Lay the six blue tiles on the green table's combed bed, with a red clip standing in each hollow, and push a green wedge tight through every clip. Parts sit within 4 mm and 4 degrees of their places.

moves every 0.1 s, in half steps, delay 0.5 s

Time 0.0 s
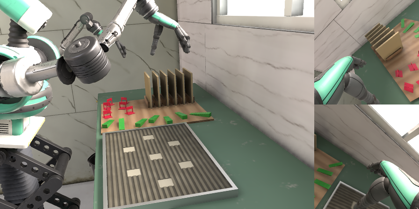C518 R510530515500600500599500513096t515488623i521606624m504606625r487607622l472604602e455523443 L441547632500600500401500487096t515512623i521394624m504394625r487393622l472396602e354555639

hold
B499501506
B498503520
B495506539
L497500503 B493508554
B492509561
B493509559
B494507548
R503500495 B496504530
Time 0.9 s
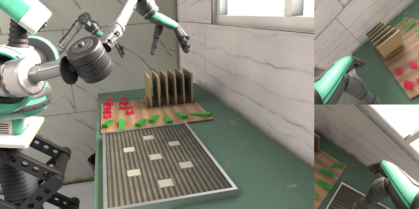C518 R509530520500600500599500517096t515488623i521606624m504606625r487607622l472604602e456523445 L437547635500600500401500483096t515512623i521394624m504394625r487393622l472396602e351555639

hold
hold
hold
hold
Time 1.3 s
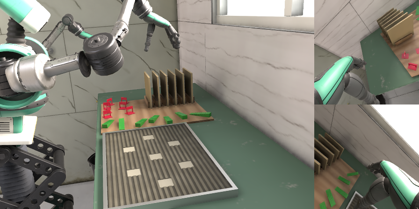C518 R502530548500600500595500533096t515488623i521606624m504606625r487607622l472604602e462523464 L412547649500600500405500468096t515512623i521394624m504394625r487393622l472396602e328555639

hold
hold
hold
hold
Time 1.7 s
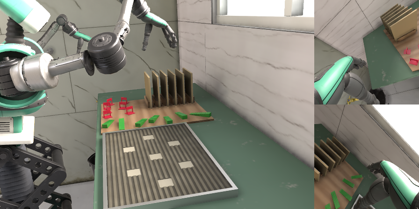C518 R500530553500600500593500536096t515488623i521606624m504606625r487607622l472604602e464523470 L407547651500600500407500465096t515512623i521394624m504394625r487393622l472396602e321555638

hold
hold
E499500
E484500
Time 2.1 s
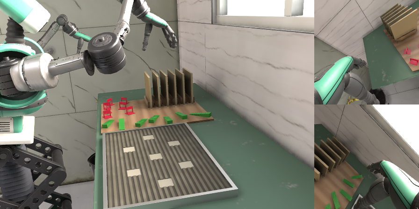C518 R500530553500600500593500536096t515488623i521606624m504606625r487607622l472604602e464523470 L406547651500600500407500465096t515512623i521394624m504394625r487393622l472396602e321555638

E457500
E428499
E415499
E424499
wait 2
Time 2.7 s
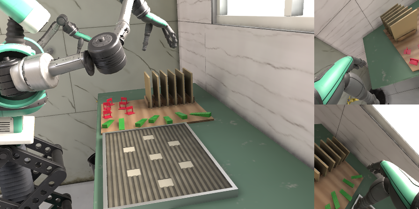C518 R500530553500600500593500536096t515488623i521606624m504606625r487607622l472604602e464523470 L407547651500600500407500465096t515512623i521394624m504394625r487393622l472396602e321555638

hold
hold
hold
hold
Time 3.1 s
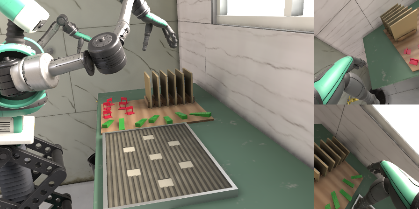C518 R500530553500600500593500536096t515488623i521606624m504606625r487607622l472604602e464523470 L407547651500600500407500465096t515512623i521394624m504394625r487393622l472396602e321555638

hold
hold
R498500502502500500500
R495500507506502503500
R490502515511502505500e500500498
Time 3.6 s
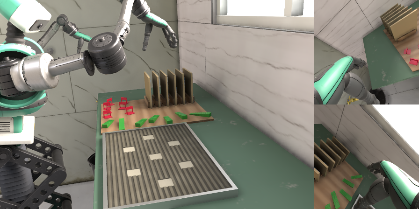C518 R500530553500600500593500536096t515488623i521606624m504606625r487607622l472604602e464523470 L407547651500600500407500465096t515512623i521394624m504394625r487393622l472396602e321555638

R486504520517502510500e499498490
R481504526523504513500e499498488
R474502531528506517500e499500488
R467502538534508522500e500502486
R463500542539510529500e500502484
R456496545542512535500e500502484
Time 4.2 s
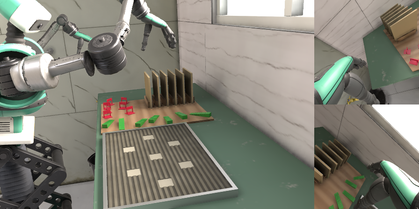C518 R499530555498600505594500535096t515488623i521606624m504606625r487607622l472604602e464523470 L407547651500600500407500465096t515512623i521394624m504394625r487393622l472396602e321555638

R450490547543514541500e498502480
R442486546547516550500e498500480
R439482543547520560500e497502473
R437474541548522570500e497502473
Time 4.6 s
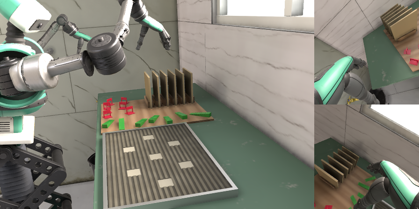C518 R493531563485596525595506531096t515488623i521606624m504606625r487607622l472604602e464523467 L407547651500600500407500465096t515512623i521394624m504394625r487393622l472396602e321555638

R439466537547524578500e497504473
R442458529546528588500e497506473
R447452524543530600500e495504471
R458448517539530609500e494502467
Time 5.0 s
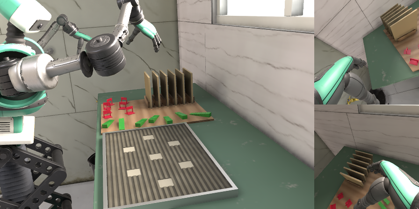C518 R481528573463575555593527526096t515488623i521606624m504606625r487607622l472604602e463523464 L407547651500600500407500465096t515512623i521394624m504394625r487393622l472396602e321555638

R469446508537530617500e494502469
R484446502532530625500e494508467
R498448496529530634500e493508471
R513454491527528644500e493510471
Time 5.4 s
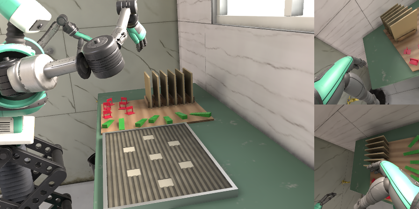C518 R468519581447526581571566526096t515488623i521606624m504606625r487607622l472604602e463524459 L407547651500600500407500465096t515512623i521394624m504394625r487393622l472396602e321555638

R525460493526524652500e494506479
R536472500525518648500e499508492
R541482513525514634500e505512511
R539492527520510617500e511516529
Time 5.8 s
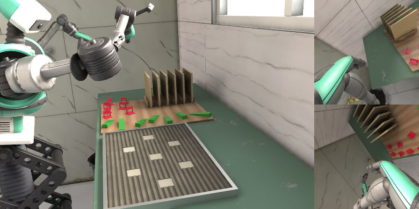C518 R464506584470467590508593536096t515488623i521606624m504606625r487607622l472604602e462524453 L407547651500600500407500465096t515512623i521394624m504394625r487393622l472396602e321555638

R536504536516508605500e513518540
R534514540512510602500e513514544
R530526540506514605500e509502541
R520542537500518619500e506490537
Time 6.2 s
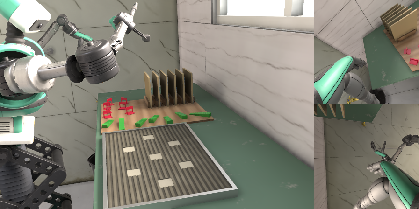C518 R472498583531452582434552555096t515488623i521606624m504606625r487607622l472604602e460525448 L406547651500600500407500465096t515512623i521394624m504394625r487393622l472396602e321555638

R503554527495524624500
R488562513494528620500e499470524
R476566501491532614500e497468522
R469570490488536603500e496466520
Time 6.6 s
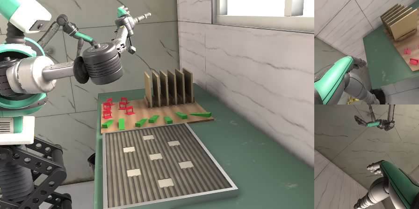C518 R480500589563480575422491562096t515488623i521606624m504606625r487607622l472604602e463527455 L407548651500600500407500465096t515512623i521394624m504394625r487393622l472396602e321555638

R462572479485540593500e494464519
R457572471482544584500e494466517
R454568462481546574500e492464517
R455566456480546564500e492468515
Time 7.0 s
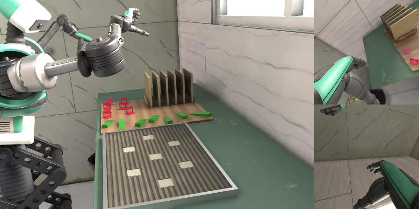C518 R481514594567541563466442574096t515488623i521606624m504606625r487607622l472604602e463524462 L407547651500600500407500465096t515512623i521394624m504394625r487393622l472396602e321555638

R457556453480544554500e490468513 Le494492497
R457554451478542548500e492476515
R461546451479540540500e493478511
R467534454480538530500e493478509
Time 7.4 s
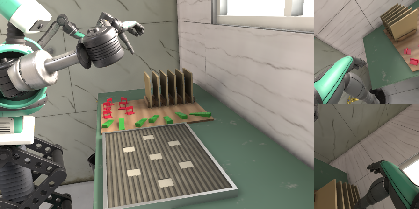C518 R472531588541582540526447581096t515488623i521606624m504606625r487607622l472604602e462517465 L407547651500600500407500465096t515512623i521394624m504394625r487393622l472396602e321555638

R471526456481534522500e493480511
R472522461484528518500e493482509
R478516467486522514500e495488507
R485510474489518509500
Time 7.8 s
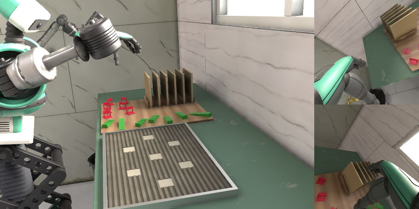C518 R463543578516597519565475572096t515488623i521606624m504606625r487607622l472604602e461512468 L406548651500600500406500465096t515512623i521394624m504394625r487393622l472396602e320555637

R490508481491512505500
R495504489496506504500
hold
hold
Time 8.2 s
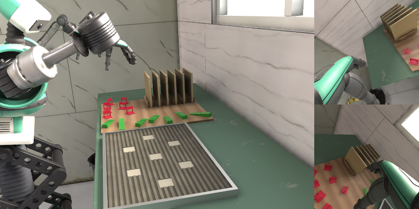C518 R457549569504600505582494557096t515488623i521606624m504606625r487607622l472604602e459508469 L407547651500600500407500465096t515512623i521394624m504394625r487393622l472396602e320555638

hold
hold
Ri501500500r500487501l500497502
Ri502500500m501500500r500460494l502476507
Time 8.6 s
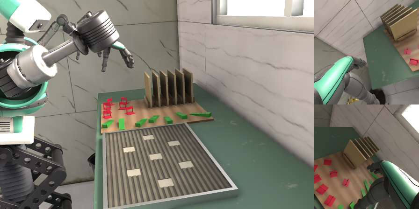C518 R455550565500600500586500551096t515488623i521606624m504606625r487607622l472604602e459507470 L407547651500600500406500465096t515512623i521394624m504394625r487393622l472396602e320555638

Ri502500500m502500500r502439468l506444494
Rm502500500r503449451l507439465
Rr502476453l504462454
Rr501496474l501491465
Rl500500488
Rt500501500i501497501m500499500l501501495
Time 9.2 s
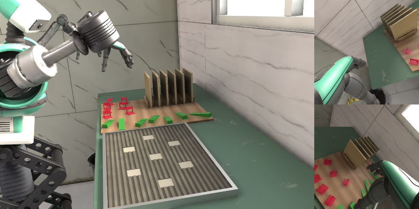C518 R455550565500600500586500551096t515488623i522605624m504606625r487590622l472597606e459507470 L407547651500600500406500465096t515512623i521394624m504394625r487393622l472396602e320555638

R491512507500502500500t500506501i501490501m500493500
R482532516500504500500t500511501i500485501m500488500
R469558527500506500500t500514501i500488500m500488500
R460576536500508500500t500513500i500489500m500488500e499512562
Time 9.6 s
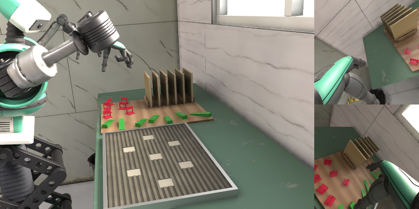C518 R455550565500600500586500551096t515488623i523606624m506606625r490540569l478538565e459507470 L407547651500600500407500465096t515512623i521394624m504394625r487393622l472396602e320555638

R451588543500508500500t500512500i500489500m500488500
R450590545500508498500t500513500i500488500m500488500
R451588543500508500500t500513500i500489500m500488500
R453586541500508500500t500511500i500495500m500488500
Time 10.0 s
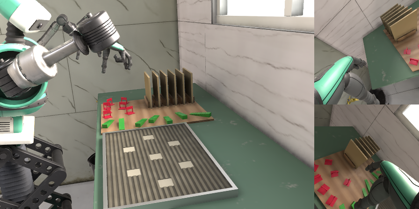C518 R453553567500600500587500550089t515494624i524595626m506600625r490540566l479539560e459508472 L407547651500600500407500465096t515512623i521394624m504394625r487393622l472396602e320555638

R464576530500506500500t500503500i500495500m500495500e487528563
R478560518500504500500t500502500m500495500e491522539
R491536507t500499500i500499500m500499500e496512518
Rt501513498i499493499m500493498r500500498l500500498
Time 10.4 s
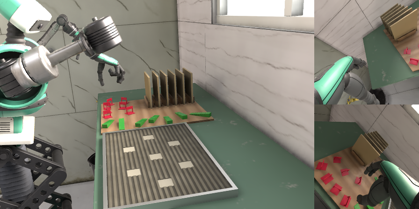C518 R444570575500600500589500545058t515510624i524581626m506584625r490540566l479539560e459511486 L407547651500600500407500464096t515512623i521394624m504394625r487393622l472396602e321555638

Rt500502500i500499500m500499500r500500499l500500499
Rt500510498i500494499m500495499r500500499
Rt499496501i500502500m500502501r500500501l500500501
R500504500t499501500i500497500m500498500
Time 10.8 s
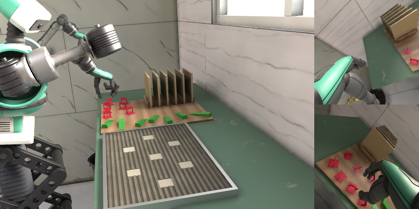C518 R437585581500600499591500541040t515519624i524573626m506574625r490540566l479539560e457517499 L407547651500600500406500465096t515512623i521394624m504394625r487393622l472396602e320555638

R498516502t500501501i500497501m500496501
R498528502t500504500i500496500m500496500
R498536502t500504500i500495500m500495500
R500536502t500504500i500494500m500495500
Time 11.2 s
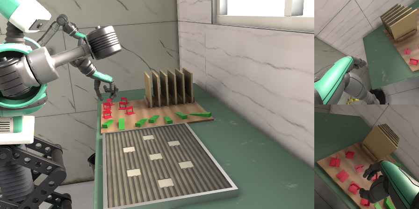C518 R436587581500600500591500541030t516525624i524570625m506570625r490540565l479539559e457518499 L407547651500600500406500465096t515512623i521394624m504394625r487393622l472396602e320555637

R500536502
R500530502t500503500i500495500m500495500
Rt500503500i500494500m500495500
R500504500t500504500i500494500m500495500
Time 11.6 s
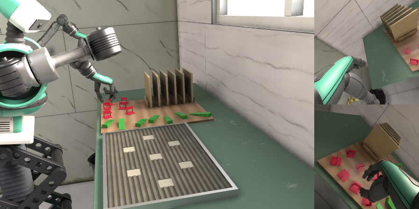C518 R436590581500600499591500541024t515527624i523566626m506566625r490540566l478539560e457520500 L407547651500600500406500465096t515512623i521394624m504394625r487393622l472396602e320555637

Rt500504500i500494500m500495500
Rt500504500i500494500m500495500
Rt500504500m500495500
Rt500504500m500496500
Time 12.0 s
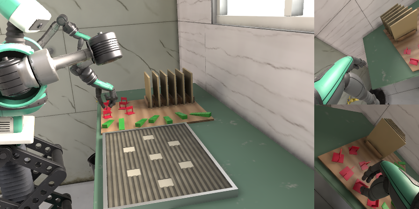C518 R436597582500600499591500541015t515531624i524560626m506561625r490540566l478539560e457523502 L407547651500600500407500465096t515512623i521394624m504394625r487393622l472396602e320555637

hold
R500492498t500504498i499495498m500498498l500500499
R500470498t501510496i498493497m500496497r500500497l501500498e499478494
R500448500t501514495i498492497m500494496l501500497
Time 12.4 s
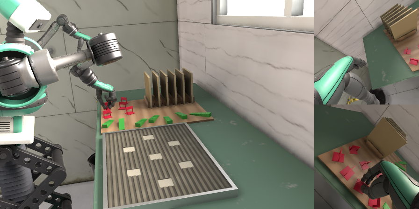C518 R436598582500600500591500541004t515535624i524553626m506555625r490540566l478539560e457524502 L407547651500600500406500465096t515512623i521394624m504394625r487393622l472396602e320555637

R498434500r500500497
R498440500r500500497l501501497
R500464500r500500497
Rr500500497l501501498
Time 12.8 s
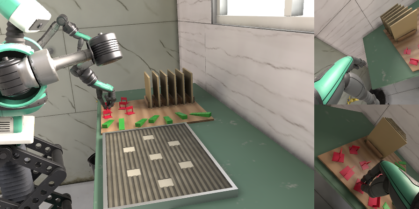C518 R436597582500600500591500541000t515537625i524551626m506552626r490540566l478539560e457524502 L407547651500600500406500465096t515512623i521394624m504394625r487393622l472396602e320555637

R500500500r500500497l500500498
hold
Rt502513495r500501497l500500498
R508496487
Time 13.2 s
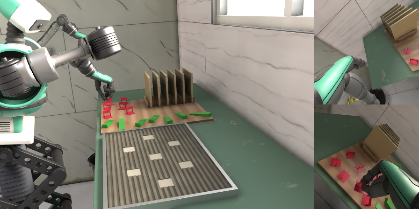C518 R436586582500600500591500541000t515538624i524549625m507552625r490540562l479539556e456518500 L407547651500600500407500465096t515512623i521394624m504394625r487393622l472396602e320555638

R522492470500502500500
R543490447502504498500r499501499l500501499e520486436
R559494426502506498500
R567498411500506500500
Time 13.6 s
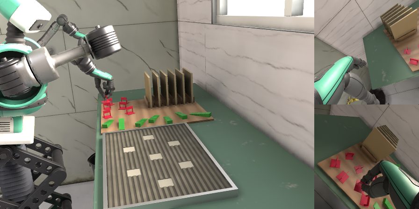C518 R436585582500600500591500541000t515538624i524549625m507552625r490540559l479540553e456517500 L407547651500600500406500465096t515512623i521394624m504394625r487393622l472396602e320555638

R569500407500506500500r500501499l500501499
R569500407500506500500e507500388
R569500407500508498500e499500385
R569498407e489502388
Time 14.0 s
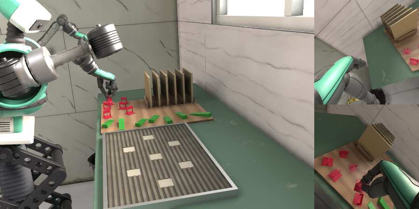C518 R442584575501600501592499540000t515538624i524550625m507552625r490542557l479540552e459516493 L407548651500600500406500465096t515512623i521394624m504394625r487393622l472396602e320555638

R569502407500506500500e483514387
R571498408500506500500e473512388
R569500407500508500500
R566498405500508498500
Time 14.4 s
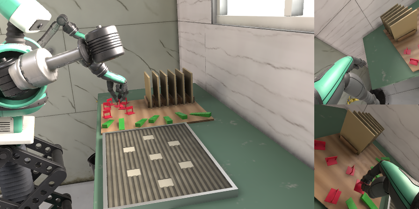C518 R456584556501600501593499536000t515538624i524550625m507552625r490542556l478542551e462517471 L407547651500600500406500465096t515512623i521394624m504394625r487393622l472396602e320555638

R564500403500506498500
R560500400500506498500
R556500400500506500500
R548500397500508500500e435528420
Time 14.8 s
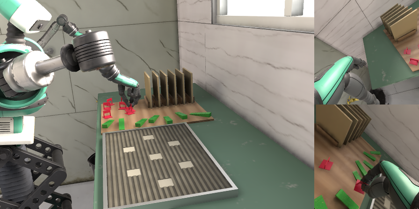C518 R470584538501600502595499532000t515538624i524550625m507552625r490542556l478542551e459518448 L407547651500600500407500465096t515512623i521394624m504394625r487393622l472396602e320555638

R545500394500508498500e428530425
R539498392500508498500e423534433
R535500389500506498500
R531498389500506500500
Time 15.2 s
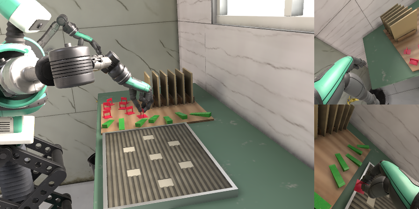C518 R483584518502600502596498527000t515538624i524550625m507552625r490542556l478542551e449524427 L407547651500600500406500465096t515512623i521394624m504394625r487393622l472396602e320555637

R525500386500508500500
R521500386500508500500
R516500385500508498500e419542472
R513500387500506498500t503513495r500501500e424540479
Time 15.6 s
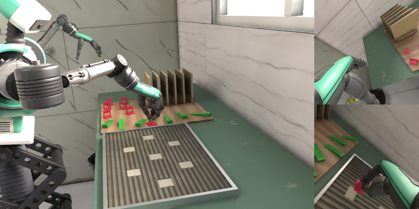C518 R491583497502600503597497522000t515538624i524550625m507552625r490542556l478542551e435531412 L407547651500600500407500465096t515512623i521394624m504394625r487393622l472396602e320555638

R511500387500506498500e429538486
R512500385500508500500e439528491
R510500384500508500500e442524493
R509498386500506500500e452520496
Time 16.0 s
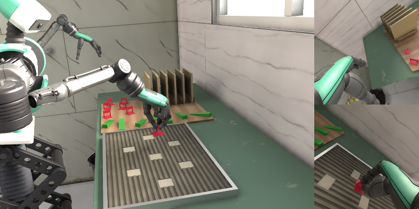C518 R497584474503600503598497518000t515538624i524550625m507552625r490542556l478542551e418538403 L407547651500600500406500465096t515512623i521394624m504394625r487393622l472396602e320555638

R509500386500506498500e460518499
R510508396500506500500e472516501
R509514410500506500500
R507528440500504500500
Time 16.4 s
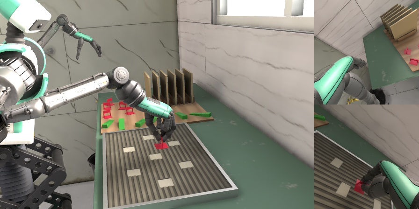C518 R499584451504600503599496513000t516538624i524550626m507551625r490543556l478542551e404546399 L407547651500600500406500465096t515512623i521394624m504394625r487393622l472396602e320555638

R502540468
R501532490
hold
R500502500
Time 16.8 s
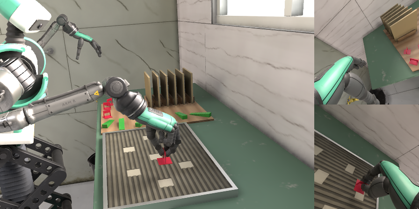C518 R501584429504600504600495509000t516538624i524550626m507551625r490543556l478542551e395550399 L407547651500600500407500465096t515512623i521394624m504394625r487393622l472396602e320555638

hold
hold
R496510504504498500500
R491520507506498503500
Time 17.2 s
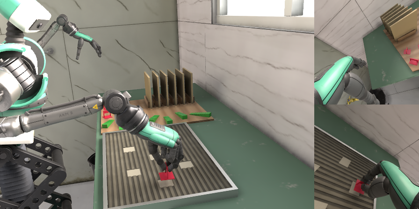C518 R502591423504600504600495508000t516538624i524550626m507551625r490543556l478542551e393550399 L407547651500600500406500465096t515512623i521394624m504394625r487393622l472396602e320555637

R493524505505498505500
R498518502505500505500
R502510498
R502504498
R504500498
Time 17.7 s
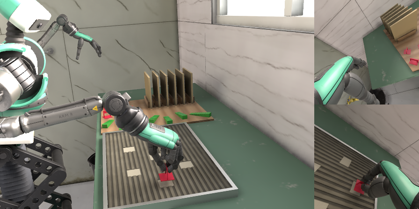C518 R501592424504600505600496508000t516538624i524550626m507551625r490543556l478542551e393550399 L407547651500600500406500465096t515512623i521394624m504394625r487393622l472396602e320555637

R504500498
R504500498498498498500
R502502500496500496500
R496504502493500491500
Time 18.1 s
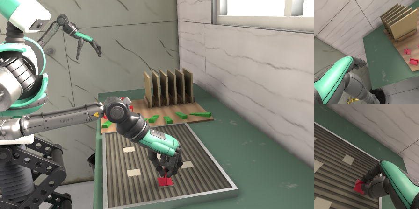C518 R501595424502600508600498508000t516538624i524550626m507551625r490543556l478542551e393550399 L407547651500600500406500465096t515512623i521394624m504394625r487393622l472396602e320555637

R494506503491500489500
R496506502495500491500
hold
R500502500
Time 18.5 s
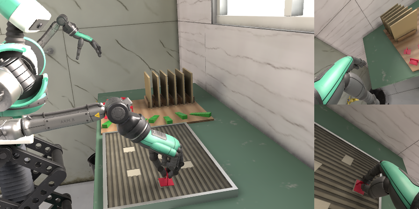C518 R502595424502600508600497509000t516538624i524550626m507551625r490543556l478542551e394550399 L407547651500600500406500465096t515512623i521394624m504394625r487393622l472396602e320555637

Re498510502
hold
hold
hold
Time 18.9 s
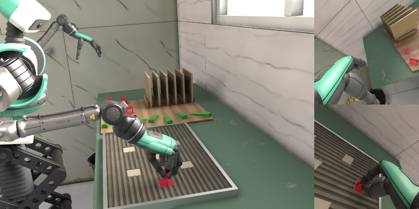C518 R501596424508600503599491509000t516538624i524549625m507551624r490543556l478542551e391551399 L406547651500600500406500465096t515512623i521394624m504394625r487393622l472396602e320555637

R500502500500498500500t501507498i499497499m499497499
Rt500499500i500499500m500499500
Ri500501500m500501500
R500500500t500499500i500502500m500502500
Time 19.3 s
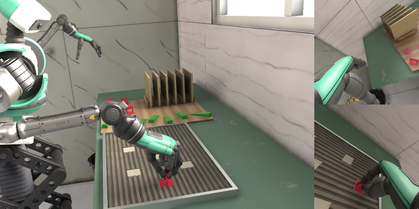C518 R501596424509600504599491509000t516538624i524549625m507551624r490543556l478542551e390552399 L407547651500600500407500465096t515512623i521394624m504394625r487393622l472396602e320555638

R500496500500502500500t500499499i500503500m500503499
R500490500t500498500i501506501m500503500
R500472500t500491500i501516499m500510500r500498503l500499503
R497452506500498500500t500484500i500521498m500515501r500497504
R486444533498486500500t500486500i500521499m500515500r500498507l501498506
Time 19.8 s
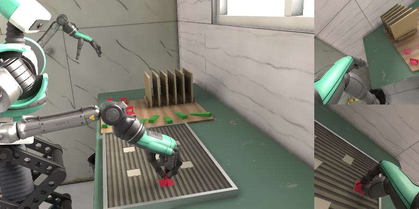C518 R501596424509600504599491510000t515536624i524549625m507552625r490543556l478542551e390552399 L407547651500600500407500465096t515512623i521394624m504394625r487393622l472396602e320555638

R473450561498474502500t500494500i500512500m500509500l500499504e498500500
R464468584498466502500i500504501m500504500r500499503l500500503e498502500
R461486594498462500500r500500502l500500502e498506502
R458500598498460502500t500501500r500500502e502502500
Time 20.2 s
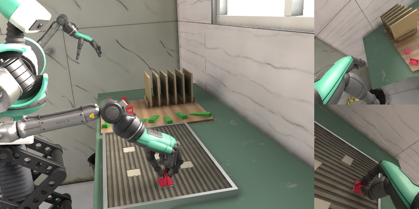C518 R501594424509600504599491509007t515533624i524553627m507557624r490543557l478541551e390552399 L407547651500600500407500465096t515512623i521394624m504394625r487393622l472396602e320555638

R458498598500460500500r500500502e508496501
R456502600500460502500l501500501e510494497
R456498600500460502500r500500501e518494498
R456500598498460502500e528490499
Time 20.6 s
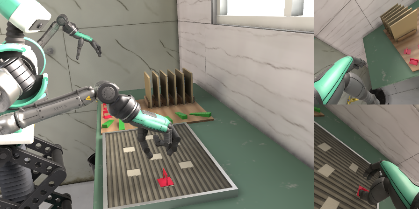C518 R496584434508600503597491523036t515521624i524573625m507571625r490540563l478540557e390551399 L407547651500600500406500465096t515512623i521394624m504394625r487393622l472396602e320555638

R458500598498460500500l500499501e534490500
R458500598500460500500
R458498598500460502500
R458500598500460502500
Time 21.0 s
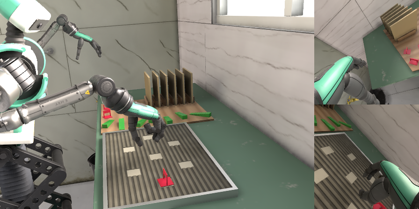C518 R488584454507600504587492549035t515521624i524572625m507571625r490540565l478540558e391551399 L407547651500600500406500465096t515512623i521394624m504394625r487393622l472396602e320555638

R458500600498460500500
R458500600500460500500
R456498600498460500500
R456498598500460502500
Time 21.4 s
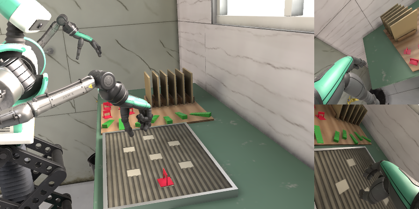C518 R479584474505600504570493571035t515521624i524572625m507571625r490540566l479539560e398549399 L407547651500600500407500465096t515512623i521394624m504394625r487393622l472396602e320555638

R458498598500460500500
R458498598500462500500
R458500600498462500500e597450564
R458500600498460502500e596446576
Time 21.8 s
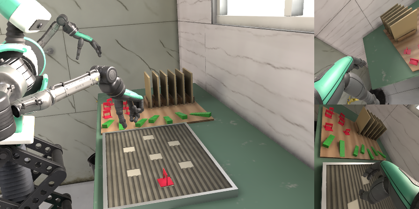C518 R470584494504600504547495588035t515521624i524572625m507571625r490540566l479539560e411542400 L407547651500600500407500465096t515512623i521394624m504394625r487393622l472396602e320555638

R458498598500460500500e586448587
R458500598500460500500
R458498600500460500500
R458498600500460500500
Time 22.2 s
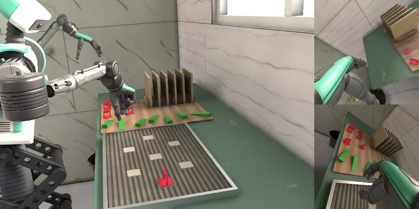C518 R461584513502600503521497598035t515521624i524572625m507571625r490540566l479539560e430534408 L407547651500600500407500465096t515512623i521394624m504394625r487393622l472396602e320555638

R456498600500462500500e555486615
R458498598500462500500e545492618
R461500594500462500500e535502613
R469504577500470500500e523510591
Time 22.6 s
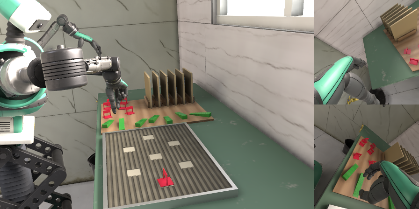C518 R453584533501600502493498600035t515521624i524572625m507572625r490540566l479539560e448523426 L407547651500600500407500465096t515512623i521394624m504394625r487393622l472396602e320555638

R476514552500480500500e514514566
R489510525500490500500e506508531
R497504508
R502498500502500500500
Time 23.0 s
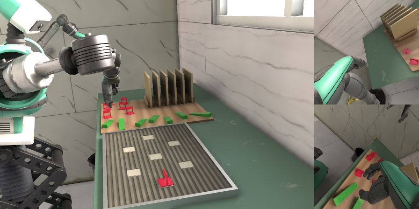C518 R444585553501600500466500594035t515521624i524572625m507572625r490540566l479539560e460520449 L407548651500600500407500464096t515512623i521394624m504394625r487393622l472396602e321555638

R500500498
hold
R498508502t500504500i500495500m500496500
R495520505
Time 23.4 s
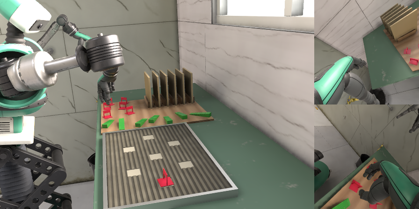C518 R439586565500600500451501587035t515521624i524572625m507572625r490540566l479539560e463522464 L407548651500600500406500465096t515512623i521394624m504394625r487393622l472396602e320555638

R495534507i500495500m500496500
R495540507t500503500i500495500m500496500
R495540505i500495500m500496500
R498538502t500503500i500495500m500496500
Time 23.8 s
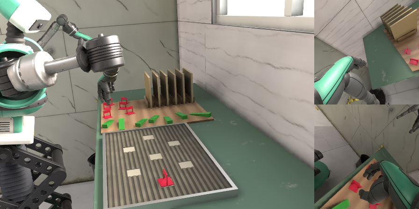C518 R439586565500600500451500587035t515521624i524572625m507572625r490540566l479539560e463522463 L407547651500600500406500465096t515512623i521394624m504394625r487393622l472396602e320555638

R500530500t500503500i500495500m500496500e501508506
R500514500t500503500i500495500m500496500
Rt499503500i500495500m500496500
Rt499504500i500495500m500496500
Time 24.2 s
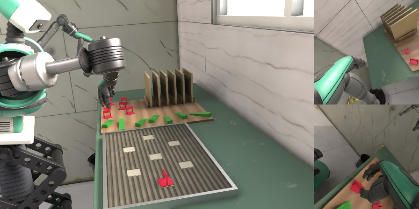C518 R438592566500600500451500587026t515525624i524566625m507567625r490540566l479539560e464525465 L407547651500600500407500465096t515512623i521394624m504394625r487393622l472396602e320555638

Ri500495500m500496500
Rt500504500i500494500m500496500
Rt500504500m500495500
Rt500504500m500495500
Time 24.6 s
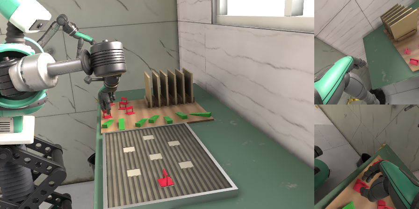C518 R438598567500600500451500587017t516529624i524560625m507562625r490540566l479539560e464527467 L407547651500600500406500465096t515512623i521394624m504394625r487393622l472396602e320555638

R500486500t500504500m500495500
R500462500t500504500
R500442500t500501500i500498500m499500500
R498434500t501505498i499496498m499498498r500500499l500501499
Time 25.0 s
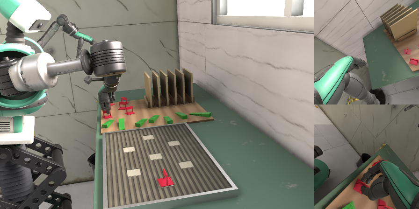C518 R438598567500600500451500587007t515533624i524554626m507557625r490540566l479539560e464527467 L407547651500600500406500465096t515512623i521394624m504394625r487393622l472396602e320555638

R498448498t501511496i498493497m499495497r500500497l501500497e495474495
R500472500t502514495i498493497m500493496
R500492500m500494497r500500497l501501497
Rr500500497l501500497
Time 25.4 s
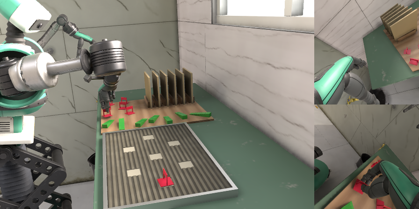C518 R438595567500600500451500587000t515536624i524551626m507552626r490540566l479539560e464526466 L407547651500600500407500465096t515512623i521394624m504394625r487393622l472396602e320555638

Rr500500497l501500498
R500500496r500500497l500500498
R507500477
R516500452500504500500r500501497l500500498
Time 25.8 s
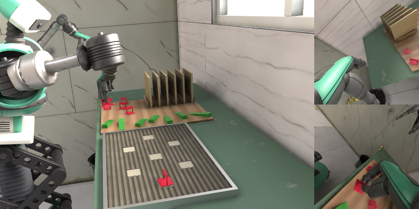C518 R438585567500600501451500587000t515538624i524550625m506551625r490540564l479539557e463521465 L407547651500600500406500465096t515512623i521394624m504394625r487393622l472396602e320555637

R525498420500508500500
R532498399500510500500l500501498e475510390
R535500389500510502500e463514383
R535500387500510502500r499501499e451518382
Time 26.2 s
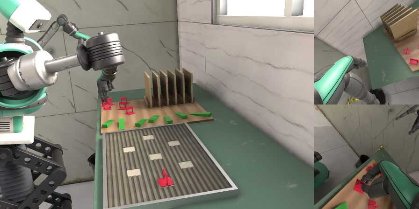C518 R438585567500600500451500587000t515538624i524549625m507551625r490540560l479539555e463521465 L407547651500600500406500465096t515512623i521394624m504394625r487393622l472396602e320555637

R535498387500510500500e439520382
R535500387500510500500l500501499e430526389
R535500387500510502500r500501499e425530403
R537500388500510502500e419530414
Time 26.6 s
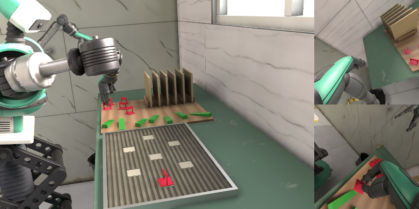C518 R442585553500600501455499589000t515538624i524549625m507551625r491541558l479540552e460523449 L407547651500600500406500465096t515512623i521394624m504394625r487393622l472396602e320555638

R536500385500510502500
R536498385500510500500
R536500385500510500500
R537500388498508500500
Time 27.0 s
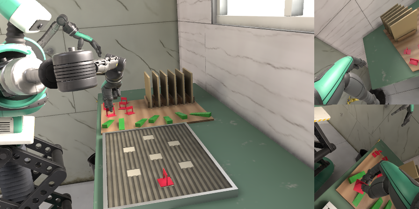C518 R449585530500600502462498592000t515538624i524549625m507551625r490541557l478541551e449527426 L407547651500600500406500465096t515512623i521394624m504394625r487393622l472396602e320555638

R537500388498510502500
R537498388500510502500
R538498386500510502500
R538498386500510500500e447520488
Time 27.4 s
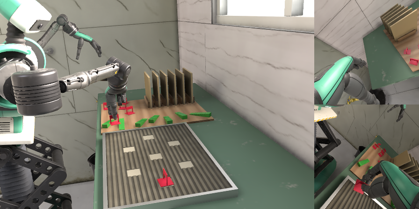C518 R456585508499600503469497595000t515538624i524549625m507551625r490542556l478541551e431534409 L407547651500600500406500465096t515512623i521394624m504394625r487393622l472396602e320555638

R536500385500510500500e455520491
R537500388500510502500e468516494
R537498388500510502500
R537500390500510502500
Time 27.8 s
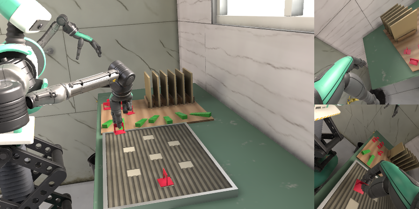C518 R464585486499600504475496597000t515538624i524549625m507551625r490542556l478541551e415539401 L407547651500600500406500465096t515512623i521394624m504394625r487393622l472396602e320555638

R532508399498508500500
R526518416498506500500
R518532448498504500500
R509538475
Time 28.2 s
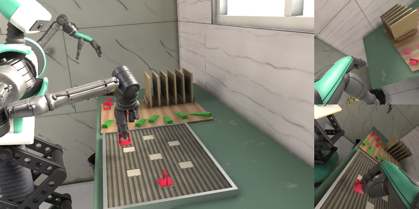C518 R471584463499600505482495598000t515538624i524549625m507551625r490542556l478541551e406542399 L407547651500600500407500465096t515512623i521394624m504394625r487393622l472396602e320555638

R503528492
hold
hold
R500500500
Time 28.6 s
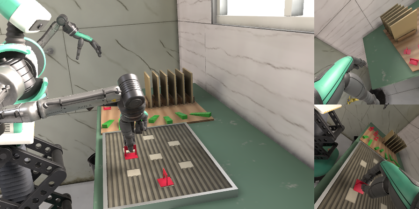C518 R477586443499600505488495599000t515538624i524549625m507551625r490542556l478541551e404542399 L407547651500600500406500465096t515512623i521394624m504394625r487393622l472396602e320555638

hold
R500504500504502502500
R498510502509504507500
R498516500511504509500
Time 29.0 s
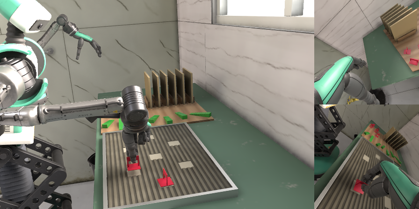C518 R478591440499600505489495599000t515538624i524549625m507551625r490542556l478541551e404542399 L407547651500600500407500465096t515512623i521394624m504394625r487393622l472396602e320555638

R500518500509502507500
R502514500505500505500
R502508500
R502504498
R504502496
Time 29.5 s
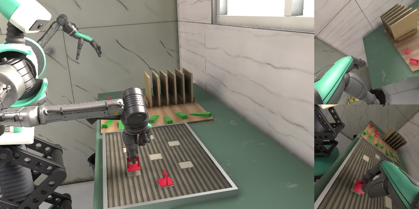C518 R478592440497600507490492599000t515538624i524549625m507551625r490542556l478541551e404542399 L407547651500600500406500465096t515512623i521394624m504394625r487393622l472396602e320555638

R504500496498500498500
R502500498
R498502500495500493500
R496506504491500489500e480510498
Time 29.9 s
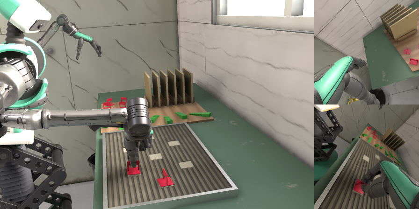C518 R478595440493599512491487599000t515538624i524549625m507551625r490542556l478541551e406542399 L407547651500600500406500465096t515512623i521394624m504394625r487393622l472396602e320555638

R496506504491500489500
R498502502497500494500
hold
hold
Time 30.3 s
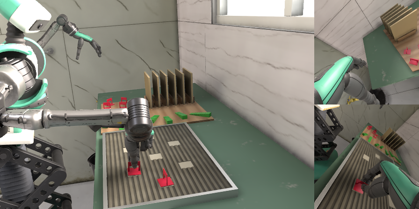C518 R479596440494599511491488599000t515538624i524549625m507551625r490542556l478541551e406542399 L407547651500600500406500465096t515512623i521394624m504394625r487393622l472396602e320555638

Rt500506498i499497499m499497499
R500500500500498500500t499500500i500499500m500499500
Rt500499500i500501500m500501500
R500500500500502500500t500499500i500502500m500502500
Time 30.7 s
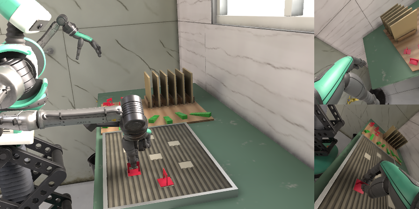C518 R478596440500600507491493599000t515538624i524549625m507551625r490542556l478541551e403543399 L406547651500600500407500465096t515512623i521394624m504394625r487393622l472396602e320555638

R500498500t500498500i500503500m500503500
R500490500t500497500i500503500m500503500
R500470500t500491500i500512500m500510500r500500503l500500502
R499448506500498500500t500486500i500517500m500515500r500499504l500499503
R496440536500496500500t500487500i500517500m500515500r500498508l501498506
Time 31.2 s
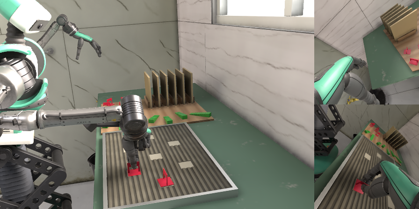C518 R478596440500600507490493599000t515536624i524550626m507552625r490542556l478541551e403543399 L407547651500600500407500465096t515512623i521394624m504394625r487393622l472396602e320555638

R492446572498492500500t500493500r500499506
R488466599498488500500t500499500i499504500l500500503
R489486613498486500500r500500502l500500502
R488498619500486500500r500500502l500500502
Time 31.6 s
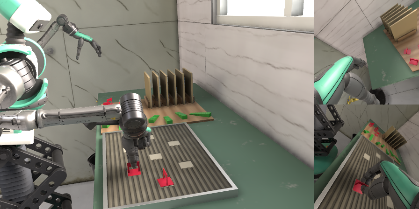C518 R478594440500600507491493599008t515533624i524555625m507557625r490542557l478541551e403543399 L407547651500600500407500465096t515512623i521394624m504394625r487393622l472396602e320555638

R488500619500486500500
R486500619500486500500r500500501
R486500619500486500500
R486500619500486500500
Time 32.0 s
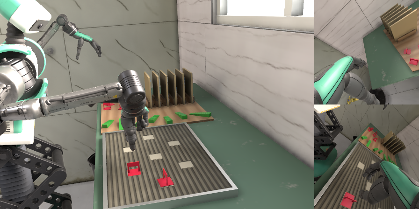C518 R477584452500600506486494599035t515521624i524572625m507571625r490541564l479540557e406541399 L407547651500600500407500465096t515512623i521394624m504394625r487393622l472396602e320555638

R488500619500488500500e578476539
R488498619500488498500e583470548
R488498619500486498500
R488500617498486498500
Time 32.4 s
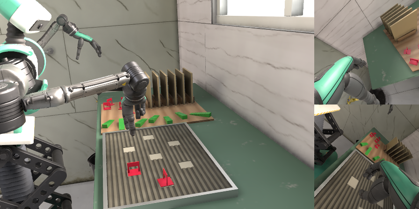C518 R474584476500600505476495597035t515522624i523572625m507572625r490540566l478540559e417538402 L407547651500600500407500465096t515512623i521394624m504394625r487393622l472396602e320555638

R488500619500486500500
R488500619500488500500e574472587
R488500619500488498500
R488498619500486498500
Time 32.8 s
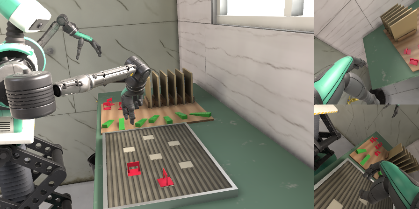C518 R471583500499600504467496594035t515522624i523572625m507572625r490540566l478540559e432533410 L407547651500600500406500465096t515512623i521394624m504394625r487393622l472396602e320554638

R488498619500486498500
R488500619500486500500e545490612
R488498619500488498500e536490619
R488500619500488498500e526494620
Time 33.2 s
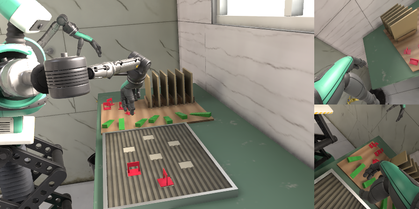C518 R469584523499600502458497591035t515522624i523572625m507572625r490540566l478540559e449528426 L407547651500600500407500465096t515512623i521394624m504394625r487393622l472396602e320555638

R489500613500488498500e517502615
R491508592500490498500e509506598
R495516562500492498500e502510565
R500516530
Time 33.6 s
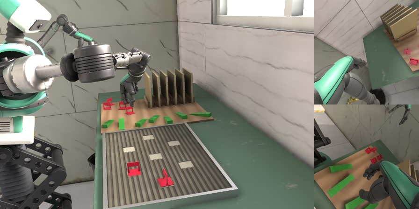C518 R466583547499600501449499586035t515522624i523572625m507572625r490540566l478540559e460525447 L407547651500600500407500465096t515512623i521394624m504394625r487393622l472396602e320555638

hold
hold
hold
hold
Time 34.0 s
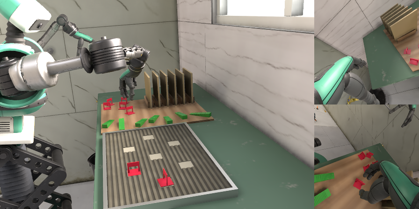C518 R463584569500600500442500582035t515522624i523572625m507572625r490540566l478540559e464525470 L407548651500600500407500465096t515512623i521394624m504394625r487393622l472396602e320555638

R498514504t500504500i500495500m500496500
R495528507
R495540507t500504500i500495500m500496500
R497540506t500504500i500495500m500495500
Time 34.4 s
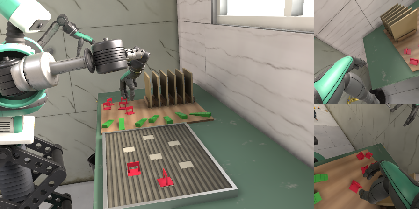C518 R463586573500600500441500581035t515522624i523572625m507572625r490540566l478540559e464526474 L407547651500600500406500465096t515512623i521394624m504394625r487393622l472396602e320555638

R498540504i500495500
R500534502t500503500i500495500m500495500
R500522500t500503500i500495500m500495500
Rt500504500i500495500m500495500
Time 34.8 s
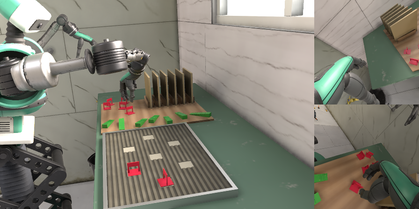C518 R463589574500600500441500581029t515525624i523568625m507569625r490540566l478540559e464527475 L407547651500600500407500465096t515512623i521394624m504394625r487393622l472396602e320555638

Rt500504500i500495500m500495500
Rt500504500i500494500m500495500
Rt500504500i500494500m500495500
Rt500504500i500494500m500495500
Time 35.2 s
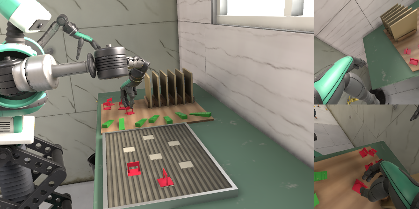C518 R462597575500600500441500581020t515528624i523562625m507564625r490540566l478540559e465532477 L407547651500600500407500465096t515512623i521394624m504394625r487393622l472396602e320555638

Rt500504500m500495500
R500496500t500504500e500492502
R500474500e500482502
R498450500t500505498i499495498m499498498r500500499e498472496
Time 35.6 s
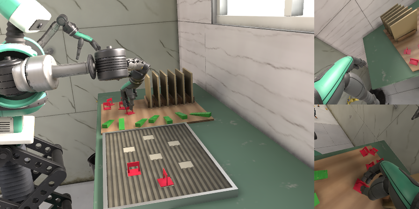C518 R462598575500600500441500581009t515533624i524556626m507557625r490540566l478540559e465532477 L407547651500600500406500465096t515512623i521394624m504394625r487393622l472396602e320555638

R498436500t501510496i498492497m499495497r500500497l501500498e497470492
R498438500t501514495i498491497m499494497e496472496
R500458500i498493497r500500497l501500497
Rm499494497r500500497
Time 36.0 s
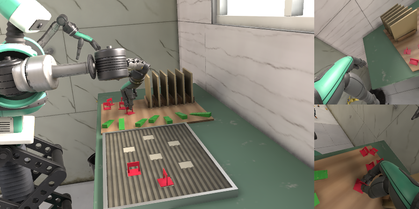C518 R462598575500600500441500581000t515536625i524551626m507552626r490540566l478540559e465532477 L407547651500600500406500465096t515512623i521394624m504394625r487393622l472396602e320555638

Rt502514495r500500497l500500498
Ri499496499r500500497l500500498
hold
R503496490r500501497l500501498
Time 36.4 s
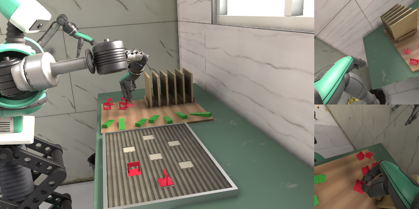C518 R462587575500600500441500581000t515538624i524549625m506551625r490540564l479540557e464526476 L407547651500600500407500465096t515512623i521394624m504394625r487393622l472396602e320555638

R509492473500504500500
R522490446500508500500i498493497r500501498l500501498
R534494419502512500500e497494421
R540498402502514500500r499501498l500501498e491496404
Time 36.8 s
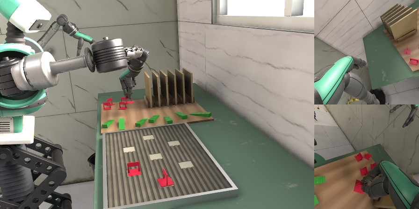C518 R462585575500600500441500581000t514537624i523547625m506551625r490540560l479540555e464525476 L407547651500600500406500465096t515512623i521394624m504394625r487393622l472396602e320555638

R543500394502516502500e484502397
R542498396500516500500e479506405
R542498396500514500500e473506408
R542500396500514500500e468506414
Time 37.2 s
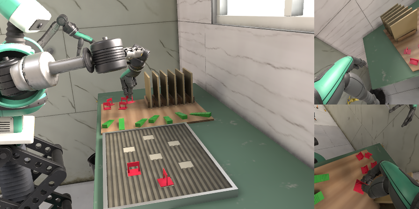C518 R464584570500600500443500582000t515538624i524549625m505551625r490541558l479541553e464525470 L407547651500600500406500465096t515512623i521394624m504394625r487393622l472396602e320555638

R542502396500516502500e465506421
R542500396500516502500
R542498396500514500500
R542500396500514500500
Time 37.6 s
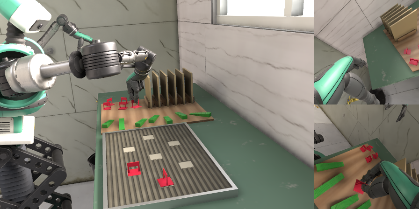C518 R473583550500600502452498588000t515538624i524549625m505551625r490542556l478542551e461525450 L407547651500600500407500465096t515512623i521394624m504394625r487393622l472396602e320555638

R542500396500514500500
R542500396500516500500
R542500396500516500500e457506453
R542500396500516500500
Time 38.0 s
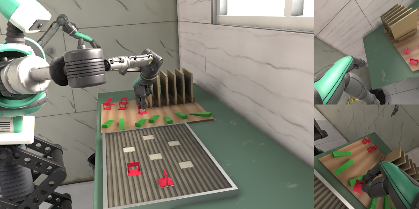C518 R481583529500600503462498592000t515538624i524549625m505551625r490542556l478542551e454527434 L407547651500600500406500465096t515512623i521394624m504394625r487393622l472396602e320555638

R542498396500514500500
R542500396500514500500
R542500396500516500500
R542500396500516500500
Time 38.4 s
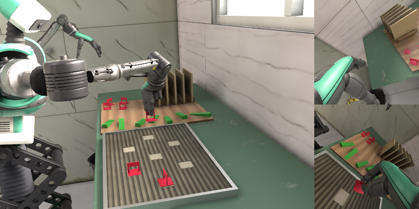C518 R490584508500600503471497596000t515538624i524549625m505551625r490542556l478542551e445531421 L407547651500600500406500465096t515512623i521394624m504394625r487393622l472396602e320555637

R542500398500514500500
R542500398500514500500
R542498398500516500500t503514495i497492497m500493497r500501500
R540504404500514500500
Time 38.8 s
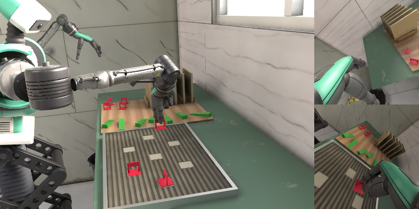C518 R499584487501600504482496598000t515538624i524549625m505551625r490542556l478542551e438532414 L407547651500600500407500465096t515512623i521394624m504394625r487393622l472396602e320555638

R534512415500512500500e506494503
R525524439500510500500
R514534465
R506534487
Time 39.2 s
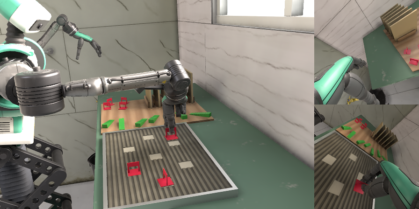C518 R507584466501600505492495600000t515538624i524549625m505551625r490542556l478542551e434534411 L407547651500600500407500465096t515512623i521394624m504394625r487393622l472396602e320555638

R502518496
hold
hold
hold
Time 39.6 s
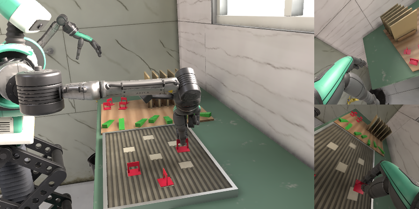C518 R514586449502600506501494600000t515537624i524548625m506551625r490543556l478542551e435534412 L407547651500600500406500465096t515512623i521394624m504394625r487393622l472396602e320555638

hold
R502512498505492505500
R504524496513484510500
R504528496513486510500
R504520498507494507500
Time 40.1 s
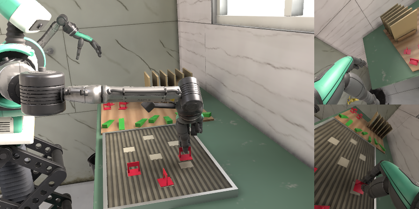C518 R515590448502600505502495600000t515537624i524548625m506551625r490543556l478542551e436534412 L407547651500600500407500465096t515512623i521394624m504394625r487393622l472396602e320555638

R502510498
R500504498
R502500496
R504500496
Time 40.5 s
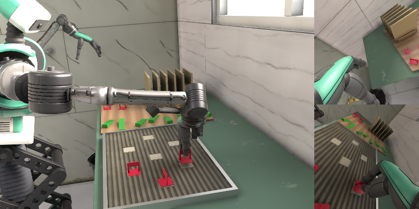C518 R515593447497599511496489599000t515537624i524548625m506551625r490543556l478542551e439535415 L406547651500600500407500465096t515512623i521394624m504394625r487393622l472396602e320555638

R504500498498500498500
R500502500496500496500
R496504502495500491500
R494506503493500489500
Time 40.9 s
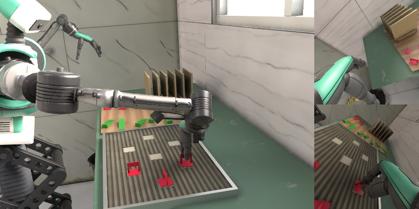C518 R516595447495599512495487599000t515537624i524548625m506551625r490543556l478542551e442536418 L407547651500600500406500465096t515512623i521394624m504394625r487393622l472396602e320555638

R496504504495500491500
R498502502496500496500
hold
hold
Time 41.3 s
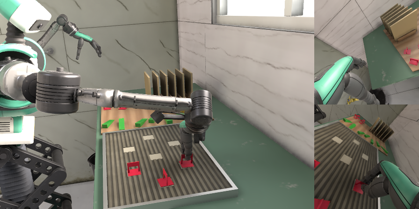C518 R516596447497599511495489599000t515537624i524548625m506551625r490543556l478542551e442536418 L407547651500600500406500465096t515512623i521394624m504394625r487393622l472396602e320555638

Rt502511496i498495498m500495497
R500500498500498500500t501504499i499498499m500498499
Rt500499500i500501500m500501500
R500500500500502500500t500499500i500502501m500502500
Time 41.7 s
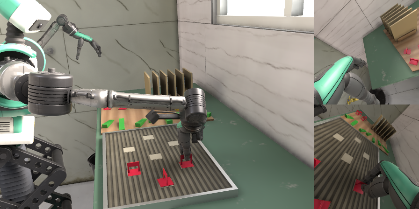C518 R516596447502600508494493600000t515537624i524548625m506551625r490543556l478542551e439536415 L407547651500600500406500465096t515512623i521394624m504394625r487393622l472396602e320555638

R500498500t500499500i500503501m500502500
R500490500t500499500i500504501m500503500
R500472500t500495499i500508500m500507500r500499501l500499501
R497452506t500489500i500516500m500512500r500497503
R488444533t500485500i501521500m500516500r500498506l501498505
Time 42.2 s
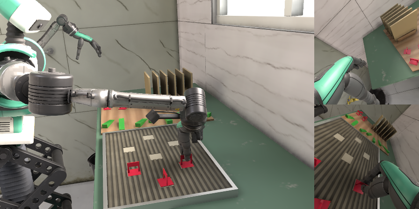C518 R516596447502600507493493600000t515535624i524548625m506551625r490543556l478542551e439536415 L407547651500600500407500465096t515512623i521394624m504394625r487393622l472396602e320555638

R474448563500502500500t500489500i500517500m500513500r500499504l501499504
R464466586500504500500t500496500i500509500r500500503
R458486598500506502500t500501500r500500502l501499503
R456498604500506502500r500500502
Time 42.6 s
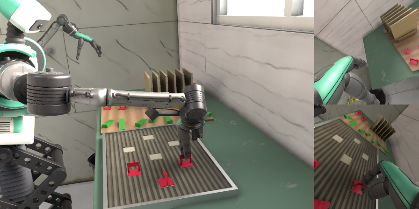C518 R516593447502600507495493600007t515532624i523552626m506557625r490542557l478541551e438535414 L407547651500600500407500465096t515512623i521394624m504394625r487393622l472396602e320555638

R455500606500506502500r500500502l500499503
R456500604500506500500r500500502l500500502e502492498
R456500604500506500500r500500502
R458498604500506500500r500500502
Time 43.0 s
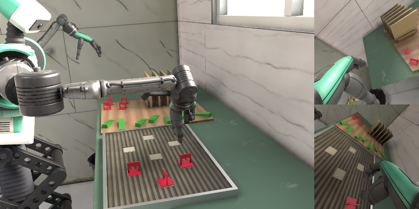C518 R510584460502600507497493600036t515520624i524572626m506572625r490540562l479540555e434534411 L407547651500600500407500465096t515512623i521394624m504394625r487393622l472396602e320555638

R456500604500506502500l500500501
R458500604500506502500
R456500604498506500500
R456498604498506500500e536482532
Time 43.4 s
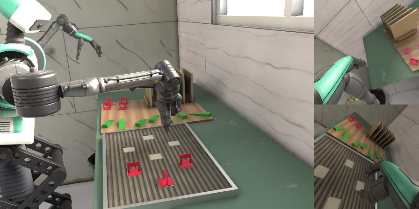C518 R501584481502600506501494600035t515522624i524572626m506572625r490540564l479539559e433534410 L407547651500600500407500465096t515512623i521394624m504394625r487393622l472396602e320555638

R456498604500506500500e541476541
R458498604500506500500e543474545
R456500604500506500500e544478552
R458498604500506500500e545476560
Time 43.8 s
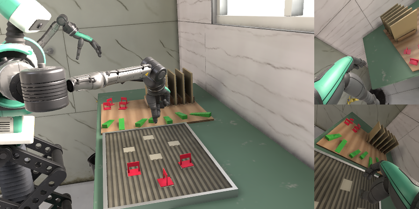C518 R493584502501600505505495600035t515522624i524572626m506572625r490540566l478539560e437533413 L407547651500600500406500465096t515512623i521394624m504394625r487393622l472396602e320555638

R456498604500506500500e546470572
R456500604500506502500e545472580
R456498604500506502500e540470585
R458500604500506500500
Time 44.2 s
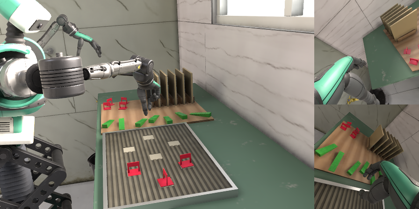C518 R484584523501600503509497600035t515522624i524572626m506572625r490540566l478539560e445528421 L406548651500600500407500465096t515512623i521394624m504394625r487393622l472396602e320555638

R456500604500506500500
R456500604500506500500
R456498604500506500500e516476603
R458498604500506500500e507474608
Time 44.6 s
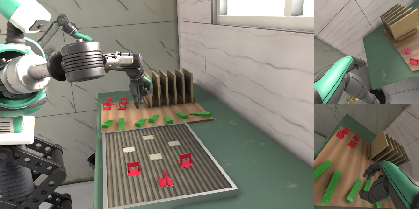C518 R475584544501600502513498599035t515522624i524572626m506572625r490540566l478539560e454523435 L407547651500600500407500465096t515512623i521394624m504394625r487393622l472396602e320555638

R458498604500506500500
R458500602500506500500
R459500596500506500500
R469510573
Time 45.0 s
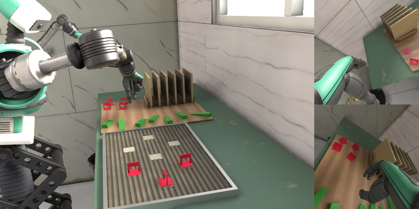C518 R466584565500600501517499599035t515522624i524572626m506572625r490540566l478539560e461518455 L407547651500600500407500465096t515512623i521394624m504394625r487393622l472396602e320555638

R480520546500504500500e490502551
R492518519500502500500e495504528
Re497498510
hold
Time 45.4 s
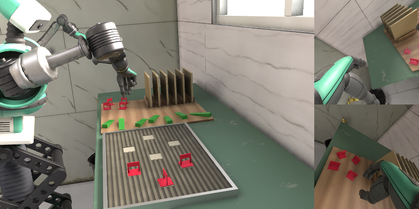C518 R457585585500600500521500598035t515522624i524572626m506572625r490540566l478539560e462515477 L407547651500600500407500465096t515512623i521394624m504394625r487393622l472396602e320555638

R502498498
hold
hold
R498512502t500502500i500497500m500498500
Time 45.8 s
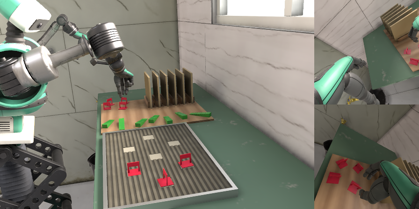C518 R453587594500600500523500597035t515522624i524572626m506572625r490540566l478539560e460516489 L407547651500600500406500465096t515512623i521394624m504394625r487393622l472396602e320555638

R496524504t500505500i500495500m500495500
R496536504i500495500
R498538502t500504500i500494500m500495500
R498538502t500504500i500494500m500495500
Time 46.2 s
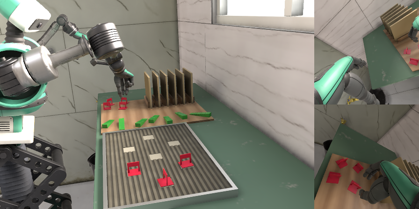C518 R454588594500600500523500597035t515522624i524572626m506572625r490540566l478539560e460516489 L407547651500600500406500465096t515512623i521394624m504394625r487393622l472396602e320555637

R498532500t500504500i500494500m500495500
R498520500t500504500i500494500m500495500
Rt500504500i500494500m500495500
Rt500504500i500494500m500495500
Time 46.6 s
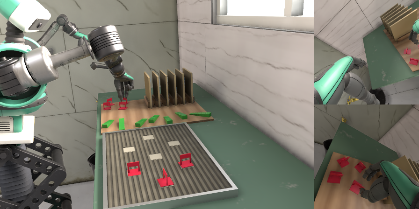C518 R453593594500600500523500597026t515526624i524567626m506567625r490540566l478539560e460518490 L407547651500600500407500465096t515512623i521394624m504394625r487393622l472396602e320555637

Rt500504500i500494500m500495500
Rt500504500i500494499m500495500
Rt500504500i500495499m500495500
Rt500504500i500497500m500495500
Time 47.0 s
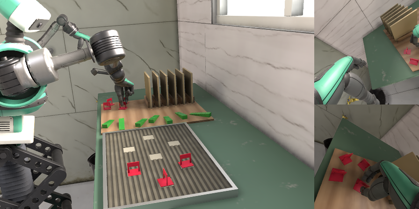C518 R453598595500600500523500597015t515531624i524560626m506561625r490540566l478539560e460521491 L407547651500600500406500465096t515512623i521394624m504394625r487393622l472396602e320555637

R500496500t500505500m500496500
R500474500t500502499i499499499m500499499
R500450500t501507497i499496498m499497498r500500498l501501498e497474490
R500436498t501512495i498494497m499495497r500500497e495466487
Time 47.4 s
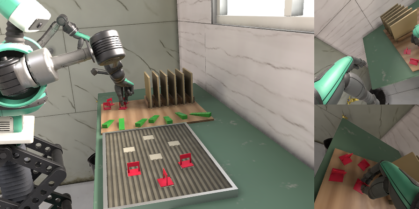C518 R453598595500600500523500597003t515535624i524552625m506555625r490540566l478539560e460521491 L407547651500600500406500465096t515512623i521394624m504394625r487393622l472396602e320555637

R500438498t501514495m499494497l501500497e495470487
R500458500i498494498r500500497l501500497
Rr500500497
Rt502512496r500500497l500500498
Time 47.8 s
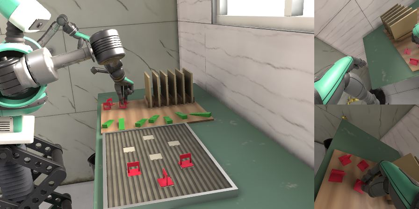C518 R453595595500600500523500597000t515537625i524551625m507552625r490540566l478539560e460521491 L407547651500600500406500465096t515512623i521394624m504394625r487393622l472396602e320555637

Ri498493497r500500497l500500498
hold
R503498488500502500500t501512496i499493497r500501497l500501498
R513494471500508500500
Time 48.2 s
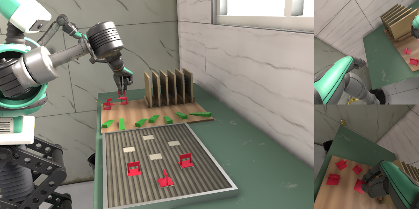C518 R453585594500600500523500597000t515539624i523551625m506552625r490540562l479539556e459515489 L407547651500600500407500464096t515512623i521394624m504394625r487393622l472396602e320555638

R527492445502514498500
R542494420502522498500i498494498r500501499l500501498e505478422
R548498403502526498500e502480412
R550498397502528500500e499488405
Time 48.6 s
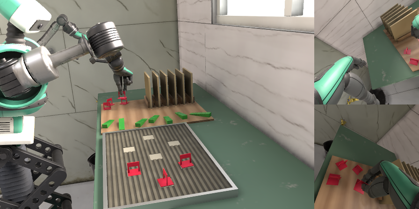C518 R453585595500600500523500597000t515539624i523551625m506552625r490540559l479539554e459515489 L407547651500600500407500465096t515512623i521394624m504394625r487393622l472396602e320555638

R551500395500526500500r499501499l500501500e496496401
R552500397500526500500e491504402
R550500397500528498500e485504406
R547502395500528498500e479508405
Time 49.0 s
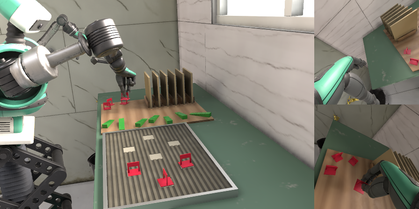C518 R459584582501600501534498594000t515539624i524551625m506552625r490541557l478541552e461513479 L407547651500600500406500465096t515512623i521394624m504394625r487393622l472396602e320555638

R545498394502528498500e473514408
R543500394502528500500e467518405
R539500394500528500500e461520407
R537498392500528498500e454528410
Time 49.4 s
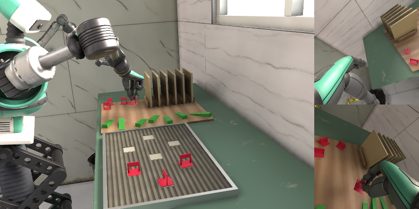C518 R470584562502600503551497586000t515539624i523551626m506552625r490542556l478542551e460511460 L407547651500600500406500465096t515512623i521394624m504394625r487393622l472396602e320555638

R533500391500528498500e448538409
R529500389500528498500e442552413
R525500388500528498500
R523502388500528500500
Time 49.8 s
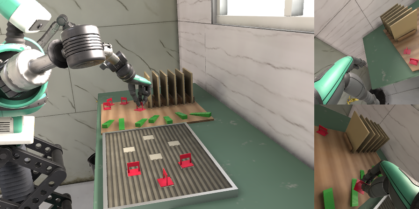C518 R478584541503600504567495574000t515539624i523551626m506552625r490542556l478542551e454514440 L407547651500600500406500465096t515512623i521394624m504394625r487393622l472396602e320555638

R519500387502528500500
R515500387502528498500
R513500387500528498500
R513502387500528500500
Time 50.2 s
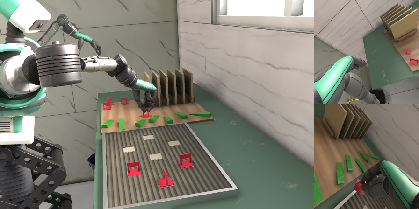C518 R485584518505600504580493560000t515539624i523551626m506552625r490542556l478542551e444522421 L407547651500600500406500465096t515512623i521394624m504394625r487393622l472396602e320555638

R513500387500528500500e413560470
R511500387500528498500
R510506394500526498500
R509516408500524500500
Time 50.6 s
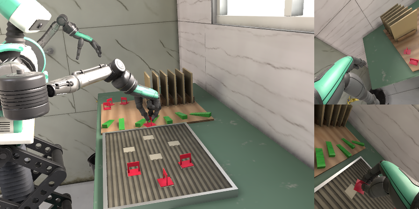C518 R489584496507600505590491543000t515539624i523551626m506552625r490542556l478542551e428534407 L407547651500600500406500465096t515512623i521394624m504394625r487393622l472396602e320555638

R507528436500516500500
R504536466500508500500e476512499
R501534488e490510501
R502518498
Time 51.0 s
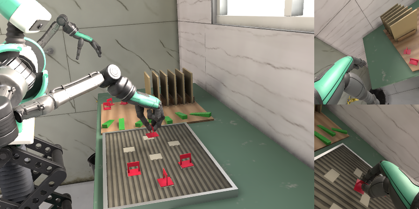C518 R491584473509599505596490525000t515539624i523551626m506552625r490542556l478542551e410546400 L407547651500600500406500465096t515512623i521394624m504394625r487393622l472396602e320555638

hold
R500500500
hold
R500500500500502500500
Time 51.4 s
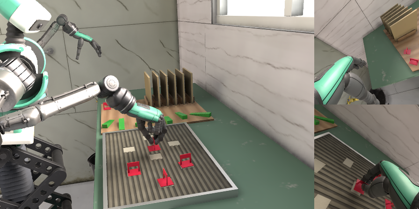C518 R493590462509599504598490515000t515539624i523551626m506552625r490542556l478542551e400550399 L407547651500600500407500465096t515512623i521394624m504394625r487393622l472396602e320555638

R504506500504504504500t500512496i498493497r500501499
R506514499507506511500
R506518497507504511500
R504516498505502509500
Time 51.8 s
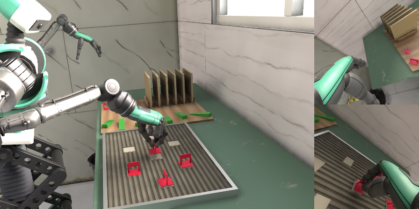C518 R493592462509599504598490515000t515539624i523551626m506552625r490542556l478542551e400551400 L407547651500600500407500465096t515512623i521394624m504394625r487393622l472396602e320555638

R502510498
R502506498
R502502496
R504500496
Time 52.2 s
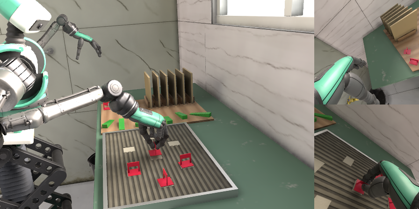C518 R493594461505600507599494512000t514539624i523550625m506552625r490543556l478542551e401550400 L407547651500600500406500465096t515512623i521394624m504394625r487393622l472396602e320555638

R504500496498500498500
R500502500496500496500
R496506502493500491500
R494506503491500489500
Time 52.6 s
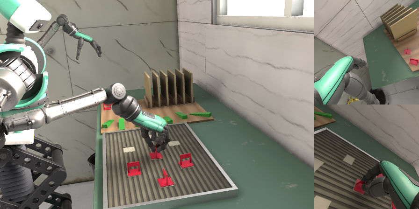C518 R494596461502600508599497512000t514539624i523550625m506552625r490543556l478542551e402550400 L407547651500600500406500465096t515512623i521394624m504394625r487393622l472396602e320555638

R496506502495500491500
hold
hold
R502502498500498500500t500509497i499495498m500496498
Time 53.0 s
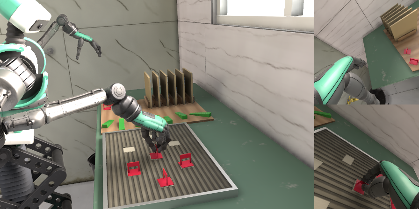C518 R494596461504600507599495512000t514539624i523550625m506552625r490543556l478542551e403549400 L406547651500600500407500465096t515512623i521394624m504394625r487393622l472396602e320555638

Rt500503499i500498499m500499499
Rt500499500i500501500m500501500
R500500498t500499500i500502500m500502500
R500498500500502500500t500499500i500502500m500502500
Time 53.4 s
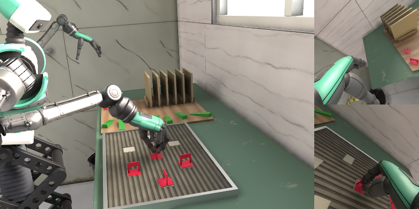C518 R494596461509599504599490512000t514539624i523550625m506552625r490543556l478542551e401550399 L406547651500600500407500465096t515512623i521394624m504394625r487393622l472396602e320555638

R500490500t500498500i500503500m500503500
R500470502500500500500t500494500i500507500m500507500r500499501l500499501
R499450506500498500500t500489500i500514500m500512500r500499502l500500503
R492440533498488500500t501486500i500517500m500515500r500498506l500499504
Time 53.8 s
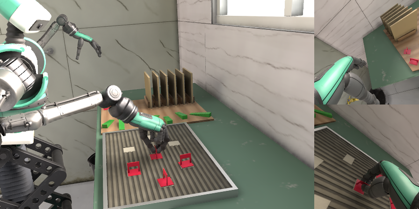C518 R494596461509599504599490513000t514537624i523551625m506552625r490543556l478542551e401550399 L406547651500600500407500465096t515512623i521394624m504394625r487393622l472396602e320555638

R485444563498478502500t501490500m500512501r500499504l501498506
R477464590498470502500t501495500r500498504
R476486604498466502500t500499500r500498503l501500502
R473498612498464502500r500499503l500500502
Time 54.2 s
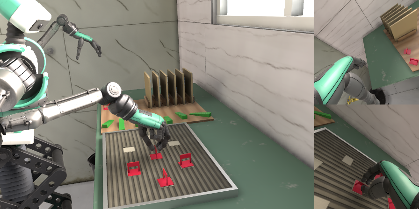C518 R494593461509599504599490512009t514533624i523556625m506558625r490542556l478541552e401550399 L407547651500600500407500465096t515512623i521394624m504394625r487393622l472396602e320555638

R473500612498462502500
R471498611500462500500m501500500r500500502
R471500609500462500500r500501502l501499501
R469498609500464500500e581452546
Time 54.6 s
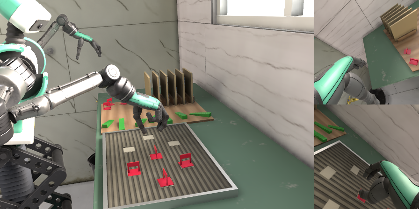C518 R490584475508600504596491528035t515522624i523571625m506572625r490540562l478539558e407546400 L407547651500600500407500465096t515512623i521394624m504394625r487393622l472396602e320555638

R469498609498464502500e582446554
R465498609498464500500e573444561
R461500606500464502500e570452569
R459500606500464502500e566458574
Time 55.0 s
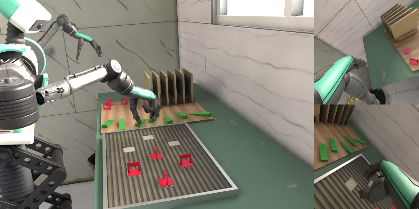C518 R485584497507600504585492551035t515522624i523572625m506572625r490539565l478540559e422538404 L407547651500600500407500465096t515512623i521394624m504394625r487393622l472396602e320555638

R457498606500464502500e561462580
R454498603500464500500e554464585
R450498601500464500500
R448498601500464500500
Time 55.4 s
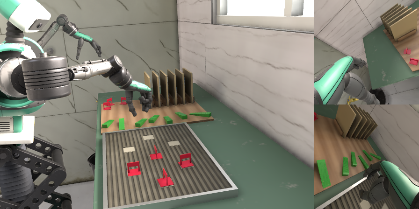C518 R478584519505600503570494572035t515522624i523572625m507572625r490540566l479539560e438527415 L407548651500600500406500465096t515512623i521394624m504394625r487393622l472396602e320555637

R446500600498464502500
R444498598498466502500e531484594
R440498596500466500500e523486597
R438498595500466500500e519494597
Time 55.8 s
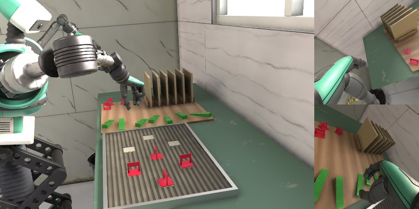C518 R469584540503600503550496587035t515522624i523572625m507572625r490540566l479539560e451519431 L407547651500600500407500465096t515512623i521394624m504394625r487393622l472396602e320555638

R438500595500466500500e514502600
R438498595500466502500e506502599
R439502593500466502500
R441498594500466500500
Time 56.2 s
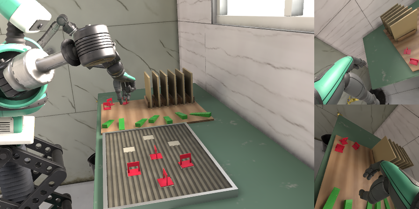C518 R458584560502600502527498596035t515522624i523572625m507572625r490540566l479539560e459515451 L407547651500600500407500465096t515512623i521394624m504394625r487393622l472396602e320555638

R443502588500468500500
R458512568500476500500
R475522541500486500500
R490520517500494500500
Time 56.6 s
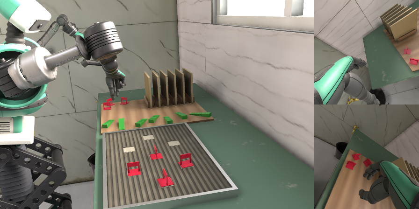C518 R445584579500600501503499600035t515522624i523572625m507572625r490540566l479539560e462514471 L407548651500600500407500465096t515512623i521394624m504394625r487393622l472396602e320555638

R498508504
hold
hold
hold
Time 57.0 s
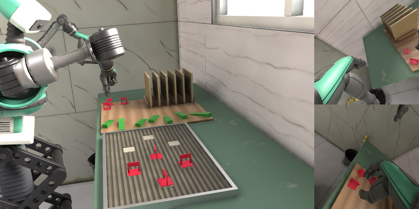C518 R435585595500600500483500599035t515522624i523572625m507572625r490540566l479539560e460519490 L407547651500600500407500465096t515512623i521394624m504394625r487393622l472396602e320555638

R498512502t500505500i500496500m500495500e497498508
R495526505e497502510
R493536505i500496500m500494500
R496538504t500504500i500496500m500494500
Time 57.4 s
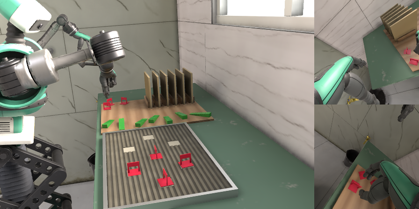C518 R434587596500600500482500598035t515522624i523572625m507572625r490540566l479539560e460521493 L407547651500600500406500465096t515512623i521394624m504394625r487393622l472396602e320555638

R498536502t500504500i500496500m500494500
R500530500i500496500m500494500
R500520500t500504500i500496500m500494500
Rt500504500i500496500m500494500
Rt500504500i500496500m500494500
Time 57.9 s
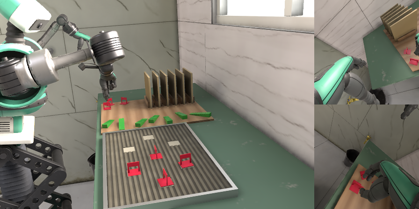C518 R433592597500600500482500598026t515526624i523568625m507567626r490540566l479539560e460522494 L407547651500600500406500465096t515512623i521394624m504394625r487393622l472396602e320555637

Rt500504500i500495500m500494499
Rt500504500i500495500m500495499
Rt500504500i500495500
Rt500504500i500495500
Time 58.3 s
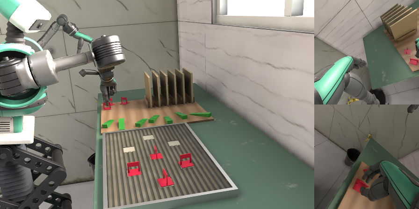C518 R433598597500600500482500598016t515530624i523563625m507559626r490540566l479539560e460525495 L407547651500600500406500465096t515512623i521394624m504394625r487393622l472396602e320555637

R500494500t500504500i500495500
R500474500t500502499i500499499
R498450498t500507497i499498498m499496498r500500498l500500499
R498436498t501512496i499496498m499494497r500500497l501500497e497466490
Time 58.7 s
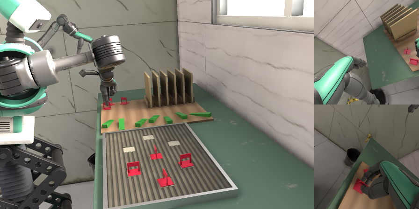C518 R433598597500600500482500598005t515535624i523557625m507552625r490540566l479539560e460525496 L407547651500600500406500465096t515512623i521394624m504394625r487393622l472396602e320555637

R498438500t501513495i499495498m499493496
R500460500r500500497l501501497
Ri499494498m499493497r500500497l501500497
hold
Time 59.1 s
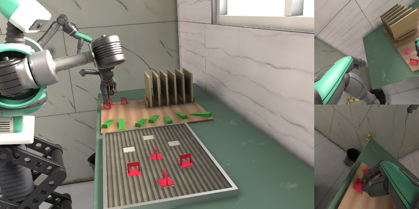C518 R433596598500600500482500598000t515537625i524553626m507551625r490540566l479539560e460525495 L407547651500600500406500465096t515512623i521394624m504394625r487393622l472396602e320555637

R500500500t501512496r500500497l500500498
hold
R503498488r500501497l500500498
R510494469
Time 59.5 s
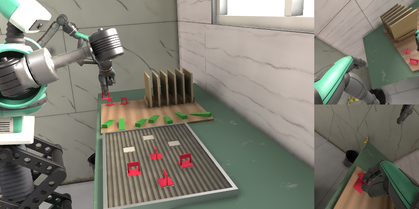C518 R433585597500600500482500598000t515539624i523553625m506550624r490540563l479539557e459519494 L407547651500600500407500465096t515512623i521394624m504394625r487393622l472396602e320555638

R519492442502498500500r500501498l500501498
R526496416502496500500e516494417
R532500399500496500500
R533500391500496500500r499501499l500501499
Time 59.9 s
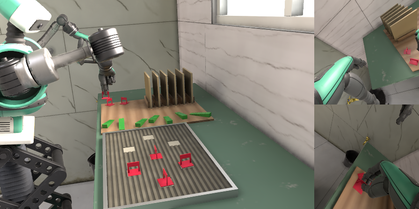C518 R433585597500600500482500598000t515539624i524552625m506550625r490540559l479539554e459519494 L407547651500600500407500465096t515512623i521394624m504394625r487393622l472396602e320555638

R533500391500496500500
R535500391500496500500e492512380
R535500391500496500500r500502499l500501500
R535500391500496500500
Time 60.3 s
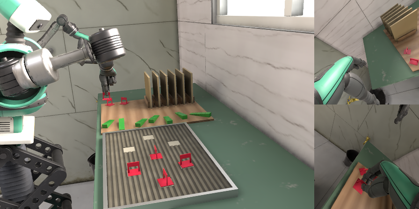C518 R436584587500600501481499598000t515539624i524552625m506550625r490541557l479540552e462519483 L407547651500600500406500465096t515512623i521394624m504394625r487393622l472396602e320555638

R535500389500496500500
R535500389500496500500e454526392
R535500391500496500500e446522397
R535500391498494500500e441524406
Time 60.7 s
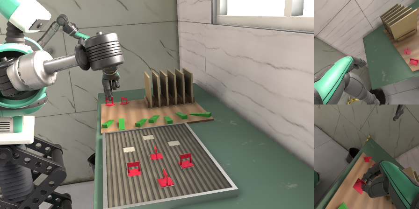C518 R443584566501600502478498598000t515539624i524552625m506550625r490542556l478541551e462521459 L407547651500600500406500465096t515512623i521394624m504394625r487393622l472396602e320555637

R535498391500494500500e434524414
R533500389
R535500389500496500500
R535500391
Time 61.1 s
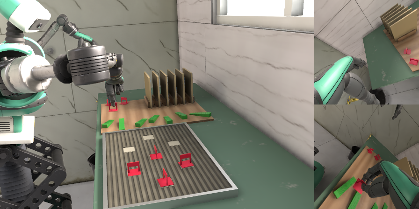C518 R450584544501600503476497597000t515539624i524552625m506550625r490543556l478542551e455526436 L407547651500600500406500465096t515512623i521394624m504394625r487393622l472396602e320555637

R535500391500496500500
R535500389500496500500
R535500389500494500500
R537500390
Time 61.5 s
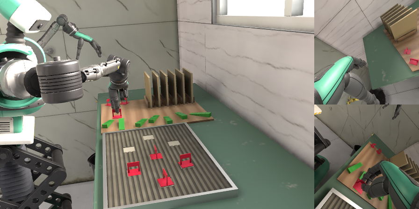C518 R457584522501600504473496596000t515539624i524552625m506550625r490543556l478542551e442531418 L407548651500600500406500465096t515512623i521394624m504394625r487393622l472396602e320555638

R534506399500496500500
R528516417
R519528442498498500500m500493496
R510540469498498500500
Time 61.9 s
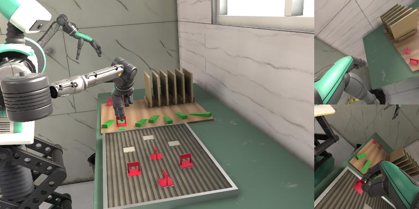C518 R464584501501600505471495596000t515539624i524552625m506550625r490543556l478542551e427536407 L407547651500600500406500465096t515512623i521394624m504394625r487393622l472396602e320555638

R505534489
R502518498
hold
R500500500
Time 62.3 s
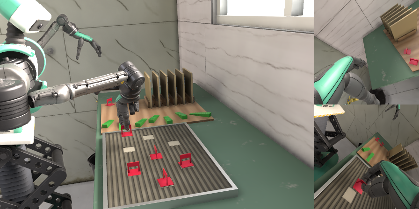C518 R470585481501600506468494595000t515539624i524552625m506550625r490543556l478542551e417537402 L407547651500600500406500465096t515512623i521394624m504394625r487393622l472396602e320555638

hold
R500502500
R498508502505500505500
R496514502511500509500
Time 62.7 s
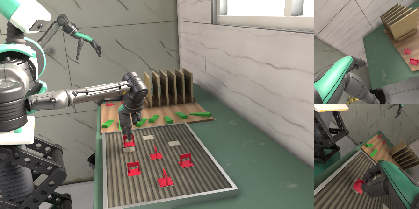C518 R472591477501600506468495594000t516539624i524552625m507550625r490543556l478542551e417538402 L407547651500600500407500465096t515512623i521394624m504394625r487393622l472396602e320555638

R498518500511500509500
R500516500507500507500
R502512498
hold
R504502498
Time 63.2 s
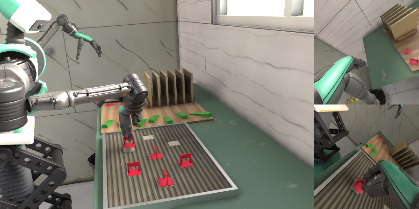C518 R471593477499600508468493594000t516539624i524552625m507550625r490543556l478542551e417538402 L407547651500600500406500465096t515512623i521394624m504394625r487393622l472396602e320555638

R504500496
R504500496498500498500
R500500498496500496500
R498504502493500491500
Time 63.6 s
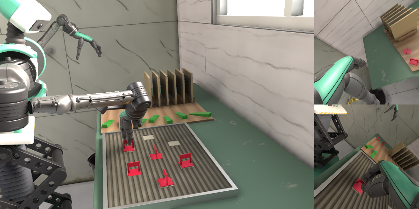C518 R471596477495599512468487594000t516539624i524552625m507550625r490543556l478542551e418538402 L407547651500600500406500465096t515512623i521394624m504394625r487393622l472396602e320555638

R496506504491500489500
R496506504493500491500
hold
hold
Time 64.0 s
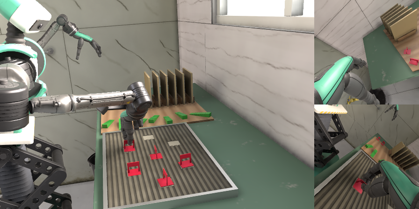C518 R472596477496599511468488594000t516539624i524553625m507550625r490543556l478542551e418538403 L407547651500600500407500465096t515512623i521394624m504394625r487393622l472396602e320555638

Rt500509497i499496499m499494497
R500500500500498500500t500503499i500499499m499498499
Rt500499500i500501500m500501500
R500500500500502500500t500499500m500501500
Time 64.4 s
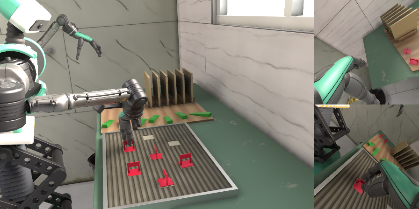C518 R471596477502600507467494594000t516539624i524552625m507550625r490543556l478542551e417538402 L406547651500600500406500465096t515512623i521394624m504394625r487393622l472396602e320555638

R500498500t500498500i500502500m500502500
R500490500t500498500i500503500m500502500
R498470500t500494500i500506500m500507500r500499501l500499501
R497452506500498500500t500489500i500511500m500515500r500499502l500500503
R492442533500496500500t499485500i500515500m500518500r500498506l500499504
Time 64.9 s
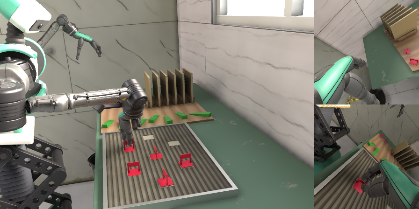C518 R471596477502600507467495594000t516537624i524554625m507551625r490543556l478542551e417538402 L407547651500600500407500465096t515512623i521394624m504394625r487393622l472396602e320555638

R484446565500492500500t499490500m499513500r500499504l501498506
R475464590500488500500r500499507
R472486603498486500500t500499500r500499505l501500502
R471498611498486502500r500499503l500500502e578482539
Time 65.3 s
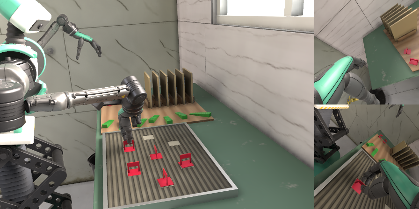C518 R471593477503600507468494595009t516533624i524558625m507556625r490543556l478541552e416538402 L407547651500600500407500465096t515512623i521394624m504394625r487393622l472396602e320555638

R471500611500486502500r500500502e581476550
R469498611500486500500
R469502611500486500500l501499501
R471498611500486500500
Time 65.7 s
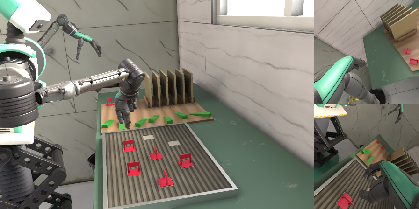C518 R468584491502600506462495592035t515522624i524571625m507571625r490541563l478539558e422536404 L407547651500600500407500465096t515512623i521394624m504394625r487393622l472396602e320555638

R471500611500486500500e573478585
R469500611500486500500e567478595
R471500611500486498500e561480602
R471500609500486498500e552486607
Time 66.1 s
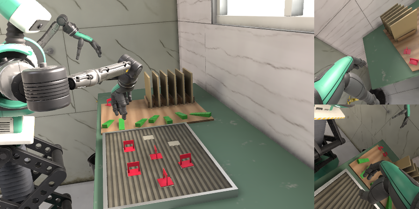C518 R461584513501600505453496588035t515521624i524572625m506572625r490540566l478540559e438532414 L407547651500600500406500465096t515512623i521394624m504394625r487393622l472396602e320555638

R471498609500486500500e543488610
R471498611500486500500e535492615
R471500611500486500500e526498618
R473498612500486500500e516500619
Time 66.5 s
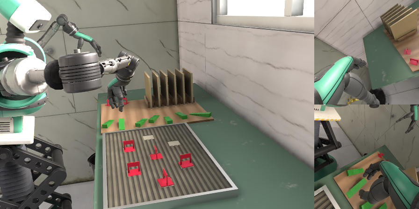C518 R455584535500600504444497583035t515521624i524572625m506572625r490540566l479539560e453528431 L407547651500600500407500465096t515512623i521394624m504394625r487393622l472396602e320555638

R471500609500486500500e506502620
R473500612500486498500e496506618
R471500611500486498500e486508617
R471500611500488500500e478516622
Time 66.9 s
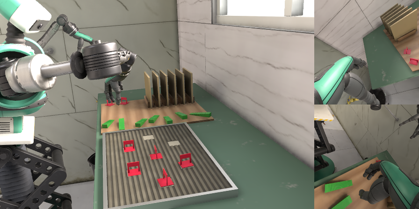C518 R449584557500600502436498577035t515521624i524572625m506572625r490540566l479539560e462526454 L407547651500600500407500465096t515512623i521394624m504394625r487393622l472396602e320555638

R473498610500486500500e466516619
R473500610500486500500e456530620
R474500604500488500500e444534614
R478512580500490500500
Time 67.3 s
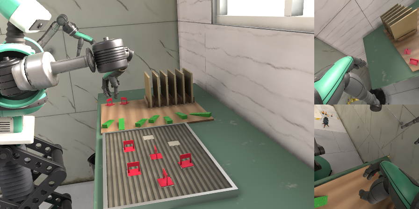C518 R443584580500600501429499570035t515521624i524572625m506572625r490540566l479539560e464526478 L407547651500600500406500465096t515512623i521394624m504394625r487393622l472396602e320555638

R488518553
R495518524
hold
hold
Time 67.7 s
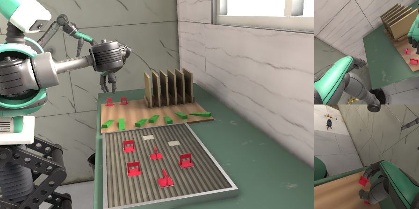C518 R437584602499600500422499563035t515521624i524572625m506572625r490540566l479539560e457529503 L407547651500600500407500465096t515512623i521394624m504394625r487393622l472396602e320555638

hold
hold
R500512504t500505500i500496500m500496500
R497526508
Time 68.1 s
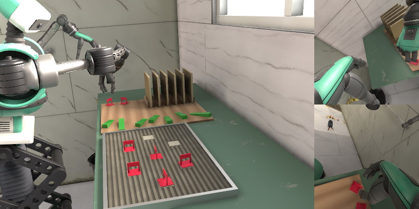C518 R434587611499600500420499560035t515521624i524572625m506572625r490540566l479539560e449535517 L407547651500600500406500465096t515512623i521394624m504394625r487393622l472396602e320555637

R493538507500498500500i500496500m500496500
R493540505t500504500i500496500m500496500e493532507
R496538504i500496500m500496500e496532504
R500534500t500503500i500496500m500496500
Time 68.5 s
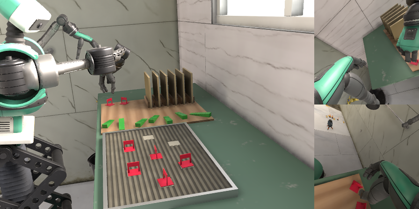C518 R434587611499600500420499560035t515521624i524572625m506572625r490540566l479539560e449535516 L407547651500600500406500465096t515512623i521394624m504394625r487393622l472396602e320555637

R500520500t500504500i500496500m500496500
Ri500496500m500496500
R500500500t500504500i500496500m500496500
Rt500504500i500496500m500496500
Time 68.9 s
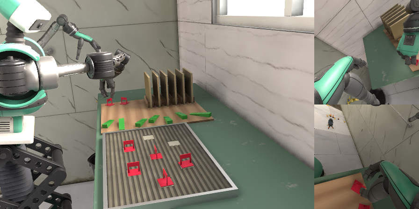C518 R433594613499600500419499559024t515527624i524566625m506566625r490540566l479539560e447539518 L407547651500600500407500465096t515512623i521394624m504394625r487393622l472396602e320555637

Rt500504500i500496500m500496500
Rt500504500i500496500m500496500
Rt500504500i500495500m500495500
R498494500t500504500i500495500m500495500
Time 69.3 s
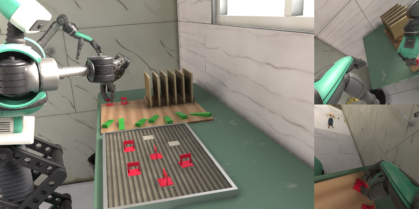C518 R433598613500600500419499559015t515531624i524561625m506561625r490540566l479539560e447542518 L407547651500600500407500465096t515512623i521394624m504394625r487393622l472396602e320555638

R498474500t500504500i500495500m500495500
R500450500t499504500
R500436498t500504498i499498499m500499499r500500499l500500499
R500438498t501510496i498496498m499497497r500500497l500500498
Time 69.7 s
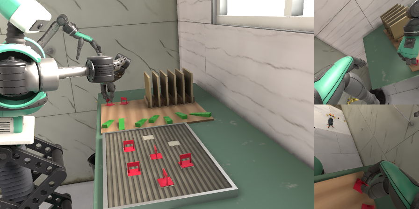C518 R433598613499600500419499559005t515536624i524556625m506556625r490540566l479539560e447542518 L407547651500600500406500465096t515512623i521394624m504394625r487393622l472396602e320555638

R500460500t502514494i498495497m499494496l501500497
R500484500r500500497
Ri499494497r500500497l501501497
Rt501512496r500500497
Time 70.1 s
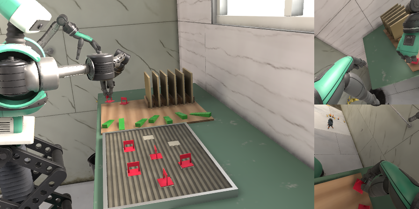C518 R433591613500600500419499559000t515538625i524552626m507552626r490540566l479539560e447540518 L407547651500600500406500465096t515512623i521394624m504394625r487393622l472396602e320555638

Rr500500497l500500498
R505496491500502500500r500500497l500500498
R515494474500504500500e524488469
R530492449500508500500i498494498r500501497l500501498
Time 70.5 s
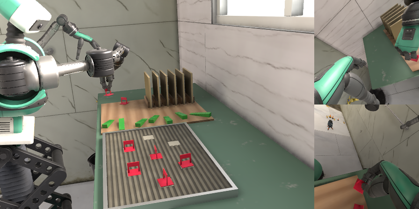C518 R433585613500600500419499559000t515540623i523553625m506552625r490540563l479539557e448537518 L407547651500600500406500465096t515512623i521394624m504394625r487393622l472396602e320555638

R545496425502512500500
R553498408502514502500
R556500402502516502500r499501499l500501499e549496393
R556500404500516502500e537494394
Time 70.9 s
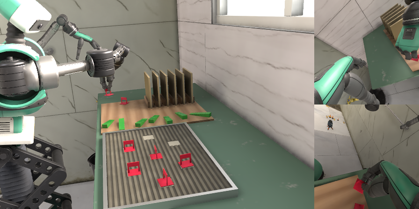C518 R434584612500600500420499560000t515540624i524552625m506552625r490540559l479539554e448537517 L407547651500600500407500465096t515512623i521394624m504394625r487393622l472396602e320555638

R556500404500516502500e527496394
R556498404500514502500r500501499l500501499e518502395
R558498402500514502500e510500396
R558500402500514502500e504502400
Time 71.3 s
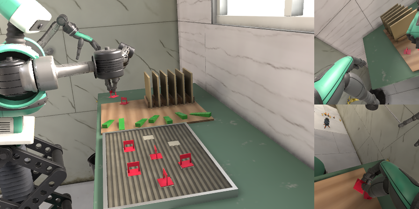C518 R443584596499600502425498566000t515540624i523553625m506552625r490541557l479540552e458535502 L407547651500600500406500465096t515512623i521394624m504394625r487393622l472396602e320555638

R556500404500516502500e497502403
R556500404500516502500e491504406
R556498404500514502500e484504410
R556498404500514502500e480502415
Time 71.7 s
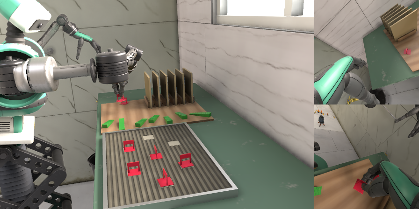C518 R454584577499600503433497574000t515540624i523553625m506552625r490542556l478542551e464535480 L407547651500600500406500465096t515512623i521394624m504394625r487393622l472396602e320555638

R556500404500514502500e477504423
R556502404500516502500e473504424
R556500404502516502500e470502430
R556500404502516502500
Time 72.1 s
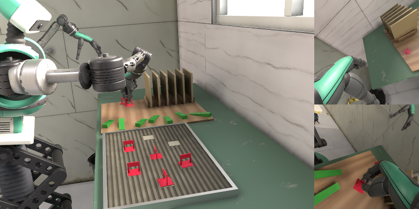C518 R466584558498600504442496581000t515540624i523553625m506552625r490542556l478542551e464535459 L407547651500600500407500465096t515512623i521394624m504394625r487393622l472396602e320555638

R558498404500514502500
R556500404500514502500
R556500404500514500500
R556500402500516500500e471496458
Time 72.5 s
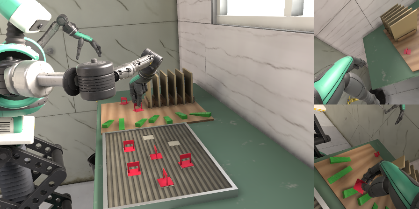C518 R477584538497600505451494587000t515540624i523553625m506552625r490542556l478542551e459536443 L407547651500600500406500465096t515512623i521394624m504394625r487393622l472396602e320555638

R556498404500516500500e472494464
R556500404500516502500e475496471
R556500404502514502500
R553506410500514502500
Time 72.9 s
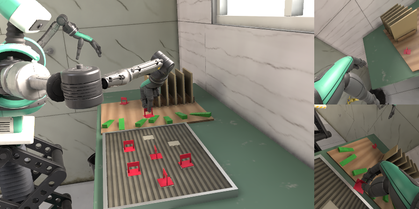C518 R488584519496600506460493591000t515540624i523553625m506552625r490542556l478542551e453537431 L407547651500600500406500465096t515512623i521394624m504394625r487393622l472396602e320555638

R548512419500512500500
R535522442500510500500
R518534466
R507532489
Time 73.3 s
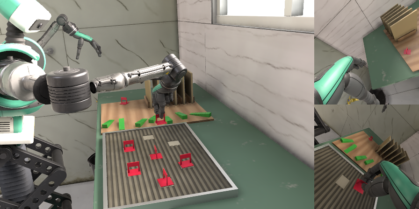C518 R500584499496600507470492595000t515540624i523553625m506552625r490542556l478542551e447537423 L407547651500600500406500465096t515512623i521394624m504394625r487393622l472396602e320555638

R502520498
hold
hold
R498498500
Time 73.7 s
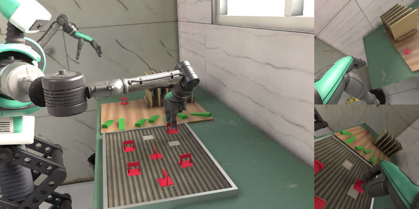C518 R508587485496600509478491597000t515540624i523553625m506552625r490542556l478542551e445538421 L407547651500600500406500465096t515512623i521394624m504394625r487393622l472396602e320555638

R498500500
R500510500503502506500
R502522498507502511500
R502526498507502511500
R502520498505500509500
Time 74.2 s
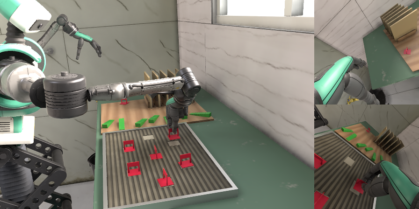C518 R509591484496600508478491597000t515540624i523553625m506552625r490542556l478542551e445539421 L407547651500600500406500465096t515512623i521394624m504394625r487393622l472396602e320555638

R502510498504500504500
R502504498
R504500498
R504500498
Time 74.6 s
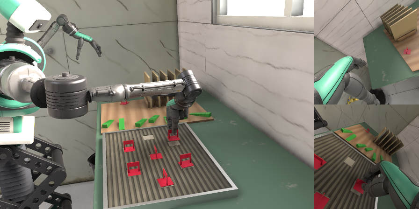C518 R509593484493599510479488597000t515540624i523553625m506552625r490542556l478542551e446540422 L407547651500600500406500465096t515512623i521394624m504394625r487393622l472396602e320555638

R502500498498500498500
R500502498496500496500
R496504502493500491500
R494504503491500489500t500511496r500501500
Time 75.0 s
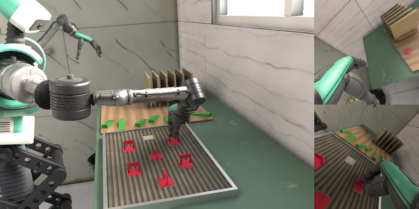C518 R509595484489599513480485597000t515540624i523553625m506552625r490542556l478542551e447542423 L407547651500600500406500465096t515512623i521394624m504394625r487393622l472396602e320555638

R496504504493500491500
hold
hold
R500500500t500509497i499495498m500496498
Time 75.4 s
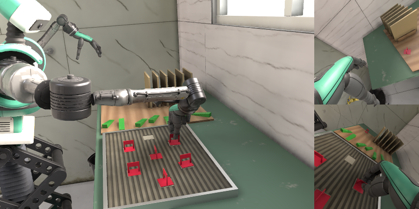C518 R510596484490599512480486597000t515540624i523553625m506552625r490542556l478542551e447542423 L407547651500600500406500465096t515512623i521394624m504394625r487393622l472396602e320555638

R500500500502498500500t500503499i500498499m500499499
Rt500499500i500501500m500501500
R500500500500500500500t500499500i500501500m500501500
R500496500t500498500i500502500m500502500
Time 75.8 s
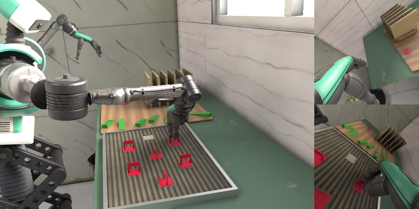C518 R509596484496600508479492597000t515540624i523553625m506552625r490543556l478542551e446541422 L406547651500600500406500465096t515512623i521394624m504394625r487393622l472396602e320555638

R500490500500502500500t500498500i500503500m500503500
R498470502t500494500i500507500m500507500r500499501l500499501e496484496
R495452507500502500500t500489500i500512500m500512500r500500503
R484442534500504500500t500486500i500515500m500515500r500499504l501498505
R472450563498510500500r500497504l501499503
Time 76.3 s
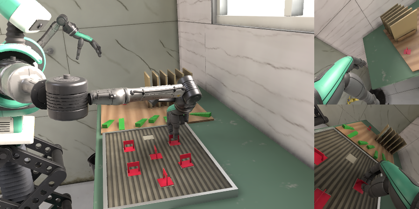C518 R509596484496600508479491597000t515538624i524554625m506553625r490543556l478542551e446541422 L407547651500600500406500465096t515512623i521394624m504394625r487393622l472396602e320555638

R461468590498514500500r500498506l501499506
R456488602498516500500r500500504
R453498605498514500500r500500504l500499504
R455500606498516500500l500500502e516492518
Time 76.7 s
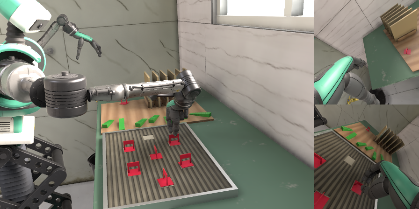C518 R509591485496600508480491598013t515532624i524561625m506561625r490542557l478541551e445539421 L407547651500600500406500465096t515512623i521394624m504394625r487393622l472396602e320555638

R455500606500516500500l500500501e521488525
R453498605500516500500r500500501
R451500607500516500500
R453498607498516500500
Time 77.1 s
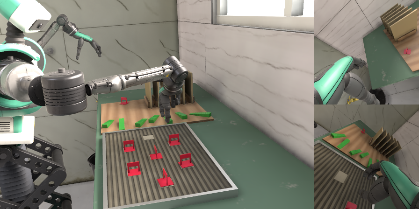C518 R502584500497600507488493599034t515522624i524572625m506572625r490540564l479540557e445537421 L407547651500600500407500465096t515512623i521394624m504394625r487393622l472396602e320555638

R453500605498516500500e536484557
R455498606498516498500e535478563
R453500605500516498500e534478570
R453498605500516500500e533480580
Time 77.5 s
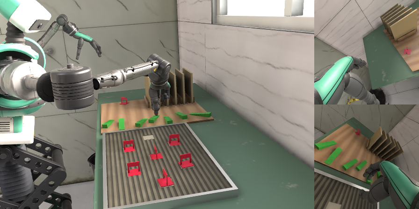C518 R493584521497600506499494600035t515522624i524572625m506572625r490540566l478539559e450536426 L407547651500600500406500465096t515512623i521394624m504394625r487393622l472396602e320555638

R453498605500516500500e530482588
R453498605498516500500e525480594
R453498605498516500500e519478599
R453500605498518500500
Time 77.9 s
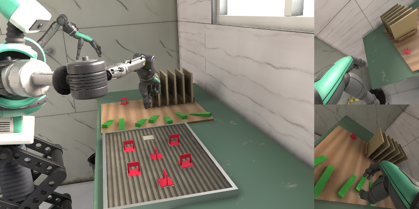C518 R483585543498600504510496599035t515522624i524572625m506572625r490540566l478539559e457533437 L407547651500600500407500465096t515512623i521394624m504394625r487393622l472396602e320555638

R455498606500518498500
R453500605500516500500
R453500605500516500500e489494611
R453500605498516500500e479492614
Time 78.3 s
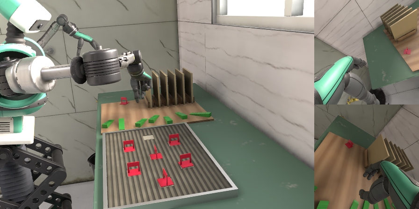C518 R474584564499600503520497598035t515522624i524572625m506572625r490540566l478539559e463529455 L407547651500600500407500465096t515512623i521394624m504394625r487393622l472396602e320555638

R456498604498516498500e469492613
R456498600500516498500e461498608
R465510578500512500500
R476518552500508500500
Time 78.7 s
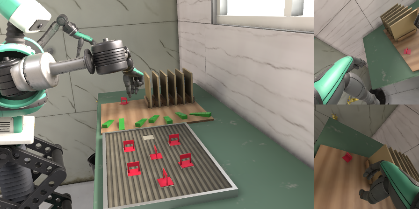C518 R465584585500600502531498595035t515522624i524572625m506572625r490540566l478539559e464526477 L407547651500600500407500465096t515512623i521394624m504394625r487393622l472396602e320555638

R491514525e489520527
hold
hold
hold
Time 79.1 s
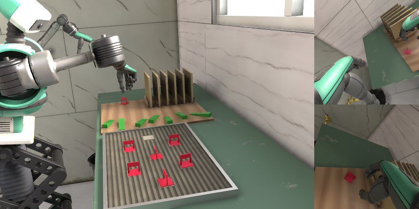C518 R456584606500600501541500591035t515522624i524572625m506572625r490540566l478539559e458525499 L407547651500600500407500465096t515512623i521394624m504394625r487393622l472396602e320555638

hold
R500514502t500504500i500496500m500496500e502520502
R500528504e502538504
R498538504i500496500e502550502
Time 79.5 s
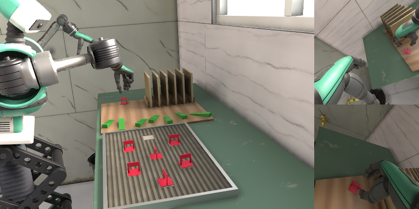C518 R452587614500600500545500589035t515522624i524572625m506572625r490540566l478539559e455528507 L407548651500600500406500465096t515512623i521394624m504394625r487393622l472396602e320555638

R498536504t500503500i500496500m500496500e500550502
R498536502t500503500i500496500e498552502
R500532500t500503500i500496500m500496500e498546502
R500520500t500503500i500496500m500496500e498528500
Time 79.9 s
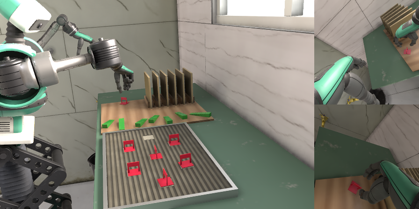C518 R452587614500600501545499590034t515523624i524571625m506571625r490540566l478539559e455529507 L407547651500600500407500465096t515512623i521394624m504394625r487393622l472396602e320555638

Rt500503500i500496500e500512500
Rt500503500i500496500m500496500
Rt500503500i500496500m500496500
Rt500504500i500496500
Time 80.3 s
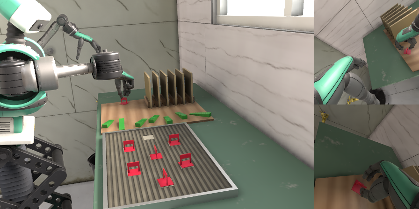C518 R452595614500600500545500590024t515527624i524566625m506566625r490540566l478539559e455539508 L407547651500600500407500465096t515512623i521394624m504394625r487393622l472396602e320555638

Ri500495500m500496500
Rt500504500i500495500m500496500
R500496500t500504500i500495500m500496500
R500474500t500504500i500495500m500496500
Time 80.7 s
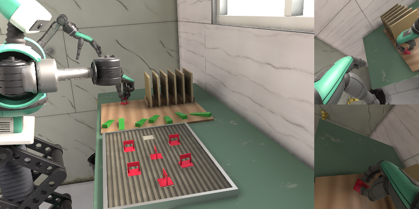C518 R452598614500600501545499590016t515530624i524561625m506561625r490540566l478539559e455543507 L407547651500600500407500465096t515512623i521394624m504394625r487393622l472396602e320555638

R500450500t500504500m500496500
R500436500t500504500m500496500
R500438500t500503499i499498499m500500499
R498460500t501508497i498495498m500498498r500500498l501500498
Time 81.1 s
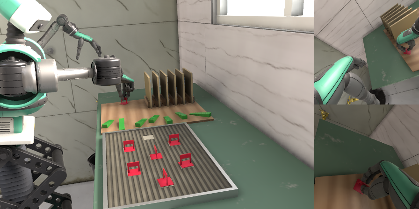C518 R452598614500600501545499590007t515534624i524555625m506557625r490540566l478539559e455543507 L407547651500600500407500465096t515512623i521394624m504394625r487393622l472396602e320555638

Rt501513495i498493497m499496497r500500497
Rt501513495m499494497l501500497
R500500500i498493497r500500497
Rr500500497l500500498
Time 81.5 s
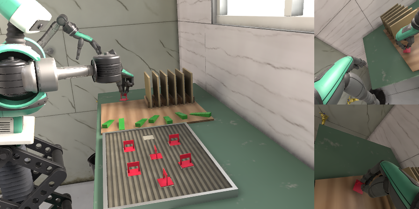C518 R452590614500600501545499590000t515537625i524552626m506553625r490540566l478539559e455540507 L407547651500600500406500465096t515512623i521394624m504394625r487393622l472396602e320555638

R504498486500504500500r500500497l500500498
R510498465500508500500r500500497l500500498
R519498438500516500500e527492445
R526500412502522498500r500501497l500501498e533490423
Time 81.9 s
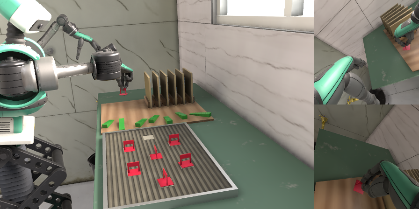C518 R452585614500600501545499590000t515539624i524551625m506553624r490540564l479539557e455538507 L407547651500600500406500465096t515512623i521394624m504394625r487393622l472396602e320555638

R530500397502526498500e533492409
R531500389502528500500e527496405
R531498389500528500500r499501499l500501498e521496406
R531500389500528500500e515498405
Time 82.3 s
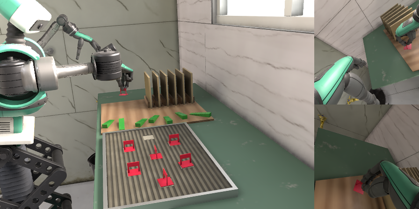C518 R453585612500600501547499588000t515539624i523551625m506553624r490540560l479540555e457538505 L407547651500600500406500465096t515512623i521394624m504394625r487393622l472396602e320555638

R531500391500528500500e509500404
R531500391502528498500r500501499e501498403
R531500389500528498500e495498403
R531500389500528500500e489500404
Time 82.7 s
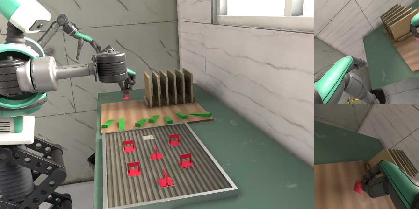C518 R458585593501600503561497579000t515539624i523551625m506553624r491541558l479540553e463536488 L407547651500600500406500465096t515512623i521394624m504394625r487393622l472396602e320555638

R531500389500528500500e483500403
R533498389502528500500e473500402
R533498389500528500500e467500403
R531498389500528500500e461500407
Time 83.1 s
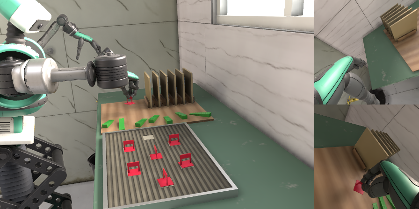C518 R465584571502600504575495566000t515539624i523551625m506553624r490542557l478541551e465536468 L407547651500600500406500465096t515512623i521394624m504394625r487393622l472396602e320555638

R529502391500528498500e454502408
R531500391502528498500e446500411
R533498391502528498500
R531500391500528500500
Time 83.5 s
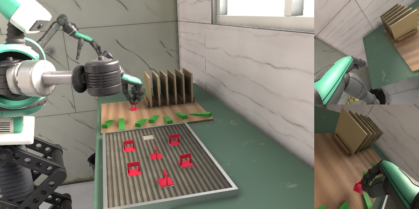C518 R471585549504600505586494550000t515539624i523551625m506553624r490542556l478541551e461536448 L407547651500600500407500465096t515512623i521394624m504394625r487393622l472396602e320555638

R530502395500528500500
R528508403500526500500
R521518424500518498500
R511530455500510498500
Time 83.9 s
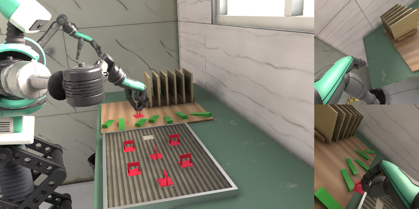C518 R477584527506600506594493532000t515539624i523551625m506553624r490542556l478541551e452536429 L407547651500600500406500465096t515512623i521394624m504394625r487393622l472396602e320555638

R504532482500506500500
R502518496
R502504500
hold
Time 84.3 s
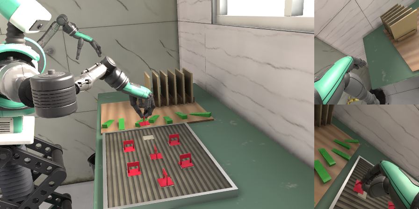C518 R484585506507600506599492514000t515539624i523551625m506553624r490542556l478541551e439537415 L407547651500600500406500465096t515512623i521394624m504394625r487393622l472396602e320555638

hold
R504508498501498506500
R510514499505496513500
R510518497505496513500
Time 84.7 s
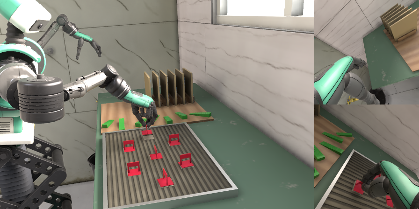C518 R485590500508600506599492508000t515539624i523551625m506553624r490542556l478541551e435538412 L407547651500600500407500465096t515512623i521394624m504394625r487393622l472396602e320555638

R506514497505498507500
R502510498
R502504498
R502502498
R504500496
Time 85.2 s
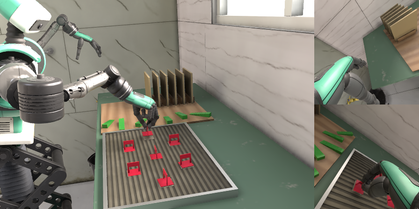C518 R486592500504600507599496509000t515539624i523551625m506553624r490542556l478541551e435538411 L407547651500600500406500465096t515512623i521394624m504394625r487393622l472396602e320555638

R502500496498500500500
R500500498496500496500
R496504502493500491500
R493506505491500489500
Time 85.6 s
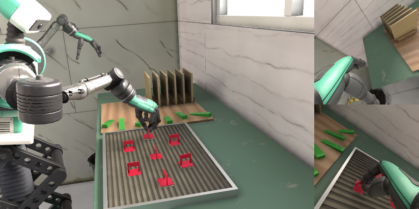C518 R487594499500600509599499510000t515539624i523551625m506553624r490542556l478541551e434538411 L407547651500600500406500465096t515512623i521394624m504394625r487393622l472396602e320555638

hold
R498504502498500496500
hold
hold
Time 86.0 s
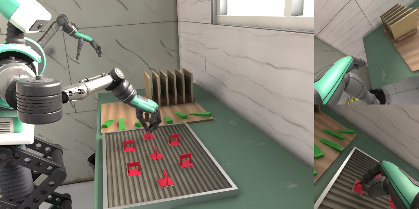C518 R487594499501600508599498510000t515539624i523551625m506553624r490542556l478541551e434538411 L407547651500600500407500465096t515512623i521394624m504394625r487393622l472396602e320555638

hold
Rt500506498i500497499m500498499
R500500500500498500500t501500500i500501500m500499500
R500500500500500500500t500499500m500501500
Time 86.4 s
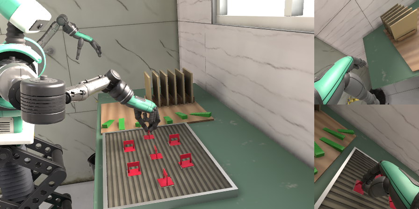C518 R487595499507600504599493510000t515539624i523551625m506552624r490542556l478541551e435539412 L407547651500600500406500465096t515512623i521394624m504394625r487393622l472396602e320555638

Rt500499500i499502500m500502500
R500496500t500498500i500502500m500503500
R500490500t500497500i500503500m500503500
R500474500t500491500i500511500m500509500r500500503l500500502
R500458500t500486500i500516500m500514500r500499504l500499503
R500434500t500483500i500520500m500518501r500497505l501498506
R500420500i501514500r500499505
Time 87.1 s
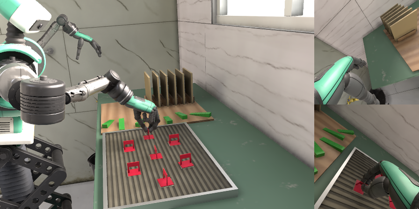C518 R487595499507600504599492511001t515537624i523552625m506554624r490542556l478541551e435539412 L407547651500600500407500465096t515512623i521394624m504394625r487393622l472396602e320555638

R500426500t500494500r500500504l500500503
R500444500m500503500r500501503l500500502e504482504
R500468500r500500502l500500502
Rr500500502
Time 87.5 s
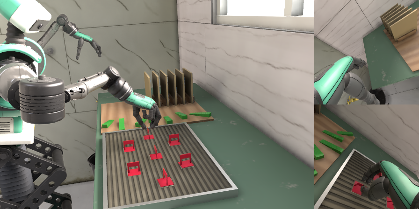C518 R487590499507600504599492510018t515529624i523562625m506563624r490542559l478541553e435538412 L407547651500600500407500465096t515512623i521394624m504394625r487393622l472396602e320555638

hold
hold
hold
R500494500 L498494500e508504501
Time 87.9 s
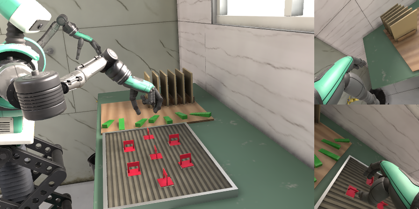C518 R487577499507600504599492510043t515517624i524576625m506575625r490541564l478540557e435535412 L407547651500600500407500465096t515512623i521394624m504394625r487393622l472396602e320555638

R498478500e500494502 L498478498e516502502
R498458500e498486502 L498460498500500498500e520486502
R498446498e498480504 L498446498e520470502
R498442498e497476506 L498444498e518462502
R500448500e497476506 L502446500e516460502
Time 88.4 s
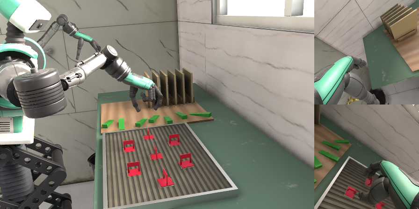C518 R487575499507600504599492510044t515517624i524576625m506576625r490541566l478539559e435534412 L407547651500600500406500465096t515512623i521394624m504394625r487393622l472396602e320555638

R502456500e497480508 L504456500e514464500
R502468502e497486508 L504468500e513472495
Re497498508 L504484500500500502500e513488493
Le511500495
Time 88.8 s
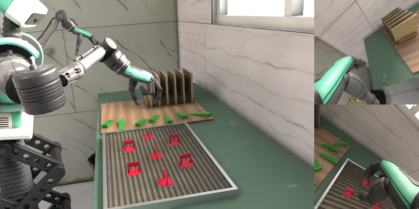C518 R487568499507600504599492510044t515517624i524576625m506576625r490541566l478539559e434532412 L406540651500600500407500464096t515512623i521394624m504394625r487393622l472396602e324552638

R500504500
hold
hold
hold
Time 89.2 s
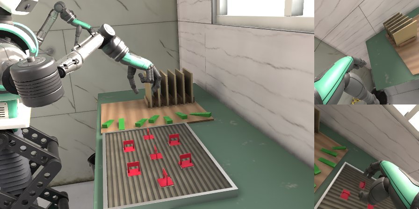C518 R487558499507600504599492510044t515517624i524576625m506576625r490541566l478539559e434528413 L406531651500600500407500464096t515512623i521394624m504394625r487393622l472396602e327545638

B500498498
B501491490
B503478477
B504463462
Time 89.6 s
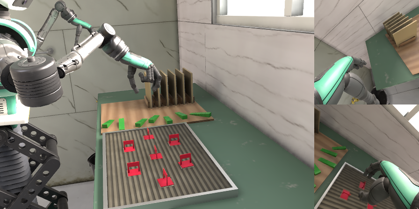C518 R487558499507600504599492510044t515517624i524576625m506576625r490541566l478539559e433528414 L407531651499600500407499464096t515512623i521394624m504394625r487393622l472396602e328545637

B505450449
B505442440
B506438436
R498498498500500500500 B505439437
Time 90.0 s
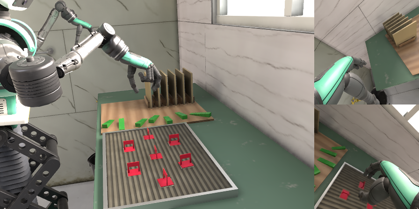C518 R487558498507600504599492510044t515517624i524576625m506576625r490541566l478539559e433528412 L408531650500600500406500465096t515512623i521394624m504394625r487393622l472396602e330545637

B505444442
B504453450
B504465462
B503479476
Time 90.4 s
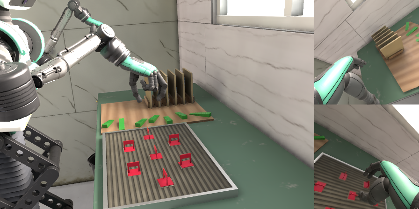C518 R492558464508600503600492497044t515517624i524576625m506576625r490541566l478539559e426528387 L433531626499600500403499478096t515512623i521394624m504394625r487393622l472396602e353545623

hold
hold
hold
hold
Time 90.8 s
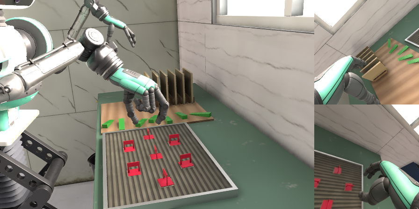C518 R491558421508600502598493480044t515517624i524576625m506576625r490541566l478539559e414528356 L459530590499600501400499494096t515512623i521394624m504394625r487393622l472396602e380545601

hold
hold
hold
hold
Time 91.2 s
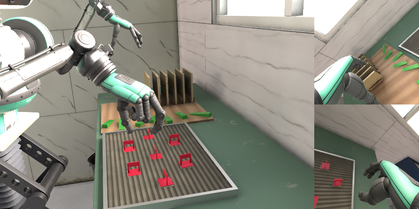C518 R489558411508600502597493476044t515517624i524576625m506576625r490541566l478539559e409528349 L465530581499600501400499498096t515512623i521394624m504394625r487393622l472396602e387545596

hold
hold
hold
hold
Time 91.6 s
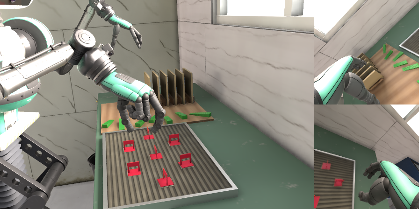C518 R489558411508600501597492476044t515517624i524576625m506576625r490541566l478539559e410528349 L465530581500600500400500498096t515512623i521394624m504394625r487393622l472396602e387545596

Li501500500r500516501l500505502
Li502500500m501500500r500544493l502529507
Li502500500m502500500r502562465l506558491
Lr503548448l507558463
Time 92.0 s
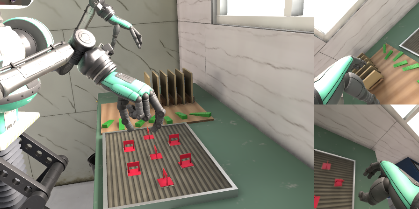C518 R489558412508600501597492476044t515517624i524576625m506576625r490541566l478539559e410528349 L465530582500600500400500498096t515512623i521394624m504394625r487393622l472396602e387545596

Lr502519457l505533455
Lr501503481l501507467
Ll500499487
Lt500499500i501505501m500502500r500501496l500499495
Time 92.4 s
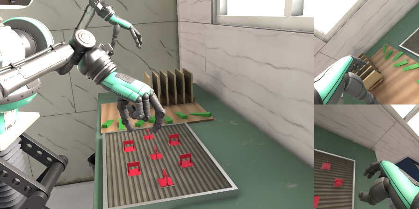C518 R489558412508600501597492476044t515517624i524576625m506576625r490541566l478539559e410528349 L465530582500600500400500498096t515512623i522395624m504394625r487413622l472405606e387545596

R509496488 L516506507t500493501i501510501m500507500
R523492468500498498500 L536516512500498500500t500489501i500514501m500512500
R542486445499496494500 L565526522500496500500t500486501i500512500m500512500
R555482429496494493500 L585534527500494500500t500487500i500511500m500512500
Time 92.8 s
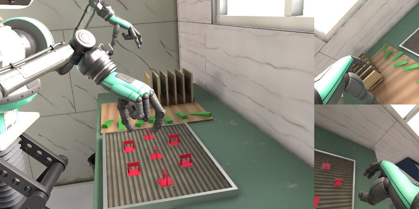C518 R489558412508600501597492476044t515517624i524576625m506576625r490541566l478539559e410528349 L465530582500600500400500498096t515512623i523394624m506394625r490459570l479462565e387545596

R563480417496494493500 L596538533500494500500t500488500i500511500m500512500
R563478417496494493500 L598540532500494498500t500487500i500512500m500512500e511410520
R555482428498494492500 L585534529501494498500t500487500i500512500m500512500e498378519
R544484442499496494500 L566528526501494498500t500489500i500510500m500512500e488342509
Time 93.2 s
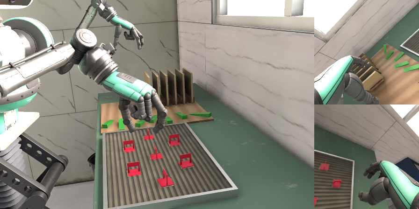C518 R491557409509600501597492477044t515517624i524576625m506576625r490541566l478539559e409527349 L468532583499600500400499498088t515506624i524405626m506401625r490460567l478461560e387544596

R536486451499496494500 L553520524501494496500t500491500m500507500e502340491
R534486451497496495500 L556522522500494498500t500498500m500505500e529366477
R545486440497496495500 L574528528500494498500t500497500m500503500e562402467
R556482431497496495500 L592534534500494498500t500497499i500503499m500503499r500500499e585434461
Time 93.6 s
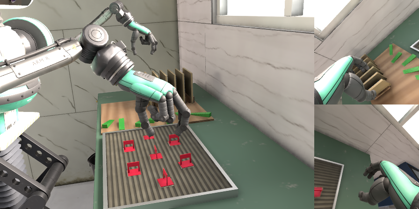C518 R503554394513599499597487481044t515517624i524576625m506576625r490541566l478539559e405525348 L486539589498600500400498494057t515490624i524420626m506416625r490460567l478461560e389531600

R553486436499496494500 L599542536500492498500t501487497i499507498m500507498r500500497l501500498
R538488452499496494500 L601540536500492498500t500497500i500501500m500501500r500500499l501500500
R518494473 L599540536501492498500t500503501i500497501m501499501r500500501
R504496491 L593538536501494496500
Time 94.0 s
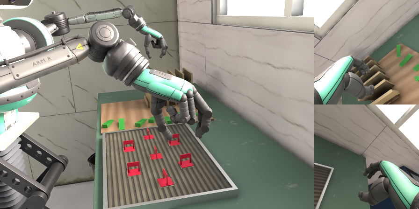C518 R511551383516599499597484485044t515517624i524576625m506576625r490541566l478539559e406525348 L498544594498600501401499490035t515478624i524429626m506427625r490460567l478461560e390500599

L577532529501494496500
L556524522500496498500m500499500
L531512509
L511506502
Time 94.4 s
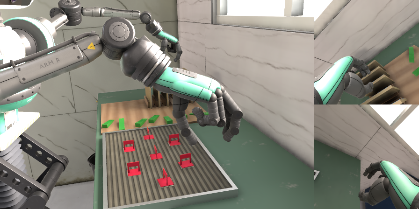C518 R521548371520598498597480488044t515517624i524576625m506576625r490541566l478539559e409526349 L517552601498600500401498485022t516470623i523434624m506433624r490460565l479461559e410491591

hold
hold
R499502502
R494512518500496502500t500501500i500499500m500499500
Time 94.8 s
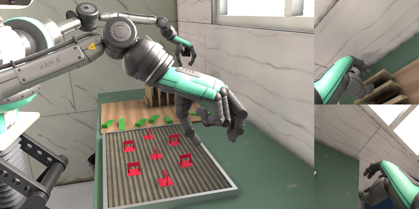C518 R522548369520598498597480488044t515517624i524576625m506576625r490541566l478539559e409526349 L533558606499600500402499482032t515477624i523430626m507430625r490460566l479461560e428499582

R486524538499492504500t501505500i500498500m500498500
R475540561499486506500t500502500
R469552579498482509500t500502500
R467558588498480511500t500507499i499496499m500496499r500500499l501500499
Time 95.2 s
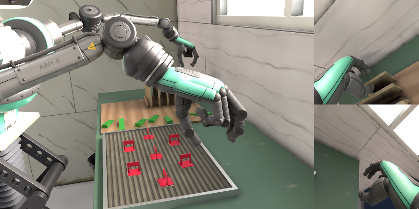C518 R522548369520598498597480488044t515517624i524576625m506576625r490541566l478539559e409526349 L534559606500600500402500482032t515477624i523430626m507430625r490460566l479461560e430500581

R468558590500480510500t500500501i499500500m501500500r500499500l500500501
R466560590500480510500t500505500i500498500m500497500r500500499l501500500
R465560588500480510500t500498501m500499501r500500501l500500501
R465558588500480510500t500504499m500498500e517518510
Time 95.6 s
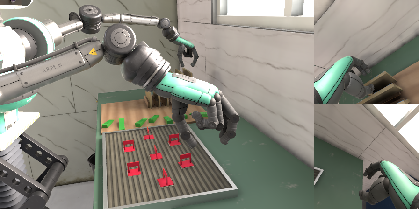C518 R519552376518598498598482493039t515520624i524575625m506575625r490541566l478539559e409527349 L534559606500600500402500482032t515477624i523430626m507430625r490460566l479461560e430500581

R466560590500480510500t500498500m500500501e522520513
R468558590498480511500m500501500
R469558585498480511500
R473550568500484508500
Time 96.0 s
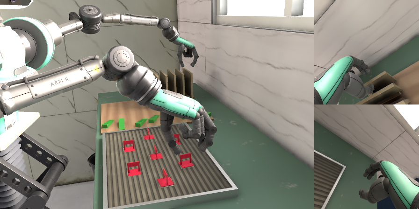C518 R512564394511599500599489507035t515523624i523573625m506573625r490540565l479539559e409530350 L534559606500600500402500482032t515477624i523430626m507429625r490460566l479461560e430500581

R480540548501490506500
R489522525 L500498500
Rm500499500
R500500500
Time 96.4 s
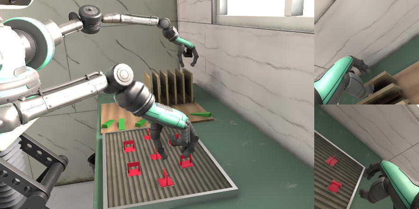C518 R505576412504600500598496520033t515523624i524572625m506572626r490540566l479539560e413534352 L534559606500600500402500482032t515477624i523430626m507430625r490460566l479461560e430500581

hold
hold
R497512505t500505500i500496500m500495500
R496526507500498500500
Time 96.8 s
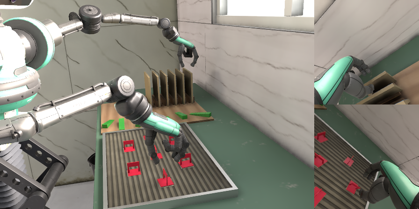C518 R501585423500600500596500528035t515522624i524572625m506572625r490540566l479539560e417539355 L534559606500600500402500482032t515477624i523430626m507430625r490460566l479461560e430500581

R496536509t500505500m500495500
R497536507t500504500i500496500m500495500
R497538505t500504500m500495500
R498532500t500504500i500496500m500495500
R500520500t500504500i500496500m500495500
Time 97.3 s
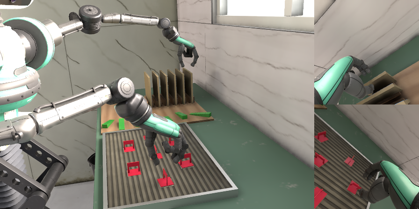C518 R500586423500600500596500528030t515524624i524570625m506569625r490540566l479539560e417539355 L534559606500600500402500482032t515477624i523430626m507429625r490460566l479461560e430500581

Rt500504500i500496500m500495500
R500500500t500504500i500496500m500495500
Rt500504500i500496500m500495500
Rt500504500i500496500m500495500
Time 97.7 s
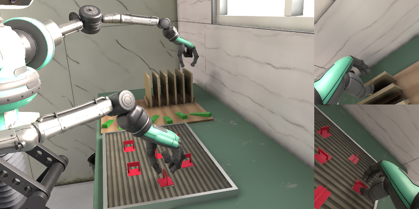C518 R500594425500600500596500529019t515530624i524565625m506563625r490540566l479539560e417542356 L534559606500600500402500482032t515477624i523430626m507429625r490460566l479461560e430500581

Rt500504500i500496500m500494500
Rt500505500i500496500
R500498500t500505500i500496500
R500492500t499500500i500495500m500499499
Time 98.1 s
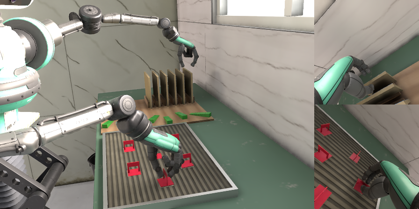C518 R500596425500600500596500529009t515534624i524560625m506557626r490540566l479539560e416543357 L534559606500600500402500482032t515477624i523430626m507429625r490460566l479461560e430500581

R500486500498502500500t500502499m500498499
R501480496493512497500t500508497i499498499m500495498r500500499l500500499
R503480493491520496500t501515495i499498498m499493497r500500497l500500497
R503486493493518496500t502518494i498496498m499492496l501500497
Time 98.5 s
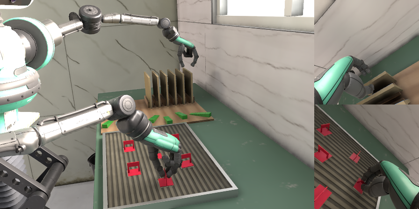C518 R500595425500600500596500529000t515538625i524555625m506552626r490540566l479539560e416543357 L534559606500600500402500482032t515477624i523430626m507430625r490460566l479461560e430500581

Ri499494498r500500497
Rt501515495r500500497l501501498
Ri499493497l500500498
Rr500500497l500500498
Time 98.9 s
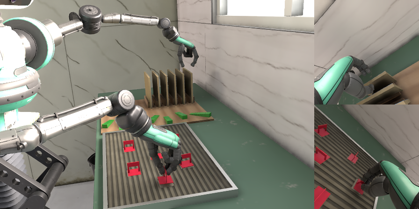C518 R500593424501600498597500524000t515539625i524553625m507551626r490540566l479539559e417543357 L534559606500600500402500482032t515477624i523430626m507429625r490460566l479461560e430500581

R498500500502494500500r500500497l500500498
R497504503504484499500
R495506503508476498500r500501497l500501498
R493508504510474498500
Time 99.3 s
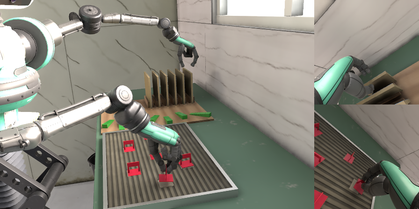C518 R501591423502600495598499518000t516540625i524554626m506551626r490540562l479540556e418543357 L534559606500600500402500482032t515477624i523430626m507429625r490460566l479461560e430500581

R495508503510480498500
R499512502507488503500r499501499l500501499
R502512500
R501508498502500501500
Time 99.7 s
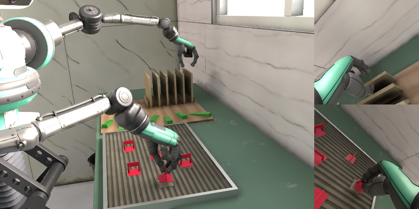C518 R500592424503600497597498525000t516540625i524554625m506551626r490540559l479540553e417543357 L534559606500600500402500482032t515477624i523430626m507429625r490460566l479461560e430500581

R501504498r500501499l500500499
R503500495
R505500497
R504500499497500497500
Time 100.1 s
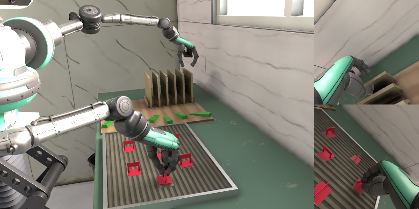C518 R500594424502600503593497537000t516540625i524554625m506551626r490542557l478541552e414541355 L534559606500600500402500482032t515477624i523430626m507429625r490460566l479461560e430500581

R499504502494500493500
R493506504491500490500
R492506502493500489500
hold
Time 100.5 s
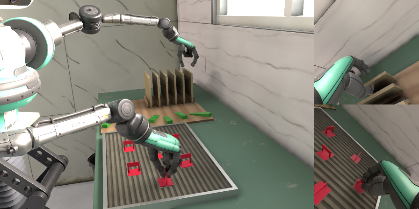C518 R500595424502600504593497536000t516540625i524554625m506551626r490542556l478542551e414542355 L534559606500600500402500482032t515477624i523430626m507429625r490460566l479461560e430500581

hold
hold
R500500500498498500500t500507498i499497499m499496498
Rt499500500i500499500m500499500
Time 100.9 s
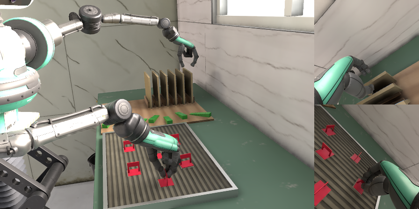C518 R500596424507600500593493536000t516540625i524554625m506551626r490542556l478542551e414542355 L534559606500600500402500482032t515477624i523430626m507429625r490460566l479461560e430500581

Rt500499500i500501500m500501500
Rt500499500i500502500m500502500
R500500498500502500500t500498500i500502500m500502500
Rt500497500i500503500m500503500
Rt500492499i500508499m500510499r500500503l500499503
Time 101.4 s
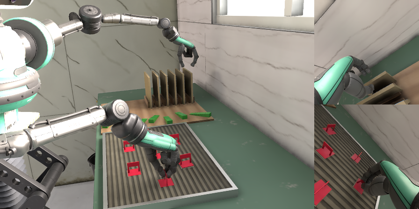C518 R500596424509600499592492537000t516540625i524555625m506551626r490542556l478542551e413542355 L534559606500600500402500482032t515477624i523430626m507429625r490460566l479461560e430500581

Rt500488500i500513500m500515499r500499504
Rt499489499m500513499r500498507l501498506
Rt499493500i500505501l501499504
Rr500500504l500500503
R500496500i499500500r500500502l500500502
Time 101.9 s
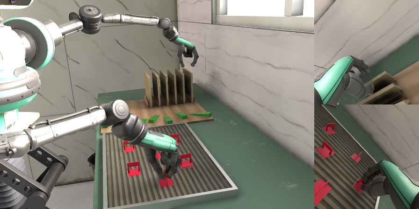C518 R500596424509600498593492537003t516537625i524557626m506554626r490542556l478542551e413542355 L534559606500600500402500482032t515477624i523430626m507430625r490460566l479461560e430500581

R500474500t500497500i499503499m500503500r500500502e503484495
R500452502500496500500
R506440507500486502500i500502500m500502500r500500502l501500501
R510448514500472502500
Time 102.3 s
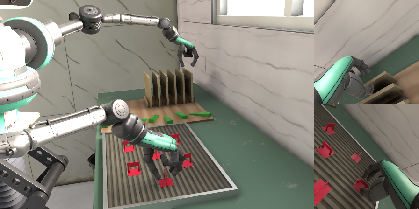C518 R500596424509600498593492537029t515526624i524570626m506569625r490540562l478539556e413542355 L534559606500600500402500482032t515477624i523430626m507429625r490460566l479461560e430500581

R515466519499464502500
R515488521499460502500
R515500521499458502500
R515500521500458502500
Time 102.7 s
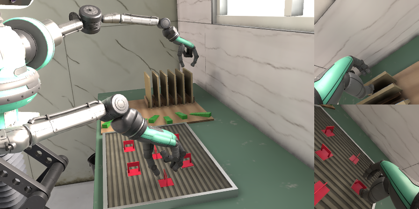C518 R500591424509600498592492537034t515523624i523571625m506572625r490541565l478539558e414540354 L534559606500600500402500482032t515477624i523430626m507429625r490460566l479461560e430500581

R513500522499458502500
R515500521499460502500
R515500521499460502500
R515500521498458500500
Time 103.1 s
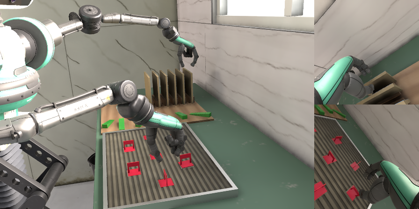C518 R502584428508600499582494557035t515522624i524572625m506572625r490541566l479539559e417538356 L534559606500600500402500482032t515477624i523430626m507429625r490460566l479461560e430500581

R515500521498458500500
R515500521499458502500
R515498521499458502500
R515500521499458502500
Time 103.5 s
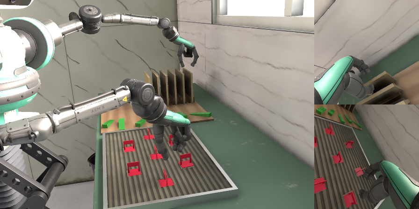C518 R505585432506600501562496578035t515522624i524572625m506572625r490541566l479539559e423540360 L534559606500600500402500482032t515477624i523430626m507429625r490460566l479461560e430500581

R515500521499460502500
R515500521499460502500
R515500521498458500500
R513500522498458500500
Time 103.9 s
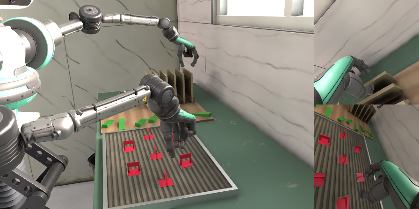C518 R508585436504600501537498593035t515522624i524572625m506572625r490541566l479539559e430542366 L534559606500600500402500482032t515477624i523430626m507429625r490460566l479461560e430500581

R513500522499460502500
R515500521499460502500
R512500518499466502500
R509498512498474500500
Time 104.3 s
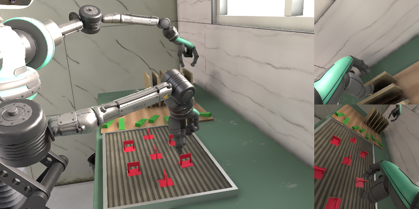C518 R511585441502600501510499600035t515522624i524572625m506572625r490541566l479539559e439543376 L534559606500600500402500482032t515477624i523430626m507429625r490460566l479461560e430500581

R504500507
R500500502500496500500
hold
R500498498500500500500
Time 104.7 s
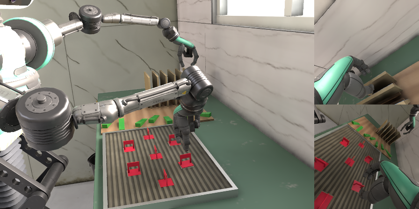C518 R514585445500600501481499598035t515522624i524572625m506572625r490541566l479539559e447541388 L534559606500600500402500482032t515477624i523430626m507429625r490460566l479461560e430500581

hold
hold
R498512500t500503500i500497500m500498500
R496526501t500505500i500495500m500495500e498504499
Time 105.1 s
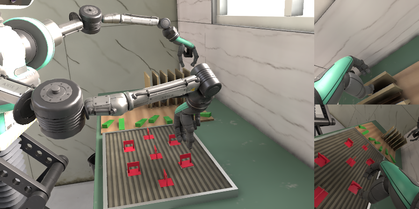C518 R515585447500600500469500595035t515522624i524572625m506572625r490541566l479539559e450539394 L534559606500600500402500482032t515477624i523430626m507429625r490460566l479461560e430500581

R496536501t500505500i500495500
R498536500t500505500i500495500m500495500
R498536500t500504500i500495500m500495500
R500532500t500504500i500495500m500495500
R500518500t500504500i500495500m500495500
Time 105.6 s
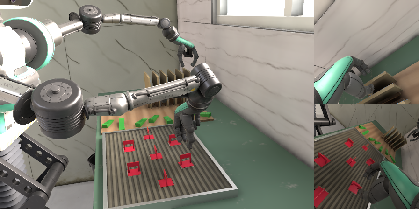C518 R515585447500600500469500595034t515522624i524571625m506572625r490541566l479539559e450539394 L534559606500600500402500482032t515477624i523430626m507429625r490460566l479461560e430500581

Rt500504500i500495500m500495500
R498500500t500504500i500494500m500495500
Rt500504500i500494500m500495500
Rt500504500i500494500m500495500
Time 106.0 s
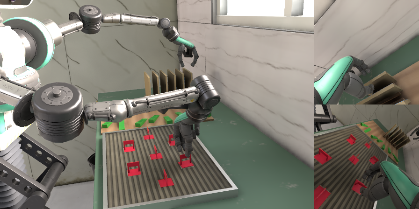C518 R515593447500600500469500595021t515529624i524565626m506565625r490541566l479539559e449541395 L534559606500600500402500482032t515477624i523430626m507429625r490460566l479461560e430500581

Rt500505500i500494500m500495500
Rt500505500m500495500
R500498500t500505500m500496500
R500492500t500503499i499496499m500499499
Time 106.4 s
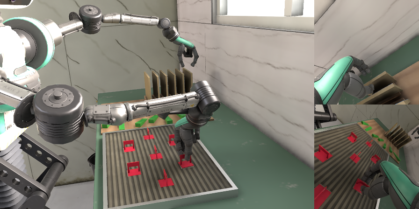C518 R515595447500600500469500595010t515533624i524558626m506559625r490541566l479539559e449542395 L534559606500600500402500482032t515477624i523430626m507429625r490460566l479461560e430500581

R500486500500502500500t501509496i498494497m499497497r500500498l500500499
R500480500498514499500t501514494i498491496m499494496r500500497l500500497
R502480501498524499500i498493497
R500488500498520499500t502514495r500500497
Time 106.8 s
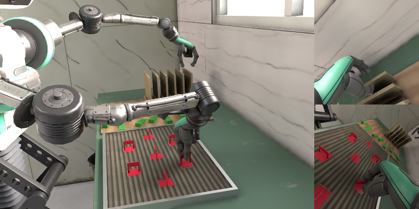C518 R515595447500600500469500595000t515538625i524552626m506553626r490541566l479539559e449542395 L534559606500600500402500482032t515477624i523430626m507429625r490460566l479461560e430500581

R500494500r500500497l501501498
Rl501501498
Rr500500497l501501498
Rl500500498
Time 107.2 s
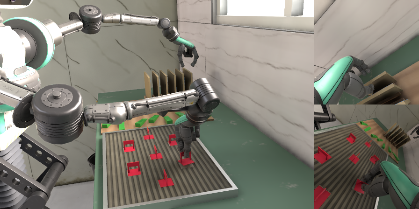C518 R515593447500600499472501596000t515539624i524550625m506553625r490541565l479540558e449542394 L534559606500600500402500482032t515477624i523430626m507429625r490460566l479461560e430500581

R500502500503504503500
R501506498510508506500r500501497l500500498
R501510496514512509500
R503512495517514510500
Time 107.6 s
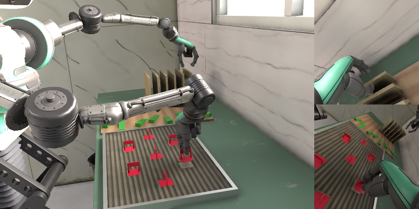C518 R515592447501600498481502598000t515539624i523551626m506553625r490541561l479540555e447542391 L534559606500600500402500482032t515477624i523430626m507429625r490460566l479461560e430500581

R503514495515512511500r500501499l500501499
R501514498510506508500
R500512500505502505500
R502508500r499501499
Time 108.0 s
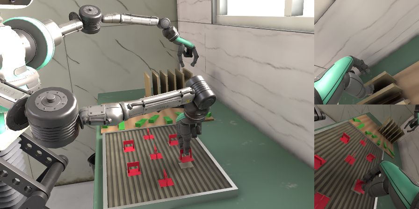C518 R515592447498600501484499599000t515539624i523551626m506553625r490541559l479540553e447543391 L534559606500600500402500482032t515477624i523430626m507429625r490460566l479461560e430500581

hold
R505500495
hold
R501502498497500497500
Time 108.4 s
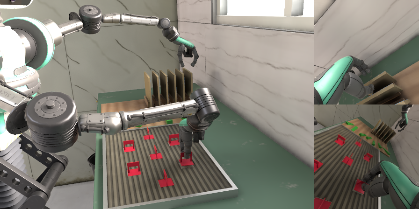C518 R515595447492599511491488599000t515539624i523551626m506553625r490542557l478541551e447545392 L534559606500600500402500482032t515477624i523430626m507429625r490460566l479461560e430500581

R500506500494500493500
R496506501491500490500
R496506501491500490500
hold
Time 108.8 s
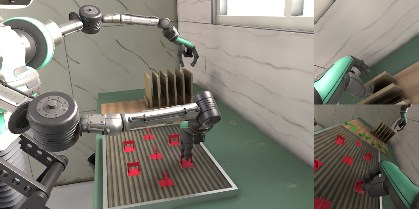C518 R516596446491599512492487599000t515539624i523551626m506553625r490543556l478542551e447545393 L534559606500600500402500482032t515477624i523430626m507429625r490460566l479461560e430500581

hold
hold
Rt501509497i499494498m500495498
R500502500500498500500t500503499i500498499m500498499
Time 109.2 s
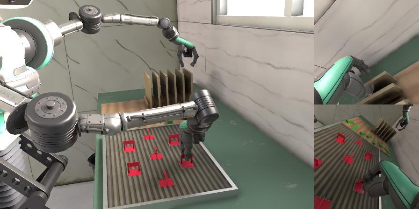C518 R516596447495599509491491599000t515540624i524551626m506553625r490543556l478542551e446546391 L534559606500600500402500482032t515477624i523430626m507429625r490460566l479461560e430500581

Rt500499500i500501500m500501500
R502502500500502500500t500499500i499502500m500502500
Rt500499500i500502500m500502500
Rt500498500i500503500m500503500
Rt500494500i500507500m500506500r500499501l500499501
Rt500489500i500513500m500511500r500497503l501498503
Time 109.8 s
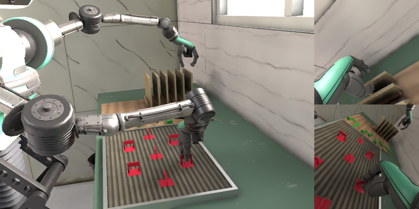C518 R515596447498600507491493599000t515539624i524551626m506553625r490543556l478542551e446546390 L534559606500600500402500482032t515477624i523430626m507429625r490460566l479461560e430500581

Rt500488500i500514500m500512500r500498506l501498505
Rt500492500r500499504
Rr500500503
Rt500501500i500499500m500500501r500500502l500500502
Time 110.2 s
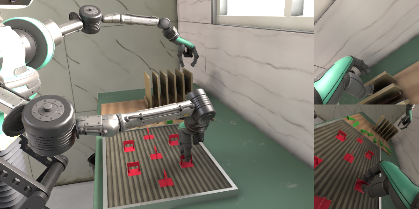C518 R516597447498600507491493599002t515537624i524553626m506555625r490543556l478542551e445546390 L534559606500600500402500482032t515477624i523430626m507429625r490460566l479461560e430500581

R498482500t500496500i500504499m500505500r500500502
R498460500t500493500i500508500m500508500r500500502l500500502e503482485
R501430494501504498500m500507500r500500502e500472475
R500410484502510500500i500504500r500500502l500500502e497468468
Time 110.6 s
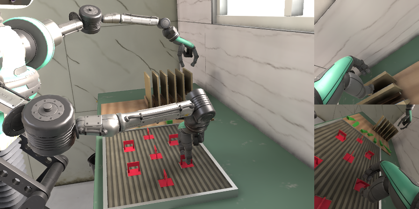C518 R516597447498600507491493599028t515525624i524568626m506568625r490540561l479539555e445546390 L534559606500600500402500482032t515477624i523430626m507429625r490460566l479461560e430500581

R502416467501520498500r500500502
R501446452502530500500l501500501
R503466442501538498500
R504474439501540498500
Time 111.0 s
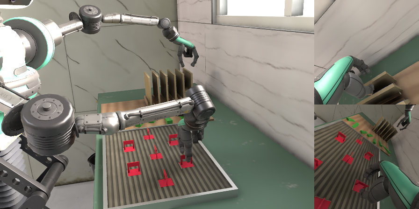C518 R516593447498600507491493599036t515522624i524572625m506573625r490540564l478539558e446545389 L534559606500600500402500482032t515477624i523430626m507429625r490460566l479461560e430500581

R504474439503540497500
R502474440503538497500
R502474440501538498500
R503476442501540498500
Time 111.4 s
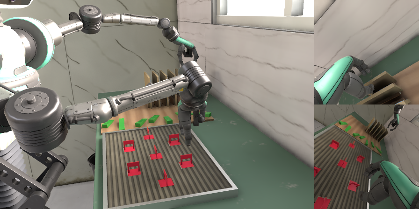C518 R516578441500600508504492600043t515518624i524576625m506576625r490540566l478539559e443540380 L534559606500600500402500482032t515477624i523430626m507429625r490460566l479461560e430500581

R505474441503540497500
R502474440503540497500
R502474440501538498500e463476464
R503474442501538498500
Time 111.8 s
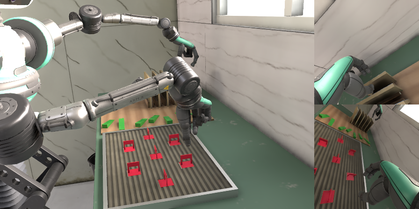C518 R517573429504600509531490595043t515518624i524576625m506576625r490540566l479539560e434539369 L534559606500600500402500482032t515477624i523430626m507429625r490460566l479461560e430500581

R505474441501538498500
R505474441503540497500
R504476439501540498500
R502476440501540498500
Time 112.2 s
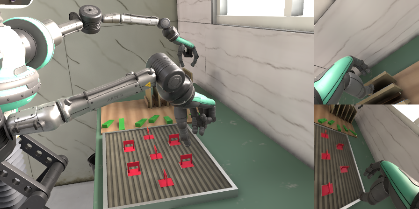C518 R518568417509599509556488582043t515518624i524576625m506576625r490540566l479539560e426536361 L534559606500600500402500482032t515477624i523430626m507429625r490460566l479461560e430500581

R503474442501538498500
R503474442501540498500
R505474441501540496500
R505474441501540496500
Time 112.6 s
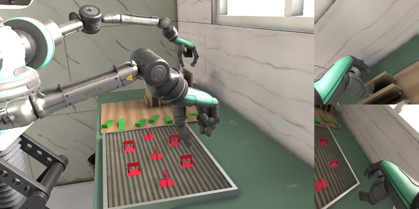C518 R519563405512599507576486564043t515518624i524576625m506576625r490540566l479539560e419532355 L534559606500600500402500482032t515477624i523430626m507429625r490460566l479461560e430500581

R503474442501538498500
R503474442503538497500
R505474441503540497500
R505476441501540498500
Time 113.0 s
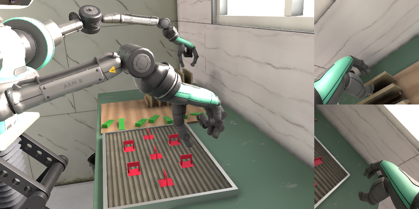C518 R520558393516599505590484541043t515518624i524576625m506576625r490540566l479539560e413528351 L534559606500600500402500482032t515477624i523430626m507429625r490460566l479461560e430500581

R503478450500534498500
R501482461500526498500
R501488477500516500500
R502494489
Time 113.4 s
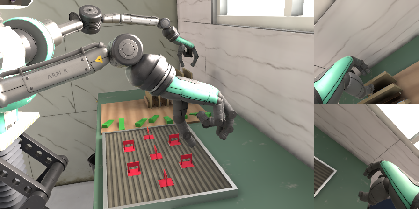C518 R521553381519598502597481515043t515518624i524576625m506576625r490540566l479539560e409526349 L534559606500600500402500482032t515477624i523430626m507429625r490460566l479461560e430500581

R500500498500502500500
hold
hold
hold
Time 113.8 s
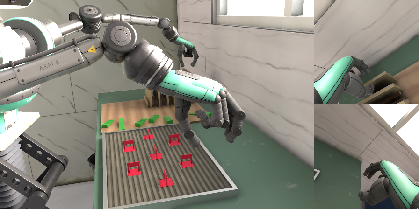C518 R522549371520598498597480491043t515518624i524576625m506576625r490540566l479539560e409525349 L534559606500600500402500482032t515477624i523430626m507429625r490460566l479461560e430500581

L494502499
L485510497497500503500
L470518493492502508500
L456526488488504511500
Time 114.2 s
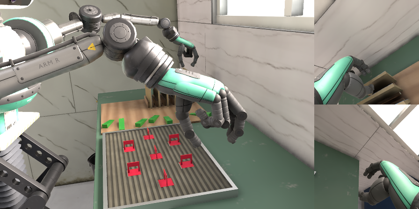C518 R522548369520598497597479487043t515518624i524576625m506576625r490540566l479539560e409524349 L534559606500600500402500482032t515477624i523430626m507429625r490460566l479461560e430500581

L444530480487506513500
L432530473485508514500e449508539
L423528463481510515500e443520544
L415524454481514515500e430524545
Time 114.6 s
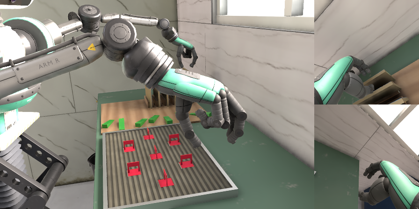C518 R522548369520598497597479488043t515518624i524576625m506576625r490540566l479539560e409524349 L532560606498600499402498482032t515477624i523430626m507429625r490460566l479461560e429500581

L400526441480518519500t501511502e426532544
L385524429481520517500t502517504i500510499m500509499e414540545
L380516426485522514500t503520504i500512498m500511498e407548541
L382504425488524509500t503523505i500514498m500512498e405554533
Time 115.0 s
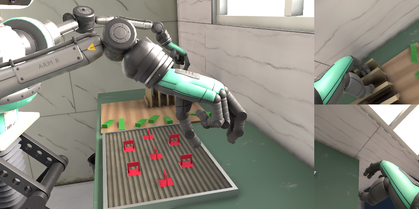C518 R522548369520598497597480488043t515518624i524576625m506576625r490540566l479539560e409524349 L521565601490599490402489487027t514471623i524429626m507429625r490460566l479461560e422500587

L388490428493524504500t503523504i500513498m500511498
L393476429498522499500t504522503i500512498m500508498
L396464434501520494500t504520502i500510498
L400462443504516491500t500499500i500505499
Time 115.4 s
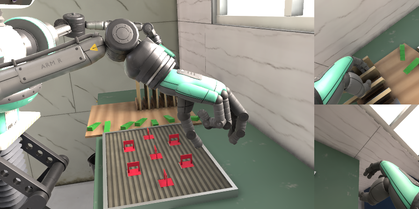C518 R522549369520598497597480488043t515518624i524576625m506576625r490540566l479539560e409524349 L504566591482596480402481499027t514464621i524422626m506423626r490460566l479461560e407505596

L407464452510512489500t498490499i500496501m501518496
R498498500 L420464463513508487500t498488499i500493502m500501500
L431468469513504485500m500495501
L439472475513500487500
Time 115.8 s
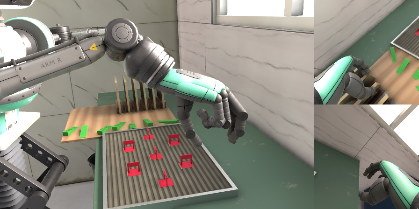C518 R522548369520598497597480488043t515518624i524576625m506576625r490540566l479539560e409525349 L484563578479596480403482514043t517486625i524434624m506423627r490460566l479461560e388517601

L446476480513498487500i500499500
L455480484512496489500e468542479
L464484486510496491500e479536482
L473488490507496494500e486528485
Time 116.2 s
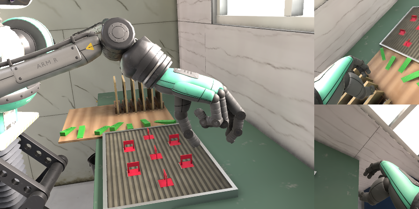C518 R521548369521598497597479488043t515518624i524576625m506576625r490540566l479539560e409524348 L466556569487599489403490520031t515479625i524431625m506434624r490460566l479461560e373531599

L484494493503498495500
L493496497501500498500
L498500500
hold
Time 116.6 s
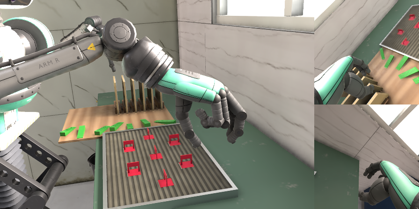C518 R522548369520598497597479488043t515518624i524576625m506576625r490540566l479539560e409524349 L457551566497600497402498517032t515477625i524430626m506430625r490460566l479461560e363542594

hold
hold
L500498498
L503496493
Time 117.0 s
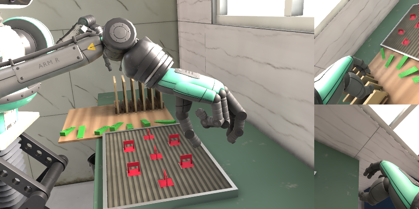C518 R522548369520598497597479488043t515518624i524576625m506576625r490540566l479539560e409524349 L454550565500600500401500516032t515477625i524430626m506430625r490460566l479461560e361546592

L510490479498502499500e518500506
L516484465495504497500e533502509
L520478452493506497500e546498512
L521472442494508499500e556488518
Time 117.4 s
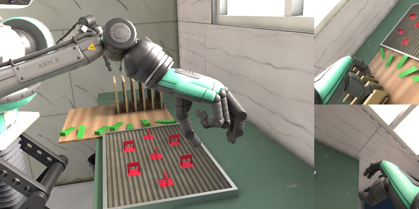C518 R522548369520598497597479488043t515518624i524576625m506576625r490540566l479539560e409524349 L454550565500600500401500517032t515477625i524430626m506430625r490460566l479461560e361546592

L520464436496508499500e562480518
L516462437496506499500e561474516
L511462440e555468516
L504466448500500500500e552462512
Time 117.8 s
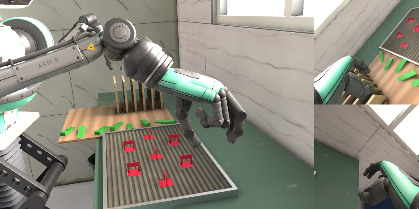C518 R522548369520598497597479488043t515518624i524576625m506576625r490540566l479539560e409524349 L456548560501600498402501518032t515477625i524430626m506430625r490460566l479461560e365546593

L502466454504498501500e546456514
L498470466504496501500e537456510
L496476476504494501500e528458506
L496482484502494501500e517468504
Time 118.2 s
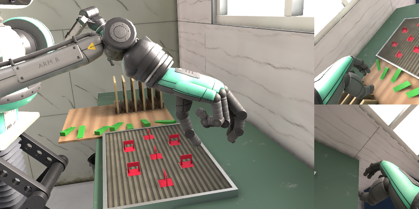C518 R522548369520598497597479488043t515518624i524576625m506576625r490540566l479539560e409524349 L460541548501600495403502522032t515477625i524430626m506430625r490460566l479461560e377542597

L496486491502494501500e509472504
L497492495e505484503
L497496497502498500500
L500498500
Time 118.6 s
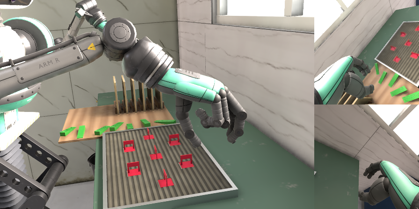C518 R522548369520598497597479488043t515518624i524576625m506576625r490540566l479539560e409524349 L460535540500600498402501520032t515477625i524430626m506430625r490460566l479461560e386533599

hold
hold
hold
L516506515500498500500
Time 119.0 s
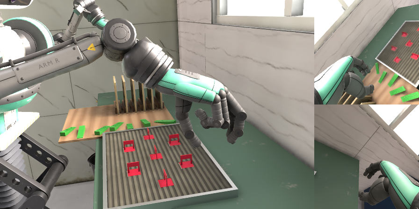C518 R522548369520598497597479488043t515518624i524576625m506576625r490540566l479539560e409525349 L459533538500600500401500517032t515477625i524430626m506430625r490460566l479461560e388527600

L536512533500494500500
L560522554498492500500
L573526567500490500500
L581530575500488500500
L581528575502488500500
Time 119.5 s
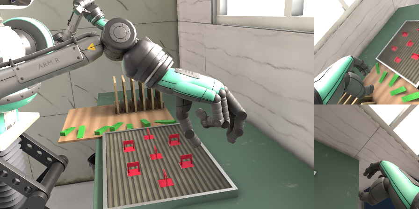C518 R522548369520598497597479488043t515518624i524576625m506576625r490540566l479539560e409525349 L459533538500600500401500516032t515477625i524430626m506430625r490460566l479461560e389527600

L583528575500490500500
L583528575501490498500
L582528579501488498500e506374490
L582528579501488498500e526394481
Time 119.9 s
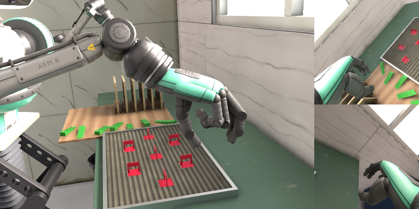C518 R522548369520598497597479488043t515518624i524576625m506576625r490540566l479539560e409525349 L469536547500600499401500512032t515477625i524430626m506430625r490460566l479461560e388528600

L584528577500488498500
L584528577500488498500
L584526577500488498500
L584528577501488498500
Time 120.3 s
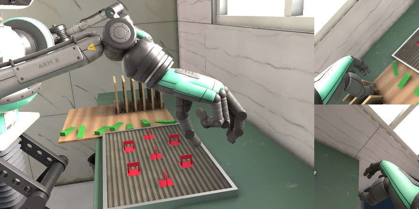C518 R522548369520598497597479488043t515518624i524576625m506576625r490540566l479539560e409525349 L486542562499600500400499504032t515477625i524430626m506430625r490460566l479461560e388513601

L584528577501488498500
L582528577501488498500
L582526579500488498500
L579526576501488498500
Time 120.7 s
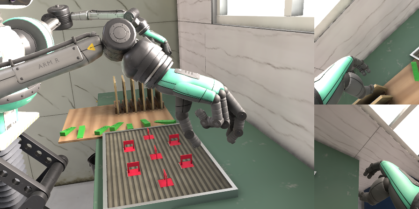C518 R522548369520598497597479488043t515518624i524576625m506576625r490540566l479539560e409524349 L502548578499600500400499496032t515477625i524430626m506430625r490460566l479461560e396495596

L568522564501490498500
L552516545501492498500
L528508524
L512502507
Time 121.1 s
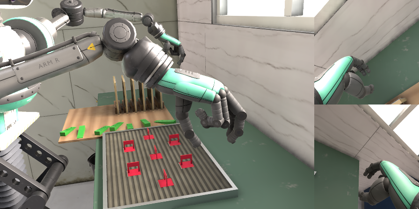C518 R522548369520598497597479488043t515518624i524576625m506576625r490540566l479539560e409524349 L519554593499600500401499489032t515477625i524430626m506430625r490460566l479461560e412492590

hold
hold
hold
E508503
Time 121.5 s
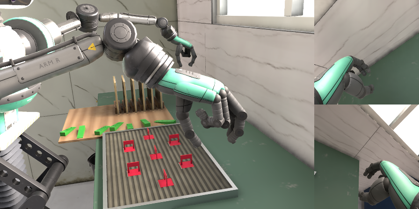C518 R522548369520598497597479488043t515518624i524576625m506576625r490540566l479539560e409524349 L533559606499600499402499482032t515477625i524430626m506430625r490460566l479461560e428500582

E532510
E566521
E600532
E622540
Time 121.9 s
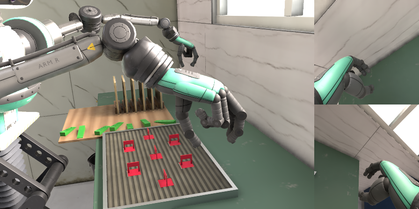C518 R522548369520598497597479488043t515518624i524576625m506576625r490540566l479539560e409524349 L534559606500600500402500482032t515477625i524430626m506430625r490460566l479461560e430501581

E626542
E611537
E579526
hold
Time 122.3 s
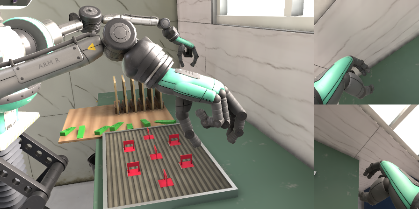C518 R522548369520598497597479488043t515518624i524576625m506576625r490540566l479539560e409524349 L534559606500600500402500482032t515477625i524430626m506430625r490460566l479461560e430501581

hold
hold
hold
hold
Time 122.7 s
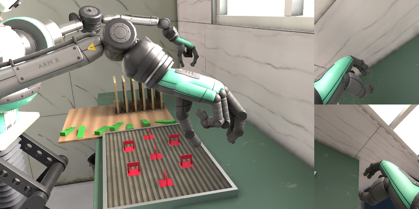C518 R522548369520598497597479488043t515518624i524576625m506576625r490540566l479539560e409524349 L534559606500600500402500482032t515477625i524430626m506430625r490460566l479461560e430501581

hold
L496500500
L481500497
L461498492
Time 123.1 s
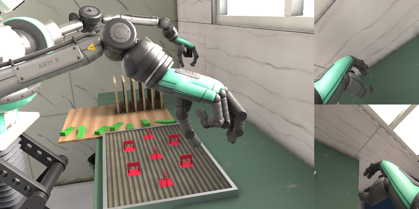C518 R522548369520598497597479488043t515518624i524576625m506576625r490540566l479539560e409524349 L534559606500600500402500482032t515477625i524430626m506430625r490460566l479461560e430501581

L437498486
L417500481
L405500477
L402500478497500501500
L403500476
L407502478
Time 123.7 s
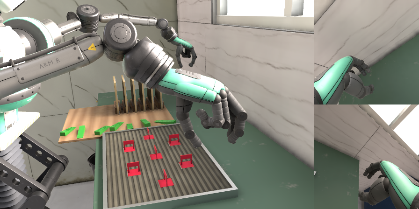C518 R522548369520598497597480488043t515518624i524576625m506576625r490540566l479539560e409524349 L531559606500600500402500481032t515477625i524430626m506430625r490460566l479461560e425499584

L426502482499502502500
L446502486
L470502492
hold
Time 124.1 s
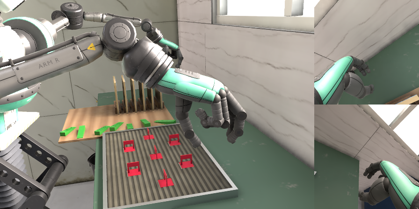C518 R522548369520598498597479488043t515518624i524576625m506576625r490540566l479539560e409524349 L513559603501600500402501481032t515477625i524430626m506430625r490460566l479461560e405496594

hold
hold
hold
hold
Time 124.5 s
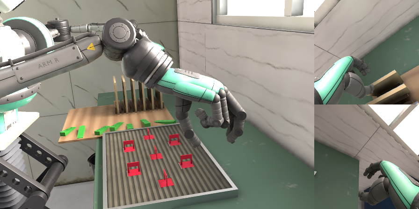C518 R522548369520598498597479488043t515518624i524576625m506576625r490540566l479539560e409524349 L498559599501600500402501482032t515477625i524430626m506430625r490460566l479461560e389513601

hold
L499500502
hold
hold
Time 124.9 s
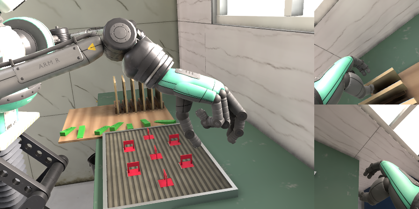C518 R522548369520598497597479488043t515518624i524576625m506576625r490540566l479539560e409524349 L496559599500600500402500482032t515477625i524430626m506430625r490460566l479461560e388519601

hold
L501512498t500494500i500506500m500504500
L502528496
L503540495t500494500i500506500m500504500
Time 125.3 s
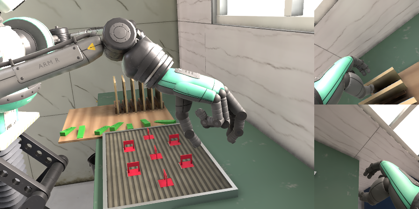C518 R522548369520598497597479488043t515518624i524576625m506576625r490540566l479539560e409524349 L496559599500600500402500482032t515477625i524430626m506430625r490460566l479461560e388519601

L502540496t500495500i500506500m500504501
L501538498t500496500i500506500m500504501
L500534500t500496500i500506500m500505500
L500520500t500495500i500506500m500506500
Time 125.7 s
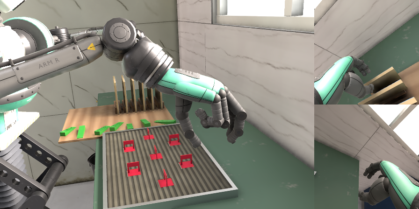C518 R522548369520598497597479488043t515518624i524576625m506576625r490540566l479539560e409524349 L496561599500600500402500481027t515474625i524433626m506432625r490460566l479461560e388519601

Lt500495500i500506500m500506500
L500500500t500495500i500507500m500506500
Lt500500499i500502499m500506499
Lt500500499m500506499
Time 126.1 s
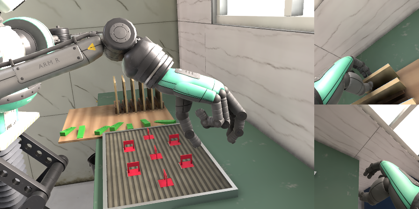C518 R522548369520598497597479488043t515518624i524576625m506576625r490540566l479539560e409524349 L496569598500600500402500481015t515468625i524440626m506437626r490460566l479461560e388519601

Lt502477492i497513495m499509495r500500498l500500499
Lt505458479i494521491m498516490r500500497l500500497
Lt508447465i492528486m498522484
Li491528485m497523484r500500497l501500497
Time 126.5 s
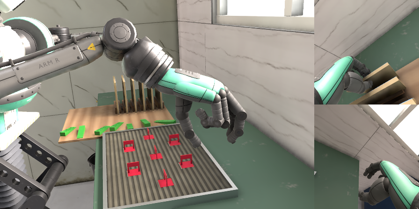C518 R522548369520598497597479488043t515518624i524576625m506576625r490540566l479539560e409524349 L497571598500600500402500481006t515465625i525445627m506444626r490460566l479461560e388518601

Lr500500497
L502500501i491529484r500500497l501499498e504482500
L507500504r500500497l500500498e509460500
L511500506e518448496
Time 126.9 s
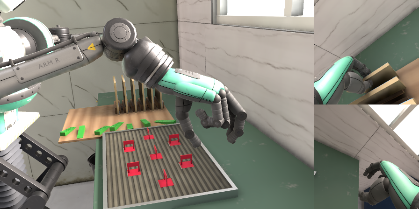C518 R522548369520598497597479488043t515518624i524576625m506576625r490540566l479539560e409524349 L497571598500600500402500481003t516464625i526447626m508446625r490460564l479460558e388518601

L514500508r500499497l500500498e522450494
L516500509e523454492
L521500512
L527500513i492527484m498522485r500499498l500499498
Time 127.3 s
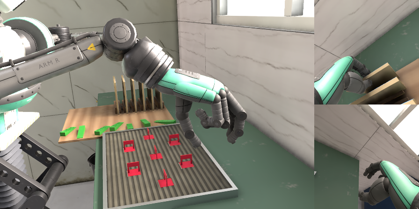C518 R522548369520598497597479488043t515518624i524576625m506576625r490540566l479539560e409524349 L497571598500600499402500481002t515463624i524447626m507446625r490460561l479460555e388517601

L533500514
L535498515
L534498517t509448465i492526486m498521486r499498499l500499499
L532498516
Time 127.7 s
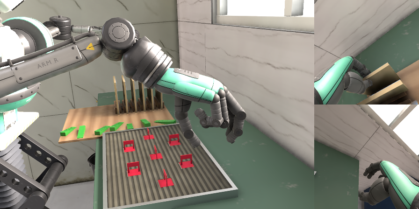C518 R521548369521598498597479488043t515518624i524576625m506576625r490540566l479539560e409524349 L499571599499600499402499481002t515464624i524448626m506447625r490460558l479460553e392507600

L531498515
L532498513
L532498513
L531498515
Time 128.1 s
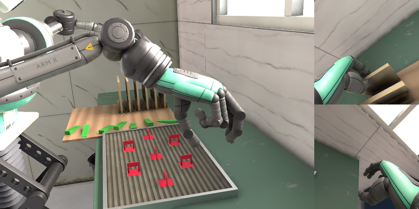C518 R521548369521598497597479488043t515518624i524576625m506576625r490540566l479539560e409524349 L503571601499600499402499482002t515465625i524448626m506448625r490459556l478459551e397502598

L529498514
L522498510
hold
hold
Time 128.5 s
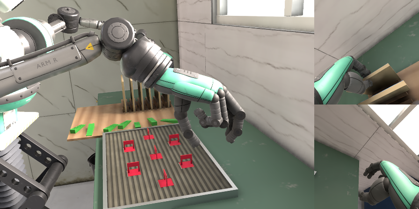C518 R521548369521598497597479488043t515518624i524576625m506576625r490540566l479539560e409524349 L508571603499600499402499482002t515465625i525449626m507448625r490457556l478458550e403500596

hold
hold
hold
hold
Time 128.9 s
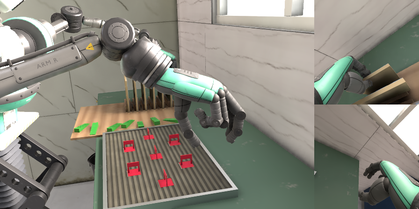C518 R521548369521598497597479488043t515518624i524576625m506576625r490540566l479539560e409524349 L511571604499600499402499482002t515465625i525449626m507448625r490457556l478458550e407499594

hold
hold
hold
hold
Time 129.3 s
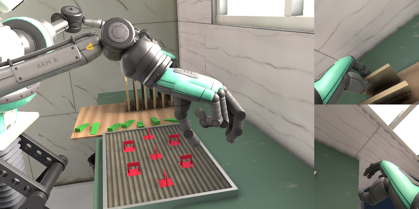C518 R521548369521598497597479488043t515518624i524576625m506576625r490540566l479539560e409524349 L511571604499600499402499482002t515465625i525449626m507448625r490457556l478458550e407499594

hold
hold
hold
hold
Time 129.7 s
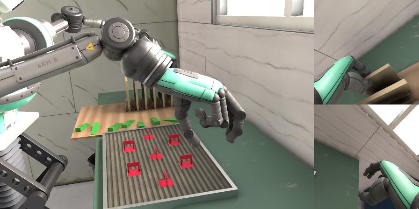C518 R522548369521598497597479488043t515518624i524576625m506576625r490540566l479539560e409524349 L511571604499600499402499482002t515465625i525448626m507447625r490457556l478458550e407499594

hold
hold
hold
hold
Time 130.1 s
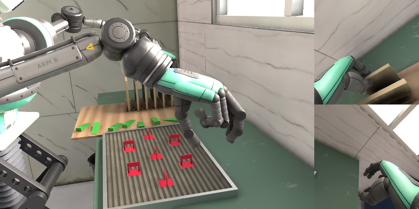C518 R522548369521598497597479488043t515518624i524576625m506576625r490540566l479539560e409524349 L512571604499600499402499482002t515465625i525448626m507447625r490457556l478458550e407499594

hold
hold
hold
hold
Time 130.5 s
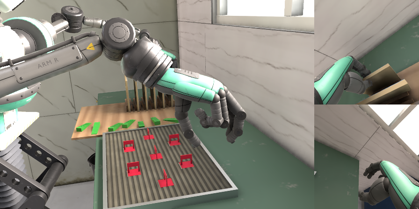C518 R522548369521598497597479488043t515518624i524576625m506576625r490540566l479539560e409524349 L512571604499600499402499482002t515465625i525448626m507447625r490457556l478458550e407499594

hold
hold
hold
Lt510448464i491526485
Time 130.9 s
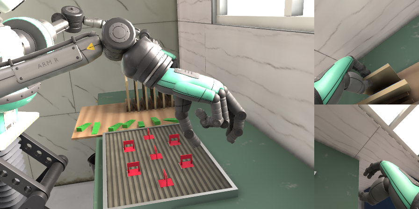C518 R522548369520598497597479488043t515518624i524576625m506576625r490540566l479539560e409524349 L512571604500600499402499482002t515465624i525448626m507447625r490457556l478458550e407499594

hold
hold
hold
hold
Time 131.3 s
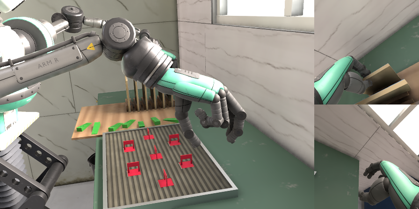C518 R522548369520598497597479488043t515518624i524576625m506576625r490540566l479539560e409524349 L512571604500600499402499482002t515465624i525448626m507447625r490457556l478458550e407499594

hold
hold
hold
hold
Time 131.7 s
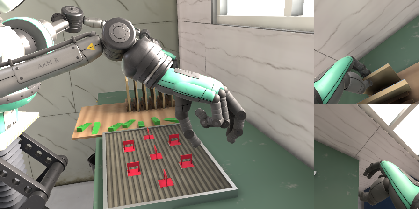C518 R522548369520598497597479488043t515518624i524576625m506576625r490540566l479539560e409524349 L512571604500600499402499482002t515465624i525448626m507447625r490457556l478458550e407499594

hold
hold
L512498507
L522498510
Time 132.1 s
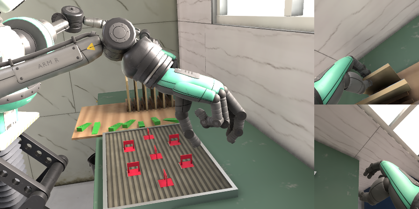C518 R522548369520598497597479488043t515518624i524576625m506576625r490540566l479539560e409524349 L512571604500600499402499482002t515464624i525448626m507447625r490457556l478458550e407499594

L532498513
L540498515
L543498517501498498500
L542498519
L540498518
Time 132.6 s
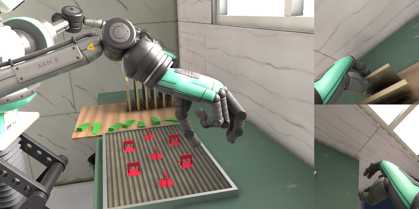C518 R522548369521598497597479488043t515518624i524576625m506576625r490540566l479539560e409524349 L512571604499600499402499482002t515465625i525448626m507447625r490457556l478458550e408499594

L539498517
L539498517
L539498520502498496500
L541498521
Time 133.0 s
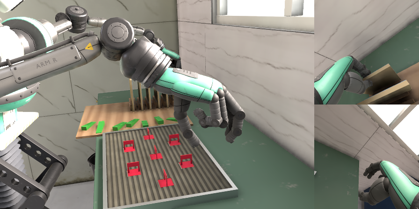C518 R521548369521598497597479488043t515518624i524576625m506576625r490540566l479539560e409524349 L517571606499600499402499482002t515465625i525449626m507447625r490457556l478458550e414500591

L542496519
L540498518501498498500
L537502516e544522465
L530512512499498502500e551512453
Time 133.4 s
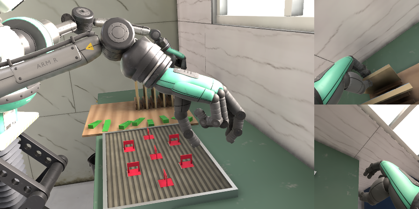C518 R521548369521598497597479488043t515518624i524576625m506576625r490540566l479539560e409524349 L523571608499600499402498481002t515465625i525449626m507447625r490457556l478458550e421502588

L530502512501500498500e553500445
L527496513504500497500t509448465i491526485m497522484e538502457
Re500492500 Le519502478
L510496508
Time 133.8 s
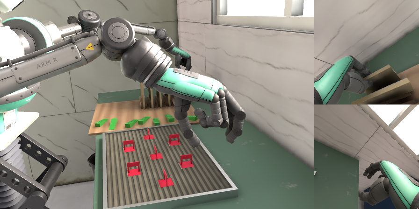C518 R521548369521598497597479488043t515518624i524576625m506576625r490540566l479539560e409524349 L530571611499600499402499480002t515465625i525449626m507447625r490457556l478458550e428506584

L494496503
L481498501
L478498499e470474525
L482498499e474482518
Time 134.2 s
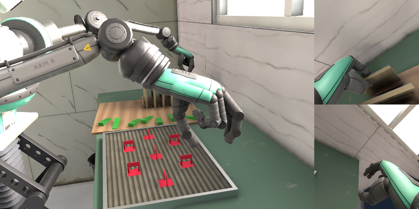C518 R521548368521598498597479487043t515518624i524576625m506576625r490540566l479539560e409525349 L533571612499600499402498480002t514466625i524450625m507448625r490457556l478458550e437507575

L491498500e492492507
hold
L498498499
hold
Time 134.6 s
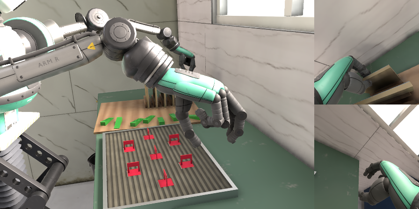C518 R522548369520598497597479487043t515518624i524576625m506576625r490540566l479539560e408524348 L534571613500600499402499480002t514465624i524449626m507447625r490457556l478458550e436503576

hold
Lt505465484i495517492m498515491
L496496498t501494499i499503499m500503499
Lt500501500i501499500m500499500e494502506
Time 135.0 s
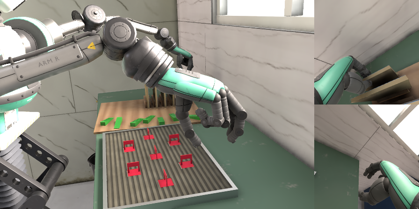C518 R522548369520598497597479488043t515518624i524576625m506576625r490540566l479539560e408523348 L532571613500600500402500480002t514465624i524449626m507447625r490457556l478458550e433500578

L498494499t501501500i501499500m500499500
L498492499t500502499i500499499m500499499
L498486499t500502499i500499499m500499499
L498472499t501506499i500491499m499493499r500501502l500501502e488496509
L498456499t501505500i501487499m499490500r500501504l500501503
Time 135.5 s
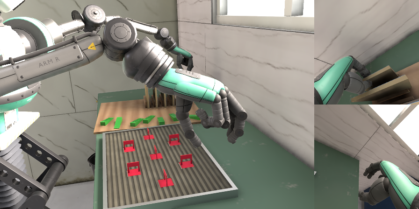C518 R522548369520598497597480488043t515518624i524576625m506576625r490540566l479539560e408523348 L531571613500600500402500480004t513466625i524447626m507446625r490457556l478458550e433500578

L493432501t501502501i499491500m499493501r501503505l501502506
L482420495500502500500r500501506l501501503
L453436486500504500500i499501500
L423466474498506499500t500499500i500501500m500501500r500500504l500500502
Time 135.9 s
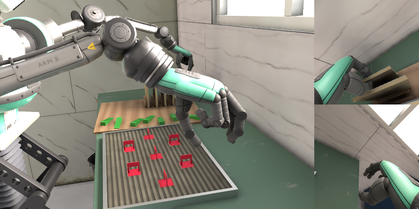C518 R522548369520598497597479488043t515518624i524576625m506576625r490540566l479539560e408523348 L531569613500600500402500480009t514468624i524445626m507443625r490457556l478458551e432500579

L406488468498508499500r500500502
L402496466497508501500r500500502
L405500466499508502500l500500502
L409502466499508502500r500500501
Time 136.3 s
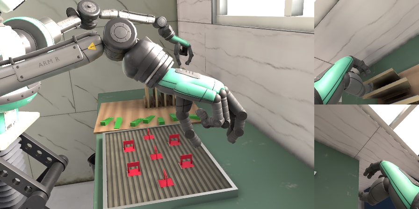C518 R522548369520598497597479488043t515518624i524576625m506576625r490540566l479539560e408523348 L529556612500600500402500480022t515472625i524435625m506435626r490460562l478460556e428495581

L424500472499506502500e427480508
L443500480499504502500
L469500490l501501501
L489500496
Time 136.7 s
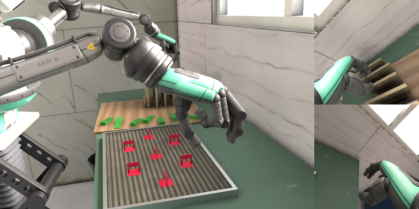C518 R522548369520598497597479488043t515518624i524576625m506576625r490540566l479539560e408523348 L510553607501600500401501485021t515471625i524435625m506436626r490460565l478460557e408485588

hold
hold
hold
hold
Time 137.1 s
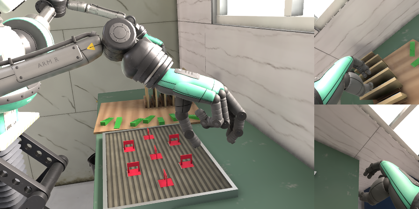C518 R522548369520598497597479488043t515518624i524576625m506576625r490540566l479539560e409524348 L496553602501600500401501488020t515471625i524435625m506436626r490460566l478460559e393481591

hold
L503498499
hold
hold
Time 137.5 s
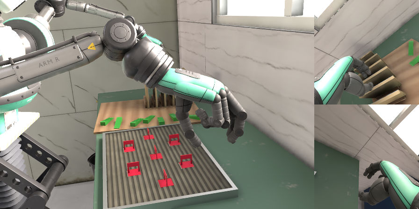C518 R522548369520598497597479488043t515518624i524576625m506576625r490540566l479539560e409524348 L496553602500600500401500488020t515471625i524435625m506436626r490460566l479461560e391480590

hold
Le495512509
L498500499500502500500e486536522
Le481556531
Le482572533
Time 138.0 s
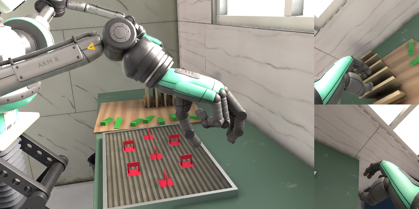C518 R522548369520598497597479488043t515518624i524576625m506576625r490540566l479539560e409524348 L496553601500600499401500488020t515471625i524435625m506436626r490460566l479461560e392481590

Le485578531
Le492584527
Le495588522
Le502592517
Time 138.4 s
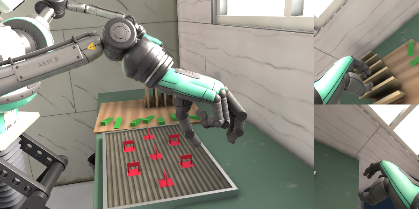C518 R522548369520598497597479488043t515518624i524576625m506576625r490540566l479539560e408523348 L496553601500600500401500489020t515471625i524435625m506436626r490460566l479461560e391483592

L500500500e503584511
Le504560505
hold
hold
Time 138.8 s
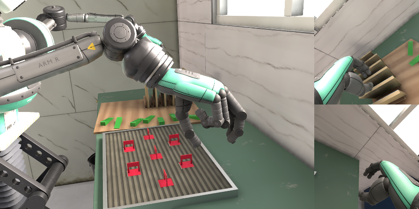C518 R522548369520598497597479488043t515518624i524576625m506576625r490540566l479539560e409524348 L496553601500600499401500489020t515471625i524435625m506436626r490460566l479461560e387499598

hold
hold
hold
hold
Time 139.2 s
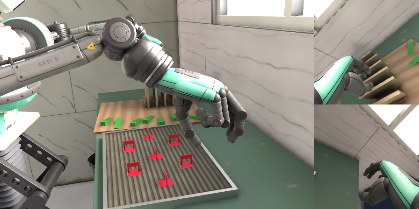C518 R522548369520598497597479488043t515518624i524576625m506576625r490540566l479539560e408523348 L496553602500600499401500489020t515471625i524435625m506436626r490460566l479461560e388515601

hold
hold
hold
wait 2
L506502510500498500500t500505500i500495500m500495500e519580495
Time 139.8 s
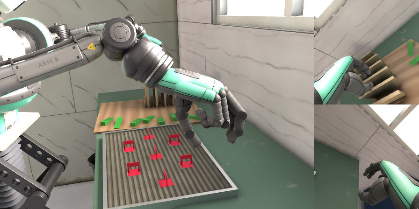C518 R522548369520598497597479488043t515518624i524576625m506576625r490540566l479539560e409524348 L496553601500600500401500489020t515471625i524435625m506436626r490460566l479461560e388515601

L521504507t500506500i500494500m500494500e558650477
L534506496e574628470
L541506495
L555504503
L571510505502502501500
L583512507
L586512509
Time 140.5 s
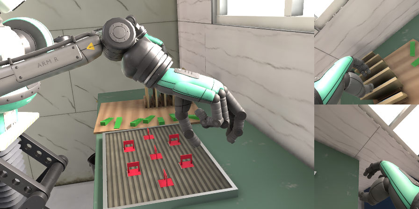C518 R522548369520598497597479488043t515518624i524576625m506576625r490540566l479539560e409524348 L498553603501600499401501488030t515476625i524431625m506431626r490460566l479461560e392529599

L586512509
L582510509
L571510507
L558506507
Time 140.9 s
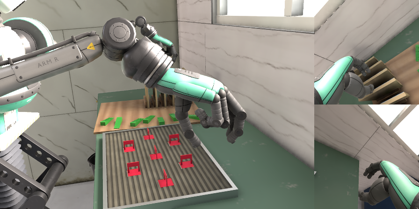C518 R522548369520598497597479488043t515518624i524576625m506576625r490540566l479539560e409524348 L510555604499600499401499489032t515477625i524429625m506430626r490460566l479461560e407538594

L533504502
L513502501
L501502503503500499500
hold
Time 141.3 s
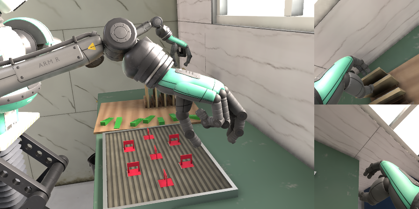C518 R522548369520598497597479488043t515518624i524576625m506576625r490540566l479539560e409524348 L526557606499600499401499489032t515477625i524429625m506430626r490460566l479461560e425537584

Lt500498500m500501500
L499508502t500493500i500505500m500506500
L499524506
L497536510500498500500t500494500i500505500m500506500
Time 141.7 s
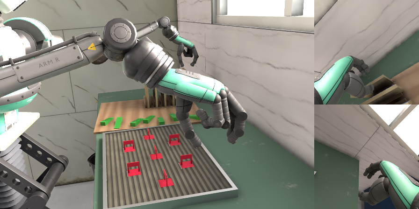C518 R522548369520598497597479488043t515518624i524576625m506576625r490540566l479539560e409524348 L532558607499600499401499488032t515477625i524429625m506430626r490460566l479461560e433533578

L497542510t500495500i500505500m500506500
L497542505t500495500i500505500m500506500
L499542502t500495500i500505500m500506500
L500530500t500495500i500505500m500506500
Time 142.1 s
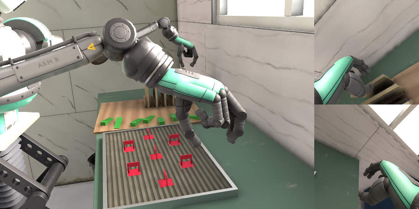C518 R522548369520598497597479488043t515518624i524576625m506576625r490540566l479539560e409524348 L532559607500600500401500489025t515473625i524432625m506433626r490460566l479461560e433533578

Lt500495500i500505500m500506500
Lt500499499i500505500m500501499
Li500505500
Li500506500
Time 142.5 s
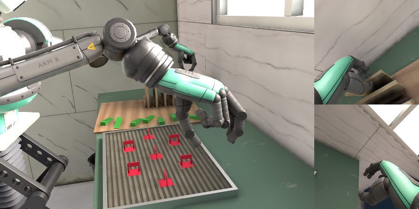C518 R522548369520598497597479488043t515518624i524576625m506576625r490540566l479539560e409524348 L532567609499600500401499488012t515467625i524438625m506441626r490460566l479461560e432536579

Lt501485496i498505498m500508497r500500499l500500499
Lt504467487i496513494m499516493r500500497l500500498
Lt507454474i495520489m498522488l501500497
Lt508454471i495523487m497523485r500500497
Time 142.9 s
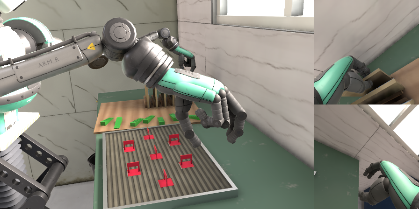C518 R522548369520598497597479488043t515518624i524576625m506576625r490540566l479539560e409524348 L532570609500600500401500488007t515465625i524443626m506444626r490460566l479461560e431538578

Lm497524485r500500497l501499497
L499490502t508455472r500500497
L500476500r500500497l500500498
L500456500r500500497l500500498
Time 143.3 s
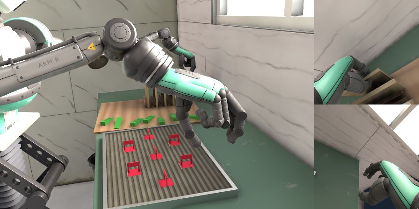C518 R522548369520598497597479488043t515518624i524576625m506576625r490540566l479539560e409524348 L532570609499600500401500488003t515463624i523445626m507445625r490460564l479461558e431538578

L499438497
L498436499i495523488r500499498l500499498
L498442499
L498462499
Lt507455472m497525484r499499498l500499499
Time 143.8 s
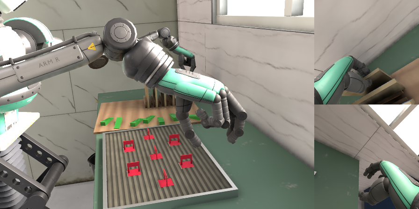C518 R522548369520598497597480488043t515518624i524576625m506576625r490540566l479539560e409524348 L532569609499600500401499488002t515462624i524445625m507445625r490460560l479460555e431537578

hold
hold
Lr500498499l500499499
hold
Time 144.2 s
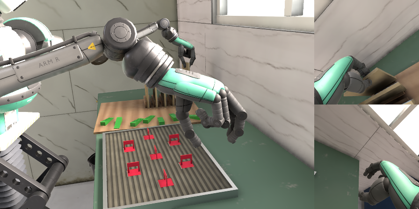C518 R522548369520598497597479488043t515518624i524576625m506576625r490540566l479539560e409524348 L532558609500600500401500488002t515462624i523445625m507445626r490459558l479460552e433533578

hold
hold
hold
L500494475
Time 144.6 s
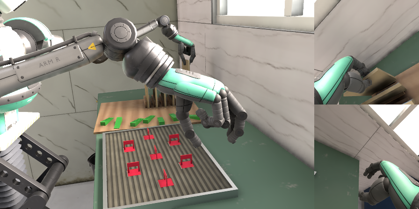C518 R522548369520598497597480488043t515518624i524576625m506576625r490540566l479539560e409524348 L532557609499600500401499488002t515462624i523445625m507445626r490458556l478459551e433532578

L503490449
L507488417
L509488400
L512488388i496522489m497526483
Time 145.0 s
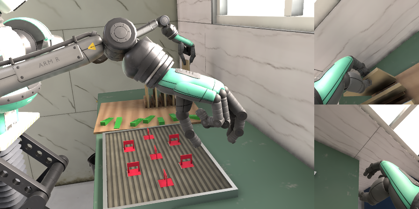C518 R522548369520598497597479488043t515518624i524576625m506576625r490540566l479539560e409524348 L532557609499600500401499488002t515462624i523445625m507445626r490457556l478458551e433532578

L512486388e506514485
L507486388498504499500
L503488387499508497500
L498490387499514497500
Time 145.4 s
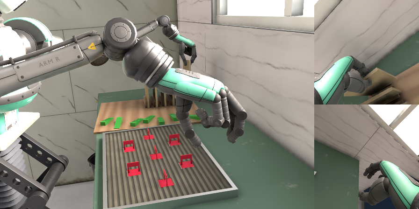C518 R522548369520598497597479488043t515518624i524576625m506576625r490540566l479539560e409524348 L533556600500600500401500488002t515462624i523445625m507445626r490457556l478458551e432535578

L494492387497520496500
L490492389497524496500
L487492388496528495500
L484494388496530495500
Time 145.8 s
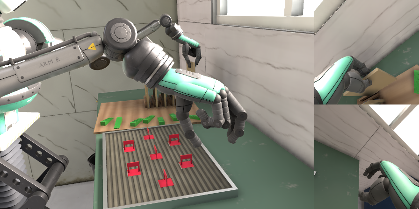C518 R522548369520598497597480488043t515518624i524576625m506576625r490540566l479539560e409524348 L535554578500600500401500488002t515462624i524445625m506445626r490457556l478458551e434539575

L484494388496532495500
L483494390496532495500
L484494388496534495500t507456473m498526482
L484494388496534495500
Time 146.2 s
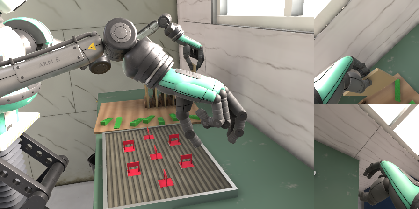C518 R522548369520598497597480488043t515518624i524576625m506576625r490540566l479539560e409524348 L535553555502600499400502501002t515462624i524445625m506445626r490457556l478458551e435543571

L482492387496532495500
L483492390497532494500
L483494390497532494500
L483494390495532493500e516502463
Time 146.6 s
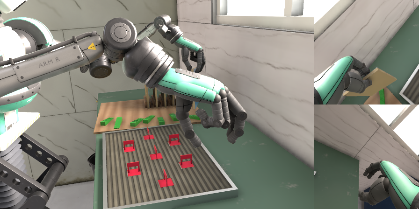C518 R522548369520598497597480488043t515518624i524576625m506576625r490540566l479539560e409524348 L532553532505600495403506522002t515462624i524445625m506445626r490457556l478458551e437546567

L482494387494532494500
L483494390496532495500
L483494390496532495500
L483494390495532493500
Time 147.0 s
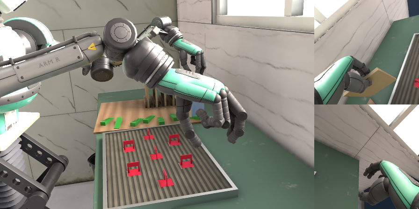C518 R522548369520598497597480488043t515518624i524576625m506576625r490540566l479539560e409524348 L529553509506599491411510544002t515462624i524445625m506445626r490457556l478458551e441549559

L484494388495532493500
L484494388497532494500
L483494390497532494500m498526481
L483494390495532493500
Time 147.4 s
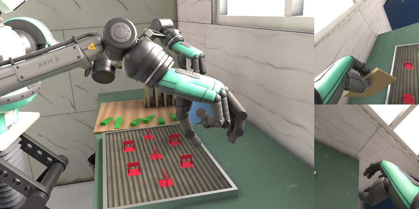C518 R522548369520598497597479488043t515518624i524576625m506576625r490540566l479539560e409524348 L526553487507599487423514562002t515462624i524445625m506445626r490457556l478458551e444549550

L483494390495532493500
L481494389494532494500
L481496389496532495500e509458434
L483496390497532494500e511438440
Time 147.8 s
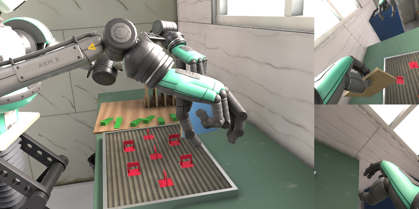C518 R522548369520598497597480488043t515518624i524576625m506576625r490540566l479539560e409524348 L524552464508598482440519577002t515462624i524445625m506445626r490457556l478458551e448547538

L485498398495528493500e508434440
L490506423496522495500e499450447
L492518452497514496500e495474463
L496528477497508496500e497492485
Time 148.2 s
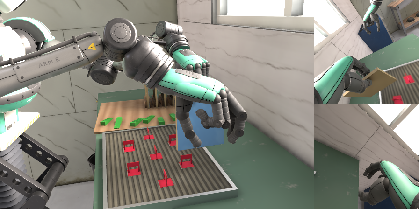C518 R522548369520598497597480488043t515518624i524576625m506576625r490540566l479539560e409524348 L521552442506597478459523588002t515462624i524445625m506445625r490457556l478458551e450543523

L499530490
L500532500e501504507
L499530502e503502511
L501516503e502500508
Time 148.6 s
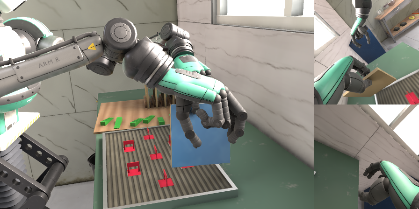C518 R522548369520598497597479488043t515518624i524576625m506576625r490540566l479539560e409524348 L518553421505597474478526594002t515462624i524445625m506445625r490457556l478458551e452531510

Lt506456474i495521489m497527480e501502503
hold
hold
hold
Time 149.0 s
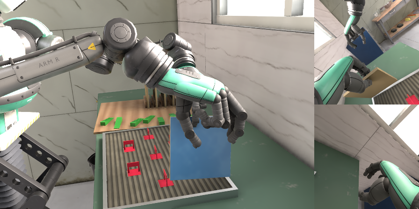C518 R522548369520598497597480488043t515518624i524576625m506576625r490540566l479539560e409524348 L517560418505596473482527595002t515462624i524445625m506445625r490457556l478458551e451531508

hold
hold
L499496502
hold
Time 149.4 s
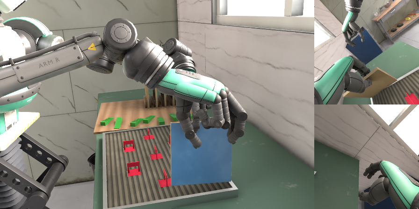C518 R522548369520598497597480488043t515518624i524576625m506576625r490540566l479539560e409524348 L518562418505596473482527594002t515462624i524445625m507445625r490457556l478458551e452531509

hold
L496506503
L495514504e502506513
L496516503e503502511
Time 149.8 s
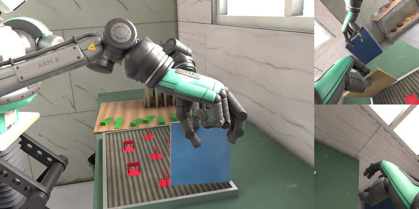C518 R522548369520598497597480488043t515518624i524576625m506576625r490540566l479539560e409524348 L518562418505596473482527594002t515462624i524445625m507445625r490457556l478458551e452531509

L502510501e502496501
L505502498e500490491
L507498495e499486486
L507496495e501484482
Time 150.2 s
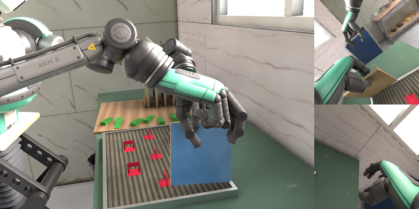C518 R522548369520598497597479488043t515518624i524576625m506576625r490540566l479539560e409524348 L517563418505596473482527594002t515462624i524445625m507445625r490457556l478458551e452531509

L506498497e499488486
L497504501499500497500e503500511
L484512507496500498500e508510539
L476518519490500497500e512522569
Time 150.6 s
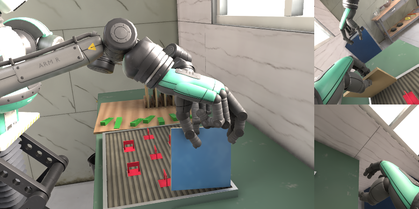C518 R522548369520598497597480488043t515518624i524576625m506576625r490540566l479539560e409524348 L518566418505596473482527594002t515462624i524445625m507445625r490457556l478458551e452531510

L476518530484500496500e509528583
L480520537477500496500e500544587
L485520544470500497500e489560581
L491526550466500495500e478574577
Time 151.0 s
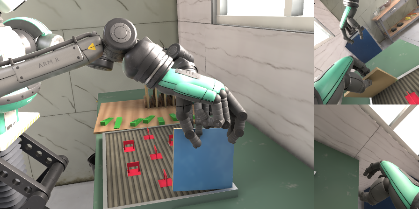C518 R522548369520598497597479488043t515518624i524576625m506576625r490540566l479539560e409524348 L519566417505596473482527594002t515462624i524445625m507445625r490457556l478458551e452529508

L492530555464500494500e468582567
L493536553464500494500e459586550
L494536547466500495500
L497536539472500496500
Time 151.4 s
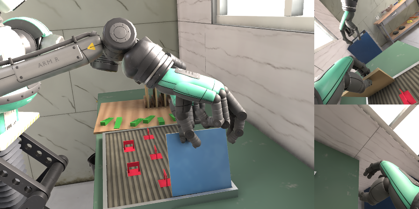C518 R522548369520598497597479488043t515518624i524576625m506576625r490540566l479539560e408523348 L514570422507593464483537591002t515462624i524445625m507446625r490457556l478458551e453535523

L497534530480500496500t506456474i495519491m497527480
L497528521488500498500
L499520513493500501500
L499510506497500501500i494516492m497526481
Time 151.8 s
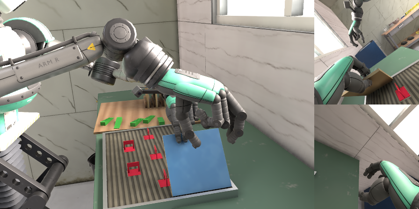C518 R522548369520598497597479488043t515518624i524576625m506576625r490540566l479539560e409524348 L512575431511582443485558580002t515463625i524446625m507446625r490457556l478458551e447550536

hold
hold
Lt506453473i492513494
hold
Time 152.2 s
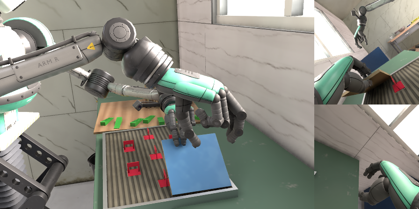C518 R522548369520598497597479488043t515518624i524576625m506576625r490540566l479539560e409524348 L511581437514571431487570570002t515464625i526447625m506447624r490457556l478458551e440561539

L499502497t507453473i493515493m497525482
Lt507453472i495517492
hold
hold
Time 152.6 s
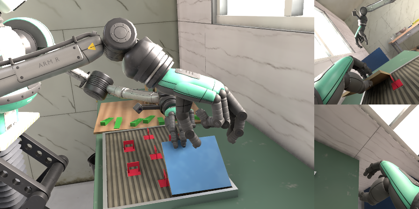C518 R522548369520598497597479488043t515518624i524576625m506576625r490540566l479539560e409524348 L511583438513570430487571569002t515465625i528448624m506447624r490457556l478458551e439562539

L504510502t506459479i498515493m498522485
L504520505t505464484i499512495m498520487
L503530506t504468486i498509496m498518488
L500536504t503469488i496505498m498516490
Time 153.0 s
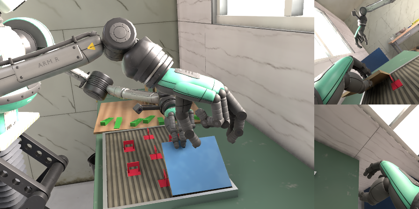C518 R522548369520598497597479488043t515518624i524576625m506576625r490540566l479539560e409524348 L511583437513570430487571569003t514465625i523447625m506447624r490457556l478458551e439563538

L496540503t502471489i498505498m498515491
L493542501t502472489i499504498m498515492
L491540500t500472489
L493538501t499473490i499504499m497515493
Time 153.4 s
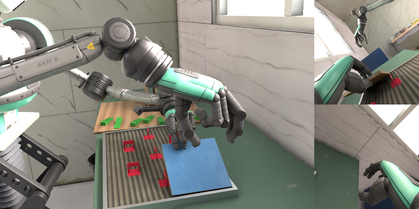C518 R522548369520598497597479488043t515518624i524576625m506576625r490540566l479539560e409524348 L511585438513570430487571569004t515466626i525448625m506447624r490457556l478458551e438563538

L496526498i499502500
L497516496m498513495
Li499501500
hold
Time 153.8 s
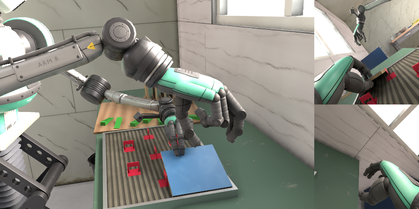C518 R522548369520598497597479488043t515518624i524576625m506576625r490540566l479539560e409524348 L511591440514569429487572568007t517468626i524447624m508446623r490457556l478458551e436566537

hold
L498510495t499471491i500502499m497513496
L498514495511502504500m497512496
L498516495519502503500t499472491
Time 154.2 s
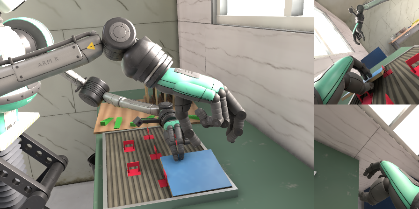C518 R522548369520598497597479488043t515518624i524576625m506576625r490540566l479539560e409524348 L510594440514568428487573567010t516471626i524447625m507446622r490457556l478458551e435568536

L500516496525500505500i500501499m499511496e525470514
L500514496529500505500i500501500m499511497e530462516
L500514496535500508500e535454515
L499514497536500509500
L499512497537500507500m500512497
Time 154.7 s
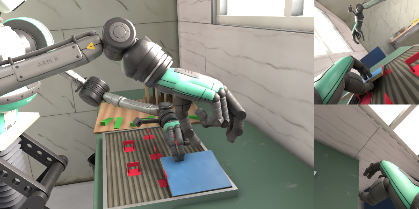C518 R522548369520598497597479488043t515518624i524576625m506576625r490540566l479539560e409524348 L510595440513570430487571569012t515472626i524446625m506445623r490457556l478458551e435568536

L498514499537500507500
L497514501539502508500
L497514501536502509500
L496514498533502507500
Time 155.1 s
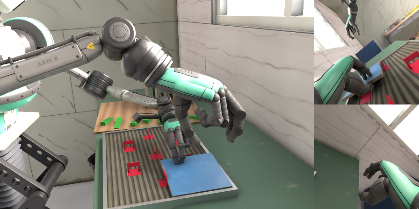C518 R522548369520598497597479488043t515518624i524576625m506576625r490540566l479539560e409524348 L510596441512581442485559579017t514476627i524444626m506444623r490457556l478458551e439562539

L499506490519500503500t502480494i499505498m499502500
Lt502484495i499505498m500497502r500501501l501501501
Lt502488497i499503499m500495503r500501503l501501502
Lr500501503l501501503
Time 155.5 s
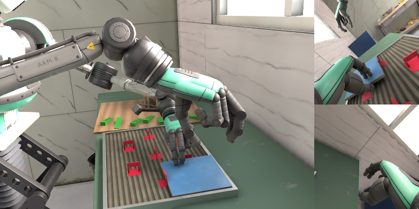C518 R522548369520598497597479488043t515518624i524576625m506576625r490540566l479539560e409524348 L510597443508592461483540590013t514473626i524444626m507446624r490457556l478458551e445553540

hold
L498502492t502489497i500499500m500497501r500500502
L497500494t501497498i500492501m501490502r500502503l501502503
L498496495t501506499i501485501m501482502r500502504l500501503
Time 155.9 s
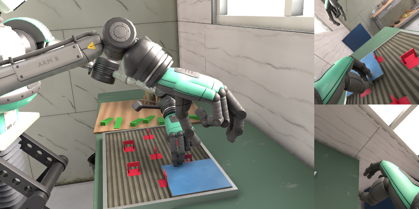C518 R522548369520598497597479488043t515518624i524576625m506576625r490540566l479539560e409524348 L510598444506595471481530594002t514467625i524447625m506452622r490457556l478458551e448548539

L497490496t501509499i500484501m500482502r500500502l500500503
L498476499t501509499r500500502l500500503
L499460506i500495500m500495500r500500502l500500502
L500440521502496501500t500502500r500501503e509464530
L504426543503488504500r500500502l500500501e507450554
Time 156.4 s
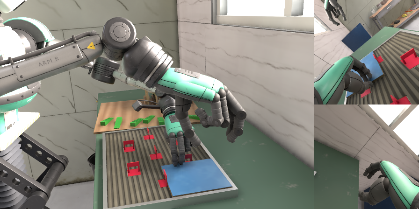C518 R522548369520598497597479488043t515518624i524576625m506576625r490540566l479539560e409524348 L510598444506596471482529594006t514468625i523446625m506448624r490459560l479460554e448548539

L509430571504478505500t500499500r500500502
L513450592503468506500
L515466604505462507500
L516474607505462507500
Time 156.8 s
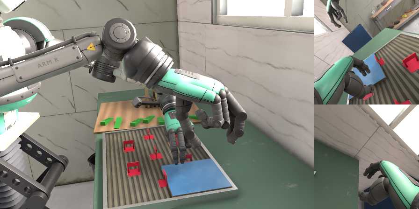C518 R522548369520598497597479487043t515518624i524576625m506576625r490540566l479539560e408524348 L509594443506596471482530594032t515477624i523430626m506430626r490460564l479460558e448546540

L516474607505462507500e469460572
L516474607505462507500
L518472608505460507500
L518474608507462508500
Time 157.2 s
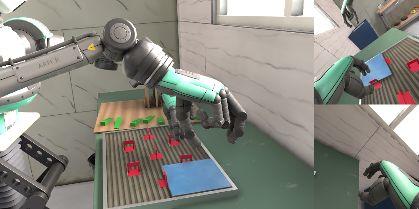C518 R522548369520598498597479488043t515518624i524576625m506576625r490540566l479539560e409524348 L511581456507596474468527591033t515477624i524430626m506430625r490460566l478460559e448537554

L518474608507462508500
L518474608505462507500e466472541
L516474607505460507500
L518474608505460507500
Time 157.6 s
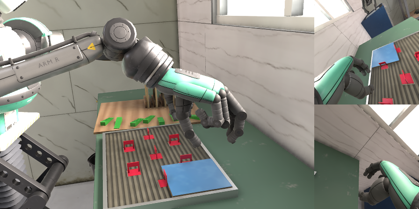C518 R522548369520598498597479488043t515518624i524576625m506576625r490540566l479539560e409524348 L514576478509597479444522580032t515477624i524430626m506430625r490460566l478460559e441529569

L516474607507462508500
L518474608507462508500
L518474608505462507500
L518474608506460506500e480480516
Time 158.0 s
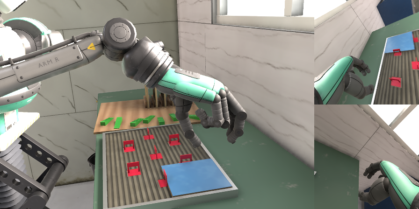C518 R522548369520598497597479488043t515518624i524576625m506576625r490540566l479539560e409524348 L517571500509599485423516562032t515477624i524430626m506430625r490460566l478460559e434524579

L518472608506460506500
L519472606508462507500
L516476607505464507500
L515478609505466507500
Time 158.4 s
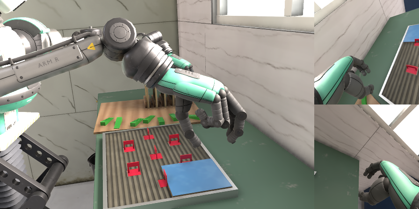C518 R522548369520598497597479488043t515518624i524576625m506576625r490540566l479539560e409524348 L521566522507599491408510539032t515477624i524430626m506430625r490460566l478460559e427521585

L512482611504470505500
L504488612505478503500e485490510
L499496614504486502500
L494502613502492501500
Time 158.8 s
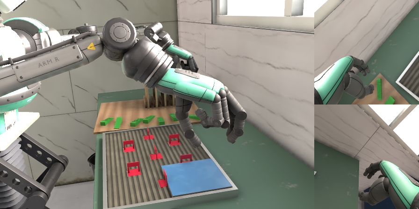C518 R522548369520598497597479488043t515518624i524576625m506576625r490540566l479539560e409524348 L524560544504600496401505513032t515477624i524430626m506430625r490460566l478460559e423518588

L491506612
L488508612502498501500
L488508601
L492506580
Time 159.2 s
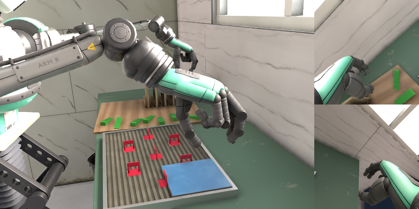C518 R522548369520598497597479488043t515518624i524576625m506576625r490540566l479539560e409524348 L526557566501600499400501492032t515477624i524430626m506430625r490460566l478460559e421516590

L494504552
L498500524
hold
hold
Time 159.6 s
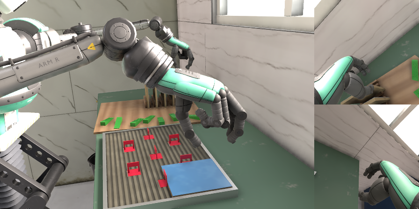C518 R522548369520598497597479488043t515518624i524576625m506576625r490540566l479539560e409524348 L524558589500600500401500489032t515477624i524430626m506430625r490460566l478460559e417517592

hold
L498500499
hold
L499508502t500496500i500506500m500505500
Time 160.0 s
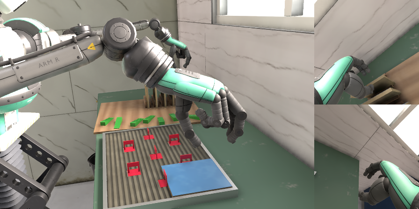C518 R522548369520598497597479488043t515518624i524576625m506576625r490540566l479539560e409524348 L523559601500600500401500488032t515477624i524430626m506430625r490460566l478460559e416518593

L497520505
L493532508500498500500t500496500i500506500m500505500e494504503
L493540508t500496500i500506500m500505500e491502504
L497540505t500496500i500506500m500505500
L499538502t500496500i500506500m500505500
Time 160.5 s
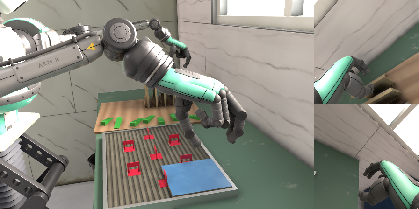C518 R522548369520598497597479488043t515518624i524576625m506576625r490540566l479539560e409524348 L523559601500600500401500488032t515477624i524430626m506430625r490460566l478460559e416518593

L500526500t500496500i500506500m500505500
Lt500496500i500506500m500505500
Lt500496500i500507499m500505500
L500500500t500496500m500505500
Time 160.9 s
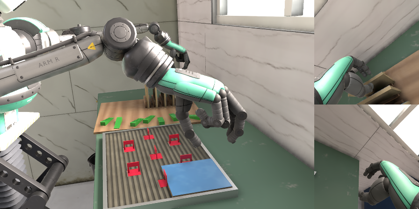C518 R522548369520598497597479488043t515518624i524576625m506576625r490540566l479539560e409524348 L522564602500600500401500488021t515472624i524437626m506436625r490460566l478460559e415518593

L500500500t500501500i499501499m500505500
Lt501490497i498506498m500504498r500500499
Lt503472488i496514494m499511493r500500497l501500498
Lt506457477i495521490m498517488
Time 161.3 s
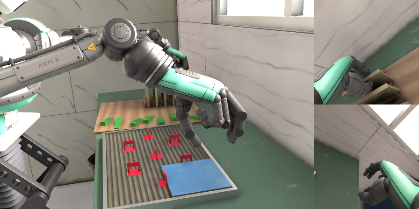C518 R522548369520598497597479488043t515518624i524576625m506576625r490540566l479539560e409524348 L522570602500600500401500488009t515467624i524444626m506442625r490460566l478460559e414520594

Lt507455474i494523488m498520487r500500497l501500497
Lt507456474i494524488r500500497
L498492499i494524487m498521487r500500497l500500498
L498478499r500500497l500500498
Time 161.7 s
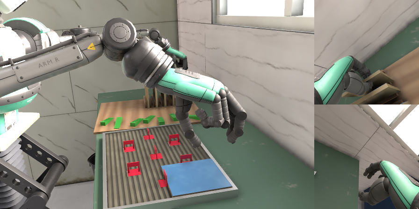C518 R522548369520598497597479488043t515518624i524576625m506576625r490540566l479539560e409524348 L522570602500600500401500488005t515467624i524447625m507447625r490460566l478460559e415520594

L500458500r500500497l500500498
L500438500
L498434499r500499497l500499498
L499444497500500500500
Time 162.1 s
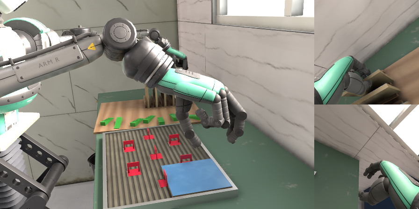C518 R522548369520598497597479488043t515518624i524576625m506576625r490540566l479539560e409524348 L522570602500600500401500488002t515464624i524447626m506447625r490460562l479460556e415520594

L499460497
Lm498521486r499499499l500499498
hold
hold
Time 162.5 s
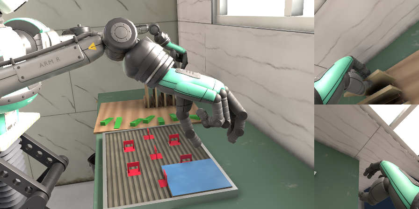C518 R522548369520598497597480488043t515518624i524576625m506576625r490540566l479539560e409524348 L522562603500600500401500487002t515465624i524448625m506447625r491460559l479460554e414518594

Lr500498499
hold
hold
L498494499
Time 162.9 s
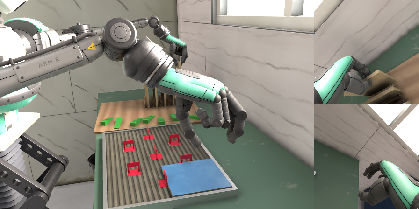C518 R522548369520598497597479488043t515518624i524576625m506576625r490540566l479539560e409524348 L522556602500600500401500487002t515465624i524448625m506447625r490459557l478459551e415517593

hold
hold
L502492476
L506490448
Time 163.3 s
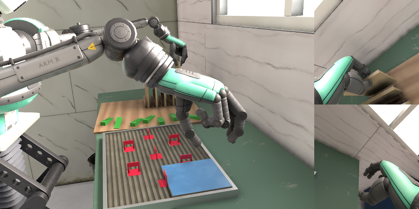C518 R522548369520598497597479488043t515518624i524576625m506576625r490540566l479539560e409524348 L522556602500600500401500487002t515465624i524448625m506447625r490457556l478458551e415517593

L511488415
L510488396
L511488385e520490488
L510488382500502500500e524488486
L507488385500506500500e525490484
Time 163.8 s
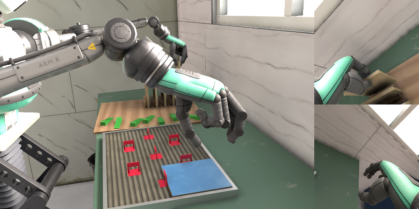C518 R522548369520598497597479488043t515518624i524576625m506576625r490540566l479539560e409524348 L522556601500600500401500487002t514465624i524448625m506447625r490457556l478458551e415517593

L502490385498514499500e525498484
L498490384497522496500e518498487
L490492385497528496500e515500490
L485492391497534494500e511502492
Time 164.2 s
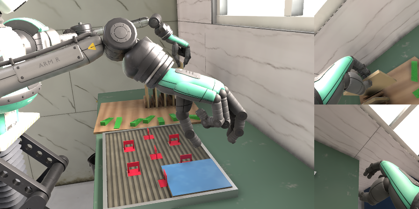C518 R522548369520598497597480488043t515518624i524576625m506576625r490540566l479539560e409524348 L525555582500600500401500487002t514465624i524448625m506447625r490457556l478458551e418516592

L484492397495538493500e507504495
L481494403495540493500e511504492
L479496402494540494500e515506490
L481494403494540494500e516506488
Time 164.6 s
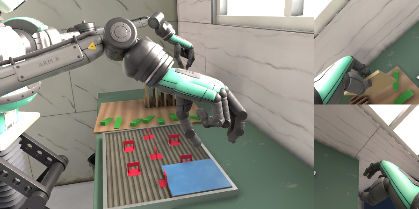C518 R522548369520598497597479488043t515518624i524576625m506576625r490540566l479539560e409523348 L526553559501600499400501496002t514465624i524448625m506447625r490457556l478458551e422515589

L481496403495540493500e519506486
L481494403495542493500e520506484
L480496404495540493500e525508480
L482494405495540493500e527508476
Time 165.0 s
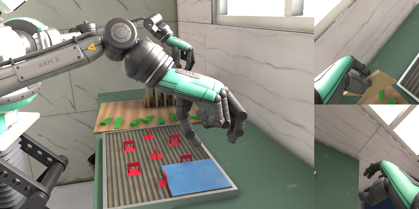C518 R522548369520598497597480488043t515518624i524576625m506576625r490540566l479539560e409524348 L523553538505600495402506521002t514465624i524448625m506447625r490457556l478458551e425516587

L480496404495540493500e529510473
L482494403495540493500i494523488m498522485e531510469
L482496403494540494500e534512464
L482494403494540494500e538514457
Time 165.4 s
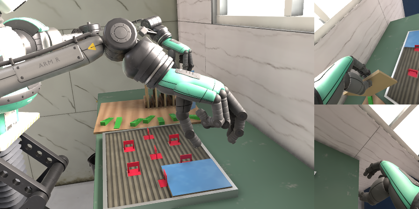C518 R522548369520598497597480488043t515518624i524576625m506576625r490540566l479539560e409524348 L520553518507599490412511547002t514465624i524448625m506447625r490457556l478458551e429517584

L480494404495540493500e537514454
L480494404495540493500e538514448
L482496405495538493500e535516444
L482494403493538492500e533518440
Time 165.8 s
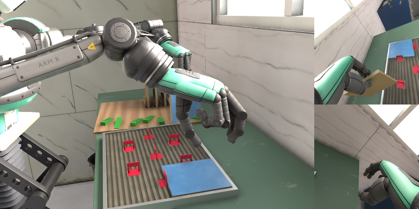C518 R522548369520598497597479488043t515518624i524576625m506576625r490540566l479539560e409524348 L516552498508598485430517569002t514465624i524448625m506447625r490457556l478458551e435519579

L482498408493538492500e533516436
L485506428497530494500
L489518450497520496500
L494528474497510496500
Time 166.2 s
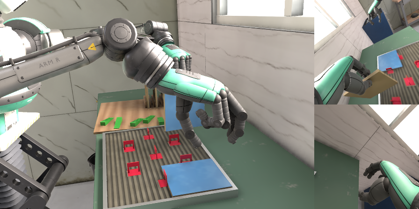C518 R522548369520598497597480488043t515518624i524576625m506576625r490540566l479539560e409524348 L513552478507598479452522585002t515464624i523447626m506447625r490457556l478458551e442522569

L497532489498506499500
L498534499
L498530499498500499500
L498518499
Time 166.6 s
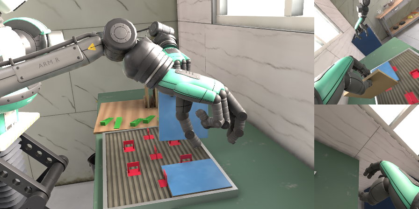C518 R522548369520598497597480488043t515518624i524576625m506576625r490540566l479539560e409524348 L510553460505596474476526593002t515464624i523447626m506447625r490457556l478458551e449525557

L499504502
hold
L499496502501500498500
hold
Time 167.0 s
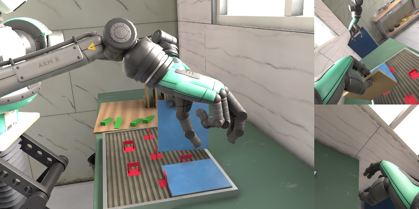C518 R522548369520598497597479488043t515518624i524576625m506576625r490540566l479539560e409524348 L509559456504596473482527594002t515464624i523447626m506447625r490457556l478458551e450529553

hold
L497502489
L495510479498498499500
L496512482
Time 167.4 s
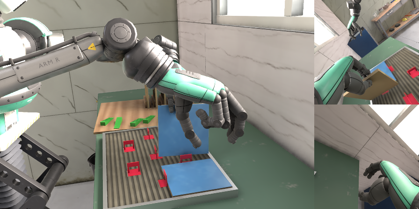C518 R522548369520598497597479488043t515518624i524576625m506576625r490540566l479539560e409524348 L509562456505596472481528594002t515464624i523447626m506447625r490457556l478458551e449531554

L500508491
L505502496
L506498497t506458475i494525487m498522484
L509496496
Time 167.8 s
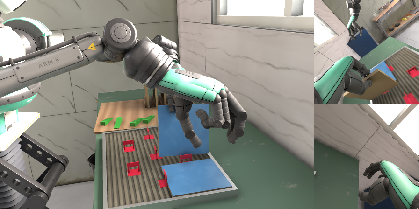C518 R522548369520598497597480488043t515518624i524576625m506576625r490540566l479539560e409524348 L509563456505596473481528594002t515464624i523447626m506447625r490457556l478458551e449531553

L508496498
L497504501
L484510507497500496500
L479514521493500496500e485510535
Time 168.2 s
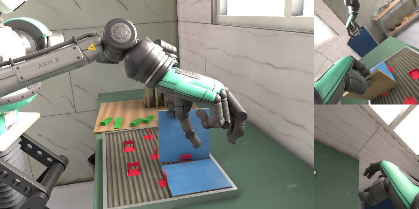C518 R522548369520598497597480488043t515518624i524576625m506576625r490540566l479539560e409524348 L509565453505596472481528594002t515464624i523447626m506447625r490457556l478458551e450532551

L480514532486500497500
L483516548475500495500
L486522559469500494500
L488528564467500493500
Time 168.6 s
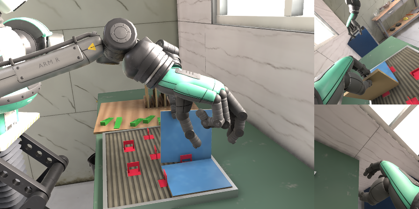C518 R522548369520598497597480488043t515518624i524576625m506576625r490540566l479539560e409524348 L511566452505596472481528594002t515464624i524447626m506447625r490457556l478458551e450532550

L488532559466502495500
L490536552464502494500
L491540545466500495500
L495540538473500494500
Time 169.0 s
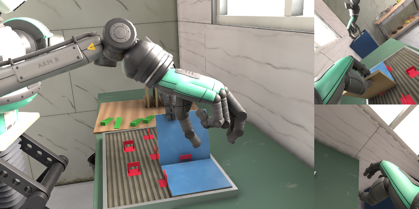C518 R522548369520598498597479488043t515518624i524576625m506576625r490540566l479539560e409524348 L507569457508593463482538591002t514464624i524447626m506447625r490457556l478458551e445537559

L497536530481500497500e471536498
L497528519489502499500
L499522511494500499500i494523488m498520487
hold
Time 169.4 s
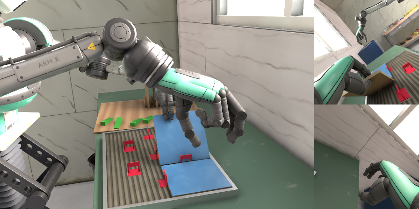C518 R522548369520598497597479488043t515518624i524576625m506576625r490540566l479539560e409524348 L505574469512581442484559579002t514465624i524448626m506447625r490457556l478458551e434551568

L500504500
hold
hold
L503510504t505461480i495519491m498516490
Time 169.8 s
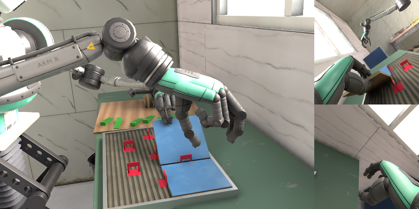C518 R522548369520598497597479488043t515518624i524576625m506576625r490540566l479539560e408524348 L504580475514571431486570570002t515466624i523448626m506448624r490457556l478458551e426560568

L502522508t504466484i496516492m499514492
L501530510t503469487i496514494m499512494
L501534507t504472488i498513494m499510494
L501538503t504473489m500509495
L496540500t503474490i500510495
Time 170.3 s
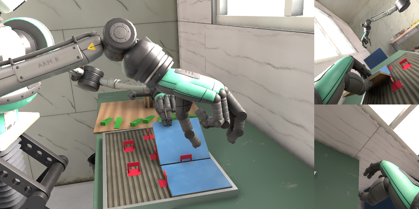C518 R522548369520598497597479488043t515518624i524576625m506576625r490540566l479539560e409524348 L504582476514570430486572568003t515466624i524448626m506448624r490457556l478458551e425561568

L494536499t502474491i498508497m499507497
L491534500t500473491i498506498m499507497
Lm499506498
L497512496t500472490
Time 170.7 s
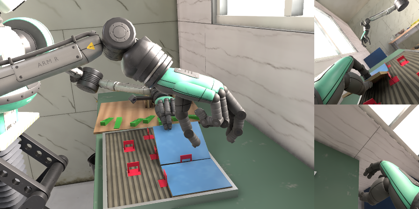C518 R522548369520598497597479488043t515518624i524576625m506576625r490540566l479539560e409524348 L504586478514569429486572568005t514468625i521449625m508448624r490457556l478458551e424563567

Li499505498m500505498
hold
hold
L500504496506502501500t499473491
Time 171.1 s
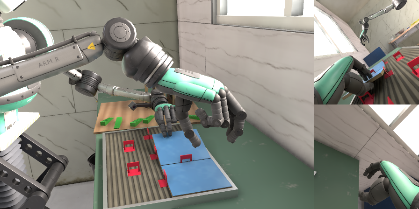C518 R522548369520598497597479488043t515518624i524576625m506576625r490540566l479539560e409524348 L503593479515569429486573567009t516472626i523449625m506448623r490457556l478458551e422566565

L500506496511502501500t499474492m499505499
L499510493517502502500t498474492i499505499
L499510493520502504500i499504499e518474512
L499510493527502506500m500504499e524464515
L499508493531500506500t499472491
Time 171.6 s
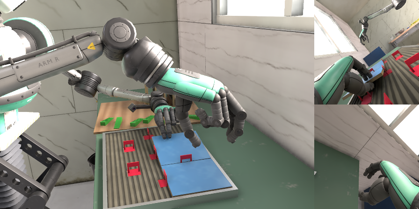C518 R522548369520598497597479488043t515518624i524576625m506576625r490540566l479539560e409524348 L503594479515569429486573567009t516472626i524449625m507447624r490457556l478458551e422566565

L499506493534500505500m500504499
L499506493536500506500t499471491
L498506495536502506500
L499506497536502506500
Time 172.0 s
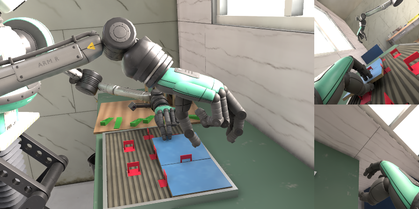C518 R522548369520598497597479488043t515518624i524576625m506576625r490540566l479539560e409524348 L503595479513574434486568572012t516475626i524449626m506447624r490457556l478458551e424564566

L499506497531500506500t499473492i499505498
L502498492526500503500t502486496i499504498r500500501l500500501
L499496490517500502500t503490498i499502499m500499501r500501502l501501502
L499496490r500501503l501501503
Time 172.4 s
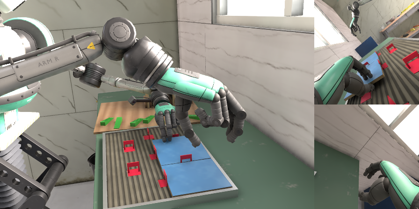C518 R522548369520598497597479488043t515518624i524576625m506576625r490540566l479539560e409524348 L503596479510585449483552584016t515477626i524447626m506445625r490457556l478458551e428557569

L498504492t502493498i500501500m500499500r500501503
Lt503491497m500501499
Lt503490497m500502499
L498504495t503493498i500499500m500499500
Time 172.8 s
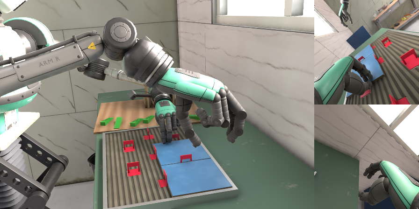C518 R522548370520598497597479488043t515518624i524576625m506576625r490540566l479539560e409524348 L502598481507594468481533593000t513466624i523451624m506450623r490457556l478458551e433549570

L496500495499502502500t502501499i501490501m500491501r500500502l500500502
L497496496t502510501i501480502m500483502r500501505
L496492498t501513501i501479501m500482502r500500504l501502504
L499476502t501514501r500500502l501502503
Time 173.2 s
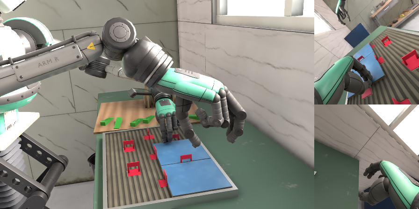C518 R522548369520598497597479488043t515518624i524576625m506576625r490540566l479539560e409524348 L503597481507596471481529594000t513464624i523453624m506449624r490458559l479459554e434548569

L499456506t500508500r500500502l500501503e504474514
L501436519502494501500t500502500
L503424540503484504500
L508428559504472505500r500501501
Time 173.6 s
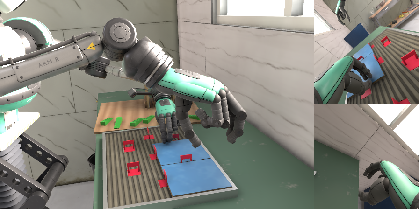C518 R522548369520598497597479488043t515518624i524576625m506576625r490540566l479539560e408524348 L502597480506596471482530594008t514465623i524444625m506442624r490459562l479460555e434548569

L510448572503464506500
L512466577505462507500
L513472580505460507500
L514472578505460507500
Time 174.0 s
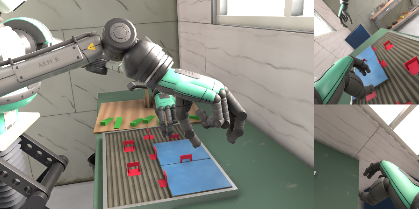C518 R522548369520598497597479488043t515518624i524576625m506576625r490540566l479539560e408524348 L502590482506596471480529594033t515478624i524430625m506430626r490459565l479461559e434544572

L514474578505460507500e466464533
L514472578507460508500
L513472580507460508500
L514474578505460507500
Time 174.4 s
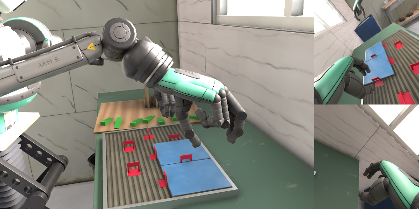C518 R522548369520598497597479488043t515518624i524576625m506576625r490540566l479539560e409524348 L504579495508597476459525587032t515477624i524430625m506430626r490460566l478461559e428536582

L516472579505460507500
L514472578507460508500
L514472578507458508500
L514472578505458507500
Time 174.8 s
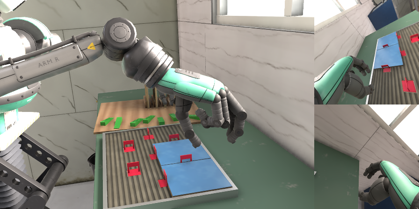C518 R522548369520598497597479488043t515518624i524576625m506576625r490540566l479539560e408523348 L507573512509598482435520573032t515477624i524430625m506430626r490460566l479461559e421529589

L516472579505460507500
L516472579507460508500
L516474579507460508500
L515472581508460507500
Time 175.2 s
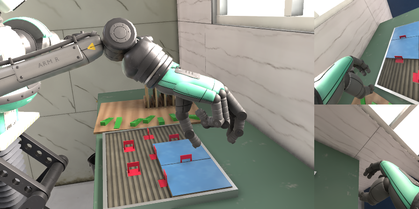C518 R522548369520598497597479488043t515518624i524576625m506576625r490540566l479539560e408523348 L510568528508599488416513552032t515477624i524430625m506430626r490460566l479461559e416525592

L514472586508460507500
L511476593506464506500e499484502
L506482604504468505500e490484506
L501492615503478504500
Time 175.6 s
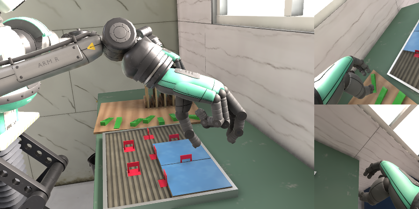C518 R522548369520598497597479488043t515518624i524576625m506576625r490540566l479539560e408523348 L512562544505600493404507526032t515477624i524430625m506430626r490460566l479461559e413523594

L494500618503488504500
L489506619
L488508617
L489508606
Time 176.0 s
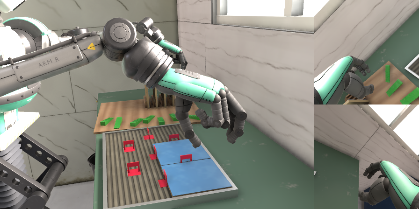C518 R522548369520598497597479488043t515518624i524576625m506576625r490540566l479539560e408523348 L515557561502600498400502500032t515477624i524430625m506430626r490460566l479461559e412520594

L492506585501500498500
L492504555
L497502526
hold
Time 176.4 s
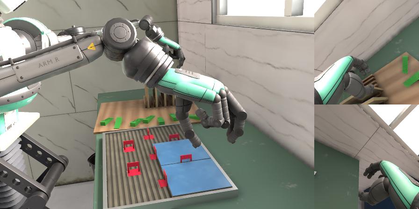C518 R522548369520598497597479488043t515518624i524576625m506576625r490540566l479539560e409524348 L514556585499600500401499489032t515477624i524430625m506430626r490460566l479461559e408519596

hold
hold
hold
L498514504500498500500t500497500i500503500m500503500
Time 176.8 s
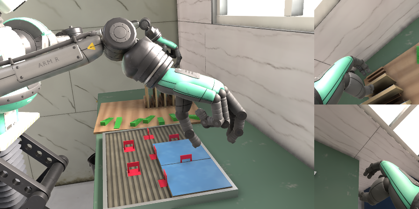C518 R522548369520598497597479488043t515518624i524576625m506576625r490540566l479539560e409524348 L512558603500600500401500489032t515477624i524430625m506430626r490460566l479461559e405520597

L498530508t500495500i500505500m500506500
L500542509t500495500
L501544507t500496500i500505500m500506500
L500544504t500496500i500505500m500506500
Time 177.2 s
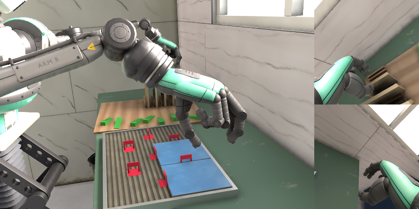C518 R522548369520598497597479488043t515518624i524576625m506576625r490540566l479539560e409524348 L512558603500600500401500489032t515477624i524430625m506430626r490460566l479461559e405520597

L499538502t500496500i500505500m500506500
L500522500t500496500i500505500m500506500
L498508499t500496500i500505500m500506500
Lt500496500i499505500m500506500
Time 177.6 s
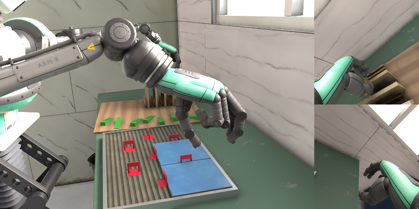C518 R522548369520598497597479488043t515518624i524576625m506576625r490540566l479539560e409524348 L512564605500600500401500488023t515472624i524434625m506435626r490460566l479461559e405521598

Lt500495500i499505500m500506500
Lt499500500i500505500m500501499
Li500506500
Lt502480493i498508497m499510495r500500499l500500499
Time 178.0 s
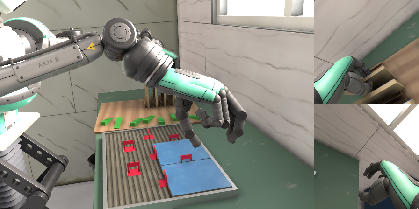C518 R522548369520598497597479488043t515518624i524576625m506576625r490540566l479539560e409524348 L512570605500600500401500488011t515468624i524440625m506442626r490460566l479461559e404522597

Lt505462482i496515492m498519490r500500497l501500498
Lt507452471i495521487m498523486l501499497
L500496500t507454472m498523485r500500497
L500484500i495522488m497524485r500500497l501500498
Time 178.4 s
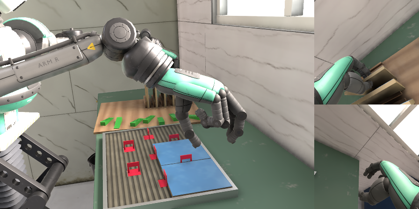C518 R522548369520598497597479488043t515518624i524576625m506576625r490540566l479539560e409524348 L512570605500600500401500488007t515467625i524446626m506445626r490460566l479461559e404522598

L500468500r500500497l500500498
L500448500r500500497l500500498
L498436499
L498436499m498525484r500500497l500499498
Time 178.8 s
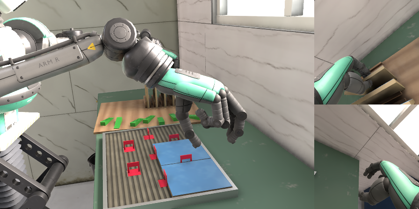C518 R522548369520598497597479488043t515518624i524576625m506576625r490540566l479539560e409524348 L512570605500600500401500488002t515464624i523446625m507447625r490460563l479461557e404522598

L500450500e505486498
L500472500e503488499
Lr499499499l500499498
hold
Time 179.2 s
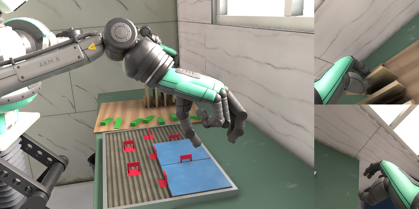C518 R522548369520598497597480488043t515518624i524576625m506576625r490540566l479539560e409524348 L512564605500600500401500488002t515464624i523446625m506447626r490460560l479460554e404521598

hold
Lr500499499
L499494486
L502492463
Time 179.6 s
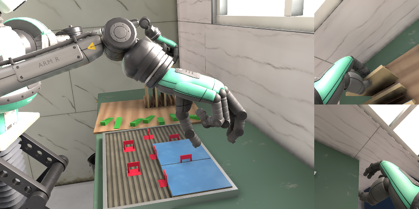C518 R522548369520598497597479488043t515518624i524576625m506576625r490540566l479539560e409524348 L512557605500600500401500488002t515464624i523446625m506447626r491460558l479459552e405519597

L507490433t507456473m498525483r500498499
L510490407
L512488392
L511488385
L508486386500504500500
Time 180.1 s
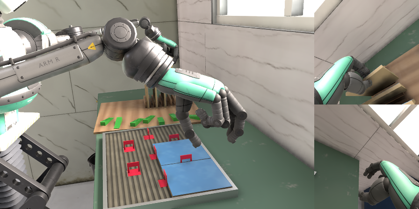C518 R522548369520598497597479488043t515518624i524576625m506576625r490540566l479539560e409524348 L512557605500600500401500488002t515464624i523446625m506447626r490459557l478459551e405519597

L507488385498510499500
L502490389497520496500e525498488
L497492398496528495500e516496493
L493490409494534494500
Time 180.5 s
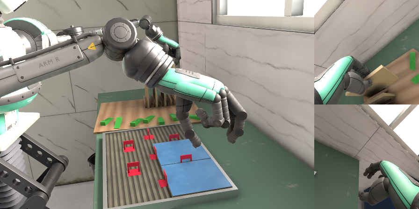C518 R522548369520598497597479488043t515518624i524576625m506576625r490540566l479539560e409524348 L514555588500600500401500488002t515464624i523446625m506447626r490457556l478459551e407519597

L490494423494538494500
L488494434495540493500
L486496438495540493500
L486494438495540493500
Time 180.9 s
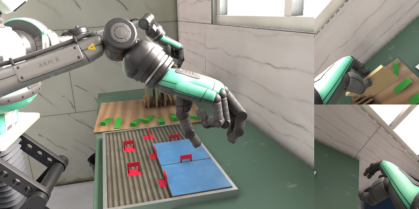C518 R522548369520598497597480488043t515518624i524576625m506576625r490540566l479539560e409524348 L516554565501600499400501495002t515464624i523446625m506447626r490457556l478459551e413520594

L487492436495540493500
L486496438494538494500
L488496439494538494500
L488494439495540493500
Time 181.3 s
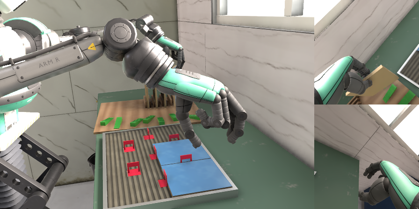C518 R522548369520598497597480488043t515518624i524576625m506576625r490540566l479539560e409524348 L515553549504600495402505520002t515464624i523446625m506447626r490457556l478459551e414520594

L489494437495540493500
L489494437495538493500e524504486
L489496437494538494500e525504484
L488496439495540493500
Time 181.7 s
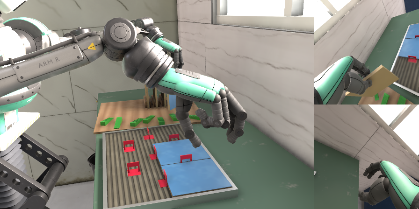C518 R522548369520598497597479488043t515518624i524576625m506576625r490540566l479539560e409524348 L512553536507599490412511546002t515464624i523446625m506447626r490457556l478459551e416522593

L488496439495540493500t507456474m497526482
L488496439495538493500
L489494437494538494500
L489494437495538493500
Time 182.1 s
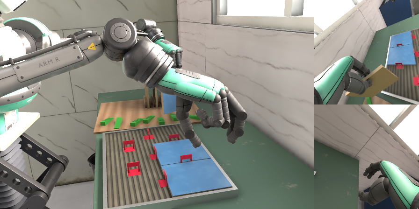C518 R522548369520598497597479488043t515518624i524576625m506576625r490540566l479539560e409524348 L510553523508599485428516567002t515464624i523446625m506447626r490457556l478459551e420523590

L488496439495538493500
L489504446495534493500
L493512459496526495500
L496524475496516498500
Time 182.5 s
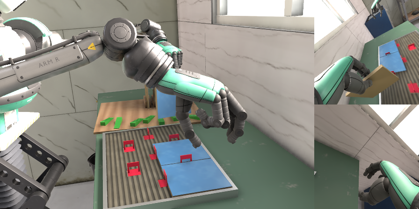C518 R522548369520598497597479488043t515518624i524576625m506576625r490540566l479539560e409524348 L508553510508598479450522584002t516464624i523446625m507447626r490457556l478459551e426526586

L497530489498508499500e503510495
L497532496e497508501
L497532501e496508503
L497526501
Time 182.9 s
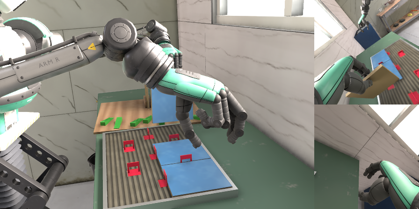C518 R522548369520598497597480488043t515518624i524576625m506576625r490540566l479539560e409524348 L507553498506596474474527593002t516464624i523446625m507448626r490457556l478459551e433529579

hold
hold
hold
Lt505456474i495522489
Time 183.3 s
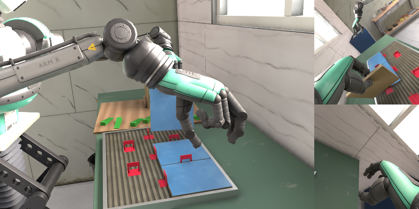C518 R522548369520598497597480488043t515518624i524576625m506576625r490540566l479539560e409524348 L506559494505596473482528594002t516464624i523446625m507448626r490457556l478459551e435532577

L500498500
L497504496501506498500
L497512494500512500500
L498512492498512499500
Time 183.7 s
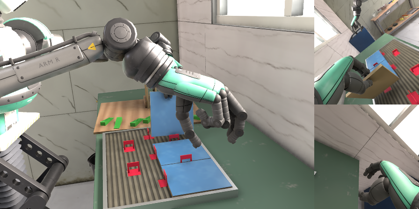C518 R522548369520598497597479488043t515518624i524576625m506576625r490540566l479539560e409524348 L506563494505596473482528594002t516464624i523446625m507448626r490457556l478459551e434533577

L500510496
L505504496
L506500497
L509496496
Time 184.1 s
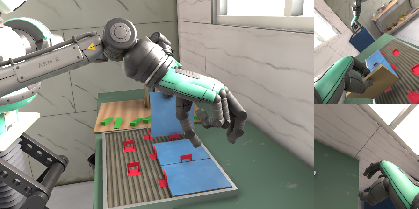C518 R522548369520598497597479488043t515518624i524576625m506576625r490540566l479539560e409524348 L506563494505596473483528595002t516464624i524446626m507448626r490457556l478459551e434533577

L509496496
L497502501
L484510507498500499500
L478516520492498498500m497526481
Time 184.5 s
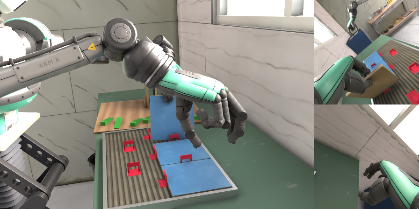C518 R522548369520598497597480488043t515518624i524576625m506576625r490540566l479539560e409524348 L506566493504596472488528595002t516464624i525446626m507447626r490457556l478459551e436535575

L477516529485496498500
L483518539476496498500
L487518545470498497500
L490524552466496495500
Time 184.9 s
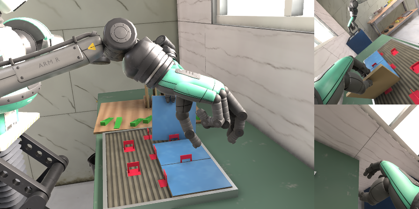C518 R522548369520598497597480488043t515518624i524576625m506576625r490540566l479539560e409524348 L507566492504596472488528595002t516464624i525446626m507447626r490457556l478459551e437535573

L491530554466496495500e452532521
L492536552465496497500e458532514
L493536546466496495500
L495538538472496496500
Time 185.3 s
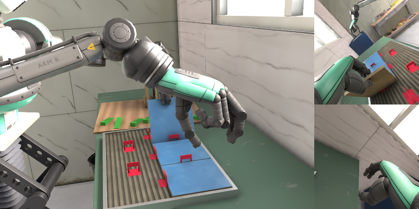C518 R522548369520598497597479488043t515518624i524576625m506576625r490540566l479539560e409524348 L503570497506593463487537592002t516464624i524447625m506448626r490457556l478459551e430539579

L495534529481496497500i494519490e478540490
L497526519489498499500e486534488
L499520511495498502500e492526489
L498510504497500501500
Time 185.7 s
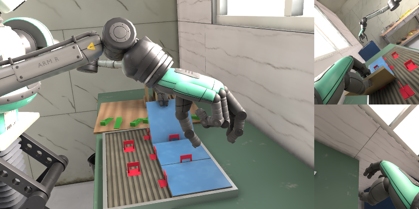C518 R522548369520598497597479488043t515518624i524576625m506576625r490540566l479539560e408524348 L502575506510581442487559580002t515465624i524447625m506448625r490457556l478459551e420546584

L500504500
hold
hold
L502508501t505459479i495514493m498521486
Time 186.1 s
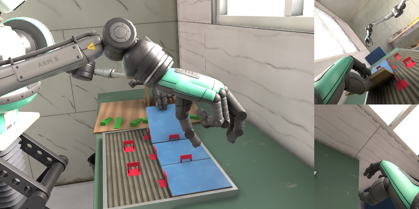C518 R522548369520598497597479488043t515518624i524576625m506576625r490540566l479539560e408524348 L501581513514571431487570570002t515466625i525448625m506448625r490457556l478459551e415553583

L504518505t504464483i495511494m498519488
L503528506t503468486i495509496m498517490
L499534506t502470488i495507497m498515491
L495538504t502471489i498506498m498515492
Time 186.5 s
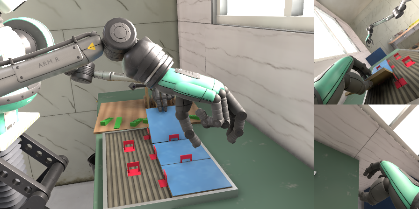C518 R522548369520598497597479488043t515518624i524576625m506576625r490540566l479539560e409524348 L501582513514570430487572568002t515466625i525449625m506449625r490457556l478459551e414555582

L495538502t502472490m498514493
L493538501t502473490i499505498
L494536499i499504498m498514493
L496526498t502472490
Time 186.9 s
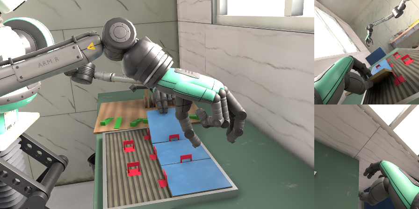C518 R522548369520598497597479488043t515518624i524576625m506576625r490540566l479539560e409524348 L501585514514570430487572568004t515467625i523449624m506448625r490457556l478459551e415556581

Li500502499m500513494
hold
hold
Lt499472490
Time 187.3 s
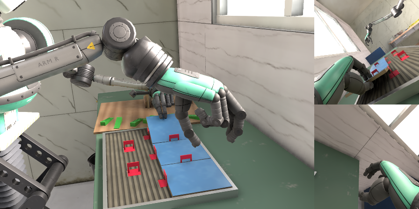C518 R522548369520598497597479488043t515518624i524576625m506576625r490540566l479539560e409524348 L500591516515568429487573567008t515471626i523449625m507447625r490457556l478459551e414559579

Lt499472491i499502500
L498504495510502503500t499473492
L498506495514502503500
L500508496520500504500t498473492m497514493
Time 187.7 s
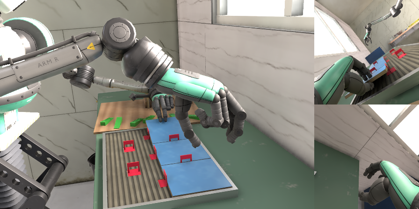C518 R522548369520598497597479488043t515518624i524576625m506576625r490540566l479539560e409524348 L500593516515568428487573567010t517472626i523448624m507446626r490457556l478459551e414560579

L499512497527500506500i500501499
L499510497533500507500t499472491
L499510497536500509500e513462518
L499508497539500508500i500502500m498515494
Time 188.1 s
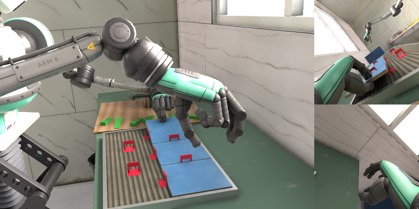C518 R522548369520598497597479488043t515518624i524576625m506576625r490540566l479539560e409524348 L500593516514570430487572568011t517472626i523447625m508445626r490457556l478459551e414560579

L500508500541502509500
L498510504541502509500t502468491i498508497m498514495
L498512504541500509500
L498514504539498508500
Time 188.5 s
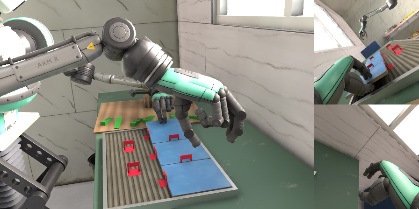C518 R522548369520598497597479488043t515518624i524576625m506576625r490540566l479539560e409524348 L500595516513579441485561578016t515476627i524446625m507444625r490457556l478459551e414557581

L501506494529500505500t502479494i500502499m500506498
Lt501489497i501497502m501498502r500501501l500500501
L500500491r500501503l501501502
Lt500492498m500499501l501501503
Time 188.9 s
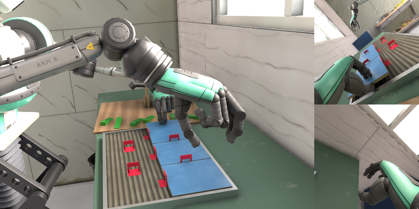C518 R522548369521598497597479488043t515518624i524576625m506576625r490540566l479539560e408523348 L499595517508591460483541590017t515476627i524446625m506442627r490457556l478459551e417550583

Lt500490497i500501499
Ll500500501
L500500496t500497498i500494500m500493501r500501501l500500501
L499496497t500510500i502483502m501480502r500502503l500500503
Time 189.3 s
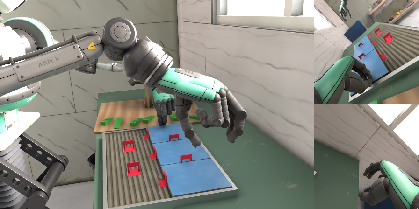C518 R522548369520598497597479488043t515518624i524576625m506576625r490540566l479539560e409524348 L499597519505597476481525595000t516463624i523450624m506454623r490457556l478459551e419546584

L498492499t500519500i501475502m501473502r500501503l500501504
L499484502t500520500i500480501m500478501l500501502
L498470504t500513500r500500502l500500502
L499452506t500505500r500500502l500500502
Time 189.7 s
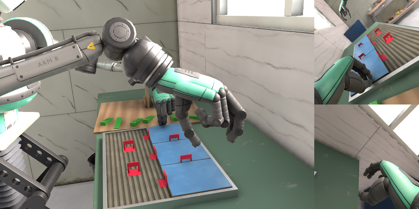C518 R522548369520598497597479488043t515518624i524576625m506576625r490540566l479539560e408524348 L499597519505597476481524595000t515462624i523450624m506453623r490458559l479460554e419546584

L499430506r500500502
L499414506r500500502
L498420504r500500502e503468511
L499438502
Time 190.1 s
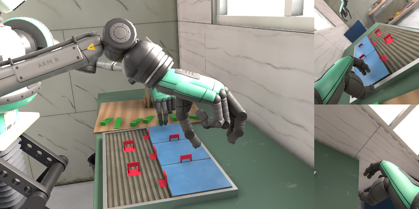C518 R522548369520598497597479488043t515518624i524576625m506576625r490540566l479539560e408524348 L499595519505597476481525595039t515480624i524426626m506426625r490459562l478460557e419546584

L500468500l501501501
hold
hold
hold
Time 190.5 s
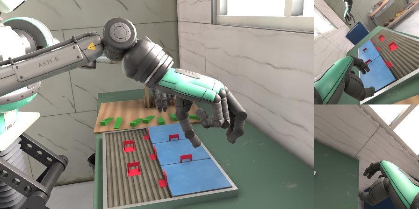C518 R522548369520598497597479488043t515518624i524576625m506576625r490540566l479539560e408524348 L499581520506597476481525595044t515483624i523424625m506424625r490459565l478460559e419541587

hold
hold
hold
hold
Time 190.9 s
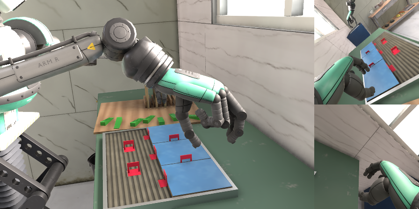C518 R522548369520598497597479488043t515518624i524576625m506576625r490540566l479539560e408523348 L499575520505597476481525595044t515483624i523424625m506424625r490459566l479461560e419538588

B498498505
B494493519
B488486538
B484480551
B482479554
B485483546
B491490529
L503504505
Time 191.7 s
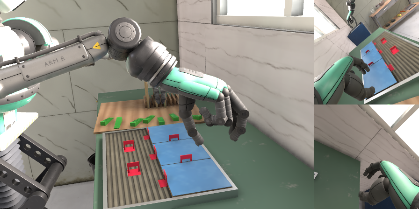C518 R524548373520598498597480491043t515518624i524576625m506576625r490540566l479539560e410523348 L496575523506597476478525594044t515483624i523424625m506424625r490459566l479461560e416538587

hold
hold
hold
L497496497
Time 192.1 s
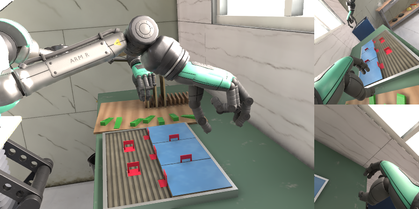C518 R529548385521598501598479504043t515518624i524576625m506576625r490540566l479539560e421523347 L481574530510597477466525591044t515483624i523424625m506424625r490459566l479461560e393538584

hold
hold
hold
L505496509502492501500t500497500i500503500m500503500
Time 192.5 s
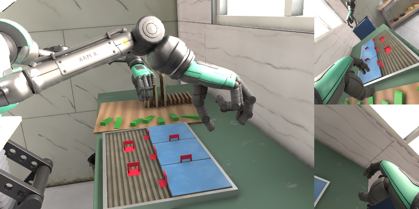C518 R531548388520598501598480505043t515518624i524576625m506576625r490540566l479539560e423524347 L481576532509597477465525590044t515483624i523424625m506424625r490459566l479461560e391538584

L510490519502482504500t500495500i500505500m500505500
L518482532503472505500i500505500m500505500
L523480539503466505500t500499500i501500500m500501500
L524478543503460505500t500496499i500502499m500502499l500500499
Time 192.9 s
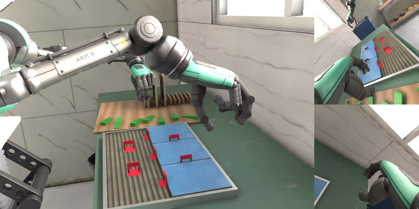C518 R530548387521598501598479505043t515518624i524576625m506576625r490540566l479539560e422523347 L481575532510597477465525590044t515483624i523424625m506424625r490459566l479461560e391538584

L526480544505460507500t500499500i500501500m500501500
L526478544505460507500t500497500i500502500m500502500
L526478544505460507500t500492499i499505500m500504499r500500498l500499498
L524478543505460507500t499500500i500500501m501500500r500501500l500500501
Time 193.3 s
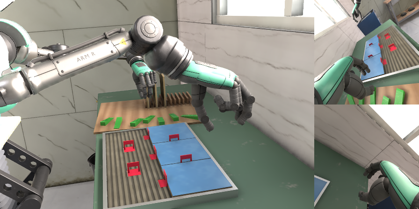C518 R530548387521598501598479505043t515518624i524576625m506576625r490540566l479539560e422523347 L484573536510598480452522585035t515479624i523429625m506429625r490459566l479461560e390537585

L524478543505460507500i500499500m500499500l500500501
L526478544505460507500m500498501r500500501
L526478544505460507500
L527478543505460507500
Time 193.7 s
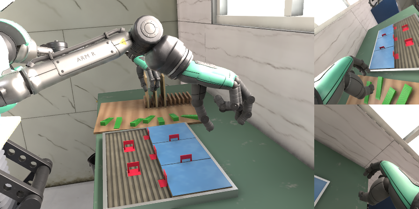C518 R530548387521598501598479505043t515518624i524576625m506576625r490540566l479539560e422523347 L489569545510598486429517569031t516476624i524430625m506430625r490459566l479461559e388533586

L526478541504460508500
L527478543504460508500e519482495
L526478544505460507500
L526478547505460507500
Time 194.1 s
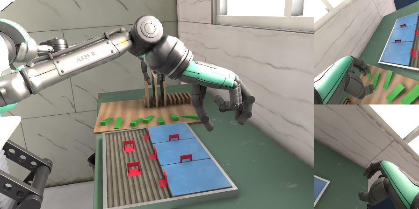C518 R530548387521598501598479505043t515518624i524576625m506576625r490540566l479539560e422523347 L494565555508599491412512547032t515477624i524430625m506430625r490460566l478461560e388531587

L524480553505462507500
L520484570503466505500
L512490593505472504500
L501498609503482503500
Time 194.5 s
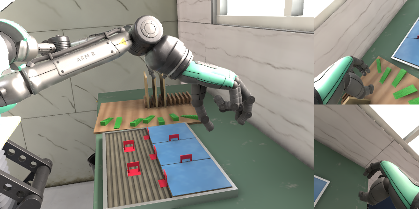C518 R530548387521598501598479505043t515518624i524576625m506576625r490540566l479539560e422523347 L499560564505600495402505521032t515477624i524430625m506430625r490460566l478461560e392528586

L494504616503490503500
L489508615
L489508609
L490506592
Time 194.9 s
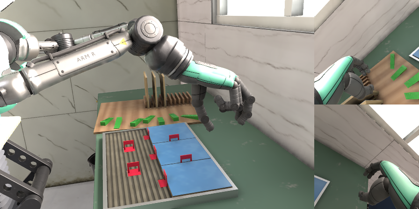C518 R530548387521598501598479505043t515518624i524576625m506576625r490540566l479539560e422524347 L503557576501600498400501495032t515477624i524430625m506430625r490460566l478461560e396525584

L492504571e508490496
L495502537
L499500514
hold
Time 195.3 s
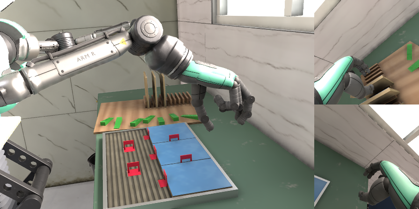C518 R530548387521598501598479505043t515518624i524576625m506576625r490540566l479539560e422524347 L502558599500600500401500489032t515477624i524430625m506430625r490460566l478461560e397525584

hold
hold
L502514504t500495500i500504500m500505500
L501530508
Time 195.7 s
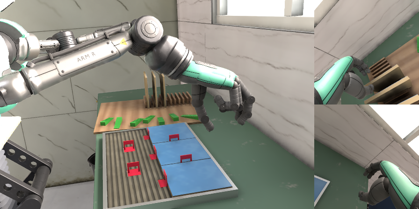C518 R530548387521598501598479505043t515518624i524576625m506576625r490540566l479539560e422524347 L501559611500600500401500489032t515477624i524430625m506430625r490460566l478461560e399523583

L501542508500498500500i500504500m500505500
L501544508t500496500i500504500m500505500
L500542503i500504500m500505500
L500536500t500497500i500504500m500505500
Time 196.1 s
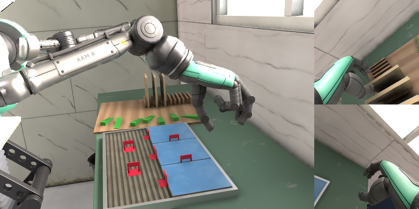C518 R530548387521598501598479505043t515518624i524576625m506576625r490540566l479539560e422524347 L501559611500600500401500489032t515477624i524430625m506430625r490460566l478461560e399523583

L498522499t500497500i500504500m500505500
Lt500497500i500504500m500505500
L500500500t500496500i500505500m500505500
Lt500496500i500505500m500505500
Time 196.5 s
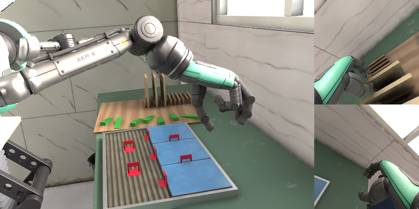C518 R530548387521598501598479505043t515518624i524576625m506576625r490540566l479539560e422524347 L501567613500600500401500488020t515471624i524435625m506437625r490460566l478461560e400526583

Lt500496500i500505500m500506500
Lt500501500i500505500m500501499
Li500505500
Lt501488497i499504498m499506497
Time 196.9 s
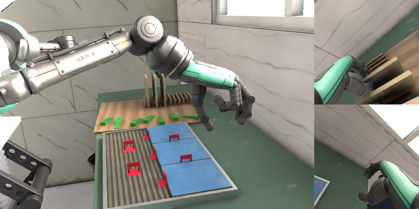C518 R530548387521598501598479505043t515518624i524576625m506576625r490540566l479539560e422524347 L501571613500600500401500488011t515468624i524440625m506443626r490460566l478461560e399528582

Lt503469488i497511494m499515493r500500498l501499498
L500498500t506456476i495518490m498521488r500500497
L500486500t507455472i495521488m497523485l501500497
L500470500t506455472i494521489m495524485r500500497l500500498
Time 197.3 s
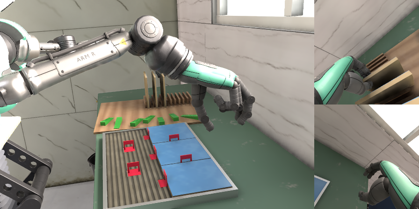C518 R530548387521598501598479505043t515518624i524576625m506576625r490540566l479539560e422524347 L501571613500600500401500488007t515468625i524446626m506446626r490460566l478461560e399528582

L500446500t506456473r500500497l500500498
L498434499i494522488r500500497l500500498
L498434499r500500497l500499498
L498452499
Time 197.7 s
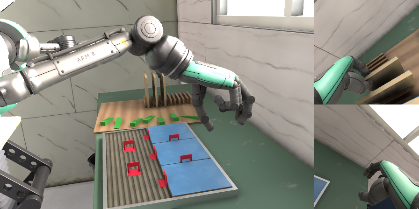C518 R530548387521598501598479505043t515518624i524576625m506576625r490540566l479539560e422524347 L501571613500600500401500488003t516464624i524447625m508447625r490460564l479460558e399528582

L498472499r500499497l500499498
hold
hold
Lm497524484r499499499l500499498
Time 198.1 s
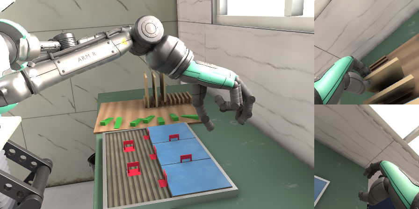C518 R531548387520598501598479505043t515518624i524576625m506576625r490540566l479539560e422524347 L501562613500600501401500488002t515464624i524447625m506447625r490460560l479460555e400525582

hold
hold
Lr500499499
L500494497
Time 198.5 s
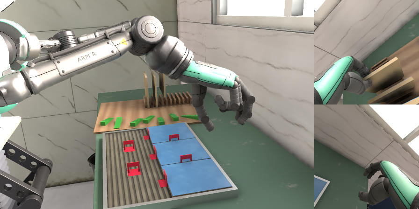C518 R531548387520598501598480505043t515518624i524576625m506576625r490540566l479539560e422524347 L501557613500600500401500488002t515464624i524447625m506447625r491459557l479459553e400523582

L500494497498500499500
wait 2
L500492474
L504490447
L508490414e485498509
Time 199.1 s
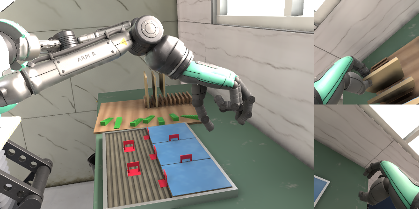C518 R530548387520598501598479505043t515518624i524576625m506576625r490540566l479539560e422524347 L501557613500600500401500488002t515464624i524447625m507447625r490458556l478458551e400523582

L510488395
L511486382
L511486382497502500500
L508488383497506500500
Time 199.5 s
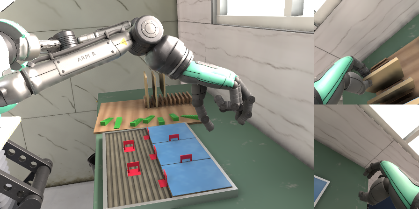C518 R531548387520598501598480505043t515518624i524576625m506576625r490540566l479539560e422524347 L502557612500600500401500488002t515464624i524447625m507447625r490458556l478458551e400523583

L504488384498510499500
L498490382497514497500e509500495
L493490381495520496500e509500495
L489492383495526496500e507502495
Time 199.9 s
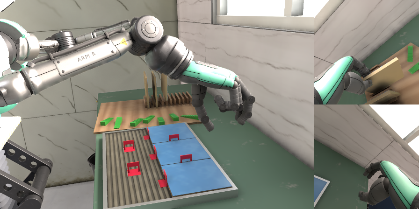C518 R530548387520598501598480505043t515518624i524576625m506576625r490540566l479539560e422524347 L504555592500600501401500488002t515464624i524447625m507447625r490458556l478458551e398524584

L486494383495530496500e511506493
L484494384494530495500m497525483r500499500e511508493
L484494384494532495500e516510490
L485492385494532495500e519508487
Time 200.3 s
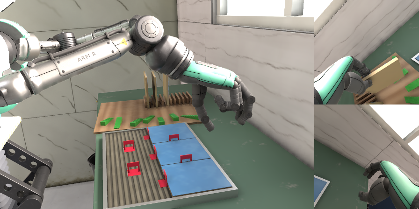C518 R531548387520598501598480505043t515518624i524576625m506576625r490540566l479539560e422524347 L505554569501600500400501494002t515464624i524447625m507447625r490458556l478458551e399525583

L485492385494532495500
L484492384495532493500
L482494382495532493500
L482494385494530495500
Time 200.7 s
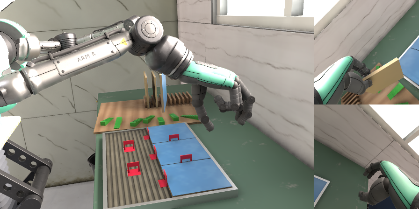C518 R530548387520598501598480505043t515518624i524576625m506576625r490540566l479539560e422524347 L503554545504600497401504513002t515464624i524447625m507447625r490457556l478458551e401526581

L485494385494530495500
L485494385494532495500e542504464
L484494384497532495500
L482492385495532493500
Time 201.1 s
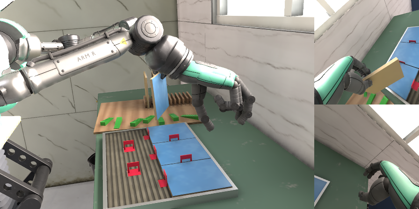C518 R530548387520598501598479505043t515518624i524576625m506576625r490540566l479539560e422523347 L500553521507600493407509535002t515464624i524447625m506447625r490457556l478458551e406527578

L484492384494532495500
L484494386494532495500
L485494385494530495500
L485494385495530493500e539502436
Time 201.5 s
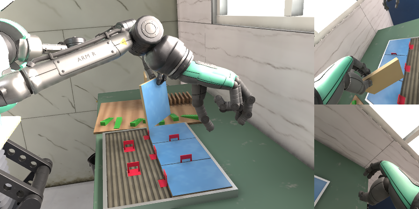C518 R530548387520598501598479505043t515518624i524576625m506576625r490540566l479539560e422523347 L498553498508599488417513554002t515464624i524447625m506447625r490457556l478458551e414530572

L485494385495532493500e538498431
L484492386495532493500
L482494385494532495500
L482494385494530495500
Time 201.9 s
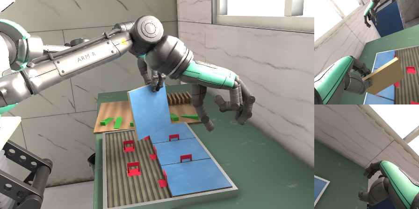C518 R530548387521598501598479505043t515518624i524576625m506576625r490540566l479539560e422524347 L495552474508598484431518570002t515464624i524447625m506447625r490457556l478458551e423531561

L485494385494530495500
L484494386495530493500
L485496392497530495500e516486407
L487506415495524496500e511476432
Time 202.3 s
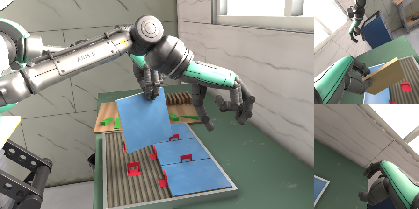C518 R530548387520598501598479505043t515518624i524576625m506576625r490540566l479539560e422523347 L492552451508597479449522583002t515464624i524447625m506447625r490457556l478458551e430532547

L493516442497516497500e505478455
L497526472497508497500e502488481
L499530489e501494496
L498534499e501496506
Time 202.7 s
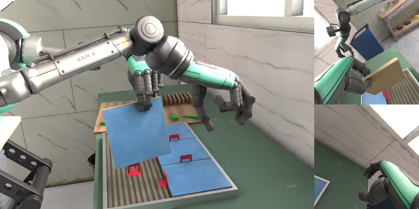C518 R531548387520598501598480505043t515518624i524576625m506576625r490540566l479539560e422523347 L490551427507597475469526591002t515464624i524447625m506447625r490457556l478458551e436532529

L499532502e502494507
L499520502e502494504
Lt507456474i494522489m497526482
hold
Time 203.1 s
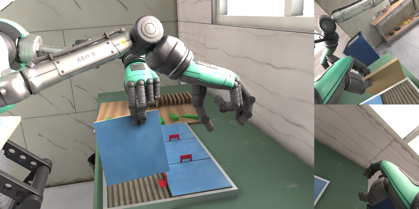C518 R531548387521598501598479505043t515518624i524576625m506576625r490540566l479539560e422523347 L488555413505596472482528594002t515464624i524447625m506447625r490457556l478458551e437529518

hold
hold
hold
hold
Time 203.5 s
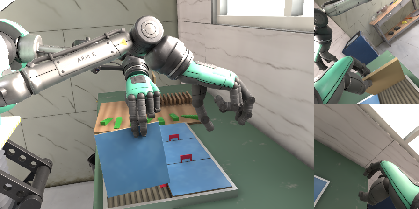C518 R530548387520598501598480505043t515518624i524576625m506576625r490540566l479539560e422524347 L488562413506596472482528594002t515464624i524447625m506447625r490457556l478458551e437528519

L497496503
hold
hold
L499496502
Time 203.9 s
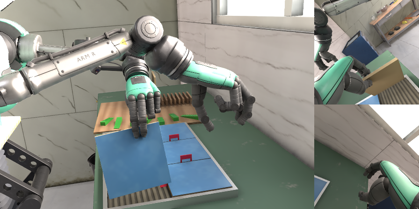C518 R530548387520598501598479505043t515518624i524576625m506576625r490540566l479539560e422523347 L488562413506596472482529594002t515464624i524447625m507447625r490457556l478458551e437528519

hold
hold
L495508496501506498500e501498496
L492518494501510496500e501496493
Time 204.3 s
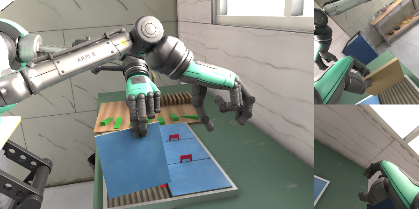C518 R530548387520598501598479505043t515518624i524576625m506576625r490540566l479539560e422523347 L488562413506596472482529594002t515464624i524447625m507447625r490457556l478458551e437528519

L492520494501508496500e501498493
L495510496e500500497
L494504495e500502497
L492500494
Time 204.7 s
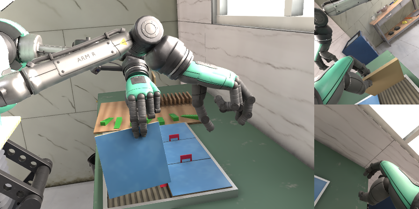C518 R530548387520598501598479505043t515518624i524576625m506576625r490540566l479539560e422523347 L488562414506596472482529594002t515464624i524447625m507447625r490457556l478458551e437528519

L491496492
L492498494
L503506503499502502500
L516514513495502503500
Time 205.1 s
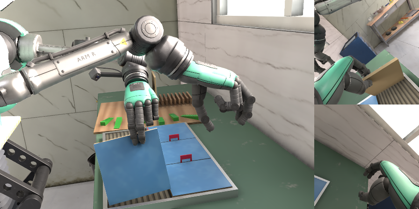C518 R530548387520598501598479505043t515518624i524576625m506576625r490540566l479539560e422523347 L487566412507596473487528595002t515464624i524447625m507447625r490457556l478458551e437527518

L520520526489500504500e498520519
L516520534485498503500e497522536
L504520542477498500500e490538556
L495520545470498496500
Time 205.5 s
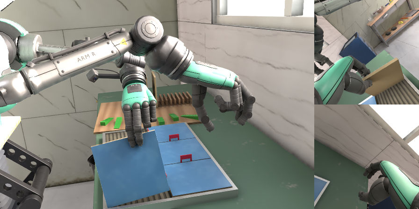C518 R530548387520598501598479505043t515518624i524576625m506576625r490540566l479539560e422523347 L486566411507596473487528595002t515464624i524447625m507447625r490457556l478458551e437528518

L490524551465498495500
L490530554465496495500
L490534551465496495500t505456474
L492538545467496496500
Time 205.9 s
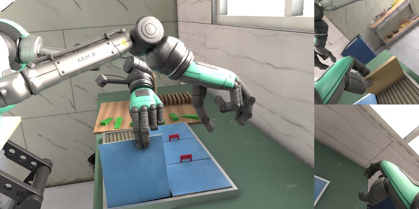C518 R531548387520598501598480505043t515518624i524576625m506576625r490540566l479539560e422524347 L489570416505594465486535593002t516464624i524447625m506448625r490457556l478458551e437531521

L494538536473496496500
L494536529481498498500
L496528520488498498500
L498522512i495519489
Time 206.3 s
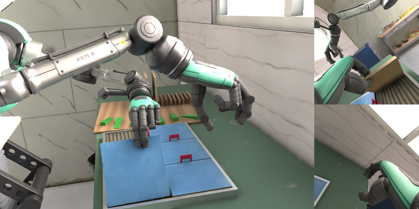C518 R530548387521598501598479505043t515518624i524576625m506576625r490540566l479539560e422524347 L487574425509583444486556581002t516464624i523447625m507448625r490457556l478458551e430546534

L500512503498500499500
hold
Lt506454473i495517491
hold
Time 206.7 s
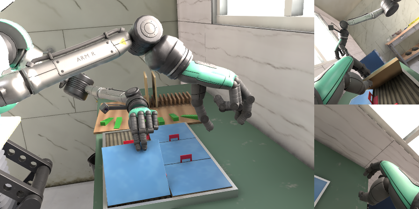C518 R530548387521598501598479505043t515518624i524576625m506576625r490540566l479539560e422524347 L486581432513571431487570570002t515465624i523448625m506448625r490457556l478458551e420562539

hold
L493510502t505459479i497514494m497521486
L488520506t504465483i498511495m498519488e492504509
L489530507t503468486i497509496m498517489e491508505
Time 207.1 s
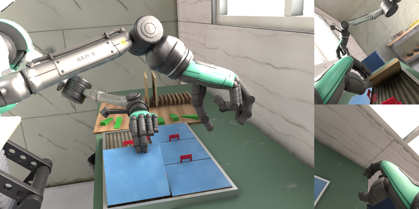C518 R530548387521598501598479505043t515518624i524576625m506576625r490540566l479539560e422524347 L486583433513570430487572569002t515466625i524449624m506449624r490457556l478458551e417565538

L495532503t502470487i495506497m498515491e493508497
L502536501t502471489i497505498m499514492
L506538499t502472490i499504499m499513494
L507538501t502472490i500503499m499513494
L506536502t503473491
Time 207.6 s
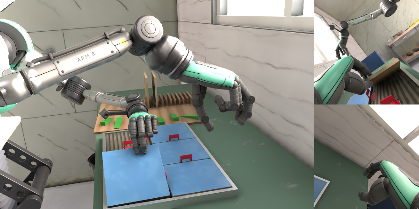C518 R530548387521598501598479505043t515518624i524576625m506576625r490540566l479539560e422524347 L485584434513570430487572569003t515468625i526449624m507449624r490457556l478458551e416566539

L503528500i499503499m500513494
Lt501472490i499503499
L501508496506500502500t500471490i499502499
hold
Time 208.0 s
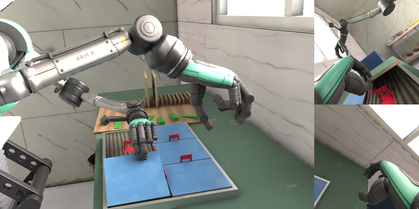C518 R530548387521598501598479505043t515518624i524576625m506576625r490540566l479539560e422523347 L485590435514569429488573568006t514470625i523449624m505448624r490457556l478458551e414568537

hold
L499512494509500502500t499473491m496514494
L499518494512500502500i499502500
L502518494517502504500t500474492
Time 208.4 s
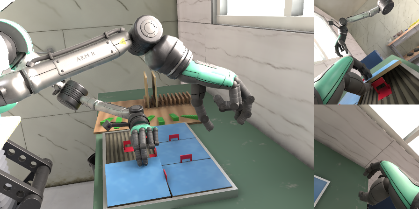C518 R530548387521598501598479505043t515518624i524576625m506576625r490540566l479539560e422524347 L485594436514568428488573567010t517472626i524448625m508446624r490457556l478458551e413570536

L502516494523500506500t502474492
L504516495531500507500i500502499
L503516497535500508500
L503514500538500510500t501469491e547434518
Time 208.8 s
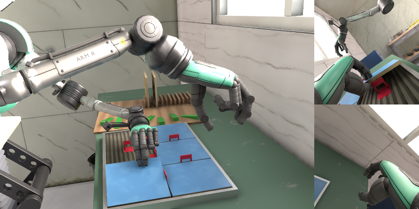C518 R530548387521598501598479505043t515518624i524576625m506576625r490540566l479539560e422523347 L485594436514568428487573567010t514472626i523447624m505445625r490457556l478458551e413570536

L502516501538498510500e550430515
L502516504538498510500t503468491i498509496m504514495
L502518507538498510500
L501518506538500510500
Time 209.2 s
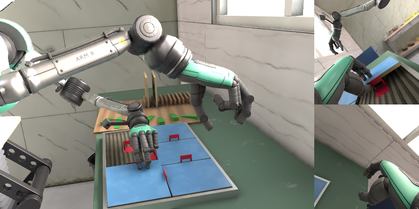C518 R530548387521598501598479505043t515518624i524576625m506576625r490540566l479539560e422523347 L485596435512577437487564575017t514477626i523446625m502444625r490457556l478458551e416567537

L499518502536500509500t501468491i498509497m501516494
L499510494t501477494i500502500m500509497
Lt501485496i501498502m500500501r500501501l500500501
Lt500489497i501496502m500497502r500501502l501501502
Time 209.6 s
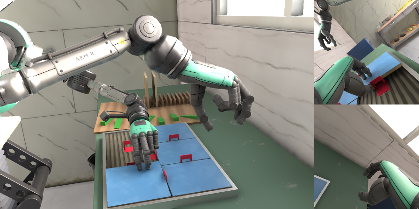C518 R530548387521598501598479505043t515518624i524576625m506576625r490540566l479539560e422524347 L485596436510588453484548586021t515479627i524444626m503441627r490457556l478458551e423556540

Lr500501503l501501503
Lr500501503
L499504492t500490497i501496501m500496502
L499502494t500497499i501490502m501488503r500502503l500500502
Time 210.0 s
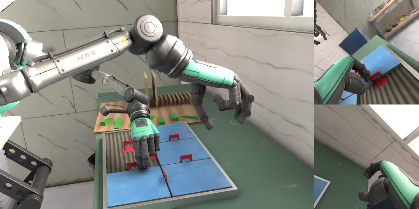C518 R530548388521598501598479505043t515518624i524576625m506576625r490540566l479539560e423524347 L485599439506595469482531593000t516468625i522453622m506455622r490457556l478458551e429546540

L499498494t500505499i502483501m501479503r500502504
L500492497t500508500i501483501m501479503r500502504l501502504
L500478500t500508499r500500502l500502504
L499458504t500505499m500494500r500500502
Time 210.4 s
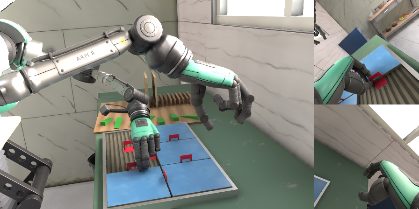C518 R530548388521598501598479505043t515518624i524576625m506576625r490540566l479539560e422524347 L485598439506595470482530593001t515468625i522450624m506454622r490458560l479459554e429546539

L499438520502496501500t500502500
L502426545503488503500r500499502e501444550
L505432573505480504500t500499501e489438571
L506452595503472505500t500499500e476446581
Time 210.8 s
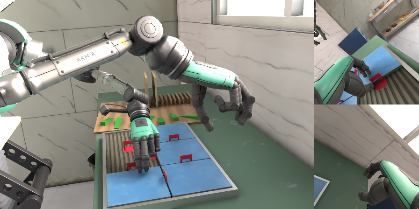C518 R530548387520598501598479505043t515518624i524576625m506576625r490540566l479539560e422524347 L485598438506595470482530594027t515475625i524433625m507433626r490461564l479461557e429545539

L508470607505466507500e463456581
L510476611505464507500e458458577
L510476611505466507500e452462572
L509478610504466508500e453464565
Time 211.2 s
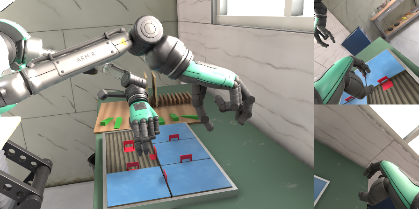C518 R530548387521598501598479505043t515518624i524576625m506576625r490540566l479539560e422524347 L485585444507596472477529593033t515478624i524430626m507429625r490460566l478461559e430539545

L510474608507464508500
L509476610507464508500
L510474611505464507500
L510476611505466507500
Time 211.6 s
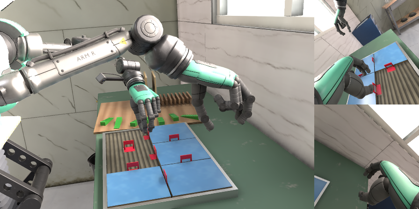C518 R530548387521598501598479505043t515518624i524576625m506576625r490540566l479539560e422523347 L487579466509597476455525586032t515477624i524430626m507429625r490460566l478461559e423528561

L511476610505466507500
L510476608507466508500e452478531
L511476610507464508500e456476526
L511474610507464508500e458480523
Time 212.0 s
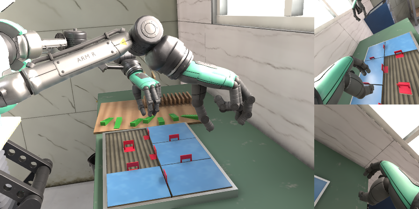C518 R530548387521598501598479505043t515518624i524576625m506576625r490540566l479539560e422524347 L489574488509598482434520572032t515477624i524430626m507429625r490460566l478461559e413522574

L510478611505464507500e461488520
L510476611505464507500e463488517
L510476611505464507500
L510476608507466508500
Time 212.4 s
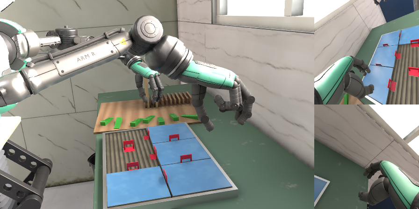C518 R530548387521598501598479505043t515518624i524576625m506576625r490540566l479539560e422524347 L490569511509599487417515555032t515477624i524430626m507429625r490460566l478461559e402518582

L511474610508466506500
L511474610506464505500
L510478611505466507500
L507480612505468507500e493488502
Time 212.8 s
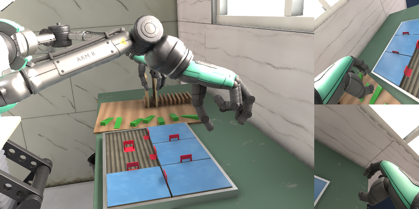C518 R530548387521598501598479505043t515518624i524576625m506576625r490540566l479539560e422523347 L492564533507599492406509532032t515477624i524430626m507429625r490460566l478461559e394515586

L504484612505474504500
L502488612503478503500
L496496613503486503500
L492502615
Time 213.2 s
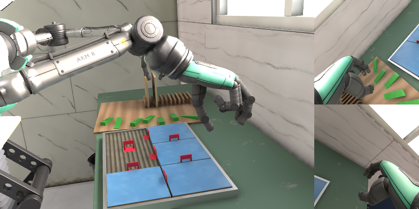C518 R530548387521598501598479505043t515518624i524576625m506576625r490540566l479539560e422523347 L494559555504600497400504508032t515477624i524430626m507429625r490460566l478461559e389514588

L490506613502498501500
L489508612
L489508602e498500499
L490506582
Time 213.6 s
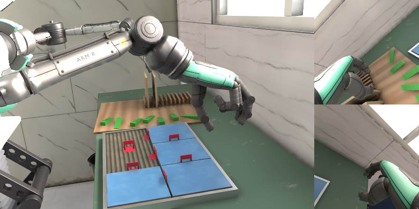C518 R530548387521598501598479505043t515518624i524576625m506576625r490540566l479539560e422523347 L495557578501600499400501491032t515477624i524430626m507429625r490460566l478461559e387513588

L494504552
L497502523
hold
hold
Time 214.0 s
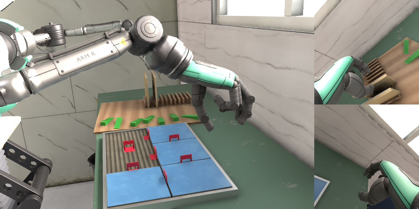C518 R530548387521598501598479505043t515518624i524576625m506576625r490540566l479539560e422523347 L493558601500600499401500489032t515477624i524430626m507429625r490460566l478461559e386514589

hold
hold
hold
L503500500
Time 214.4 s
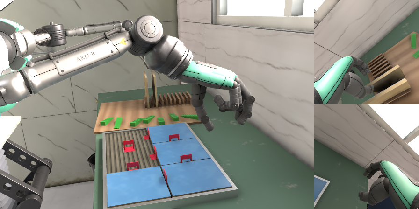C518 R530548387521598501598479505043t515518624i524576625m506576625r490540566l479539560e422523347 L491559610500600500401500489032t515477624i524430626m507429625r490460566l478461559e387514588

hold
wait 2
L499514502500498500500t500497500i500504500m500503500
L498532506t500495500i500506500m500505500
L499544507t500495500i500506500m500505500
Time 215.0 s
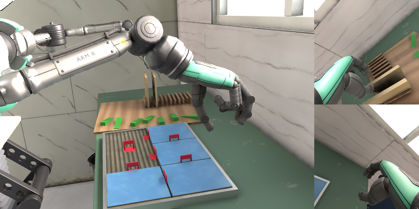C518 R530548387521598501598479505043t515518624i524576625m506576625r490540566l479539560e422523347 L491559610500600500401500489032t515477624i524430626m507429625r490460566l478461559e387514588

L499546507t500495500i500506500m500505500
L500544503t500496500i500506500m500505500
L499538502t500496500i500506500m500505500
L500522500t500496500i500506500m500505500
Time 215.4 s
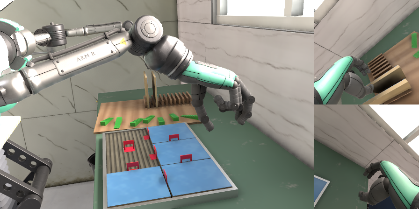C518 R530548387521598501598479505043t515518624i524576625m506576625r490540566l479539560e422523347 L492561610500600500401500489029t515476624i524432626m507431625r490460566l478461559e387514588

Lt500495500i500506500m500505500
Lt500495500i499507500m500505500
Lt500495500m500506500
Lt500500499i499502499m500506500
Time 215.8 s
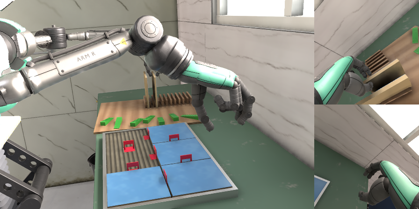C518 R530548387521598501598479505043t515518624i524576625m506576625r490540566l479539560e422523347 L492570612500600500401500488016t515470624i524440626m507437625r490460566l478461559e387517588

Lt500497499i500504499m500501500
Lt502478492i497512495m499507495r500500498l501499499
Lt505461482i495520491m498514491r500500497l501499498
Lt507452471i492526486m498520486l501499497
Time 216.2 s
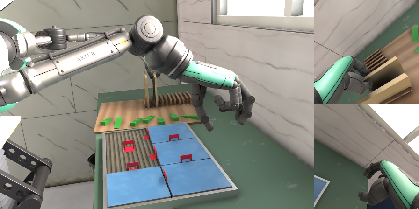C518 R530548387521598501598479505043t515518624i524576625m506576625r490540566l479539560e422523347 L492572612500600500401500488007t515466625i524445627m507444626r490460566l478461559e387518588

L498496499m498520487r500500497
L498486499t507454472r500500497l500500498
L500470500i492526486l500500498
L500446500r500500497l500500498
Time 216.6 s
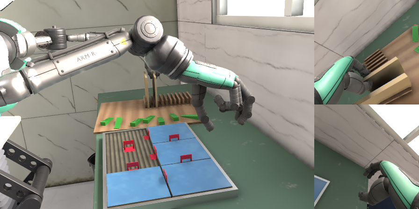C518 R530548387521598501598479505043t515518624i524576625m506576625r490540566l479539560e422523347 L492572612500600500401500488004t515466625i524447626m507446625r490460565l479461559e387518588

L500434500
L500436497r499500497l500499498
L500450497
L498472499e503486500
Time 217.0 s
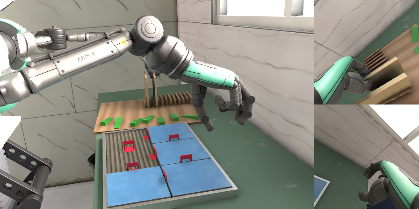C518 R530548387520598501598480505043t515518624i524576625m506576625r490540566l479539560e422523347 L491571612500600500401500488002t515464624i525447626m506447624r491460562l479460556e387518588

Lr500499498l500499498
hold
hold
Li492527486r500498499
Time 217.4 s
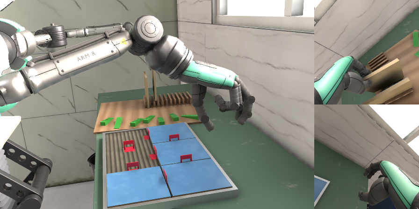C518 R530548387521598501598479505043t515518624i524576625m506576625r490540566l479539560e422523347 L492560612500600500401500488002t515464624i524447626m506447624r490460559l479459553e387515588

hold
hold
L498494499
hold
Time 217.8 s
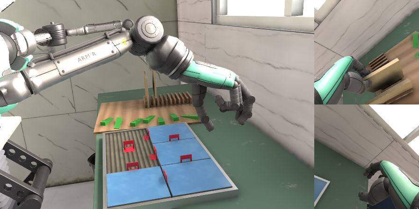C518 R531548387520598501598479505043t515518624i524576625m506576625r490540566l479539560e422524347 L492558612500600500401500488002t515464624i524447626m506447624r490459557l478458551e387514588

hold
L501494473
L504492444
L509490412
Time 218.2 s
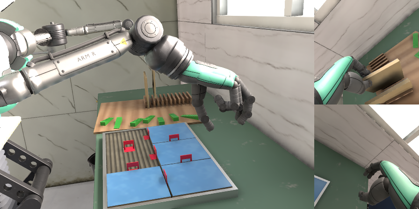C518 R530548387521598501598479505043t515518624i524576625m506576625r490540566l479539560e422524347 L492558612500600500401500488002t514464624i524447626m506447624r490457556l478458551e387514588

L510488395
L511486385
L511486382498502499500e508486496
L508488383497506497500
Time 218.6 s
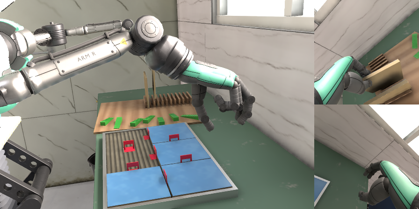C518 R530548387520598501598479505043t515518624i524576625m506576625r490540566l479539560e422524347 L492558609500600500401500488002t514464624i524448626m506447624r490457556l478458551e387514588

L503488382497512497500
L496492381497520497500
L492492383495526496500
L488492385494534495500
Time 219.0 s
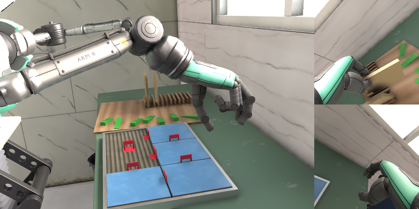C518 R530548387520598501598480505043t515518624i524576625m506576625r490540566l479539560e422524347 L494556588500600500401500488002t514464624i524448626m506447624r490457556l478458551e386513589

L484492386494538495500i492527485m499519488e507498498
L483492388493540492500e511498496
L483494388492540494500e515498494
L483492388492540494500
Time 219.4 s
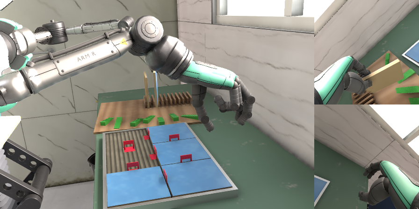C518 R530548387520598501598480505043t515518624i524576625m506576625r490540566l479539560e422523347 L495555564502600499400502498002t514464624i524448626m506447624r490457556l478458551e389512588

L483494388492540494500
L481494390495540493500
L483494388495540493500
L483494388493540492500e540500479
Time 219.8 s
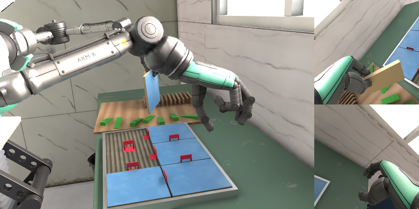C518 R530548387520598501598480505043t515518624i524576625m506576625r490540566l479539560e422524347 L493554541506600495403507524002t514464624i524448626m506447624r490457556l478458551e391512587

L483494388492542494500e542500477
L481492390492542494500
L481494390492540494500
L483494388493540492500
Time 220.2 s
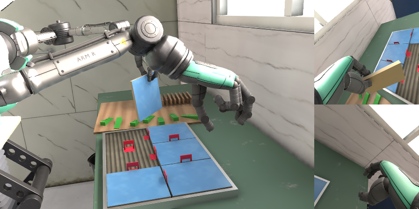C518 R530548387520598501598479505043t515518624i524576625m506576625r490540566l479539560e422523347 L489554519508599490414512550002t514464624i524448626m506446624r490457556l478458551e396513585

L483494388495540493500e558512454
L484492389495540493500e557510449
L484494389492540494500t510454471e557514443
L483494391492540494500
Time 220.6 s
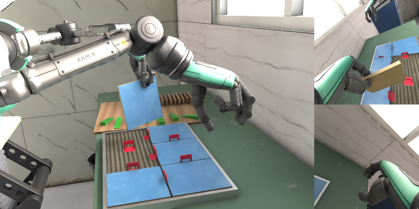C518 R530548387520598501598480505043t515518624i524576625m506576625r490540566l479539560e422524347 L486553496508598483432518571002t513464624i524448626m506446625r490457556l478458551e405513580

L482498395494538495500
L486504416495530496500
L491516441495520496500
L496528471497510497500
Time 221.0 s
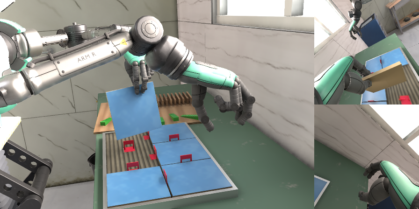C518 R531548387520598501598479505043t515518624i524576625m506576625r490540566l479539560e422524347 L483552473508597478456523587002t513464624i524449626m506446625r490457556l478458551e416516571

L496532489498504499500
L498532499e500512497
L498530499e498512499
L498520499e500506500
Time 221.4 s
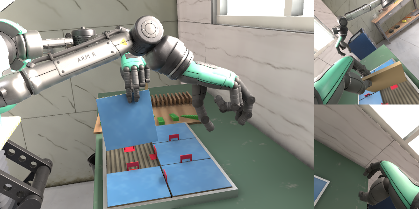C518 R531548387520598501598480505043t515518624i524576625m506576625r490540566l479539560e422524347 L481553454505596473479527594002t513464624i524448626m506446625r490457556l478458551e426520558

hold
hold
hold
Lt511455472i492527484m499521487
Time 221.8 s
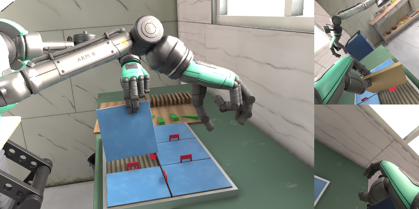C518 R530548387521598501598479505043t515518624i524576625m506576625r490540566l479539560e422523347 L480560451505596472482528594002t513464624i524448626m506445625r490457556l478458551e428524555

hold
L499496502
L500496503
hold
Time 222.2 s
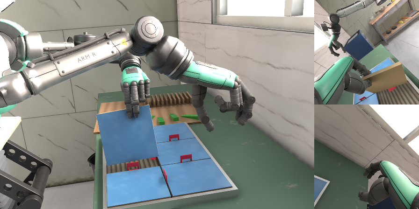C518 R531548387520598501598479505043t515518624i524576625m506576625r490540566l479539560e422524347 L480563451505596472482528594002t513464624i524448626m506445625r490457556l478458551e428525555

hold
hold
L497500497500494500500
L497506495501488498500
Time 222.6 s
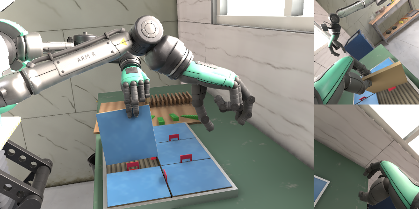C518 R530548387520598501598479505043t515518624i524576625m506576625r490540566l479539560e422524347 L480563451505596472482528594002t514464624i524448626m506445625r490457556l478458551e428525555

L495510493500486497500
L493508492500486497500
L495508493
L497506495
L494504495
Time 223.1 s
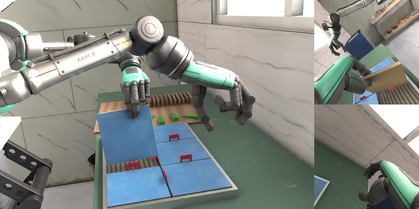C518 R530548387520598501598480505043t515518624i524576625m506576625r490540566l479539560e422524347 L480563451506596473479528594002t514464624i524448626m506445625r490457556l478458551e428525555

L491498492
L489496491
L492498494
L503506503499500502500
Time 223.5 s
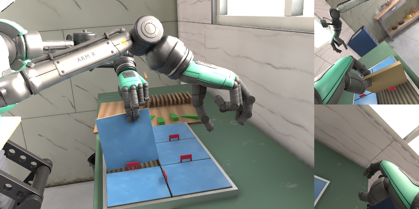C518 R530548387521598501598479505043t515518624i524576625m506576625r490540566l479539560e422524347 L480565449510596474473528592002t514464624i524448626m506445625r490457556l478458551e427523556

L514514514496500502500
L520520526490502500500
L515520535484504497500
L503520544477506497500t512454472i492528484
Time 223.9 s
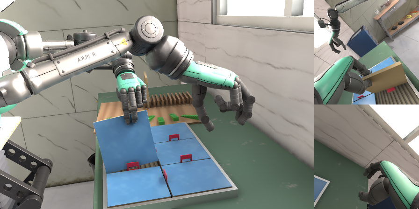C518 R530548387520598501598479505043t515518624i524576625m506576625r490540566l479539560e422524347 L478566448510596473473528592002t514464624i524448626m506445625r490457556l478458551e428523556

L494520549471506494500e449570541
L488524552467506494500e438580538
L488528552466506491500e433586528
L491536549466506491500e435588514
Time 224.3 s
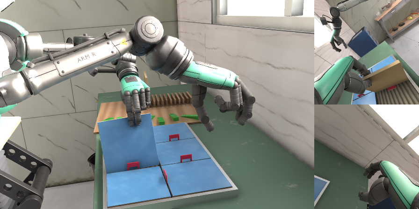C518 R531548387520598501598479505043t515518624i524576625m506576625r490540566l479539560e422524347 L481569451510595469474532591002t514464624i524448626m506446625r490457556l478458551e427527557

L490540544468506492500e441582503
L492538535474506494500e453566495
L494536526481504495500m499519489e466548491
L496526517487504497500
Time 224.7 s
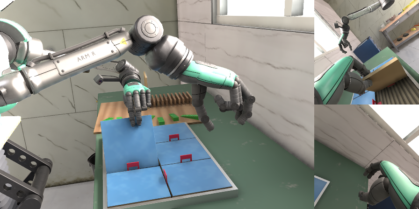C518 R530548387521598501598479505043t515518624i524576625m506576625r490540566l479539560e422523347 L480573460512586450479551583002t515464624i524448626m506446625r490457556l478458551e417540564

L497518510
L497510503
hold
Lt508453471m499517490
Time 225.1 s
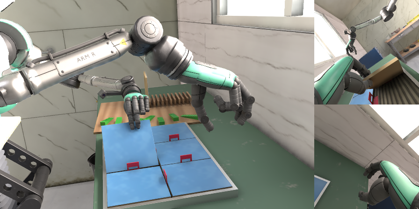C518 R530548387520598501598480505043t515518624i524576625m506576625r490540566l479539560e422524347 L479580468514573433485568572002t516465625i524448626m506448624r490457556l478458551e405556566

hold
hold
L497510500t507458477i493525487m499514492
L496520505t506463482i494523489m499511494
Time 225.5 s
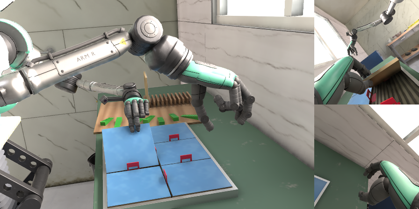C518 R530548387521598501598479505043t515518624i524576625m506576625r490540566l479539560e422523347 L478583470514570430487572568003t516465625i524448626m506448624r490457556l478458551e402561565

L495528506t506467485i494521490m500509496
L499534504t505469486i495519491m500507496
L502538501t504470488i495518492m500506497
L503540500t503471489i495517493m499505498
L504538501t503471489i496515493m499504499
L503536500t503471490
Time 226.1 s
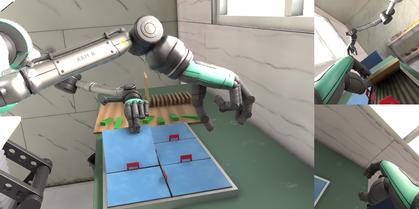C518 R530548387521598501598479505043t515518624i524576625m506576625r490540566l479539560e422523347 L478584471514570429487572568003t516466625i524448626m505448624r490457556l478458551e401561564

L501526498t502471489
Lm500504499
Lt501468489i494513494m500503499
hold
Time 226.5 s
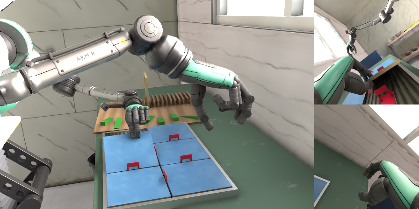C518 R530548387521598501598479505043t515518624i524576625m506576625r490540566l479539560e422523347 L478590472514569428487573567006t517469625i525448626m507447624r490457556l478458551e400564563

hold
Lt503470490i497512495
L501506498512500502500
L501510498519500502500t503471491e514476514
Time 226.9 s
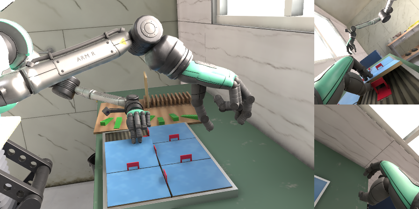C518 R530548387521598501598479505043t515518624i524576625m506576625r490540566l479539560e422524347 L478594473513568428487574566010t517474626i525450626m506447625r490457556l478458551e400566561

L503512497526500503500t502472491m500504499e519468518
L501514498530500504500e523462519
L501512496535500505500i497512495
L500512497536500506500
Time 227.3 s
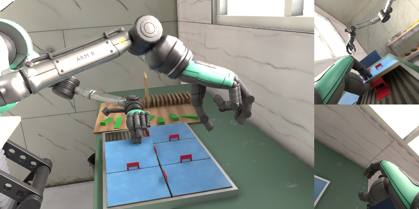C518 R530548387521598501598479505043t515518624i524576625m506576625r490540566l479539560e422523347 L478594473513568428487573567010t515472626i523448626m506446625r490457556l478458551e400566561

L500508497538500507500
L498508499538500507500
L497510500539500506500
L499510502536500506500
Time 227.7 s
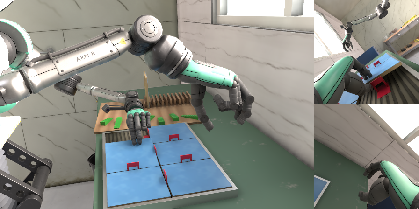C518 R530548387521598501598479505043t515518624i524576625m506576625r490540566l479539560e422524347 L478595473512575435486566574015t516475626i524447626m506443626r490457556l478458551e402562563

L499510502532500505500i497514495m500511495
L501502493519502502500t501477493i499505498m500507496
Lt501484496i500500501m500502499r500500501l500500501
L500498490503500500500t500489497i501498501m500498501r500501502l501501502
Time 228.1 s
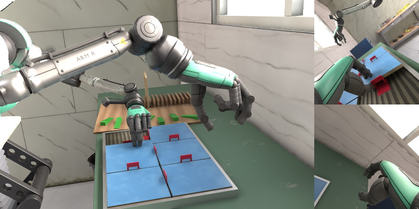C518 R530548387521598501598479505043t515518624i524576625m506576625r490540566l479539560e422523347 L478596474509587452483549586021t516478627i524445627m506440627r490457556l478458551e407554566

Lr500501503l501501503
L500498490500500500500r500501503
Ll500501502
L501498493t501489497i500498500m500498500r500500502
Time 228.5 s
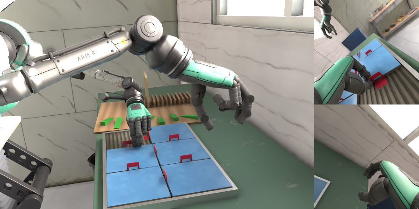C518 R530548388521598501598479505043t515518624i524576625m506576625r490540566l479539560e422523347 L478598477506595469482531593000t515467625i522455623m506450623r490457556l478458551e412547567

L499496494t501496498i501489502m500492501r500501503l501501502
L499492494t500505499i502481502m500484502r500501505l501502503e503490503
L500488497t500508499i501479501m500484501r500501505l501502503
L500474500t501507499r500501503l500500502
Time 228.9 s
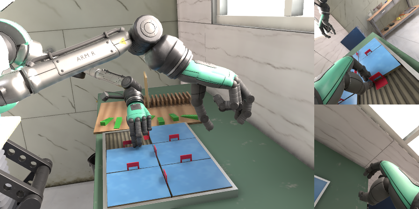C518 R530548387521598501598479505043t515518624i524576625m506576625r490540566l479539560e422523347 L478598476506595471482530594002t515469625i523454624m506449624r490458559l479459554e412546567

L498456506t500504500r500500502l500500501
L501436521502494501500t500501500l500499501
L503424544503484503500
L505430566503472505500l500499501
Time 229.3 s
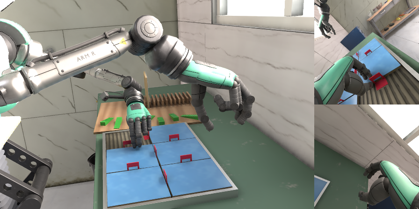C518 R530548387521598501598479505043t515518624i524576625m506576625r490540566l479539560e422523347 L478598476505595471482530594014t515471625i524444626m506441625r490459563l479461556e412546567

L505450579505464507500l500500501
L506468588505462507500e452458546
L508474589507460508500e450458542
L509474590505460509500e450466536
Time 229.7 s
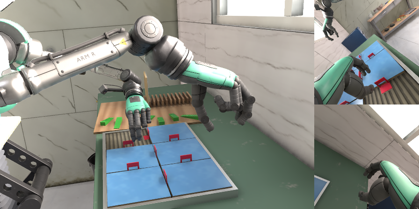C518 R530548387521598501598479505043t515518624i524576625m506576625r490540566l479539560e422523347 L478590477506595471481530594032t515477624i524430625m506430625r490460566l479461558e412542569

L509474587505460509500e452468531
L509476587505460507500
L509474587505460507500
L508474589507460508500
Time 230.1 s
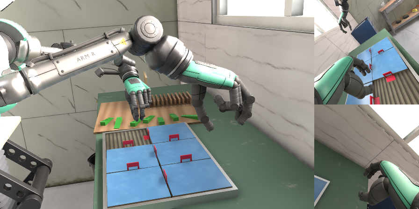C518 R530548387521598501598479505043t515518624i524576625m506576625r490540566l479539560e422523347 L479579492508597475459526588032t515477624i524430625m506430625r490460566l479461560e404533579

L508474589507460508500
L511474588507458508500
L509474587507458508500
L509474587507460508500
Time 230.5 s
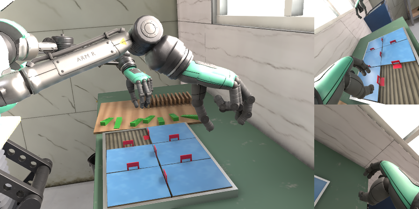C518 R530548387521598501598479505043t515518624i524576625m506576625r490540566l479539560e422523347 L481574510509598481435520573032t515477624i524430625m506430625r490460566l479461560e394526585

L509474587507460508500
L511474588507460508500
L511474588508460506500
L509474590507460508500e493484502
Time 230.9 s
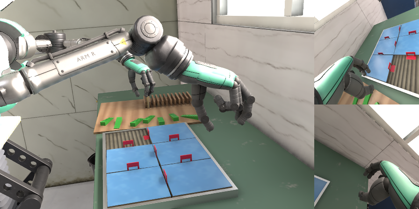C518 R530548387521598501598479505043t515518624i524576625m506576625r490540566l479539560e422523347 L482569528508599487416514552032t515477624i524430625m506430625r490460566l479461560e386522589

L508476594507460508500e493484502
L508478602505464507500
L503484611506470505500
L496492616505478504500
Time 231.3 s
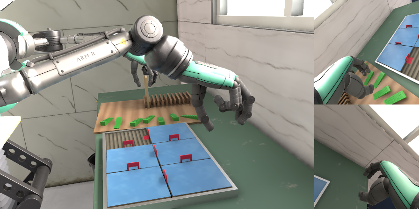C518 R530548387521598501598479505043t515518624i524576625m506576625r490540566l479539560e422523347 L484563546506600493404507527032t515477624i524430625m506430625r490460566l479461560e381520590

L492500617503488503500
L489506618
L489508618500498500500
L488508606
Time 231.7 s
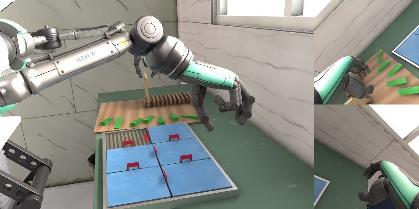C518 R530548387521598501598479505043t515518624i524576625m506576625r490540566l479539560e422524347 L486559566502600498400502500032t515477624i524430625m506430625r490460566l479461560e380517590

L490508585
L493504556
L497502526
hold
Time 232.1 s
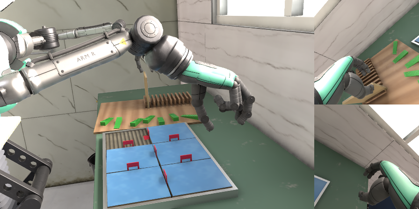C518 R530548387521598501598479505043t515518624i524576625m506576625r490540566l479539560e422523347 L484558589500600500401500490032t515477624i524430625m506430625r490460566l479461560e377518591

hold
hold
hold
hold
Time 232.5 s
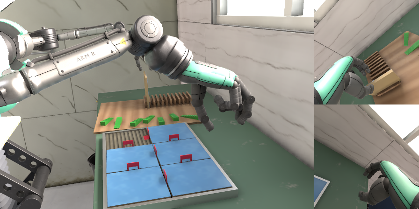C518 R530548387521598501598479505043t515518624i524576625m506576625r490540566l479539560e422523347 L482560607500600499401500489032t515477624i524430625m506430625r490460566l479461560e376518591

L501500498
hold
hold
hold
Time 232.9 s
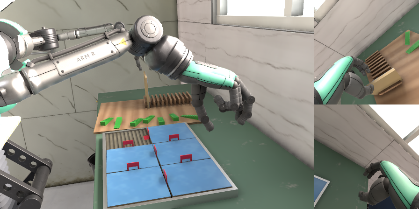C518 R530548387521598501598479505043t515518624i524576625m506576625r490540566l479539560e422523347 L482560608500600500401500489032t515477624i524430625m506430625r490460566l479461560e376518591

L499514504t500495500i500505500m500504500
L499530507
L499542507t500495500i500506500m500504500e497498500
L499542504t500496500i500506500m500504500e497498500
L499540504t500496500i500506500m500504500e500506500
L499538502t500496500i500506500m500504500
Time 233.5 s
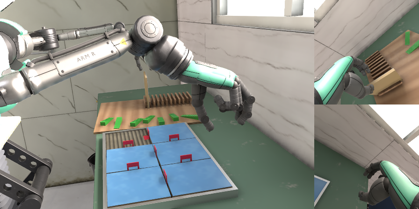C518 R530548387521598501598479505043t515518624i524576625m506576625r490540566l479539560e422523347 L482560608500600500401500489032t515477624i524430625m506430625r490460566l479461560e377518591

L500522500t500496500i500506500m500504500
L500508500t500496500i500506500m500504500
L500500500t500495500i499506500m500504500
Lt500501500i499506500m500504501
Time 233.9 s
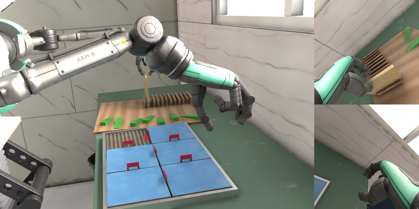C518 R530548387520598501598479505043t515518624i524576625m506576625r490540566l479539560e422524347 L482567609500600500401500489020t515471624i524437626m506435625r490460566l479461560e377519591

Li499501499m500504500
Lm500505500
Lm500506500
Lt501490497i499506498m500503498r500500499
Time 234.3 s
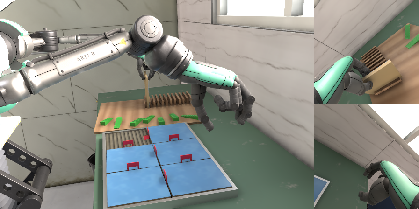C518 R530548387521598501598479505043t515518624i524576625m506576625r490540566l479539560e422523347 L482572609500600500401500489010t515467624i524444626m506440625r490460566l479461560e377520591

Lt503472489i497515494m499510493r500500497l500499498
L500498500t505458478i495521490m498517488l501500497
L500484500t506455474i494524488m498519487r500500497l501500497
L500468500r500500497l501499497
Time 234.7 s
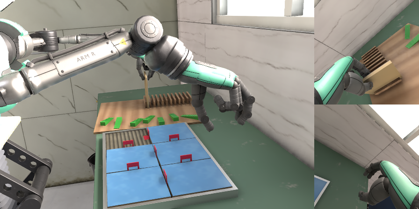C518 R530548387521598501598479505043t515518624i524576625m506576625r490540566l479539560e422523347 L482572609500600500401500489008t515469625i523446626m506445625r490460566l479461560e377520591

L500448500i493524487r500500497l501500497
L498434499i493525486r500500497l500500498
L498434499m498519488r500500497l500500498
L498450499
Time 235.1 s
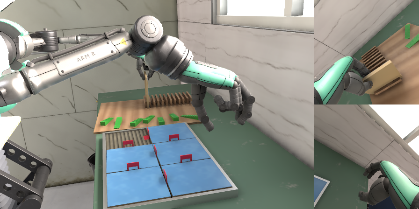C518 R530548387521598501598479505043t515518624i524576625m506576625r490540566l479539560e422523347 L482572609500600500401500489003t515466624i524448625m506447624r490460564l479461558e377520591

L501472498i493524487r499499497l500499498
hold
hold
Li493524486r500499499l500499499
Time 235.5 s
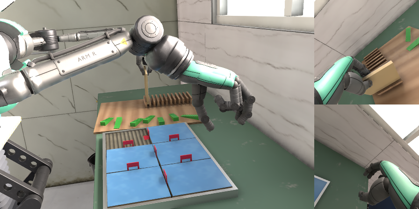C518 R531548387520598501598480505043t515518624i524576625m506576625r490540566l479539560e422523347 L482564609500600500401500489002t515465624i524448626m506447624r491460561l479461555e376519591

hold
hold
L500494474t507456474r500498499
L503492448
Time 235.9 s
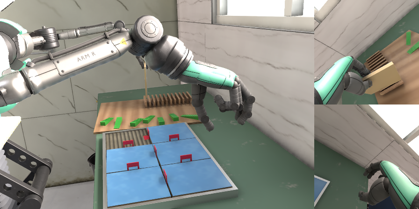C518 R530548387521598501598479505043t515518624i524576625m506576625r490540566l479539560e422523347 L483558609500600500401500489002t515465624i524448626m506447624r490459557l479460552e377518591

L507490418
L509488399
L512488386
L512486384e515494497
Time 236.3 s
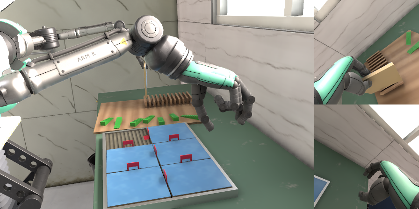C518 R530548387521598501598479505043t515518624i524576625m506576625r490540566l479539560e422523347 L482558609500600500401500489002t514465624i524449625m506447624r490459557l478459551e377518591

L506488384498506499500e515492497
L502488386497514497500e515492497
L496490388495524496500
L490490394497532495500
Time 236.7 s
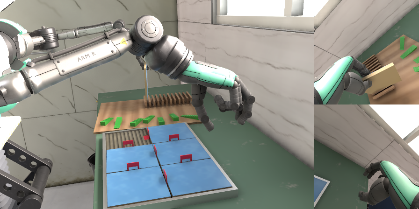C518 R530548387520598501598479505043t515518624i524576625m506576625r490540566l479539560e422523347 L484557595500600500401500489002t514465624i524449625m506447624r490457556l478459551e376518591

L485492408495536493500
L483494419494538495500
L481492428492540494500
L481494428493540492500t508456474i493525486m498519488
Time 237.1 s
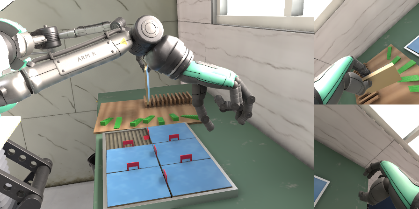C518 R530548387520598501598480505043t515518624i524576625m506576625r490540566l479539560e422523347 L486556572501600499400501493002t514465624i524449625m506447624r490457556l478459551e380517590

L481494428495540493500
L482492426495540493500
L482492426494540495500
L482494426492538494500e517500495
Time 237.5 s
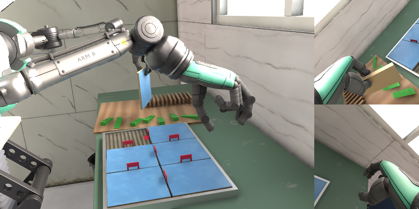C518 R530548387520598501598480505043t515518624i524576625m506576625r490540566l479539560e422523347 L484555553504600496401505516002t514465624i524449625m506447624r490457556l478459551e380517590

L481494428492538494500e521500494
L482494426493540492500e523502493
L481494428495540493500
L482494426495540493500
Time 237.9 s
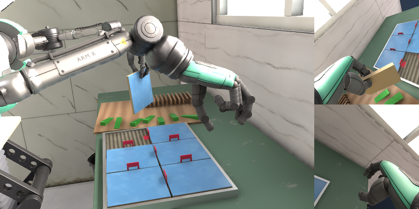C518 R530548387520598501598479505043t515518624i524576625m506576625r490540566l479539560e422523347 L481554538507599491410510543002t514465624i523449625m506447624r490457556l478459551e381518590

L482494426494538495500
L482494426494538495500
L483492429493538492500t509457474i493526485m498519489
L483494429493540492500
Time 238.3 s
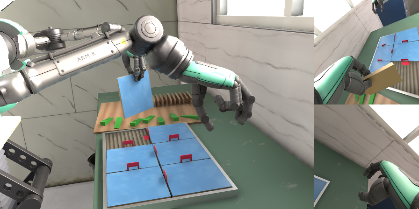C518 R530548387521598501598479505043t515518624i524576625m506576625r490540566l479539560e422523347 L477554523509598485426516565002t514465624i523449625m506447624r490457556l478459551e385519589

L483494429495540493500e543512478
L484496431494538495500e547508474
L487506443495528496500
L490520461497520497500
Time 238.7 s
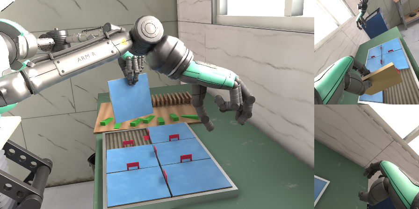C518 R530548387520598501598479505043t515518624i524576625m506576625r490540566l479539560e422523347 L474553508508598479447521582002t514465624i523449625m506447624r490457556l478459551e392521586

L494530479498512499500
L496532492
L498532499
L499530502
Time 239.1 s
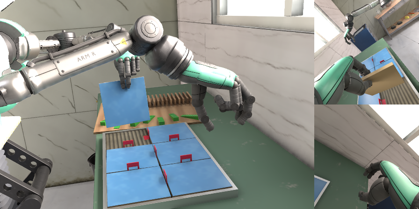C518 R530548387521598501598479505043t515518624i524576625m506576625r490540566l479539560e422523347 L471553493506596474472527592002t515465624i524449625m507447625r490457556l478459551e401523582

L499518502
hold
hold
hold
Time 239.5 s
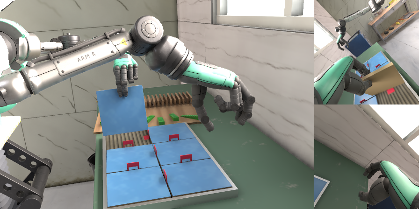C518 R530548387520598501598480505043t515518624i524576625m506576625r490540566l479539560e422523347 L470558488504596472482528594002t515465624i524448625m507446625r490457556l478459551e404527579

Lt509458475i492527484m498520487
hold
hold
hold
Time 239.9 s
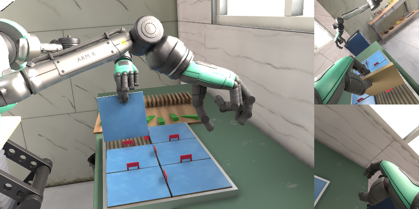C518 R530548387520598501598479505043t515518624i524576625m506576625r490540566l479539560e422523347 L470563488505596472482528594002t515465624i524448626m507447625r490457556l478459551e404529579

L498502493501496496500
L496508489502492491500
L496512486500490490500
L496512486500492490500
L496510489499494494500
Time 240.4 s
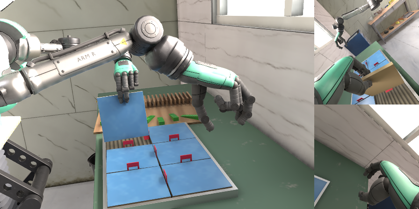C518 R530548387520598501598479505043t515518624i524576625m506576625r490540566l479539560e422523347 L470563488505596472482528594002t515465624i524449625m505447625r490457556l478459551e404529579

L495506493
L494502495
L492498494
L492498491
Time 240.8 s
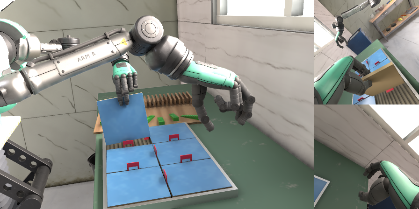C518 R530548387520598501598479505043t515518624i524576625m506576625r490540566l479539560e422523347 L469565486510596473479528594002t515465624i524449625m505447625r490457556l478459551e403529580

L492498494i492528483
L502504501497502503500
L514512511495502506500
L520516524489502507500
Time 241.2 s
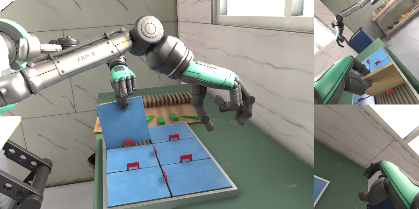C518 R530548387520598501598479505043t515518624i524576625m506576625r490540566l479539560e422523347 L469567484513596474477529593002t515465624i524449625m505447625r490457556l478459551e402529580

L516518534485504506500e485520506
L503520547476504501500e465526515
L494522555470504496500
L487528557467504494500
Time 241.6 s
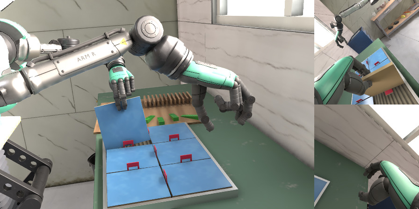C518 R530548387521598501598479505043t515518624i524576625m506576625r490540566l479539560e422523347 L468568483513596473477529593002t515465624i524449625m505447625r490457556l478459551e403530580

L489532555468504492500m499518488
L489536548468504492500
L489538542468502492500
L491538534474502494500i492529482m498516490e470546489
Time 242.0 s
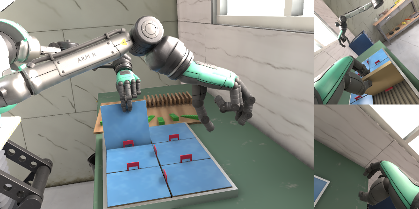C518 R531548387520598501598480505043t515518624i524576625m506576625r490540566l479539560e422524347 L471571489509592463478538590002t515465624i523448626m505447625r490457556l478459551e400534581

L493534528480502496500e479544485
L496526517488502498500e489536486
L497520510496502499500e493524489
L497510503498502499500i492528483m498515492
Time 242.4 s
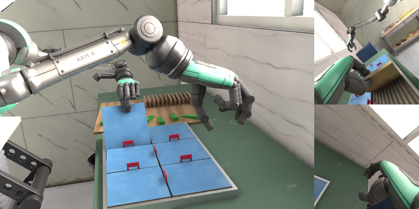C518 R530548387521598501598479505043t515518624i524576625m506576625r490540566l479539560e422524347 L469576499512581442483559579002t516466624i523449625m506448624r490457556l478459551e389542583

hold
hold
hold
L497508500t506458477i493526484m499513492
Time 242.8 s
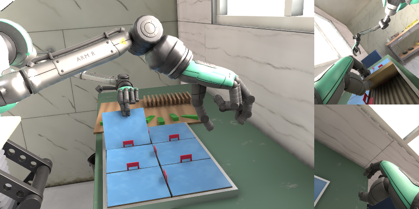C518 R530548387521598501598479505043t515518624i524576625m506576625r490540566l479539560e422523347 L468582505514570430486571569003t516467624i523449625m507449624r490457556l478459551e384551581

L496518502t505464483i494523487m500509495
L495526506t504468486i494521488m499507496e493518492
L498532506t504471489i495519490m498505498
L502538504t504473490i495518491m499504499
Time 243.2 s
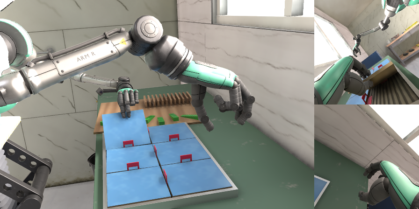C518 R530548387521598501598479505043t515518624i524576625m506576625r490540566l479539560e422523347 L467583506514569429487572568003t516467624i523449625m505449624r490457556l478459551e384553580

L506538502t503474491i495517492m500503499
L504538501t503474491i495516492
L503534500t501474492i495515493
L501524496t501474491m500503498
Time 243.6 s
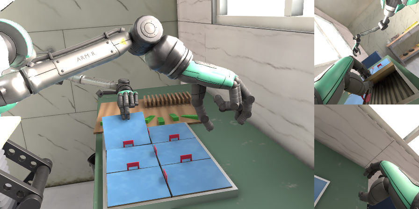C518 R530548387521598501598479505043t515518624i524576625m506576625r490540566l479539560e422523347 L467586507514569429487573567004t516468624i523449625m506449624r490457556l478459551e383554579

Lt501473491i495514494m500503499
Li499513494
Lt504474492
hold
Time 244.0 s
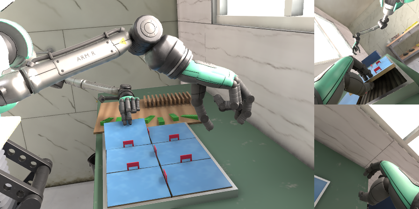C518 R530548387521598501598479505043t515518624i524576625m506576625r490540566l479539560e422524347 L468592509514568428487574567008t517471625i525449625m506447625r490457556l478459551e383557577

L500506497509500502500t500475492
L496506502t498476492i495513494m500504498
L496506505513500503500t497476493
L497508503520500504500t497477493
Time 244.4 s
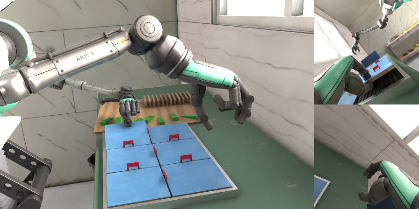C518 R530548387521598501598479505043t515518624i524576625m506576625r490540566l479539560e422524347 L468594509514568428488574567010t516472625i522448625m506445625r490457556l478459551e384558576

L497508503527500504500i496514494m500505498
L497510503535502505500i496514495
L499510502539502506500
L499510502541502507500i496515494
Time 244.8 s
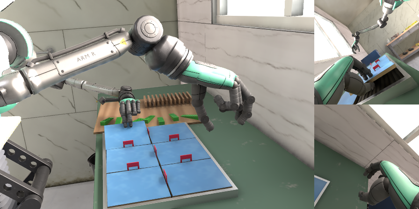C518 R530548387521598501598479505043t515518624i524576625m506576625r490540566l479539560e422524347 L468594509513569429487573567011t518472625i525447625m506445626r490457556l478459551e384558576

L499508502541502507500
L497508503542500508500
L498512506542500508500
L498514506541500507500e521466509
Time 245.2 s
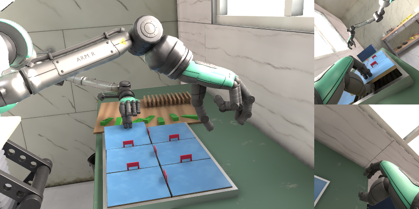C518 R530548387521598501598479505043t515518624i524576625m506576625r490540566l479539560e422524347 L468595510511579440485561577018t517475626i524444627m507441627r490457556l478459551e384555578

L498514506535502505500
Lt501483495i500501500m499506497
L501502493t502490497i501499501m499502499r500500501
Lt502490497m500502499l500500501
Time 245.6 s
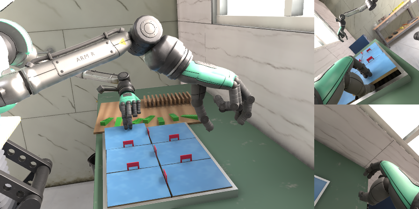C518 R530548387521598501598479505043t515518624i524576625m506576625r490540566l479539560e422523347 L468595511508591458482542589023t516478626i524442627m507437627r490457556l478459551e386550581

Lt502488496i500502499
hold
L501500496t502495498i501494501m500494501r500501502l501501501
L500496497t501509501i502482503m501482503r500501504l501502503
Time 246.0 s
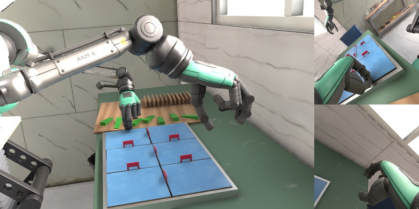C518 R530548387521598501598479505043t515518624i524576625m506576625r490540566l479539560e422524347 L467597513505597475482525595000t514463623i522454623m506450623r490457556l478459551e389545582

L500492497t501519501i502473502m500475502r500501504l501502506
L499484502t501521501i500476501m500479502
L499470504t500513500m499489500r500500502
L498454506m500496500r500500502l500500502
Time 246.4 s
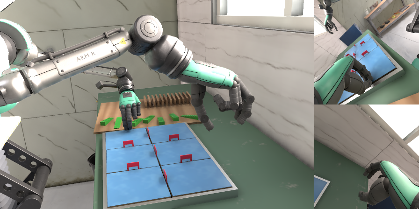C518 R530548387521598501598479505043t515518624i524576625m506576625r490540566l479539560e422524347 L467597513505597476482525595000t514463623i523454623m506451623r490457557l478459552e389545582

L498432506
L499414507r500500502
L499420504
L499440502
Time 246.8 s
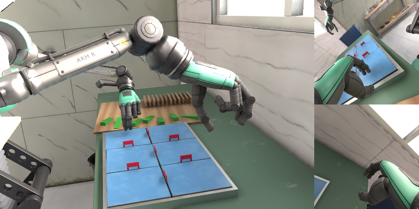C518 R530548387521598501598479505043t515518624i524576625m506576625r490540566l479539560e422524347 L467595513505597476482525595040t515481625i524427626m506426625r490458561l479461558e389544582

L500468500r500501501
hold
hold
Lr500501501
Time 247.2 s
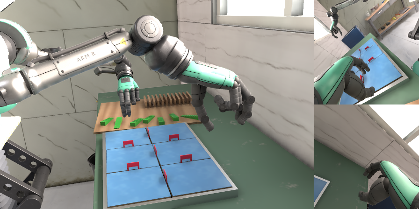C518 R530548387521598501598479505043t515518624i524576625m506576625r490540566l479539560e422524347 L467581514505597475482525595044t515483624i524424626m506424625r490458564l479461559e388540584

hold
hold
hold
hold
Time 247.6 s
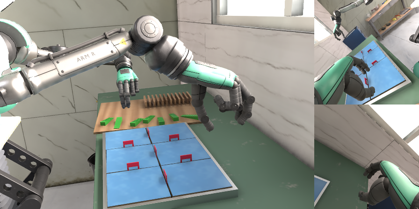C518 R530548387521598501598479505043t515518624i524576625m506576625r490540566l479539560e422524347 L467575514505597475482525595045t515483624i524424626m506424625r490459565l479461559e389538585

hold
B502503500
B509513499
B518527499
L504504508 B526539498
B531545499
B532546499
B528540499
B519529498
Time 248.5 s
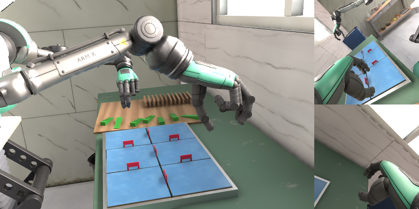C518 R531548388521598502598479505043t515518624i524576625m506576625r490540566l479539560e423524348 L467575515505597476482525595045t515483624i524424626m506424625r490460566l479461559e390538587

B509514499
hold
hold
hold
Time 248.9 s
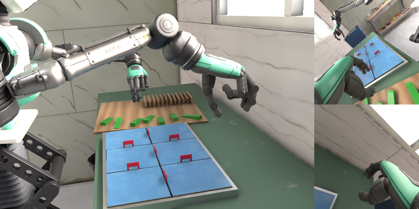C518 R539548408520598501598480505043t515518624i524576625m506576625r490540566l479539560e431524367 L476576535504597475482525595045t515483624i524424626m506424625r490460566l479461559e398538605

hold
hold
hold
hold
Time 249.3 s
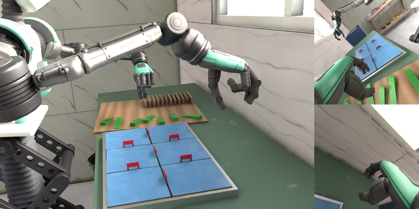C518 R543548416520598500598480504043t515518624i524576625m506576625r490540566l479539560e434524376 L480576544504597475483526595045t515483624i524424626m506424625r490460566l479461559e402538614

hold
hold
hold
R499498502
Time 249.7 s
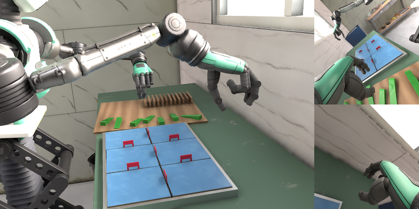C518 R542548415520598501598479504043t515518624i524576625m506576625r490540566l479539560e434524375 L480576542504597475483525595045t515483624i524424626m506424625r490460566l479461559e402538613

R500496500e503506500 L500508500e499528494
Re504514501 L500518500e499554492
R500498500e507524501 L500530500e499572489
Re507530501 L502534501e500572490
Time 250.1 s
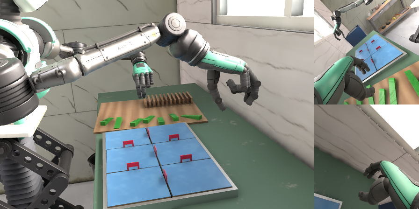C518 R542548415521598501598479504043t515518624i524576625m506576625r490540566l479539560e434524375 L479575542505597475483525595045t515483624i524424626m506424625r490460566l479461559e402538614

Re510534500 L500538500e502574491
Re512536502 L500538500499500502500e503574493
R498498499e512536502 L500534500e503572493
R500498500e512530502 L500528500500500500500e502564491
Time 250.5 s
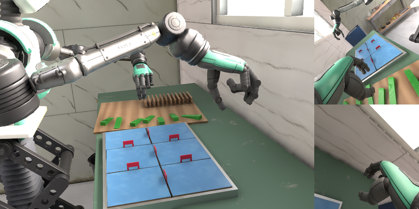C518 R542548415521598501598479504043t515518624i524576625m506576625r490540566l479539560e434525375 L479577542504597475483525595045t515483624i524424626m506424625r490460566l479461559e402543613

R500500500e509524502 L498522499e502554491
Re507516501 L498514499e502542488
L499506502e502530488
Le499514492
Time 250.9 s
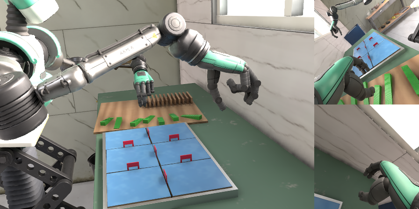C518 R542548415520598501598480504043t515518624i524576625m506576625r490540566l479539560e436531375 L480585543504597475483525595045t515483624i524424626m506424625r490460566l479461559e402558611

L500498500
hold
hold
R500502500
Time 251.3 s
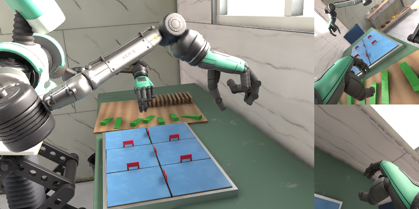C518 R542548415521598501598479504043t515518624i524576625m506576625r490540566l479539560e438536376 L480590542504597475483525595045t515483624i524424626m506424625r490460566l479461559e402569609

E491498
E468491
E434481
E400470
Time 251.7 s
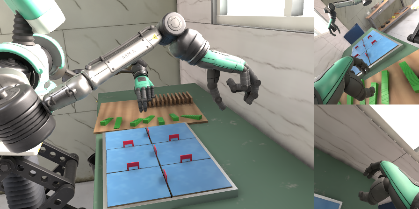C518 R542548415521598501598479504043t515518624i524576625m506576625r490540566l479539560e438536376 L480590543504597475483525595045t515483624i524424626m506424625r490460566l479461559e403571608

E377464
E371462
E384466
E413475
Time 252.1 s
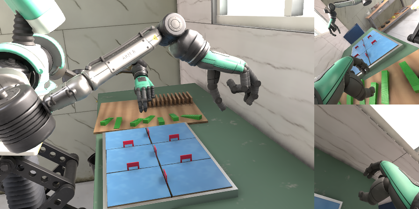C518 R542548415521598501598479504043t515518624i524576625m506576625r490540566l479539560e438537376 L480590543504597475483525595045t515483624i524424626m506424625r490460566l479461559e403571608

hold
hold
hold
hold
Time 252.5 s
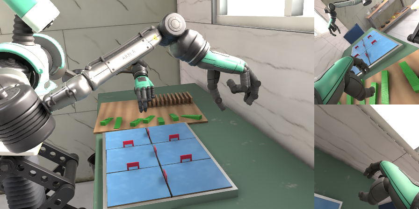C518 R542548415521598501598479504043t515518624i524576625m506576625r490540566l479539560e438537376 L480590543504597475483525595045t515483624i524424626m506424625r490460566l479461559e403571608

hold
hold
hold
R498506522500496500500 L498478500
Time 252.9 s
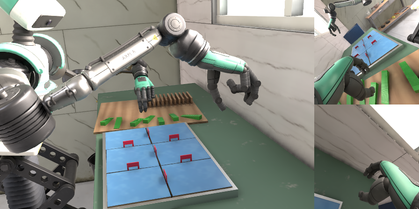C518 R542548415521598501598479504043t515518624i524576625m506576625r490540566l479539560e438537376 L480590543504597475483525595045t515483624i524424626m506424625r490460566l479461559e403571608

R496514549498490502500 L501454506500496500500
R495524581498484504500 L506438526500484500500
R495530599498482504500 L512440545500472500500
R494532609498480504500 L515452559500466500500
R494532611496478504500 L518466563500462500500
R494534611496478504500 L518474565500460502500
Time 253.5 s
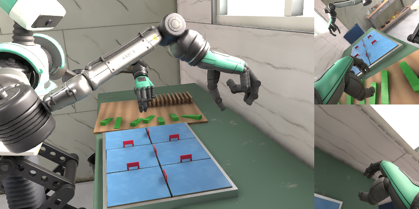C518 R542548416521598501598479505043t515518624i524576625m506576625r490540566l479539560e439537376 L479589542504597475483525595045t515483624i524424626m506424625r490460566l479461559e403571608

R494534609498478504500 L518474563502460502500
R492532609498478504500e544514544 L518474563502462502500
R492532609498478504500e545512548 L518474563500462500500
R494532611498478504500 L518474565500460500500
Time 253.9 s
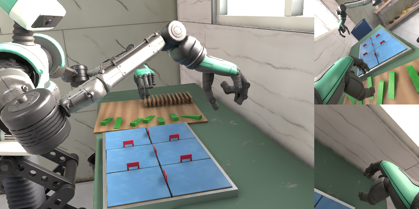C518 R541554434518598502597482517043t515518624i524576625m506576625r490540566l479539560e445540380 L482577550508597476468525591045t515483624i524424626m506424625r490460566l479461559e400565612

R494534611499478506500 L518474565500460502500
R494532609498478504500 L518474563502460502500
R494532609498480504500 L518474563502460500500e477462512
R494532609498480504500 L518474563502460500500e479462510
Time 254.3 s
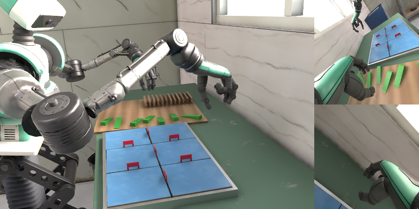C518 R540561456514599502594486532043t515518624i524576625m506576625r490540566l479539560e454544389 L486572563513597480444524579045t515483624i524424626m506424625r490460566l479461559e393559616

R494532611498478504500 L518474563500460500500
R494532611498478502500 L518474563500462502500
R492536609498478504500 L518474563500462502500
R494534609498480504500e523502582 L520474562502460502500
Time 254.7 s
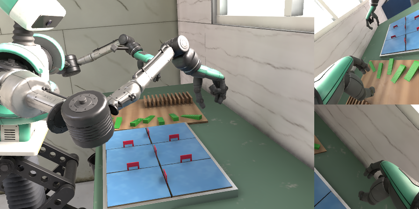C518 R538568479510599503588490546043t515518624i524576625m506576625r490540566l479539560e463548401 L489567576517597484424523561045t515483624i524424626m506424625r490460566l479461559e388553619

R494532609498478504500 L520474562502460500500
R492532609498478502500 L520474560502460500500
R492530609498478504500 L520472560502462500500
R492532607498480504500 L520474560502462502500
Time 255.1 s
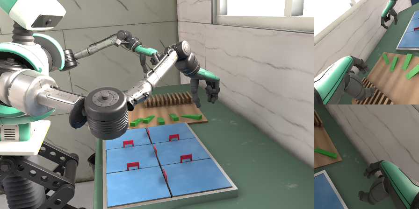C518 R537574501507600502580493559043t515518624i524576625m506576625r490540566l479539560e470550416 L493562589520597490410523538045t515483624i524424626m506424625r490460566l479461559e385547620

R495532601498482502500 L520474562500460502500
R497536573500486502500 L520474560500460502500
R498536542500492500500 L517474559502462500500
R499526514 L514478547502468500500
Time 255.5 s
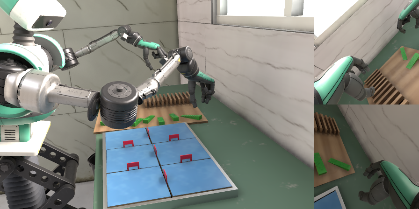C518 R535581523503600501571497571043t515518624i524576625m506576625r490540566l479539560e474551434 L497556602522598497403522512045t515483624i524424626m506424625r490460566l479461559e386546621

L511482535502476500500
R502500498 L506490520
L503496508502496500500
hold
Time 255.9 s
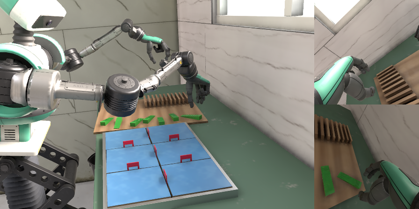C518 R534588543500600500561500579043t515518624i524576625m506576625r490540566l479539560e473550454 L501551615521598502403521485045t515483624i524424626m507424625r490460566l479461559e393547620

hold
hold
R498512504t500505500i500495500m500495500
R497526508
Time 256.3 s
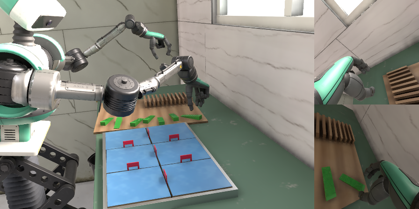C518 R534591545500600500560500580043t515518624i524576625m506576625r490540566l479539560e472551456 L503548623520598506407521469045t515483624i524424626m507424625r490460566l479461559e398548619

R495538509m500495500
R496540504t500504500i500496500m500495500
R496538502i500496500m500495500
R498534502500498500500t500503500i500496500m500495500
R500522500t500504500i500496500m500495500
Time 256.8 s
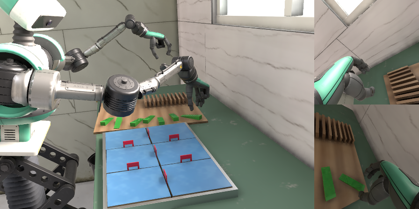C518 R534592545500600500560500580042t515518624i524575625m506575625r490540566l479539560e472551456 L504548623520598507407521469045t515483624i524424626m507424625r490460566l479461559e398548619

Ri500496500m500495500
Rt500504500i500496500m500495500
Rt500505500i500496500m500495500
Rt500505500i500496500m500495500
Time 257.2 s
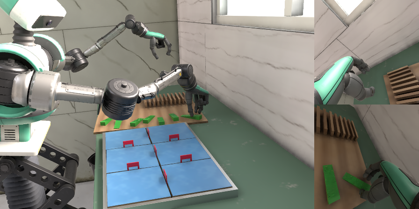C518 R533600546500600500560500580030t515524624i524569625m506568625r490540566l479539560e471555457 L504548623520598507407521469045t515483624i524424626m507424625r490460566l479461559e398548619

R500504500t500501500i500496500m500499500
Ri500495500 L500500500
Rt500506499i500499500m500497499
Rt501513497i499497499m500494498r500500498l500500499
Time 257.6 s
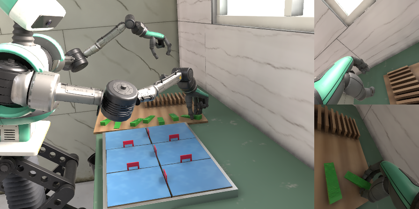C518 R533602546500600500559500580022t515526624i524564625m506562625r490540566l479539560e470556458 L503548623520598507407521469045t515483624i524424626m507424625r490460566l479461559e398548619

Rt502519495i499495498m499491497r500500497l500500497
Rt502521494i498493497m499491496
Ri499492497m499490496r500500497l501500497
Rr500500497
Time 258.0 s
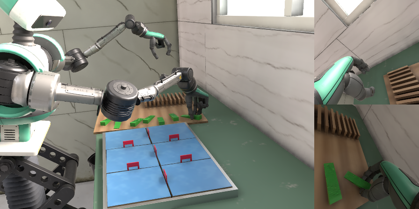C518 R533602547500600500559500580020t515526625i524560626m506560626r490540566l479539560e470556458 L503548623520598507407521469045t515483624i524424626m507424625r490460566l479461559e398548619

R500492498l501501498e504490496
R500470498r500500497l500501498
R501440490
R497422472502496500500r500501497l500500498
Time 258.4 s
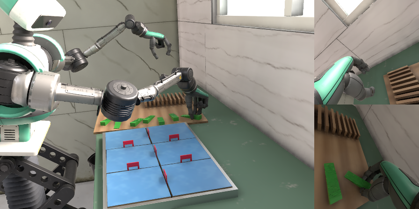C518 R533602547500600500559500581017t515528625i523560625m506559626r490540563l479539557e470556458 L503548623520598507407521469045t515483624i524424626m507424625r490460566l479461559e398548619

R495428442500492500500
R490460413500486502500r500501498l500501498
R488488395500484502500
R488500387500482502500e494516392
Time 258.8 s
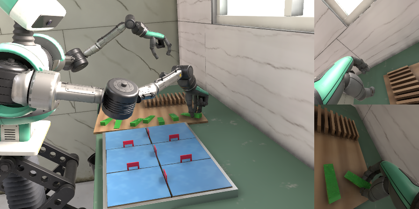C518 R533598546500600500559500581017t515528625i524560625m506559626r490540560l479540554e471554457 L504548623520598507407521469045t515483624i524424626m507424625r490460566l479461559e398547619

R488500387500482502500r500501499l500501499e489510397
R488500385498482502500
R488502385498482502500
R488500387500482502500r499501499
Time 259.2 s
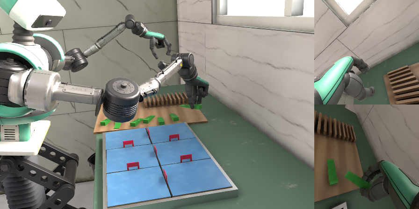C518 R532587534500600500554500584017t515528625i524560625m506559626r490541557l478541552e473552446 L503548623520598507407521469045t515483624i524424626m507424625r490460566l479461559e398547619

R488502387500482502500
R488500385500482502500
R488500385500482500500
R488500387500482502500e461490429
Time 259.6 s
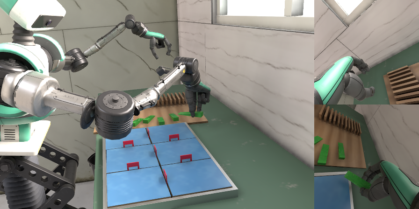C518 R529587511500600500544500590017t515528625i524560625m506559626r490542556l478542551e471555425 L503548623520598507407521469045t515483624i524424626m507424625r490460566l479461559e398547619

R488502387498482502500
R488500387498482502500
R488500387500482500500
R488500387500482500500
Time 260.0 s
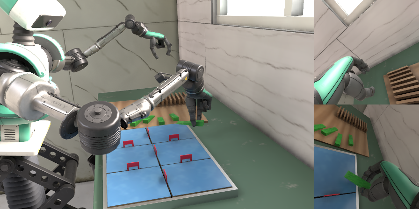C518 R527587489500600500532500595017t515528625i524560625m506559626r490542556l478542551e465556408 L503548623520598507407521469045t515483624i524424626m507424625r490460566l479461559e398547619

R488500387500482502500
R488500387498482502500
R488500389500482502500
R488500389500482500500
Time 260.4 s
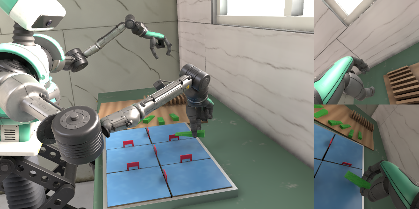C518 R524587466500600500520500598017t515528625i524560625m506559626r490542556l478542551e457554395 L503548623520598507407521469045t515483624i524424626m507424625r490460566l479461559e398548619

R489510403500484500500e478484478
R491524426498490500500
R496538456498494502500
R498544482
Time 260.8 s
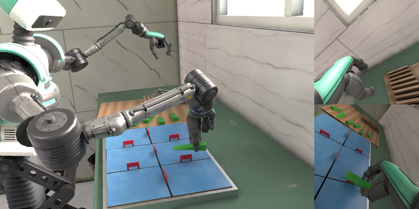C518 R522587443500600500508500600017t515528625i524560625m506559626r490542556l478542551e449552386 L503548623520598507407521469045t515483624i524424626m507424625r490460566l479461559e398548619

R500538496
hold
hold
hold
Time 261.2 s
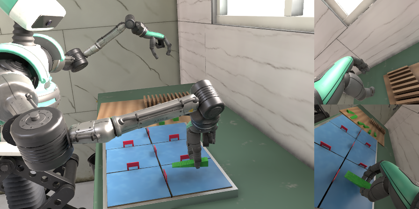C518 R520590425500600501499499600017t515528625i524560625m506559626r490542556l478542551e445549382 L503548623520598507407521469045t515483624i524424626m507424625r490460566l479461559e398548619

hold
R500500500
hold
R492502503500498498500
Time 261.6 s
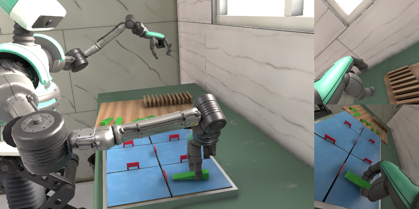C518 R520597424499600500498500600017t515528625i524560625m506559626r490542556l478542551e444551382 L503548623520598507407521469045t515483624i524424626m507424625r490460566l479461559e398548619

R481506508500494498500
R475506508502494498500
R480504504
R490500499
R494500497
R496500496500498500500
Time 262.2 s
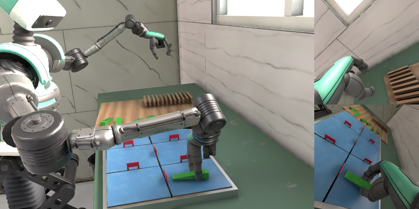C518 R520597424500600500497500600017t515528625i524560625m506559626r490542556l478542551e444551382 L503548623520598507407521469045t515483624i524424626m507424625r490460566l479461559e398548619

R496500498500496500500
R496500502500490500500
R497500508500486500500
R497500512500482500500
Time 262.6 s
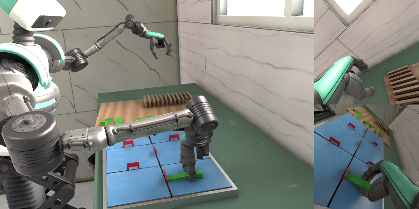C518 R516598425501600501495499600017t515528625i524560625m506559626r490542556l478542551e441550379 L503548623520598507407521469045t515483624i524424626m507424625r490460566l479461559e398548619

R497500512498480500500
R497500510500484500500
R498500504500492500500
hold
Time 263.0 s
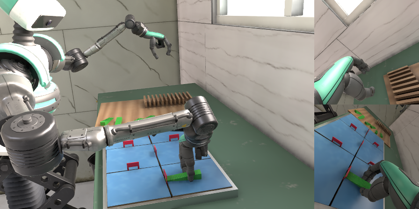C518 R515598425501600501492499600017t515528625i524560625m506559626r490542556l478542551e441550379 L503548623520598507407521469045t515483624i524424626m507424625r490460566l479461559e398548619

hold
R500502500t501510498i499496499m500495498
Rt500499500i500499500m500499500
R500504500i500501500m500501500
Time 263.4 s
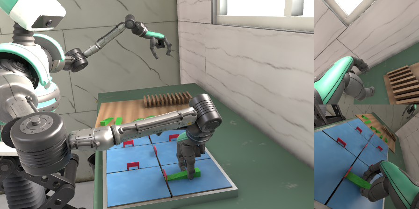C518 R515598427501600501479500598017t515528625i524560625m506559626r490542556l478542551e444552382 L503548623520598507407521469045t515483624i524424626m507424625r490460566l479461559e398548619

Rt500499500i500502500m500502500
R500498500t500499500i500503500m500503500
R500492500t500497500i500503500m500503500
R504480500t500496500i500503500m500504500
R508472501t500499500i500504500m500505500r500499502l500499502
R506478501t500502500r500499503
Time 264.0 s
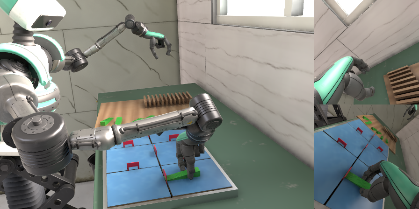C518 R515598428501600501478499598019t515526625i524560625m506560626r490542556l478542551e444552382 L503548623520598507407521469045t515483624i524424626m507424625r490460566l479461559e398548619

Rt500503500r500498507l501498506
R500498500m500501499l501499503
Rl501498504
Rt500501500r500500502l501499503
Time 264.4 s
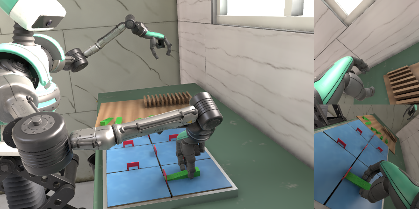C518 R515596427500600501479500598025t515523625i524564625m506564626r490542556l478542551e444552382 L504548623520598507407521469045t515483624i524424626m507424625r490460566l479461559e398548619

R506500499t500506500i500495500m500495500r500500503l500499504
R514500503l500500502
R520500504500502500500t500506500i500495500
R524500504t500506500i500495500m500495500
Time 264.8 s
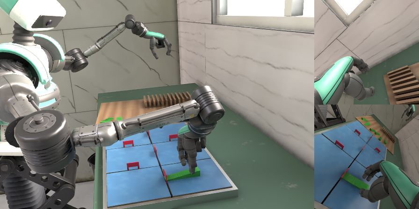C518 R516593428501600501479500598027t515525625i524567625m506567626r490540562l478540556e445551383 L503548623520598507407521469045t515483624i524424626m507424625r490460566l479461559e398548619

R524500504500502500500t500505500i500495500m500495500
R524500504t500505500i500495500m500495500
R524498504500502500500t500506500i500494500m500495500
R524500502t500506500i500494500m500495500
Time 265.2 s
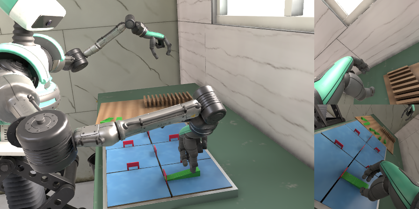C518 R517593428501600501479499598019t515530625i524564625m506564625r490540565l478539559e446552384 L503548623520598507407521469045t515483624i524424626m507424625r490460566l479461559e398548619

R522502502500502498500t500506500i499494500m500495500
R518508502t500503499i499498499m500499499
R512514501t500507498i499497499m500498499
R504518502t501513495i499494497m499495497r500500497l501501498
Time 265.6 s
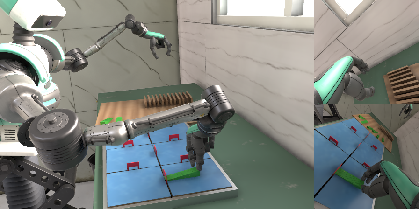C518 R522593429500600501480499598007t515536625i524558626m506558625r490540566l478539559e450553387 L503548623520598507407521469045t515483624i524424626m507424625r490460566l479461559e398548619

R496516500t502518493i498491497m499492497
R488510497t501509497i499495498m500496498r500500497l501501497
R484506495t501502499i499498499m500499500r500500497l501500498e486496483
R484506497i499498499l500500498e484494483
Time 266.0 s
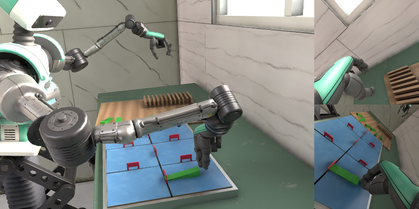C518 R527594429501600501481499598000t515542625i524552626m506553625r490540566l478539559e454553391 L503548623520598507407521469045t515483624i524424626m507424625r490460566l479461559e398548619

R482506496r500501498l500500498
R475506494500500502500
R471504491t501504499i500499500
R469504491
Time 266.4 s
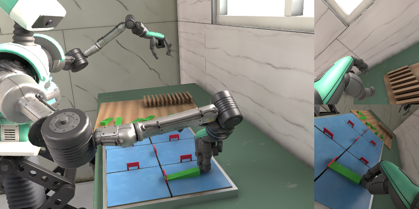C518 R526597429501600501481500598000t515545624i524551625m506552625r490540563l479540557e453554391 L504548623520598507407521469045t515483624i524424626m507424625r490460566l479461559e398548619

R469506489
R469506491
R469506489t501506498i500498499m500498499l500500501
R469506491t502513495i499494497m500495497l500501500
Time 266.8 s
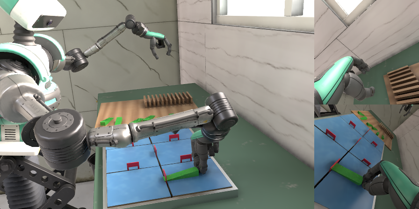C518 R524598429501600501481499598000t514543624i523551625m506552625r490541560l479540555e451553388 L504548623520598507407521469045t515483624i524424626m507424625r490460566l479461559e398548619

R473506490t503517493i498492497m500493496r500501498l500501498
hold
R494506497r500501497l500501498
R502504498l500501498
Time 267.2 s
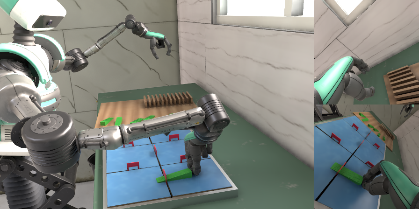C518 R519598428501600501482499598000t514543624i523551625m506552625r490541560l479540555e446552384 L504548623520598507407521469045t515483624i524424626m507424625r490460566l479461559e398548619

R504504500r500501498
hold
hold
hold
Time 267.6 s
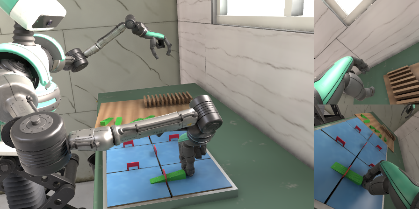C518 R516598427501600501482499598000t514545623i523550625m506552624r490542559l478541553e443551381 L504548623520598507407521469045t515483624i524424626m507424625r490460566l479461559e398548619

R498504498
R494504499
R490506499
R486506499
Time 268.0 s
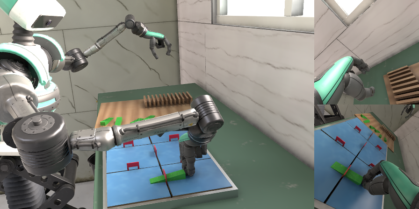C518 R516598427501600501482499598000t514545623i523550625m506552624r490543556l478542551e444552382 L503548623520598507407521469045t515483624i524424626m507424625r490460566l479461559e398548619

R486506499
R490506499
R504504500
R514504501
R514504501
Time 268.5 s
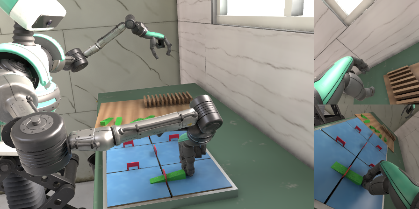C518 R516598427501600501482499598000t514545623i523549625m506552624r490543556l478542551e444552382 L504548623520598507407521469045t515483624i524424626m507424625r490460566l479461559e398548619

hold
hold
R502504500
hold
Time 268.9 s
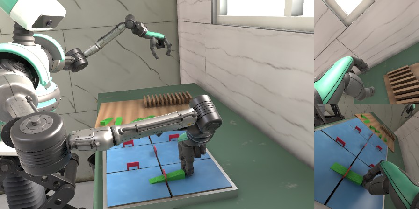C518 R516598427501600501482499598000t514545623i523550625m506552624r490543556l478542551e443552381 L503548623520598507407521469045t515483624i524424626m507424625r490460566l479461559e398548619

R502492500t502512496i499496498m499496498
R504472502t501496499i501508500m500507500r500500503l500499501
R505452514500504500500t501479501i501520501m500520501r500497505l501499504
R501446534500512500500t501472501i502522500m500523501r500498505l501498505
R498460562500524500500i500519500r500499503
R498478589500534500500r500500502
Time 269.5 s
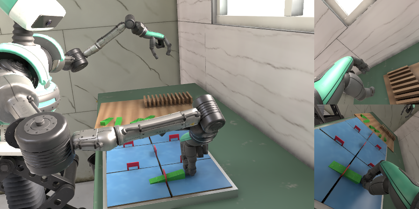C518 R517598427501600501481499598000t514545623i523550625m506552624r490543556l478542551e445552383 L503548623520598507407521469045t515483624i524424626m507424625r490460566l479461559e398548619

R495494605500538500500i499504500r500500502l500500502e500502502
R496500611502540500500r500500502e507502505
R496500609502542500500r500500502l500500502
R494502609502542500500r500500502
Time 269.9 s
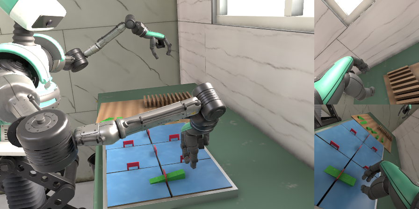C518 R518590430500600501485499599024t515529624i524567626m506569625r490541561l478540555e446551383 L504548623520598507407521469045t515483624i524424626m507424625r490460566l479461559e398548619

R496498611500542500500r500500502
R496500611500540500500l501500501
R496498611500542500500
R494500609502542500500l500499501
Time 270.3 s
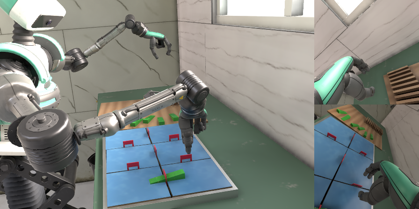C518 R517588449501600500510500600044t515517624i524576625m506576625r490541563l478540557e446551384 L503548623520598507407521469045t515483624i524424626m507424625r490460566l479461559e398547619

R494500611502542498500
R494500609500542498500
R496500611500542500500
R496500609500542500500e547510594
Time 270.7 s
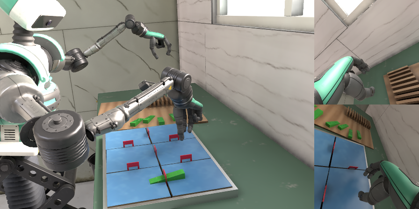C518 R516588471500600500538500593044t515517624i524576625m506576625r490541566l478540559e452554389 L503548623520598507407521469045t515483624i524424626m507424625r490460566l479461559e398548619

R496500609500542500500e541504601
R496500609500542500500
R494500611500540500500
R494502611500540500500
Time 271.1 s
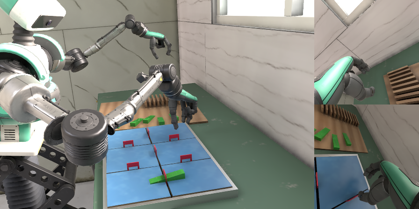C518 R515588493501600500562499578044t515517624i524576625m506576625r490541566l478539560e460558402 L503548623520598507407521469045t515483624i524424626m507424625r490460566l479461559e398548619

R496500609500542500500
R496500607500542500500
R494506591500534498500
R496518565500524498500e491490577
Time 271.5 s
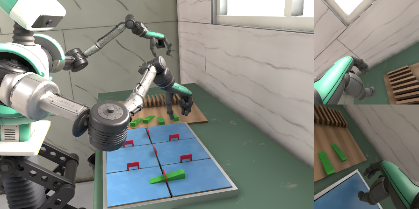C518 R514588515500600500582500557044t515517624i524576625m506576625r490541566l478539560e469559422 L504548623520598507407521469045t515483624i524424626m507424625r490460566l479461559e398547619

R499522534500514500500e494496541
R501514512e497500514
hold
hold
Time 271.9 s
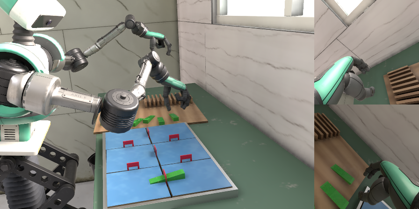C518 R513588538499600500595501532044t515517624i524576625m506576625r490541566l478539560e471558448 L504548623520598507407521469045t515483624i524424626m507424625r490460566l479461559e398547619

hold
R498514502t500503500i500497500m500497500
R498528504t500505500i500495500m500495500
R498540504t500505500i500495500m500495500
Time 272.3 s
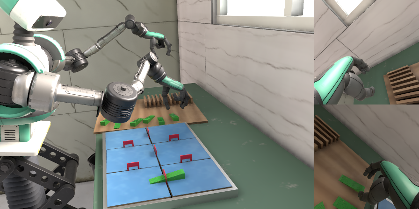C518 R513591547500600500598500520044t515517624i524576625m506576625r490541566l478539560e470557459 L503548623520598507407521469045t515483624i524424626m507424625r490460566l479461559e398548619

R498538502t500504500i500495500m500495500
R498538502t500504500i500495500m500495500
R498534502t500504500i500495500m500495500
R500522500t500504500i500495500m500495500
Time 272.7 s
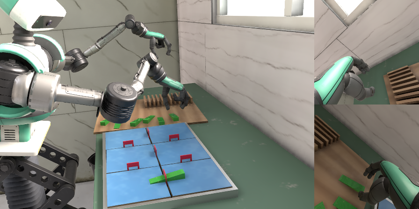C518 R513592547500600500598500520043t515518624i524576625m506576625r490541566l478539560e469558459 L503548623520598507407521469045t515483624i524424626m507424625r490460566l479461559e398548619

Rt500504500i500495500m500495500
R500504498500502500500t500505500i500494500m500495500
Rt500505500i500494500m500495500
Rt500506500i500494500m500495500
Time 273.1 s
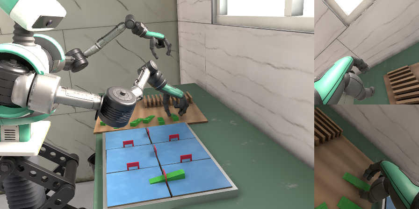C518 R513600548500600500598500520031t515523624i524569625m506569625r490541566l478539560e468561459 L503548623520598507407521469045t515483624i524424626m507424625r490460566l479461559e398548619

Rt500502500i500499500m500494500
Rt500508498i499496499m500497499l501500499
Rt501515496i499494498m500495497r500500497l501501498
Rt502521494i498491497m500494496l501501497
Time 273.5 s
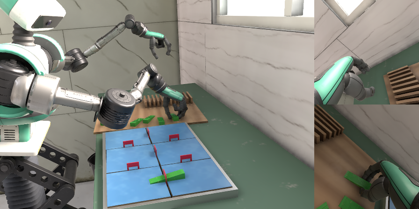C518 R512602548500600500598500520022t515526625i524563626m506563626r490541566l478539560e468562459 L503548623520598507407521469045t515483624i524424626m507424625r490460566l479461559e398548619

Rm500493496r500500497
Rt502521494i498490497m500491496r500500497l500500498
Rt502520494r500500497l500500498
Rr500500497l500500498
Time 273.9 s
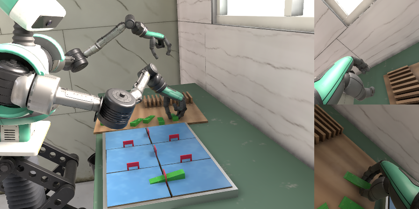C518 R513602548500600500598500520019t515526625i524560626m506560626r490541566l479539559e468562459 L503548623520598507407521469045t515483624i524424626m507424625r490460566l479461559e398548619

R500492498
R500470498r500501497l500501498
R501442492500496500500
R500420476500488500500e519468470
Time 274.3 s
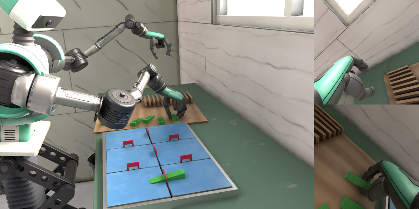C518 R512602548500600500598500520017t515528625i523560626m507560625r490541562l479540556e468562459 L503548623520598507407521469045t515483624i524424626m507424625r490460566l479461559e398548619

R500428454500478500500r499501498l500501498
R498460432500468500500
R499490418500462500500
R500500414500460500500
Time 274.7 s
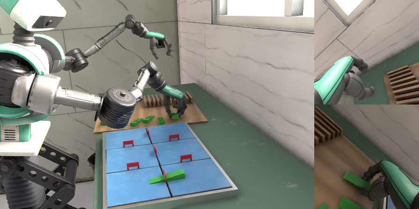C518 R513598548500600500598500520017t515528625i523560626m507560625r490541559l479540554e468561459 L504548623520598507407521469045t515483624i524424626m507424625r490460566l479461559e398548619

R500500414500460500500
R498500416500460502500
R498500416500460502500e481496401
R498498416500460502500
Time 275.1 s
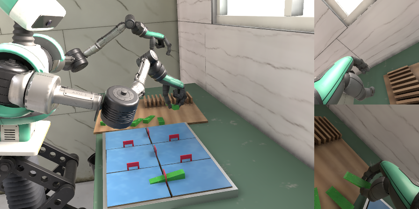C518 R512587538500600500593500536017t515528625i523560626m507560625r490542557l478541552e471558449 L503548623520598507407521469045t515483624i524424626m507424625r490460566l479461559e398548619

R498498416500460500500
R498500416500460500500
R498500416500460500500
R498500416500460502500
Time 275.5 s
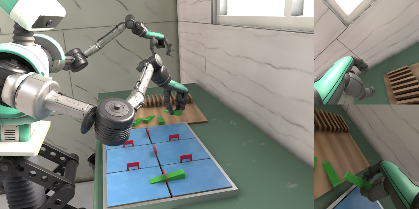C518 R512587521500600500580499561017t515528625i523560626m507560625r490542556l478541551e470560428 L503548623520598507407521469045t515483624i524424626m507424625r490460566l479461559e398548619

R498500416500460502500
R500500416500460502500
R500500416500460500500
R498500416500460500500
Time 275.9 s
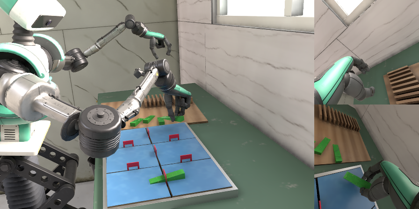C518 R512587504501600501560499580017t515528625i523560626m507560625r490542556l478541551e465559410 L503548623520598507407521469045t515483624i524424626m507424625r490460566l479461559e398547619

R498500416500460500500
R498500416500460502500
R499508426500464500500
R499524442500472500500
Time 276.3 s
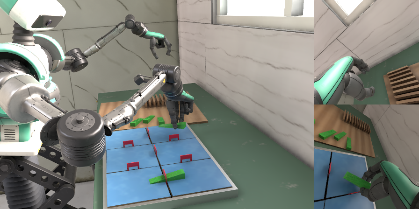C518 R512587487500600501536499593017t515528625i523560626m507560625r490542556l478541551e458557398 L503548623520598507407521469045t515483624i524424626m507424625r490460566l479461559e398547619

R499538464498482500500e491500491
R500546482
R499538494498496500500
R500520500
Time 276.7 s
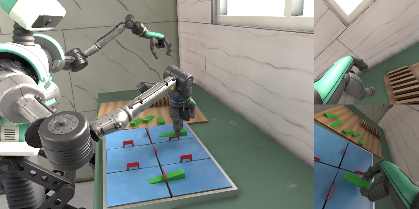C518 R512587470500600502509498600017t515528625i523560626m507560625r490542556l478541551e452555390 L503548623520598507407521469045t515483624i524424626m507424625r490460566l479461559e398547619

R500504502500500500500
hold
hold
R496502498500502502500
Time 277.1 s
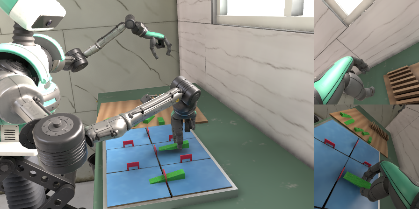C518 R512595463499600501498499600017t515528625i523560626m507560625r490542556l478541551e450555388 L503548623520598507407521469045t515483624i524424626m507424625r490460566l479461559e398548619

R490504499500504502500t503520494i499490496r500501499
R488504499500504502500
R490502499
R494500497
R496500496
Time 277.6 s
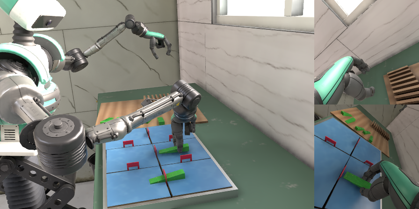C518 R511597463499600501497499600017t515528625i523560626m507560625r490542556l478541551e450556388 L503548623520598507407521469045t515483624i524424626m507424625r490460566l479461559e398548619

R498500496500498500500
R496500500500494500500
R497498506500488500500
R497498510500482500500
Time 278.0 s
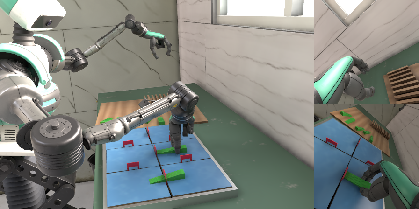C518 R510597463498600501500499600017t515528625i524559626m507560625r490543556l478542551e449556387 L503548623520598507407521469045t515483624i524424626m507424625r490460566l479461559e398548619

R497500512500480500500
R495500512500482500500
R497500508500488500500
hold
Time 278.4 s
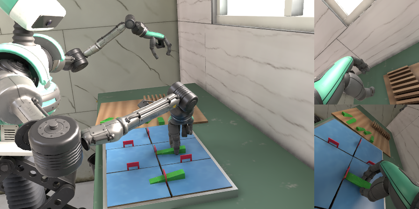C518 R509597463498600501498499600017t515528625i524559626m507560625r490543556l478542551e448556387 L503548623520598507407521469045t515483624i524424626m507424625r490460566l479461559e398548619

hold
hold
Rt502510498i499495499m499495499
R498502498t500499500i500499500m500499500
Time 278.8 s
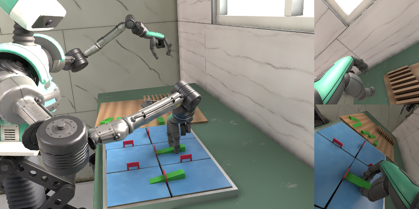C518 R508597465498600501486499599017t515528625i524559626m507560625r490543556l478542551e451557390 L504548623520598507407521469045t515483624i524424626m507424625r490460566l479461559e398548619

Ri500501500m500501500
Rt500499500i500502500m500502500
R500498500t500499500i500502500
R500490500t501497500i500503500m500503500
R504478502t501495499i500504499m500504499
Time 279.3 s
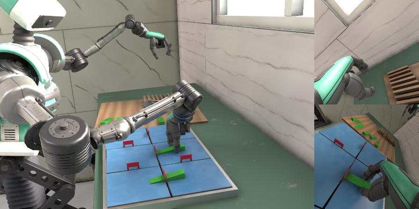C518 R508597465498600501483499599017t515528625i524559626m507560626r490543556l478542551e452557391 L503548623520598507407521469045t515483624i524424626m507424625r490460566l479461559e398548619

R508470501t500498500i500505500m500505500r500499502l500500502
R508478501t500502500m500503500r500499504
Ri499502500l501498505
R500498500t500503500r500499506l500499503
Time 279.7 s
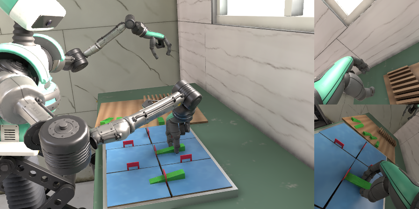C518 R508597465498600501483499599022t514525625i525562626m507562626r490543556l478542551e451557390 L503548623520598507407521469045t515483624i524424626m507424625r490460566l479461559e398548619

Rl501497504
Rm499500500r500501503l501499503
R504500500t500506500i500495500m499494500r500499503l501499503
R514500501
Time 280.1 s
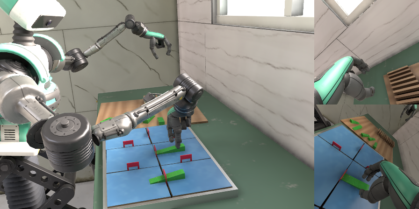C518 R509593465498600501483499599028t515524625i525567626m507567626r490542559l478541553e453556391 L503548623520598507407521469045t515483624i524424626m507424625r490460566l479461559e398548619

R522500504500498498500t500506500i500495500m500494500r500499502
R524500504t500505500i500495500m500494500
R524502504t500505500i500495500m500494500
R524500504500500498500t500505500i500495500m500494500
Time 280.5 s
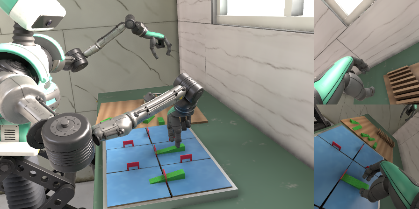C518 R509593465498600501483499599026t515526625i524567625m506567626r490541564l479539558e453556391 L503548623520598507407521469045t515483624i524424626m507424625r490460566l479461559e398548619

R522500504t500505500i500494500m500494500
R522500504500498498500t500505500i500494500m500495500
R520504502500498498500t500505500i500494500
R518510502t500502499i500498499m500498499
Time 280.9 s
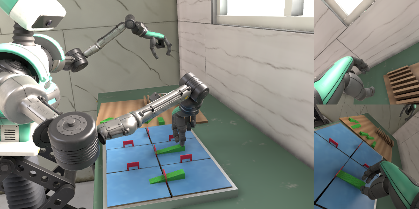C518 R514593466499600501482499598011t515533625i524560626m506559626r490540566l479539559e455557394 L503548623520598507407521469045t515483624i524424626m507424625r490460566l479461559e398548619

R512514501t500507498i499496499m500496498r500500499
R504518502t501512496i498494498m500494497r500500497l500501498
R496516498t501518494i498491497m499492496l501500497
R490512497t500508497i499495498m499496498r500500497l501501497
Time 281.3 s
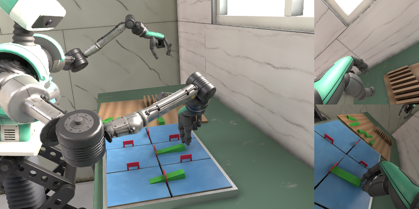C518 R519593467500600501482499598000t515539625i524553626m506552626r490540566l479539559e458557397 L503548623520598507407521469045t515483624i524424626m507424625r490460566l479461559e398548619

R486506495t500502499i500498499m500499499r500500497l501501497
R484506497r500500497
R480504498t501506498i499497499m500497499r500501498l500501499e488494483
R475506494t501513495i498495498m499494497l500500499
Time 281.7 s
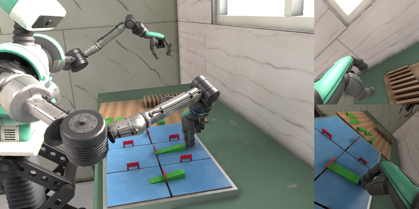C518 R521597467500600501482499598000t516543624i523551626m506550625r490540564l479539558e459558400 L503548623520598507407521469045t515483624i524424626m507424625r490460566l479461559e398548619

R469506491t502517493i498493497m499492496r500501498l500501498
R469506491r500501497
R469504491l500501498
R469504491r500501498l500501498
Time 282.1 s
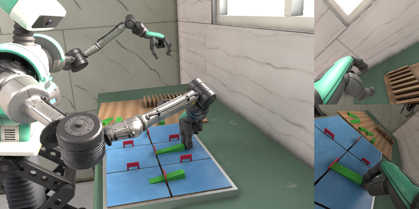C518 R519598467501600501482499598000t515542624i524550625m506550625r490540561l479540555e457559398 L504548623520598507407521469045t515483624i524424626m507424625r490460566l479461559e398548619

R469506491
R469506491r499501499
R473506492r499501499
hold
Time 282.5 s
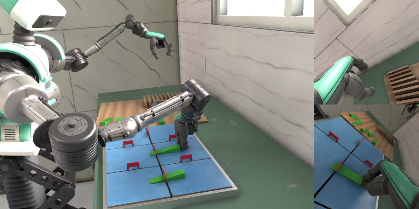C518 R514598466501600501482499598000t514544623i523549625m505549625r490542558l479541553e455557394 L504548623520598507407521469045t515483624i524424626m507424625r490460566l479461559e398547619

R492506497
R500504500
R502504500
Rt502515494
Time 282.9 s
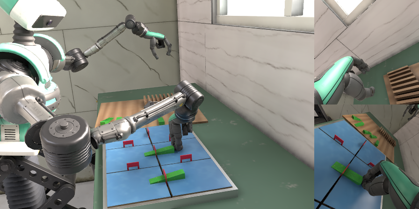C518 R510598464501600501482499598000t514544623i523549625m505549625r490543557l478542551e452557391 L504548623520598507407521469045t515483624i524424626m507424625r490460566l479461559e398547619

hold
hold
R498504498
R494504499
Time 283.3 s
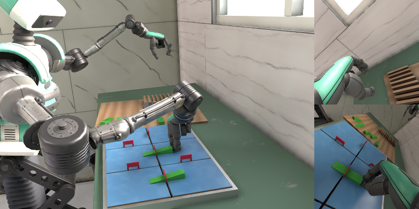C518 R509598464500600501482499598000t515544623i523549625m505549625r490543556l478542551e451557390 L503548623520598507407521469045t515483624i524424626m507424625r490460566l479461559e398547619

R488506499
R482506500
hold
R488506499
R504504500
R514504501
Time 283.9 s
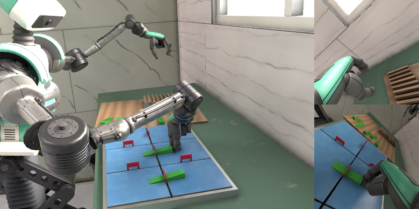C518 R509598464501600501482499598000t515544623i523549625m505549625r490543556l478542551e451557390 L503548623520598507407521469045t515483624i524424626m507424625r490460566l479461559e398547619

R516504503
hold
hold
hold
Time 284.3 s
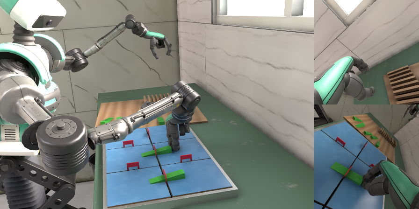C518 R508598464501600501482499598000t515544623i523549625m505549625r490543556l478542551e450557389 L504548623520598507407521469045t515483624i524424626m507424625r490460566l479461559e398547619

hold
R502484500t502511495i498496498m500496497
R504462502t501496500i500508501m501509500r500499504l500500502
R503448514500508500500t500479501i501521501m501521501r501497506l501497505
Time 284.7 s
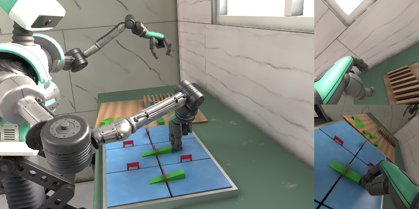C518 R510598465500600501482499598000t515544623i524549625m505549625r490543556l478542551e452558391 L503548623520598507407521469045t515483624i524424626m507424625r490460566l479461559e398547619

R498452526500516500500t500473502i501520501m500525501r500498505l501497507
R494468541500528500500i500519500
R491486553500536500500t500489500m500509500r500500502l500500504
R489500559500538500500r500500502l500500502
R489500561500538500500r500500502e504498504
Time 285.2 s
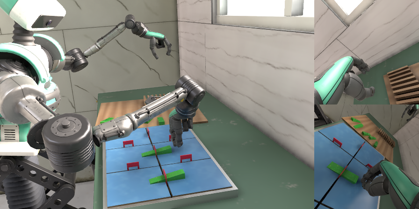C518 R511593465500600501482499598000t515543623i523554625m506553624r490542558l478542552e453557392 L504548623520598507407521469045t515483624i524424626m507424625r490460566l479461559e398548619

R489500561500540500500r500500502
R489498561502540500500r500500502
R487500561502540500500
R489500561500540500500
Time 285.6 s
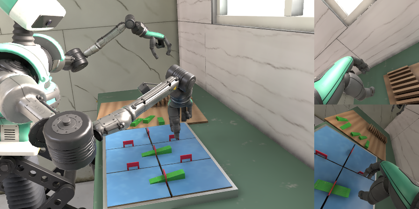C518 R510588474500600500502500600043t515518625i524576626m506576625r490540563l479539559e454556392 L503548623520598507407521469045t515483624i524424626m507424625r490460566l479461559e398547619

R489500561500540500500
R489500561500540500500
R489500559500540500500
R487500559500540500500
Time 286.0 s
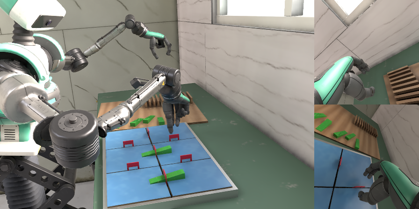C518 R508588486500600501529499596044t515517624i524577626m506576625r490540565l479539559e455556394 L503548623520598507407521469045t515483624i524424626m507424625r490460566l479461559e398547619

R489498561500540500500
R489498561500540500500
R489500561500540500500
R489500561500540500500
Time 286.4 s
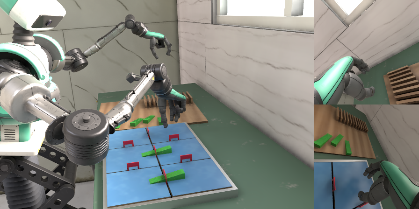C518 R506588498500600500554500584044t515517624i524577626m506576625r490540566l479539559e460558400 L503548623520598507407521469045t515483624i524424626m507424625r490460566l479461559e398547619

R489500561500540500500e523502576
R489498561500540498500
R489500559500540498500
R487498561500540500500
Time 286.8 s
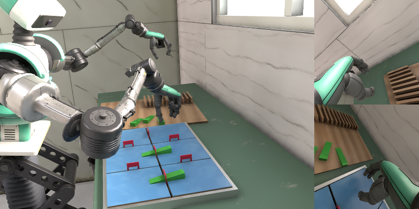C518 R504588510500600500575500566044t515517624i524577626m506576625r490540566l479539559e465560412 L503548623520598507407521469045t515483624i524424626m507424625r490460566l479461559e398547619

R489500559500540500500
R489502557500538500500
R492512543500528500500
R495520529500518500500
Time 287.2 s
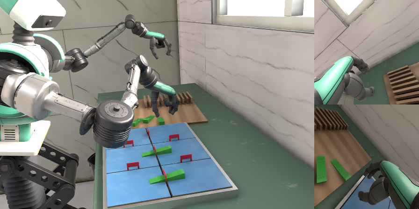C518 R502588523500600500591500543044t515517624i524577626m506576625r490540566l479539559e469561427 L503548623520598507407521469045t515483624i524424626m507424625r490460566l479461559e398548619

R497518512
hold
hold
hold
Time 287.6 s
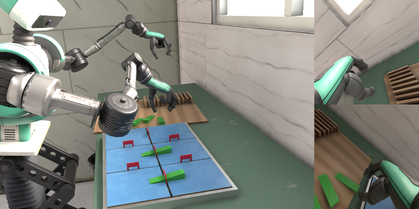C518 R499588535500600500599500517044t515517624i524577626m506576625r490540566l479539559e470562445 L503548623520598507407521469045t515483624i524424626m507424625r490460566l479461559e398548619

R498514502500500500500t500503500i500496500m500497500
R498528504t500505500i500494500m500495500
R496538504t500505500i500494500m500495500e496510500
R498538504t500505500i500493500m500495500e496508498
R498538502t500504500i500493500m500495500
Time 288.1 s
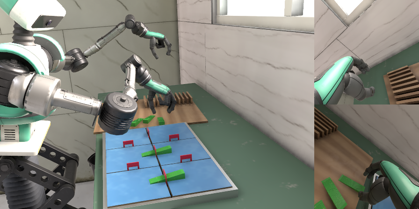C518 R499591537500600500599500511044t515517624i524577626m506576625r490540566l479539559e469563450 L503548623520598507407521469045t515483624i524424626m507424625r490460566l479461559e398548619

R500534500t500504500i500493500m500495500
R498522500t500504500i500493500m500495500
Rt500505500i500493500m500495500
R498504500t500505500i500493500m500495500
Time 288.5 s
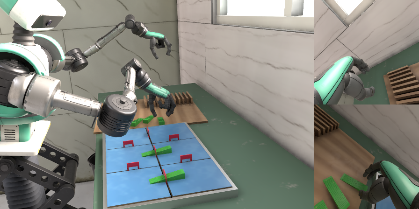C518 R499596538500600500599500512036t515521624i524571626m506572625r490540566l479539559e468564451 L503548623520598507407521469045t515483624i524424626m507424625r490460566l479461559e398548619

Rt500505500i500492499m500494500
Rt500500499i499497499m500494500
Rt500506498i499494498m500498499
Rt501514496i498492497m500497497r500500498l500500498
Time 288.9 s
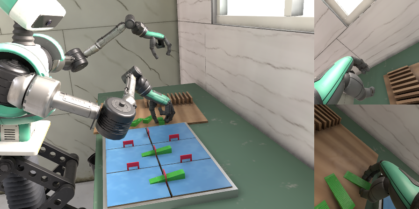C518 R499602538500600500599500511025t515525625i524563626m506566626r490540566l479539559e467566450 L503548623520598507407521469045t515483624i524424626m507424625r490460566l479461559e398547619

Rt502521494i498489496m499495496r500500497l501500497
Rm499493496
Ri498488496r500500497l501501497
Rr500500497
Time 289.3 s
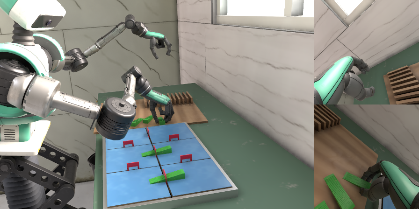C518 R499602538501600500599499511019t515526625i525560627m506561626r490540566l479539559e467566450 L503548623520598507407521469045t515483624i524424626m507424625r490460566l479461559e398547619

Rl500500498
Rr500500497l500500498
R498492500
R498468500r500501497l500501498
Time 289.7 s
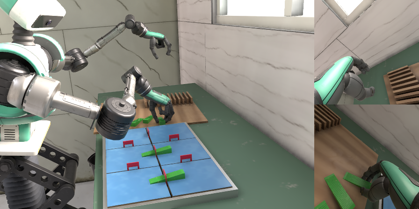C518 R499602538501600500599499511017t514528624i524560626m506561625r490540563l479539557e467566450 L503548623520598507407521469045t515483624i524424626m507424625r490460566l479461559e398547619

R500438496500496500500
R501418488500488500500
R504430478500476500500r500501499l500501499
R505462469500466500500e513482447
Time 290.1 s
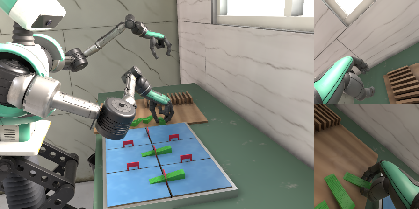C518 R499602538500600500599499511017t514528624i524560626m506561625r490540559l479540554e467566450 L503548623520598507407521469045t515483624i524424626m507424625r490460566l479461559e398547619

R507490463500460500500
R507498463500458500500t503519495m500493498r499501499l500501499
R507500463502458500500
R505500463502458500500
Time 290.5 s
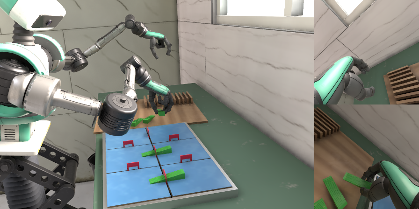C518 R499590537500600500599500517017t514528624i524559626m506561625r490541557l478541552e469563449 L503548623520598507407521469045t515483624i524424626m507424625r490460566l479461559e398547619

R507500463500458500500
R507498463500458502500
R507500463500458502500
R507498463502458500500
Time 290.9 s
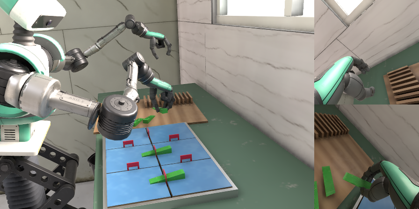C518 R500587530501600500590499543017t514528624i524559626m506561625r490542556l478542551e471561438 L504548623520598507407521469045t515483624i524424626m507424625r490460566l479461559e398548619

R507500463502458500500
R507498463500458500500
R505500463500460500500
R507500463500460500500
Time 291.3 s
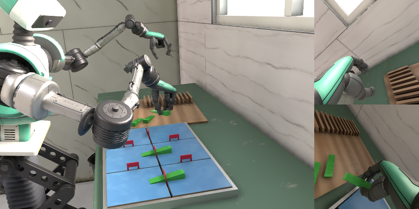C518 R501587522500600501574500567017t514528624i524559626m506561625r489542556l478542551e469561425 L503548623520598507407521469045t515483624i524424626m507424625r490460566l479461559e398548619

R507500463500458500500
R507498463500458500500
R505498463502458500500e494490480
R507500463500458500500
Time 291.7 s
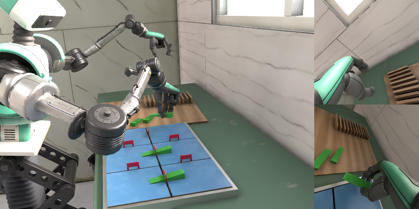C518 R503587515500600501551499586017t514528624i524559626m506561625r489542556l478542551e467560416 L503548623520598507407521469045t515483624i524424626m507424625r490460566l479461559e398548619

R507508467500462500500t504519494m499492496r500501500
R506522473500468500500
R502538482500478500500
R501546490
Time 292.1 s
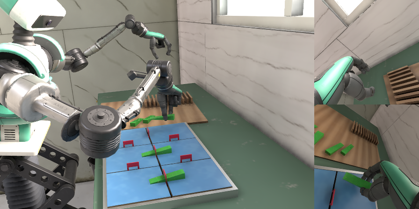C518 R504587508500600501525499597017t514528624i524559626m506561625r489542556l478542551e465559410 L503548623520598507407521469045t515483624i524424626m507424625r490460566l479461559e398548619

R498540496
R500520498500500500500
hold
hold
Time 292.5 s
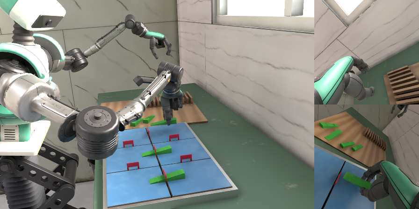C518 R505590502500600502500498600017t515528624i524559626m506561625r490543556l478542551e464559408 L503548623520598507407521469045t515483624i524424626m507424625r490460566l479461559e398547619

hold
hold
R494504499500504502500
R490508497498508504500
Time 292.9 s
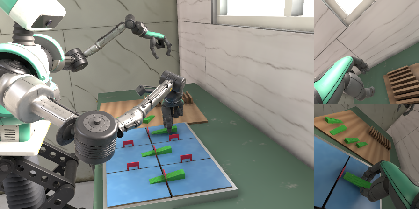C518 R505596501499600502497498600017t515528624i524560626m506561625r490543556l478542551e462562408 L503548623520598507407521469045t515483624i524424626m507424625r490460566l479461559e398547619

R490508497498508504500
R492504497
R494500497m500493498
R496500496
R496500498500498500500
R496500500500494500500
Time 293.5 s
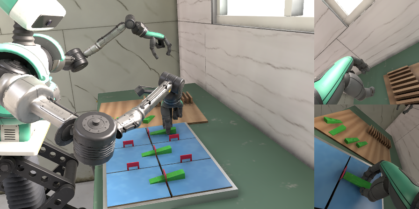C518 R504597500498600501501499600017t515528624i524560626m506561625r490543556l478542551e462562407 L503548623520598507407521469045t515483624i524424626m507424625r490460566l479461559e398547619

R496500504500488500500
R497500510500482500500
R495500512500480500500
R495500512500480500500
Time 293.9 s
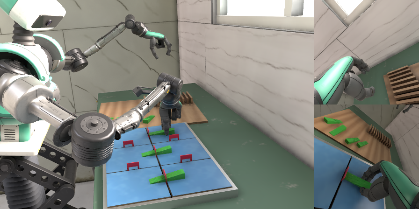C518 R503597500497600501502499600017t515528624i524560626m506561625r490543556l478542551e461562406 L503548623520598507407521469045t515483624i524424626m507424625r490460566l479461559e398547619

hold
R498500504
R500500500
hold
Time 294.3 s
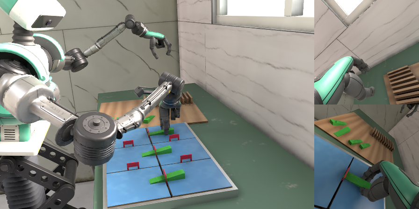C518 R502597501497600501492499600017t516528624i524560626m506561625r490543556l478542551e462562408 L503548623520598507407521469045t515483624i524424626m507424625r490460566l479461559e398547619

Rt502519495m500493497
Rt501510498i499494498m500496498
R500502500t500500499i500500501m499500500
Rt500499500i500501500m500501500
Rt500499500i500502500m500502500
R500502500t500499500i500503499m500503500
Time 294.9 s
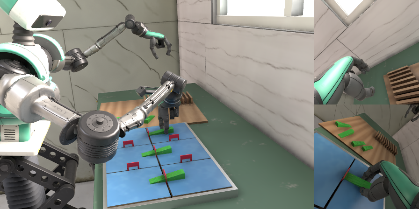C518 R502597503497600501486499599017t515528625i524560626m506561625r490543556l478542551e463562410 L503548623520598507407521469045t515483624i524424626m507424625r490460566l479461559e398547619

R500496500t500498500i500504500m500503500
R502486500t500496500i500509499m500505500r500498503l501498502
R506472501t500498500i499506500r500499503l500499502
R508472501t500501500r500498506l500499504
R504484502t500503500i499500500r500500504l500499503
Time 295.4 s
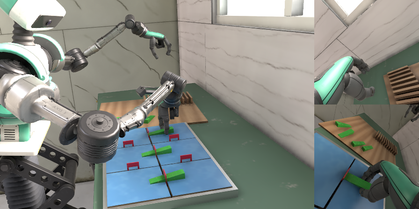C518 R502597503497600501486499599021t515526625i524561626m506562625r490543556l478542551e463562410 L503548623520598507407521469045t515483624i524424626m507424625r490460566l479461559e398547619

Rr500500503l501498505
Rr500500502l501499504
Ri500499500r500500502l501499503
R502500500t500503500i500496500m500497500r500499503l500500502
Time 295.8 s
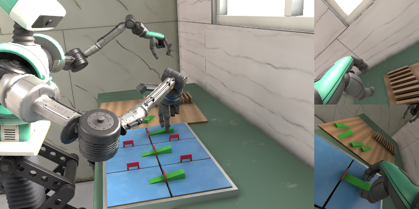C518 R502594503497600501486499599030t515523625i524568626m506567625r490542559l478541553e464562411 L503548623520598507407521469045t515483624i524424626m507424625r490460566l479461559e398547619

R510500501500498498500t500506500i500494500m500495500
R518500500i500494500m500495500l500500501
R522500502500498498500t500505500i500494500m500495500
R522500502500498498500t500505500i500494500m500495500
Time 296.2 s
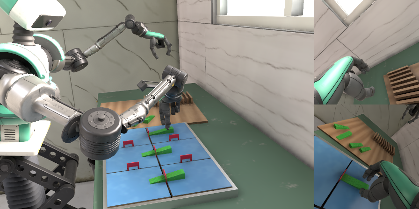C518 R503593503497600501486499599027t515526625i523568626m506568625r490541563l478539558e464561411 L503548623520598507407521469045t515483624i524424626m507424625r490460566l479461559e398547619

R522500502500496498500t500505500i500494500m500495500
R524500502t500505500i500493500m500494500
R524500504502498498500t500505500i500493500m500494500
R522500504502498496500t500505500m500494500
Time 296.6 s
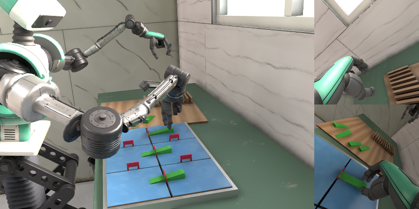C518 R505593503498600501485499599016t515531625i523562626m506563625r490540566l478539560e465561412 L503548623520598507407521469045t515483624i524424626m507424625r490460566l479461559e398547619

R516506503t500505500i500497499m500495500
R512512501500498498500t500503499i500497499m500498499e505496506
R506518499t500508497i499496498m500496498r500500499l501500499
R502516500t501514494i498493497m500494496r500500497l501500497
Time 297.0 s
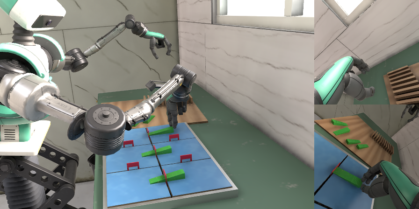C518 R510593503499600501483499598004t515537625i524554626m506556626r490540566l478539560e466560415 L503548623520598507407521469045t515483624i524424626m507424625r490460566l479461559e398547619

R492514499
R484508497t500503499i499498499m500499499r500500497l501501497
R482506496r500500497l501500497
R484504495l500500498
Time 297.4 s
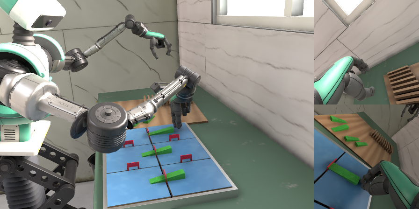C518 R513595504501600501481499598000t515541625i524551626m506551625r490540566l478539560e467560418 L503548623520598507407521469045t515483624i524424626m507424625r490460566l479461559e398547619

R480504496m500499500r500501498l500501498
R471504495i500498500l500501499
R467504493t502509497i500496498m499496498r500501500l500501500
R467504491t501507497i500496498m499497498r500501499l500501499
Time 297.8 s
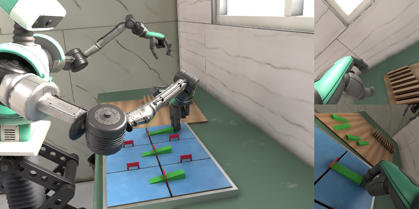C518 R512597504501600501481499598000t515542624i523550625m507551624r490540562l479539556e467561417 L503548623520598507407521469045t515483624i524424626m507424625r490460566l479461559e398548619

R469504493t502514495i499494497m499494497r500501498
R469504493t502516494i498493497m500493497l500501498
R469504493r500501498
R469504493r500501498l500500498
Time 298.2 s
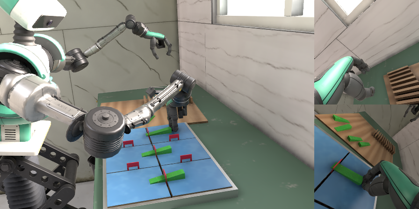C518 R509598503501600502482499598000t514542624i523550625m507551625r490541560l479540554e466561414 L504548623520598507407521469045t515483624i524424626m507424625r490460566l479461559e398548619

Rl500500499
hold
R496504500
R502504500
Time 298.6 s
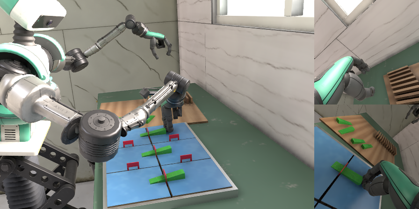C518 R504598502501600502482499598000t514544623i523549625m506550625r490542558l478541553e464562411 L504548623520598507407521469045t515483624i524424626m507424625r490460566l479461559e398548619

R502504500
Rr499501499
hold
Rl500500499
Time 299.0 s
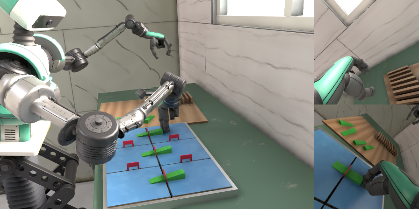C518 R502598501501600502482499598000t515544623i523549625m507550625r490543557l478541551e463562409 L504548623520598507407521469045t515483624i524424626m507424625r490460566l479461559e398548619

hold
R498504498
R496504496
R492504497
R486504499
R484504501
hold
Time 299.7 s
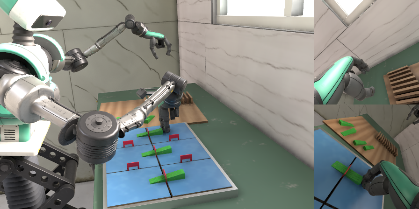C518 R502598501501600502481499598000t515544623i523549625m507550625r489544556l478542551e463562410 L503548623520598507407521469045t515483624i524424626m507424625r490460566l479461559e398548619

R496504500
R510504503
R514504503
R512504501
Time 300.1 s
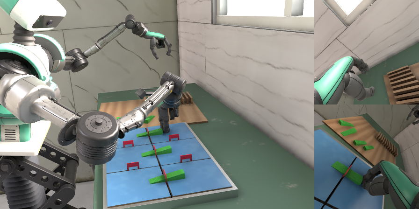C518 R502598501501600502482499598000t515544623i523549625m507550625r489544556l478541550e463562409 L504548623520598507407521469045t515483624i524424626m507424625r490460566l479461559e398548619

Rt502514494
hold
hold
R504482500i498493497m499494496
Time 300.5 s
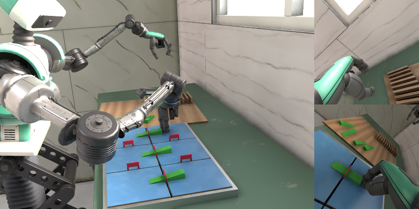C518 R502598502501600502481499598000t515544623i523549625m507550625r489544556l478541550e463563410 L503548623520598507407521469045t515483624i524424626m507424625r490460566l479461559e398548619

R506456499t501504497i499501499m500501498r500499502l501500501
R506426501t500487501i502514502m501515501r501498506l501499503e516466505
R502412502t500475501i501522501m500522501r500498506l501498507
R500414500t500475502i500523500m500522501r500499504l500498505
R498432500m499514500r500500502
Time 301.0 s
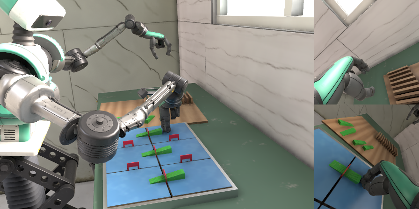C518 R503598502501600502481499598000t515544623i524550625m507550625r489544556l478541550e463562411 L503548623520598507407521469045t515483624i524424626m507424625r490460566l479461559e398548619

R500460500m499506500r500500502l500500502
Rr500500502l501500502
Rr500500502
Rr500500502l501500502
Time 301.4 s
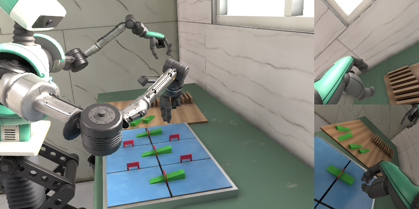C518 R504585502501600501481499598014t515534624i525562626m508563625r490542561l478540554e466557411 L504548623520598507407521469045t515483624i524424626m507424625r490460566l479461559e398547619

hold
R500494500r500499501 L498494500
R498482500e495496509 L498480500e504492496
R498464500500500498500e489488515 L498462500e507480491
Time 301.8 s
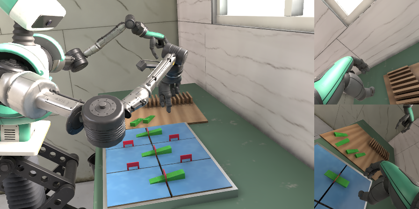C518 R504576502501600501481499598043t515518625i524576625m506576625r490541564l478539558e468554412 L503548623520598507407521469045t515483624i524424626m507424625r490460566l479461559e398548619

R498448500e486476519 L498446498e509470487
R496442498e488468521 L496442498e511466487
R498448498e488466517 L498448498e507464487
R500456500e487464513 L500458500500498500500e503464490
R502462500e487464513 L502464500e501464490
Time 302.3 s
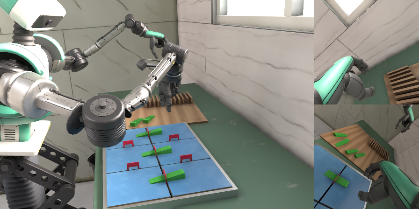C518 R504575502501600501481499598044t515518625i524577625m506576625r490541566l479539560e468554413 L503547623520598507407521469045t515483624i524424626m507424625r490460566l479461559e398547619

R500458500e489462513 L502460500e503462490
R500458500e489462513 L500456500e503462490
R500458500e489462513 L500458500e505464489
R500462500e489464513 L500462500e503464488
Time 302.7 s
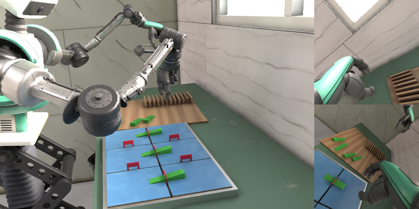C518 R504564502502600501481499598044t515518625i524577625m506576625r490540566l479539560e465548417 L503535623520598507408522469045t515483624i524424626m507424625r490460566l479461559e400540616

R500468500e487468513 L502468500e503466488
R500480500500500502500e487476513 L502480500e501474490
Re493492511 L502494500e503492492
L500502500500500502500
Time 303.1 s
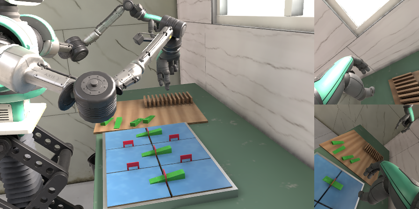C518 R504555502502600501481499598044t515518625i524577625m506576625r490540566l479539560e463540419 L503527623520598507408521468045t515483624i524424626m507424625r490460566l479461559e401533614

R502502500
L502496500
hold
hold
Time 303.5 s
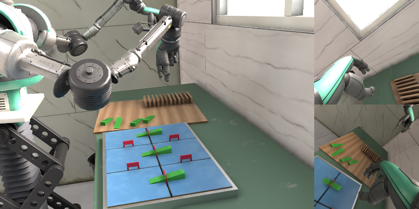C518 R504549502501600501481499598044t515518625i524577625m506576625r490540566l479539560e460534422 L503520623520598507408522468045t515483624i524424626m507424625r490460566l479461559e401526612

B496502500
B487507500
B475513500
B464518499
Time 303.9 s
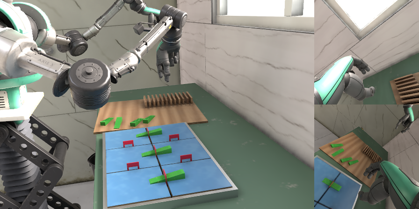C518 R504549502501600501481499598044t515518625i524577625m506576625r490540566l479539560e460534422 L504521623519598507408521468045t515483624i524424626m507424625r490460566l479461559e402526611

B456521499
B452523499
B453523500
B458521499
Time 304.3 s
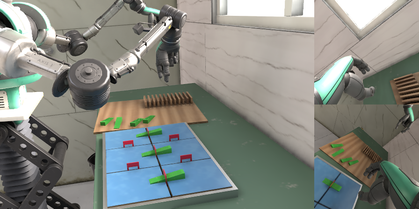C518 R503549502500600502481499598044t515518625i524577625m506576625r490540566l479539560e458534423 L503521623519598507407520468045t515483624i524424626m507424625r490460566l479461559e400526612

B466517499
R506502499 B477511499
B489505500
hold
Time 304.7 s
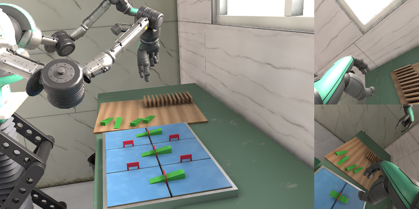C518 R484549507501600501481499598044t515518625i524577625m506576625r490540566l479539560e440534428 L484520628519598507408521468045t515483624i524424626m507424625r490460566l479461559e383526616

hold
hold
hold
hold
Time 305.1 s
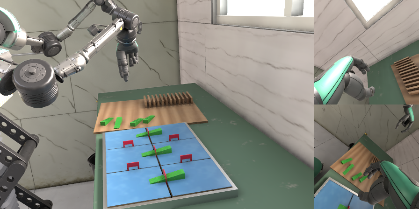C518 R468548512501600501482499598044t515518625i524577625m506576625r490540566l479539560e424534432 L468520633520598507408521468045t515483624i524424626m507424625r490460566l479461559e367526621

hold
hold
hold
hold
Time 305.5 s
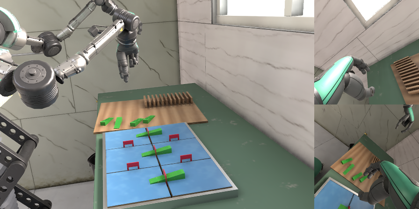C518 R470549511500600501482499598044t515518625i524577625m506576625r490540566l479539560e424534432 L469521632519598507407520468045t515483624i524424626m507424625r490460566l479461559e367526621

hold
R498504504500508500500
R499510508500518500500
R501518510500528500500
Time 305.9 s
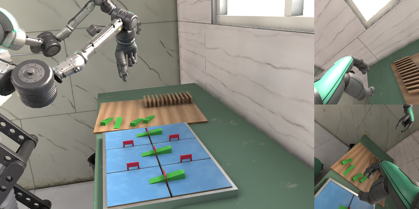C518 R468549511501600501482499598044t515518625i524577625m506576625r490540566l479539560e424534432 L468520632520598507407521468045t515483624i524424626m507424625r490460566l479461559e367526621

R501522512500534500500
R500526516500538500500
R500526516500540500500
R500526516500540500500
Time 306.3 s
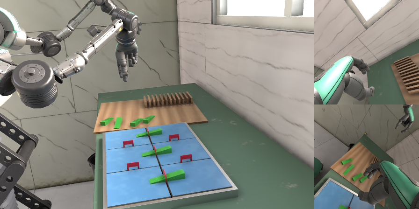C518 R469549512501600501483499599044t515518625i524577625m506576625r490540566l479539560e424534432 L468520632519598507407521468045t515483624i524424626m507424625r490460566l479461559e367526621

R502524516500540500500
R502524516500540500500
R502524516500540500500
R500526516500540500500
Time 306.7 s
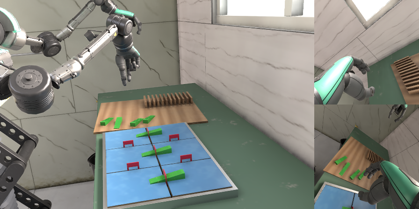C518 R469554514501600501506499600044t515518625i524577625m506576625r490540566l479539560e422537430 L468520632519598507407521468045t515483624i524424626m507424625r490460566l479461559e367526621

R500526516500540498500
R500526516500540500500
R500524516500540500500
R500526516500540500500
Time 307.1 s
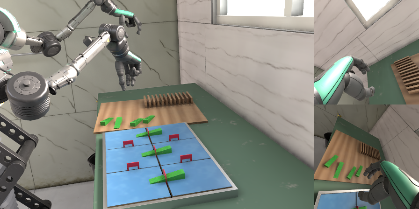C518 R469559518501600501533499594044t515518625i524577625m506576625r490540566l479539560e419541429 L468520632519598507407521468045t515483624i524424626m507424625r490460566l479461559e367526621

R502526516500540500500
R502526518500540500500
R502524516500540500500
R500526516500540500500
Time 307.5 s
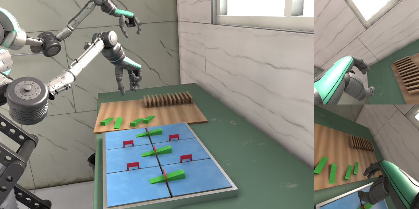C518 R470564521501600501558499581044t515518625i524577625m506576625r490540566l479539560e418544431 L468520632519598507407521468045t515483624i524424626m507424625r490460566l479461559e367526621

R500526516500540500500
R500526516498540498500
R500526516498540498500
R502526516500538500500
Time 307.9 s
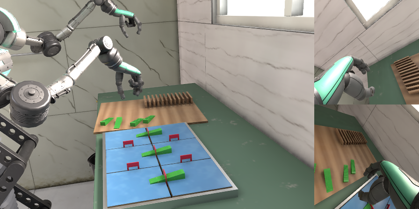C518 R470569524500600501578499562044t515518625i524577625m506576625r490540566l479539560e416548435 L468520632519598507407521468045t515483624i524424626m507424625r490460566l479461559e367526621

R502526516500538500500
R502524516500540500500
R500524516500540500500
R500524516500540500500
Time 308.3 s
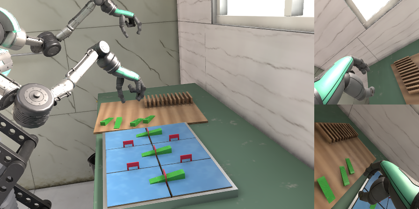C518 R470575527500600500593499538044t515518625i524577625m506576625r490540566l479539560e415551442 L468520632519598507407521468045t515483624i524424626m507424625r490460566l479461559e367526621

R500526516498540500500e497496549
R502526516498540500500
R501524514500538500500
R499528512500528500500
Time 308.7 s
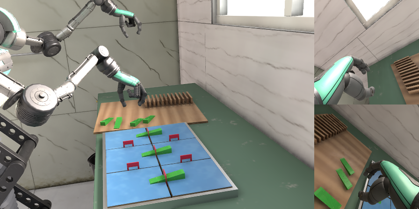C518 R471580531500600500599500511044t515518625i524577625m506576625r490540566l479539560e414553451 L468520632519598507407521468045t515483624i524424626m507424625r490460566l479461559e367526621

R499530508500518500500e498496522
R500522504500510500500e503494508
hold
hold
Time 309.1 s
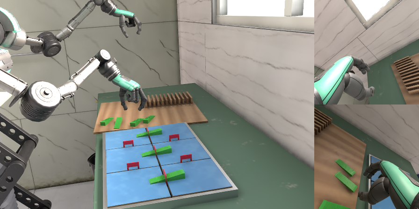C518 R471585534500600500599500483044t515518625i524577625m506576625r490540566l479539560e413552461 L468520632519598507407521468045t515483624i524424626m507424625r490460566l479461559e367526621

hold
hold
hold
R498512502t500505500i500495500m500495500
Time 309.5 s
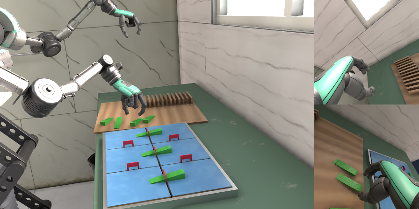C518 R471591536500600500595500468044t515518625i524577625m506576625r490540566l479539560e412552466 L468520632519598507407521468045t515483624i524424626m507424625r490460566l479461559e367526621

R496526504
R495538507t500505500m500495500e498500502
R496538504t500505500i500496500m500495500e504496498
R500536502t500504500i500496500m500495500e502496498
R500532500t500504500i500496500m500495500
R498520500t499505500i500496500m500495500
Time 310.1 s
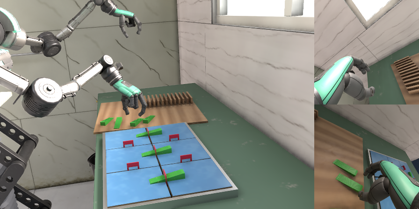C518 R471592536500600500595500468042t515519625i524576625m506575625r490540566l479539560e412552466 L468520632519598507407521468045t515483624i524424626m507424625r490460566l479461559e367526621

Rt499505500i500496500m500495500
Rt500505500i500496500m500495500
Rt500506500i500495500m500495500
Rt500501499i500495500m500500499
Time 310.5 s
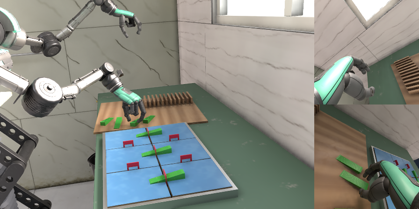C518 R471599537500600500595500468029t516525625i524570625m506568625r490540566l479539560e412552466 L468520632519598507407521468045t515483624i524424626m507424625r490460566l479461559e367526621

Ri500498500m500501499
Rt501510497i499498499m500496498l500500499
Rt501518496i499496498m500492498r500500497l500500497
Rt502522494i499493498m500490497
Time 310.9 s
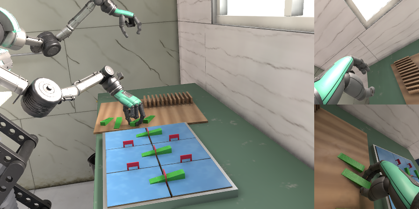C518 R471602537500600500595500468021t515528625i524565625m506563626r490540566l479539560e411552467 L468520632520598507407521468045t515483624i524424626m507424625r490460566l479461559e367526621

Rt501520494i499492497r500500497l501500497
Rm499490496r500500497l501501497
hold
Rr500500497l500500498
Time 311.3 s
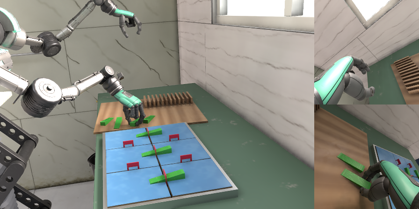C518 R471602537500600500595500468019t515528624i524562625m506562625r490540566l479539560e411552467 L468520632519598507407521468045t515483624i524424626m507424625r490460566l479461559e367526621

R500488498i499492498r500501497l500500498
R500466498
R501440488500498498500r500501498l500501498
R500426464500496498500
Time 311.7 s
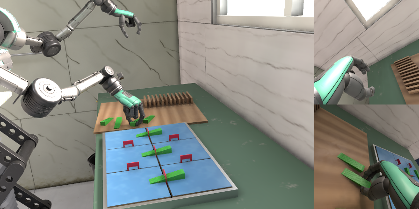C518 R471602537500600500595500468017t515530625i524563625m507562625r490540562l479539556e411552467 L468520632519598507407521468045t515483624i524424626m507424625r490460566l479461559e367526621

R499438432500492500500t501518494r500501498
R499466404500488500500e508510397
R499492388500486500500l500501499e498512380
R501500383500486500500e488508377
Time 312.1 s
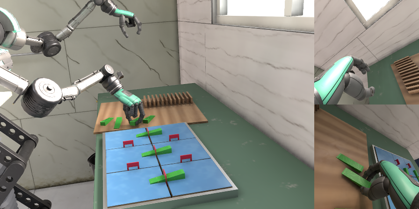C518 R471599537500600500595500468017t515530625i524563625m506562625r490541558l479540553e412552466 L468520632519598507407521468045t515483624i524424626m507424625r490460566l479461559e367526621

R501500383500486502500e478500380
R501500383500486502500
R501500383500486500500
R499500386500486500500
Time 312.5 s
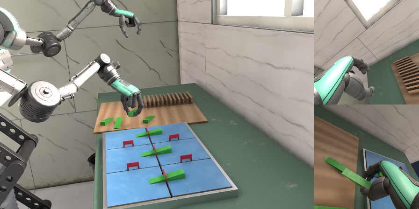C518 R471588525501600500596499473017t515530625i524563625m506562625r490542557l478541552e414552453 L468520632519598507407521468045t515483624i524424626m507424625r490460566l479461559e367526621

R499498386502486500500
R501498383502486500500e453454392
R501498383500486500500e452442396
R501498385500486500500
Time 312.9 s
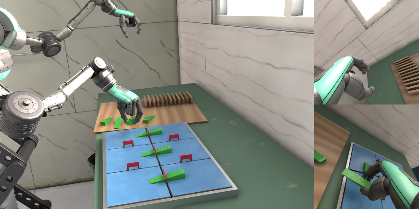C518 R471588502500600501598500482017t515530624i524563625m506562625r490542556l478542551e410553429 L468520632519598507407521468045t515483624i524424626m507424625r490460566l479461559e367526621

R500508400500488500500
R501524424500490500500
R499538454m499489495r499501499
R500544478500498500500
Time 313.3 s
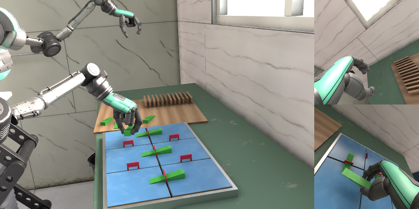C518 R471588479501600502600499492017t515530624i524563625m506562625r490542556l478542551e401547406 L468520632519598507407521468045t515483624i524424626m507424625r490460566l479461559e367526621

R499538492
hold
R498506500500500500500
hold
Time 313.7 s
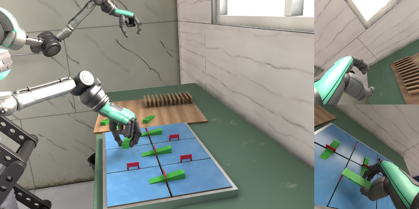C518 R471590459501600502600499501017t515530624i524563625m506562625r490542556l478542551e392536391 L468520632520598507407521468045t515483624i524424626m507424625r490460566l479461559e367526621

hold
R499500506500496500500
R499502512498492500500
R499502514
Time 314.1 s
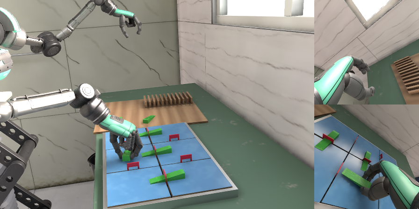C518 R472597455501600502600499502017t515530624i524563625m506562625r490543556l478542551e390536390 L468520632519598507407521468045t515483624i524424626m507424625r490460566l479461559e367526621

R499500510
R497500506
R494500505500498498500
R496500502500496498500
R500500502500494500500
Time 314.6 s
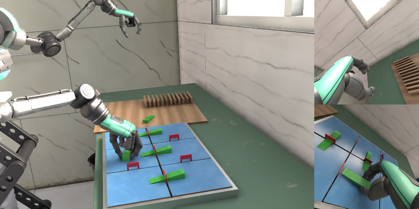C518 R471597457500600501600499505017t515530624i524563625m506562625r490543556l478542551e390537391 L468520632519598507407521468045t515483624i524424626m507424625r490460566l479461559e367526621

R506500503500488502500
R510500503500482500500
R512500503500480500500
R512500503500482500500
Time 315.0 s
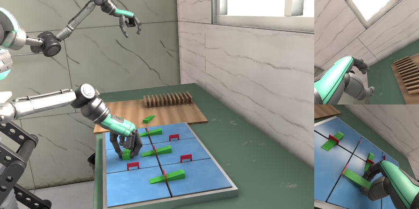C518 R471597458501600501600499506017t515530624i524563625m506562625r490543556l478542551e391538391 L468520632519598507407521468045t515483624i524424626m507424625r490460566l479461559e367526621

R508500503500488500500
hold
hold
hold
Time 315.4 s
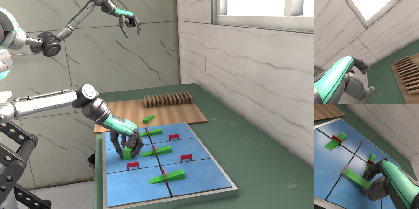C518 R472597459501600501599499514017t515530624i524563625m506561625r490543556l478542551e391537391 L468520632519598507407521468045t515483624i524424626m507424625r490460566l479461559e367526621

Rt500509498i499496499m500494498
R500502500t500499500i500499500m500499500
Ri500501500m500501500
Rt500499500i500502500m500502500
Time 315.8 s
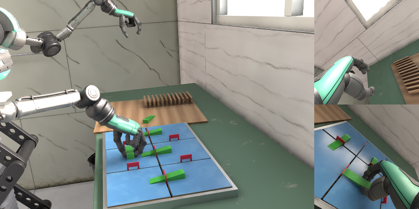C518 R474597459500600501597499523017t515530624i524563625m506562625r490543556l478542551e392536391 L468520632519598507407521468045t515483624i524424626m507424625r490460566l479461559e367526621

R498498498t500498500i500503500m500502500
R498492498t500497500i500503500m500503500
R499480494t500497500
R501470492m500503500r500499502l500499501
R501476492r500498506l501498505
Rt500501500r500499504l500499504
Rr501498504l501498504
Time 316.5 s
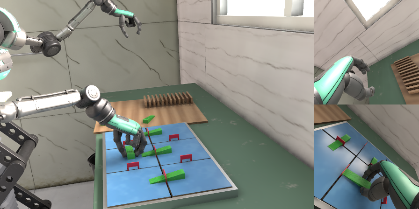C518 R474597459500600501597499523021t515528625i524565625m506564626r490543556l478542551e392536391 L468520632519598507407521468045t515483624i524424626m507424625r490460566l479461559e367526621

Rm501500500r500499505l501498503
Rl501499503
R500500496t500506500i500495500m500494500r500500504l500500503
R501498488500502500500
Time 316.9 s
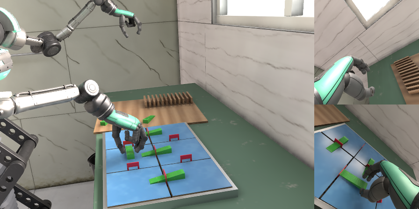C518 R474593458501600501597499523027t515525625i524567625m506567626r490541558l478541553e392534390 L468520632519598507407521468045t515483624i524424626m507424625r490460566l479461559e367526621

R502498480t500506500i500494500m500494500
R502498478500502498500t500505500i500494500m500494500
R502500478498502498500t500505500i500494500m500494500
R502500478498504500500t500505500i500494500m500494500
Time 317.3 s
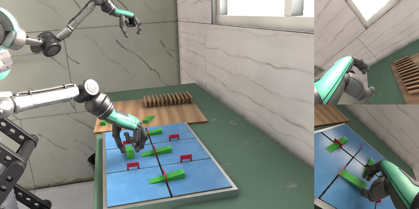C518 R474593458500600501597499523026t515526625i524567625m506568626r490540564l479538558e392534390 L468520632519598507407521468045t515483624i524424626m507424625r490460566l479461559e367526621

R502500480t500505500i500494500m500494500
R502502480500504500500t500505500i500494500m500494500
R500506484t500506499m500496499
R501512488t500506498i499496498m500497498
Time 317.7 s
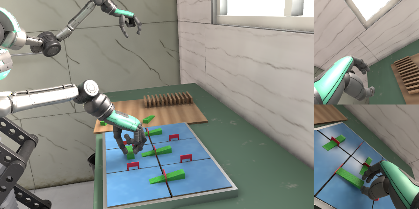C518 R475593455501600501598499521012t515533625i524560626m506560626r490540566l478539559e391533389 L468520632519598507407521468045t515483624i524424626m507424625r490460566l479461559e367526621

R499514494t501510496i498494497m500495497r500501498l501501498
R500516498t501510497m500494498r500500497l501501497
R499514506t500504499i500498499m500497499r500500497
R497510512i500498500r500500497l500500498
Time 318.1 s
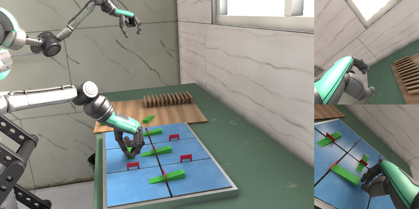C518 R475593451501600500598499519000t515539625i524553626m506553626r490540566l478539559e390531387 L468520632519598507407521468045t515483624i524424626m507424625r490460566l479461559e367526621

R496506517m499498499r500500497l500500498
R496504517r500501498l500501498
R496502518
R492504523t501509497i499496498m500495498
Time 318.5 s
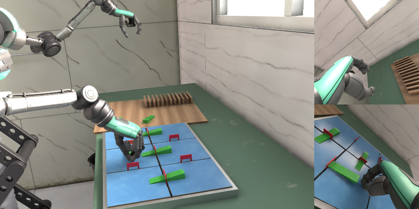C518 R475596449501600500598499519000t515543624i523550625m507550625r490540564l479539558e389531387 L468520632519598507407521468045t515483624i524424626m507424625r490460566l479461559e367526621

R491504531t502515494i498494497m499493496r499501499
R489504535t503516494i498493497m499492496r499501498l500500498
R489504535t503516493r500501497
R489504533t503516494l500501498e509510509
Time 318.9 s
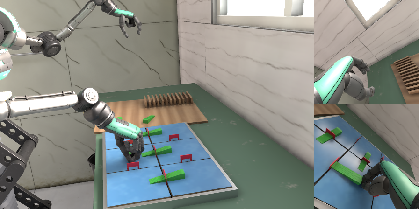C518 R475598451501600500598499518000t515542624i524550625m506551625r490540561l479540555e390533388 L468520632519598507407521468045t515483624i524424626m507424625r490460566l479461559e367526621

R489504533r500501498l500501498e511510511
R491504533r500501498
R491504529t503514494
Ri499494497m500493496
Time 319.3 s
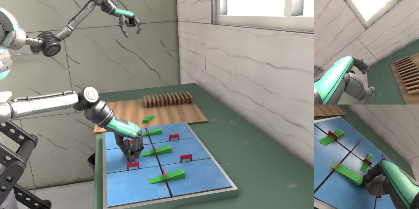C518 R474598454501600499598499518000t514543624i523549625m505550625r490542560l479541554e390535390 L468520632519598507407521468045t515483624i524424626m507424625r490460566l479461559e367526621

R493504511
R496502502t503515494i498493497
R496502500
Ri498493497
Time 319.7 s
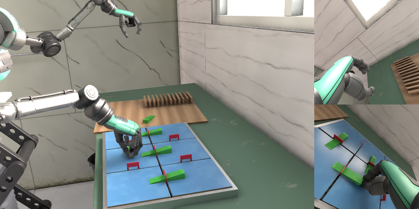C518 R473598459501600499598499518000t514544624i523549625m505550625r490543557l478542551e392537392 L468520632519598507407521468045t515483624i524424626m507424625r490460566l479461559e367526621

R498502500
hold
hold
R497502508
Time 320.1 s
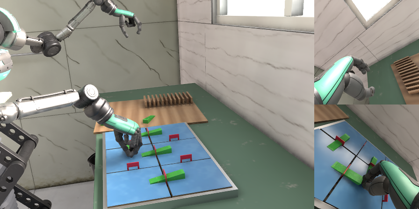C518 R473598460501600500598499518000t514544623i523549625m506550625r490543556l478542551e392537392 L468520632519598507407521468045t515483624i524424626m507424625r490460566l479461559e367526621

R495504515
R496504518
R496504520
R496504519
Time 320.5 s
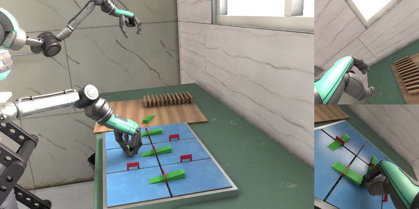C518 R473598460501600500598499518000t514544623i523549625m506550625r490543556l478542551e392537392 L468520632519598507407521468045t515483624i524424626m507424625r490460566l479461559e367526621

R497504512
R498502496
R500502482
R500502482
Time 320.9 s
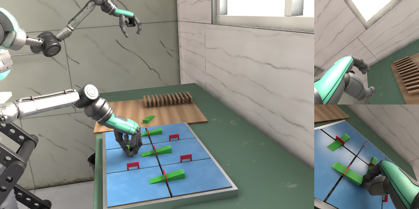C518 R473598461501600499598499518000t514544623i523549625m506550625r490543556l478542551e392538392 L468520632519598507407521468045t515483624i524424626m507424625r490460566l479461559e367526621

hold
R500502496
hold
hold
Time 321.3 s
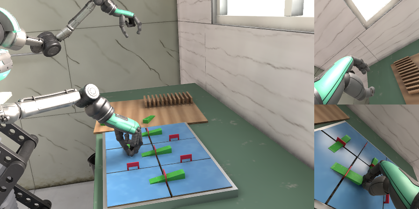C518 R473598462501600500598499518000t514544623i523549625m506550625r490543556l478542551e393538393 L468520632519598507407521468045t515483624i524424626m507424625r490460566l479461559e367526621

R500482496t502511495i499496498m500496497
R500460496t501496500i501508501m501508500r499500503l501498502
R503444514500504500500t501479501i501521501m501521500r500497505l500499504
R506448540500508500500t500473501i501524501m500522500r500498505l500498505
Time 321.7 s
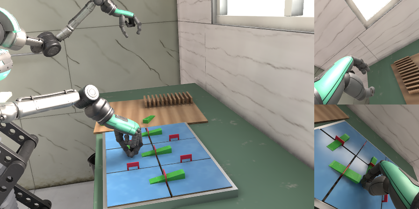C518 R473598460501600500598499519000t515544623i523549625m506550625r490543556l478542551e392537392 L468520633519598507407521468045t515483624i524424626m507424625r490460566l479461559e367526621

R509466573500512500500i499519500m500518501l500499504
R512488597500516500500r500500502l500500502
R513500611500518500500m500504500r500500502l501500502e558554595
R515500613500518500500r500500502e556544603
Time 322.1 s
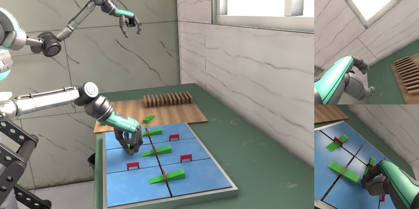C518 R474594459501600500598499519000t515544623i524551625m506552625r490543557l478541551e392536391 L468520632519598507407521468045t515483624i524424626m507424625r490460566l479461559e367526621

R515498613500518500500r500500502l500500502e553534607
R513500611500520500500r500500502l500500502e547528612
R511500611500520500500r500500502e541518615
R513500611500518500500
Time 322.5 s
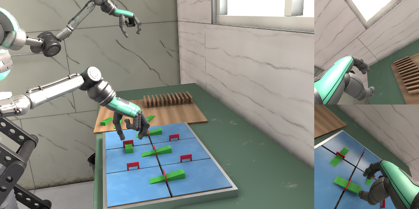C518 R475587471501600500599499511042t515518624i524575626m506575626r490541562l478539557e399542400 L468520632519598507407521468045t515483624i524424626m507424625r490460566l479461559e367526621

R513498611500518500500
R513500611500518498500
R513498611500518498500
R513498611500518500500
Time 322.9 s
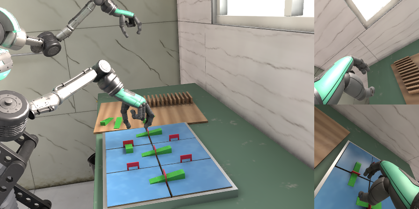C518 R478587494500600500600500498044t515517624i523576626m506576625r490541565l478539559e410549421 L468520632519598507407521468045t515483624i524424626m507424625r490460566l479461559e367526621

R513498609502518500500e512452621
R512502603502518500500e511434613
R509512575502514498500e506440586
R504522544500508498500e497462557
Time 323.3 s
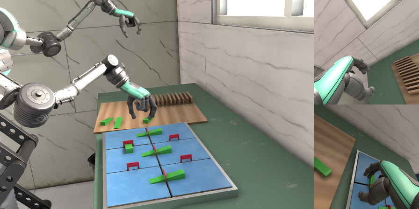C518 R481587517500600500599500485044t515517624i523576626m506576625r490541566l478539560e416550445 L468520632519598507407521468045t515483624i524424626m507424625r490460566l479461559e367526621

R504518516e496484524
hold
R500500498502500500500
hold
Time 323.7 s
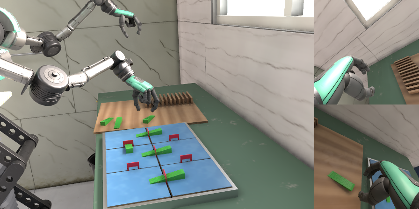C518 R484588539499600500596501472044t515517624i523576626m506576625r490541566l478539560e418541470 L468520632519598507407521468045t515483624i524424626m507424625r490460566l479461559e367526621

hold
R498514504t500505500i500494500m500495500e501494506
R499528506e499492510
R499536506i500494500m500495500e497492514
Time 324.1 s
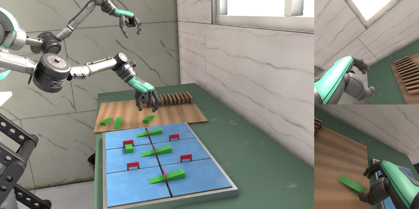C518 R485591545500600499595500469044t515517624i523576626m506576625r490541566l478539560e418536478 L468520632519598507407521468045t515483624i524424626m507424625r490460566l479461559e367526621

R498538502t500504500i500494500m500495500e495494513
R498536500i500494500m500495500e497496512
R498532500t500503500i500494499m500495500e495494513
R500520500t500503500i500494499m500495500e497498508
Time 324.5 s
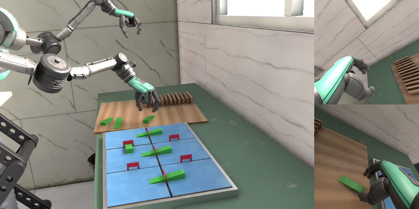C518 R484592545500600500595500469043t515518624i523575626m506575625r490541566l478539560e418536478 L468520632519598507407521468045t515483624i524424626m507424625r490460566l479461559e367526621

R500506500t500504500i500495500m500495500e498498504
Rt500504500m500495500
Rt500504500i500496500m500495500
Rt500499500i500501500m500495500
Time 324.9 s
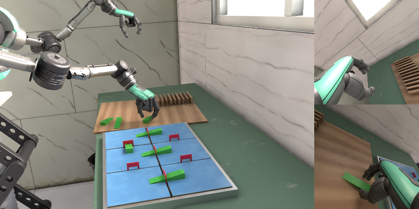C518 R484599546500600500595500469029t515523624i523567626m506568625r490541566l478539560e417534481 L468520632519598507407521468045t515483624i524424626m507424625r490460566l479461559e367526621

Rt500503499i500498499m500499499
Rt501510497i499495498m500497498r500500498l501500499
Rt502518496i499492498m499495497r500500497l501500497
Rt502519495i499492497m499493497
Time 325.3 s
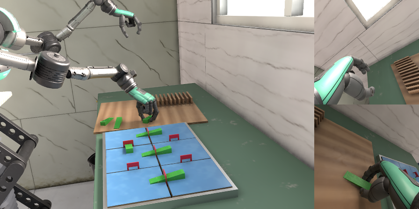C518 R484602546500600500595500469020t515526624i523561626m506562625r490541566l478539560e417534482 L468520632519598507407521468045t515483624i524424626m507424625r490460566l479461559e367526621

Rt501517496r500500497l501500497
Ri499491497r500500497l501500498
Rl500500498
Rr500500497l500500498
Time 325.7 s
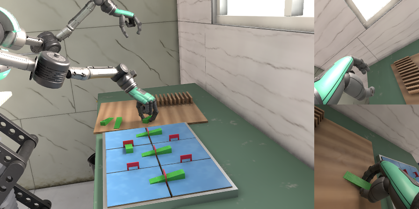C518 R484602546500600500595500469019t515526624i523560625m506560625r490541566l479539559e417534482 L468520632519598507407521468045t515483624i524424626m507424625r490460566l479461559e367526621

R500488500
R500464500r500501497l500501498e517482486
R499438488e532474461
R499424466500498500500e540482432
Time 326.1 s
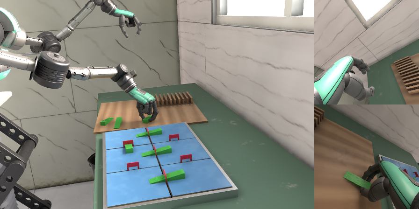C518 R484602546500600500595500469017t515528624i524560625m506561625r490540561l479539555e417534482 L468520632519598507407521468045t515483624i524424626m507424625r490460566l479461559e367526621

R498434436500496500500r499501498l500501498
R497462408500494500500
R495488390500492500500
R495500384500490502500
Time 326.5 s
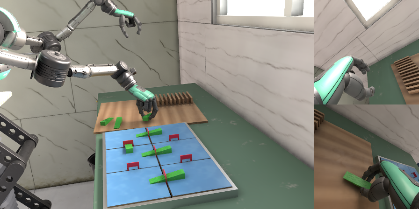C518 R484598546500600500595500469017t515528624i524560625m506561625r490541558l479540553e418533481 L468520632519598507407521468045t515483624i524424626m507424625r490460566l479461559e367526621

R495500384500490502500e502502373
R495498384500490500500e492494378
R493500384500492500500e482492381
R493498384500492500500e473490388
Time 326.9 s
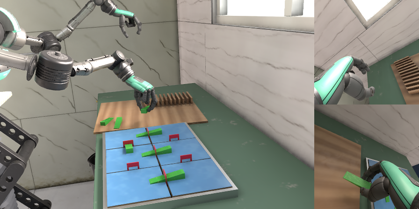C518 R484587532501600500596499472017t515528624i524560625m506561625r490542556l478541551e425531463 L468520632519598507407521468045t515483624i524424626m507424625r490460566l479461559e367526621

R495500384500492502500e467486393
R495498386500490500500e462478397
R495500386500490500500
R495500386500490500500
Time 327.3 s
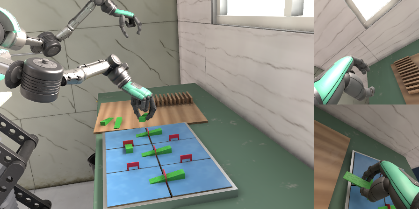C518 R483587509501600500598499479017t515528624i524560625m506561625r490542556l478541551e426532437 L468520632519598507407521468045t515483624i524424626m507424625r490460566l479461559e367526621

R495498386500492500500
R493500386500492500500
R493498386500492500500
R495498386500490502500
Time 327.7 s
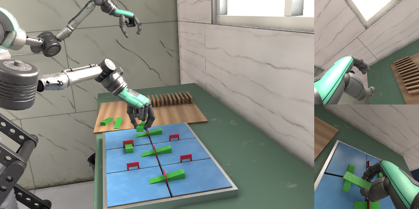C518 R482587486501600501599499485017t515528624i524560625m506561625r490542556l478541551e419530415 L468520632519598507407521468045t515483624i524424626m507424625r490460566l479461559e367526621

R495500384500490500500t503517495i498491497r500501500l500501500
R495500384500490500500
R493498386500492500500
R495498386500492500500
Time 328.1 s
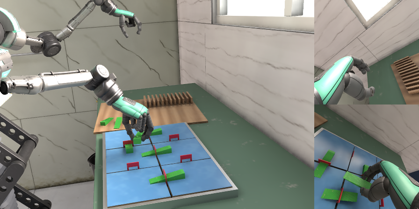C518 R481587463501600501600499491017t515528624i524560625m506561625r490542556l478541551e408524397 L468520632519598507407521468045t515483624i524424626m507424625r490460566l479461559e367526621

R494508400500492500500
R497524424500494500500
R498536454
R498544478
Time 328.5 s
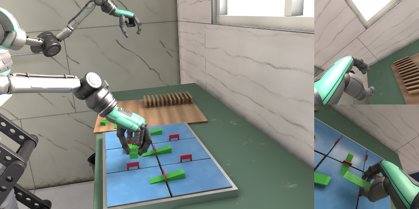C518 R480587440501600501600499498017t515528624i524560625m506560625r490543556l478542551e395517385 L468520632519598507407521468045t515483624i524424626m507424625r490460566l479461559e367526621

R499536494
R500520500
hold
R498500500
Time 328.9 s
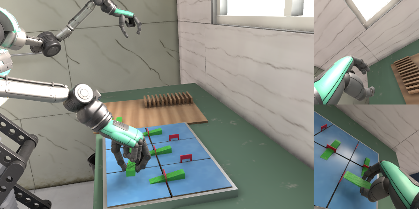C518 R479590422501600501600499503017t515528624i524560625m506560625r490543556l478542551e385512380 L468520632520598507407521468045t515483624i524424626m507424625r490460566l479461559e367526621

hold
R498500502
R499502506498502498500
R499504512498504498500
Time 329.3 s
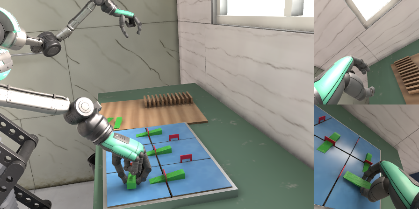C518 R479596420501600501600499502017t515528624i524560625m506560625r490543556l478542551e386513381 L468520632519598507407521468045t515483624i524424626m507424625r490460566l479461559e367526621

R497504514
R497502510
R495502507
hold
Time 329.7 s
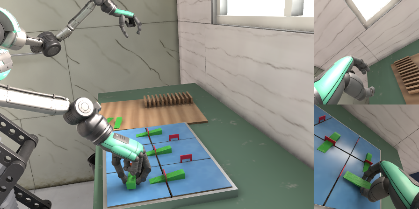C518 R479597420501600501600499502017t515528624i524560625m506560625r490543556l478542551e386513381 L468520632519598507407521468045t515483624i524424626m507424625r490460566l479461559e367526621

R496500502500498502500
R500498502500494502500t501516495i498490497m500493497
R504498504500488500500
R508500503500482500500
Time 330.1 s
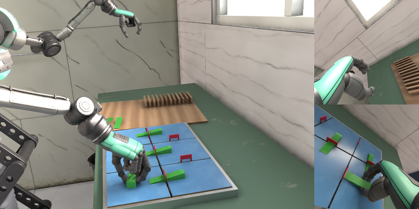C518 R479597423502600500600498501017t515528624i524560625m506560625r490543556l478542551e387514381 L468520632519598507407521468045t515483624i524424626m507424625r490460566l479461559e367526621

R510500503500480500500
R511500505500482500500
R508498503500488500500
hold
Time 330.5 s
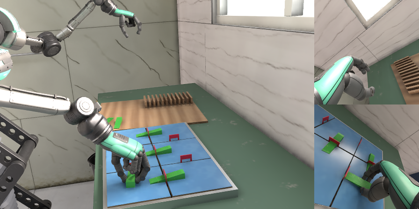C518 R478597423501600500600499503017t515528624i523560625m506560625r490543556l478542551e387514381 L468520632519598507407521468045t515483624i524424626m507424625r490460566l479461559e367526621

hold
hold
R498500500t501508498i499495498m500497499
R498502500t501500500i500499500m500499500
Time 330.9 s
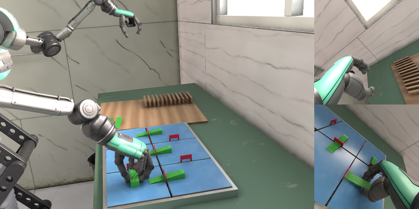C518 R481598424501600500599499516017t514528624i523560625m506560625r490543556l478542551e388515382 L468520632519598507407521468045t515483624i524424626m507424625r490460566l479461559e367526621

Rt500499500i500501500m500501500
Rt500499500i500502500m500502500
R498496502t500498500i500503500m500503500
R498490500t500498500i500503500m500503500
R501478494t500497500
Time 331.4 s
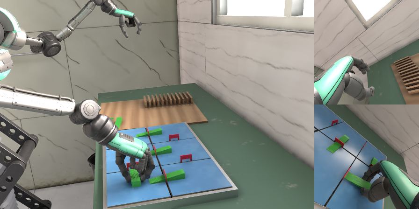C518 R481598424501600500599499517018t514528624i523560625m506561625r490543556l478542551e388515382 L468520632519598507407521468045t515483624i524424626m507424625r490460566l479461559e367526621

R501470490t501500500i500504500m500503500r500498503l500500502
R501476492t501502500r500498506l501498505
Rm500502500r500498506l501496505
Ri501501500r500500503l501498505
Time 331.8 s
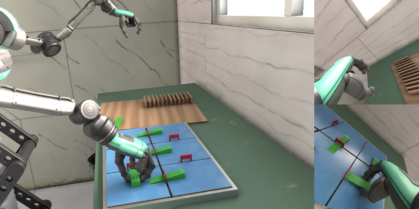C518 R481597424500600500599500517023t514525624i523563626m506563625r490543556l478542551e388515382 L468520632519598507407521468045t515483624i524424626m507424625r490460566l479461559e367526621

Rr500500502l500500503
Rr500500502l500500502
R500498496t500504500i500494500m500495500r500500504l500500502
R501498486
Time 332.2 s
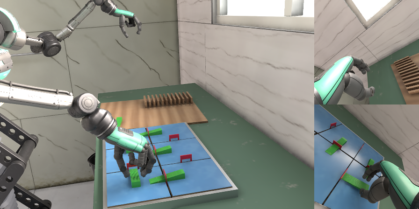C518 R481593423501600500599499517026t515525624i523567626m506566625r490541560l478541554e387513381 L468520632519598507407521468045t515483624i524424626m507424625r490460566l479461559e367526621

R502500478t500504500i500494500m500495500l501500501
R501500474500498500500t500504500i500494500m500495500
R501500474i500494500m500495500
R499498474t500503500i500493499m500495500
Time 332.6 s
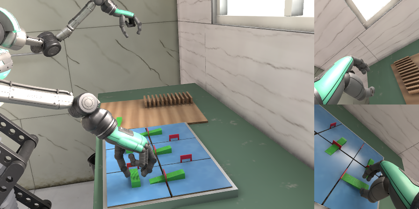C518 R481593423501600500599499517026t515526624i524567626m506567625r490540564l478539558e387513381 L468520632519598507407521468045t515483624i524424626m507424625r490460566l479461559e367526621

R500500476t500504500i500493499m500495500
R502500476t500504500i500494500m500495500
R502504478498498498500t500504500m500495500
R500508482t500504500m500496500
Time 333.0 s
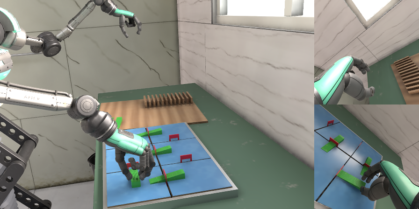C518 R481593418501600500598499518013t515532624i524559626m506560625r490540566l479539560e386513381 L468520632519598507407521468045t515483624i524424626m507424625r490460566l479461559e367526621

R499514488t500504500
R500518496t500504500
R498516504t500504500
R497512510t500503499i499498499m500498499r500500499
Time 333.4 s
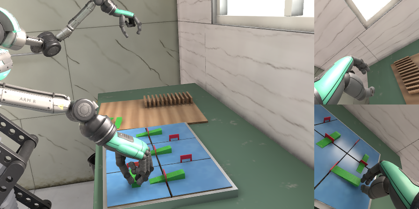C518 R482593414501600500598499518002t515536624i524552626m506554625r490540566l479539560e385512380 L468520632519598507407521468045t515483624i524424626m507424625r490460566l479461559e367526621

R497506514t500508497i498496498m500496498r500500498l500500498
R496506517r500500497
R496504518t500503499i500499499m500498499r500500497l501500497
R494504525r500500497l501500497
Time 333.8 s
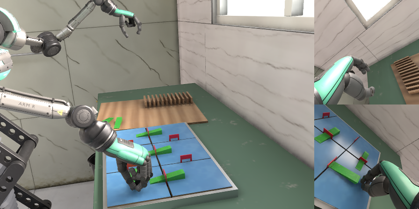C518 R482596412501600499598499519000t515540624i524550626m506551626r490540566l479539560e385512380 L468520632519598507407521468045t515483624i524424626m507424625r490460566l479461559e367526621

R493502531i500499500r500500497
R492502537r500501498l500501498e508498503
R492502537t501509497i499496499m499496498
R492502537t502515494i499493497m499493496r500501498l500501499
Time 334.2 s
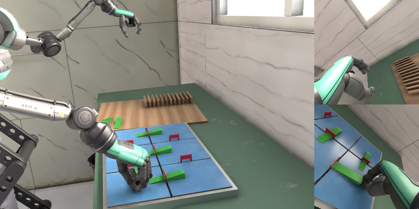C518 R481598414501600499598499518000t515541624i523549625m507550625r490540564l479539558e386513381 L468520632519598507407521468045t515483624i524424626m507424625r490460566l479461559e367526621

R491504535t502513495i499495498m499494497r500501497l500500498
R491502533t501504499i500500499m500499499l500500498
R493502531t501502499i500501500l500501498
Rt501502499i501501500m500499500l500501500
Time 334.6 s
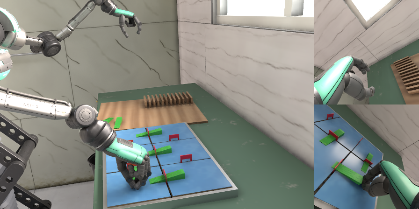C518 R481598417501600499598499518000t514541624i523549625m507550625r490541561l479540555e386513381 L468520632519598507407521468045t515483624i524424626m507424625r490460566l479461559e367526621

R497502512r500500501l500500501
R498502502r500500502
R498502500l501499502
Rt501509497i499497499m499496498
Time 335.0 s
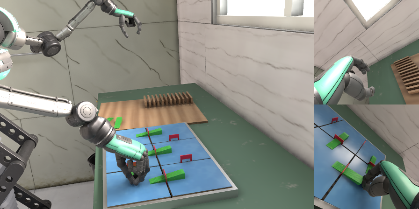C518 R480598422501600499598499518000t514541624i523548625m506550625r490542558l479540553e387513381 L468520632519598507407521468045t515483624i524424626m507424625r490460566l479461559e367526621

Rt502515495i498494498m499493496l501500500
Rt502516494i498493497r499501498l500501498
hold
Rr500501497l500501498
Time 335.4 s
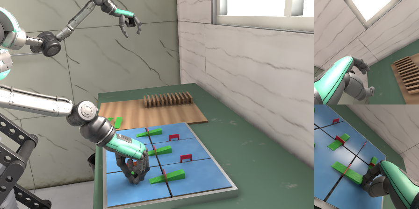C518 R480598423501600499598499518000t515541624i524549625m506550625r490542559l478541554e387514381 L468520632519598507407521468045t515483624i524424626m507424625r490460566l479461559e367526621

R499502508l500501498
R497502514
R498502518r500500499
R496502520
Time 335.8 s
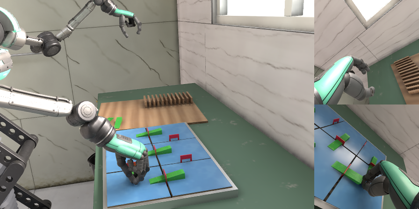C518 R480598423501600499598499518000t515543623i524549625m506549625r490542559l479541553e387514381 L468520632519598507407521468045t515483624i524424626m507424625r490460566l479461559e367526621

R496502519
R497502512
R500502498
R501500486
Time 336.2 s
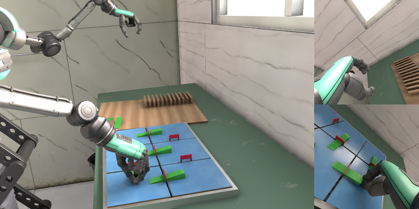C518 R480598423501600499598499518000t514543623i524548624m506549625r490543557l478542551e388514381 L468520632519598507407521468045t515483624i524424626m507424625r490460566l479461559e367526621

R500500484
Rt502511496i498495498m500495497
Rt502510497i498496499
Rt501504499i499498500m500498499
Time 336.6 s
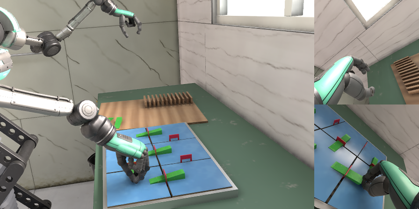C518 R480598424501600499598499518000t514543623i524548624m506549625r490543556l478542551e388514382 L468520632519598507407521468045t515483624i524424626m507424625r490460566l479461559e367526621

Rt501506498i499497499m500497499
R500490498t501503498i499499499m500500499l500500501
R500470496t500492501i502510501m501510501r500499502l501498502
R499452506500502500500t500479501i501522501m500521501r500498507l501499504
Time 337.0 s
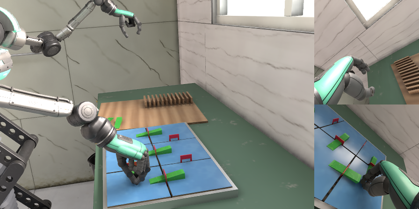C518 R480598422501600499598499519000t515543623i524549625m506549625r490543556l478542551e388514381 L468520633519598507407521468045t515483624i524424626m507424625r490460566l479461559e367526621

R493446527t500476501i501523500m500524500r500498509l500498504
R481458556500506500500i499518499l500499503
R472480583500508502500
R468494602500510502500t500497500m500503500l500500502
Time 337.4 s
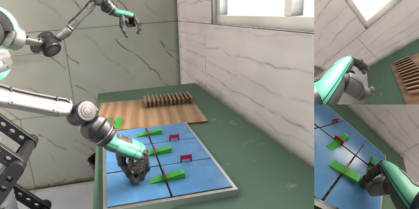C518 R480597422501600499598499519000t515542623i524550625m506550625r490543556l478542551e387513381 L468520632519598507407521468045t515483624i524424626m507424625r490460566l479461559e367526621

R467500610502510500500r500500501
R466500608500510500500l500500502
R466500608500510500500e549528531
R466500608500510500500l501500501
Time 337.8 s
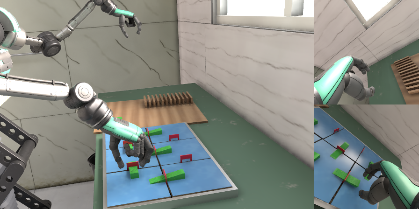C518 R478588429501600499599499516040t515519624i524574625m506575625r490540565l478540556e386511380 L468520632519598507407521468045t515483624i524424626m507424625r490460566l479461559e367526621

R466500608500510500500l501500501
R466500608500510502500
R466500608500510500500
R464500608500510500500e557542569
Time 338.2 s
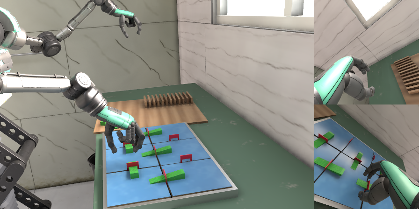C518 R471588450501600499600500509044t515517624i524577625m506576625r490540566l478540558e392516384 L468520632519598507407521468045t515483624i524424626m507424625r490460566l479461559e367526621

R464500608500510500500e556538579
R466498608500510500500e553538585
R466500608500510500500e547536594
R464502606500510502500e542536600
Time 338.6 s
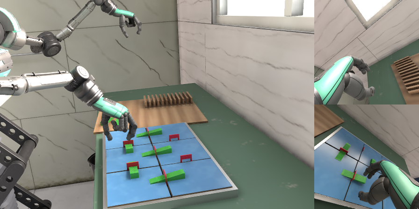C518 R464588472500600499600500501044t515517624i524577625m506576625r490540566l479540559e403523393 L468520632519598507407521468045t515483624i524424626m507424625r490460566l479461559e367526621

R466498606500510500500e534530605
R466500606500510500500e525528610
R466498608502510500500e517524613
R464500608500510500500e509520616
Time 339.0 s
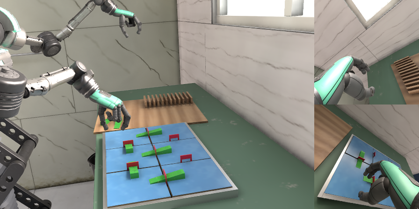C518 R457588493501600500600499494044t515517624i524577625m506576625r490540566l479540559e414531408 L468520632519598507407521468045t515483624i524424626m507424625r490460566l479461559e367526621

R464500608500510500500e501516616
R466498608500510500500e493510615
R466500606502510500500e485506612
R471506589502508500500e481504596
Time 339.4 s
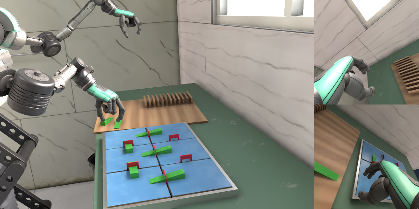C518 R451588515500600499599500487044t515517624i524577625m506576625r490540566l479540559e421538429 L468520632519598507407521468045t515483624i524424626m507424625r490460566l479461559e367526621

R478514562502506500500
R487518533
hold
R498504502
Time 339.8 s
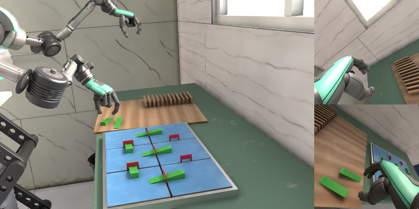C518 R444588537500600499598500480044t515517624i524577625m506576625r490540566l479540559e422541453 L468520632519598507407521468045t515483624i524424626m507424625r490460566l479461559e367526621

R500500498500500500500
hold
R500500500t500503500i500498500m500498500
R498512504t500505500i500495500m500495500e502494504
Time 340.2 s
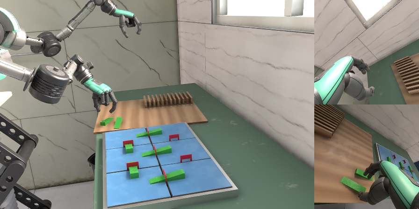C518 R440590548500600500597500476044t515517624i524577625m506576625r490540566l479540559e418542468 L468520632519598507407521468045t515483624i524424626m507424625r490460566l479461559e367526621

R499528506t500505500e501498508
R499538506t500505500i500495500m500495500e495504509
R498542504t500504500i500496500m500496500
R498538504t500504500i500496500m500496500
R498536500t500504500i500496500m500496500
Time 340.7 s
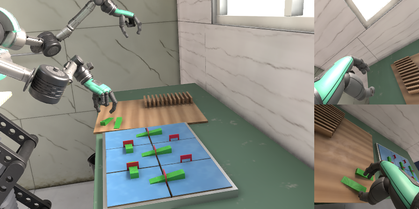C518 R440591548500600500597500476043t515518624i524576625m506576625r490540566l479540559e418542468 L468520632519598507407521468045t515483624i524424626m507424625r490460566l479461559e367526621

R500520500t500505500i500496500m500496500
Rt500505500i500496500m500496500
R500502498t500505500i500495500m500495500
Rt501506499i500495500m500495500
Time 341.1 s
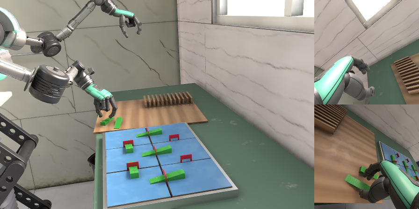C518 R440597550500600500597500476031t515524625i524570625m506570625r490540566l479540559e417543470 L468520632519598507407521468045t515483624i524424626m507424625r490460566l479461559e367526621

Rt500501499i500495500m500498500
Rt501508498i499498499m500498499r500500499
Rt501515496i499496498m500496498r500500497l500500498
Rt502521494i498494498m500493497
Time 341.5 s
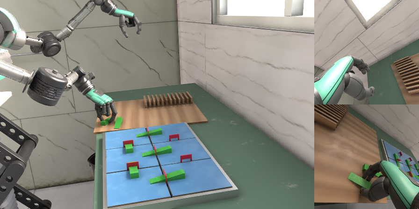C518 R440602550500600500597500476022t514527625i524565625m506565625r490540566l479540559e416544470 L468520632519598507407521468045t515483624i524424626m507424625r490460566l479461559e367526621

Ri499493498r500500497l500500497
Rt502518495i499492498r500500497
Rm499492497r500500497l501501498
Rr500500497l501501498
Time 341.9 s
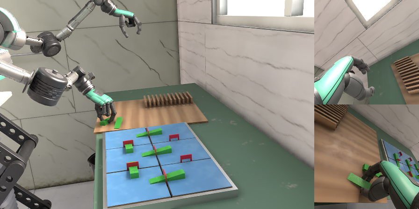C518 R440602550500600500597500476019t515528625i524562626m506562625r490540566l479540559e416545470 L468520632519598507407521468045t515483624i524424626m507424625r490460566l479461559e367526621

hold
R500488500r500500497l500500498
R500464500
R507438489500498500500r500501497l500500498
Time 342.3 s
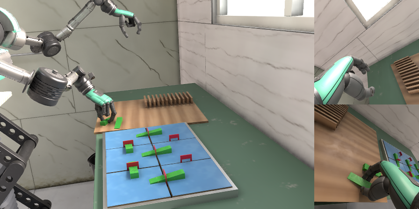C518 R440602550500600500597500476017t515531624i524563625m507562625r490540562l479540556e416545470 L468520632519598507407521468045t515483624i524424626m507424625r490460566l479461559e367526621

R519422470500496500500
R537432444500492500500e536470438
R552462421500488500500m500492496r499501499l500501499e534476412
R563490403500488500500e526482395
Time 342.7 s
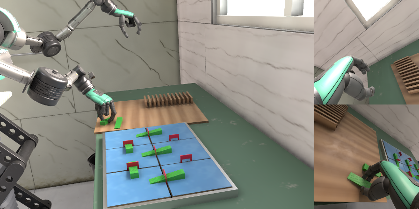C518 R440601550500600500597500476017t515531624i524563626m506563625r491540559l479541553e416544470 L468520632519598507407521468045t515483624i524424626m507424625r490460566l479461559e367526621

R564500399500486500500e513486390
R565498401500486500500t502517495r500502499e506482393
R565498401500486500500e498478396
R565500401500486500500e492478400
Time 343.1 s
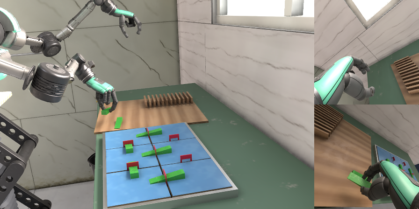C518 R445587542500600500598500480017t515531624i524563626m506563625r491541557l479541552e421540464 L468520632520598507407521468045t515483624i524424626m507424625r490460566l479461559e367526621

R565498401500486500500e487476405
R565498401500486500500e481476411
R565498401500486500500e476474418
R564500399500486500500e472474424
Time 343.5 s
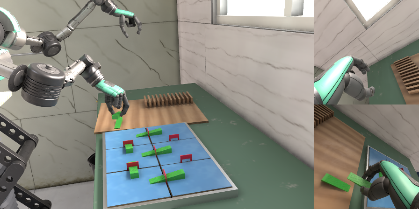C518 R458587523500600500599500490017t515531624i524563626m507563625r490543556l478542551e424537442 L468520632519598507407521468045t515483624i524424626m507424625r490460566l479461559e367526621

R564498399500486498500e471474432
R565500401500486498500e472476440
R565498401502488500500e475476448
R565498401502488500500
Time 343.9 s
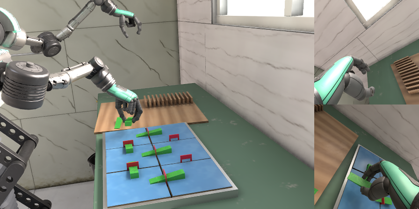C518 R471587503500600500600500500017t515531624i524563626m507563625r490543556l478542551e422532423 L468520632519598507407521468045t515483624i524424626m507424625r490460566l479461559e367526621

R567498401500486500500
R565498401500486500500
R564498399500486498500
R563500399500486498500
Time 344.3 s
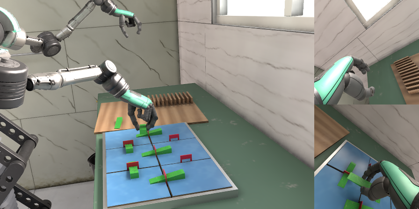C518 R485587483500600500600500510017t515531624i524563626m507563625r490543556l478542551e416527409 L468520632520598507407521468045t515483624i524424626m507424625r490460566l479461559e367526621

R565500401500486498500
R565498401500486500500e509492507
R565498401500486500500e516494519
R558506414500488498500
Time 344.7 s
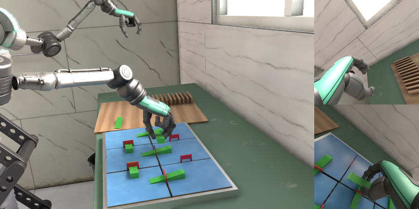C518 R498587463499600501598501519017t515531624i524563626m507563625r490543556l478542551e412523402 L468520632519598507407521468045t515483624i524424626m507424625r490460566l479461559e367526621

R544522431500490498500
R526538457
R512546479498496500500
R503540494
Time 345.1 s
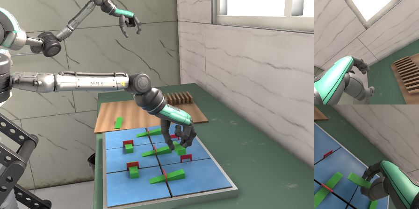C518 R511587443499600501596500528017t515531624i524563626m507563625r490543556l478542551e412522401 L468520632519598507407521468045t515483624i524424626m507424625r490460566l479461559e367526621

hold
R498502500500500498500
hold
hold
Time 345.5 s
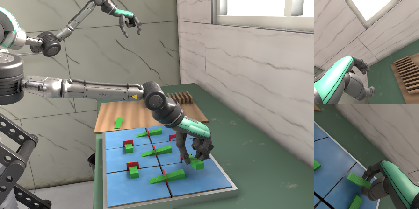C518 R520592431500600501594500534017t515531624i524563626m507563625r490543556l478542551e416524407 L468520632519598507407521468045t515483624i524424626m507424625r490460566l479461559e367526621

R499504506
R499508512502502498500
R499508514
R497504510
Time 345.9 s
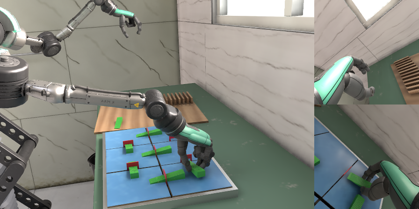C518 R520596430500600501594500534017t515531624i524563626m507563625r490543556l478542551e417526410 L468520632519598507407521468045t515483624i524424626m507424625r490460566l479461559e367526621

R499500508
R501498506
R502498504500502500500
R500498502500506500500t502516495i498491497m499492497
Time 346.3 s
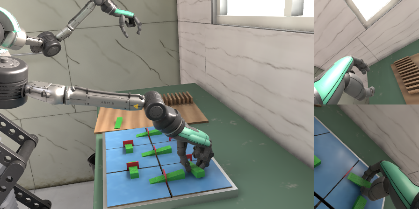C518 R520597432501600501594499534017t515531624i524563626m507563625r490543556l478542551e417527410 L468520632519598507407521468045t515483624i524424626m507424625r490460566l479461559e367526621

R494500501500512500500
R490500499502518500500
R488500499502520500500
R488500499500518500500
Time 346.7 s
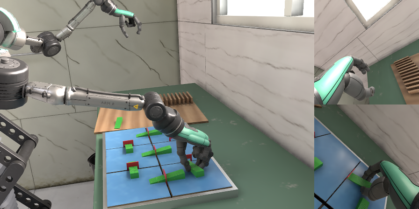C518 R520597434501600502594499534017t515531624i524563626m507563625r490543556l478542551e417527410 L468520632519598507407521468045t515483624i524424626m507424625r490460566l479461559e367526621

R492498501500512500500
hold
hold
hold
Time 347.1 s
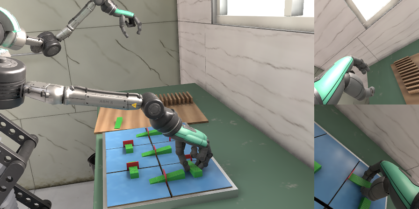C518 R519598433501600502597498525017t514531624i523563625m506563625r490543556l478542551e416526408 L468520632519598507407521468045t515483624i524424626m507424625r490460566l479461559e367526621

R498500502t501508498i500496499m500496499
R498502502t501500500i500499500m500499500
Rt500499500i500501500m500501500
Rt500499500i500502500m500502500
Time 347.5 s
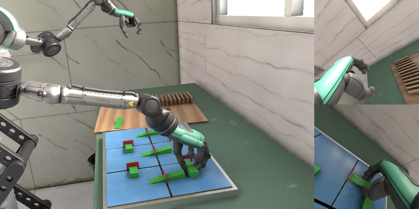C518 R517597433501600502598498518017t514531624i523563625m506563625r490543556l478542551e415526406 L468520632519598507407521468045t515483624i524424626m507424625r490460566l479461559e367526621

R498496500t500498500i500502500m500502500
R500490498t501497500i500503500m500503500
R501478494
R501470490r500498504l500500502e499482490
R499476492l500499503
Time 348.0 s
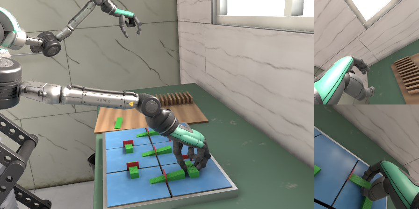C518 R517598434501600502598498518019t514529625i523563626m506563625r490543556l478542551e415526406 L468520632519598507407521468045t515483624i524424626m507424625r490460566l479461559e367526621

Rr500498507l501498506
hold
Rr500500502l500500503
Rr500500502l500500502
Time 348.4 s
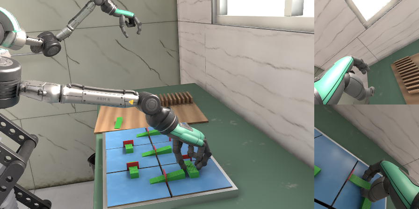C518 R517596433501600502598499518025t514526625i523567626m506567625r490543556l478542551e415525405 L468520632519598507407521468045t515483624i524424626m507424625r490460566l479461559e367526621

R501498494t500506500i500494500m500495500r500499503l500499503
R502498484
R505500473498500502500i500494500m500495500r500500502
R505500469t500505500i500494500m500495500
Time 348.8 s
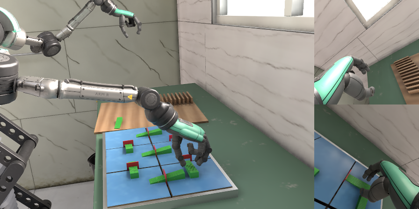C518 R517593432501600502598498518026t515526624i523567626m506567625r490541562l479540556e414523404 L468520632519598507407521468045t515483624i524424626m507424625r490460566l479461559e367526621

R505500471498498502500t500504500i500494500m500495500
R505500469t500505500i500494500m500495500
R505500471t500505500i500493500m500495500
R505500469498500500500t500505500m500495500
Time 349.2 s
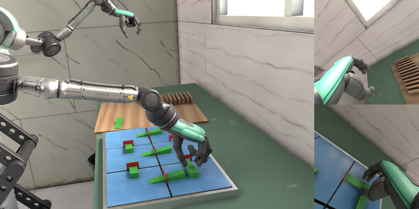C518 R518593431501600502598498518018t515530625i523563626m506564625r490540565l479539560e414523404 L468520632519598507407521468045t515483624i524424626m507424625r490460566l479461559e367526621

R503504474t500505500i500496499m500495500
R504510478498498502500t500504500m500498500
R503516486t501505498i499497498m500497498r500500499l500500499
R501518494t501511496i499494498m500495497r500500497l501500498
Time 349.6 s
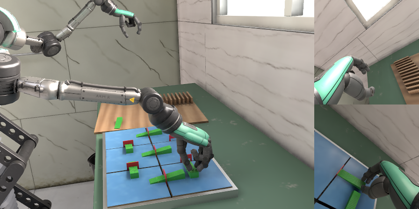C518 R519593425500600501598500519007t515535625i524556626m506558625r490540566l479539560e415524405 L468520632519598507407521468045t515483624i524424626m507424625r490460566l479461559e367526621

R498516502t502516493i498491497m500492496l501500497
R497510512t501508498i499495499m500497499r500500497l501501497
R496506517t500502499i499499499m500499500r500500497
R496504517m499500500r500500497l500500497
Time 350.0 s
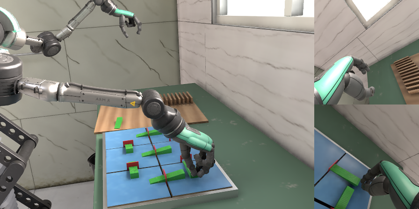C518 R520594420499600500598501519000t515540625i524551626m506552626r490540566l479539560e416524407 L468520632519598507407521468045t515483624i524424626m507424625r490460566l479461559e367526621

R494504521m500499500r500501498l500500498
R492504525500500500500l500501499
R491504533
R491504535t502504499
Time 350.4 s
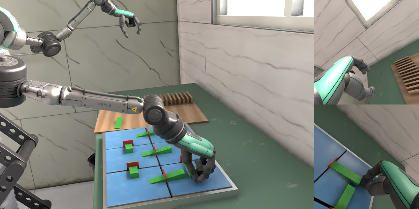C518 R520597420499600500598501520000t515543624i524549625m507550624r490540563l479539557e417526409 L468520632519598507407521468045t515483624i524424626m507424625r490460566l479461559e367526621

R492504537t502510497i501500499m499497498
R491504535t503516494i500497498m499494496r499501499l500500499
R489504535t503514495i500499499m500495497r499500497l500500498
R489504535t502504499i501504501m501500500r500501497
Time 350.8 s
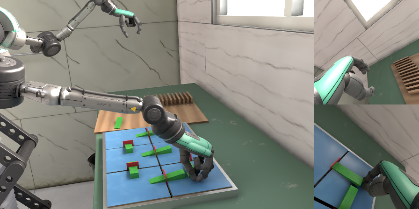C518 R519598421499600499598501519000t513540624i522547624m506551625r491541560l479540555e416526408 L469520632519598507407521469045t515483624i524424626m507424625r490460566l479461559e367526621

R493504531t502502499i502505501m500501500r500501498l500501498e502494500
R494504523t501502499m499500500r500501500l500501500
R497504512t502505498i502503500m499498499r500500502l500500502
R498502504t502512495i501500499m499495498l501499501
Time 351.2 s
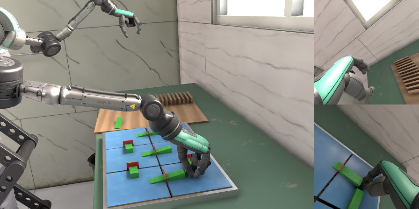C518 R518598426499600499598501519000t513541624i523545624m506550624r490541560l479540555e415526407 L468520632519598507407521468045t515483624i524424626m507424625r490460566l479461559e367526621

R500502502t503516494i500498499m500494497r500500499l501500500
Ri500498498m500494497l500501498
Rt501507497i501503500m500498499r500501497
Rt501501499i502506501m500501500l500501498
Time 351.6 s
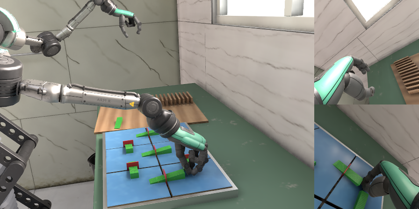C518 R517598429499600499598501519000t513540624i523546624m506551624r490542557l478541552e415525406 L468520632519598507407521468045t515483624i524424626m507424625r490460566l479461559e367526621

Rr499500500l500499500
Rr500499502l501499502
Rt501508498i500501500m500497499r500499503
R494502503t502514495i499498498m499494497r500500501
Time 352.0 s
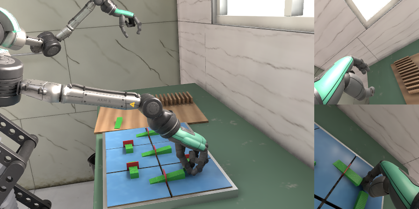C518 R517598429499600499598501519000t513542623i523545624m506550624r490542558l479541553e416525406 L468520632519598507407521468045t515483624i524424626m507424625r490460566l479461559e367526621

R488500497t503516494i499497498m499493497r500501499l500500499
R486502499i499497498r500501498l500501498
R491502507t503512496i499499499m500495498r500501498
R497502514t503510497i499500499m501496498
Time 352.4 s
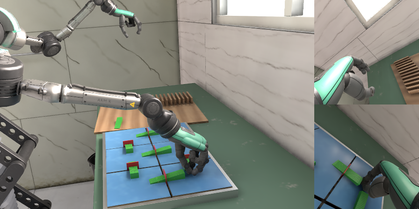C518 R518598429499600500598501519000t513541623i524547624m506551624r490542557l478541552e416525406 L468520632519598507407521468045t515483624i524424626m507424625r490460566l479461559e367526621

R506502518t503512496i499499499m501495497l500500499
R508502519t504514495i499498498m500494497r500500499
Rt504516494
R505502510i499498499m499493497
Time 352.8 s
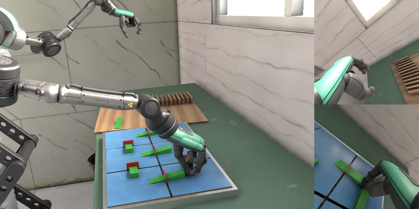C518 R516598429499600500598501519000t513543622i523545624m505550624r490542558l478541552e414524405 L468520632519598507407521468045t515483624i524424626m507424625r490460566l479461559e367526621

R506502495
R507502487
hold
hold
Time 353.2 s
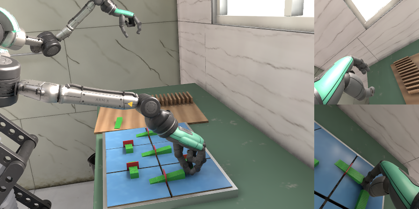C518 R516598430499600499598501519000t512542623i522544623m506551624r490543556l478542551e415525406 L468520632520598507407521469045t515483624i524424626m507424625r490460566l479461559e367526621

hold
R497502506
R495502515
R496502520
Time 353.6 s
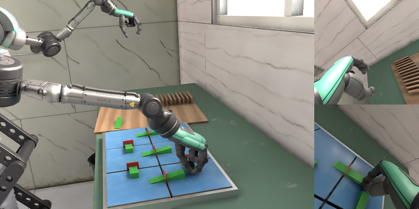C518 R517598430499600500598501519000t512543623i522545624m505550625r490543556l478542551e416525407 L468520633519598507407521468045t515483624i524424626m507424625r490460566l479461559e367526621

R498502522
R498502522
R500502516
R502502500
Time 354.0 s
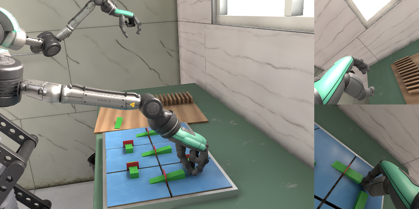C518 R517598429499600500598501519000t512543623i522545624m505550625r490543556l478542551e416525406 L468520632519598507407521468045t515483624i524424626m507424625r490460566l479461559e367526621

R505502485
R504502483
hold
hold
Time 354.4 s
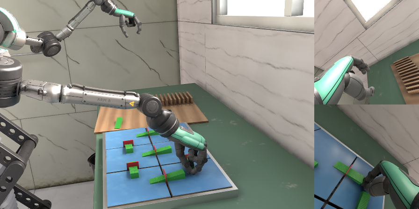C518 R517598431499600499598501519000t512543623i522544623m505550625r490543556l478542551e415525406 L469520632519598507407521469045t515483624i524424626m507424625r490460566l479461559e367526621

hold
hold
hold
hold
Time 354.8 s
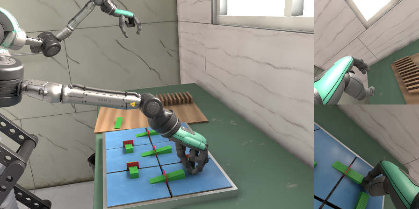C518 R518598430499600500598501520000t512543623i522545624m505550625r490543556l478542551e416525407 L468520633519598507407521468045t515483624i524424626m507424625r490460566l479461559e367526621

hold
hold
hold
R499486494i500499499
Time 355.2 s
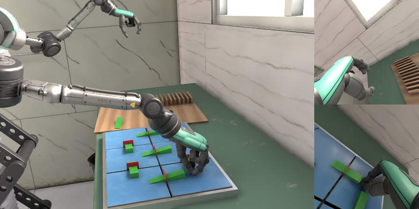C518 R518598429499600500598501519000t512543623i522545624m505550625r490543556l478542551e416525407 L468520632519598507407521468045t515483624i524424626m507424625r490460566l479461559e367526621

R499470494t504505498i501505501m501501499r500499502l500499501
R501448494t503487501i503519502m501515500r500499503l501498505
R500438498t503475501i502527502m501521500r500498508
R500424496t502475502i502523501m501522501r500499505
R500422500i499516499l500500502e498466484
R500432500m500506500r500500502l500500502
R498450502
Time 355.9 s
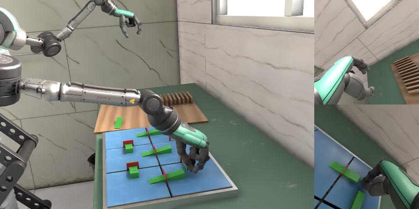C518 R518594428499600500598501519000t513543623i523547625m506552625r490542557l478541551e415524406 L469520632519598507407521468045t515483624i524424626m507424625r490460566l479461559e367526621

R498472498r500500502l500500502
R500490500r500500502
Rl500500502
hold
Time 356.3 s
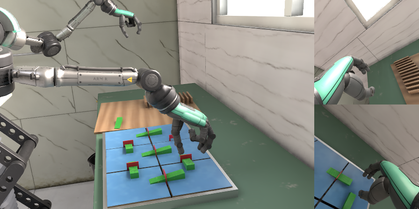C518 R518580428499600500598501519041t515519625i524574626m507576626r490541563l478540556e414519402 L468520632519598507407521468045t515483624i524424626m507424625r490460566l479461559e367526621

hold
B502496500
B508486501
B517473502
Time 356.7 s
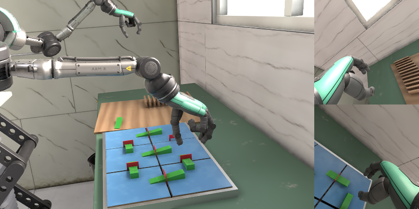C518 R518575428499600500598501519044t515518625i523576625m506576625r490541565l478539558e414516401 L468520632519598507407521468045t515483624i524424626m507424625r490460566l479461559e367526621

B522464503
B521465503
B515475502
hold
hold
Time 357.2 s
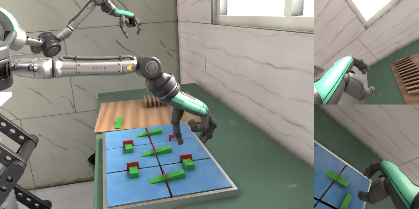C518 R519574427499600499598501519044t515518625i523576625m506576625r490541566l478539560e415516399 L469520632520598507408521468045t515483624i524424626m507424625r490460566l479461559e368526619

hold
hold
hold
hold
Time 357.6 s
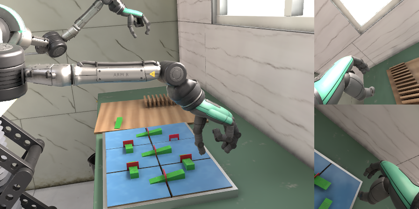C518 R532577415498600500598502520044t515518625i523576625m506576625r490541566l478539560e426516389 L481520618519598508407520468045t515483624i524424626m507424625r490460566l479461559e378526608

hold
hold
hold
hold
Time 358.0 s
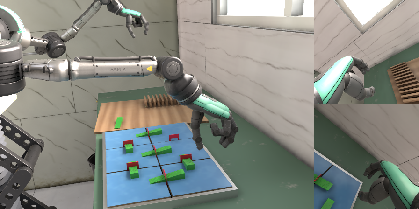C518 R529574418499600499598501520044t515518625i523576625m506576625r490541566l478539560e426516389 L477520622520598507408521467045t515483624i524424626m507424625r490460566l479461559e377526608

R492482497502502496500 L496512482500502502500
R483462493501506492500 L491528463500504502500
R471434491503510486500 L481548441498508504500
R461416493502512482500 L474558430498510504500
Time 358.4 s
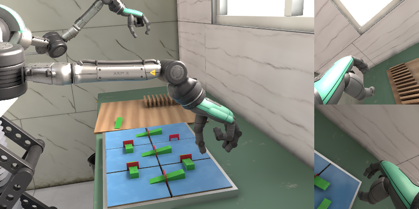C518 R531576416499600500598501520044t515518625i523576625m506576625r490541566l478539560e426516388 L479520620519598507408521468045t515483624i524424626m507424625r490460566l479461559e378526608

R457406492502514480500 L471566422499510506500
R459410494502514480500 L473568420499510506500
R467428493503512484500 L475568420499510508500
R476448496503508488500 L475568420499510508500
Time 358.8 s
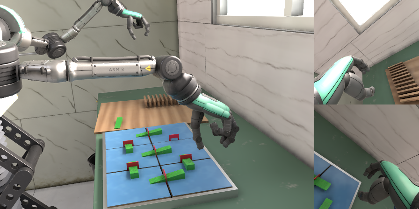C518 R529572416501600500598499518044t515518625i523576625m506576625r490541566l478539560e424515385 L478523617519598507407520469045t515483624i524424626m507424625r490460566l479461559e376528608

R488472497 L475568420499510506500
L475568420499510506500
R500498500 L475568418497512506500
L475568418497512506500
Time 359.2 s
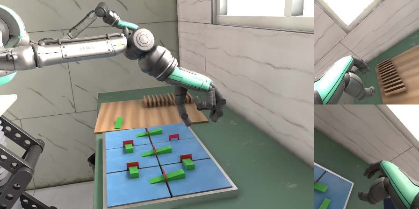C518 R521554415515599501598485509044t515518625i523576625m506576625r490541566l478539560e413510375 L473536602516599505405517475045t515483624i524424626m507424625r490460566l479461559e369533608

L475570420499510508500
L475568420499510508500
L475568418499510506500
L475568418499510506500
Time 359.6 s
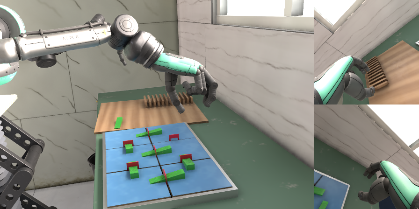C518 R519547414521598501598479505044t515518625i523576625m506576625r490541566l478539560e409508372 L468550586512599504402512482045t515483624i524424626m507424625r490460566l479461559e365538607

L475568420499510506500
L475566420499512506500
L475566422499510506500
L478562430498510504500
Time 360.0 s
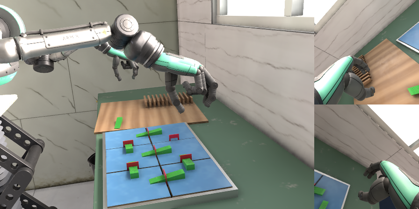C518 R519547414521598501598479505044t515518625i523576625m506576625r490541566l478539560e409508372 L463564569507600502401507489045t515483624i524424626m507424625r490460566l479461559e364544603

L484556451498506504500
L492546475
L497526492
L500510498
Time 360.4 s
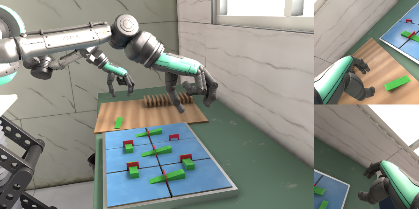C518 R519547414521598501598479505044t515518625i523576625m506576625r490541566l478539560e409508372 L457578553503600501400503496045t515483624i524424626m507424625r490460566l479461559e363551598

hold
hold
hold
hold
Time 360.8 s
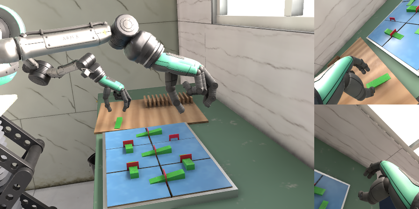C518 R519547414521598501598479505044t515518625i523576625m506576625r490541566l478539560e409508372 L454589542500600500400500501045t515483624i524424626m507424625r490460566l479461559e363556593

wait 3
L500512504500502500500t500495500i500506500m500505500
L503528506
L501540506i500506500m500505500
L500540504t500496500i500506500m500505500
L500538502i500506500m500505500
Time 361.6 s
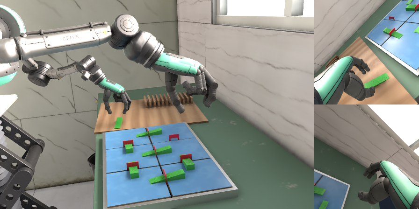C518 R519547414521598501598479506044t515518625i523576625m506576625r490541566l478539560e409508372 L454591542500600500400500501045t515483624i524424626m507424625r490460566l479461559e362557593

L500534502t500496500i500507500m500505500
L500522500t500496500i500507500m500505500e498498502
Lt500496500i500507499m500505500e500496504
Lt500496500i500507499m500505500
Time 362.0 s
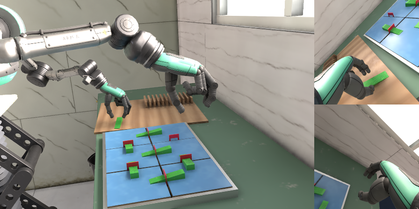C518 R519547414521598501598479506044t515518625i523576625m506576625r490541566l478539560e409508372 L454596543500600500400500502034t515479624i524430626m506429625r490460566l479461559e361557593

Lt500501500i500502500m500505500
Lt500501500m500505500
Lt500495499i499503499m500501499
Lt501487497i499506498m500502498r500500498l500500499
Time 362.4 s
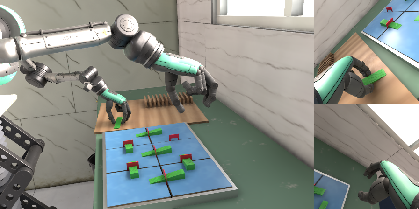C518 R519547414521598501598479505044t515518625i523576625m506576625r490541566l478539560e409508372 L454602543500600500400500502022t515474624i524438626m506435625r490460566l479461559e360558592

Lt502480495i498508497m499505497r500500497l501500497
Lt502481495i498509497m499507497
Li498510497m499508497r500500497l501499497
Lr500500497
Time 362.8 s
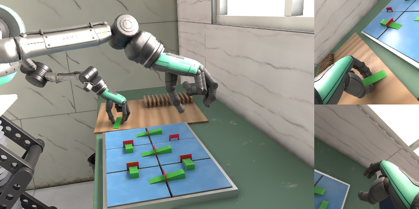C518 R519547414521598501598479505044t515518625i523576625m506576625r490541566l478539560e409508372 L454602543500600500400500502020t515476625i524440626m507440626r490460566l479461559e360558593

Ll500500498
Lr500500497l500500498
L500488502
L500464502r500499497l500499498
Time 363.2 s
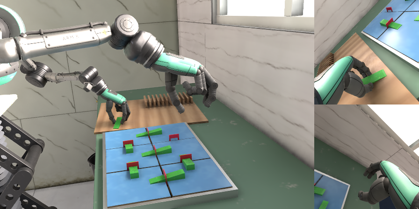C518 R519547414521598501598479506044t515518625i523576625m506576625r490541566l478539560e409508372 L454602543500600500400500502017t515472624i523441626m506439625r491460563l479461557e360558593

L509438493
L524422478
L549432460r499499499l500499499
L571460441
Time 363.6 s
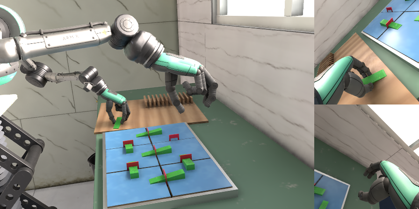C518 R519547414521598501598479506044t515518625i523576625m506576625r490541566l478539560e409508372 L454602543500600500400500502017t515472624i524441626m506440625r491460560l479460554e360558593

L586488428500498500500
L590498424t501482495r500499499l500500499
L590500424500498500500
L588500424
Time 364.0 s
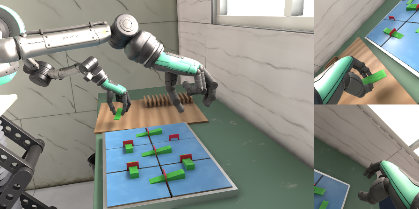C518 R518547414521598501598479506044t515518625i523576625m506576625r490541566l478539560e409508372 L457590541500600500400500501017t515472624i524441626m506440625r491459557l479459552e364557592

L588498426500498498500
L590498426
L590500426498498498500
L590502424498498498500
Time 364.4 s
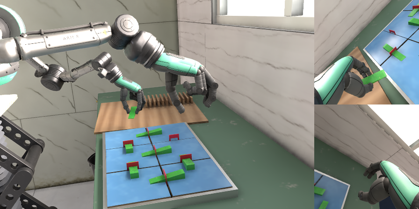C518 R519547414521598501598479505044t515518625i523576625m506576625r490541566l478539560e409508372 L474587527499600500400499500017t515472624i523441626m506440625r490458556l478458551e382560579

L578510433
L560524448e543452442
L535538469500498498500e528464471
L517546488e515478493
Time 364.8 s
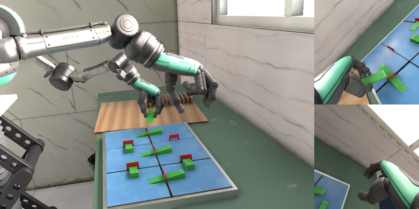C518 R519547414521598501598479505044t515518625i523576625m506576625r490541566l478539560e409508372 L492587512499600500400499499017t514472624i523441626m506440625r490458556l478459551e398556563

L506540499e504494502
L502522504e500498504
hold
hold
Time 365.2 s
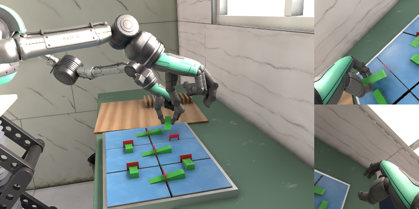C518 R519547414521598501598479505044t515518625i523576625m506576625r490541566l478539560e409508372 L507590500499600499400499499017t514472624i523441626m506440625r490458556l478459551e410546546

hold
L502504500498492498500e502496500
L506508499498484496500
L506506497498486498500e508486495
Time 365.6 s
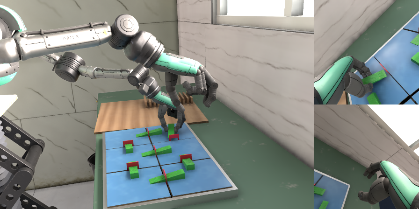C518 R519547414521598501598479506044t515518625i523576625m506576625r490541566l478539560e409508372 L508596499499600499400499498017t514472624i523441626m506440625r490458556l478459551e412543545

L503504492
L504500496e510486499
L504500496500500500500e508488499
L502498500500498500500e508490499
L500498496500494500500e504490498
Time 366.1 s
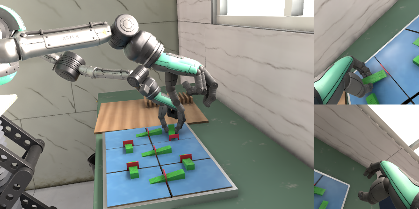C518 R519547414521598501598479506044t515518625i523576625m506576625r490541566l478539560e409508372 L509597500501600498400501492017t514472624i523441626m506440625r490458556l478459551e412543545

L494500497500488500500e504492498
L492500497500482500500
L490498497500480500500e502496496
L490498497500482500500t503483495i499510496r500499500e504494496
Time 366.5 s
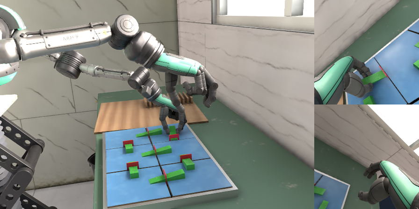C518 R519548414521598501598479505044t515518625i523576625m506576625r490541566l478539560e409508372 L510597498501600498401501490017t514472624i523441626m506440625r490458556l478459551e414540544

L494498497500488500500e502494498
hold
hold
hold
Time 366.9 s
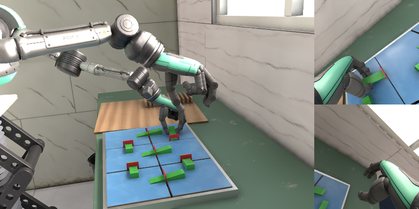C518 R519547414521598501598479506044t515518625i523576625m506576625r490541566l478539560e409508372 L509597498501600498402501482017t514472624i523441626m506439625r490458556l478459551e415539544

L498502496t502491498i499505498m500504498
Lt499500500i499500500m500501500e502494502
Lt500501500i500499500m500499500
Lt500501500i500499500m500498500e506490503
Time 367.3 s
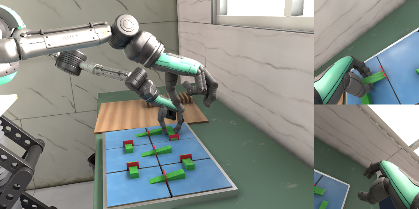C518 R519547414521598501598479506044t515518625i523576625m506576625r490541566l478539560e409508372 L508597498501600498404501473017t514472624i524441626m506440625r490457556l478459551e415538543

L500496498t500502500i500498500m500497500
L500488502t501503500i500497500m500497500e507486509
L501478506t501503500i500497500m500497500e508482517
L499472510t501501500i500494500m500497500r500501502l500501502e508482523
L497480508t501498500r500500504l501502505e503490516
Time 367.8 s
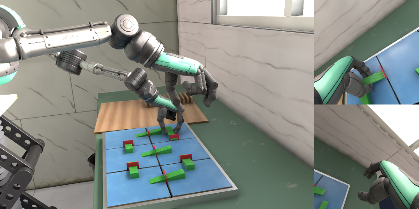C518 R519547414521598501598479506044t515518625i523576625m506576625r490541566l478539560e409508372 L508597498501600498404501473020t513474624i524440626m506439626r490457556l478459551e415537543

L498490504t501497500m500498500r500501503l500501504e501496508
Li500499500r500502506
Lr500502505l500500502
Lr500501505
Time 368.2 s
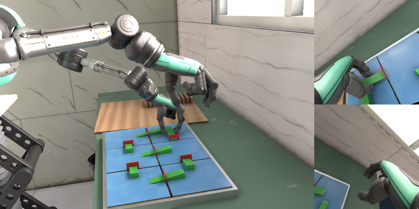C518 R519547414521598501598479505044t515518625i523576625m506576625r490541566l478539560e409508372 L508595498501600498404501473026t514477624i524437626m506435625r490457556l478459551e417534545

hold
L500498502t500497500i500504500m500503500l501501503
L497498510500502500500t500495500i500506500m500505500r500500501
L494500521502504500500t500495500i500506500m500505500
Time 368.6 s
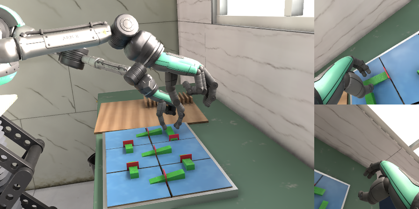C518 R519547414521598501598479505044t515518625i523576625m506576625r490541566l478539560e409508372 L507593499501600498404501473027t515475624i524432626m506433625r490459561l478460555e417533547

L491502529502504502500t500495500i500507500m500505500
L491500531502504502500t500496500i500507500m500505500
L493498531502506502500t500496500i500507500m500505500
L493498529t500496500i499507500m500505500
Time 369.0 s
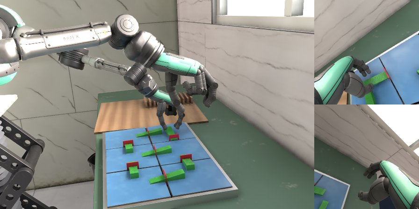C518 R519547414521598501598479506044t515518625i523576625m506576625r490541566l478539560e409508372 L507593499501600498404501473026t515474624i524433626m506433625r490460565l478461557e417533547

L492500527500506502500t500495500i499506499m500505500
L492500527t500495500m500505500
L494504525502504502500t500495500i500502499m500505500
L494510521t500495500
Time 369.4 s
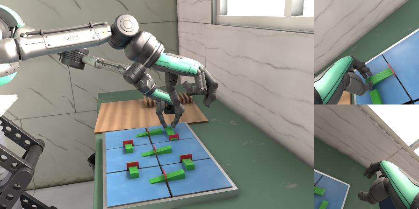C518 R519547414521598501598479506044t515518625i523576625m506576625r490541566l478539560e409508372 L506593504501600499403500476012t515467624i524442626m506440626r490460566l479461559e416534553

L497518510t500497499i500501500m500502499
L498520502500502500500t500492497i499504499m500504498r500500498l500499499
L501516492t501486494i498507497m500507496r500500497l500500497
L503510486t501487495i498507497l501500497
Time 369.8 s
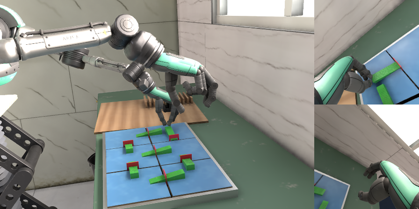C518 R519547414521598501598479505044t515518625i523576625m506576625r490541566l478539560e409508372 L504593509500600499402499480000t515462625i523450625m506446626r490460566l479461559e415535559

L502506482t500497499i499502499m500501499r500500497l501499497
L502504480i500501500r500500497l501499498
L502504474t500498499m499500500r500500497l500499498
L503504468r500499498
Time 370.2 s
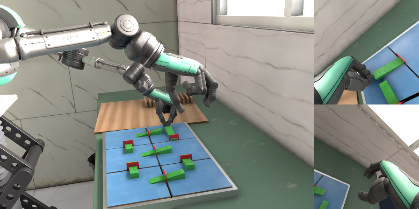C518 R519547414521598501598479505044t515518625i523576625m506576625r490541566l478539560e409508372 L504596512499600501402499481000t515459624i524449626m506449625r490460566l479461559e414536560

L502502460i501500500m500501500
L502502454t501493498i501500500m500502499l500500501
L502502450t502487495i500503498m500505497l499500500
L502502450t502489496i500502499m500505498r499499498l500499498
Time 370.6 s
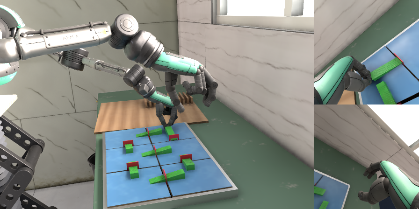C518 R518547414521598501598479506044t515518625i523576625m506576625r490541566l478539560e409508372 L504597511499600501402499481000t515459624i523451625m506450624r490460562l479460555e414536558

L501502448t503484494i499505498m499507497
L502500450t502493498i500501500m499503499r500499497
Lt501496499i501500500m500502499r500499498l500499498
Lt502489496i500503498m500504497l500500499
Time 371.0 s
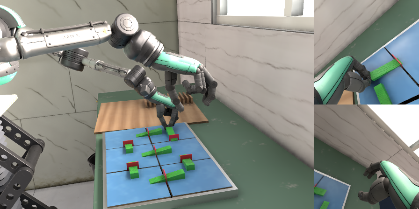C518 R518547415521598501598479506044t515518625i523576625m506576625r490541566l478539560e409508373 L505598508499600502402499480000t514459624i523452625m506450625r491459560l479460554e415536554

L496500476t503484494i499506497m500507496
L494500482
hold
Lr500500499
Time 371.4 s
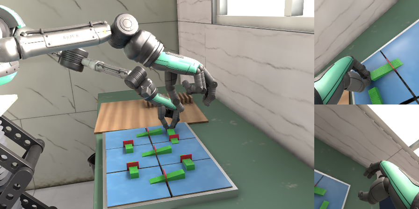C518 R518547415521598501598479506044t515518625i523576625m506576625r490541566l478539560e409508372 L506598504499600502402499480000t514458623i523452625m505451625r490458558l479459552e416536549

hold
Ll500499499
Lt502489496i499504499m499505498r500499498
L498500476t501498499i501500500m499501500l500499498e505490491
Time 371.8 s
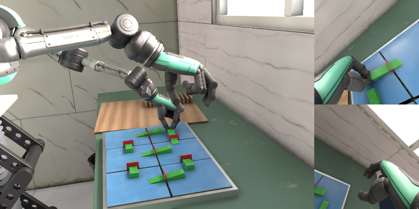C518 R518547414521598501598479506044t515518625i523576625m506576625r490541566l478539560e409508372 L506598503499600501402499480000t514457623i523452624m506450625r490457557l478459551e416536549

L499500468t502499499i501499500m499500500r500500501l501501501e507486483
L501502462t502493497i500502499m499503498r500501503l501501503e508486475
L500502454t503485494i499505498m500506496e505490469
L500500454t503484494i499506498m500507496r499500500l500500501e506492473
Ll500500499e502496482
L494500478t503485495
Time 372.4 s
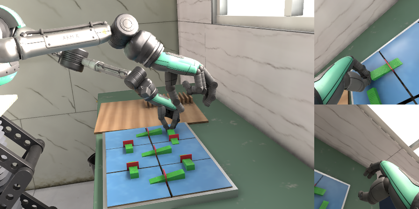C518 R518547414521598501598479506044t515518625i523576625m506576625r490541566l478539560e409508372 L506598503499600501402499480000t514458623i523452625m506450625r490457555l478458550e416535550

L490500503r500499499
L489500511
L493500511i498506497
Lr500500499l500499499
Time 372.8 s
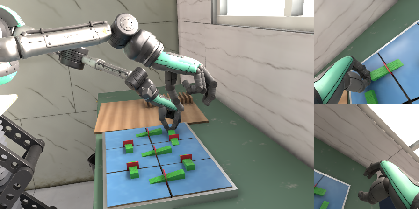C518 R518547415521598501598479506044t515518625i523576625m506576625r490541566l478539560e409508373 L507598501499600502402500480000t514457623i523452624m506451624r490458558l478459553e417533547

hold
hold
hold
hold
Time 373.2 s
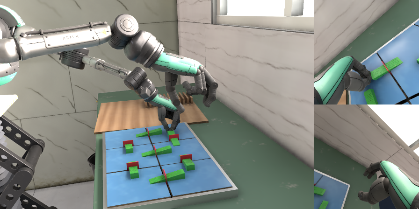C518 R518547414521598501598479505044t515518625i523576625m506576625r490541566l478539560e409508372 L506598501499600501402499481000t515456623i524452625m506450624r490457556l478459552e417533550

Lt502488495i498506498m500506497
Lt502486494m500507496
hold
L500502500i497506497m499507496
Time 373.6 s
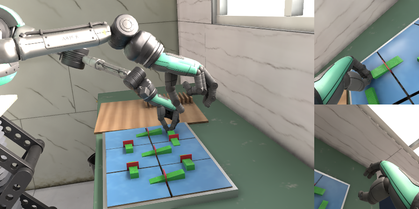C518 R518547414521598501598479505044t515518625i523576625m506576625r490541566l478539560e409508372 L505598502499600500402499481000t515456623i524451625m506450625r490457556l478458551e417533551

hold
hold
Lt502490496i499505498m499505497r500499499l500500499
L500492504t502495497i500502499m499502498
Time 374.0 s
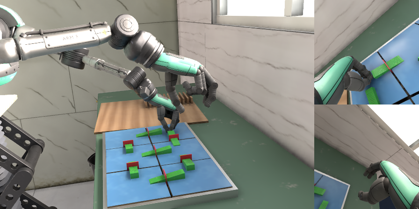C518 R518547414521598501598479505044t515518625i523576625m506576625r490541566l478539560e409508372 L505598502499600501402499481000t515456623i524451625m507450625r490457556l478458551e417533551

L499470506t501510500i502488502m500488501r500502502l500501501
L499442506t501528502i502475503m500477502r500502505l501502505
L499418508t501534502i501468501m500473502r500502507l501502506
L495416529500498498500t500526500i500475499m499476500r500501505e504466546
L485430562i499487498e493472575
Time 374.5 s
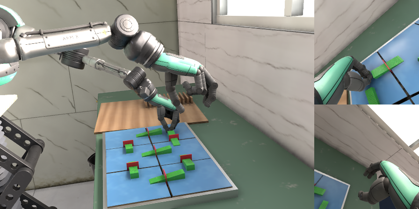C518 R519547414521598501598479506044t515518625i523576625m506576625r490541566l478539560e409508372 L505598502499600501402499481000t515456623i523451625m507450625r490457555l478458550e417533551

L478452594502496496500m500493499r500500502l500500502e478482594
L476464611502496496500t499501500i499499499m500499499r500500502
L476468613502496496500r500500502
L474470611502496496500r500500502l501500502
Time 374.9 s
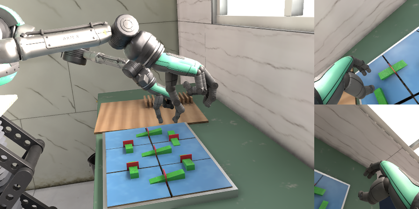C518 R519547414521598501598479506044t515518625i523576625m506576625r490541566l478539560e409508372 L505586503500600500402500481045t516484625i525423627m506425626r490459561l478460555e418530555

L474470611502496496500r500500502e449486585
L476470611502496496500e445482581
L476470611501496494500l500501501e444480573
L474472611502496496500e440482568
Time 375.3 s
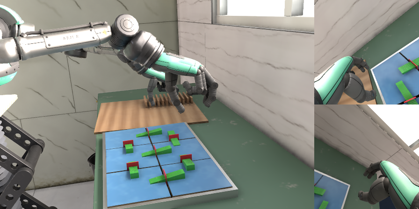C518 R519547414521598501598479506044t515518625i523576625m506576625r490541566l478539560e409508372 L501575522503600501402503479061t515491624i524416625m506416625r490459564l478460557e414526572

L476470611502496496500e437480562
L476470611502496496500
L476468611501496494500
L474470611501496494500
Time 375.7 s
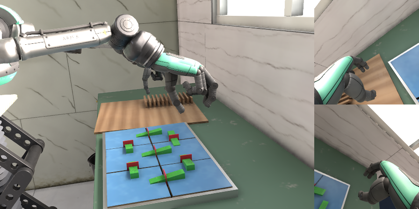C518 R519547414521598501598479506044t515518625i523576625m506576625r490541566l478539560e409508372 L496569544507600502403507476061t515491624i524415625m506416625r490459566l479460559e404524589

L474470611
L476470611502496496500
L476468611501496494500e440474529
L476470611501496494500e442474525
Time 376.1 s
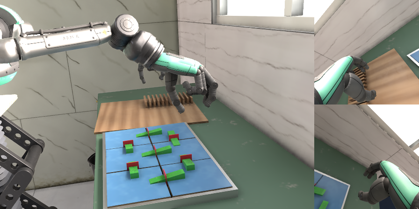C518 R519547414521598501598479506044t515518625i523576625m506576625r490541566l478539560e409508372 L491563566510599504404511473061t515491624i524415625m506416625r490459566l478461560e392520602

L474468611501496494500e444476521
L476470609501496494500
L477472600502496496500
L481478582502496496500
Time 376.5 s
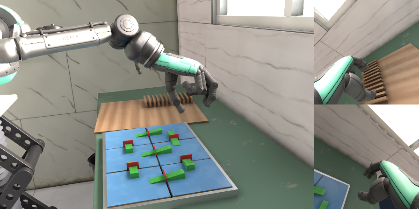C518 R519547414521598501598479506044t515518625i523576625m506576625r490541566l478539560e409508372 L486557588514599505405515471061t515491624i524415625m506416625r490459566l478461560e378516610

L487484555
L494492527
hold
hold
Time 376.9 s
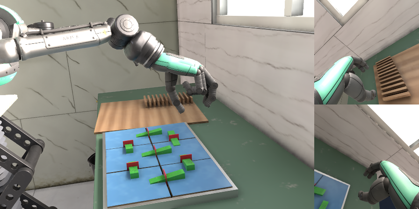C518 R519547414521598501598479506044t515518625i523576625m506576625r490541566l478539560e409508372 L481551611518598506407519469061t515491624i524415625m506416625r490459566l478461560e367512615

hold
hold
hold
hold
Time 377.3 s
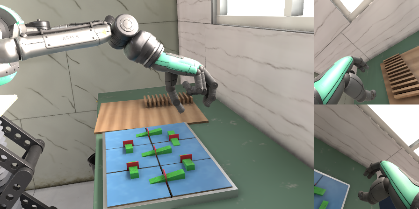C518 R519547414521598501598479506044t515518625i523576625m506576625r490541566l478539560e409508372 L478548620519598507408521468061t515491624i524415625m506416625r490459566l478461560e362510616

L500500498
hold
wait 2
R501520506500498504500t500506500i500495500m500495500
R503546512499496508500
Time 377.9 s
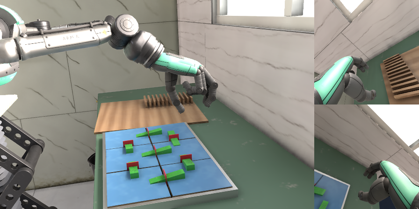C518 R519547414521598501598479506044t515518625i523576625m506576625r490541566l478539560e409508372 L479549620519598507408521468061t515491624i524415625m506416625r490459566l478461560e362510616

R506576518497494512500i500495500m500495500
R506594522497492514500t500505500i500495500m500495500e526516520
R506606524497490516500t499505500i500495500m500495500e528520524
R506606526499488516500t499505500i500495500m500495500e533524529
R504604524499490516500t500505500i500495500m500495500
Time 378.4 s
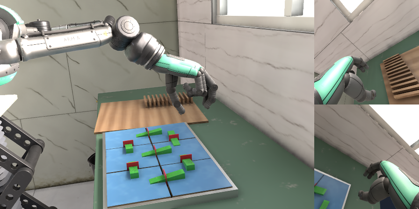C518 R519550415519598502598481506039t515520625i523574625m506574625r490541566l478539560e409509373 L479549620519598507408521468061t515491624i524415625m506416625r490459566l478461560e362510616

R504594522499490514500t500505500i500495500m500495500
R503578514t500505500i500495500m500495500
R503556508498496504500t500506500i500495500m500495500
R500528502t500506500i500495500m500495500 L498498498
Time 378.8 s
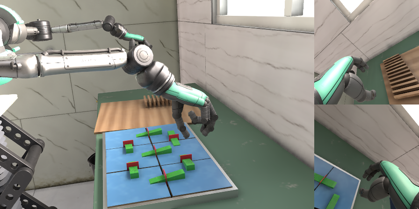C518 R519569419509600501599491513026t515526625i523567625m506568625r490541566l478539560e414512377 L479549620519598507408521468061t515491624i524415625m506416625r490459566l478461560e362510616

Rt500506500i500495500m500495500
Rt500506500i500495500m500495500
Rt500506500i500495500m500495500
Ri500495500m500495500
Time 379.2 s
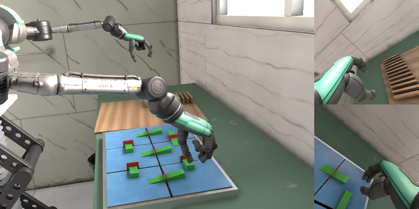C518 R520587423500600501598500518014t515532625i523561625m506562625r490541566l478539560e420518383 L479549620519598507408521468061t515491624i524415625m506416625r490459566l478461560e362510616

R500500500t500508498i499497499m500497499l501500500
Rt502525489i497489495m499489494r500500498l501500498
R495508510t505538479i495482491m498483490r500500497
R492514521500500498500t504530484i497485493m499486492l501500497
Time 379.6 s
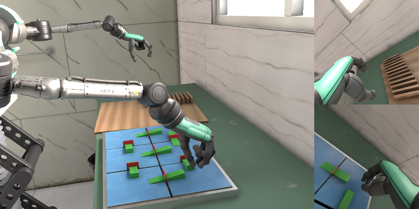C518 R520589423500600500598500519001t515539625i524555626m506555625r490541566l478539560e421520384 L478548620519598507408521468061t515491624i524415625m506416625r490459566l478461560e362510616

R491522529498500498500t503520491i497490496m499491495r500500497l501500497
R492526525t501507496i497496498m500497498r500500497
R494532519t499494501i499501501m501504502l500500498
R497532508t499492502i500501501r499500497l500500498
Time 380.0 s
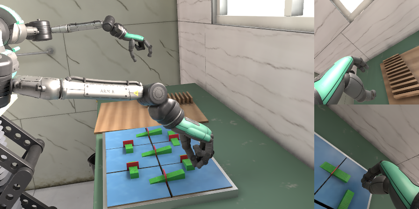C518 R520589423500600500598500519000t515546624i523552625m506552625r490541565l479539559e421520384 L478549620519598507408521468061t515491624i524415625m506416625r490459566l478461560e362510616

R497522508t498493502i500501501m500504502l500500498
R497512514t498494501r499501498l500501499
R498504520t498493501i500501500r500501500l500501500
R496504522t497493501i501502501m500504503r500501501
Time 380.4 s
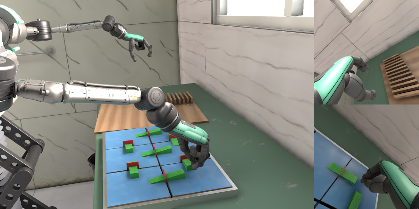C518 R518594428501600499598500519000t516554620i524550625m505548623r491540561l480540555e422521385 L478549620519598507408521468061t515491624i524415625m506416625r490459566l478461560e362510616

R496504518m499505503l500500501
Rt497494501i502503501
R498504500t497494501
R501502488t497494501i503505501
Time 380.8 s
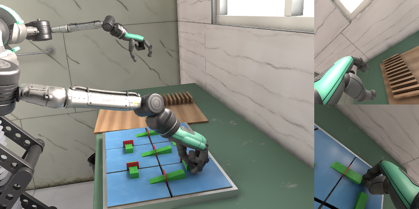C518 R518598430501600499598499518000t516552620i525551625m505548623r490541559l479540553e422523386 L478548620519598507408521468061t515491624i524415625m506416625r490459566l478461560e362510616

R501502486e500492496
R501502490t496494501
Rt496494501
Rm499506503
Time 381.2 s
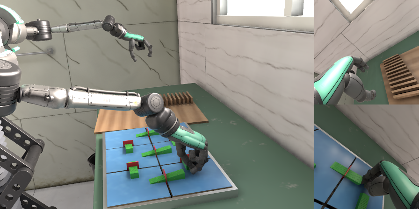C518 R518598431501600499598499518000t515550619i525549625m504547623r490541560l478541554e423524387 L479548619519598507408521468061t515491624i524415625m506416625r490459566l478461560e362510616

Rm499506503
hold
Ri500501501
Ri499500501
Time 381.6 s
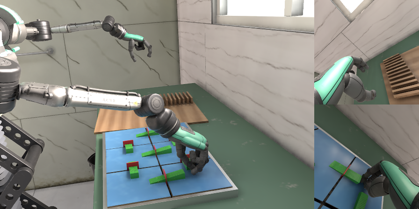C518 R518598429501600499598499519000t516550618i527552625m504547623r490541560l478541554e423523387 L478549620519598507408521468061t515491624i524415625m506416625r490459566l478461560e362510616

Rt499503499i498498499m500498499r500500501l501500501
Rt500510497i497495498m500494498r500500499l501500500
Rt500512496i497494497m500493497r500501498l500500498
hold
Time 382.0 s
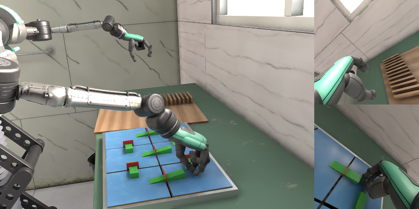C518 R518598429501600500598499519000t513545619i527552626m503553626r490541560l478541554e423523386 L478548620519598507408521468061t515491624i524415625m506416625r490459566l478461560e362510616

Rt500507497i499498499m501496498r500501497l500501498
Rt499498500i500502501m502500500l500501498
Rt499496501i501503501
Rr500500501l501500501
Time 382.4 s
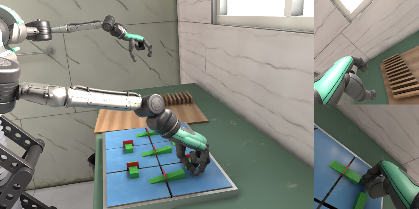C518 R518598429501600499598499519000t512547619i524549625m503552625r490541560l479541555e423523386 L478549620519598507408521468061t515491624i524415625m506416625r490459566l478461560e362510616

Ri500501500r500499502l501499502
Rr500499503l501499503
R500500500m500500501
R500482498t499490502i501508502m500508502r500500502
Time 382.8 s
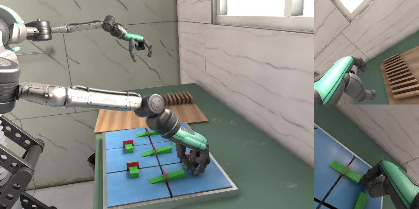C518 R518598429501600499598499519000t512547620i524550625m503552625r490542557l478541552e423523386 L478548620519598507408521468061t515491624i524415625m506416625r490459566l478461560e362510616

R500460496t498473503i501521502m499522502r500500503l500500503
R501434494t500465502i501528501m501531500r500500504l500500503
R499418494500502498500t501472501i500524499l500500503
R501402486501504494500t502485500i499515499
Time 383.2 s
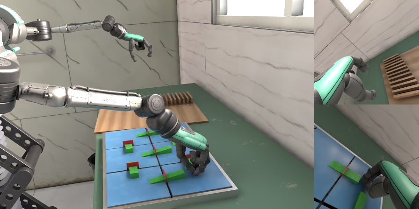C518 R518598429501600499598499519000t512545620i524551625m504552625r490541559l479540554e423523386 L478549620519598507408521468061t515491624i524415625m506416625r490459566l478461560e362510616

R500398474501506490500i499507499m501504499r500500502l500500501
R501398464503508488500t501499500i499502499l500499501
R500400460503510486500t501500500r500499501
R502400458505512484500r500499501
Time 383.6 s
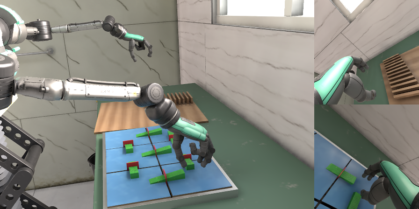C518 R518589428501600499598499519044t511517623i525574627m504577627r490541563l479540557e422520385 L479549620519598507408521468061t515491624i524415625m506416625r490459566l478461560e362510616

R500404458503512484500t501500501l501499501
R501420466503510486500t501501501
R500442474501506490500t501501501m501499499
R501470486501504494500
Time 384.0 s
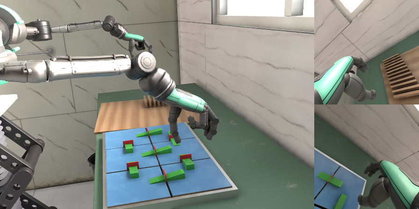C518 R519569423508600500599492514061t513508623i524584626m505585626r490541565l478540559e417514379 L478549620519598507408521468061t515491624i524415625m506416625r490459566l478461560e362510616

hold
R500500500500500500500
hold
hold
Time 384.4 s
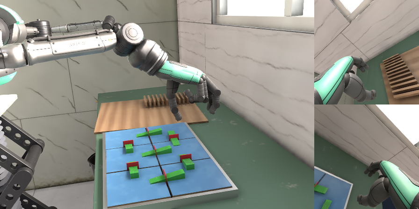C518 R519551415519598501598481506061t514509624i524584625m505585626r490540566l479539560e411510374 L478548620519598507408521468061t515491624i524415625m506416625r490459566l478461560e362510616

hold
hold
hold
hold
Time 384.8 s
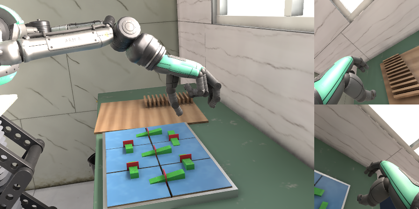C518 R519549414521598501598479505060t515509624i524584625m506584625r490540566l479539560e410509373 L478549620519598507408521468061t515491624i524415625m506416625r490459566l478461560e362510616

hold
hold
hold
hold
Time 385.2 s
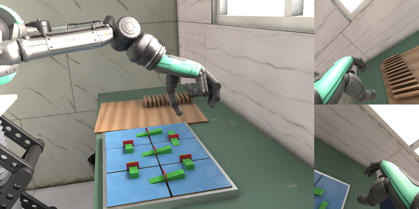C518 R519549414521598501598479505060t515509624i524584625m506584625r490540566l479539560e410509373 L478548620519598507408521468061t515491624i524415625m506416625r490459566l478461560e362510616

hold
hold
hold
hold
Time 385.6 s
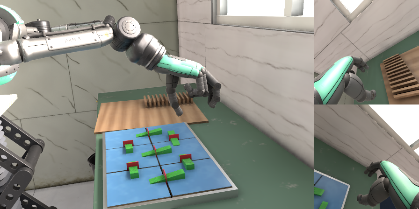C518 R519549414521598501598479505060t515509624i524584625m506584625r490540566l479539560e410509373 L478549620519598507408521468061t515491624i524415625m506416625r490459566l478461560e362510616

done
